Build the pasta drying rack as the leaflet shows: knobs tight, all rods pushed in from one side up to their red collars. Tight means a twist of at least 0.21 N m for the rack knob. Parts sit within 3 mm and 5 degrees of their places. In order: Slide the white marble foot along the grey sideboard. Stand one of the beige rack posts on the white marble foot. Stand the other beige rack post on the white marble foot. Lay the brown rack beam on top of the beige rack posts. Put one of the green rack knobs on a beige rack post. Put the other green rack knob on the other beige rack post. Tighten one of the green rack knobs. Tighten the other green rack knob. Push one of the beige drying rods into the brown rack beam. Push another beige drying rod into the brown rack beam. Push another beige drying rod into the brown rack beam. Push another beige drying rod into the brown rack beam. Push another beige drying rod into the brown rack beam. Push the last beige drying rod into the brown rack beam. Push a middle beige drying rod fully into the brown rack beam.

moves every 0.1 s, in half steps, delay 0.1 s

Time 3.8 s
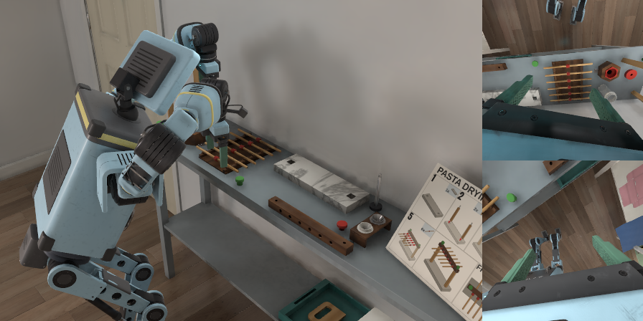C531 R478700595500600500537500407110e449652524 L469685675500600500463500593110e426666728

hold
E491497
E467491
E434482
E401473
E377467
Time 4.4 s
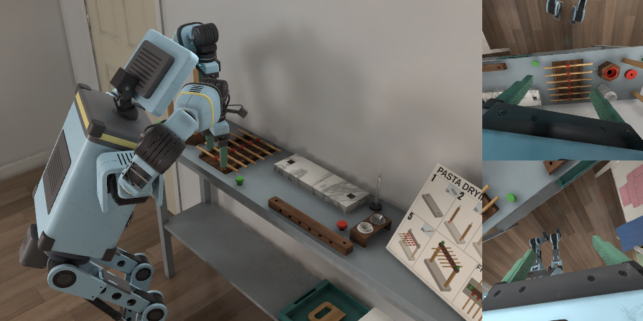C531 R478700595500600500537500407110e449652524 L469685675500600500463500593110e426666728

E368464
E375466
E396472
E430481
hold
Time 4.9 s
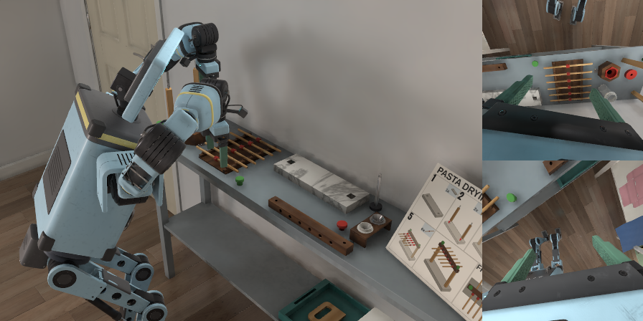C531 R478700595501600500537500407110e449652524 L469685675500600500463500593110e426666728

hold
hold
hold
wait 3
R500494500e494492501 L500494500
R498478500e486472503 L498478498e493476497
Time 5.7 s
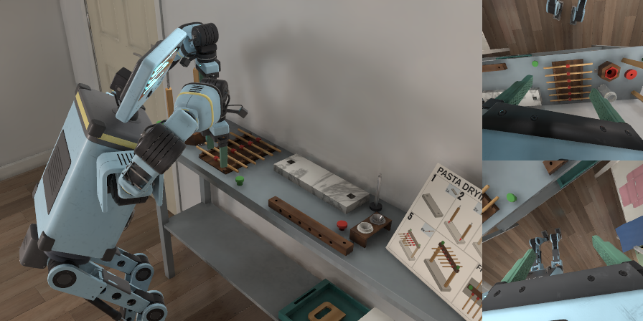C531 R478700595500600500537500407110e449651524 L469685675500600500463500593110e426666728

R498460498500500498500e480454504 L496460499e491460496
R498452498e480448504 L496450499502500498500e493454493
R500450500e485450505 L500450500e494456491
R502458500e491454504 L502458500500500500500e494460493
R502472500e495456503 L504472501e498466498
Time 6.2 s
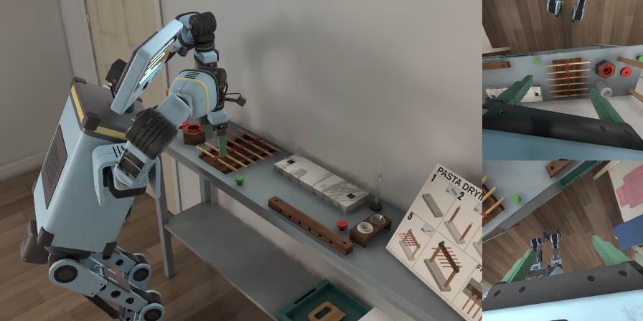C531 R478688595501600500537500407110e445638526 L468673675501600501463500593110e424654726

R502490502500500502500e498466502 L504490501498500502500e499480504
Re502486502 L502502502
hold
hold
hold
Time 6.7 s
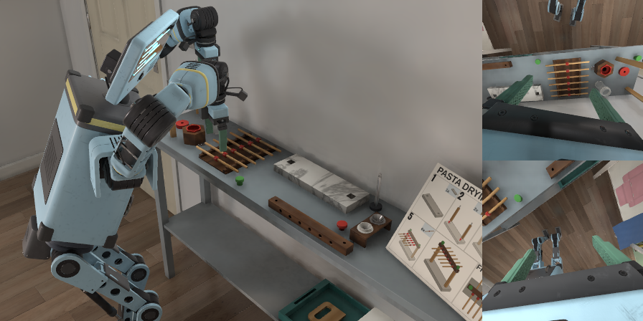C531 R478686595500600500537500407110e445634526 L469671675499600500463500593110e424652726

hold
R502498500
R505498495502502498500
R510496490504504497500
R515494483504506497500e489506486
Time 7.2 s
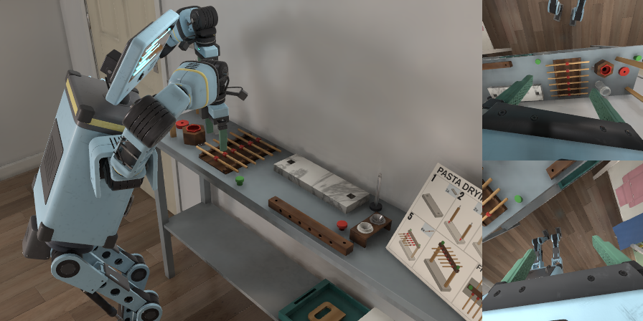C531 R479686595501600501536501407110e444635525 L469671675499600500463500593110e424652726

R520490476505506495500e486508480
R524488469509508494500e484514471
R529488462511512494500e481518467
R534490456511512492500e481522465
R537490450513512491500e482528461
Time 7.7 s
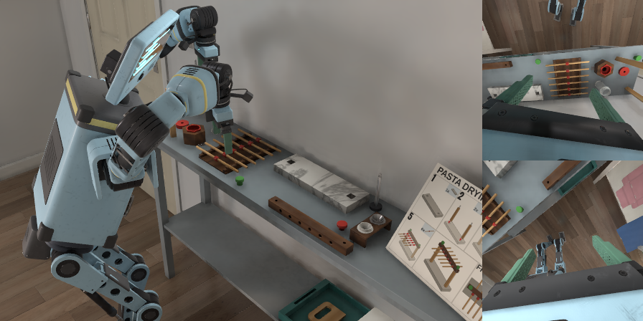C531 R485683586506599509529506404110e440639517 L469671675499600500463500593110e424652726

R538490443513514491500e479532457
R538494437514516491500e479540455
R538500435515516493500e480546453
R539506433517514493500e485552454
R541512432517514493500e487556456
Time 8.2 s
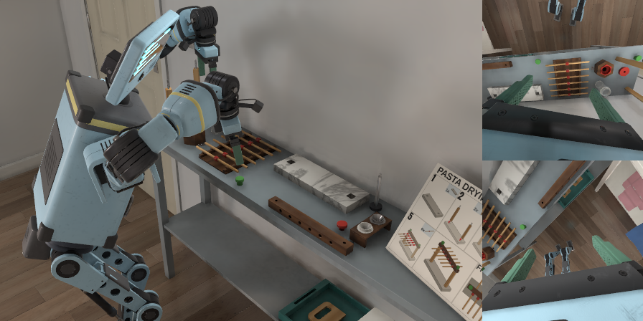C531 R495682570516596521517518403110e434651504 L469671675500600500463500593110e424652726

R542520434515512495500e492562459
R541530439515510495500e497566464
R542538445515510495500
R541544453516508497500
R543550463514504499500e518574480
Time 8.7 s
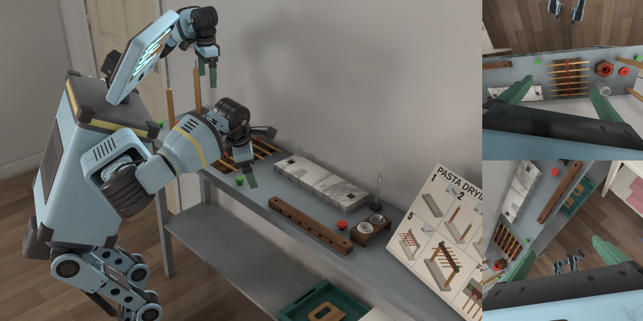C531 R507689553524591534508533406110e434670495 L469671675499600500463500593110e424652726

R544556477512500498500e526574487
R547560490510498498500e533572493
R546558503508496498500e541568502
R546558517506494499500e547562509
R547556529504492497500e550552514
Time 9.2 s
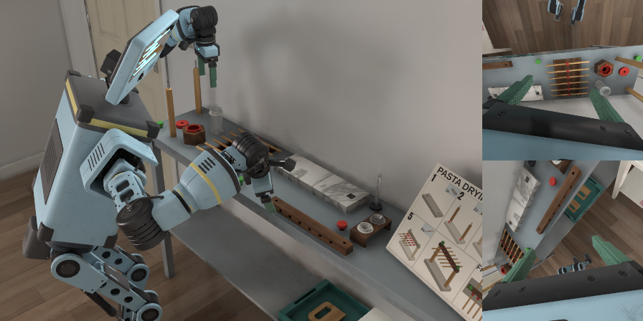C531 R519705550524586544510543410110e444689494 L469671675499600500463500593110e424652726

R547552540500488498500e553546522
R544546548497486496500e557538529 Le500500500
R542540555495486495500e557528531
R541532561493484493500e556520536
R537526562490484492500e555510538 L500498500
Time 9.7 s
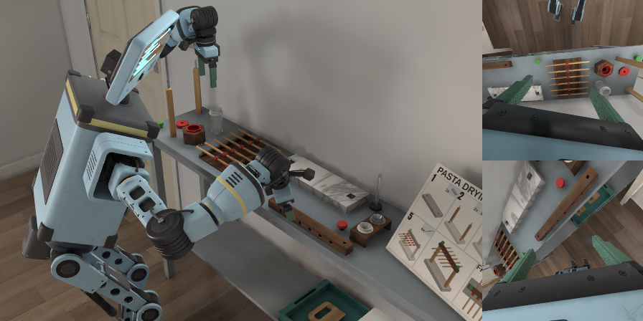C531 R532717562521586546523541412110e459698501 L469671675499600500463500593110e424652726

R537518560488484490500e548500537
R532512559486484491500e547492540
R530506557485486489500e548488543
R529502551485486489500e541486541
R526498546485486487500e534484536
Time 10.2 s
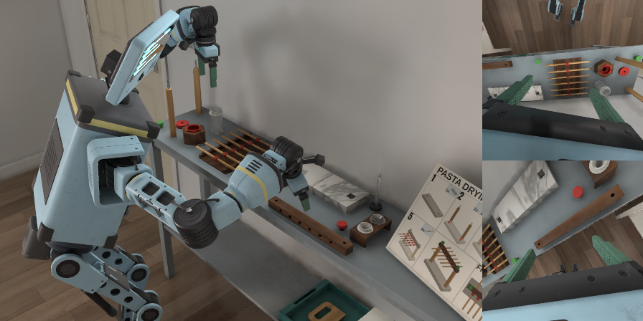C531 R541721578523590538539527412110e472696512 L469671675499600500463500593110e424652726

R523494542485488487500e529478535
R522492536485490489500e525476532
R520490531485492489500e522474530
R515492525486492491500e520478529
R513488522488492490500e512480520
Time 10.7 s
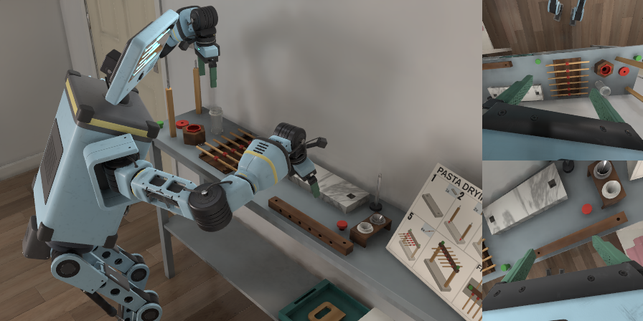C531 R547719588529592527550510414110e479690521 L469671675499600500463500593110e424652726

R511488516490494492500e509482516
R510492510493496493500e506486511
R507494507495498495500
R503496505
hold
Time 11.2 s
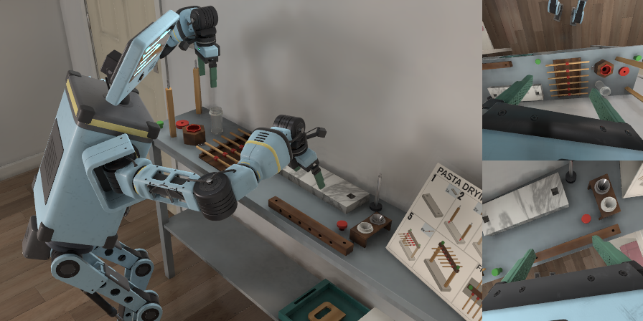C531 R550717591534592522554500416110e481687524 L469671675499600500463500593110e424652726

hold
hold
B503504502
B507511506
B513519510
B517525513
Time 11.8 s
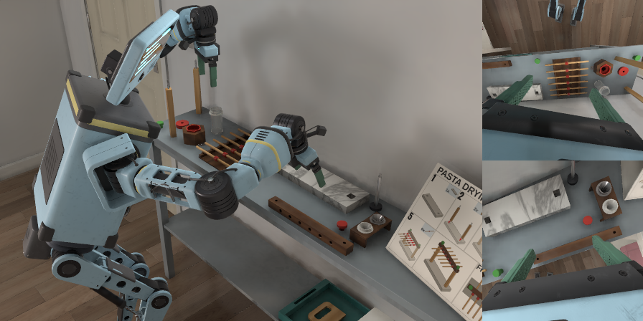C531 R551717596534592522554501416110e484687531 L469671679500600500462500593110e423652732

B520530515
B521532516
B520530516
B518527515
B515522512
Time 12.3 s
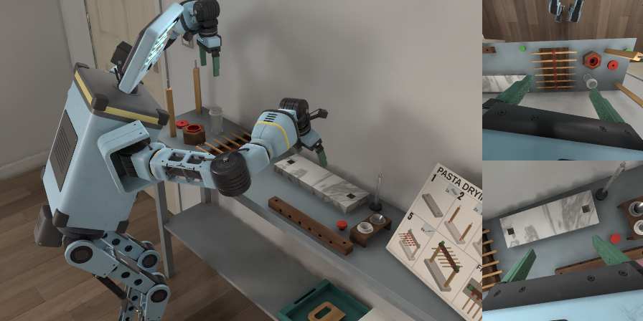C531 R556717627532592524559500419110e493687557 L469671705499600500457500590110e421652754

B510515508
B505507504
hold
hold
hold
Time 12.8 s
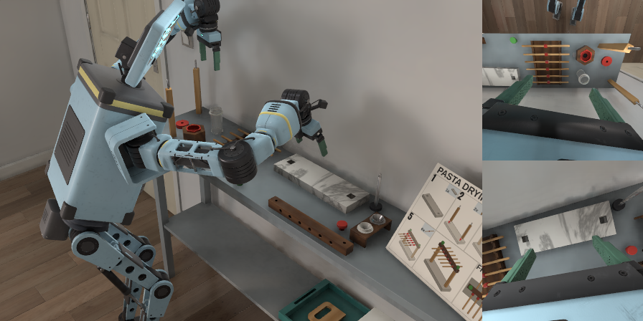C531 R557717637532592524561500421110e495687563 L469671713499600500455500589110e420652759

hold
hold
hold
hold
R515516512
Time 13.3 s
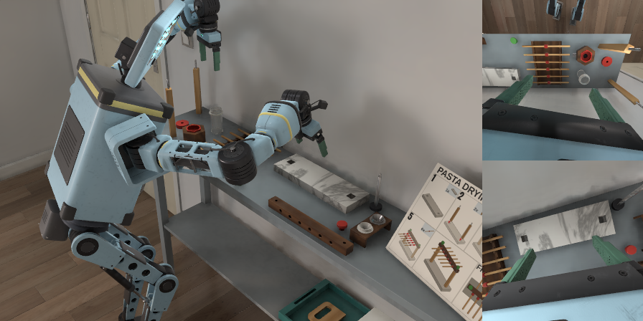C531 R557717636532592525561500421110e495687563 L469671713499600500455500589110e420652759

R531532529
R545546543500498500500
R554554548
R556558550500498498500
R552556549500498498500
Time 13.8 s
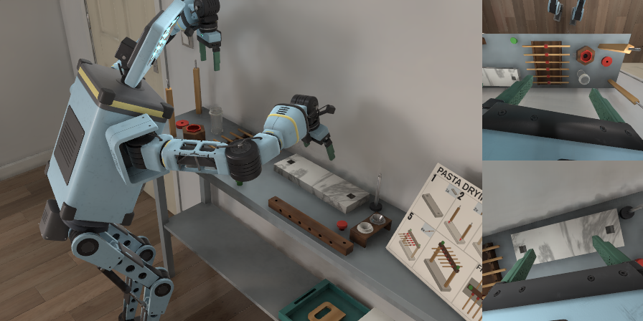C531 R568727646531592525562501421110e501691577 L469671713499600500455500589110e420652759

R540552538500498498500
R529548527e510514539
R520542518e507510527
R513536511
R509524505
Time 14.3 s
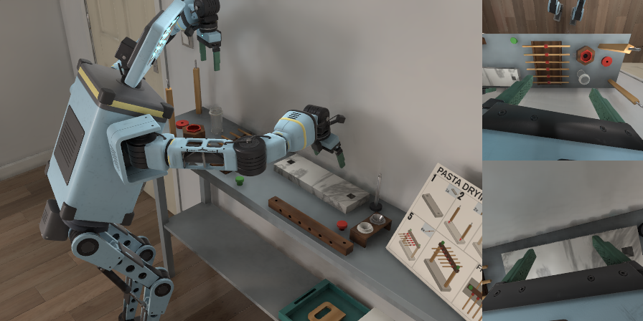C531 R577741654531592525563500422110e504695587 L469671713499600500455500589110e420652759

hold
hold
hold
R502512504
R507524507
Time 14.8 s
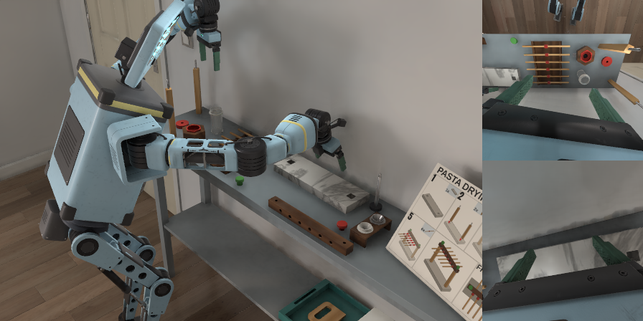C531 R578743655532591525562500422110e504696588 L469671713500600500455500589110e420652759

R509530509
R511530509
R511530509
R509530509
R509528507
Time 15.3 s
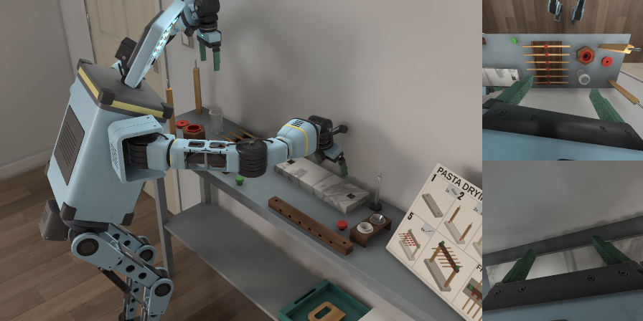C531 R581751657531592525563500422110e505700593 L469671713499600500455500589110e420652759

R507524507
R505514506
R502504502
hold
hold
R491500493
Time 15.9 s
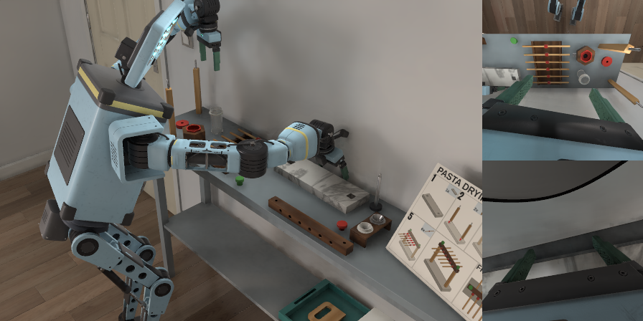C531 R582755658532591525562500422110e505702595 L469671713499600500455500589110e420652759

R485500488
R482500484
R478502480500498502500
R471502475
R471502473
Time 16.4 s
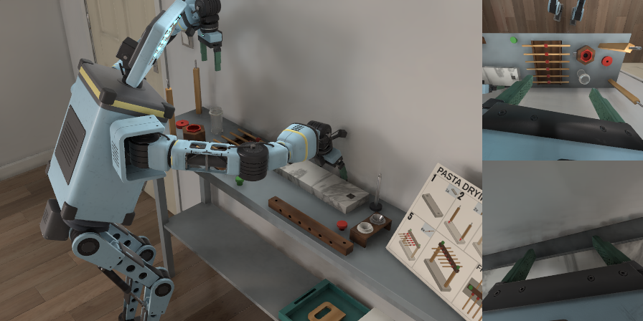C531 R579755657533591527563500422110e504702588 L470671713499600500455500589110e420652759

R473502475e495492470
R475502477
R475502477
R475502477
R482502480
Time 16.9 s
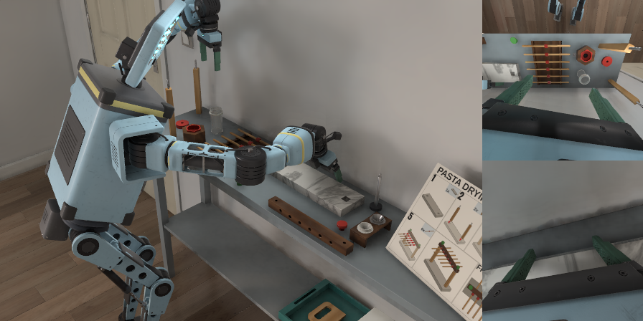C531 R574754653533591527563500422110e503701581 L469671713499600500455500589110e420652759

hold
hold
R486504483
R482504480
R480504480
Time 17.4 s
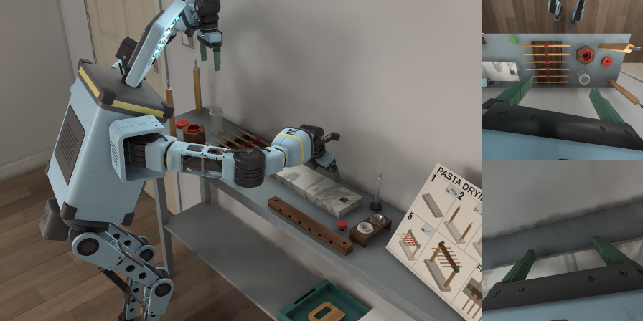C531 R573754652533590528563500423110e502701579 L469671713499600500455500589110e420652759

R484504484
R493500491
R500492496
R502470496
R502448498
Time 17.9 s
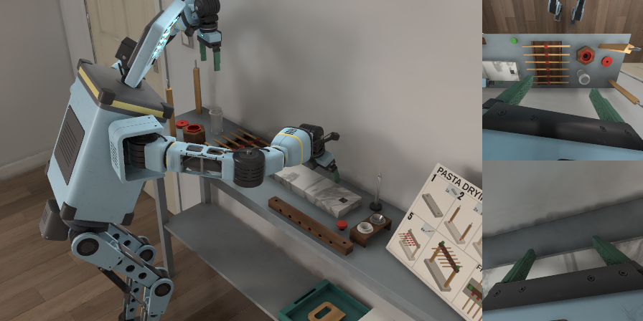C531 R573752651532591526563500422110e502700580 L469671713499600500455500589110e420652759

R502446502
R500458502
R500476500
hold
hold
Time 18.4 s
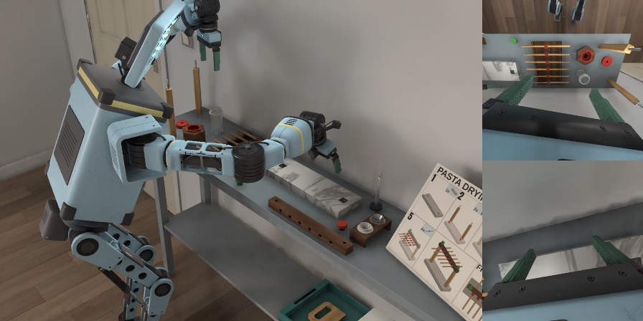C531 R573742651531591526563500422110e503697581 L469671713499600500455500589110e420652759

hold
E508501
E532504
E562508
E583510
E583510
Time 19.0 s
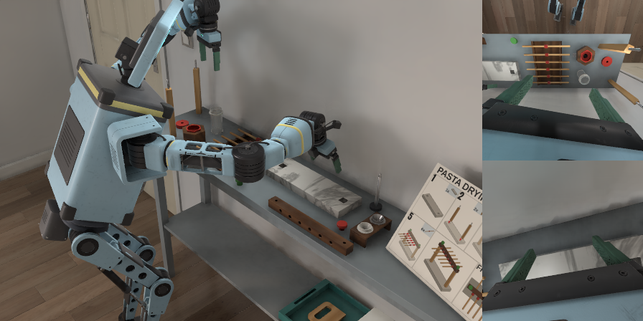C531 R573742651531591526563500422110e503697581 L469671713499600500455500589110e420652759

E561507
hold
hold
hold
hold
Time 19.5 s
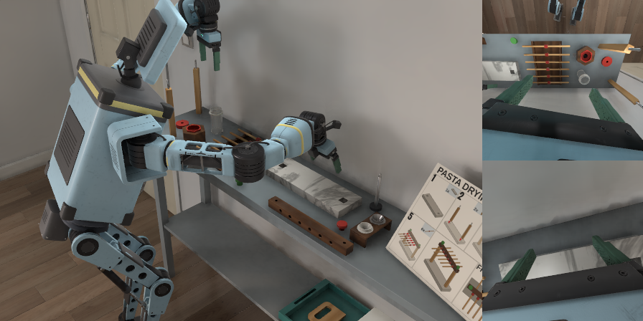C531 R573742651531591526563500422110e503697581 L469671713499600500455500589110e420652759

hold
hold
R482488511499500502497e500486500 L505506523503500497492e486496512
R462474521497500503491 L511512550505498491478e469490526
R439458533497500503500 L517518579506496487500e452488537
R421450542496502505493 L521524599509496484475e451502547
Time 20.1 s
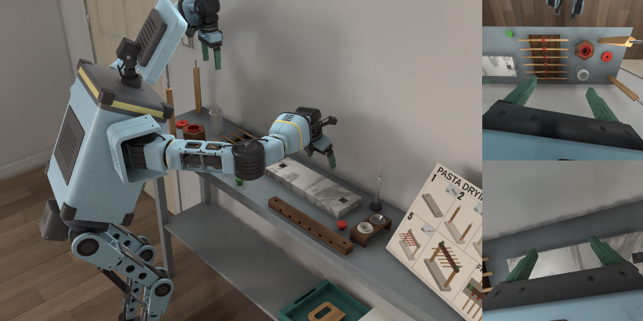C531 R565737655530592525563500422101e502693580 L471674722505600503454499589088e414650764

R411440549496502507500 L527528614511496480500e455518555
R401436554496500507493 L529530620511494478484
R398436556494500506500 L527528614511494480500
R396434557493500508493 L522524595509496484494
R396432555495502509500e502456547 L515516570508498488500
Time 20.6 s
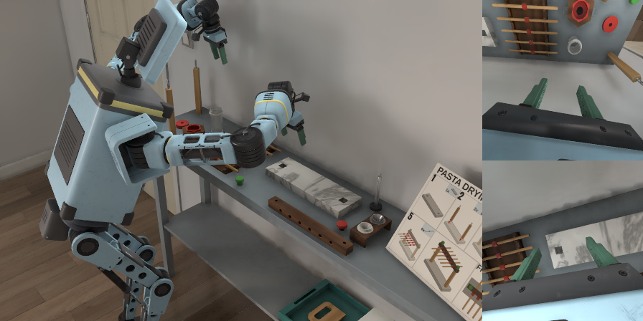C531 R539720670525595520562500421080e503684586 L479681752522597512450500587052e404657778

R396432555495502509493e497450549 L510510547507498492500
R396434555493500508500 L505506523
R396436555493500508493 L501504509
R398428556496500507500
R397434553496500507493
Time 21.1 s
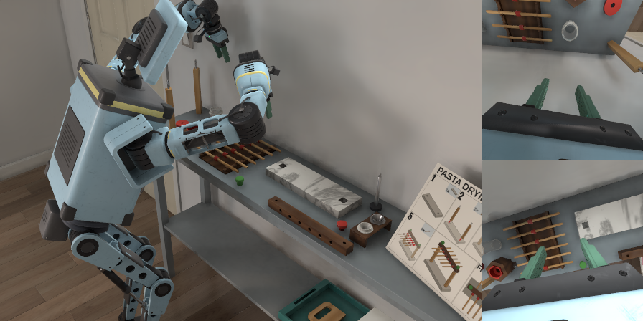C531 R511702685519597515561500421066e502671603 L480682758525596515449500586052e402659780

R399434554496500507500e474444574
R401436552494502506495
R411442547496502507500
R424454541496500507500
R444464530
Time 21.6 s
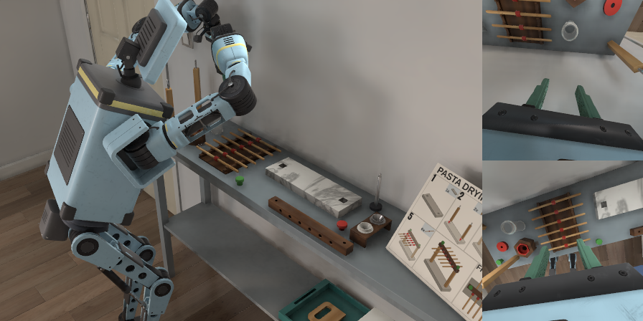C531 R486686698513599510560500420054e494658622 L480682758525596515449500586052e402659780

R462474521499500502500
R480488508499500502500
R493496502499500502497
R500500500500500500497
hold
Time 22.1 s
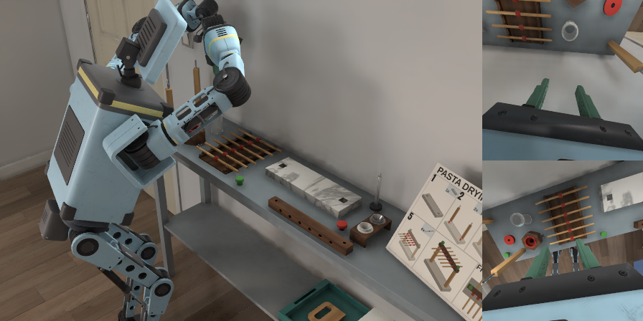C531 R481683701512599509560500420051e491656626 L480682758525596515449500586052e402659780

hold
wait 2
B498503498
B497507496
B495511494
B494514493
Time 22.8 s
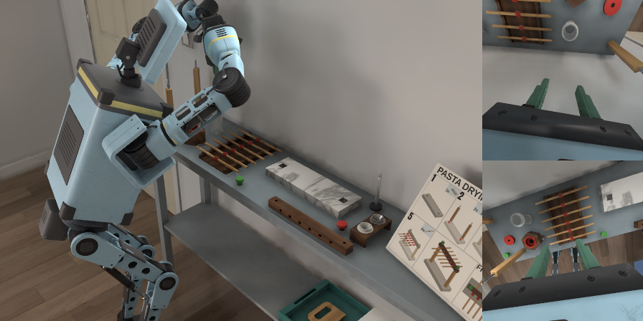C531 R480683701512599509560500420051e489656626 L480682758525596515450499586052e401659781

B493518491
B491521489
B490524487
B489526485
B488529484
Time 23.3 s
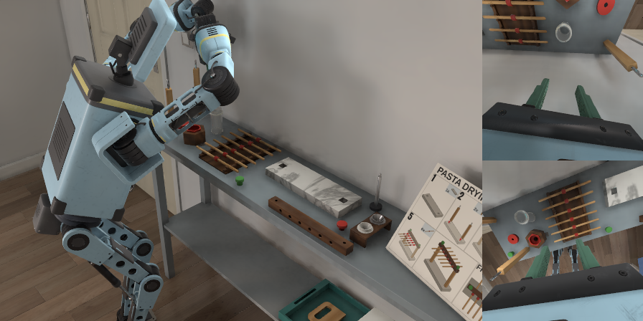C531 R472683705513599509556500417051e478656630 L475682762526596514453499588052e397659789

B487531483
B486533482
B485535481
B484537480
B484538480
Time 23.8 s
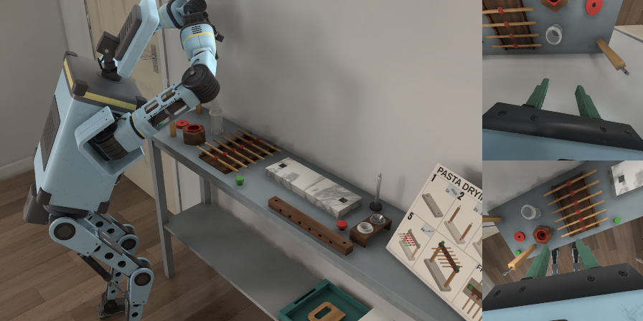C531 R461683711513599508551500414051e461656636 L467682768527596512459499591052e391659800

B484539479
B484539479
B484539479
B484539479
B484539479
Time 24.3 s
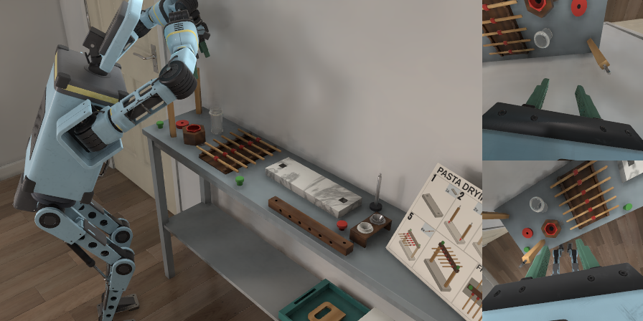C531 R448683720514599507544500410051e442656645 L459682776528596510467499594052e386659814

B484537480
B485536481
B486535481
B486533482
B487530483
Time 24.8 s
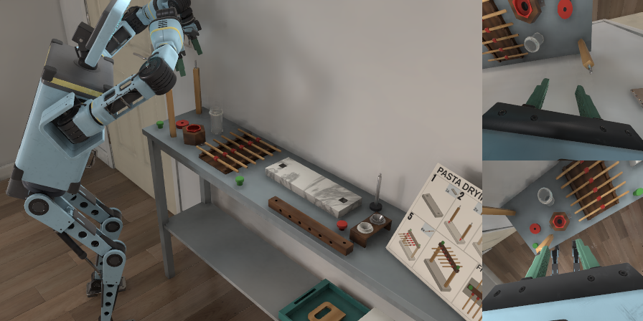C531 R437683729514599505537500407051e426656654 L452682784528596508474500597052e382659827

B488528485
B489525486
B490522488
B492519490
B494516491
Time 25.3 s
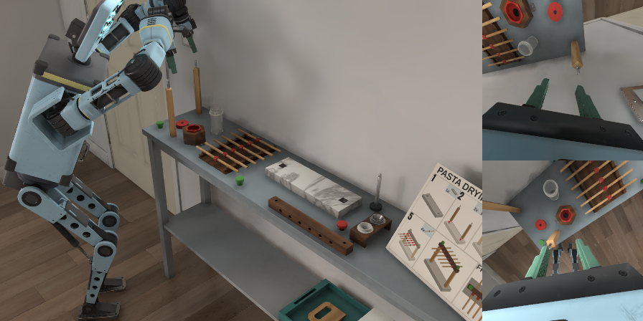C531 R429683736514599505532500405051e415656661 L447682790529596507479500598052e380659836

B495513493
B496509495
B497505497
hold
hold
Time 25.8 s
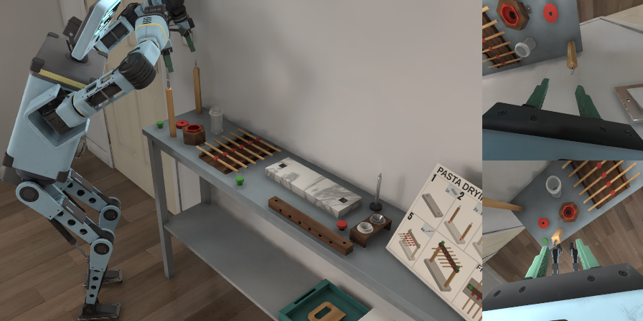C531 R427683738515599504530500405051e411656664 L445682792529596506481500598052e379659839

hold
hold
hold
hold
hold
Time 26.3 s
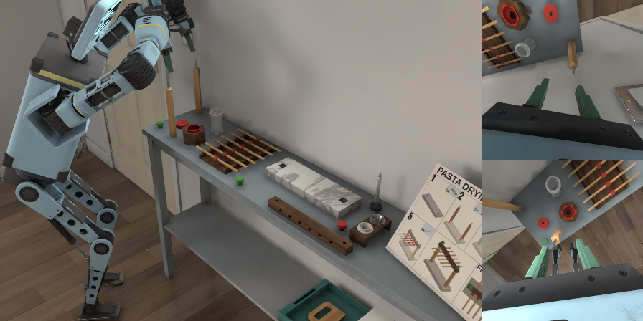C531 R427683738514599504530500405051e411656664 L446682792529596506481500598052e379659839

R500502500 L500500500500498500500
R498516508 L502502504500490500500
R495530516 L504506508500482500500
R493542520 L508510514500470500500
R493548522 L511510518500460500500
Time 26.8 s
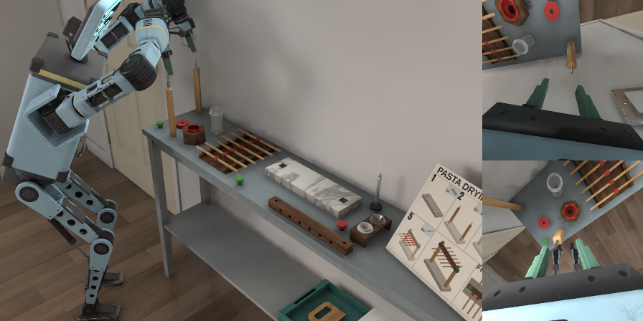C531 R426688741514599504530500405051e413658665 L447684794528596510468499595052e380659838

R495542520 L513512520500452500500
R496530514 L513516522500444500500
R498516506 L513516522500442498500
L511516522500446498500
R500500500 L509520518500456500500
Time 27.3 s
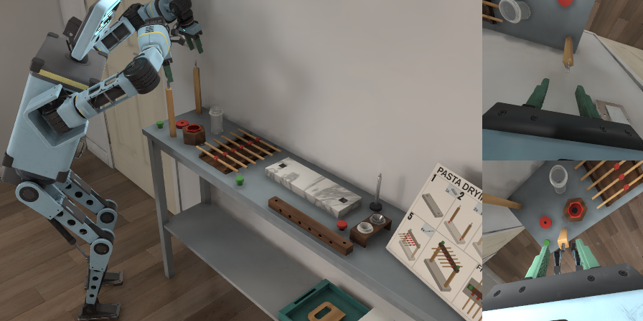C531 R425695744515599504530500405051e414662667 L450687799520595522426500568052e383659834

L508528514500464500500
L504534508500480500500e502506502
L502534504
L500520500
L500508500500500500500
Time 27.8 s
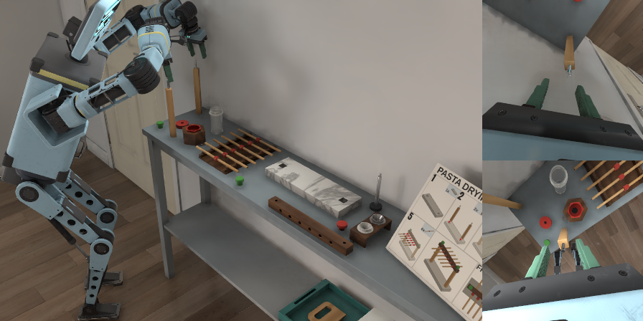C531 R425695744514599504530500405051e414662667 L451695801516596525416500554052e384661834

L500500500
hold
R498502500500498500500 L498500500500498500500
R498520500500492500500 L496506500500490500500
R496540500500488500500 L494512500500482500500
R498550500500490502500 L492516500500474500500
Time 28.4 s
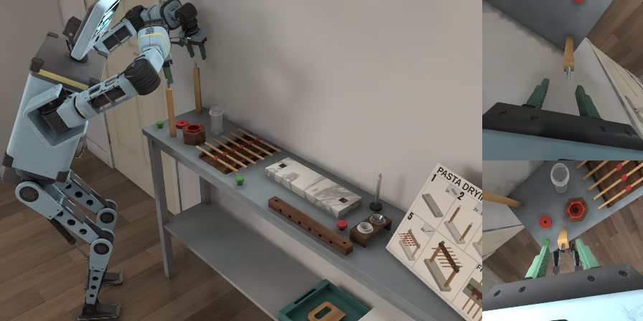C531 R425700744514599505535500406051e415664666 L450696801514595526412500548052e384661834

R500550500e508518492 L490518500500468500500
R500550500e508520494 L490522500498468500500
R498548500e508522496 L490524500498472500500e500498498
R500544500 L492534500500480500500e494492500
R500534500 L496542500500490498500e498500504
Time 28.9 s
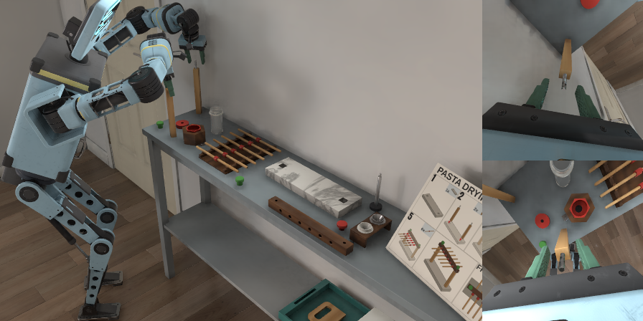C531 R425713744513599505536500407051e418670665 L448703802507596529403500524052e385661834

R500522500 L498550500500496500500
L500550502
L502544500
L500536500
L500520500
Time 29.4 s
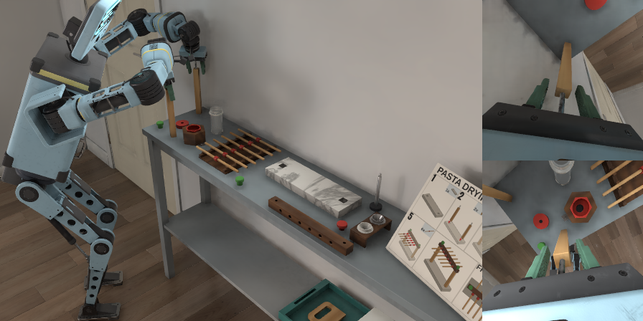C531 R425716744513599505536500407051e418671665 L448715802506596529402500522052e386665836

L500506500
hold
R500500500500500500460 L500500498500500500460
R500500500500500500460 L500500500500500500460
R500500500500500500460 L500500500500500500460
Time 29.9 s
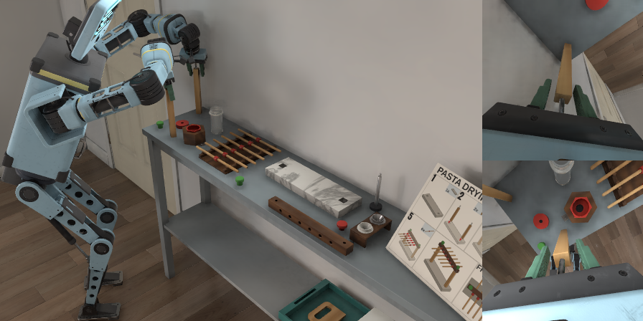C531 R425715744513599505536500407051e418671665 L448716802507596529402500522029e386666836

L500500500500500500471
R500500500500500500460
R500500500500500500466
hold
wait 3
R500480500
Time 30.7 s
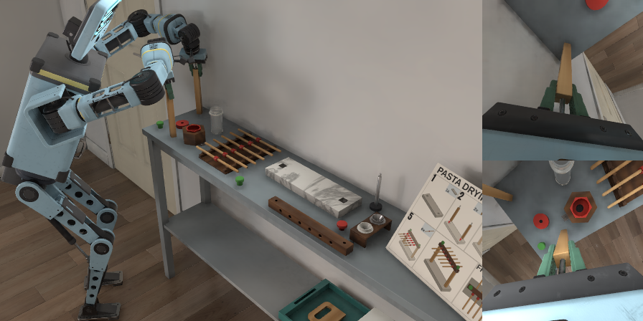C531 R425715744513599505536500407023e418671665 L448716802507596529402500522024e386666836

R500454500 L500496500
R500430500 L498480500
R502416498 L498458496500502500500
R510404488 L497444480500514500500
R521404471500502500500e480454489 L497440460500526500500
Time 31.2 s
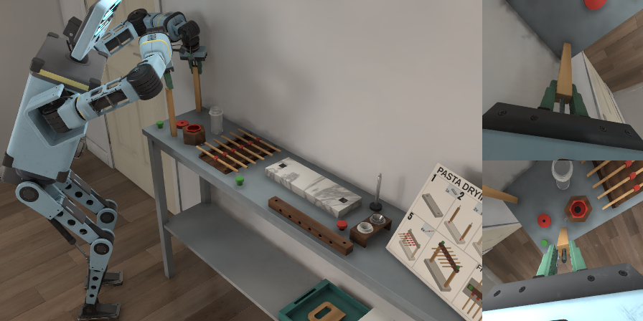C531 R425699744513599506536500407021e415663666 L447710801507596528403500524024e385663834

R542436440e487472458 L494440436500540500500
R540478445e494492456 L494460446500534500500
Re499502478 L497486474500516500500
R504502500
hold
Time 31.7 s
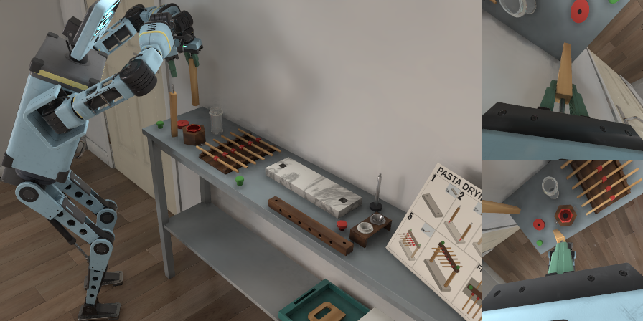C531 R432688734513599506536501407000e413659659 L446700790513596526411500546024e385659830

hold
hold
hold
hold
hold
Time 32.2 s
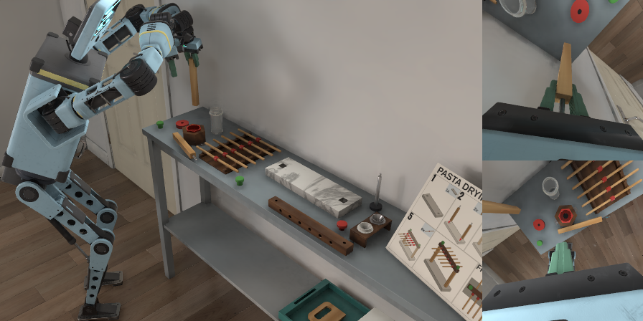C531 R432688734513599505536500407000e413659659 L446700790514596526411500546024e385659831

hold
hold
R502510492504508504500 L497488484500512500500
R506520486508518510514 L495476464500524500500
R509532476513528516508 L494464442500536500500
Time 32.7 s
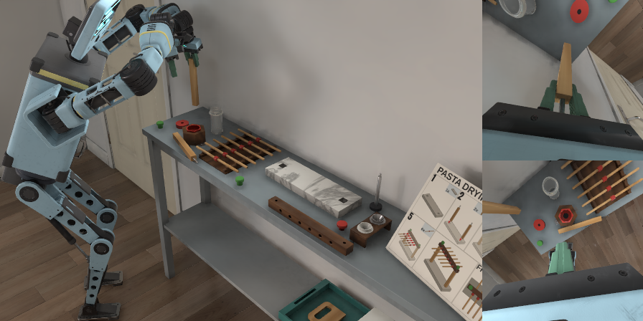C531 R432690733512599507532503405000e414661657 L446699788515596525414500551024e386658829

R511540472515536519508 L492456430500544500500
R513550464519544523500 L489448416500554500500
R517556459523552527507 L489444410502558500500
R518562455523556531500e495556418 L491448416502552500500
R518566453521558535506 L491456428500544500500
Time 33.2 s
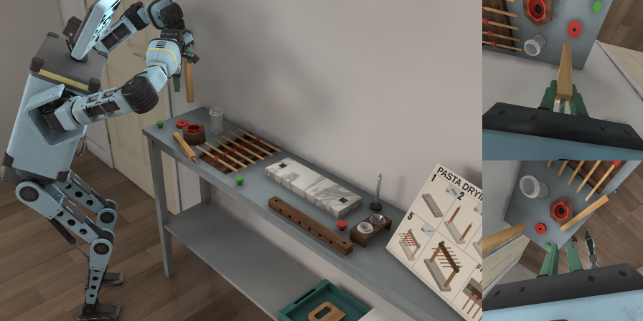C531 R436702724496597523490522403017e415674639 L443685768525596516446500584024e387652819

R518566453519558537500 L492468450500534500500
R520566453517558541506 L495478468500524500500
R520566453516556543500 L497488482
R520564453514552546505
R519558457512548546500 L500500500500500500500
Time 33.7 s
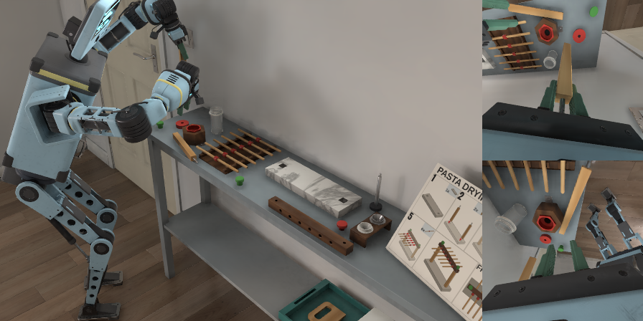C531 R441720711480587546433522429034e409691622 L441679757528596510467500594024e388650814

R517554461509544542503e477536461
R515552467507536534500
R511550474507528526500
R506546486505516516500
R502540494
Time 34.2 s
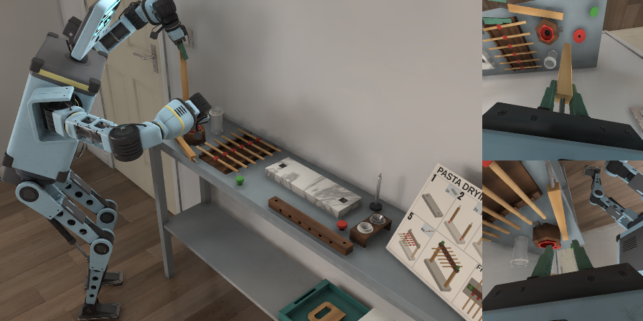C531 R445735702472574562409501458037e405700615 L441679757528596510467500594024e388651814

R500524502
hold
hold
hold
R496518500
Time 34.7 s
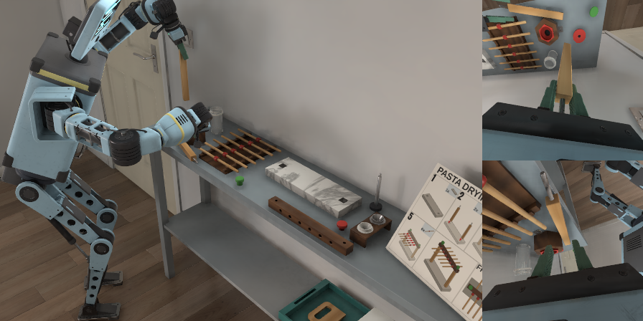C531 R445739702472573562409500458037e405701615 L441679757528596510467500594024e388651814

R494538502500498500500
R496548502
R498548502
R500548500e500510502
R500546500e502512504
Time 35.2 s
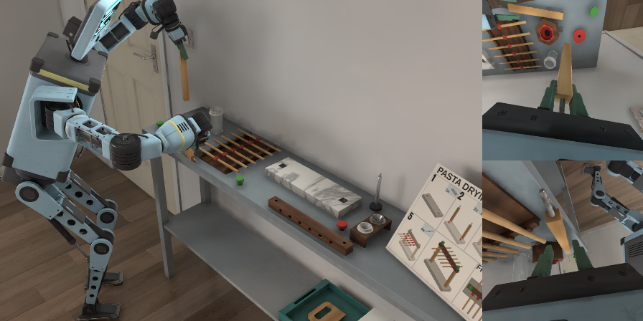C531 R444751703471573562410500457037e405706615 L441679757528596510467500594024e388651814

R500540500 Le494494502
R500536500
R500520498
hold
R500500500
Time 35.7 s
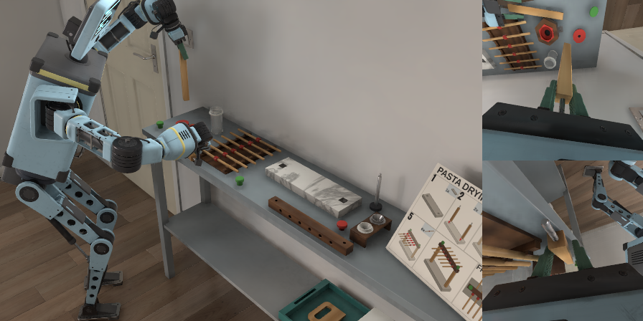C531 R444758703471573562410500457037e405709616 L441679757528596510467500594024e387650814

R500500500498500500463
hold
hold
hold
hold
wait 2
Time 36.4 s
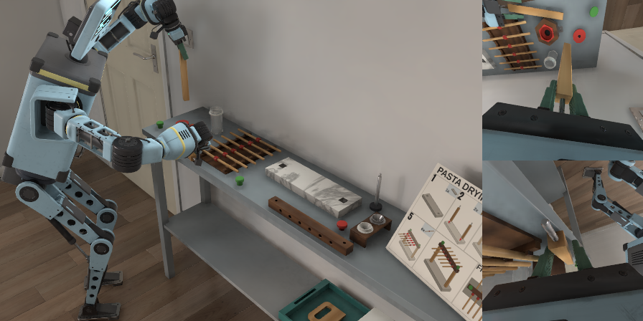C531 R444758703471574561409500457024e405709616 L441679757528596510467500594024e388650814

hold
hold
hold
R498478498
R496454496
R496432494502498496500
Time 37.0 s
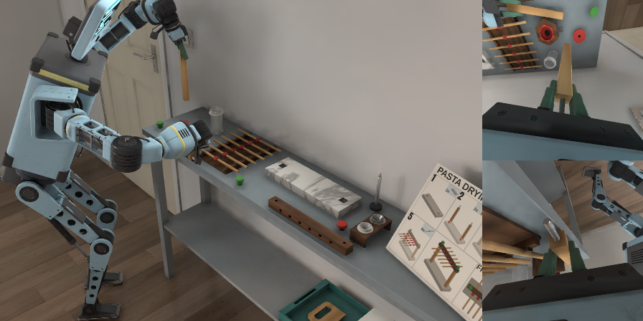C531 R444754702471574561410500457023e404707615 L441679757528596510467500594024e388650814

R500424492500494490500
R510430488497486476500
R519444483497480460500
R529450479496474448500
R535448477496470440500e490466486
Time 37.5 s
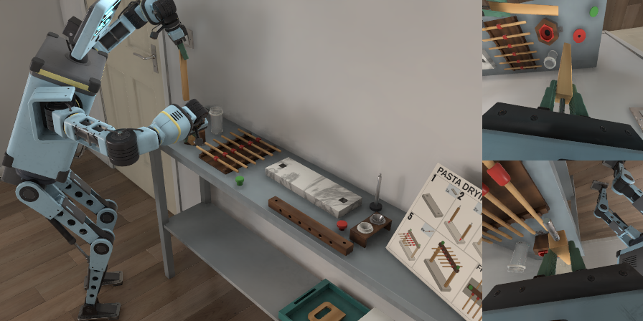C531 R447737698485582555420523444023e402699612 L441679757528596510467500594024e388650814

R537444477494468438500e483464481
R537442475490468438500
R539440475486466436500
R539440475482466439500
R537440475478466441500
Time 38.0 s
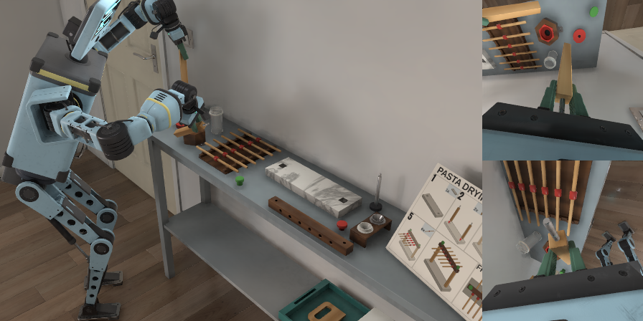C531 R458721691520587545465549420023e399691608 L441679757528596510467500594024e388650814

R537438475474466443500
R537438475468466445500
R537440475466468447500e494474496
R533442477466470449500e490476494
R531446477468474453500e490480494
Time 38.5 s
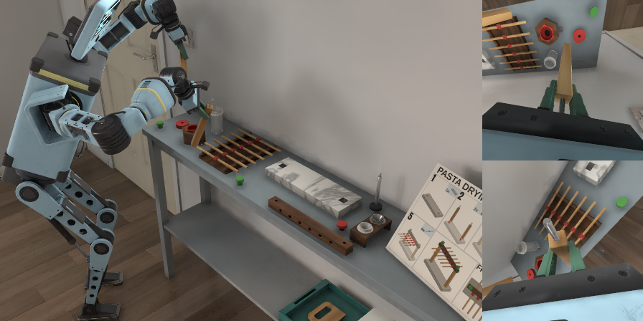C531 R467704684552580530514527405023e396684607 L441679757528596510467500594024e388650814

R525454481473478461500
R522460487477482469500
R516472491483488477500
R510480494489492484500
R504490496494496492500
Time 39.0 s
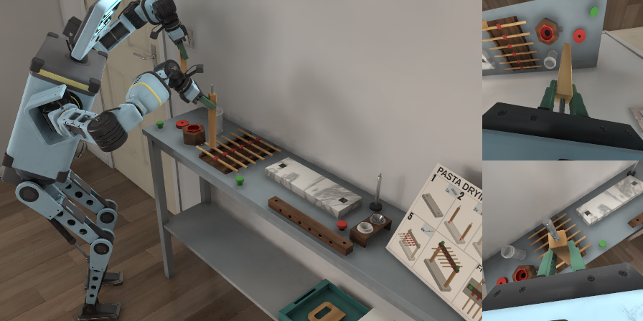C531 R472695681568569524532501405023e395682606 L441679757528596510467500594024e388650814

R502496498
hold
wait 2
B500499500
B501497501
B503494502
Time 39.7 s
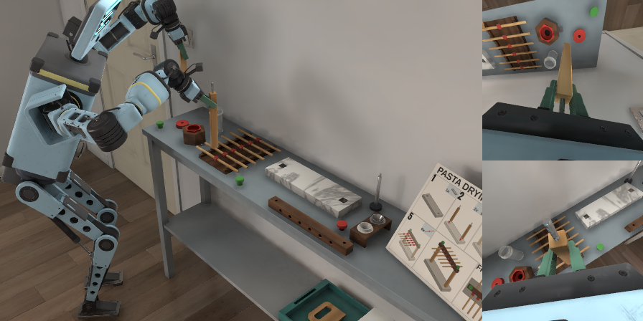C531 R473695680569569524533500406023e395682605 L441679757528596510467500594024e388650814

B504492503
B504490503
B505488504
R498498500500498498500 B506485504
B507483505
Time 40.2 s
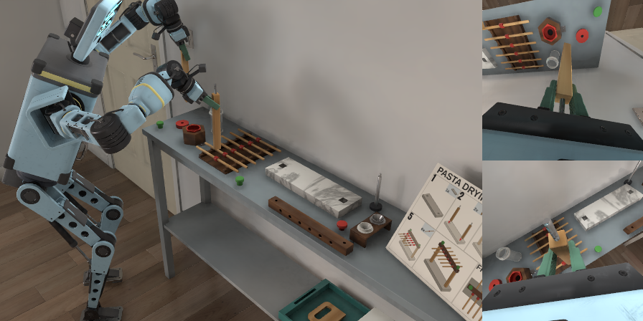C531 R476695677569568525534500406023e400682601 L444679754527596510465500594024e390650809

B508481506
B509479507
B509477507
B510476507
B511474508
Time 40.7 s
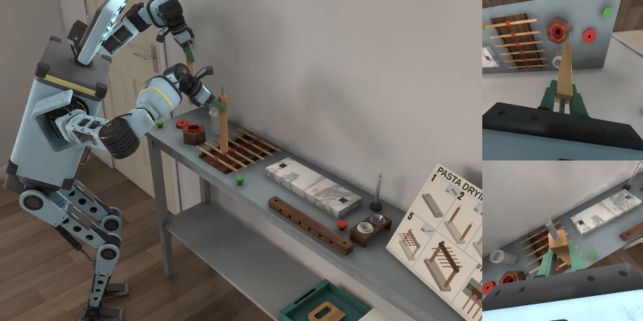C531 R483695671568568527537500407023e409682592 L449679746527596511463500593024e394650800

B512472509
B512470509
B513469509
B514467510
B514466511
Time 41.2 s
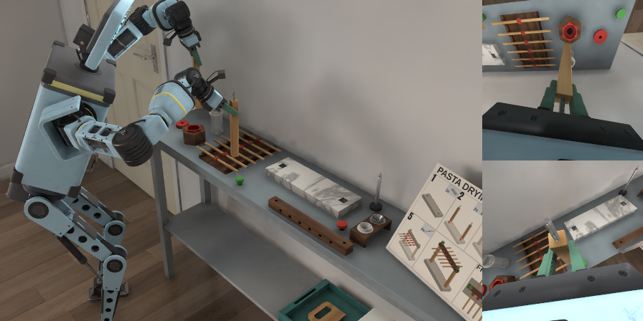C531 R494695661567568529540500408023e423682580 L457679736527596512460500592024e401650787

B514465511
B515464511
B516463511
B516462511
B516461512
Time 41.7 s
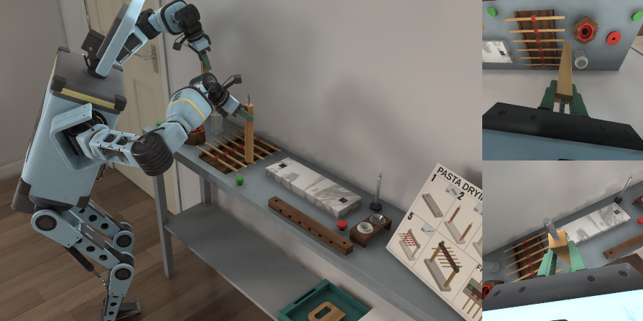C531 R507695651566568532544500410023e440682566 L468679723526596513456500590024e409650772

B516461512
B517460512
B517460512
B517460513
B517460512
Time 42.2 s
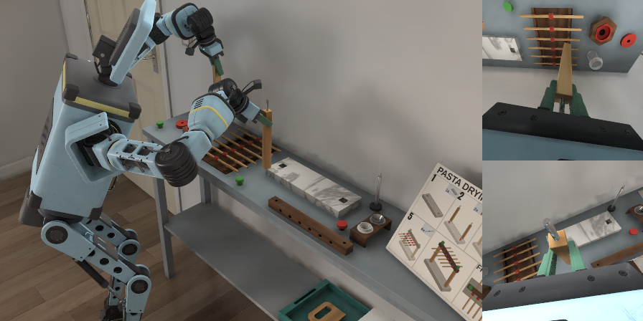C531 R523695639564568535548500412023e460682552 L480679710526596514452500588024e419650756

B517460512
B517460512
B516461512
R500500500 B516461512
B516462512
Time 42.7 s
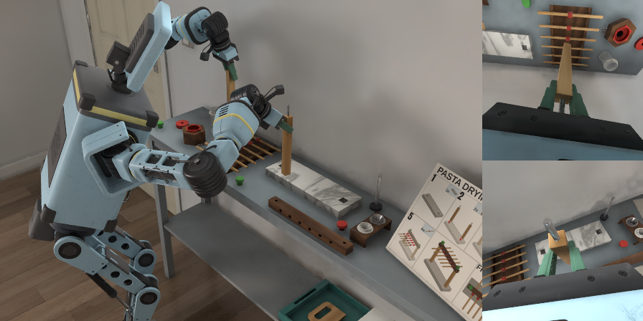C531 R539695629563568538552500415023e480682538 L493679698525596516448500586024e429650741

B516463512
B515463511
B515464511
B514465511
B514467510
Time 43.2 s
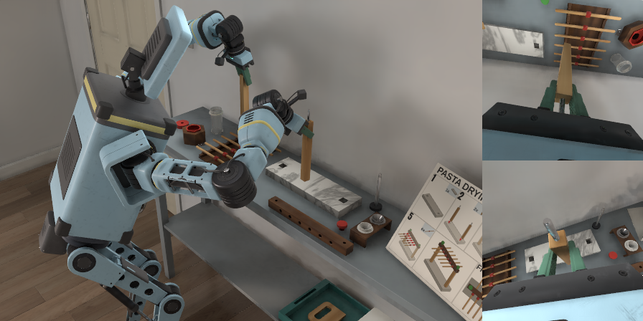C531 R554695620561568541556500417023e498682527 L505679687524596517445500583024e439650727

B514468509
B513470509
B512471509
B511473509
B510475508
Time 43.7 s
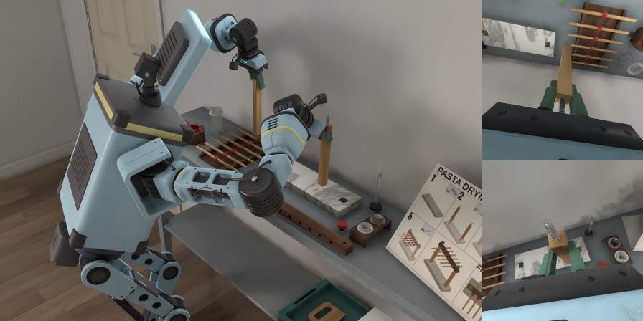C531 R567695613559568543559500419023e514682518 L515679678524596517442500581024e448650716

B510476507
B509478506
B508480506
B507482506
B507484505
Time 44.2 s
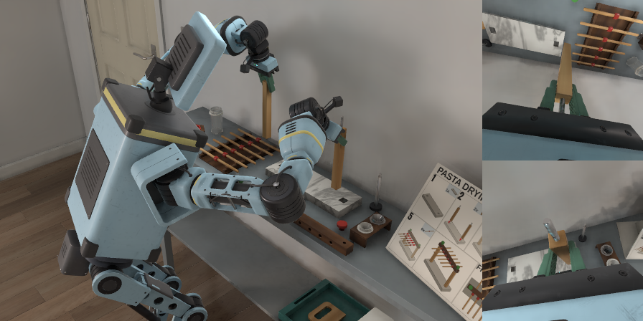C531 R576695608558568544561500420023e526682512 L523679671523596518440500580024e455650709

B506487504
B505489503
B503491503
B502493502
B502496501
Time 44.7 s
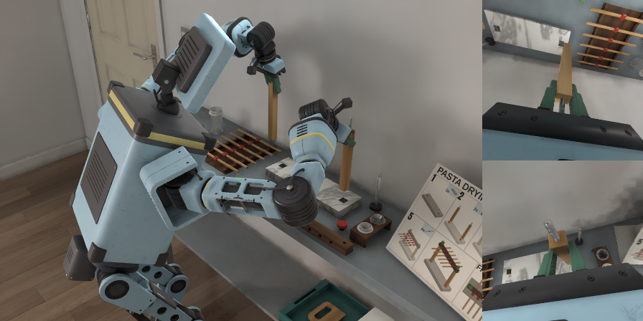C531 R581695605558568545562500421023e531682510 L527679669523596518438500579024e458650705

hold
hold
hold
hold
hold
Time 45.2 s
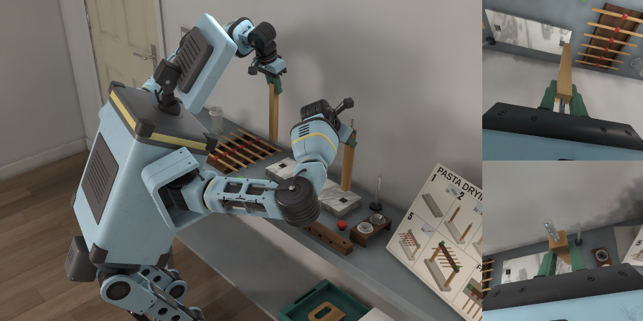C531 R582695605558568545562500421023e532682510 L528679668523596518438500579024e459650705

hold
hold
hold
R500514506 L508516500
R500532513 L520538502
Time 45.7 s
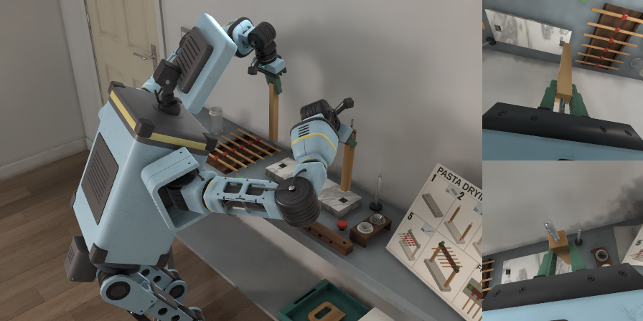C531 R582696606558568545562500421023e532683510 L528680668523596518438500579024e459650705

R501544517 L532560505
R501546519 L538570505
R499540516500498500500 L534572504
R500530513 L529568502501498498500
R500514506 L516556503
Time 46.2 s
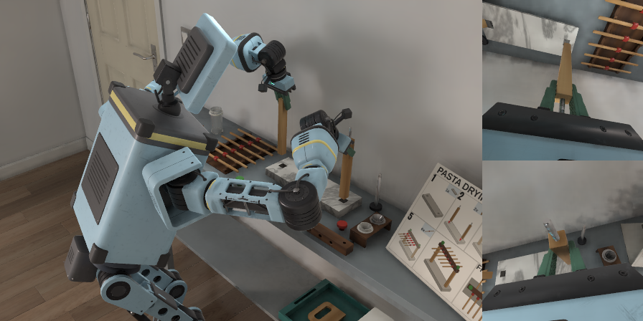C531 R582707610557568546562500422023e534687512 L537699669523595519438500578024e465659706

R499504502 L504540501
L498518499
hold
hold
hold
R499506502 L498510501
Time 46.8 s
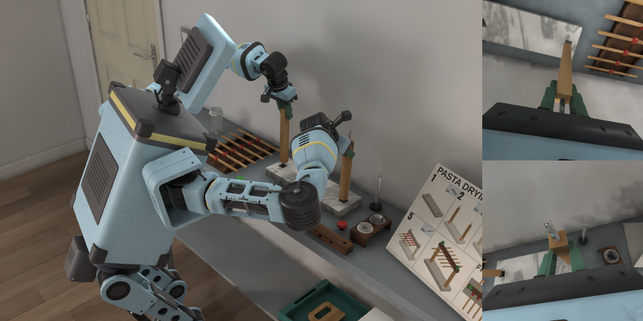C531 R582707610557568546562500422023e534687512 L538704669523595519438500578024e466662707

R501512504502498499500 L495522503499500502500
R501516504 L495524503
R500514500 L498518501
R500512500 L498516499
R500510500 L498514499
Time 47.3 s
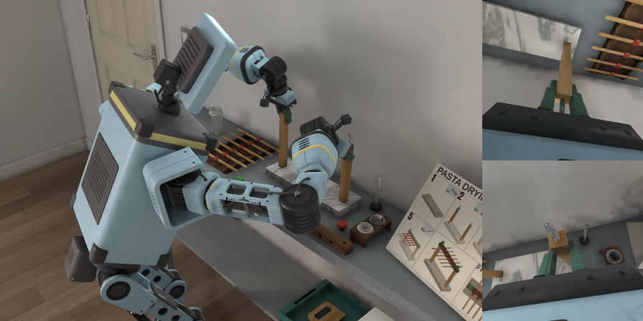C531 R583711611557567547563500422023e534689511 L537709670523596519437500578024e466664708

L500508500
R498502499 L500502500
hold
hold
R500508500 L500508500e498496499
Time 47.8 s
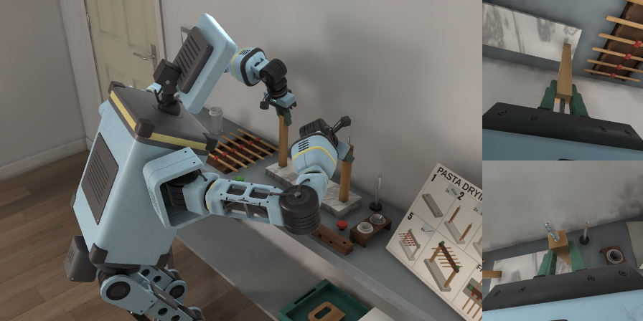C531 R583712611558567547563500422023e534690511 L537711670523596519438500578024e466665709

R500516500 L500516500
R500520500 L500518500
R498516499e499498498 L500516500
R498510499 L500510500
hold
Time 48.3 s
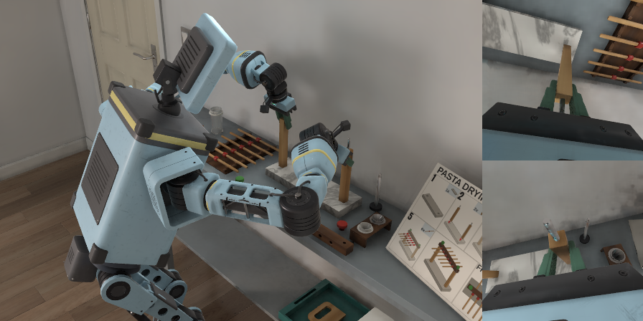C531 R582715611558567547563500422023e533690511 L537714669523596519437500578024e466665709

hold
hold
R500504500499500502527 L500504500498500499527
hold
L502502501500500500500
L500500500
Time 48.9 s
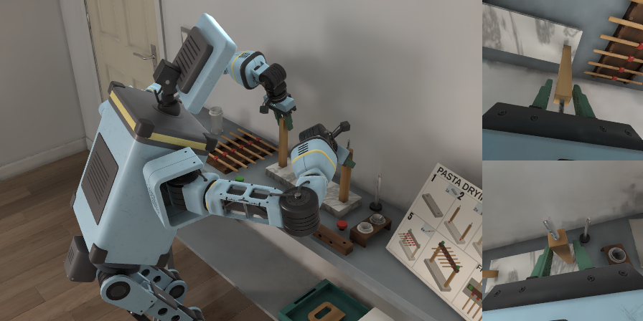C531 R582716611557567547563500422050e533690511 L537715670523596518437500578051e466666709

hold
hold
hold
hold
hold
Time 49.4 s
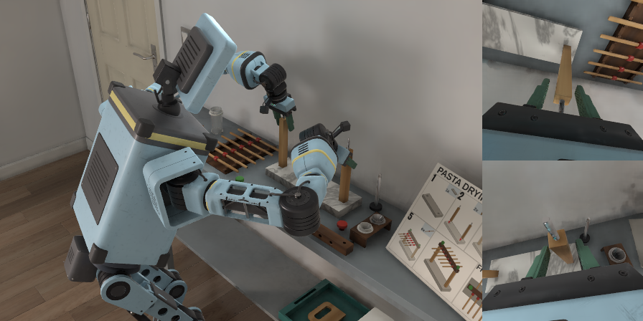C531 R582716611557567547563500422050e533690511 L537715670523596518437500578051e466666709

hold
R484498485 L500478500
R465496469499502502500 L500452500
R452496457501506504500 L499430498
R447502455501510511500 L498420499
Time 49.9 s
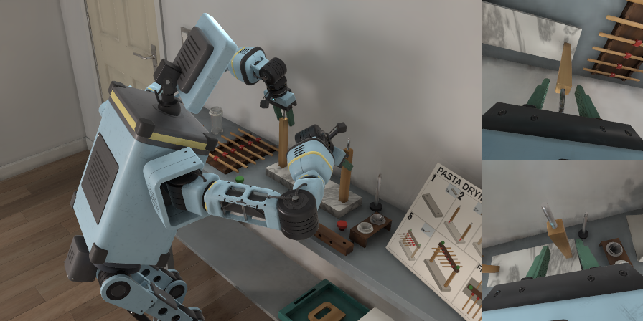C531 R576715605557568546562501421050e530691505 L537706669523596518437500578051e465662708

R456512464502522521500 L500414500500498500500
R470524474503534532500 L497414503498496501500
R473532477505542539500 L481420513495492503500
R471536477507550546503e506494508 L460434528495486503500
R469536476507554548500 L434480547495482503500e448488549
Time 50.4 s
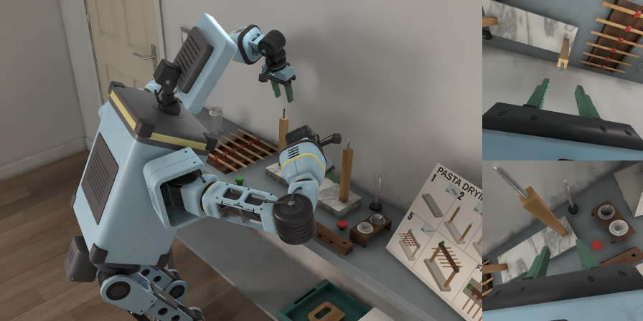C531 R566722597547582533529521407050e530690504 L533684672520596517433501574051e461654705

R468534476503556545500 L410524563493484502500e427508583
R468536476500558544500 L401546573493484502500e418524593
R468536476498562541500 L399552572494484505500e414532585
R468536474495562538500 L400550568494484505500e411536576
R466536473494562536500 L400550568494484505500e407540568
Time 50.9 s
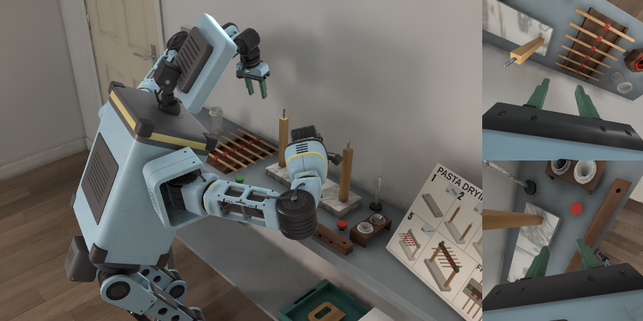C531 R557732591523596514466521408053e532690508 L507694691516598515422503563051e439660728

R469530476490560533503 L400548570494484507500e403544561
R473528479489556530500 L400550570494484507500e397548553
R476530482491546524500 L400550570494484505500e391550543
R479534485494536519500 L400550570494482505500
R488538490497520512500 L400548568494484505500
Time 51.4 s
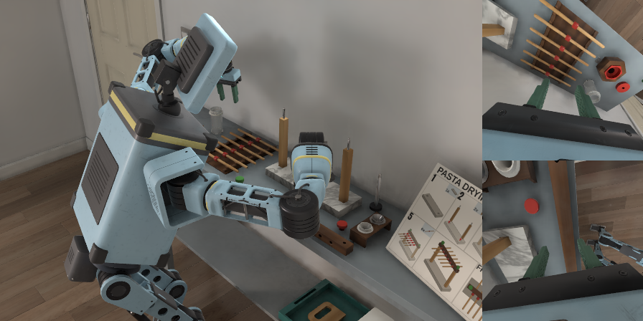C531 R550740586501600501425501434056e533692510 L480707711511599511413504550051e411673742

R497538497 L400548568494484505503
R500524500500502500500 L402546571494484505500
L402546569494484505500
L400548568494484505500
L400548568494484505500
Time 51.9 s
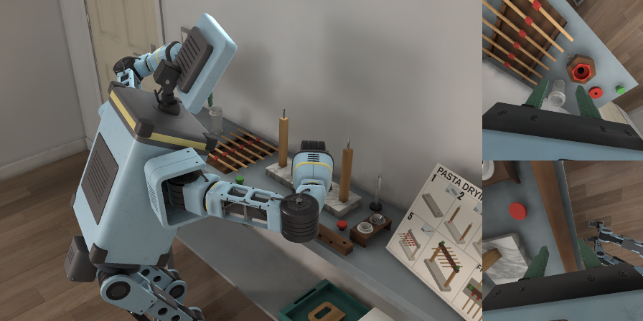C531 R550746585499600500423500437056e533695510 L454720730506600507407503536054e380691742

L402548571494484505500
Re500502500 L402546571495484503500e413556455
L403546567495484503500e421548451
L405546566494484505500e427522451
Re500496500 L413542560496486505500e438492455
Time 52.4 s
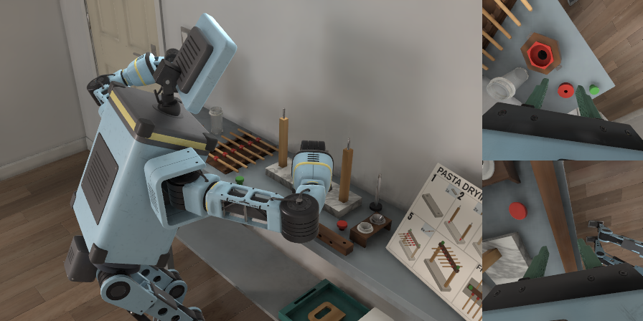C531 R550745585500600500423500437056e533694510 L427733749502600502402502522054e356703730

Re500498500 L429534550497488503500e451480460
L447524537499492502500e467484471
L465516527499494502500e482494484
L481510513
L496502505
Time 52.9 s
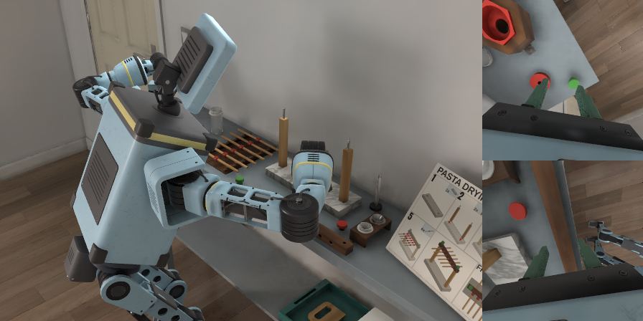C531 R550745585500600500423500437056e533694510 L414739758500600500401500514054e348700723

L500500500
hold
R500504500
R498518499500498500500
R496536499498496499500
R498546499
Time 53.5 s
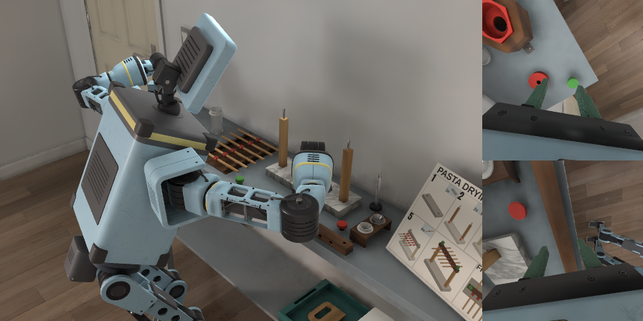C531 R549748585500600500423500436056e533696510 L414739758500600500401500514054e348700723

R499546502500498500500
R500540500
R500534500
R498520499
R500506500
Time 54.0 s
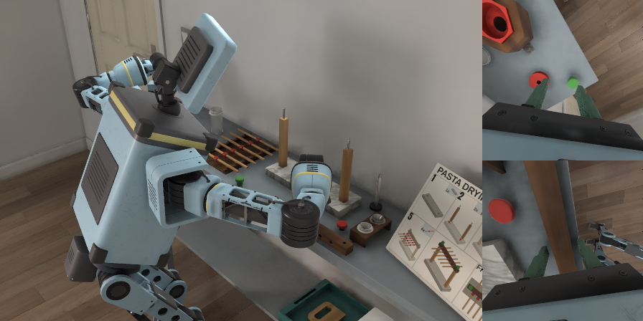C531 R549759585500600500424499435056e533700510 L414739758500600500401500514054e348700723

hold
R500500500500500500460
R500500500500500500460
R500500500500500500460
R500500500500500500464
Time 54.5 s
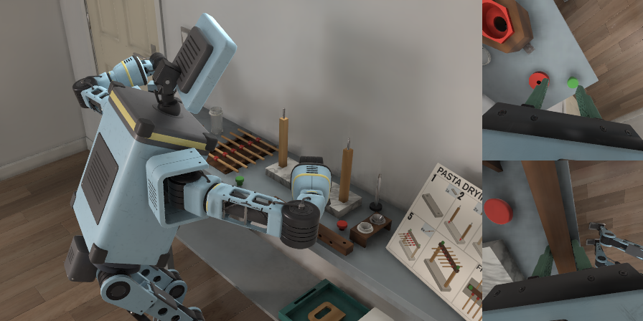C531 R549759585500600500424500435034e533700510 L414739758500600500401500514054e348700723

hold
hold
R500478500
R500454500
R500428500
R500410500
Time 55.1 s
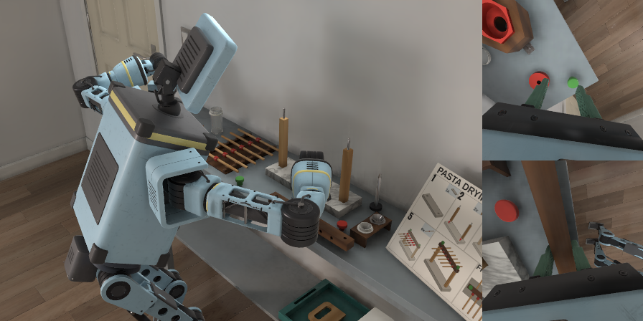C531 R549750585500600500424500435033e533697510 L414739758500600500401500514054e348700723

R501392502500502500500e501454504
R503382505e503450511
R504378514e507448525
R504380528
R509390553e515440563
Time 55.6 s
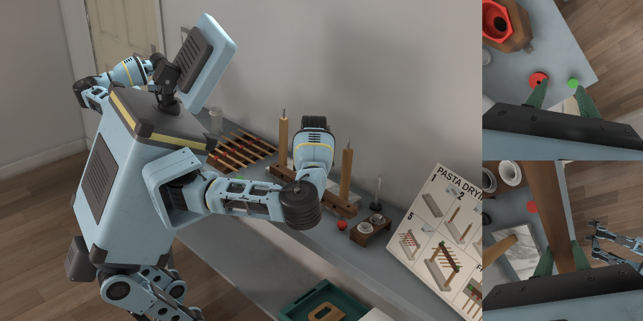C531 R550719588500600500424500435033e535684515 L414739758500600500401500514054e348700723

R514404573500502500500e513432577
R517418591e506424592
R518428601e500428604
R518438608e497446614
R517440610e487448615
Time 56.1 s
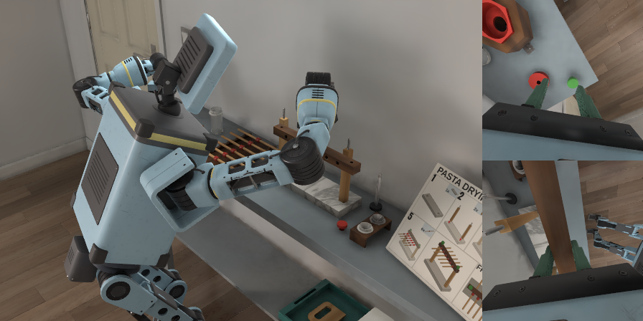C531 R554697612499600499423499436033e537666541 L414739758500600500401500514054e348701723

R519440606501502498500e475450618
R519442604e466462621
R516456592e464480613
R513474575e466490594
R511504541
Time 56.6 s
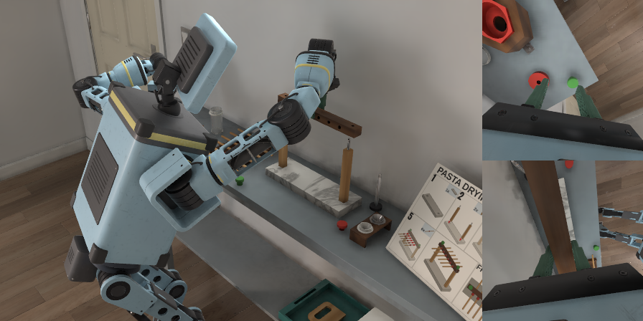C531 R559684638499600500423499437033e529657573 L414739758500600500401500514054e348700723

R505526512
R502524499
hold
R500500500
hold
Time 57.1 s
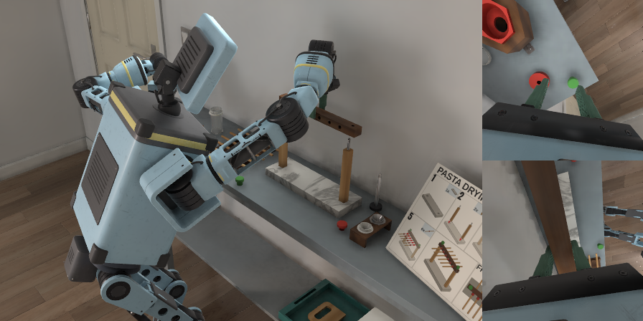C531 R559688640500600500423500437033e530659573 L414739758500600500401500514054e348700723

R500502500
R494508498
R490516499502498501500
R489518501
R492518500
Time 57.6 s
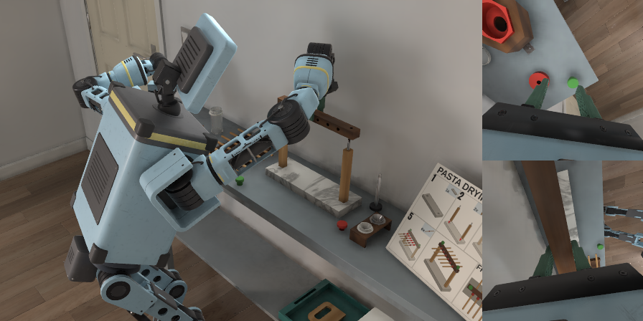C531 R558691640499600501423500436033e531660571 L414739758500600500401500514054e348700723

R496516501
R500514500
R500508500
hold
hold
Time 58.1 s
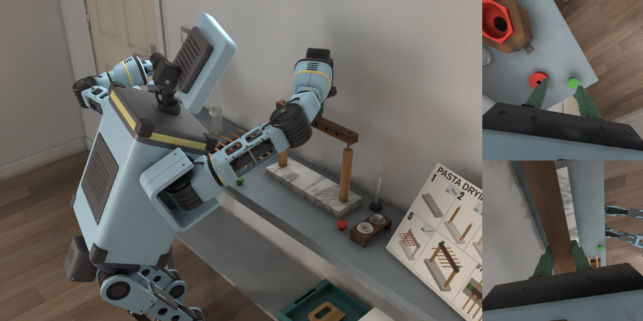C531 R557694640499600501423500436033e532662570 L414739758500600500401500514054e348700723

R500510500
R500522500
R500528500
R498526499
R498526499
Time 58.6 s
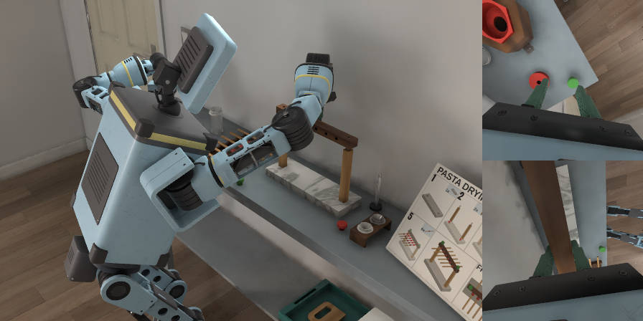C531 R557700640499600501423500436033e534664569 L414739758500600500401500514054e348700723

R501522498
R500512500
hold
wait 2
R500506500500498500523
hold
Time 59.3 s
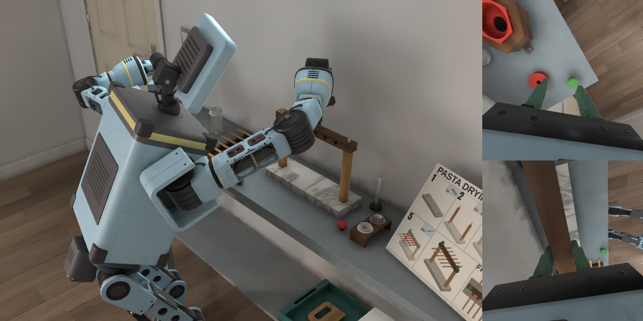C531 R557702640500600500423500436033e534665568 L414739758500600500401500514054e348700723

hold
hold
hold
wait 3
E508504
E531514
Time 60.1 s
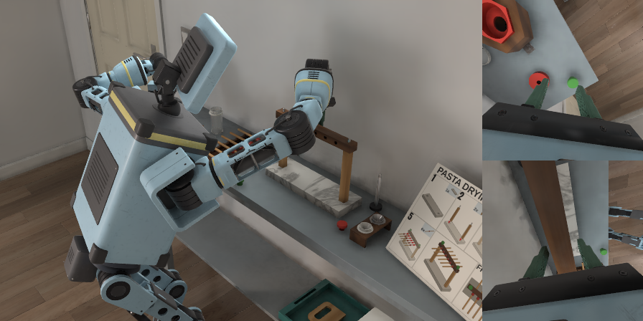C531 R557703640500600500424500435056e535666568 L414739758500600500401500514054e348700723

E564529
E597543
E619553
E626556
E616551
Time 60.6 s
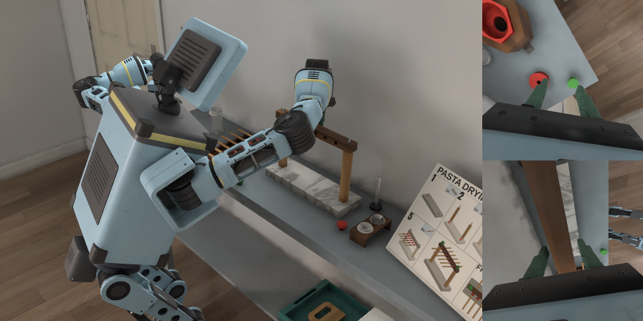C531 R557703640500600500424500435056e535666568 L414739758500600500401500514054e348700723

E590539
E554523
hold
hold
hold
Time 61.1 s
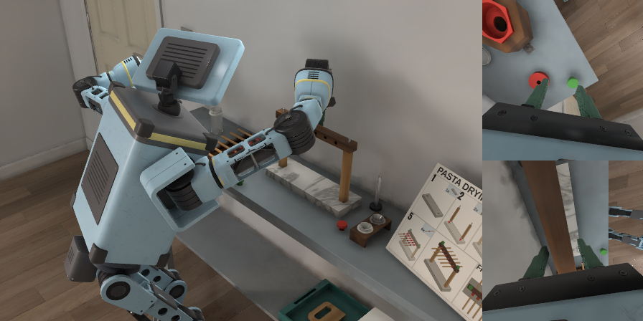C531 R557703640500600500424500435056e535666568 L414739758500600500401500514054e348700723

hold
hold
hold
R500476500 L493508513
R500450500e484470513 L486516525
R501426502500498500500 L480522532
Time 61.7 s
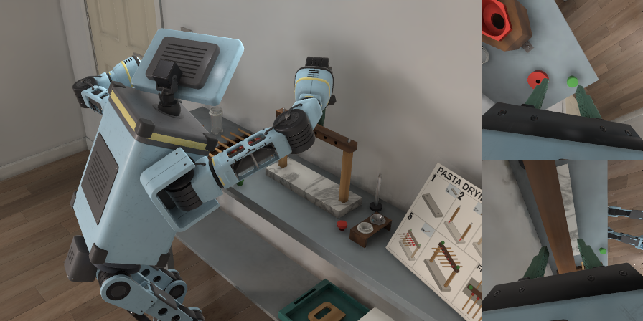C531 R557698640500600501424500435056e533663569 L413741760500600500401500514054e347700723

R496418500500494500500 L477524534
R470432499500482500500 L480520531
R445462497500472500500 L487514522
R421508495500472500500 L493508513
R408548495500474500500e516508461
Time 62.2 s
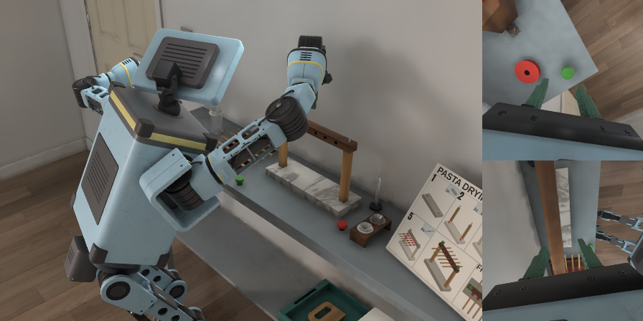C531 R546685640500600501436501423056e530657568 L409746767500600499401500514054e347700723

R399570495498474501500e517516467
R393574496498474501500e514518479
R392580499501474502500e512522494
R396586503501474502500
R405594512501472502500
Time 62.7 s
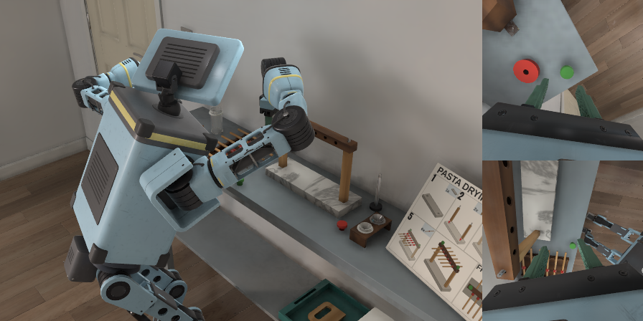C531 R518706639501600500457500410056e534662564 L409746767500600500401500514054e347700723

R412600522499472503497
R423604530499472503500
R431604537500474500500e495540561 L500500500
R443598533500478500500
R455588527500482500500
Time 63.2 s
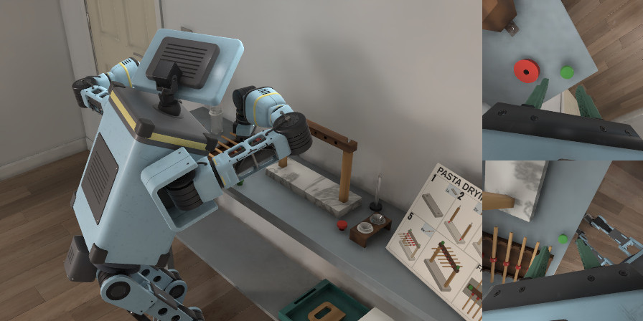C531 R499733648500600499480499402053e534673579 L409745767500600500401500514054e347700723

R474570515501488502500
R489550505
R498528501
R500512500
hold
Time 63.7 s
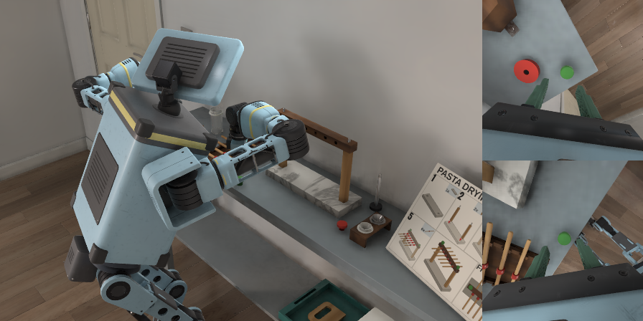C531 R495745650500600500485500401053e534680584 L409745767500600500401500514054e347700723

hold
R500518496 L495520491
R498538492502498499500 L489540483e482510482
R499546494 L487550484e485510483
R499544498e501516506 L494550492e489506492
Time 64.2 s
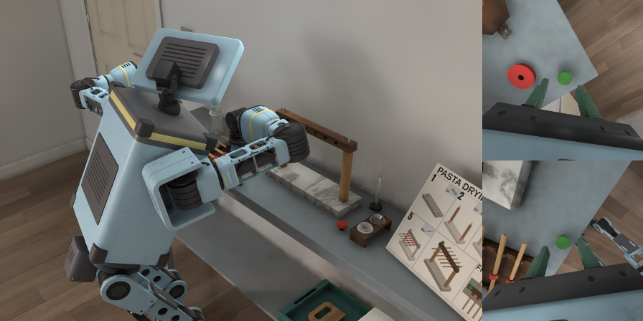C531 R495752649500600501486501401053e534684583 L407752765500600500401500514054e345701720

R499542498 L496548497
R500534500 L500538500502500499500
R499522498 L499524498
R500506500
hold
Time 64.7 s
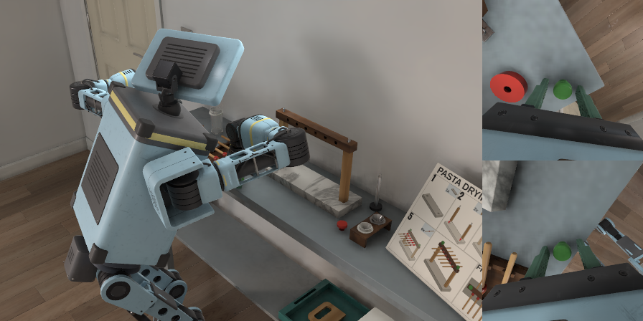C531 R495759649500600500486500401053e534687584 L407761764500600500401500514054e344701720

R500500500499500498460 L500500500500500500460
R500500500499500498460 L500500500500500500460
R500500500500500500460 L500500500500500500460
R500500500500500500469 L500500500500500500467
hold
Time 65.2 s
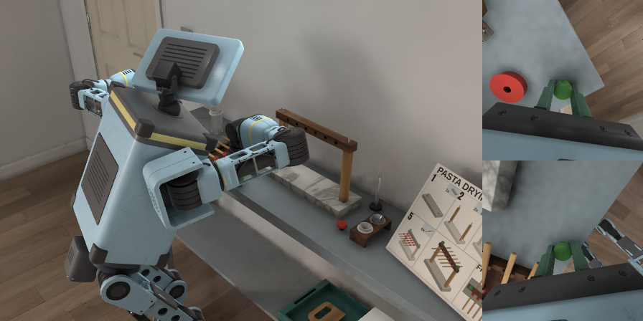C531 R495759649501600500486500401030e534687585 L407761764500600500401500514030e344701720

hold
E491496
E467482
E435464
E408449
E399444
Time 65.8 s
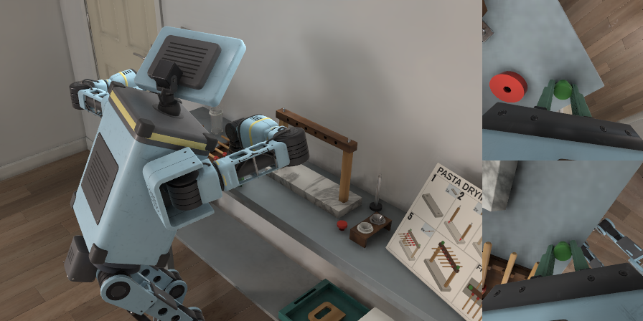C531 R495759649501600500486500401030e534687585 L407761764500600500401500514030e344701720

E411451
E441467
hold
hold
hold
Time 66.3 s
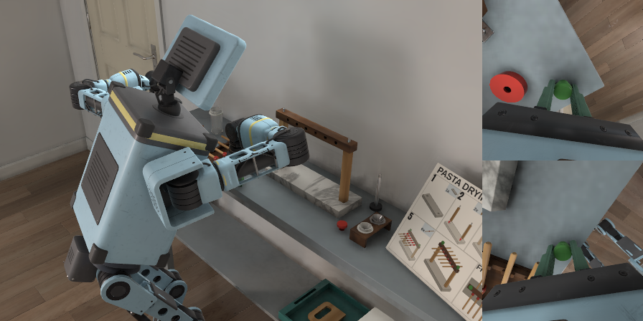C531 R495759649501600500486500401030e534687585 L407761764500600500401500514030e344701720

hold
hold
hold
R500476500 L500476500
R502448501 L506450499
R508424495500498500500 L528436489e513500513
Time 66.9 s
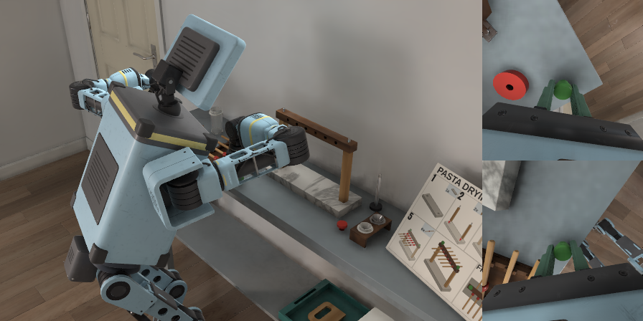C531 R495754649501600500486500401030e534684584 L407756764500600500401500514030e344701720

R518412486499496502500e504452467 L556434478499502502500e529500530
R546410465499492502500 L584430468499504502500e547496546
R570414445500492500500 L599430463500506500500
R581420435500492500500 L604432459500506500500
R584418434500490500500 L605430457
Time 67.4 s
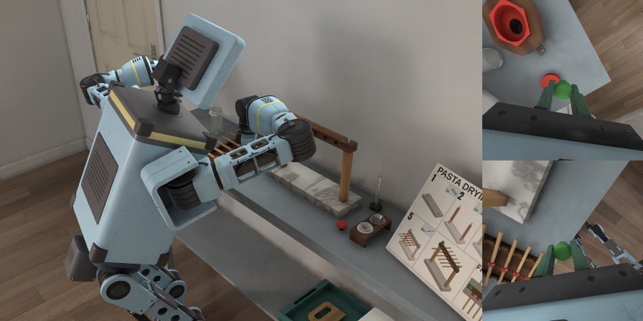C531 R508730638500600501493501400030e538673566 L429737755500600501402500518030e357698731

R586418438497490501500 L605430457498504499500
R590422443497492501500 L606432455498506499500
R597424450498490499500 L606434451500506500500
R605428457498490499500 L604438443500504500500
R611432466500492500500 L601444433500504500500
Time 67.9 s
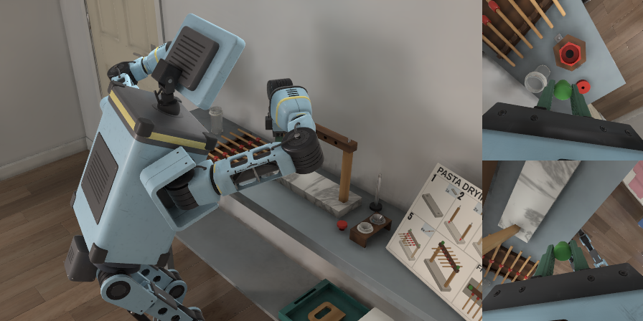C531 R533709622500600500502500400030e538669547 L457718742500600500402500522030e385691743

R614436472500492500500e492482486 L597450429498504499500
R616436476499490497500e490474501 L595454420498506499500e609462503
R615438478499490497500e486466515 L593458416500506500500e605448495
R613440479499492497500e486468529 L590458417e595434484
R610444479499492497500 L585462421498504499500e589438475
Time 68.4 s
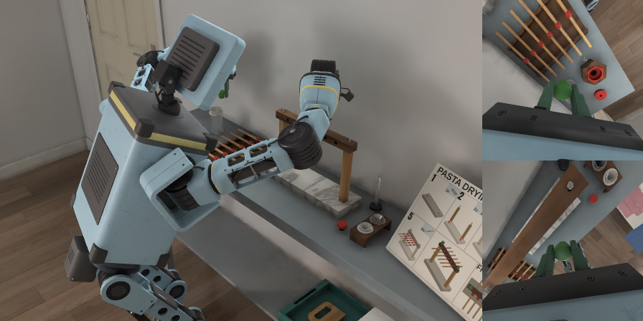C531 R564692615499600500511500401030e536662548 L482706720499600500403499526030e415679743

R598454483499492497500 L582462422498506499500e587438467
R586464488499494497500 L584464423e586436457
R560488491 L586462419501504498500
R527522495 L588462416501506498500
R507530500 L592458414
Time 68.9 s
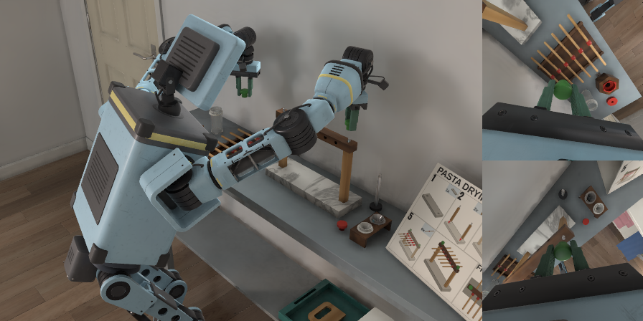C531 R582686611500600500515501401030e534661558 L505696698499600500405499531030e440664730

R503516499498500499500 L593460412498504499500e594466422
R502502501 L591460415498506499500e589466412
L590460417501506498500
L584468423501504498500
L573478433501504498500
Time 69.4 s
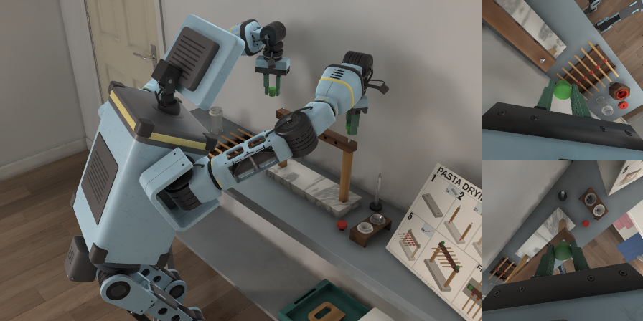C531 R582688611500600500515500401030e535662558 L529685674499600500406499535030e464656704

L549500455
L523524482
L504530500
L500514504
hold
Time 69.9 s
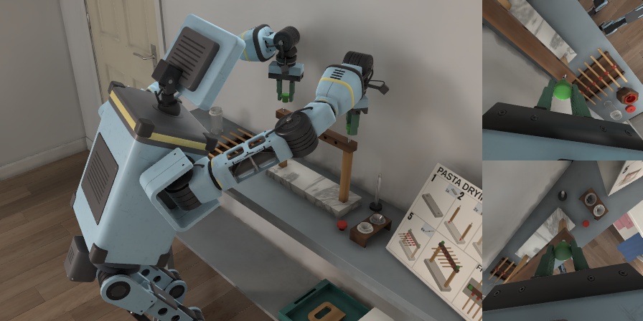C531 R582688611500600500515500401030e535662558 L536688669500600500407500536030e469658698

hold
hold
hold
L499500502
L499500502
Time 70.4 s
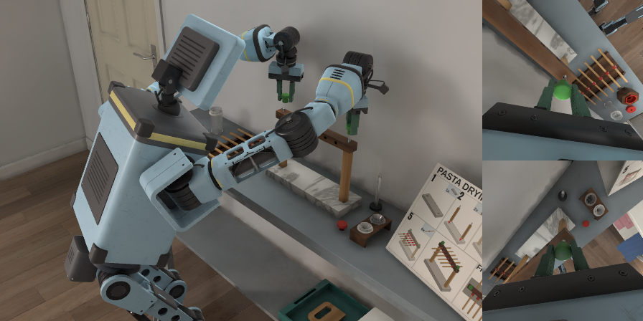C531 R582688611500600500515500401030e535662558 L536688668500600500407500536030e469658698

hold
hold
R497512498 L497510501
R495520497502500501500 L496520500
R498516496 L494522499
L494518499498500499500
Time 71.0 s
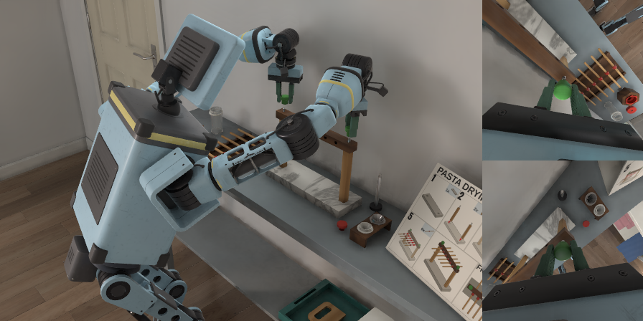C531 R582691611500600500515500401030e536664555 L535691668500600500407500536030e469659700

L497510501
hold
L500500500
hold
hold
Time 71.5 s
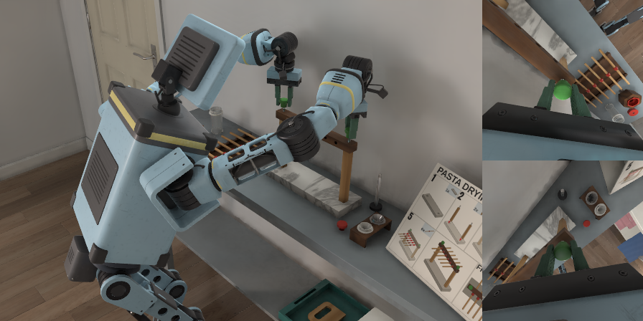C531 R582691611500600501515501401030e536664555 L535693668500600499407501536030e468660701

hold
R499506502 L500506500502500501500
R499512502 L498512499
R500516500499500502500 L499518497
R500516500 L500516500
L502516501
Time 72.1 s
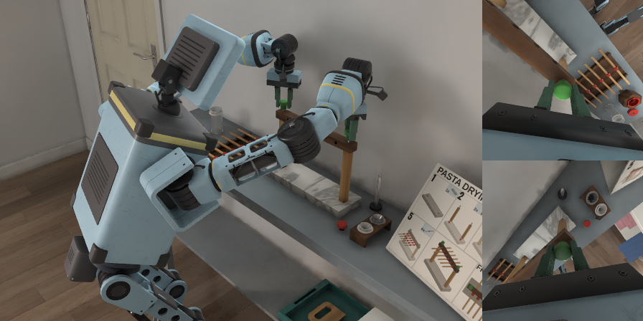C531 R582693611499600500515500401030e537665554 L534694668501600500407500536030e468661702

hold
hold
L502510501
L502504501
L502498501
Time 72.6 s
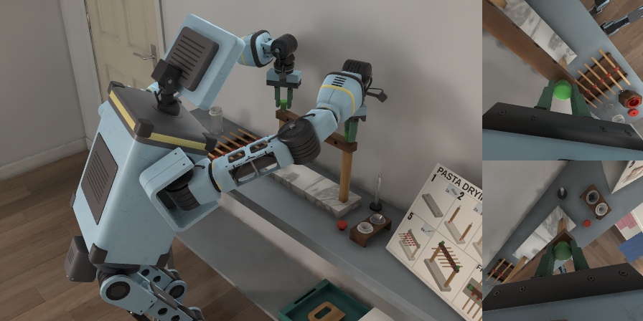C531 R582694611499600500515500401030e537665554 L534694668500600500407500536030e469661701

L502494501
L500492500
hold
hold
hold
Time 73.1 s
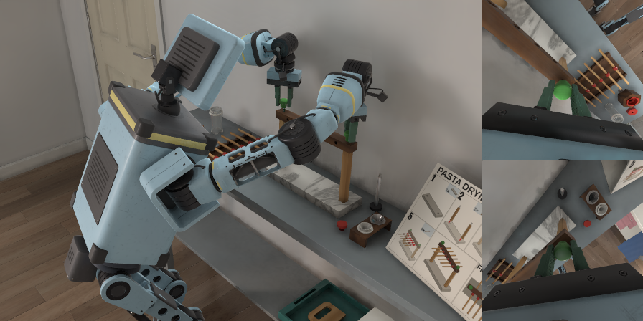C531 R582694611499600500515500401030e537665554 L534693668500600500407500536030e469660701

hold
hold
L501500498
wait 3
L502506501
L503512499
L502516501
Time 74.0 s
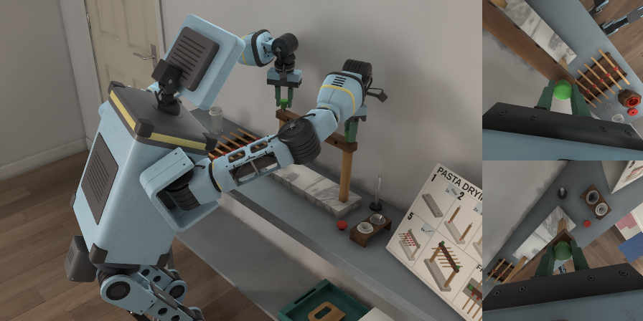C531 R582694611499600500515500401030e537665554 L535694668500600500407500536030e469661701

L502516501
hold
L500504500
hold
hold
R503504499500544500500 L500504500502542501500e501500498
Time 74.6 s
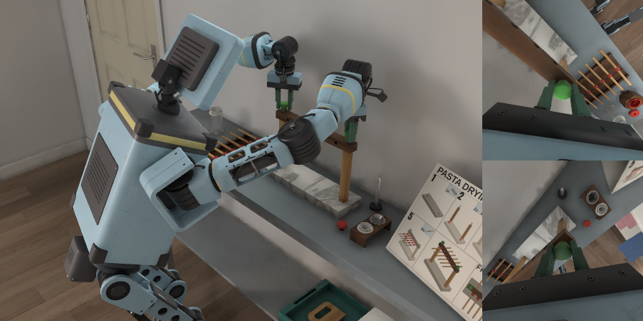C531 R582694611499600500515500401030e537665554 L535696668500600500407500536030e469661702

R503504499500590500500 L500504500502586501500
R501504498500610500500e499492497 L500504500501602503500
R501504498498612499500 L502504501501602503500e506508499
R501504498497610501500 L500504500502604501500e499494497
R501504498497610501500 L500504500503604502500
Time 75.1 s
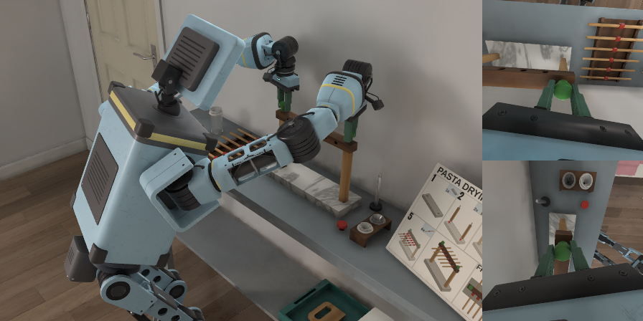C531 R582694611499600501429500429030e536664554 L535696668501600500468501595030e469662702

R498504499497612501500 L500504500503604502500
R498504499497612501500e497490498 L501504503503596502500
R498504499497612501500 L501504503502560501500
R498504499499604502500 L501504503502522501500
R500504500499564502500
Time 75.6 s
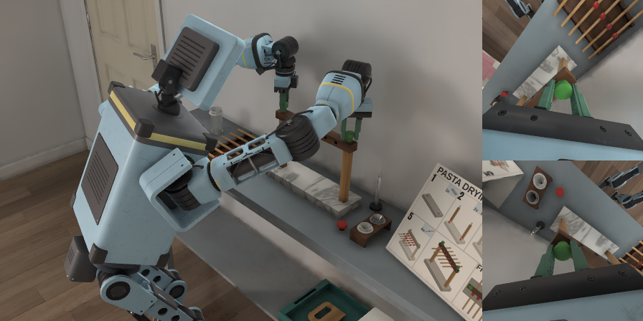C531 R581694610500600501403500523030e535662553 L535696667500600499532501595030e470664702

R500504500499524502500
hold
hold
R500504500499500502514 L499504502503502499515
R500504500499500502513 L501504503503500499513
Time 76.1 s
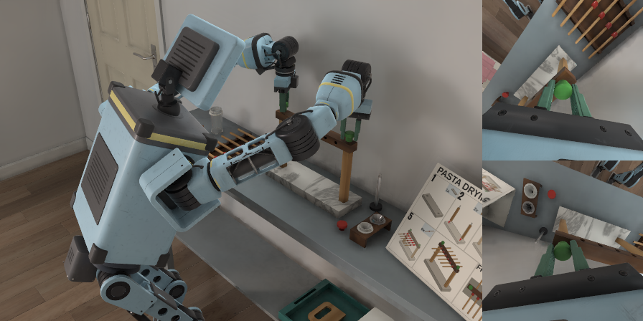C531 R581694610500600501406499533039e535662553 L535696667500600499533501595030e470664702

L501504503502500501500
hold
hold
hold
hold
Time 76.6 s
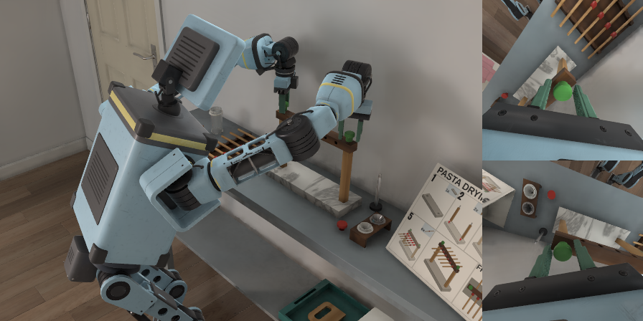C531 R581694610499600500406499533043e535662553 L535696668500600500533500595043e470664702

R502500501500454500500e499498502 L500500500500454500500
R500500500502410501500 L500500500500408500500
R500498500502394501500 L500498500501392498500e493482496
R501500498500394500500 L502498501501392498500
R500500500500394500500e500504500 L500498500498390499500
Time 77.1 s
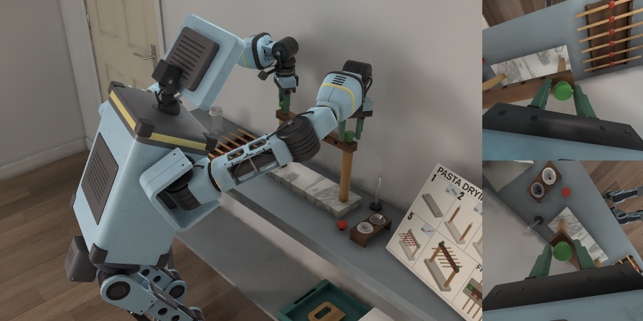C531 R581694610499600500407499462043e536664553 L535696668500600501460499592043e469661701

R500500500502394501500 L500500500498390499500
R499498502502394501500 L500500500498392499500
R500500500500394500500 L500500500500392500500e493482493
R500500500501394498500 L500498500500390500500
R500500500502394501500e500500500 L500498500498390499500
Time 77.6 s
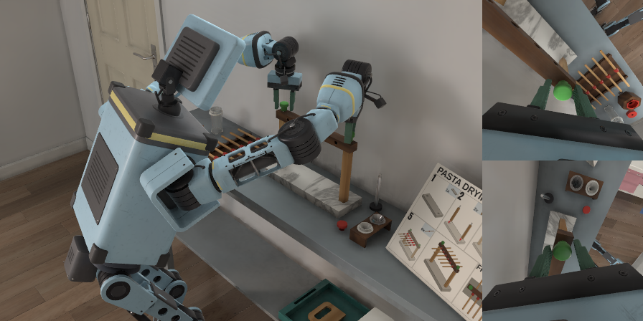C531 R581694611500600500482500402043e537665553 L535696668499600501401499513043e467657700

R500500500500394500500 L500498500499392497500
R500498500500394500500 L500500500501392498500
R500500500500394500500 L500500500500392500500
R502500501500394500500e502504501 L500500500498392499500e492480490
R500500500500394500500 L500500500499392497500
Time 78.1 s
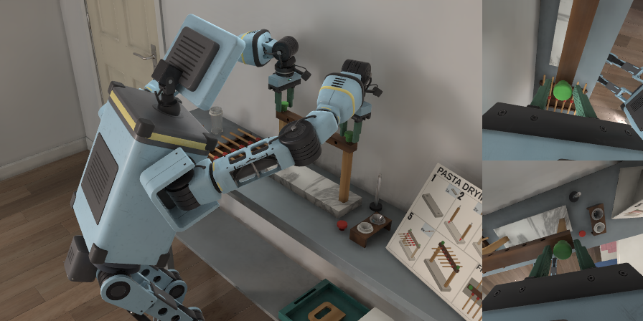C531 R582694610500600500573500432043e537666554 L535696668500600501437500422043e465653698

R499498502502394501500 L500498500499390497500
R500500500500394500500e500502500 L500498500498390499500
R500500500500394500500 L500498500500392500500e493480484
R500500500500394500500e497492498 L500498500500392500500
R500498500500392500500 L500498500499390497500
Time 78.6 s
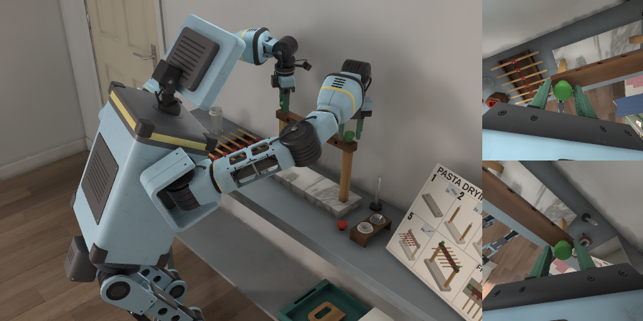C531 R581694611500600500597500524043e537666554 L535695668500600501534501406043e463648695

R500500500500394500500e498498499 L500500500498392499500
R500500500500394500500 L500498500498392499500
R500498500500394500500 L500500500500392500500e493478477
R500500500500402500460 L500500500500398500460
R500500500500438500460 L501498498500436500460
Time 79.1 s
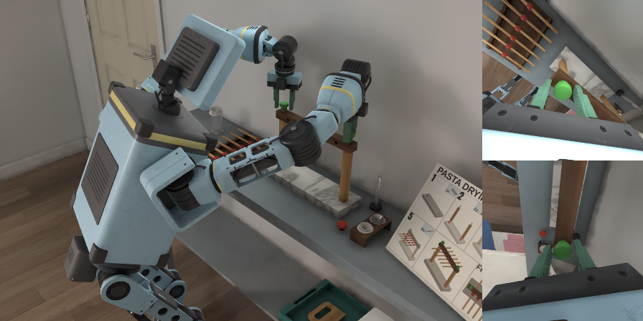C531 R581693611500600500534500594033e537667554 L535695668500600501598500478037e461643690

R500502500500478500467 L500500500500478500463
hold
R500502500500508500500 L500500500500508500500
R500502500500544500500 L500500500500546500500
R502502501500584500500e497494501 L500500500500588500500
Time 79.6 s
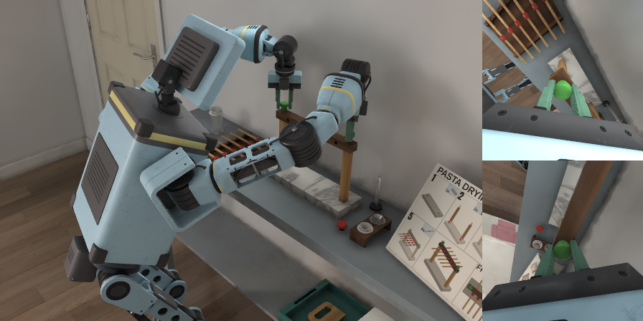C531 R581693611500600500537500593030e537667554 L535695668500600501597500474030e461643690

R502502501500604500500 L500500500500606500500
R500502500500608500500 L500500500502608501500
R501502498500606500500e498496496 L500500500501608503500
R501502498500608500500 L500500500501610503500
R500502500500608500500e497492498 L499500502502608501500
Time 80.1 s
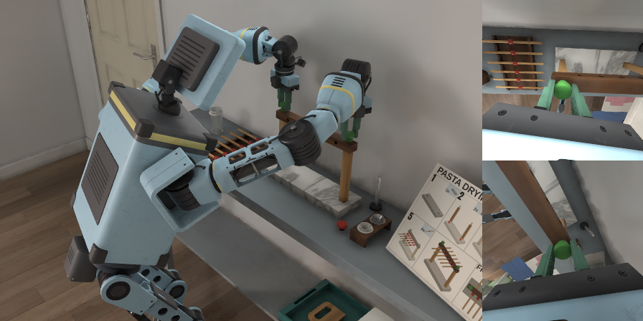C531 R581693611500600500598500520030e537666554 L535695667500600500529500404030e464649696

R500502500498608499500 L499500502502608501500
R500502500498606499500 L499500502503610502500
R501502498500606500500e499490502 L502500501504610500500
R501502498500608500500 L502500501503608499500
R500502500498608499500 L502502501503608499500
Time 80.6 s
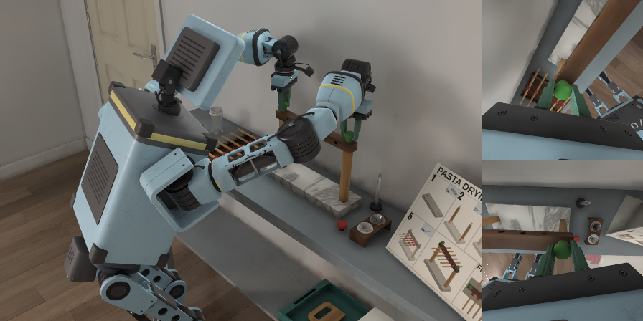C531 R581693611500600501569500428030e536664553 L535695667500600500433499425030e466654699

R500502500498606499500 L502502501503610499500e504510505
R501502498498606499500 L502502501503610499500
R501502498500608500500e496490500 L500502500503610499500
R501502498499608502500 L500502500503610499500
R500502500497606501500 L502502501501608498500
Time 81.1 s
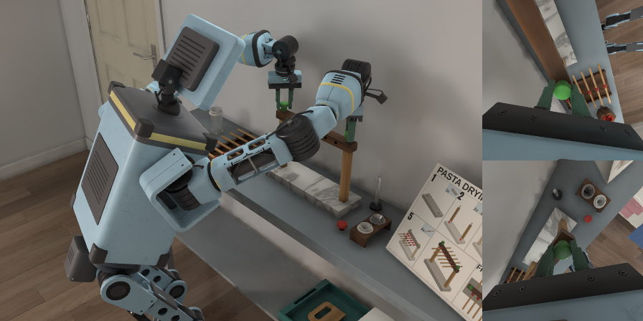C531 R581693611500600501476501403030e535662553 L535695668500600501402500519030e468658700

R500502500497606501500e495490504 L502502501500608500500
R498502499497606501500 L502502501500608500500
R498502499497608501500 L501502498502610501500
R498502499497608501500e496490502 L501502498502610501500e504508498
R500502500499608502500 L500502500502610501500
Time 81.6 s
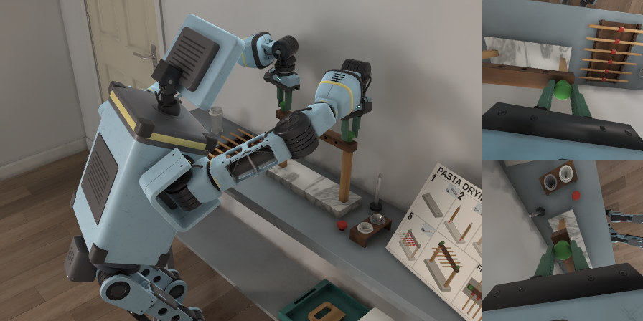C531 R581693611500600500405500469030e534660553 L535695668500600500465500594030e469662701

R500502500499606502500 L500502500500610500500
R500502500499600502500e495492504 L500502500502602501500
R500502500499562502500 L500502500502564501500
R498502499499522502500
hold
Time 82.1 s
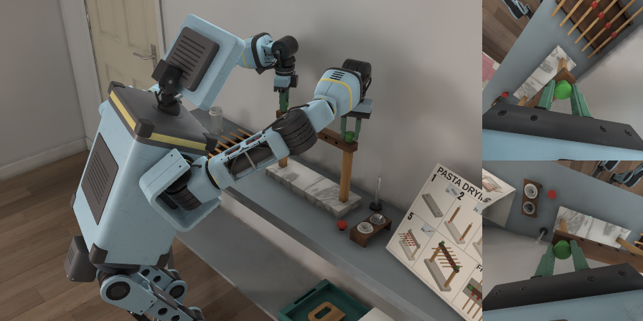C531 R581693611500600500406500535030e533658554 L535695667500600500533500594030e470664702

R500502500
R500502500500500500514 L502502501502500501514
R500502500500500500513 L502502501502500501513
hold
L500498500500500500500
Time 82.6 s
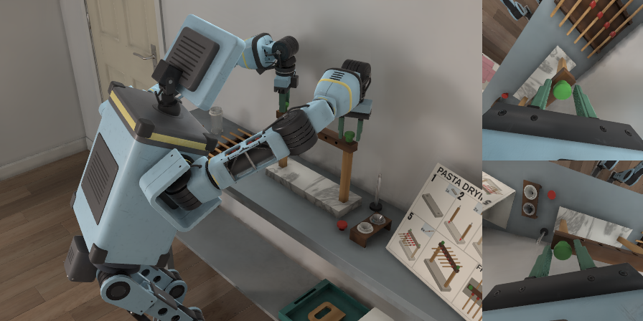C531 R581694610500600500407500536043e533658553 L535696668500600501533500594043e470664702

R499500502500492500500 L500498500500492500500
R499500502500454500500 L500500500500454500500
R500500500499416502500 L500500500498414499500
R501500498499398502500e504506500 L500500500498396499500e492484497
R500500500502394501500 L500500500500392500500
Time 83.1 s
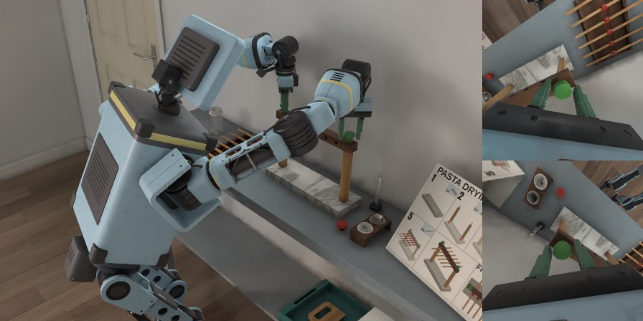C531 R581694611500600499401500484043e534660554 L535695668500600500481500598043e470662702

R500498500502392501500 L500500500501390498500
R500502500500394500500e504508500 L500500500499390497500
R500502500500394500500 L500500500498390499500
R500500500500394500500 L499500502498392499500
R500500500499394502500e502504504 L500500500498392499500e492482495
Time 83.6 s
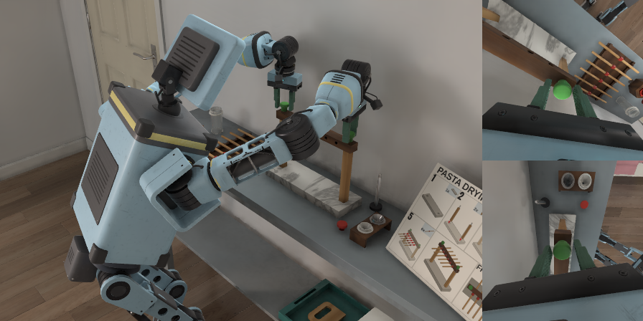C531 R581694611500600500460500408043e535662553 L535695668500600501406500534043e468659701

R500500500499394502500 L500500500498390499500
R500498500500394500500 L500498500500390500500
R500502500500394500500 L500498500500392500500
R500502500500394500500e503504499 L501500498498392499500
R500500500499394502500 L500500500499390497500
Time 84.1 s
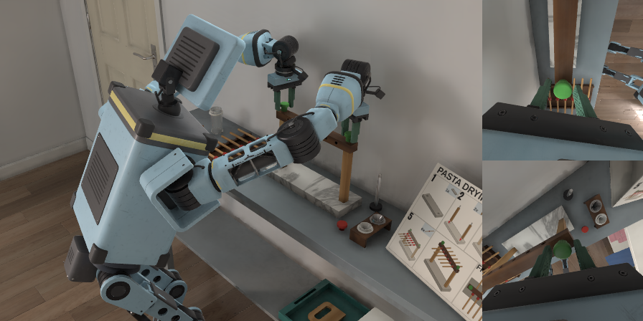C531 R581694611500600500556500417043e536664553 L535695668500600500422500437043e466655699

R500498500499394502500 L500500500501390498500e490478489
R500500500502392501500 L500500500500392500500
R500500500502392501500e501502498 L500500500498392499500
R500502500500394500500 L500500500498392499500
R499500502500394500500 L499500502498390499500
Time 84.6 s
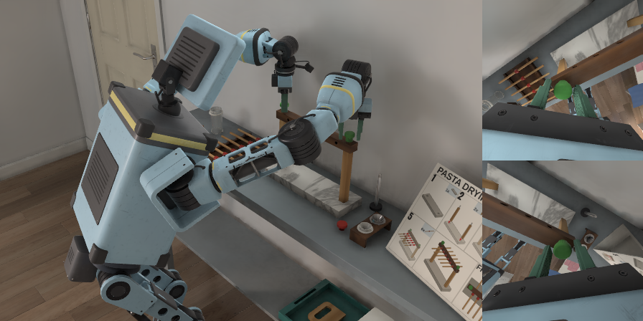C531 R581694611500600500600500503043e537665553 L535695668500600500513500401043e464650697

R500500500500394500500 L500500500501390498500e491478485
R503500499500394500500 L500500500500392500500
R501500498500394500500e500500500 L501498498498392499500
R500500500500394500500 L500500500498392499500
R499500502500402500500 L499500502500398500500e492478479
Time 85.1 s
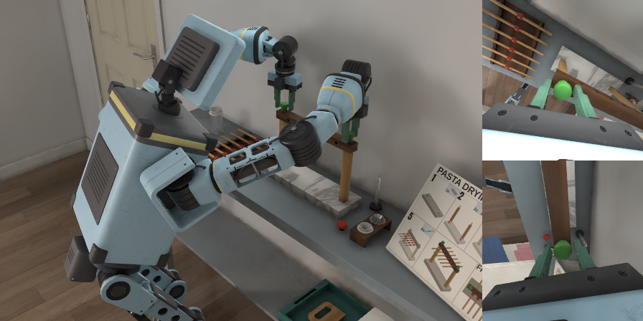C531 R582694611500600500552500585043e537667554 L535695668500600500592500460043e462645693

R500500500500438500500 L499500502500436500500
R500500500500478500500 L501500498501478498500
L500502500500496500500
R500500500500500500460 L500500500500500500460
R500500500500500500460 L500500500500502500460
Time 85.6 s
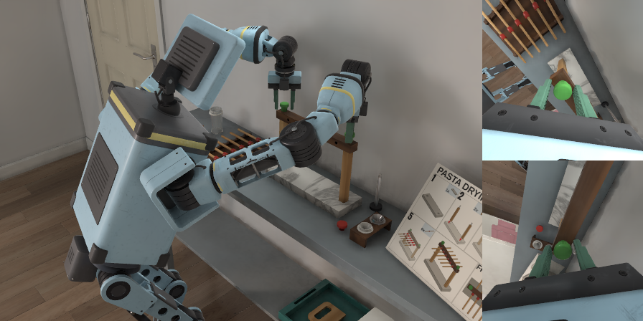C531 R581694611500600500526500596042e537667554 L535696668500600501599500488042e462643691

R500500500500502500460 L500498500500502500460
R500500500500502500490 L500498500500500500490
R500500500500508500490 L500500500500508500490
R500500500500544500490 L500500500500546500490e509522520
R500500500500584500500 L500500500500586500500
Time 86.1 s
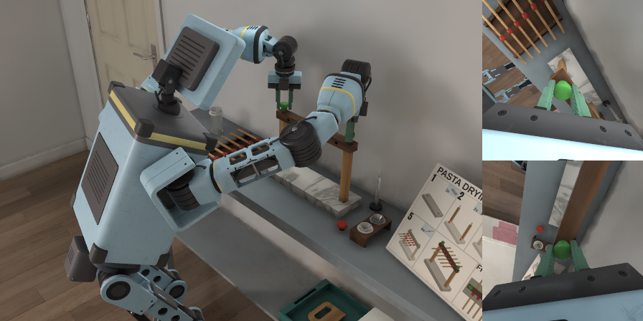C531 R581694611500600500540500592030e537667554 L535696667500600501596500473030e462645693

R500500500500602500500e498492499 L500500500502604501500
R500500500500606500500 L500500500502608501500
R500500500500608500500 L498500499501608503500
R500500500498608499500e496494500 L499500502501610503500
R500500500498606499500 L499500502502610501500
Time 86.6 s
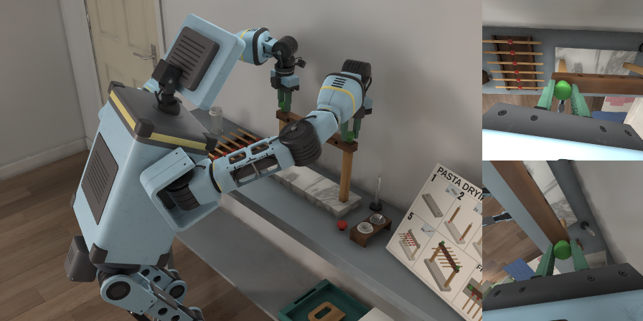C531 R581694611500600500599500517030e537666554 L535696667500600500529500404030e465651697

R500500500498606499500 L499500502502608501500
R500500500500606500500e497492498 L500500500504606500500e506510501
R500500500500604500500 L500500500504606500500
R498500499498604499500 L499500502504606500500e503506502
R500500500498606499500 L501500503503608499500
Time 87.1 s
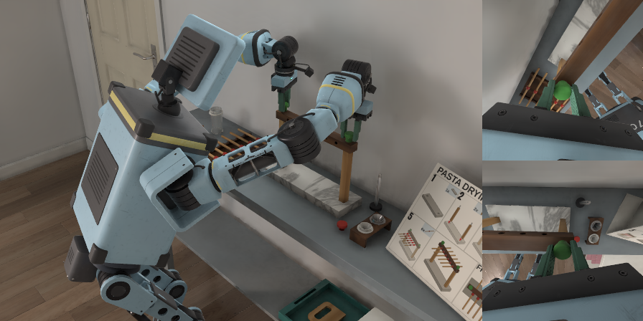C531 R581694611500600500568500427030e536664553 L535696667500600500435500424030e466655699

R501500498498606499500 L502500501503610499500
R501500498498606499500e494492499 L502500501503608499500
R501500498498608499500 L502500501501610498500
R498500499498608499500 L500500500501610498500
R500500500498606499500e494488501 L500500500501608498500e504508505
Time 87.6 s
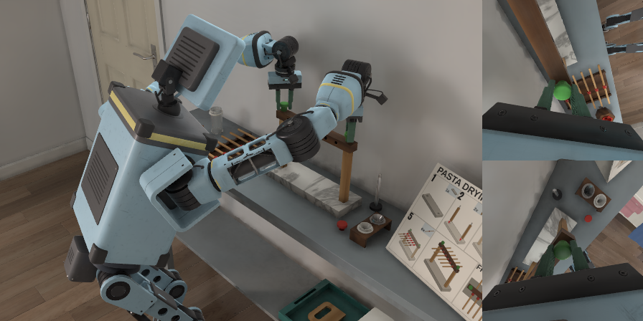C531 R581694611500600501475501403030e536663553 L535696668500600500402500517030e468660701

R501500498497606501500 L501500498500608500500
R499500497497606501500 L501500498500610500500
R498500499497606501500e494492501 L500500500500610500500
R498500499497608501500 L500500500502608501500
R498500499497608501500 L500500500502608501500
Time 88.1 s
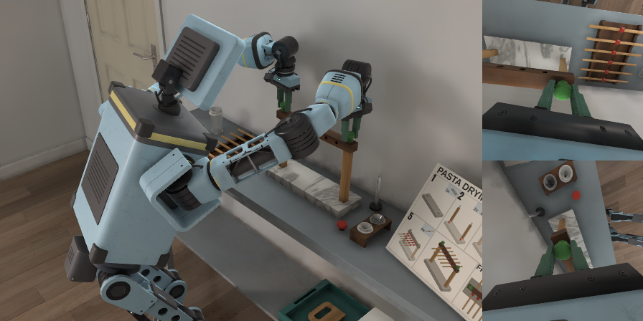C531 R582694611500600500405500469030e534660553 L535696668500600500464500593030e470663702

R498500499499606502500e493488503 L500500500502610501500e504508500
R498500499500602500500 L500500500502604501500
R497500501500566500500 L500500500502568501500
R500500500499526502500 L500500500502526501500
hold
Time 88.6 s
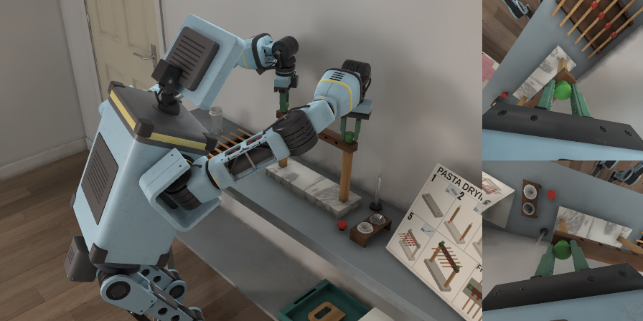C531 R582694611500600500407500538030e533658553 L535696668500600500534500594030e471665702

hold
R498500499500498500515 L499500502500500500515
R498500499500500500513 L500500500500500500514
L500500500
hold
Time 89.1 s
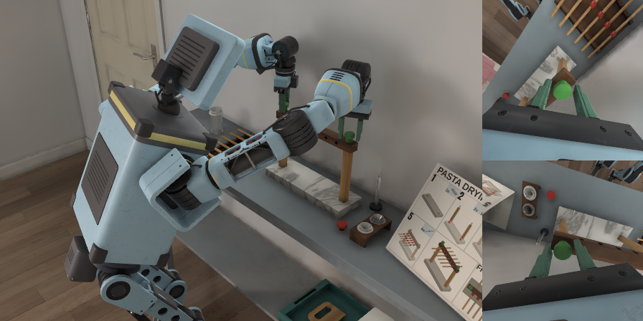C531 R581694611500600500408500538043e533658553 L535696668500600500534500594044e471665702

R500500500499494502500 L500500500500496500500
R500500500499458502500 L500500500500460500500
R500500500500418500500 L500500500501416498500
R500500500502398501500e502506497 L500500500501394498500e492484497
R500500500502394501500 L500500500500392500500
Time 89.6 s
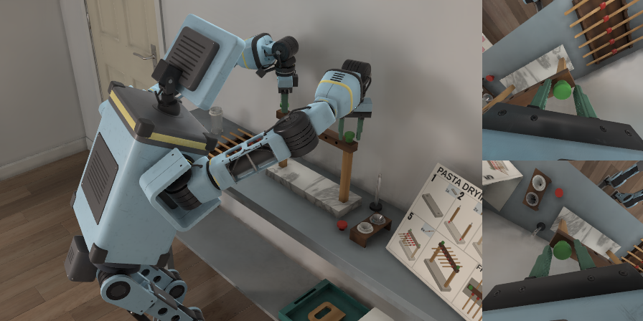C531 R581694611500600500401500488043e534660553 L535696668500600501483499599044e470663702

R500500500500392500500 L500498500498390499500
R500500500500392500500e503506499 L500500500498390499500
R500502500500392500500 L499500502498390499500
R500500500500394500500 L499500502498392499500e492482497
R500500500499394502500 L500500500498392499500
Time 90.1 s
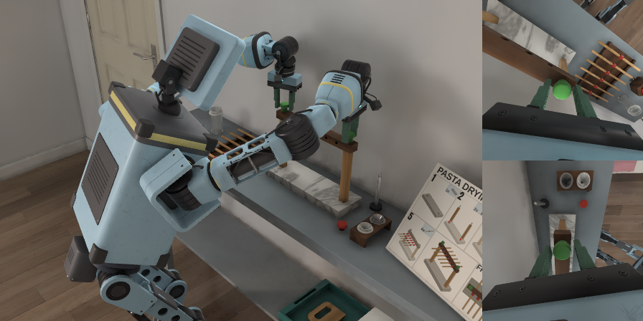C531 R581694611500600500457500410043e535662553 L535696668500600500407500537044e468660701

R500500500499392502500e502506504 L500500500500390500500
R500500500500392500500 L500500500500390500500
R500500500502392501500 L500498500499390497500
R500500500499394502500e501502503 L501500498499392497500
R502500501500394500500 L500500500498392499500
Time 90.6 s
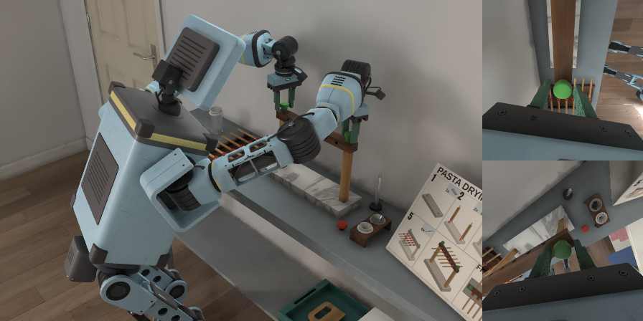C531 R581694610500600500553500415043e536664553 L535696668500600501421501439044e466656700

R501500503500392500500 L500500500500390500500
R500502500500392500500 L500500500500390500500e493480489
R500500500500394500500 L500500500498392499500
R499498497500394500500 L500498500499392497500
R500502500499394502500e501504503 L500502500500392500500
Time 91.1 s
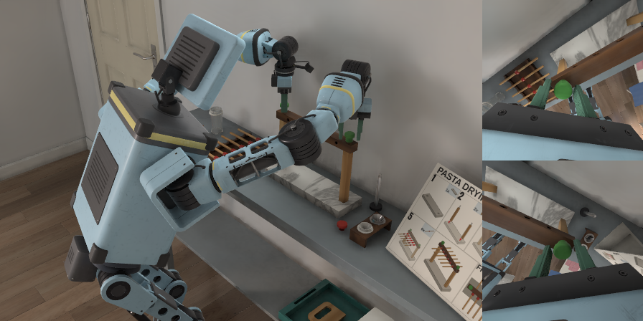C531 R581694611500600500600500500043e537666553 L535696668500600501511501401044e465651698

R500500500499392502500 L500500500500390500500e492478483
R500500500500392500500 L500500500498390499500
R500500500502394501500 L500498500499392497500
R500500500502392501500 L500500500500392500500
R500500500500398500500e501498503 L500500500500396500500
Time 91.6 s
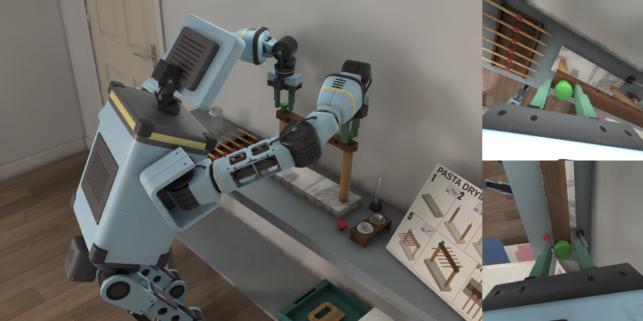C531 R581694611500600501554500584043e538668554 L535696668500600501591500458044e463646694

R500500500500434500500 L500500500498432499500
R499498502500474500500 L500500500500474500500
hold
R500502500500500500460 L500500500500500500460
R501502498500502500460 L500500500500502500460
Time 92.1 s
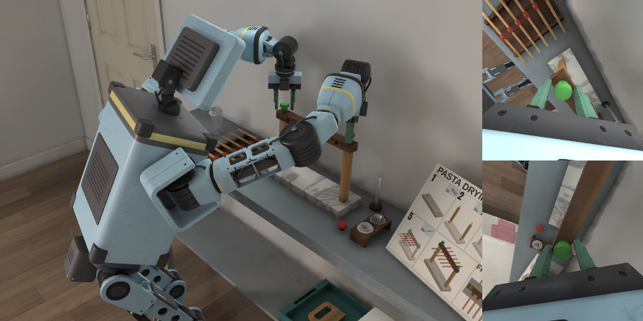C531 R581694611500600500526500597042e537667554 L535696668500600501599500487035e462645692

R500500500500502500460 L500498500500500500465
R500500500500500500490
R500500500500504500490 L500500500500506500500
R500500500500540500490 L500500500500542500500e503512514
R500500500500582500490 L500500500500584500500
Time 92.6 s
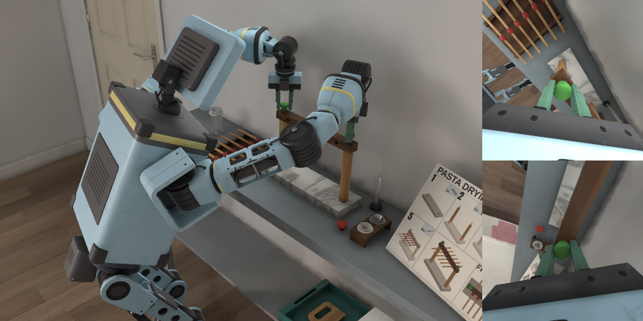C531 R581694611500600500538500593030e537667554 L535696668500600501597500474030e463646693

R500500500498602499500 L500500500500604500500
R500500500498606499500 L500500500502608501500
R500500500498608499500e496492500 L498500499502608501500
R500500500500608500500 L499500502502610501500
R498500499500608500500 L499500502502610501500
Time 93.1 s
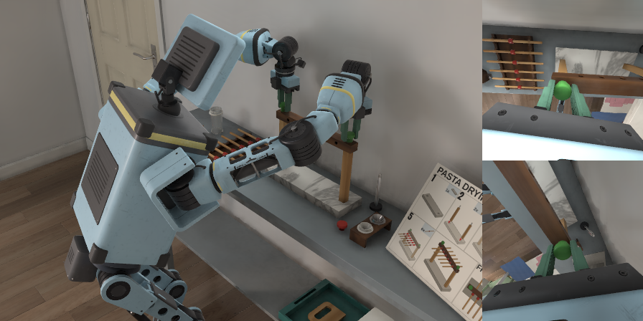C531 R581694611500600500598500519029e537666554 L535696667501600500530500405030e465652698

R500500500500606500500e497492498 L499500502502608501500
R500500500498604499500 L499500502503608502500e504508500
R500500500498604499500 L499500502503606502500
R500500500498604499500 L500500500504606500500
R501500498500606500500e497490498 L502500501503608499500
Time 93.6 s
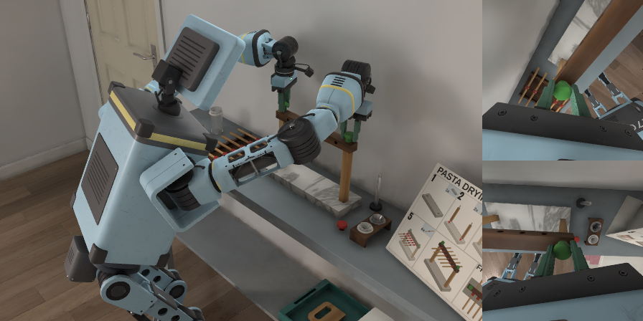C531 R581694611500600500570500429029e536665554 L535696667500600500435500424030e467656700

R501500498498606499500 L502500501503608499500
R500500500498606499500 L500500500503608499500e505510503
R498500499498608499500 L500500500503610499500
R498500499498608499500 L502500501501610498500
R501500498498606499500e494488501 L502500501500610500500
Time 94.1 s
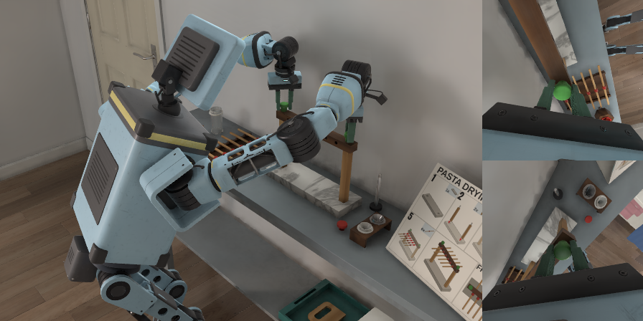C531 R581694611500600501477501403029e536663553 L535696668500600500401500516030e468660701

R501500498497606501500 L500500500500608500500
R498500499497608501500 L500500500501608498500e502506504
R498500499497608501500 L500500500500610500500
R498500499497606501500e495492504 L500500500502610501500
R498500499499606502500 L500500500502608501500
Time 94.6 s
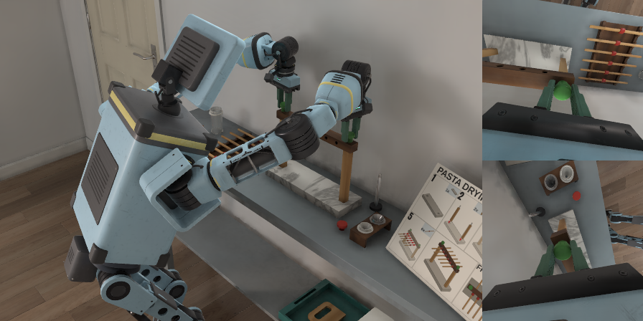C531 R582694611500600500406500467029e534660553 L535696668500600500462500593030e470663702

R498500499499606502500e493488503 L500500500502608501500
R497500501500604500500 L500500500502606501500
R497500501500572500500 L500500500502574501500
L500500500502530501500
hold
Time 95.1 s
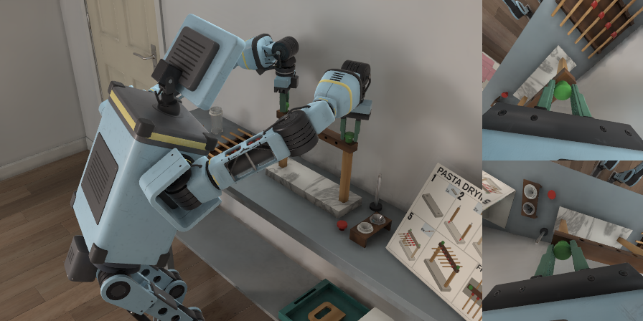C531 R581694611500600500407500537029e534658553 L535696668500600500534500594030e471666702

hold
R500500500501502503515 L499500502503500499515
R500500500501502503514 L499500502501500498513
R499500502500500500500 L499500502500500500500
hold
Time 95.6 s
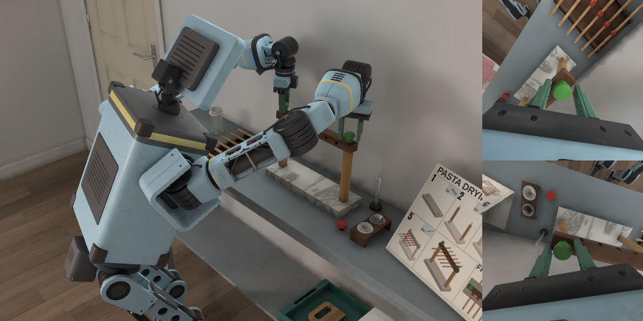C531 R581694611500600500407500537043e534659553 L535696668500600500534500594043e471666702

R501498498500482500500 L501500498502482501500
R501500498500442500500 L501500498500440500500
R500500500500408500500e502506501 L500500500500406500500e492478497
R500500500499396502500 L499500502500394500500e484466495
R500498500500394500500 L500498500499392497500
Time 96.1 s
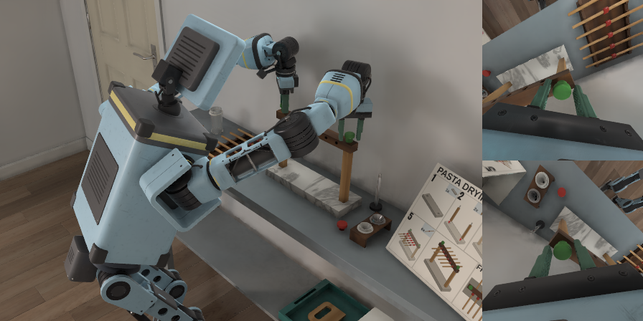C531 R581694611500600500402500480043e534660553 L535696668500600501476499597043e469661701

R500500500502392501500 L500498500499390497500
R500502500501392503500e503508502 L500502500498390499500
R500502500499394502500 L500500500498390499500
R499500502500394500500 L500500500498392499500e493480493
R500500500500392500500 L500500500498392499500
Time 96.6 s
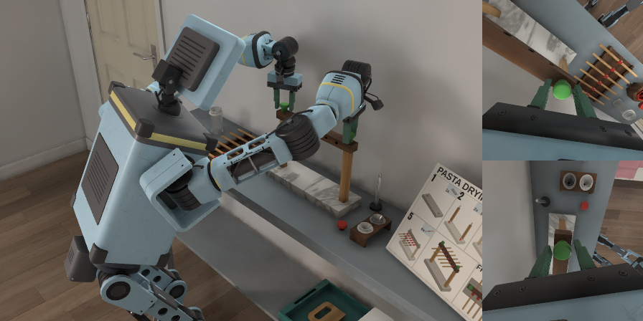C531 R581694611500600500465500406043e535662553 L535696668500600500404500529043e467657700

R500500500500392500500 L500500500498392499500
R500500500500394500500e503504499 L500500500500390500500
R500500500502394501500 L500500500500390500500
R500500500500396500500 L500500500498394499500
R501502498499398502500e501504503 L500500500498396499500
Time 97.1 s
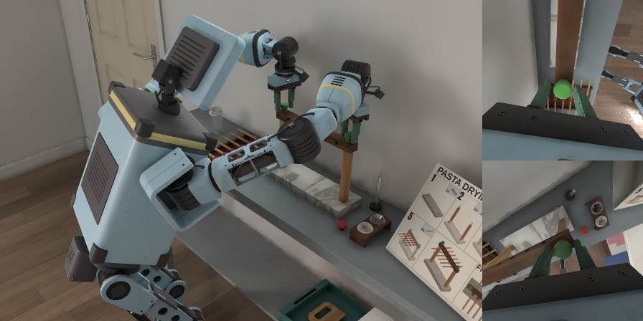C531 R581694611500600500560500420043e536665553 L535696668500600500425500434043e466653699

R500500500499396502500 L500498500501394498500
R500498500500394500500 L500500500500392500500
R500500500500392500500 L500500500498392499500
R500500500500392500500e501504498 L500500500499390497500
R500500500500394500500 L500500500500390500500
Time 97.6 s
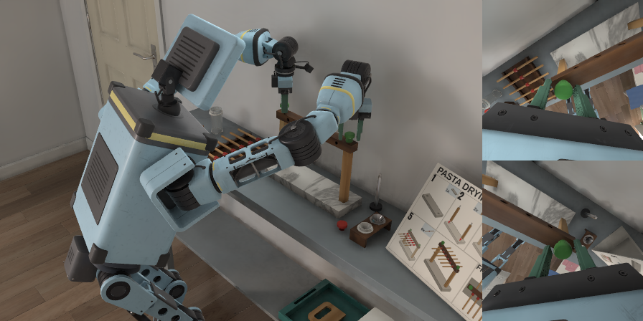C531 R581694611500600500600500507043e537666553 L535696668500600501517500401043e464649696

R500498500500394500500 L500498500500392500500
R500502500499394502500e501504503 L500500500500392500500e491478480
R500502500501394503500 L500500500499392497500
R500500500502392501500 L500500500499390497500
R500500500500406500500e500502500 L500500500498404499500
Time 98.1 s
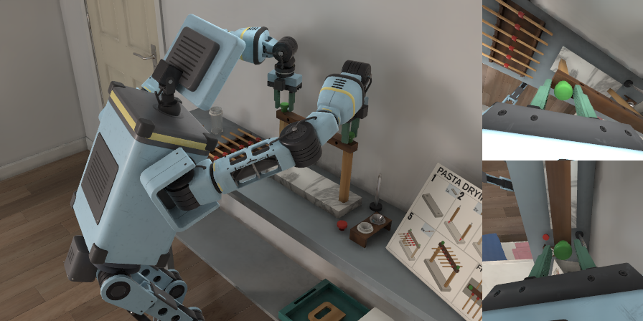C531 R581694611499600500548500588043e538668554 L535696668500600501593500463043e462644692

R500500500500446500500 L500500500500446500500
L500500500500484500500
L500498500500498500500
R502500501500500500460 L500500500500500500460
R502500501500500500460 L500500500500500500460
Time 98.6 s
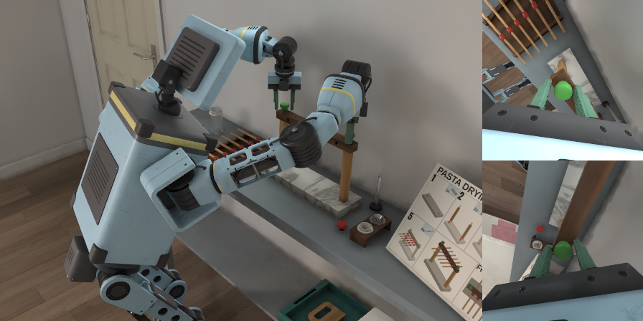C531 R581694611499600500526500597042e537667554 L535696667500600501599500487042e461643691

R500500500500500500460 L500500500500500500460
R500500500500500500490 L499500502500500500490
R500500500500514500490 L500500500500514500490
R500500500500554500490 L500500500500556500490
R500500500498590499500 L500500500502592501500
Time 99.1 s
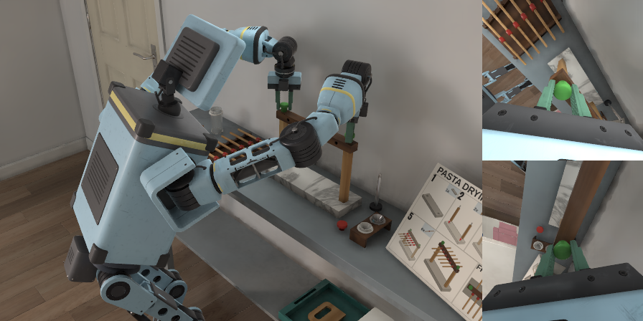C531 R581694611499600500542500591030e537668554 L535696668500600500595500469030e462644692

R500500500498604499500e497494498 L500500500501606503500
R500500500498606499500 L500500500501610503500
R498500499498608499500e497492498 L499500502502610501500
R498500499498608499500 L499500502502610501500
R500500500498606499500 L499500502503608502500
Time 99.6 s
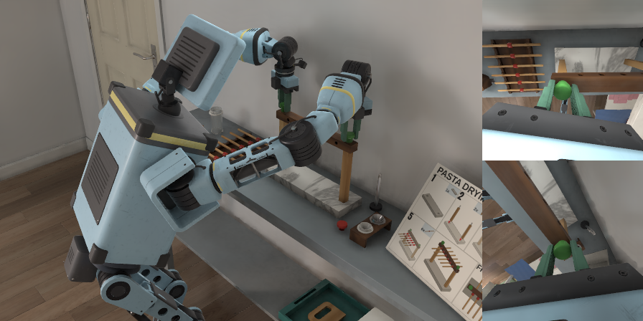C531 R581694611500600500599500514030e537666553 L535696667501600500524499403030e464650697

R500500500500606500500e497492498 L499500502503608502500
R500500500500608500500 L499500502503608502500
R500502500498608499500 L499500502504610500500
R500502500498608499500e496492500 L499500502504610500500
R501500498498606499500 L502500501503608499500
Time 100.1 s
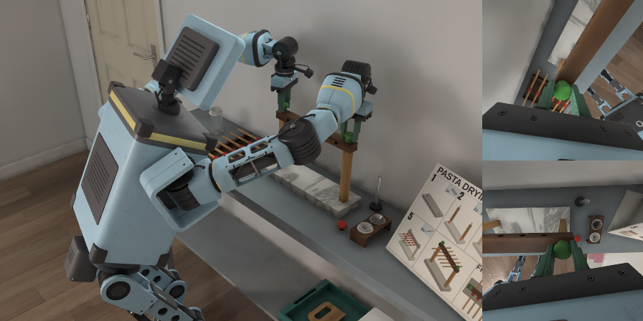C531 R581694611500600500565500424030e536664553 L535696668500600500429499429030e466655700

R501502498498606499500 L502500501503610499500e504512505
R501502498498606499500 L502500501503610499500
R498502499498608499500e496490500 L500500500501610498500
R498502499498608499500 L500500500501610498500
R500502500497606501500 L501500498500608500500e502510504
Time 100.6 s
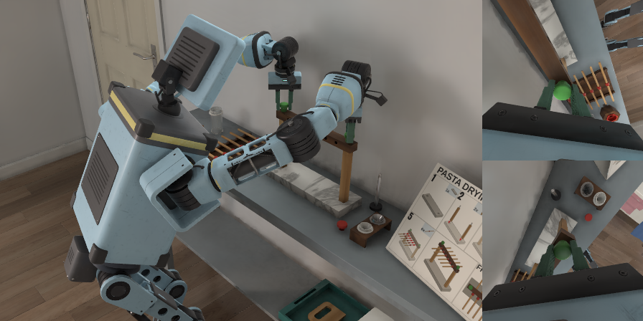C531 R581694611500600501470501405030e535663553 L535696668500600500403500524030e468660701

R501502498497608501500 L503500499500608500500
R499502497497608501500 L501500498500610500500
R499502497497608501500e493488503 L500500500500610500500
R498502499499606502500 L500500500500608500500
R498502499499606502500 L500500500502608501500
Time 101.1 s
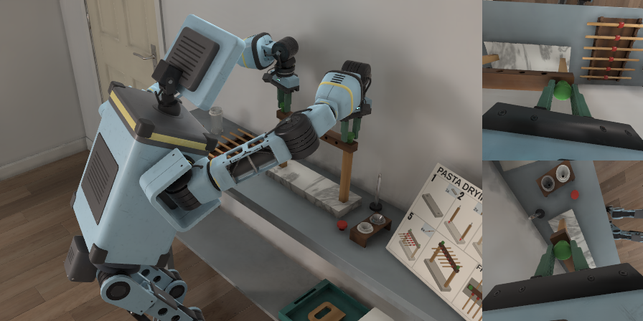C531 R582694611500600501403501474030e534660553 L535696668500600500470500595030e469663702

R500502500499606502500 L500500500502610501500
R500502500499594502500e494490506 L500500500502596501500e503504499
R497500501499554502500 L500500500502556501500
hold
R500500500499502502500
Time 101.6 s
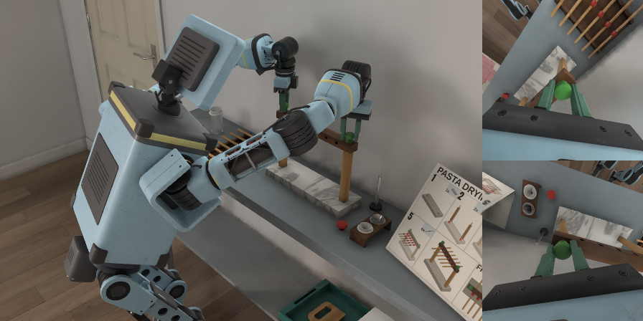C531 R581695611500600500407500537030e533658553 L535696668500600500535500594030e470665702

hold
hold
R498500499500500500514 L499500502500500500515
R498500499500500500513 L500500500500500500513
hold
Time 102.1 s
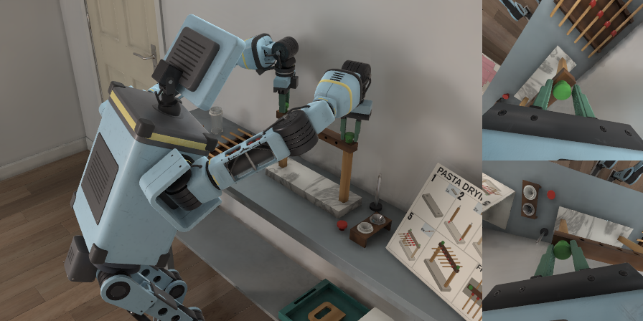C531 R581695611500600500407500537043e533658553 L535696668500600500535500594043e470665702

hold
R500502500500486500500 L500500500502486501500
R499500502500446500500 L499500502500446500500
R500500500501410503500 L500500500500408500500
R500500500501396503500e503508502 L500500500500392500500
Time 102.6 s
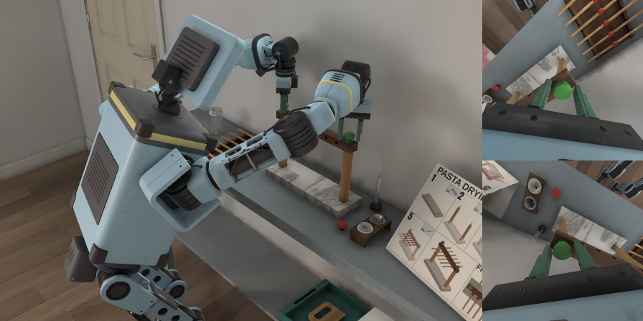C531 R581695611500600500400500501043e534660553 L535696668500600500498500600043e470664702

R500500500500394500500 L500500500499392497500
R500500500500394500500 L500500500499392497500e493484500
R500500500500394500500 L500500500498390499500
R500500500500394500500 L500500500498390499500
R500502500499392502500e502508501 L500502500500392500500
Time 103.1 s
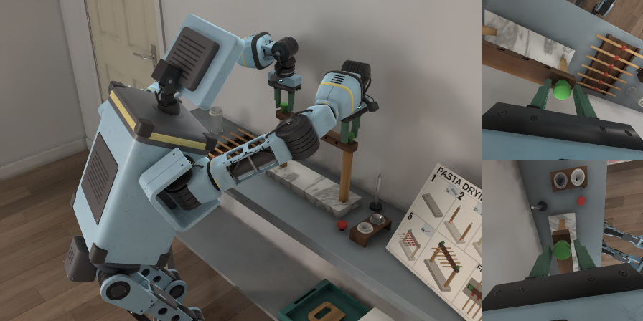C531 R581695611500600500445500416043e535662553 L535696668500600500413500550043e468660702

R500500500501392503500 L500500500500392500500e493482493
R500498500502394501500 L500498500498390499500
R500500500500394500500 L500498500498390499500
R500502500500394500500e502502501 L500500500498390499500
R502500501500392500500 L502500501501390498500
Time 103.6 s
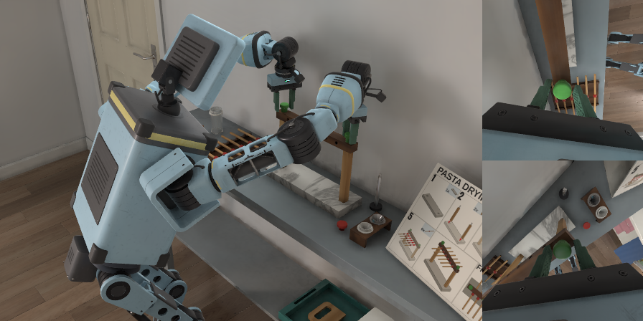C531 R581695611500600500541500409043e536664553 L535696668500600500413500451043e467656700

R500498500500392500500 L500500500501392498500e492480490
R500500500500394500500 L500500500498392499500
R500500500500394500500 L500500500498390499500
R500500500500394500500e503502502 L500500500498390499500
R500502500499392502500 L500500500500392500500
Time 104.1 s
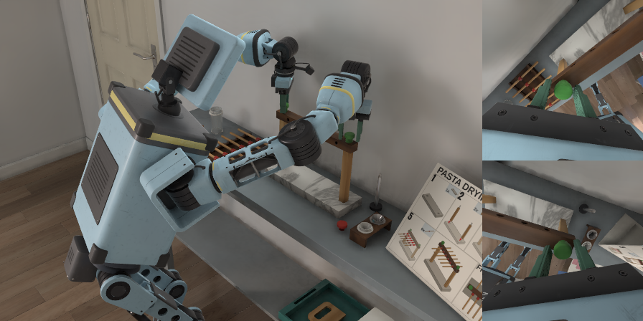C531 R581695611500600500599500486043e537666553 L535696668500600500497500400043e465652698

R500500500500392500500 L500498500500392500500e492476483
R500502500500394500500 L500500500501392498500
R500500500500394500500 L500498500499390497500
R500500500499394502500e500500504 L500500500498390499500
R500500500499394502500 L500500500498390499500
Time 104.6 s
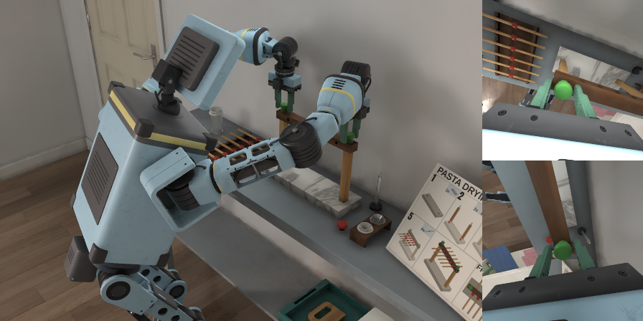C531 R581695611500600500565500576043e537667554 L535696668500600500584500445043e463646694

R500500500502406501500 L500500500500404500500
R500500500502446501500 L500500500500446500500
R500500500500482500500 L500500500
L499500502500498500500
R500500500500500500460 L499500502500500500460
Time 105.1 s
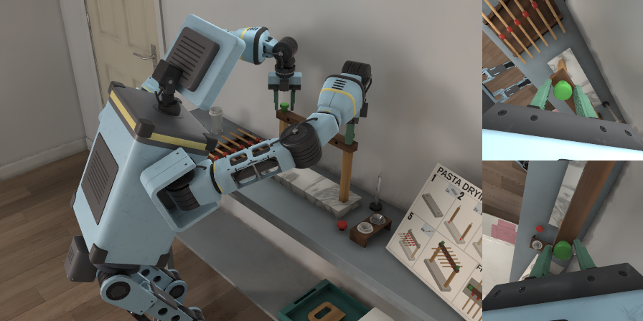C531 R581695611500600500526500597043e538668554 L535696668500600500599500488043e462645692

R500500500500502500460 L500500500500500500460
R500500500500502500464 L501500498500500500466
R500500500
R500500500500514500500 L500500500500514500500
R500500500500554500500 L500500500500556500500e508518517
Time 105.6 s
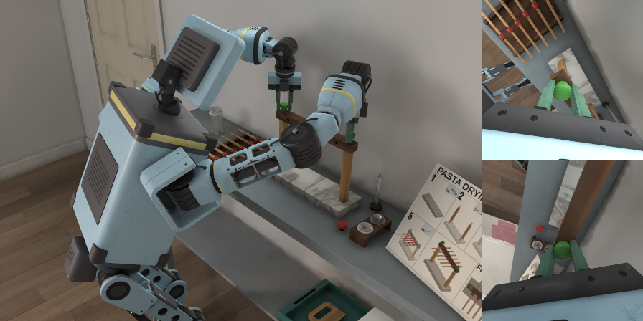C531 R581695611500600500530500595029e538668554 L535696668500600501599500484030e462645692

R500500500500590500500 L500500500500592500500
R500500500498604499500e495490497 L500500500500606500500
R500500500498606499500 L500500500502608501500
R501500498498606499500 L498500499502610501500
R501500498500606500500 L499500502501610503500
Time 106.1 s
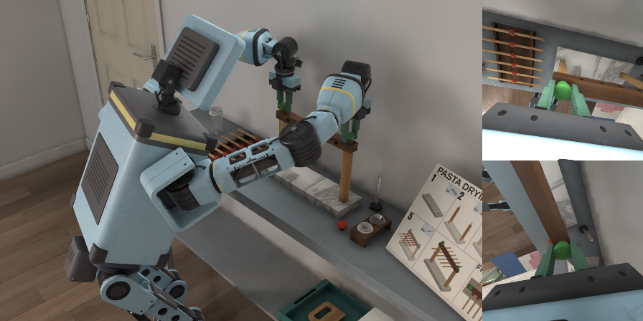C531 R581695611500600500594500533029e537667553 L535696667501600500544500410030e464651698

R500500500500608500500e497490498 L499500502501610503500
R498500499498608499500 L499500502502608501500
R498500499498604499500 L499500502504606500500e502504501
R500500500498602499500 L500500500504604500500
R500500500500604500500e496490500 L500500500503606499500
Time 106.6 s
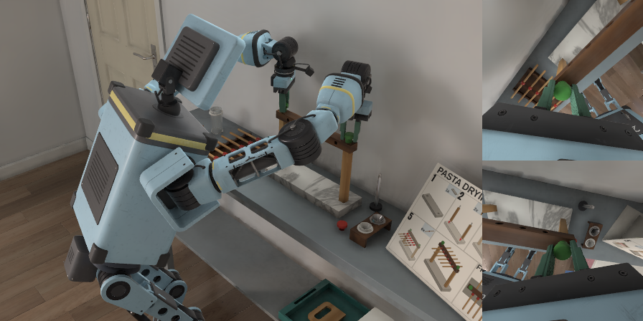C531 R581695611500600500579500439029e537665553 L535696667500600500447500415030e466655700

R500500500498606499500 L502500501503608499500
R500500500498608499500 L501500503503610499500
R501500498498606499500 L502500501503610499500e502510504
R501500498498606499500 L502500501501608498500
R501500498498608499500e494488499 L500500500500610500500
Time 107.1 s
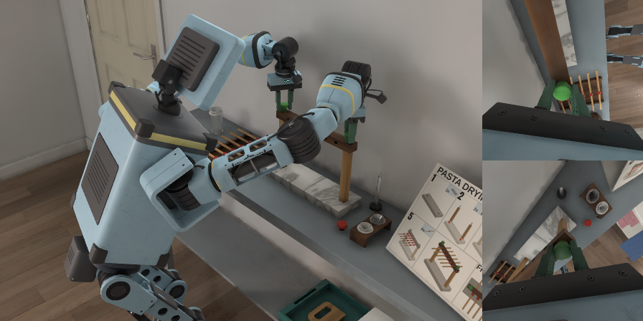C531 R581695611500600501492501400029e536664553 L535696668500600500400500501030e468659701

R500500500498608499500 L500500500500610500500
R498500499497606501500 L500500500500608500500
R498500499497606501500 L500502500500610500500
R497500501497608501500e493490503 L500500500500610500500
R497500501497608501500 L500502500502610501500
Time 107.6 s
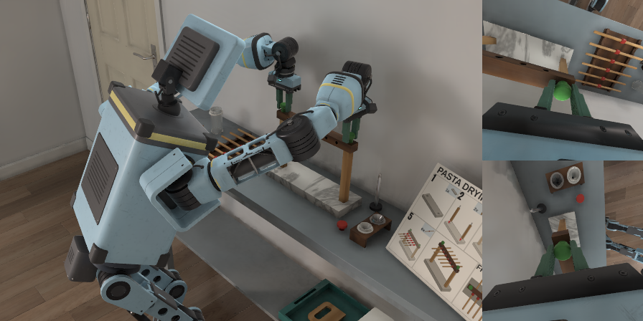C531 R582695611500600500412500453029e535661553 L535696668500600500449500586030e469663702

R497500501499608502500 L500502500502610501500
R497500501500610500500e494488501 L503502499502612501500e504506498
R497500501500600500500 L501502498502602501500
R498500499500562500500 L498502499502564501500
R500500500500524500500 L500502500500526500500
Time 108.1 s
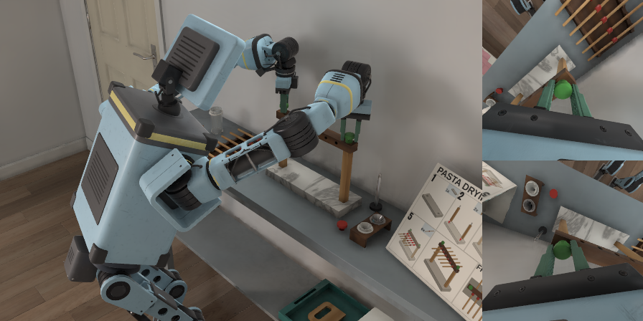C531 R581695611500600500406500534030e534659553 L535696668500600501531499595030e471665702

hold
hold
R500500500500504500520 L500502500500504500520
hold
hold
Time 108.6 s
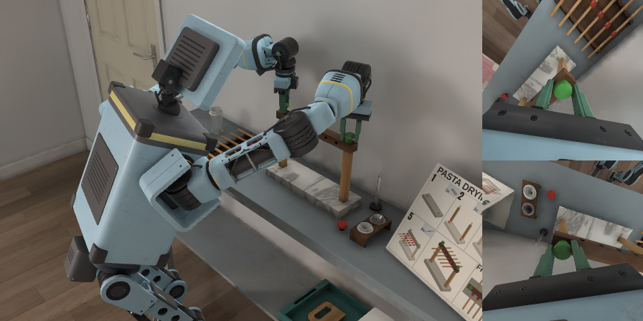C531 R581695610500600500407500537047e534659553 L535697668500600501534500594050e471665702

hold
hold
hold
R500476500 L500474500
R501452498 L500448500500498500500
R510446480 L498428499499490497500
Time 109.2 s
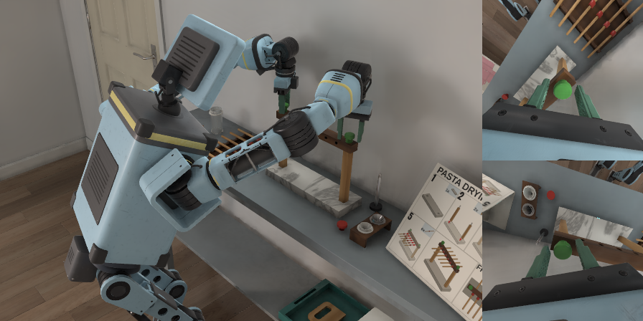C531 R582691611500600500407500537050e533658555 L535693668500600500534500594050e471663700

R521458454 L496426502498480496497
R539486423e500496469 L489448517495464492500
R551514400e508508446 L479478537494448491500
R550530402e512518444 L464508565489432488500
R541532420 L450528584485420486495
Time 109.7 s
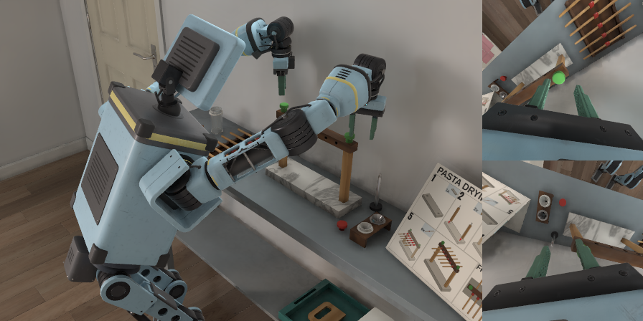C531 R590687592500600501407499537050e533658546 L532680673506600497502502600047e463658708

R521538454 L439542601483412485500e399530616
R507538485 L436542606479408484497e386532606
R501524498 L434542605475408487500e384538590
L435542603472410487500e381546576
R500500500 L435540603470410488500e378548563
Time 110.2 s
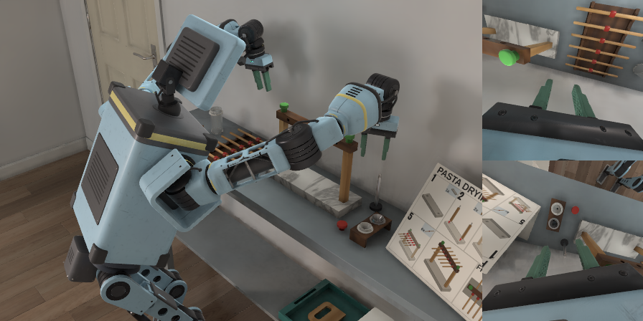C531 R595695584500600500407500537050e535662540 L515691701525597492429524566039e433668735

L434542605464410489495
L434542605461410490500
L435542603459414491497
L436540602458418492500
L440538599458422492500
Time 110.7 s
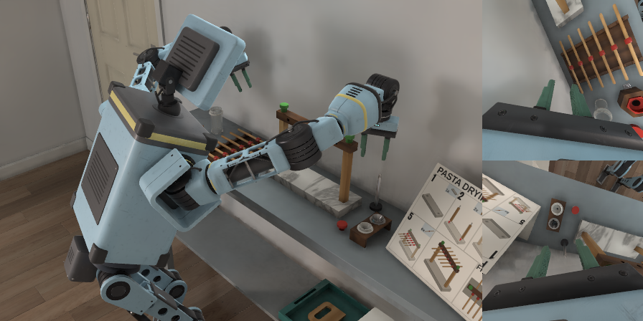C531 R595695584500600500407500537050e535662540 L498703729543590487410540482031e401684745

L446534589459430493500
L451530578462440493497
L461524563468450494500
L468518551476460497500
L478514538483472497500
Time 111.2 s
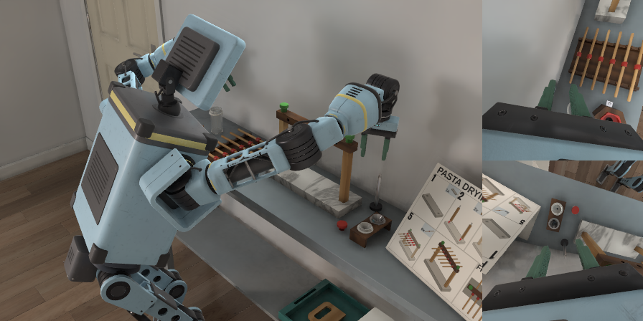C531 R594695584500600500407500537050e535662540 L485711750555582486440527424028e383692743

L486510526488480497500
L491506514
hold
L500500500500500500500
hold
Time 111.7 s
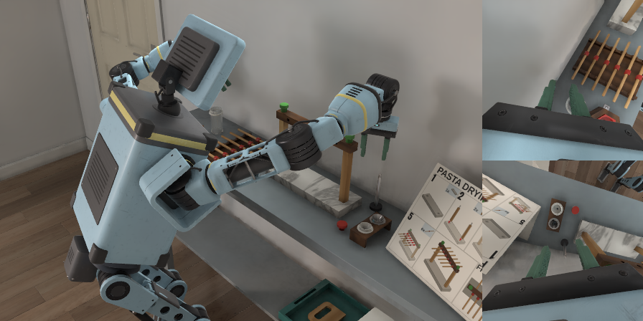C531 R595695584500600500407500537050e535662540 L483713755558580487450522416028e381693742

hold
B495496495
B488490485
B479483474
B471478465
B464473458
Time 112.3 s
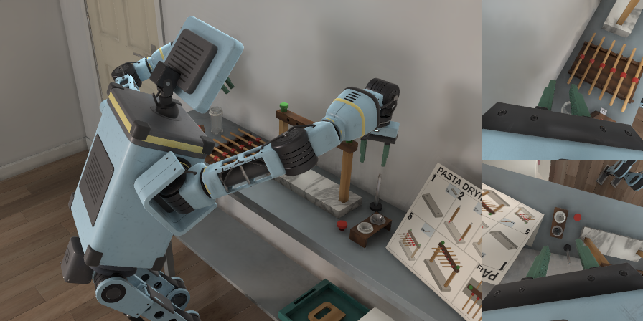C531 R590695567500600500409500542050e526662523 L488713745557580483446521419028e386693735

B460470454
B458468451
B458469451
B461470453
B465473458
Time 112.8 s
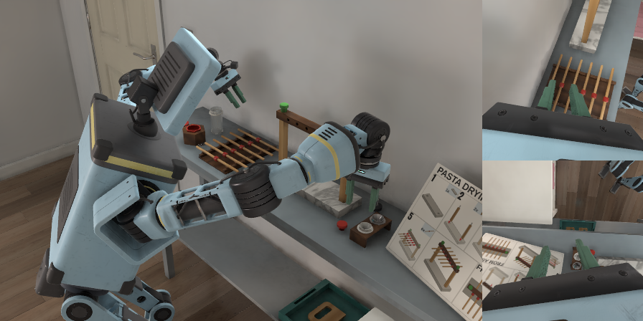C531 R568695512500600501418500558050e496662480 L499713705553580474432522430028e398693714

B471478465
B478484474
B487490484
B495496494
hold
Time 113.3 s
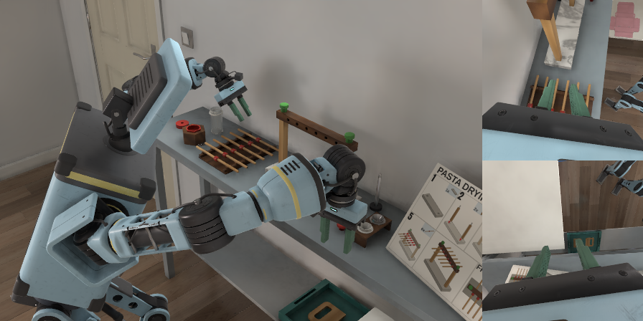C531 R550695484500600501425500566050e480662462 L501712682550580469425522437028e401693704

hold
L500500500
hold
hold
hold
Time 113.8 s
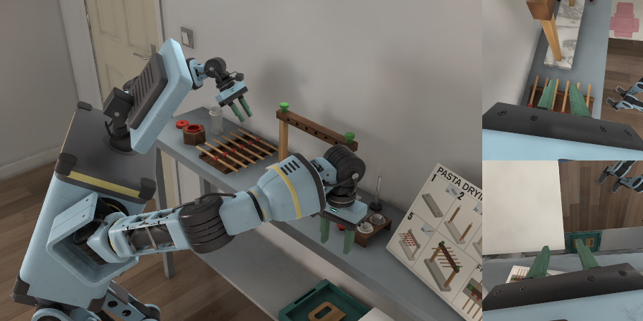C531 R551695484500600500425500566050e480662463 L502713683550580468426522437028e401693704

hold
L504512519
L509522541
L514536563
L521546579
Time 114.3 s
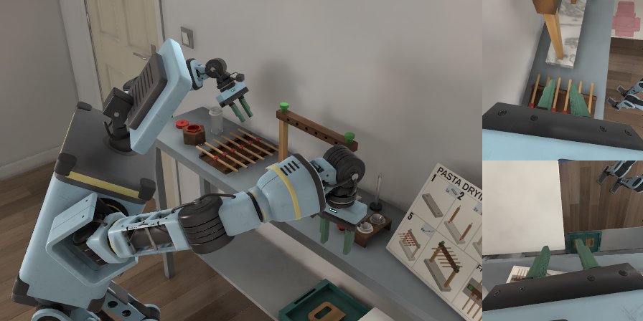C531 R551695484500600500425500566050e480662463 L503716689550580468425522437028e402694704

L524554594
L525560604
L524562608
L525560604502498500500
L521556587
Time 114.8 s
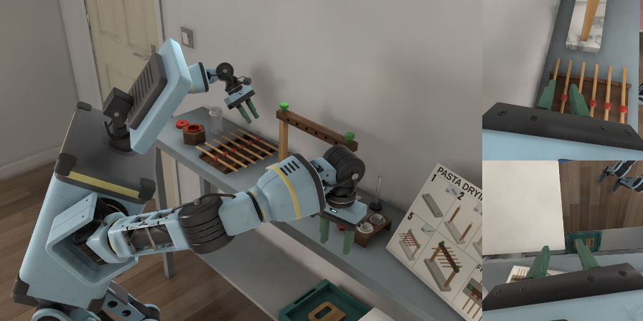C531 R551695484500600500425500566050e480662463 L510731716550580468425521437028e414695703

L518552566
L510548537
L503540513
L500524502
hold
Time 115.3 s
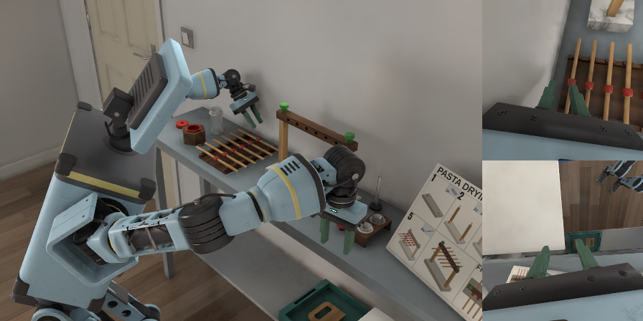C531 R551695484500600500425500566050e480662463 L513744727550580468426522437028e423699701

hold
hold
L493518496e489496504
L483538492500502502500
L483546494
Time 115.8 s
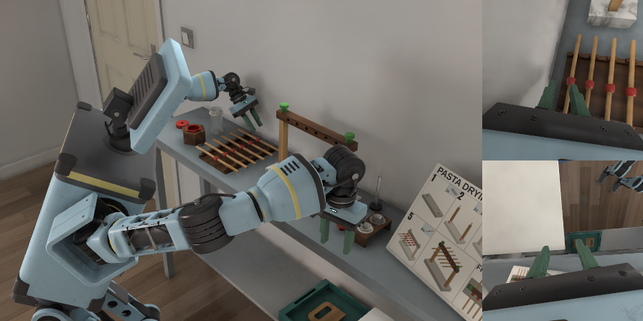C531 R551695484500600500425500566050e480661463 L512748727550581468425521437028e420699701

L489548495
L495544497
L498536498
L498522500
hold
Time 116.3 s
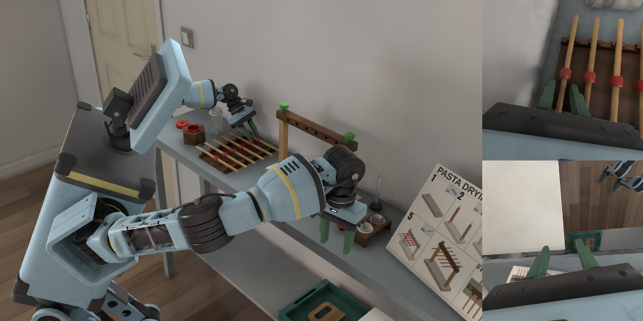C531 R551695484500600500425500566050e480661463 L510758726550581468425521437028e419702702

hold
L500504500502500500472
hold
hold
hold
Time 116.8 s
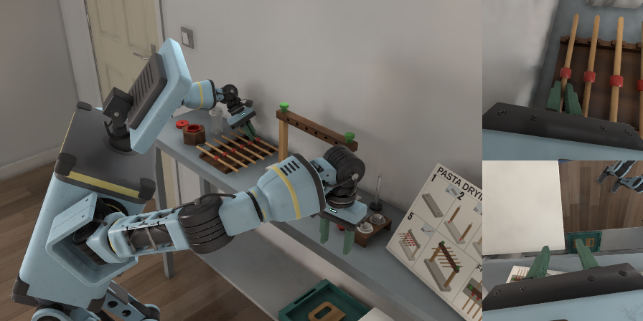C531 R551695484500600500425500566050e480661463 L510758726550581469425522437009e419702702

hold
hold
hold
hold
hold
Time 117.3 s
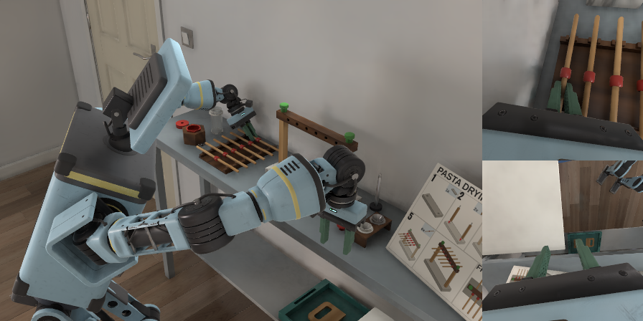C531 R551695484500600500425500566050e480661463 L510758726550581469425522437009e419702702

L500478500
L497452495
L482440471
L467442445
L453446426
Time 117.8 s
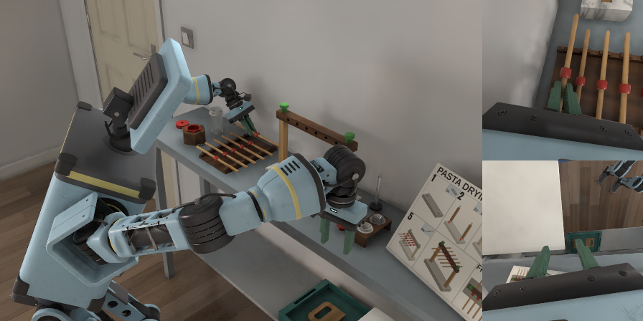C531 R551695484500600500425500566050e480661463 L506747720550581469425522437009e410698704

L448448414498502500500
L446448404498500500500
L446446393496498499500
L459444384496492499500
L480442381495486497500
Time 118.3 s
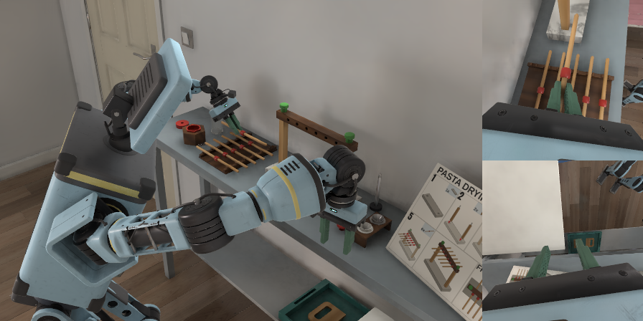C531 R551695484500600500425500566050e480661463 L492733693551580470428522435009e388696704

L505444380495478495500
L526448379493472494500
L542450380491468494500
L547450384492466492500
Re498500500 L551450384492464492500e605484499
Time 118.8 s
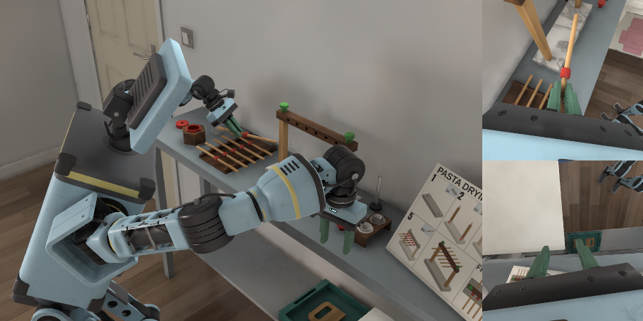C531 R551695484500600500425500566050e480661463 L499719661562576481448522417009e397695705

L551452386492462492500e624472489
L551450386494462492500e639464474
L549454386494464492500e647460458
L549452386492464492500e650452436
L548452388492462492500e646450417
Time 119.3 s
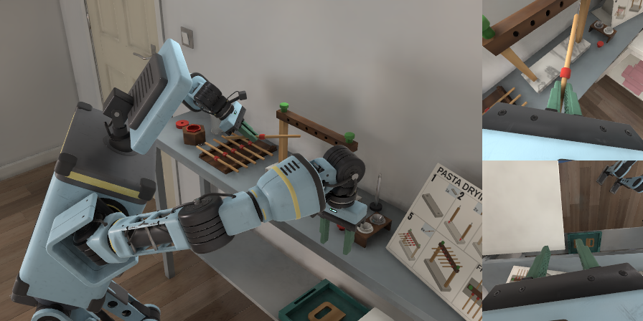C531 R551695484500600500425500566050e480661463 L512705630571571500481519404009e435685695

L547452386494462492500e639444396
L547454386494464492500e624446379
L547456386492462490500e606450368
L547466386492458490500e588448356
L546486396492452490500e565442351
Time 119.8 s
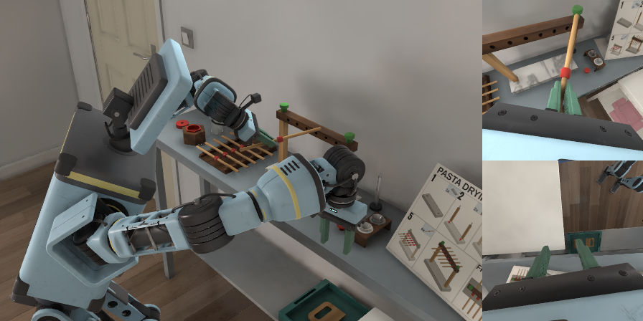C531 R551695484500600500425500566050e480661463 L524694599572566522519512403009e466670661

L543518411491444488500e542444352
L538538433489444487500e525456366
L535540453491450488500e514472384
L535530481494466492500e508492430
L535516510497486497500e505504479
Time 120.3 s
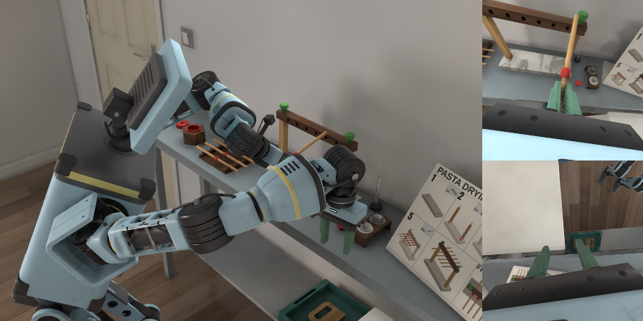C531 R551695484500600500425500566050e480661463 L535700583562562549561501421009e472661628

L526506520e501502504
L511502513498500500500e500502508
hold
hold
L500500500500500502500
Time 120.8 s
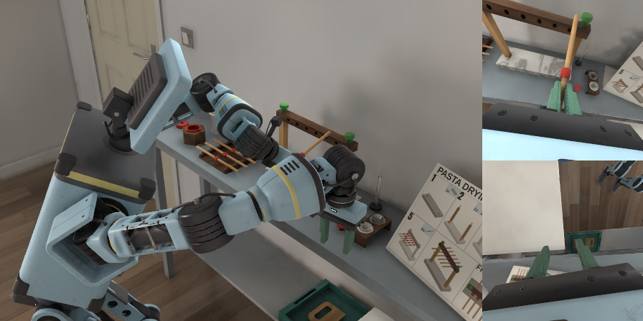C531 R551695484500600500425500566050e480661463 L538701586561562549562500422009e473662629

L503502505492500508500
L506506508486500517500
L509508512481500522500
L509506512476500523500
L508504510479500522500
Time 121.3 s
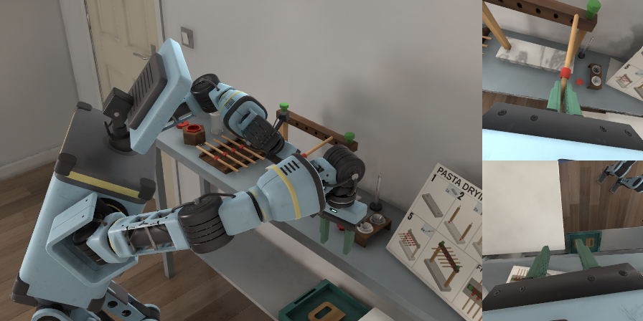C531 R551695484500600500425500566050e480661463 L540702588550577539563499422009e473664632

L506504510486500517500
L503502505492500508500
hold
L498500498500500500500
hold
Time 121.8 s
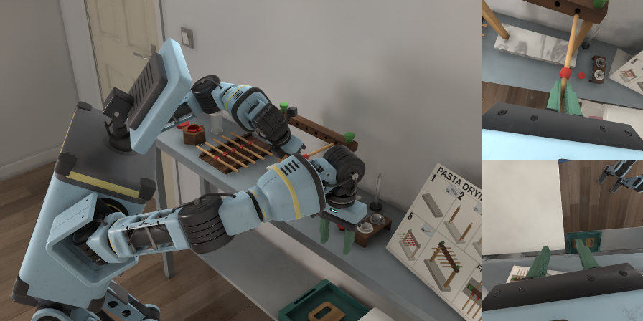C531 R551695484500600500425500566050e480661463 L541703589544584533563498422009e474665634

L502500500
L508500508
L513500515
L515500516
L515500514
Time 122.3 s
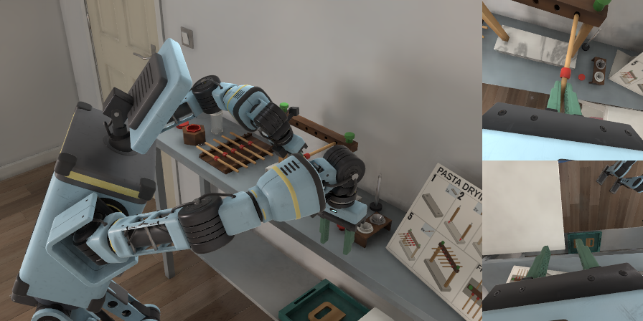C531 R551695484500600500425500566050e480661463 L543703591544584533563498422009e474666634

hold
hold
hold
L515498514
L533500528
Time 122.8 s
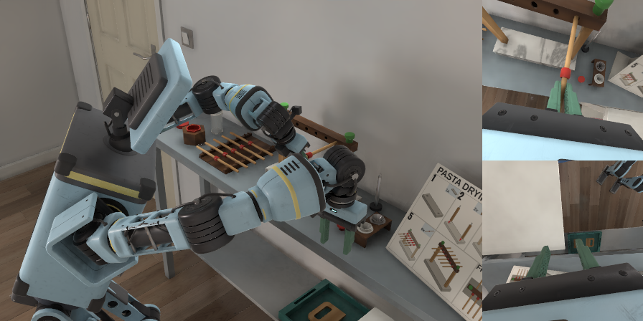C531 R551695484500600500425500566050e480661463 L545703593543584533563498422009e474666634

L541500534
L541500536
L541500536
L543500537500498500500
L543500535
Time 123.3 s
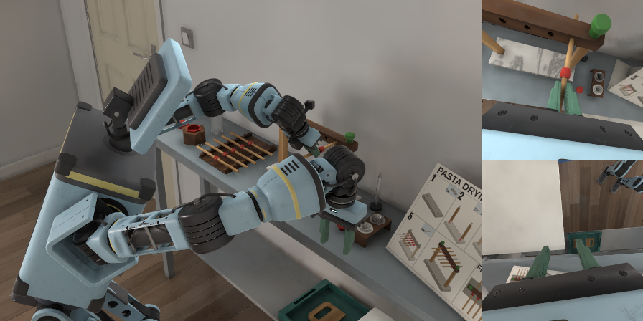C531 R551695484500600500425500566050e480661463 L557703602543584533563498422009e475669633

L541500534
L533500528
L524500520
L519500515
L515500514
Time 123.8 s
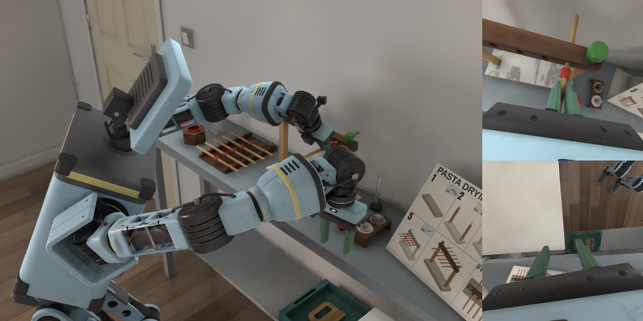C531 R551695484500600500425500566050e480661463 L565703609543584534564498423009e476671629

hold
hold
L500498500
hold
hold
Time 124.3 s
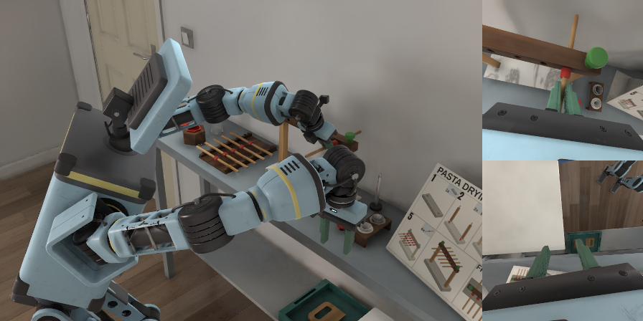C531 R551695484500600500425500566050e480661463 L566703610543584533563498423009e477671628

L500500500500500500520
hold
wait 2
L500500500
hold
hold
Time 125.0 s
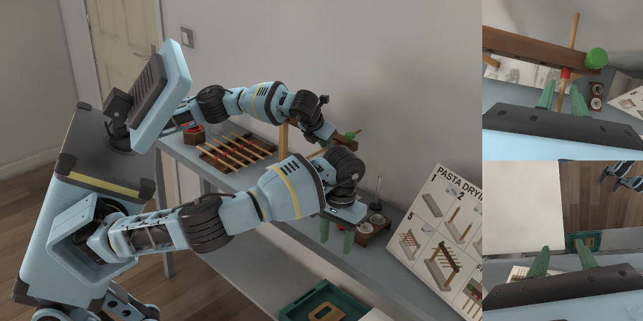C531 R551695484500600500425500566050e480661463 L566703610543584533563498423029e477671628

L492476492
L485452486
L479430485500508502500
L477426493499514504500
L471458518499518504500
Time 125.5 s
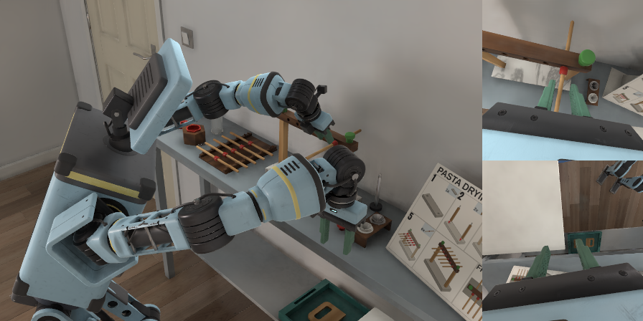C531 R551695484500600500425500566050e480661463 L562690607544585531559499419029e474665628

L464500541499522504500
L459522554499524504500
L451528561499526506500
L436536574499532506500
L425544585497538505500e431528640
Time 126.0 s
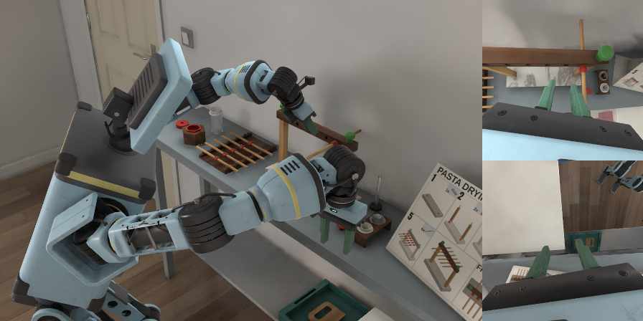C531 R551695484500600500425500566050e480661463 L550694622547586520538500408029e466667658

L419548592497540505500
L418550596496540507500
L418550596498540508500
L420550597499542506500
L424550598497542505500
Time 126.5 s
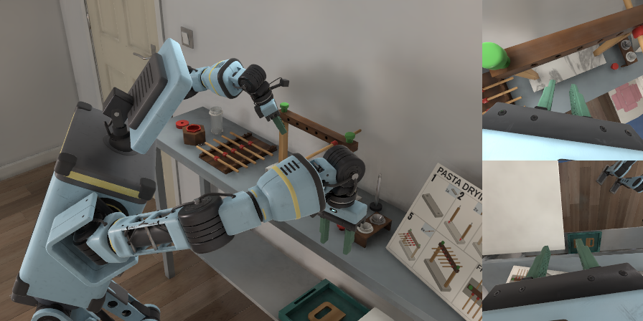C531 R551695484500600500425500566050e480661463 L528707648546589500501500400029e442679690

L429550603497542503500
L439552607498540500500
L448552609498540498503
L458552611499540496500
L463552617497542493500
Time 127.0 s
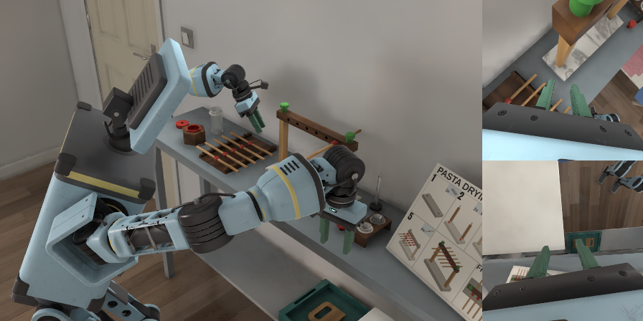C531 R551695484500600500425500566050e480661463 L513721677543588481463498407032e416691702

L465552617497542493500
L467554618498540491500e472512506
L467554616498540491500e491506502
L469550610498538491500
L470550594499534494500
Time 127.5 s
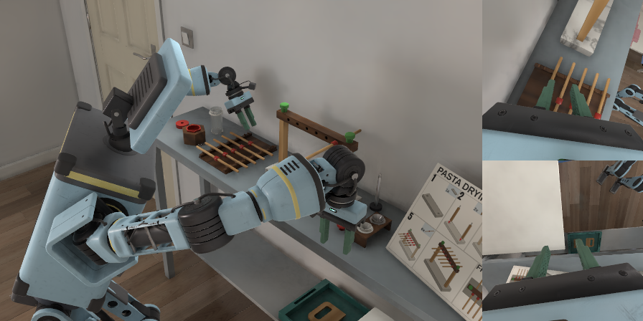C531 R551695484500600500425500566050e480661463 L504735709539584462432499427032e411695703

L478550569499526496500
L490546537500514498500
L497538512
L500520500
hold
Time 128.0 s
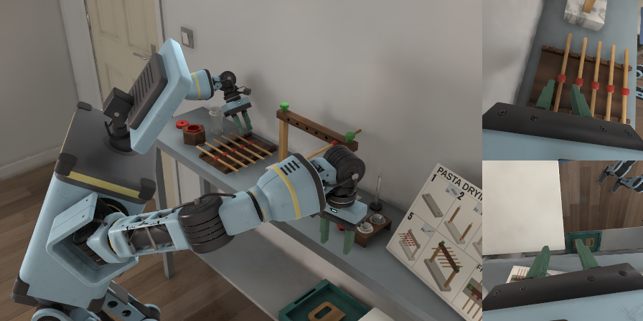C531 R551695484500600500425500566050e480661463 L502745718536583457423500436032e416698703

L500500500
hold
L502508500
L502524500
L502540500
L500546500
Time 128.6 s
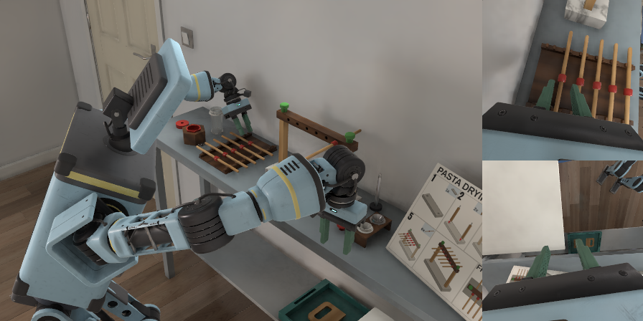C531 R551695484500600500425500566050e480661463 L502749718536583457423500436032e416699702

L500546500
L500540500
L500530500
L500516500
hold
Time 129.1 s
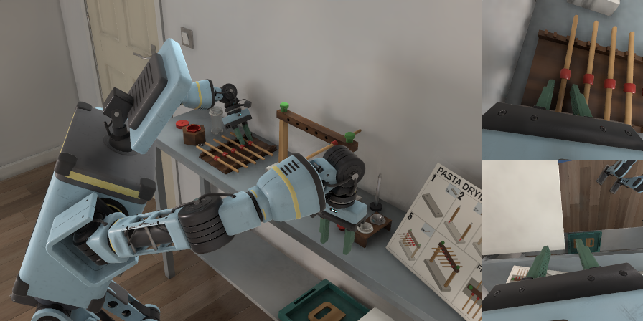C531 R551695484500600500425500566050e480661463 L502759718536583457423500436032e417702702

L500502500500500500468
hold
hold
hold
hold
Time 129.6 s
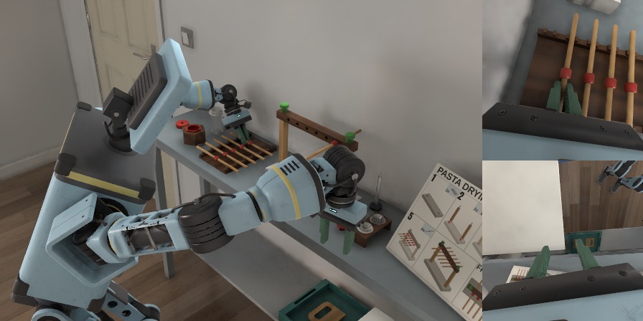C531 R551695484500600500425500566050e480661463 L502759718536583457423500436009e417702702

hold
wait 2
L502478500
L499454496500498500500
L490446471500492500500
L480450444500486500500
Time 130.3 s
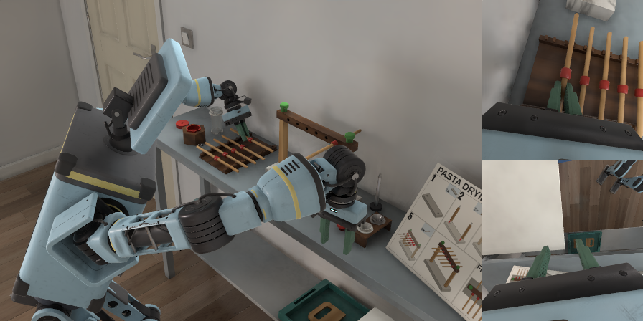C531 R551695484500600500425500566050e480661463 L501751716537583458425500434009e413700703

L472456424500482500500
L471462413498480500500
L469464405498478500500
L467460392498474500500
L471456383498472500500
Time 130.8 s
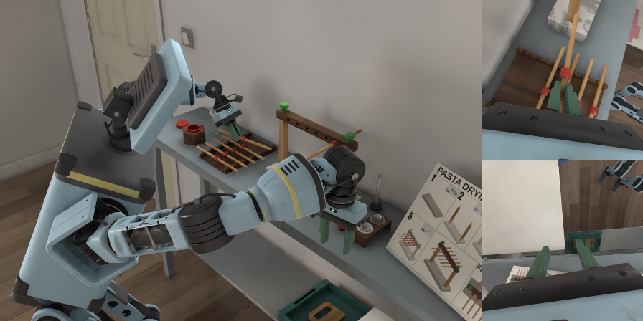C531 R551695484500600500425500566050e480661463 L492741692545583467440500420009e391697704

L484452380498470500500
L501450381498468500500
L519450383498466500500
L533448384498464500500
Re502500500 L542448387498464502500e617486500
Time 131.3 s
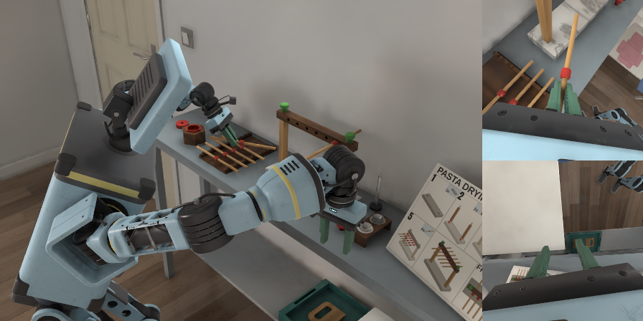C531 R551695484500600500425500566050e480661463 L493727660554582482468501405009e397696705

L548448390498464502500e638472488
L549446392500462500500e650462473
L550452390500460500500e661458451
L554456391500458500500e661450426
L556462392498454500500e653448406
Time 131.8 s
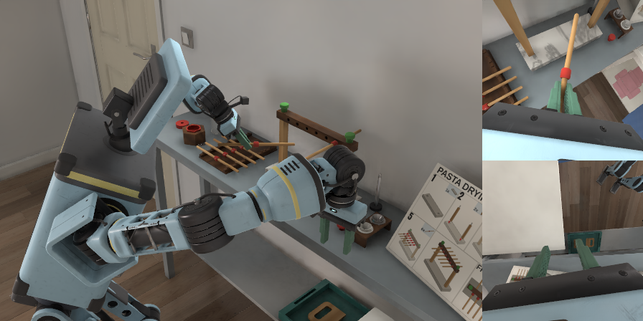C531 R551695484500600500425500566050e480661463 L507714630556583502504501400009e438685693

L559468393498452500500e638446388
L561472393500448500500
L561472393500446500500e603438355
L560478399500450500500e571424352
L558480417500456498500e545434367
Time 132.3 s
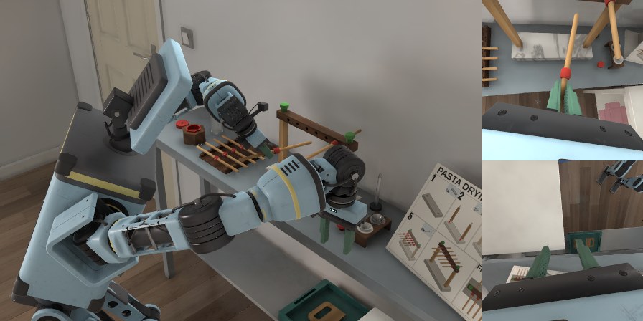C531 R551695484500600500425500566050e480661463 L523706602548583528550501413009e467669657

L551486446500466498500e526458397
L544492487498484498500e507476452
L532498513498496498500e497490493
L515500514
hold
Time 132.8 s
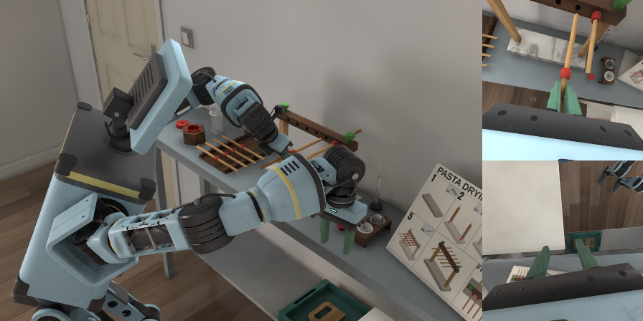C531 R551695485500600500425500566050e480662463 L532704597544582536563500422009e470662644

hold
L508498508500500502500
L515496516497500503500
L516496518
L515498514
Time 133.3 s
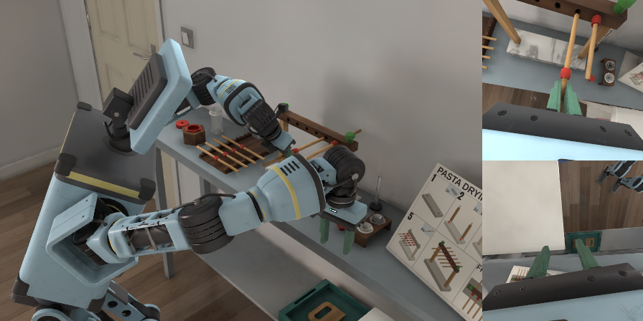C531 R551695484500600500425500566050e480662463 L535703599543584535563500422009e470663644

L514500511
L512500509
L508500508
hold
hold
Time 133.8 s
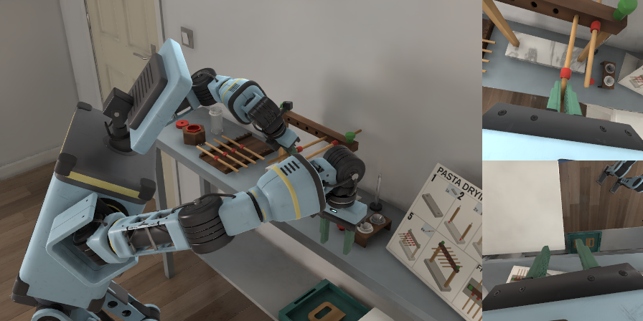C531 R551695484500600500425500566050e480662463 L538703601543584534563500422009e470664645

hold
L516498512
L533500526
L541500534
L543502537
L541500536
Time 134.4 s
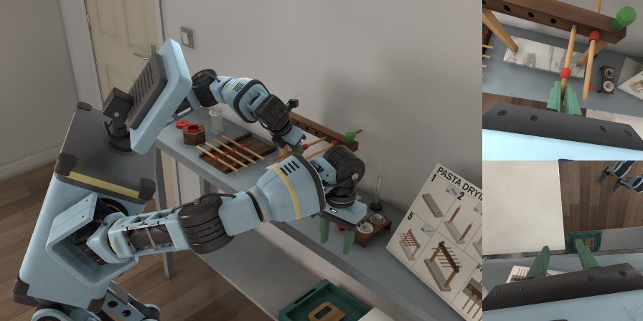C531 R551695484500600500425500566050e480662463 L545703607542584534563500422009e471665645

L541500534
L543500535
L541500534
L533500528
L524500520
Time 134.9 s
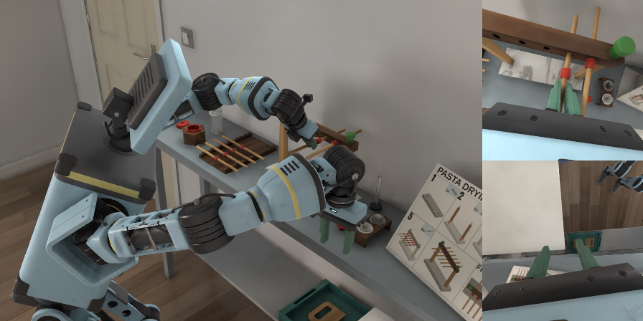C531 R551695484500600500425500566050e480662463 L556704616542584534563500422009e473668644

L519500515
L516500512
L508498508
L503498503
hold
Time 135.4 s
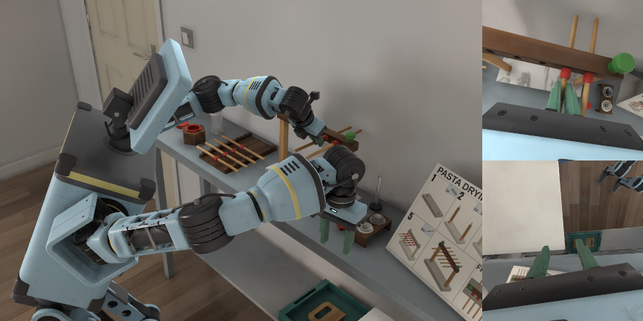C531 R551695484500600500425500566050e480662463 L560704619543584534563500422009e473669642

hold
L500498500500500500520
hold
hold
hold
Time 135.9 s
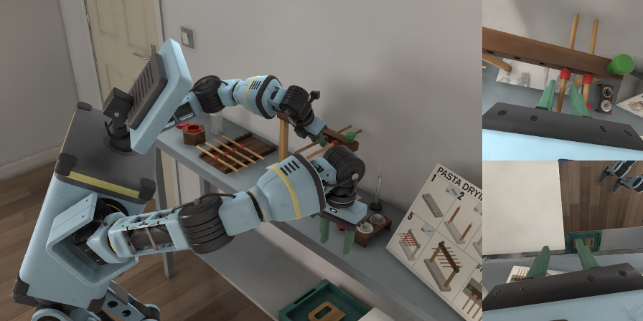C531 R551695484500600500425500566050e480662463 L560703619542584534563500422029e473669642

L500502500
hold
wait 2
L491478494
L482456490
L466444498
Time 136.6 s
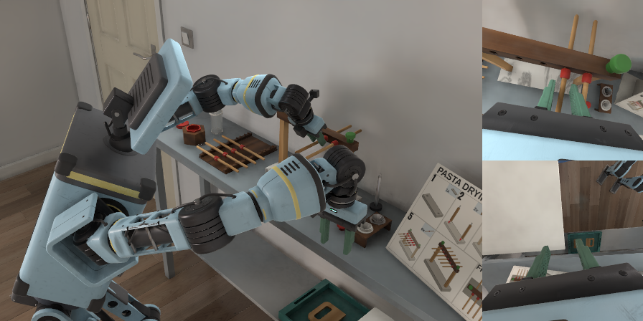C531 R551695484500600500425500566050e480662463 L558699618543584534563500422029e472667642

L453452518500502500500
L442484548502510500500
L437520570502522500500
L434544581502530500500e432520628
L429554584502536500500
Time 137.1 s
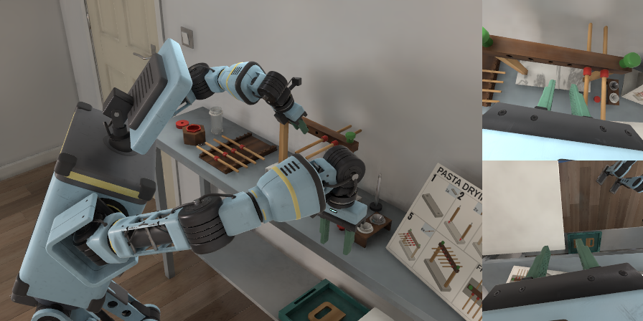C531 R551695484500600500425500566050e480661463 L543698631548583529551501414029e460665666

L425560585502540500500
L425562587504540501503
L427558588504538501500
L427560586502538500500
L429558588502540500500
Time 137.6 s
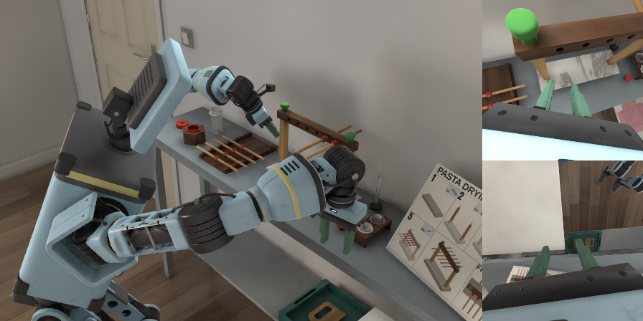C531 R551695484500600500425500566050e480661463 L523714655556582512516503401032e432680695

L428556590504542501500
L433552594504546501500
L439548595504548499500
L448544595504550499500
L454540594504552499500
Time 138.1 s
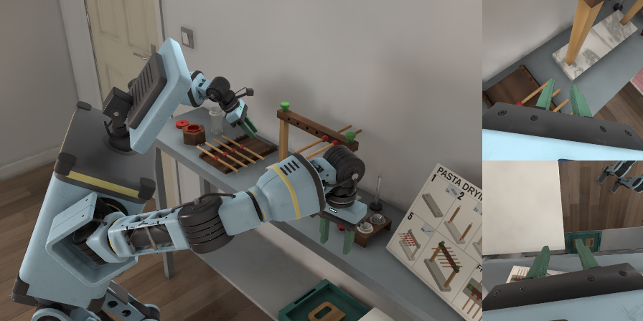C531 R551695484500600500425500566050e480661463 L506728680557582490474507404032e401694704

L459536591504552499500
L461532592506550499500
L461532592506550499500
L462536584504548501500
L467540572504544501500
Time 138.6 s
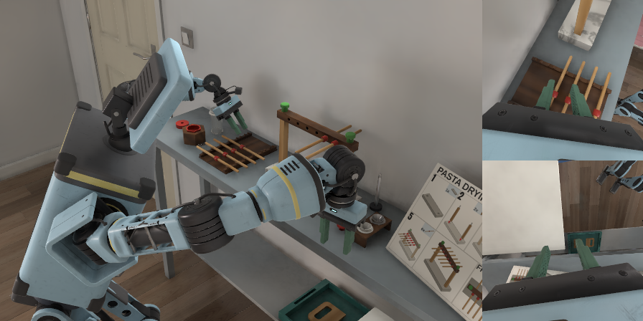C531 R551695484500600500425500566050e480661463 L495737705548582468433510426032e395696705

L480542545504528499500
L492540519502512498500
L499528504
hold
hold
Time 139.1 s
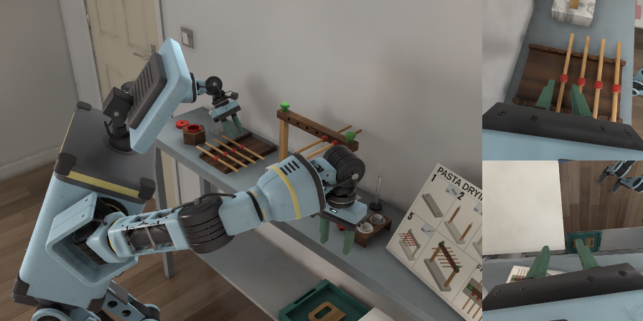C531 R551695484500600500425500566050e480661463 L493745711544582463424511436032e397697705

hold
L500518498
L502538498
L502550498502500502500
L502548500
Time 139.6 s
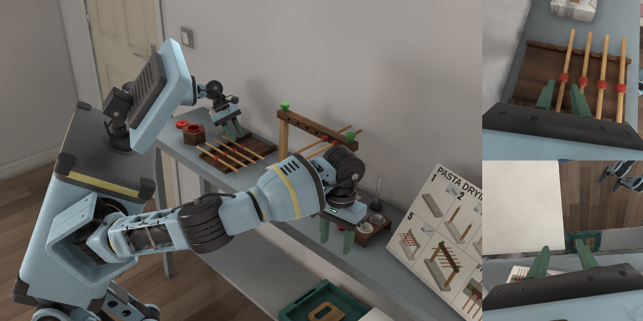C531 R551695484500600500425500566050e480661463 L493752711543582463424511436032e398698705

L500542500
L500534500
L500518500
L500506500
hold
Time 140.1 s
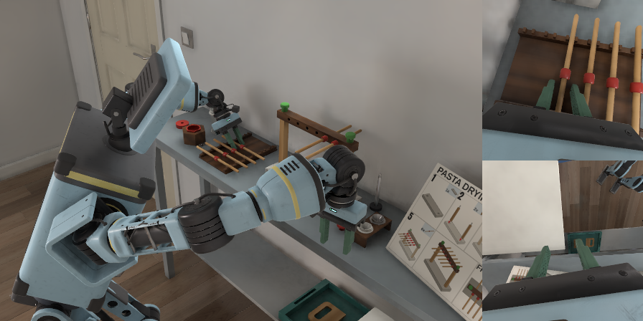C531 R551695484500600500425500566050e480661463 L493758711543582463424511436032e399698705

L500506500500500500469
hold
hold
hold
hold
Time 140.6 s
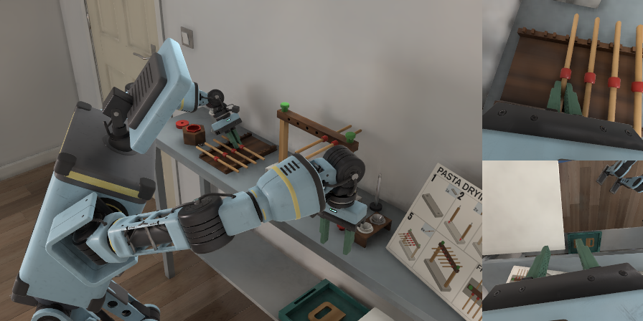C531 R551695484500600500425500566050e480661463 L493759711543582463424511436009e399698705

hold
L500478500
L499454496500500502500
L493442468500488502500
L485444433499476504500
L476448406499468506500
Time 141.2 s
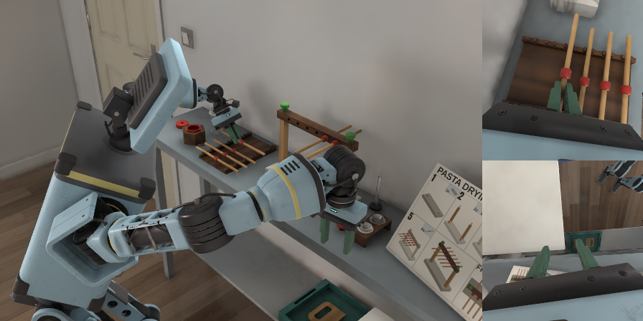C531 R551695484500600500425500566050e480661463 L492750706544583466428510431009e392697704

L473454393499462506500
L473456387499458506500
L472454381498458508500e480502499
L472454379498458510500e505500503
L474454379496456507500e532496505
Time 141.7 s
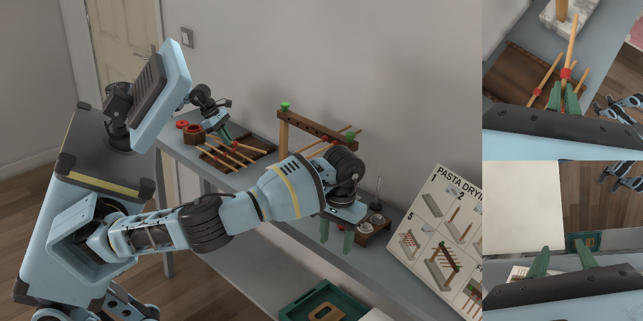C531 R551695484500600500425500566050e480662463 L484737677549586484457507410009e384697703

L488454382497456505500
L504456386497456505500
L527456389498456502500
Re500498500 L549456394498456500500e674452476
L564456400497454497500e681442451
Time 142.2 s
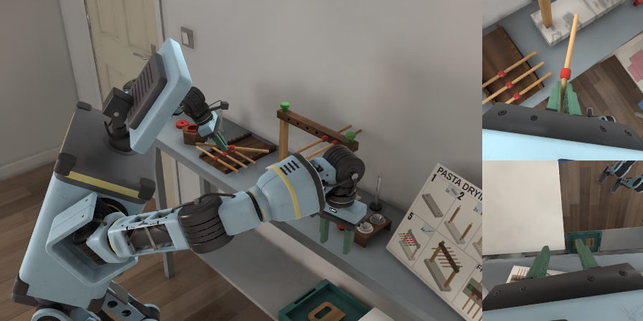C531 R551695484500600500425500566050e480661463 L485724646549587503497505400009e416690702

L575454404497454493500e672442429
L580456403499456494500e663448406
L581456406499458494500e641452393
L579458405500458492500e615442383
L579458405500458492500e584416374
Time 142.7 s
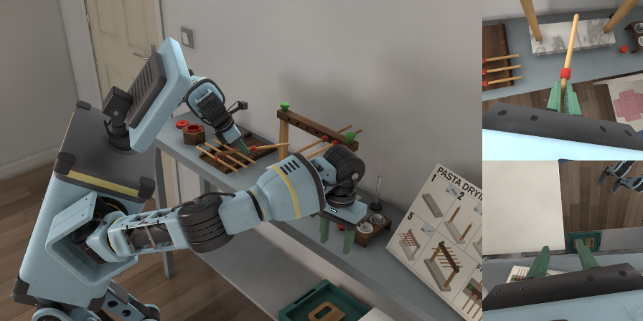C531 R551695484500600500425500566050e480661463 L506712620547585522538503408009e457675676

L575460417500462492500e558420380
L567464433499468494500e539436392
L557478468499480496500e518458432
L544490504499492496500
L527500518
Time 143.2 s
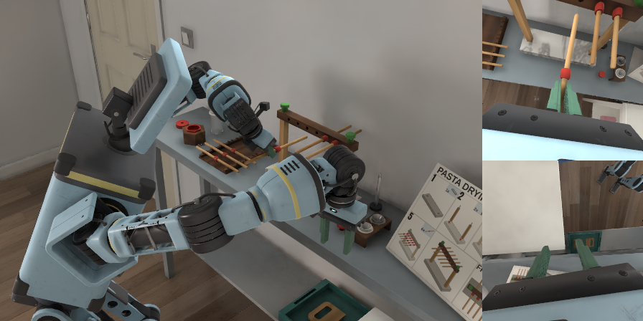C531 R551695484500600500425500566050e480661463 L523704603543583536563501422009e465660653

hold
L502500502
hold
hold
L507496506498500502500
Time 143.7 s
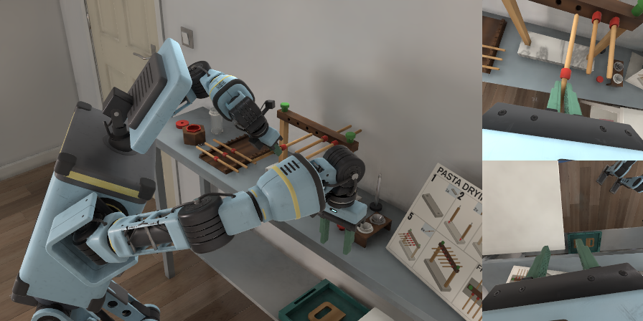C531 R551695484500600500425500566050e480661463 L525704605544582536563500422009e465661654

L513492513497500503500
L517494516497500503500
L517498514
L515500514
L513500513
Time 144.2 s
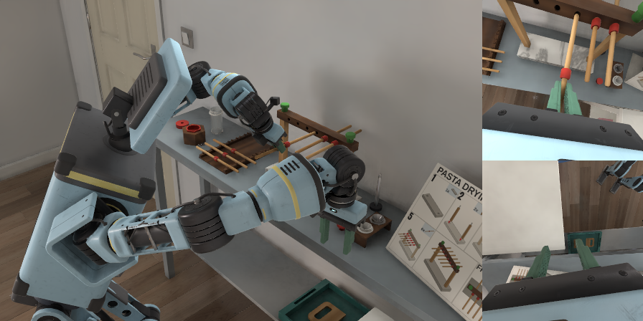C531 R551695484500600500425500566050e480661463 L529703608542584534563500422009e465662655

L510500509
L507500506
hold
hold
L495500497
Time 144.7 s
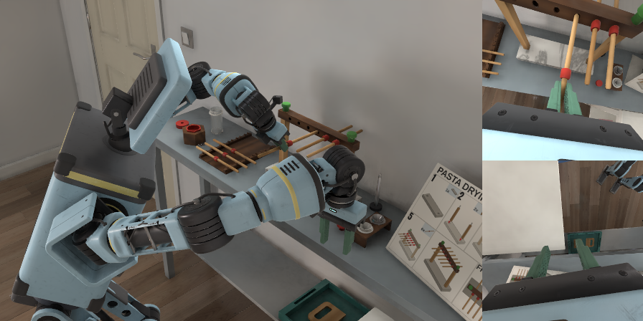C531 R551695484500600500425500566050e480661463 L531702610542584534563500422009e465662655

L486500489
L483500486
L485500486
L490500491
hold
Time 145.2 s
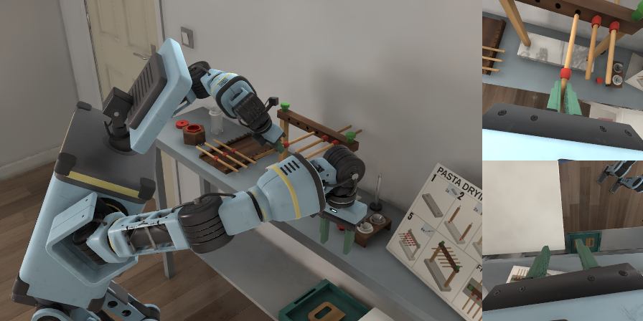C531 R551695484500600500425500566050e480661463 L527702607543584534563500422009e465661654

hold
hold
L507498504
L512498509
L514500511
L512500511
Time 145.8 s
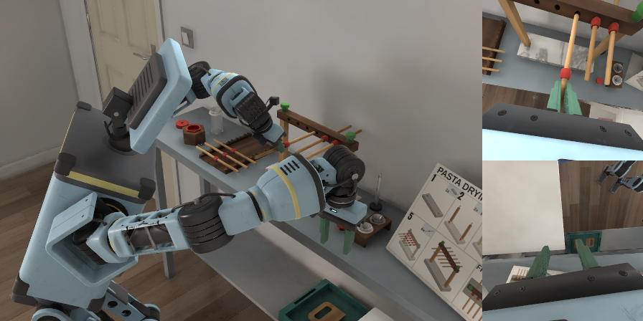C531 R551695484500600500425500566050e480661463 L529702608542584534563500422009e465662655

L512500509
L510500509
L509500506500500500500
hold
hold
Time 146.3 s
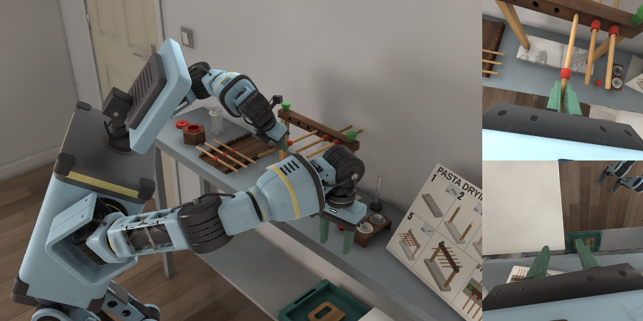C531 R551695484500600500425500566050e480661463 L531702609542584534563500423009e466662655

hold
L495502497
L486502491
L483500486
L485498486
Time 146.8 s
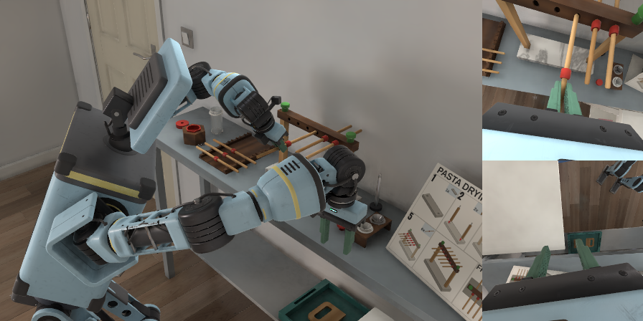C531 R551695484500600500425500566050e480661463 L529702608542584534563500422009e465662655

L490500491
L497500497
hold
hold
L507500506
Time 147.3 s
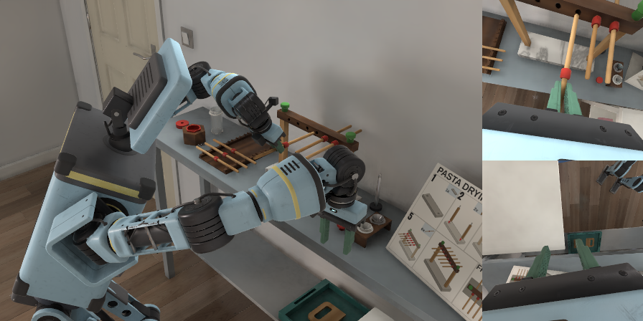C531 R551695484500600500425500566050e480661463 L527702607542584534563500422009e465661654

L516502512500500502500
L519502517
L515502514
L508500508
hold
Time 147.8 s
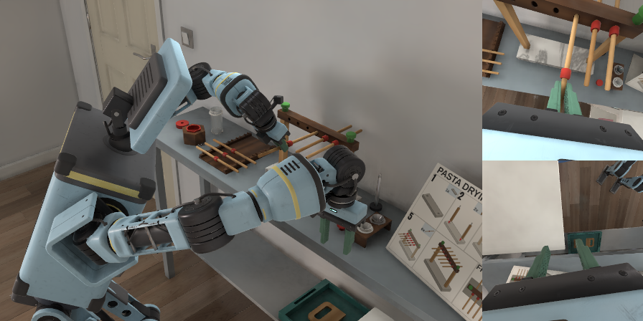C531 R551695484500600500425500566050e480661463 L531703610541585534563500422009e466663655

hold
L515500514
L533500526
L541502534
L541502534
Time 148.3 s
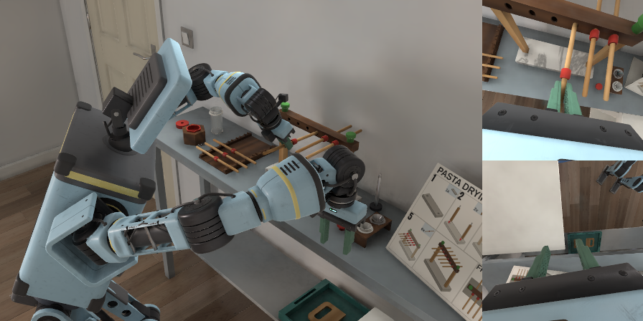C531 R551695484500600500425500566050e480661463 L537703614541585534563501422008e466664655

L541500536
L541500536498498500500
L541500534
L539500534500500500500e504500493
L533500528
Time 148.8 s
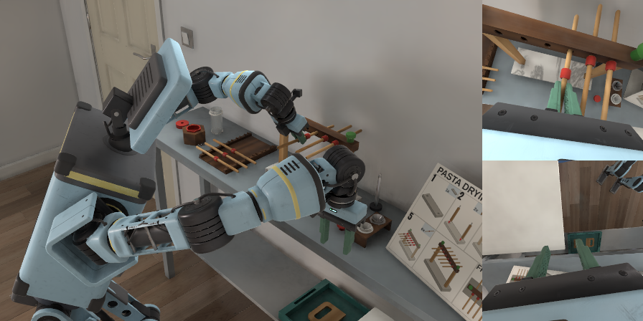C531 R551695484500600500425500566050e480661463 L548703623541585533563500422008e468666654

L526498522
L521498517
L515498514
L508498508
L503498503
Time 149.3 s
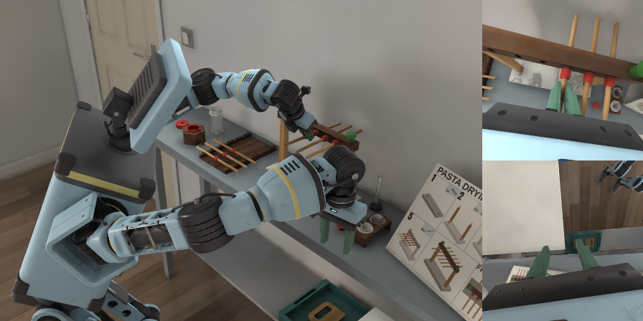C531 R551695484500600500425500566050e480661463 L553703628540585533563500423009e469667653

hold
hold
L500498500500500500520
hold
L500498500
hold
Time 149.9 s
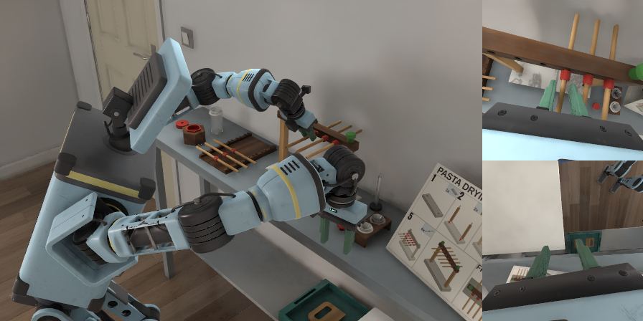C531 R551695484500600500425500566050e480661463 L553703628540585533563500423029e469667653

hold
hold
L492478492
L480456489
L463448502500508498500
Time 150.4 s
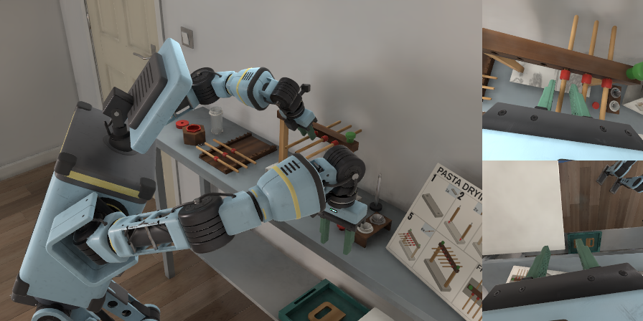C531 R551695484500600500425500566050e480661463 L551698626540585533563500422029e468664653

L445458524501516496500
L430478554501524494500
L421500576502534492500
L420524590502542490500
L421542593503550488500
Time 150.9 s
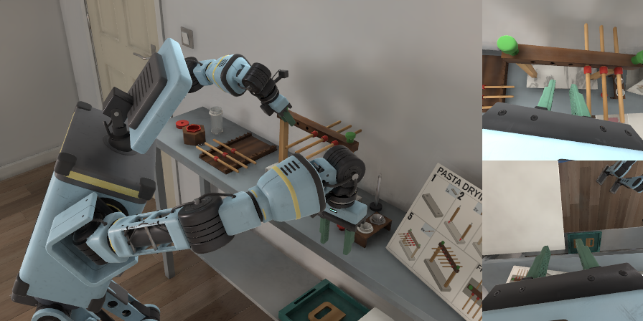C531 R551695484500600500425500566050e480661463 L533695642554581522541498409029e448667680

L424554591503554486500
L427558588503554486500
L429558588503554486500
L429558588503554488500
L432556583503550488500
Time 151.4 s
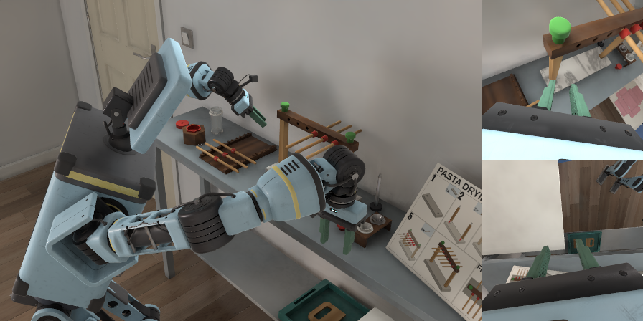C531 R551695484500600500425500566050e480661463 L513710666568573493491499400029e410689703

L438550574503546488500
L441548571503544488500
L443548569503544488500
Re500500500 L445550570502542490500e442528493
L448556568504542491500
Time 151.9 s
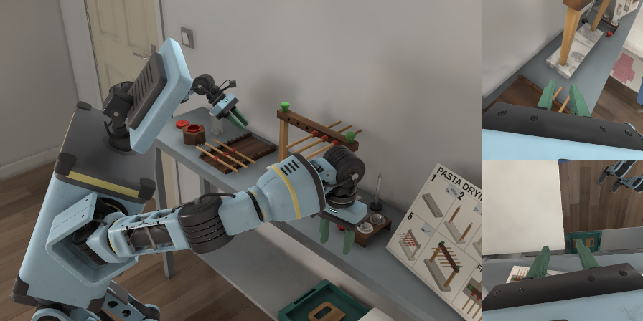C531 R551695484500600500425500566050e480661463 L497723686567566465452503412029e385699704

L449560568505544489500
L451566569504542491500
L457566564502538490500
L468562548502530492500
L484552523
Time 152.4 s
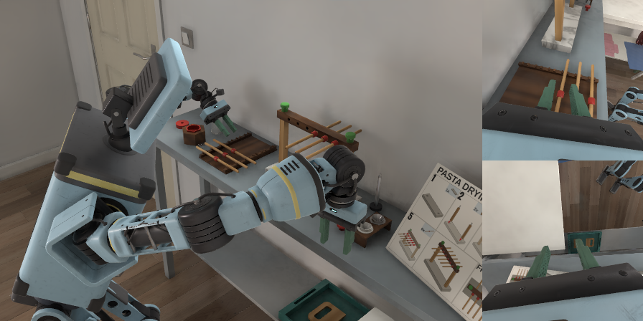C531 R551695484500600500425500566050e480661463 L486740703557561444425510435029e384701703

L495538505
L500520500502500500500
hold
hold
hold
L500518498
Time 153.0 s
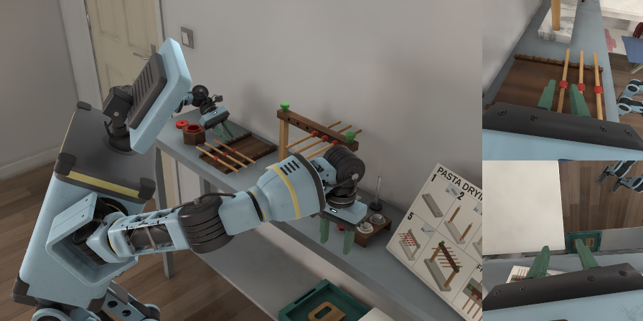C531 R551695484500600500425500566050e480661463 L485745704556561444424511436029e385701704

L501536496
L499544496
L500542498
L500540500
L500532502
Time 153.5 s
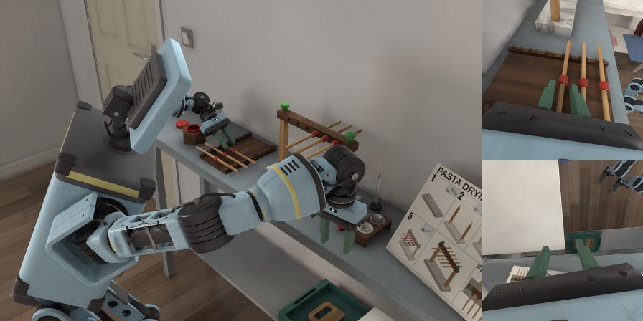C531 R551695484500600500425500566050e480661463 L485755703556561444424511436029e387701704

L500518502
L500506500
hold
L498502500500500500472
hold
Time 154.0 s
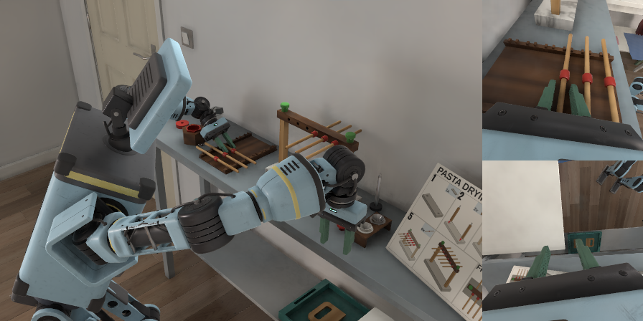C531 R551695484500600500425500566050e480661463 L485758703556561444424511436027e388700704

hold
hold
hold
hold
L500478500
L500450500502498502500
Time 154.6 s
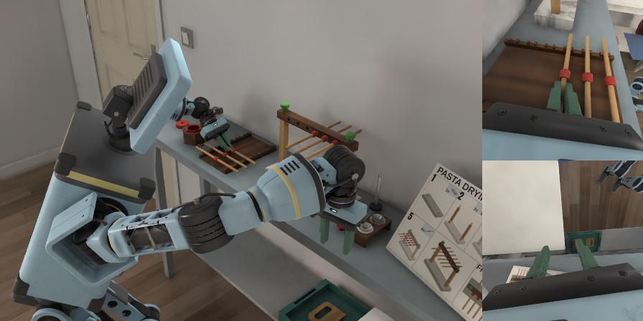C531 R551695484500600500425500566050e480661463 L485758703556561444424511436009e387701704

L502424500501490504500e473506494
L502406500501480506500e465514492
L504388499500468508500
L505384489502460511500
Re498500500 L504404458502456511500e467486492
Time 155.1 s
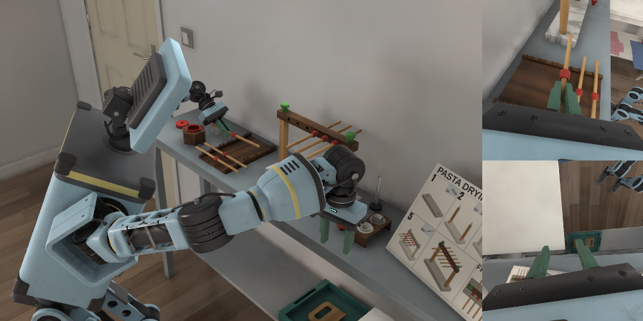C531 R551695484500600500425500566050e480661463 L486733703562565456437508423009e378702702

Re498500500 L504428429500454508500e467474492
L504452411499458506500e475470492
L502470402497462503500e488482497
L503480398497464503500
L507480399498464502500
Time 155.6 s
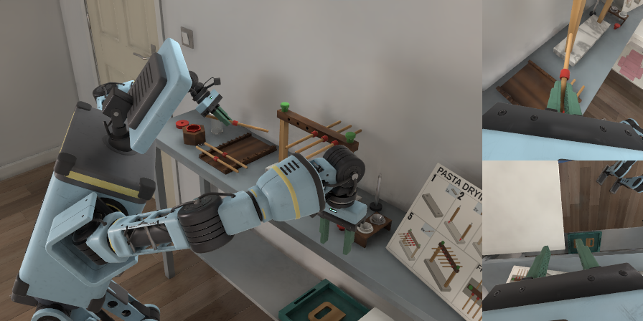C531 R551695484500600500425500566050e480661463 L486718682570570483471506405009e374696701

L509482397497464503500
L515482397498462502500
L524482397498462500500
L535480401498462498500
L542480407499462496500e694476479
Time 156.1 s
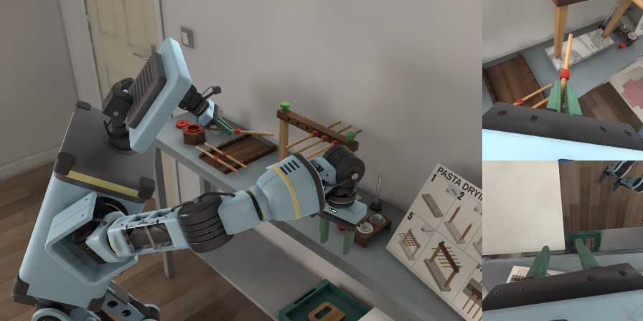C531 R551695484500600500425500566050e480661463 L490713654571570507505505400009e405693704

L546480408499462494500e691456455
Re500500500 L552480407500462492500e674428429
L556480408500462492500e654412408
L560480407500462492500e637412386
L561480405500462492500e614410368
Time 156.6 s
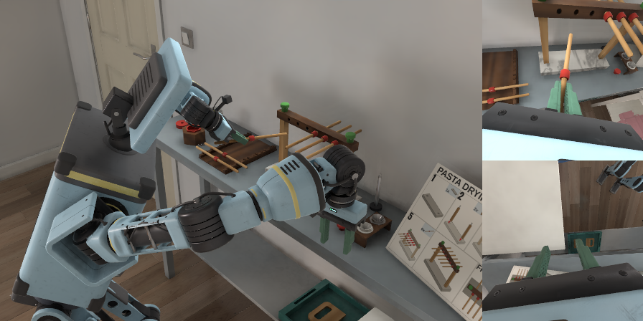C531 R551695484500600500425500566050e480661463 L503708629568566532540503408009e450675682

L558482415500464492500e584414367
L555482430500470492500e552424383
L546488468499482494500e522454431
L538496505e503484480
L523502517498500500500
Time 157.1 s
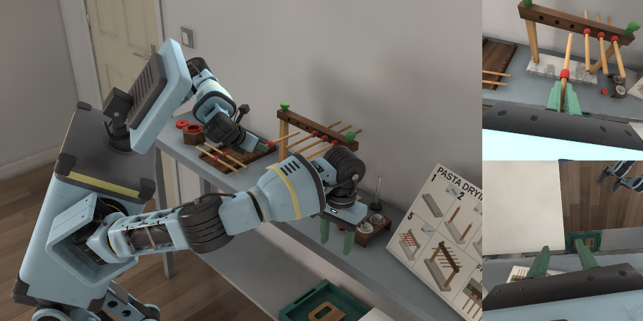C531 R551695484500600500425500566050e480661463 L518703613562561550563500422009e462659659

hold
hold
hold
L507492504500498502500
L516488512497498505500
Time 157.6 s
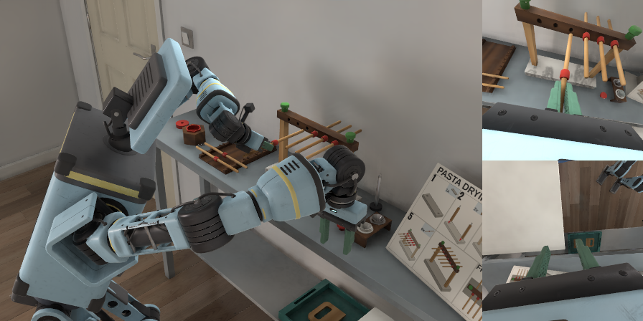C531 R551695484500600500425500566050e480661463 L520704614561562549563500422009e461659659

L517490514
L515496514
L514500511
L512500509
L508500508
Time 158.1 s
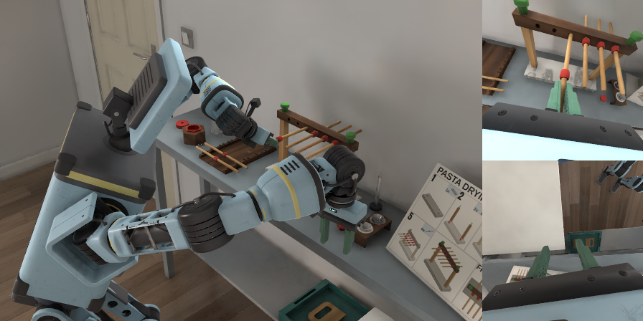C531 R551695484500600500425500566050e480661463 L524702618559564549563500423009e461660661

hold
hold
hold
L516500512
L531500526
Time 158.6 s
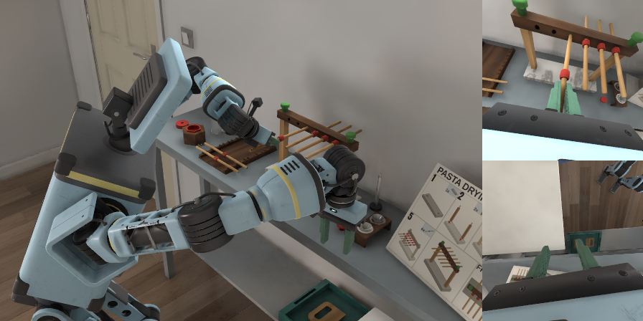C531 R551695484500600500425500566050e480661463 L525702619560564549563500422009e461660662

L539500534
L541502536
L541500536
L541500536
L541500534
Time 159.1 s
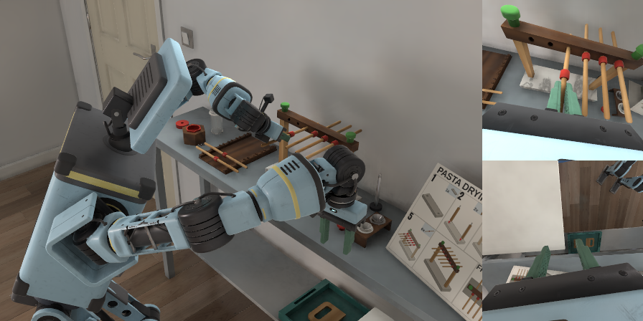C531 R551695484500600500425500566050e480661463 L536702628559564549563500423009e460664665

L541502534e502504500
L535500528
L524500520
L519500517
L515500514
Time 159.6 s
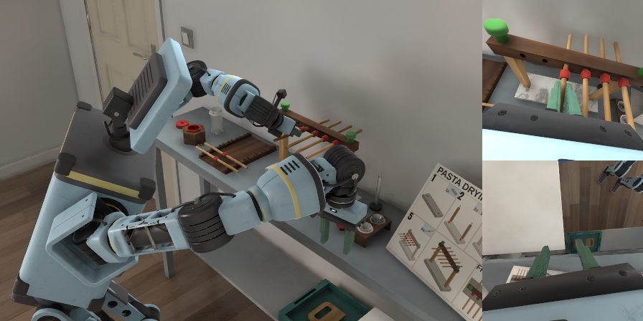C531 R551695484500600500425500566050e480661463 L545703635559564549563500423009e461665665

L510498509
hold
L500498500
hold
L500498500500498500519
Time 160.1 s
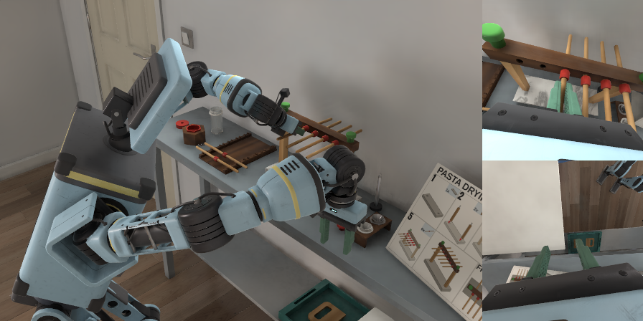C531 R551695484500600500425500566050e480661463 L547703636559564549563500423009e461665665

hold
hold
hold
hold
hold
L492480492
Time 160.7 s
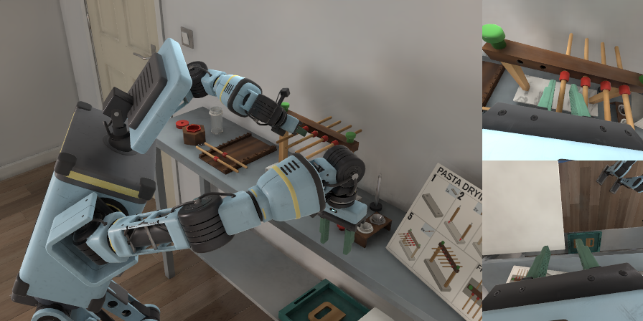C531 R551695484500600500425500566050e480661463 L547702636559564549564500423028e461665665

L485454486500502500500
L481432483500508502500
L477430491499516506500
L461470520496532507500
L442522555496546507500e414528607
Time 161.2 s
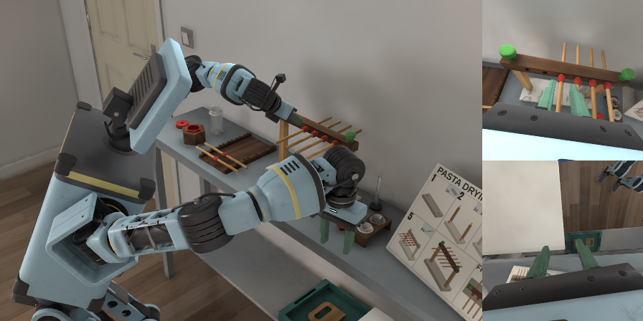C531 R551695484500600500425500566050e480661463 L540689635563567540553501415028e454661670

L427554576496550507500e392554623
L421564576496552509500e377570616
L421568574496552509500e371582598
L421568574494552507500e361584579
L419566576495552503500
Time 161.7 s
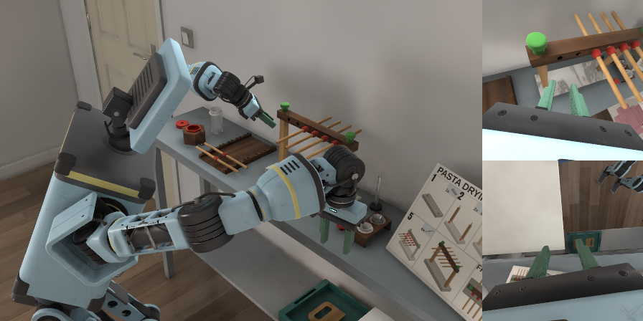C531 R551695484500600500425500566050e480661463 L520706656569572505507500400028e422679699

L419564576496552501500
L422562572497550497500
L427556567497546495500
L430554564497544493500
L432554564498544491500
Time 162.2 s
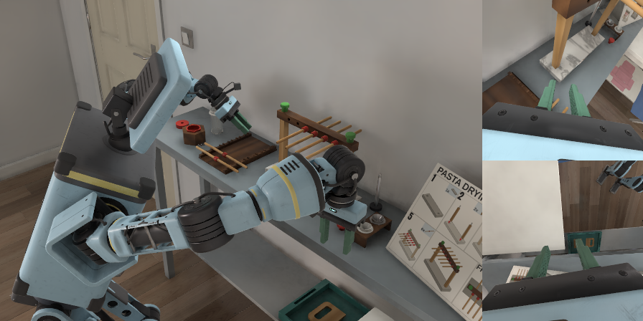C531 R551695484500600500425500566050e480661463 L499722675566569471463497407028e389698704

L432554564498544489500e433536487
L430554564496544489500e452534487
L430552562496544491503e467526490
L436552557496540491500e487516495
L444556549498534491500e495514497
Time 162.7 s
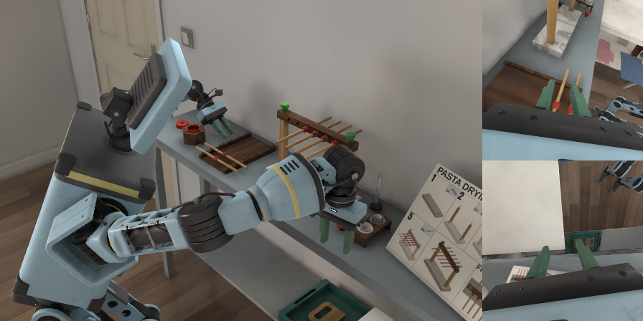C531 R551695484500600500425500566050e480661463 L481736692555561444430498429031e377706702

L469548528499520494500
L488544509
L498526500
hold
hold
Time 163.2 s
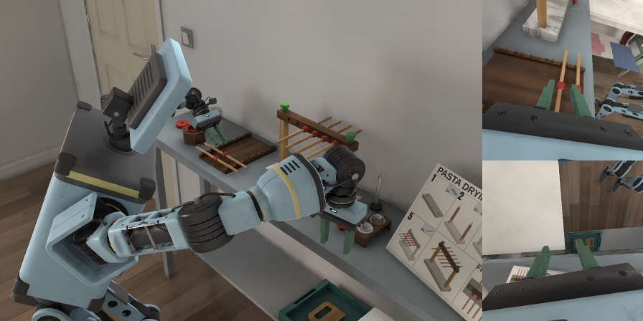C531 R551695484500600500425500566050e480661463 L477745696552559439424500435031e377707701

hold
hold
L500520500
L500538498502502500500
L500546498
L500546500
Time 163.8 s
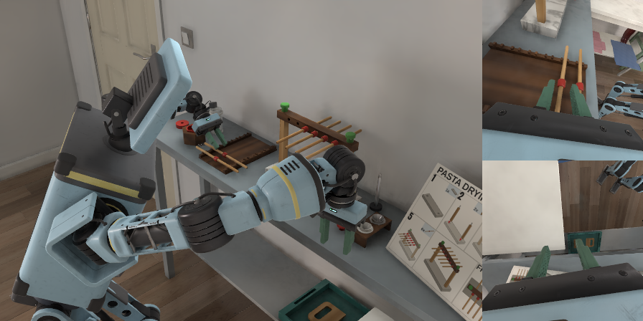C531 R551695484500600500425500566050e480661463 L477751695551560439423500436031e378706702

L500542500
L500534500e509486504
L500520500
hold
hold
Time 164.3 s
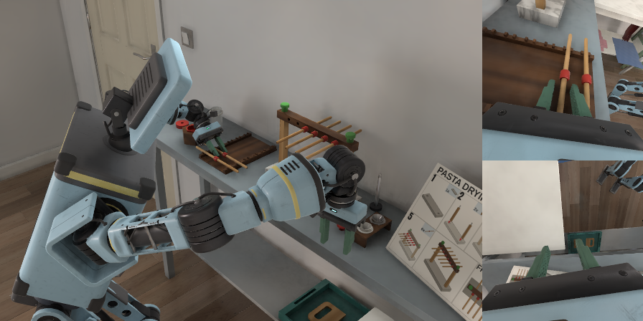C531 R551695484500600500425500566050e480661463 L477758695552560439423500436031e380704702

L500502500500500502469
hold
hold
hold
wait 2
L498480500
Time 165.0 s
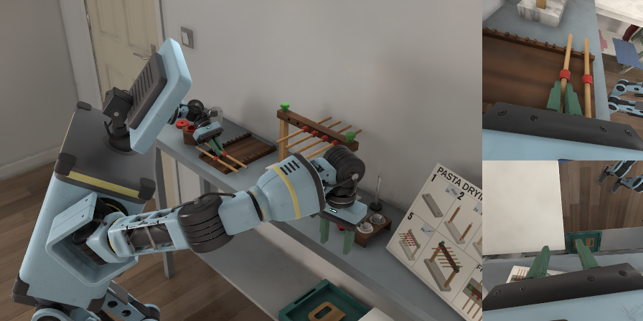C531 R551695484500600500425500566050e480661463 L477758696551560439423500436009e380704702

L501456496500498500500
L512442474502486502500
L521442452503472505500
L530448439503464507500
Re500500500 L532454433503462507500e482472496
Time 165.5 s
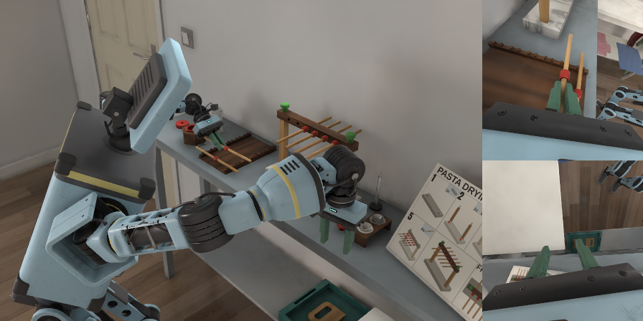C531 R551695484500600500425500566050e480661463 L480746689558563448433499426009e373704701

Re500500500 L532458433503462507500e494458501
L529464437503464505500e508460502
L526466442501468504500e519468504
L523468446501468506500
L525468444501468504500
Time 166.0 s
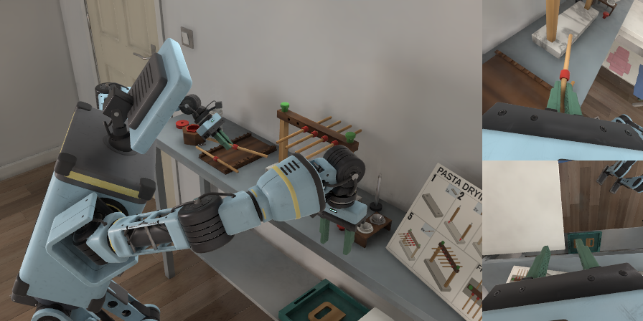C531 R551695484500600500425500566050e480661463 L487736672567568471461499408009e376695702

L526468442502466502500
L527466443502466502500
L528462441502462502500
L532456431502458500500
L534452424503454497500
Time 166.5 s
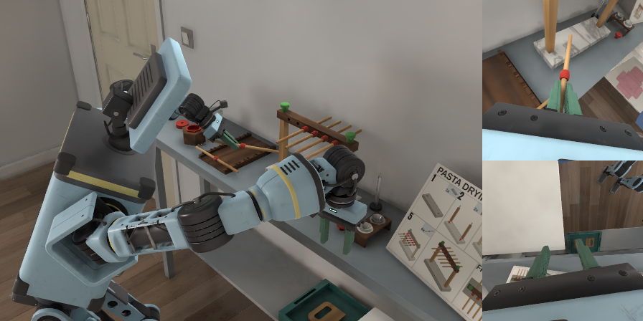C531 R551695484500600500425500566050e480661463 L494727656571570495493500400009e399696705

L534452422501452494500
L534452422502452492500e683466454
L532452421502452492500e674432429
Re500500500 L532448421504452491500e658404403
L530450421504452491500e633396385
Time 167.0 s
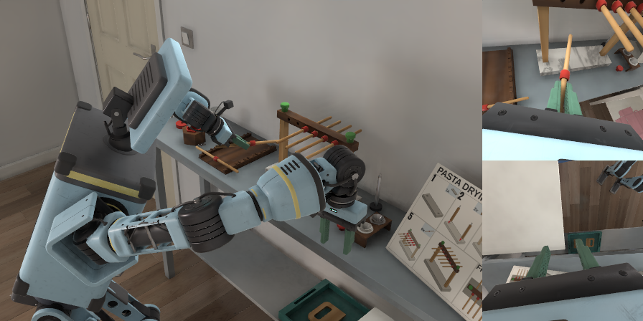C531 R551695484500600500425500566050e480661463 L503713634570565528536501407009e445683688

L532454431504456491500e597398383
L532462448502464492500e560416401
L533478483501480496500e520446449
L528494511e494472488
L517498516e489486504
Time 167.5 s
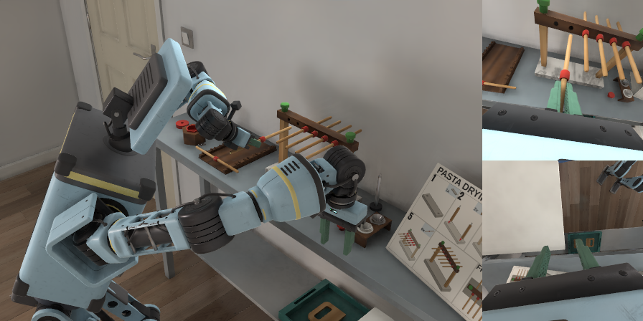C531 R551695484500600500425500566050e480661463 L512704622562560551563500422009e458664668

hold
hold
L500502498500500500500
hold
L502500502
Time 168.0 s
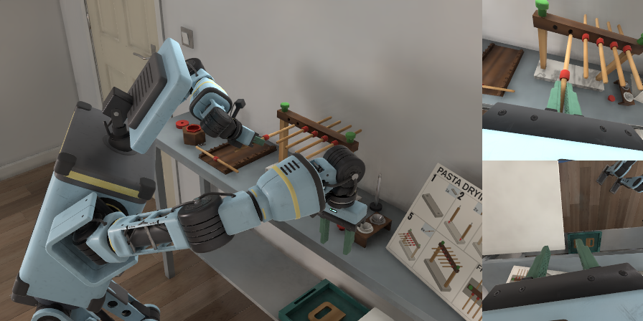C531 R551695484500600500425500566050e480661463 L513704623562560550563500422009e457664669

L507494506497498503500e494490501
L514488511495498505500e489486504
L515492514e489488504
L515498514e491492504
L514500511e493494503
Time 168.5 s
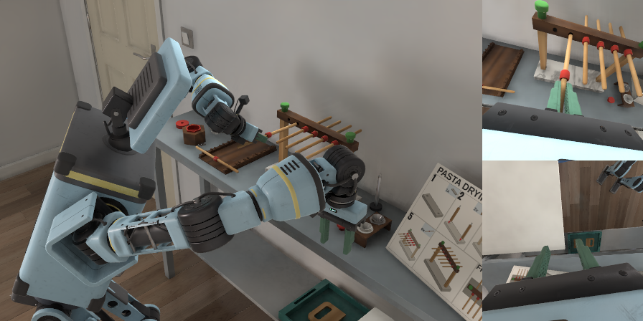C531 R551695484500600500425500566050e480661463 L516702626560562550564500423009e455661670

L512498511
hold
L503500503500500500500
hold
hold
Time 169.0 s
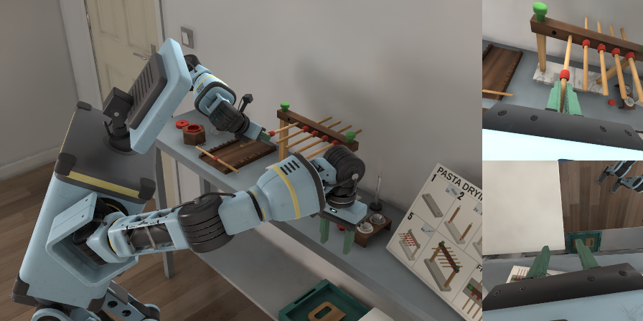C531 R551695484500600500425500566050e480661463 L518702627560563549564500423009e455661670

L514500511
L529500525
L539500534
L541502536500500500500
L541500536
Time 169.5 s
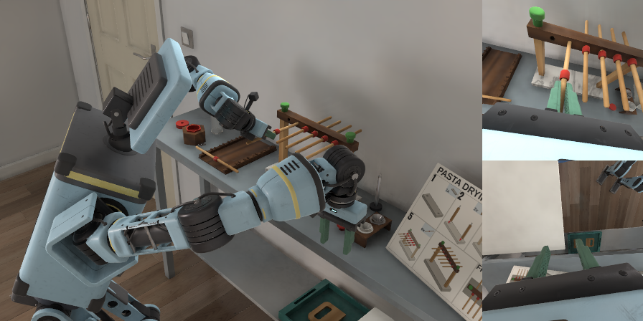C531 R551695484500600500425500566050e480661463 L525702633560563549564500423009e454664673

L541500534
L539500534
L538500533
L533500528
L526500522
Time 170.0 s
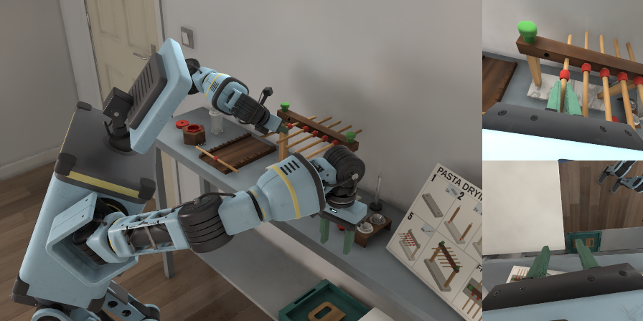C531 R551695484500600500425500566050e480661463 L536703642559564549564500423009e454667674

L519500517e500500500
L516498512500500500500e500496498
L509498506
hold
hold
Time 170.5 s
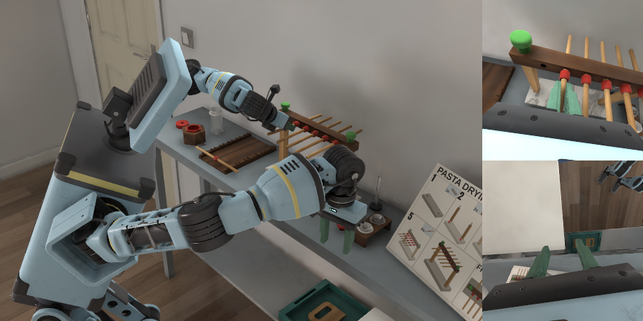C531 R551695484500600500425500566050e480661463 L540703645559564549564500423009e455667674

hold
L500498500500500500519
hold
hold
hold
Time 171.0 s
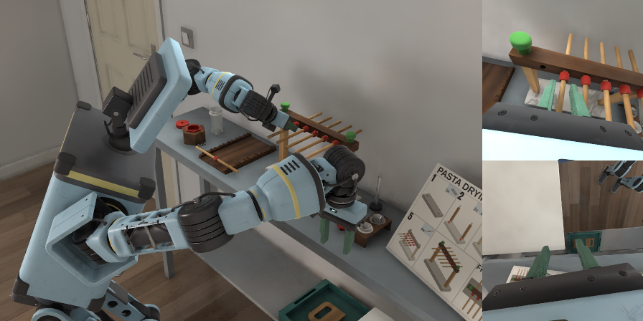C531 R551695484500600500425500566050e480661463 L540703645559564549564500423028e455666674

hold
hold
L491480494
L482458490500502500500
L464448498500508498500
L445456514500516500500
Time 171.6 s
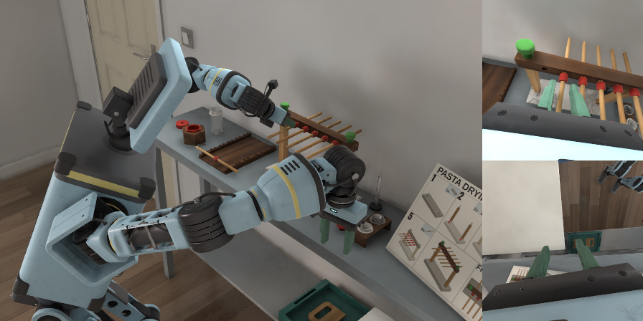C531 R551695484500600500425500566050e480661463 L536696644561563548562500421028e451664676

L427478543500530500500
L412502564500542498500e372542600
L409530565502550498500
L411548556502554498503
L415558548502556498500
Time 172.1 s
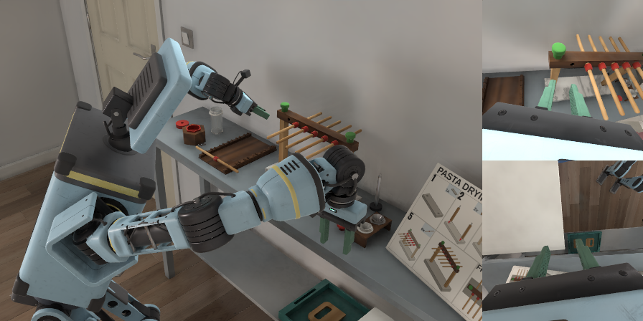C531 R551695485500600500425500566050e480661463 L513698658576562521527501404031e418678700

L418564545502556498500
L421562541500554500500
L428556539500550500500
L432552536502546498500
L434554536502544498500
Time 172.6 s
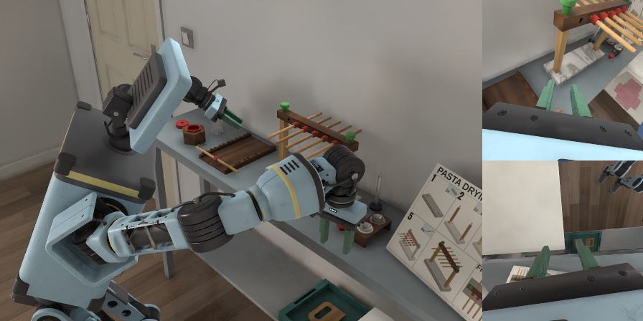C531 R551695484500600500425500566050e480661463 L493714669578561484479502402031e381703703

L434554538502544498500
L433554540502546498500
L437558543502548498500e456534478
L442564548502548498500e479530485
L448568550502546498500e495522493
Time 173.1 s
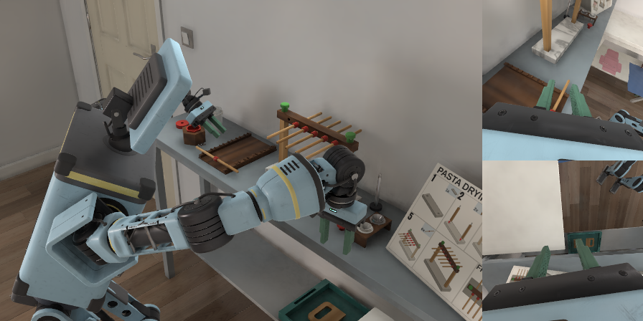C531 R551695484500600500425500566050e480661463 L475729681566559454440504420031e365714696

L452570547502542498500
L465566535502530500500e503494503
L484554517502514500500e503484505
L497536503e502492502
L500516500
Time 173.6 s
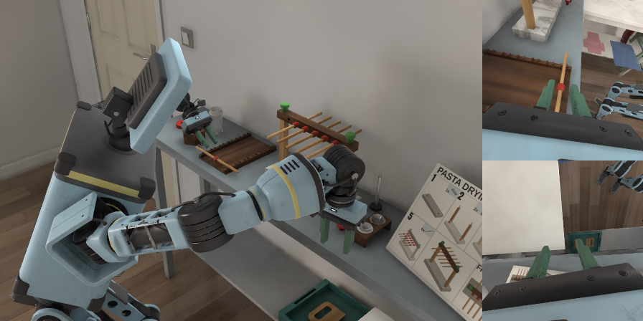C531 R551695484500600500425500566050e480661463 L468744689554559441424505435031e366713696

hold
hold
L500520500
L500538498502502500500
L502546498
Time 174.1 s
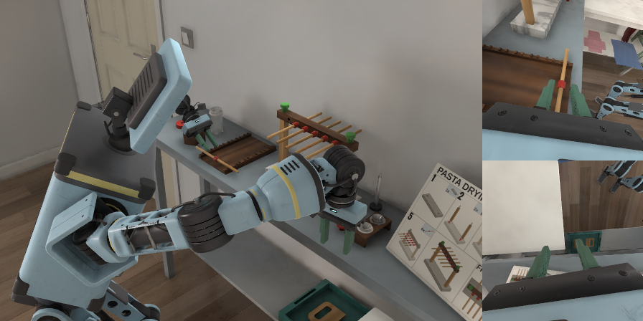C531 R551695484500600500425500566050e480661463 L468749688554560441424505436031e366714696

L502546500
L500542500
L500534500
L500520500
hold
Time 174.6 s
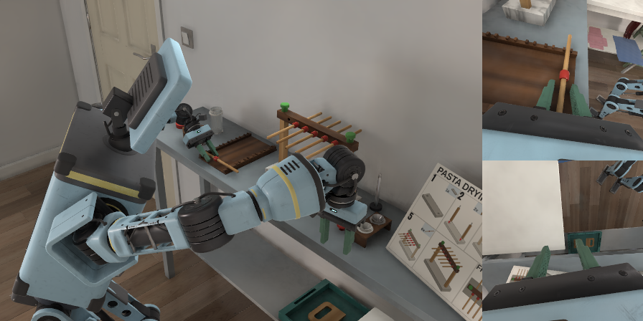C531 R551695484500600500425500566050e480661463 L469758688554560441423505436031e367713697

hold
L498504502502498502469
hold
hold
L500504500
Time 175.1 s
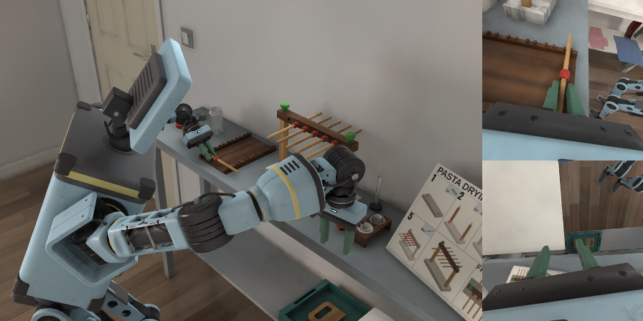C531 R551695484500600500425500566050e480661463 L468758688554560441424505435010e367713697

hold
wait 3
L500478500
L500450500
L500420498
L501402496e502490502
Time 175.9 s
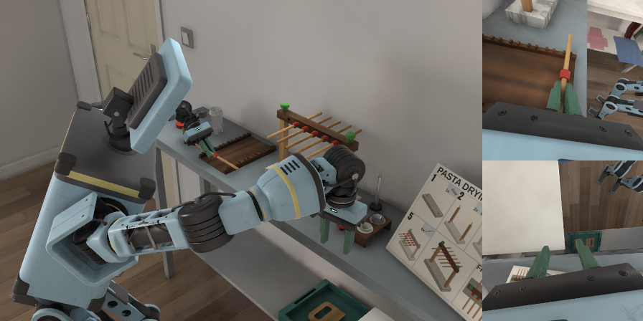C531 R551695484500600500425500566050e480661463 L468751688554561442424505435009e366712697

L506390481498500500500e505494503
L516388465498496500500
L527412447501480504500e499474504
L532440433502462509500e491464502
L533450429502456509500
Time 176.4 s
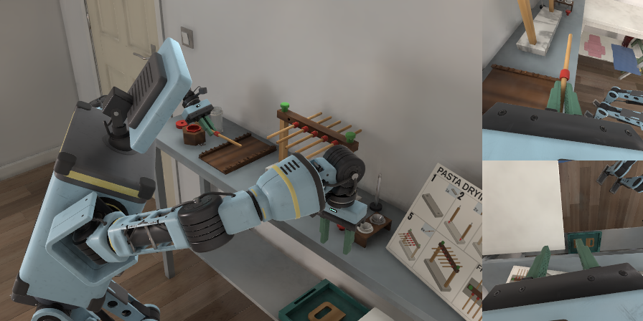C531 R551695484500600500425500566050e480661463 L472725679558563448431504427009e366706698

L532456433500456508500
L531454437501456506500
L528458439502456509500
L528450441500456508500
L527444445501454506500
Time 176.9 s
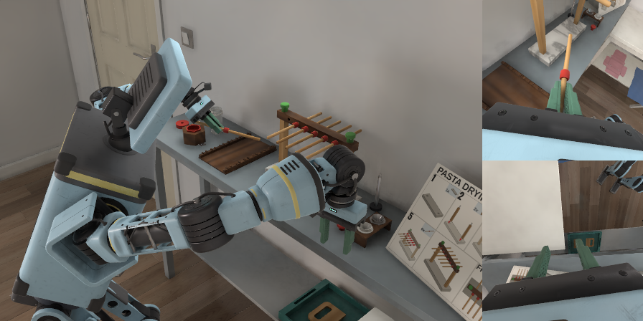C531 R551695484500600500425500566050e480661463 L480713662569569477466502406009e377698702

L526440449501450504500
L529424455500444502500
L530412460500438498500e666430491
L537430447502438492500e671408463
L547462431503440488500e657392440
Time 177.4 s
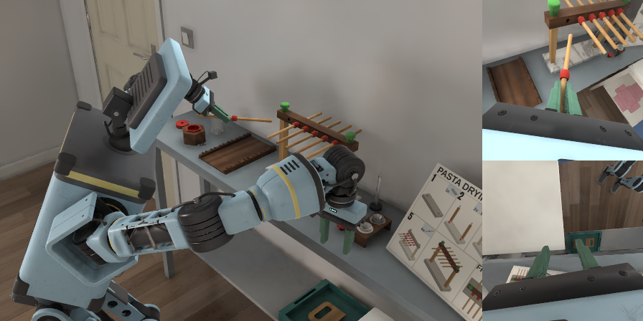C531 R551695485500600500425500566050e480661463 L488693649571569514516503401009e417682701

L551490421503442486500e647390415
L553510420504444484500e641410393
L550532423503452486500e619426386
L535560455502470490500e567454423
L521574490e527494473
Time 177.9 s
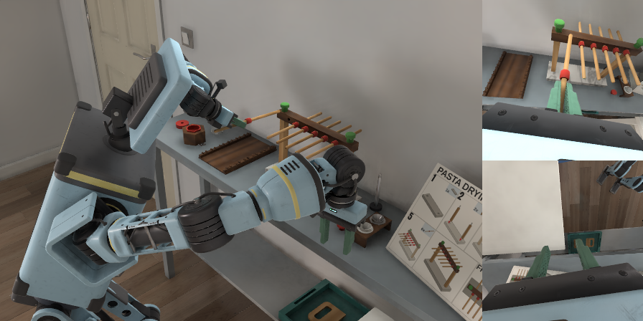C531 R551695484500600500425500566050e480661463 L501695629563560550561501421009e449659675

L521552517e505518505
L525520524e494516515
L517504516
hold
hold
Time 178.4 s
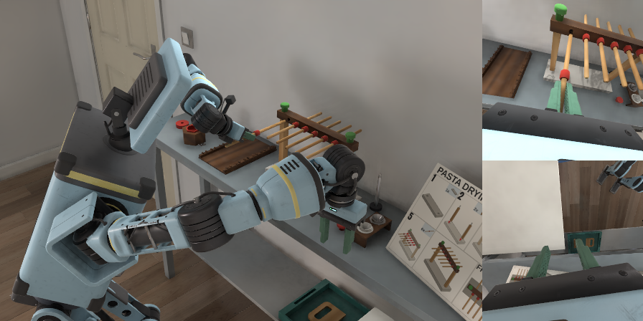C531 R551695484500600500425500566050e480661463 L506704632563559551563500422009e449662677

hold
L507492506495498503500
L514486511494498507500
L518490512495498505500
L516496512
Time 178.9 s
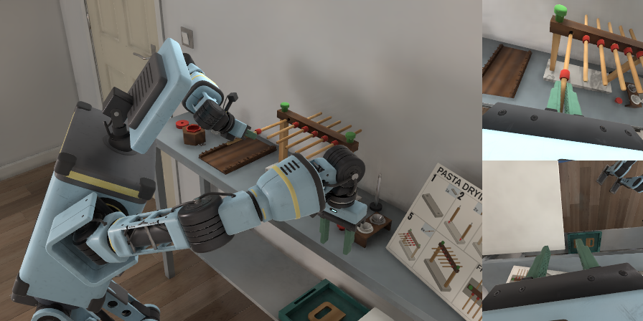C531 R551695484500600500425500566050e480661463 L508702633560563549564500423009e448662678

L515500514500500500500
L513500513
hold
hold
L500500500
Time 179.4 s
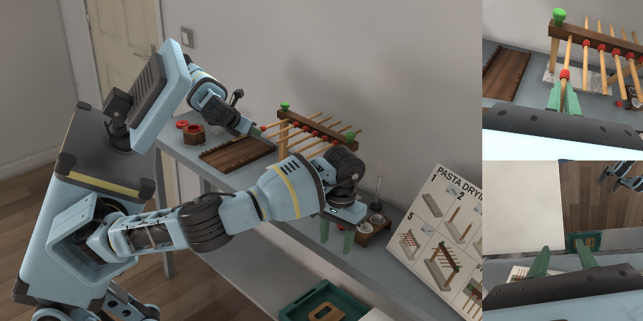C531 R551695484500600500425500566050e480661463 L511702636560563549564500423009e447663679

hold
L502500502
L516500512
L529502525
L538502533
L539502536
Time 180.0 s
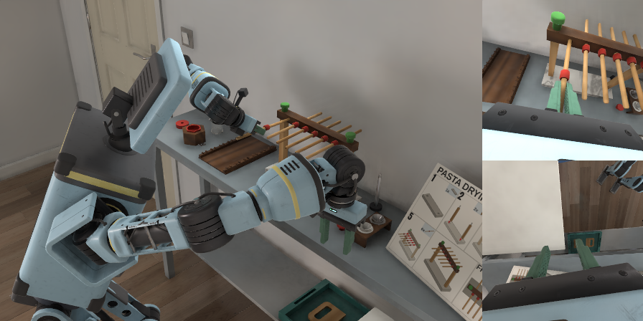C531 R551695484500600500425500566050e480661463 L516702640560563549564500423009e447665681

L541500536
L541500534e497502503
L541500534
L538500533
L533502528
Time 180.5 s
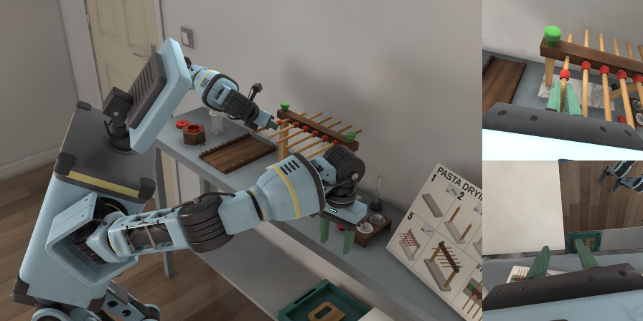C531 R551695484500600500425500566050e480661463 L527703649560563549564500423009e446667682

L526500522
L519500517
L514500511
L509500506
hold
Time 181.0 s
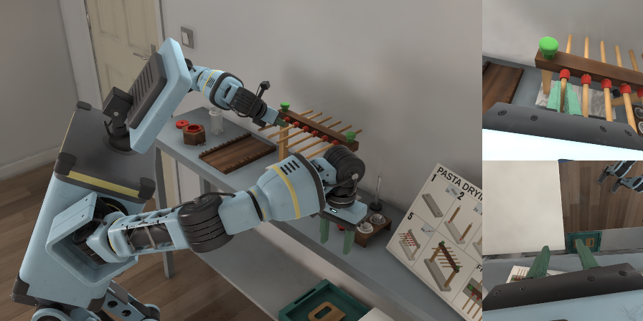C531 R551695484500600500425500566050e480661463 L533703653560563549564500423009e447669682

hold
hold
L500498500500500500519
hold
hold
hold
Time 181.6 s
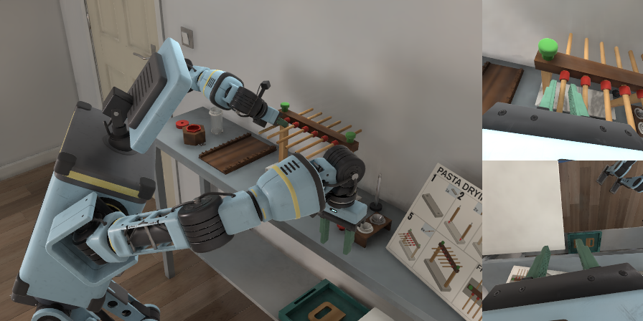C531 R551695484500600500425500566050e480661463 L533703653560563549564499423028e447669682

hold
hold
L491480494
L487460485
L497450469502500498500
L517454455505500497500
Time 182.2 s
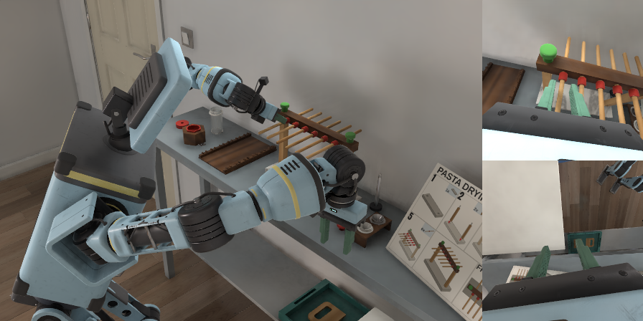C531 R551695484500600500425500566050e480661463 L531696650560563550564500423028e447666680

L550472435505500495500e549472437
L575488423506500493500e566480419
L579498426508502494500e564492418
L568498436506502493500
L550500454504500493500
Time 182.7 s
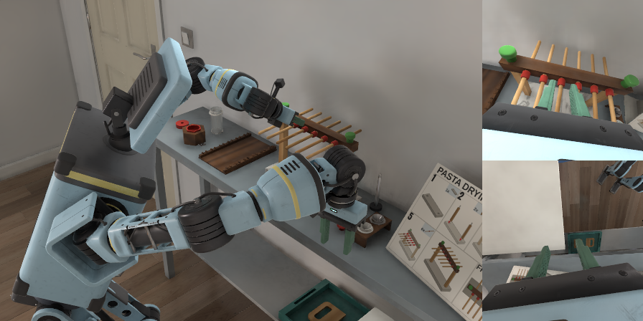C531 R551695484500600500425500566050e480661463 L548692631563557552563501423028e462662660

L534498469503500495500
L518500484
hold
hold
hold
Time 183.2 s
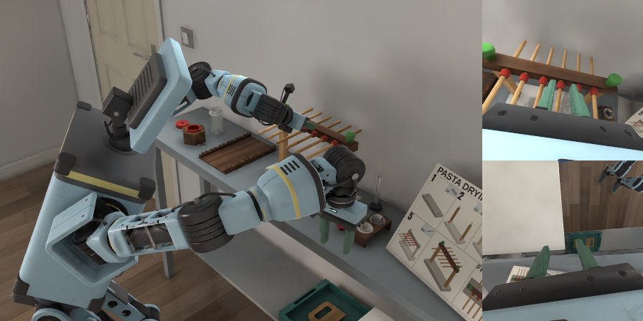C531 R551695484500600500425500566050e480661463 L552692627565555553563500423028e465662655

hold
L502518500
L503534503498500502500
L503542503
L502540500
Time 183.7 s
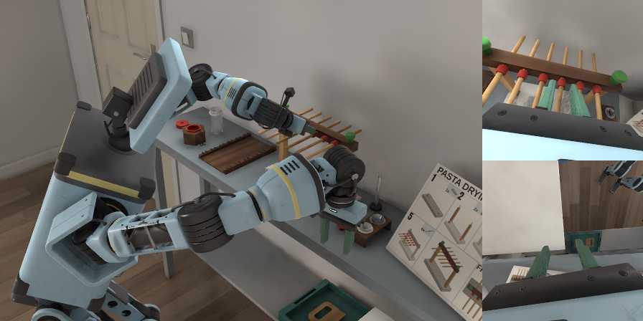C531 R551695484500600500425500566050e480661463 L553697627564556553563500423028e466665656

L500536500
L500530500
L500518500
hold
hold
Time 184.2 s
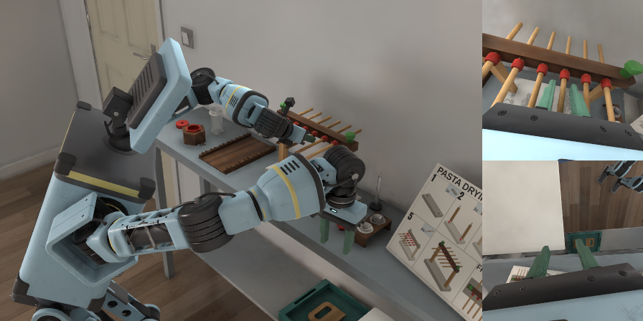C531 R551695484500600500425500566050e480661463 L553704627564555553563500423028e467668656

L500500500500500500472
hold
hold
hold
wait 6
L498498500497500503500
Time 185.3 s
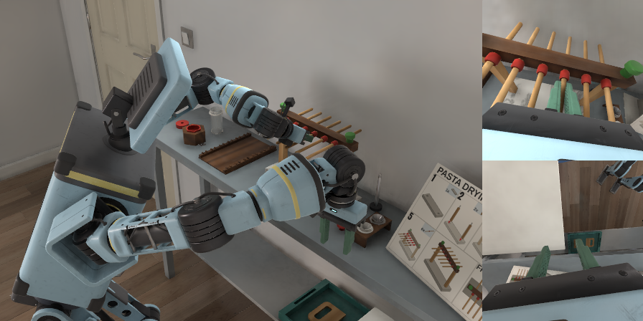C531 R551695484500600500425500566050e480661463 L553704627564555553563500423009e467668656

L498498500495500505500
L502498502495500505500
L505498505
hold
hold
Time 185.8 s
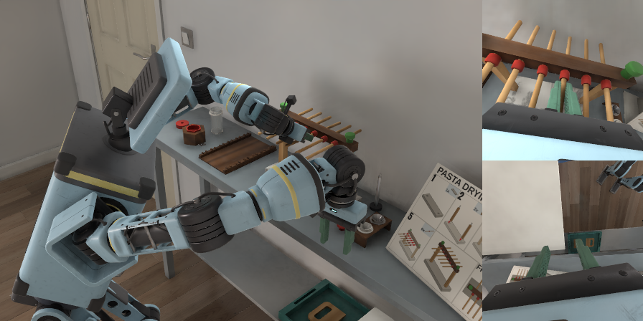C531 R551695484500600500425500566050e480661463 L553703628562559551563500423009e467668657

hold
L500504500
L500508500
hold
L498506498
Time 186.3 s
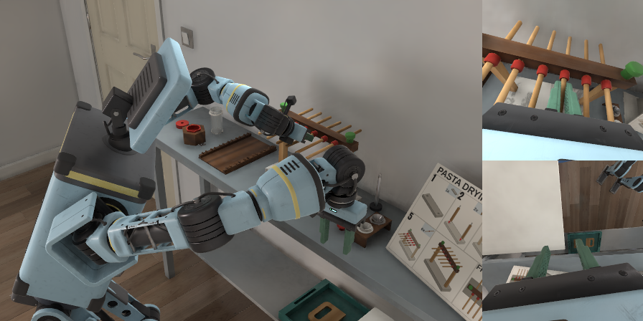C531 R551695484500600500425500566050e480661463 L553704628563558551563499423009e467668657

hold
hold
hold
L498506500499502504519
hold
L500502500498500502500
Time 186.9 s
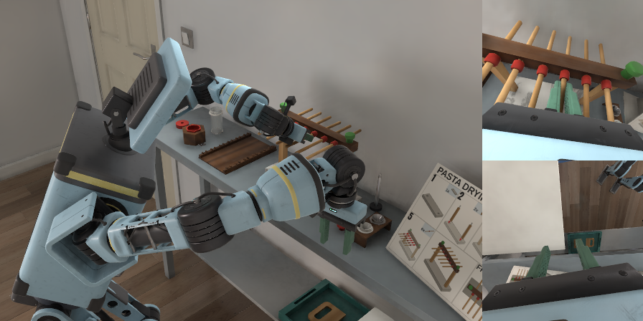C531 R551695484500600500425500566050e480661463 L553704628563559551563500422023e467668657

hold
L500500500
hold
hold
L495484495
L488464491500500500503e493476494
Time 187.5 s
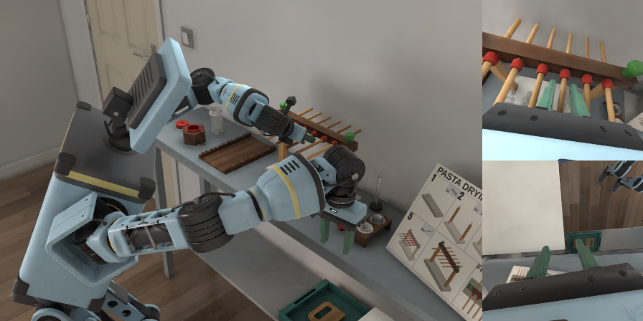C531 R551695484500600500425500566050e480661463 L553704628563559551563500422028e467668657

L477448491e486466497
L469444499500500500515
L459450526
L453458553500500500510
L456470560
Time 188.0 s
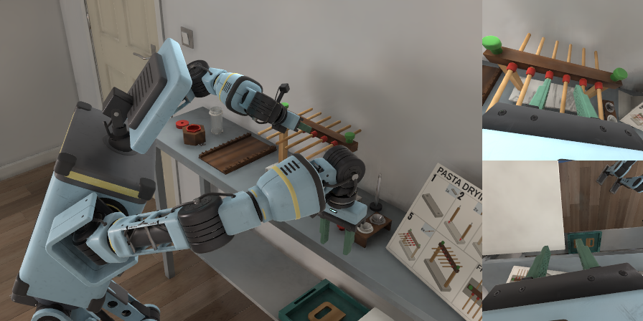C531 R551695484500600500425500566050e480661463 L545691630563559551563500422052e460661663

L461474553500500500505
L471480538
L480486526
L489494512
hold
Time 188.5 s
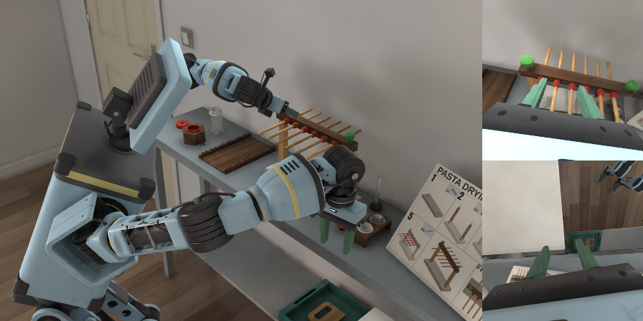C531 R551695484500600500425500566050e480661463 L537685641563559550563499422060e452660672

L500500500
hold
hold
hold
hold
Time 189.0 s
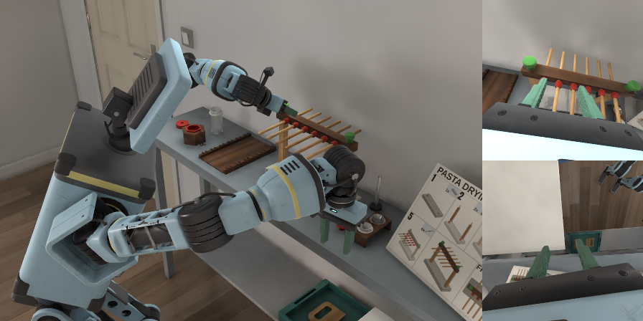C531 R551695484500600500425500566050e480661463 L536685641563559550563500422060e452660672

hold
hold
hold
hold
hold
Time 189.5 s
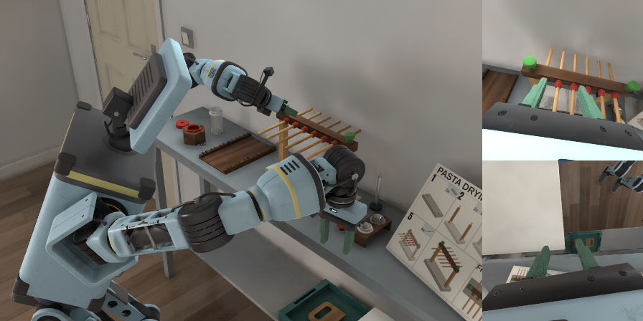C531 R551695484500600500425500566050e480661463 L536685641563559550563500422060e452660672

done
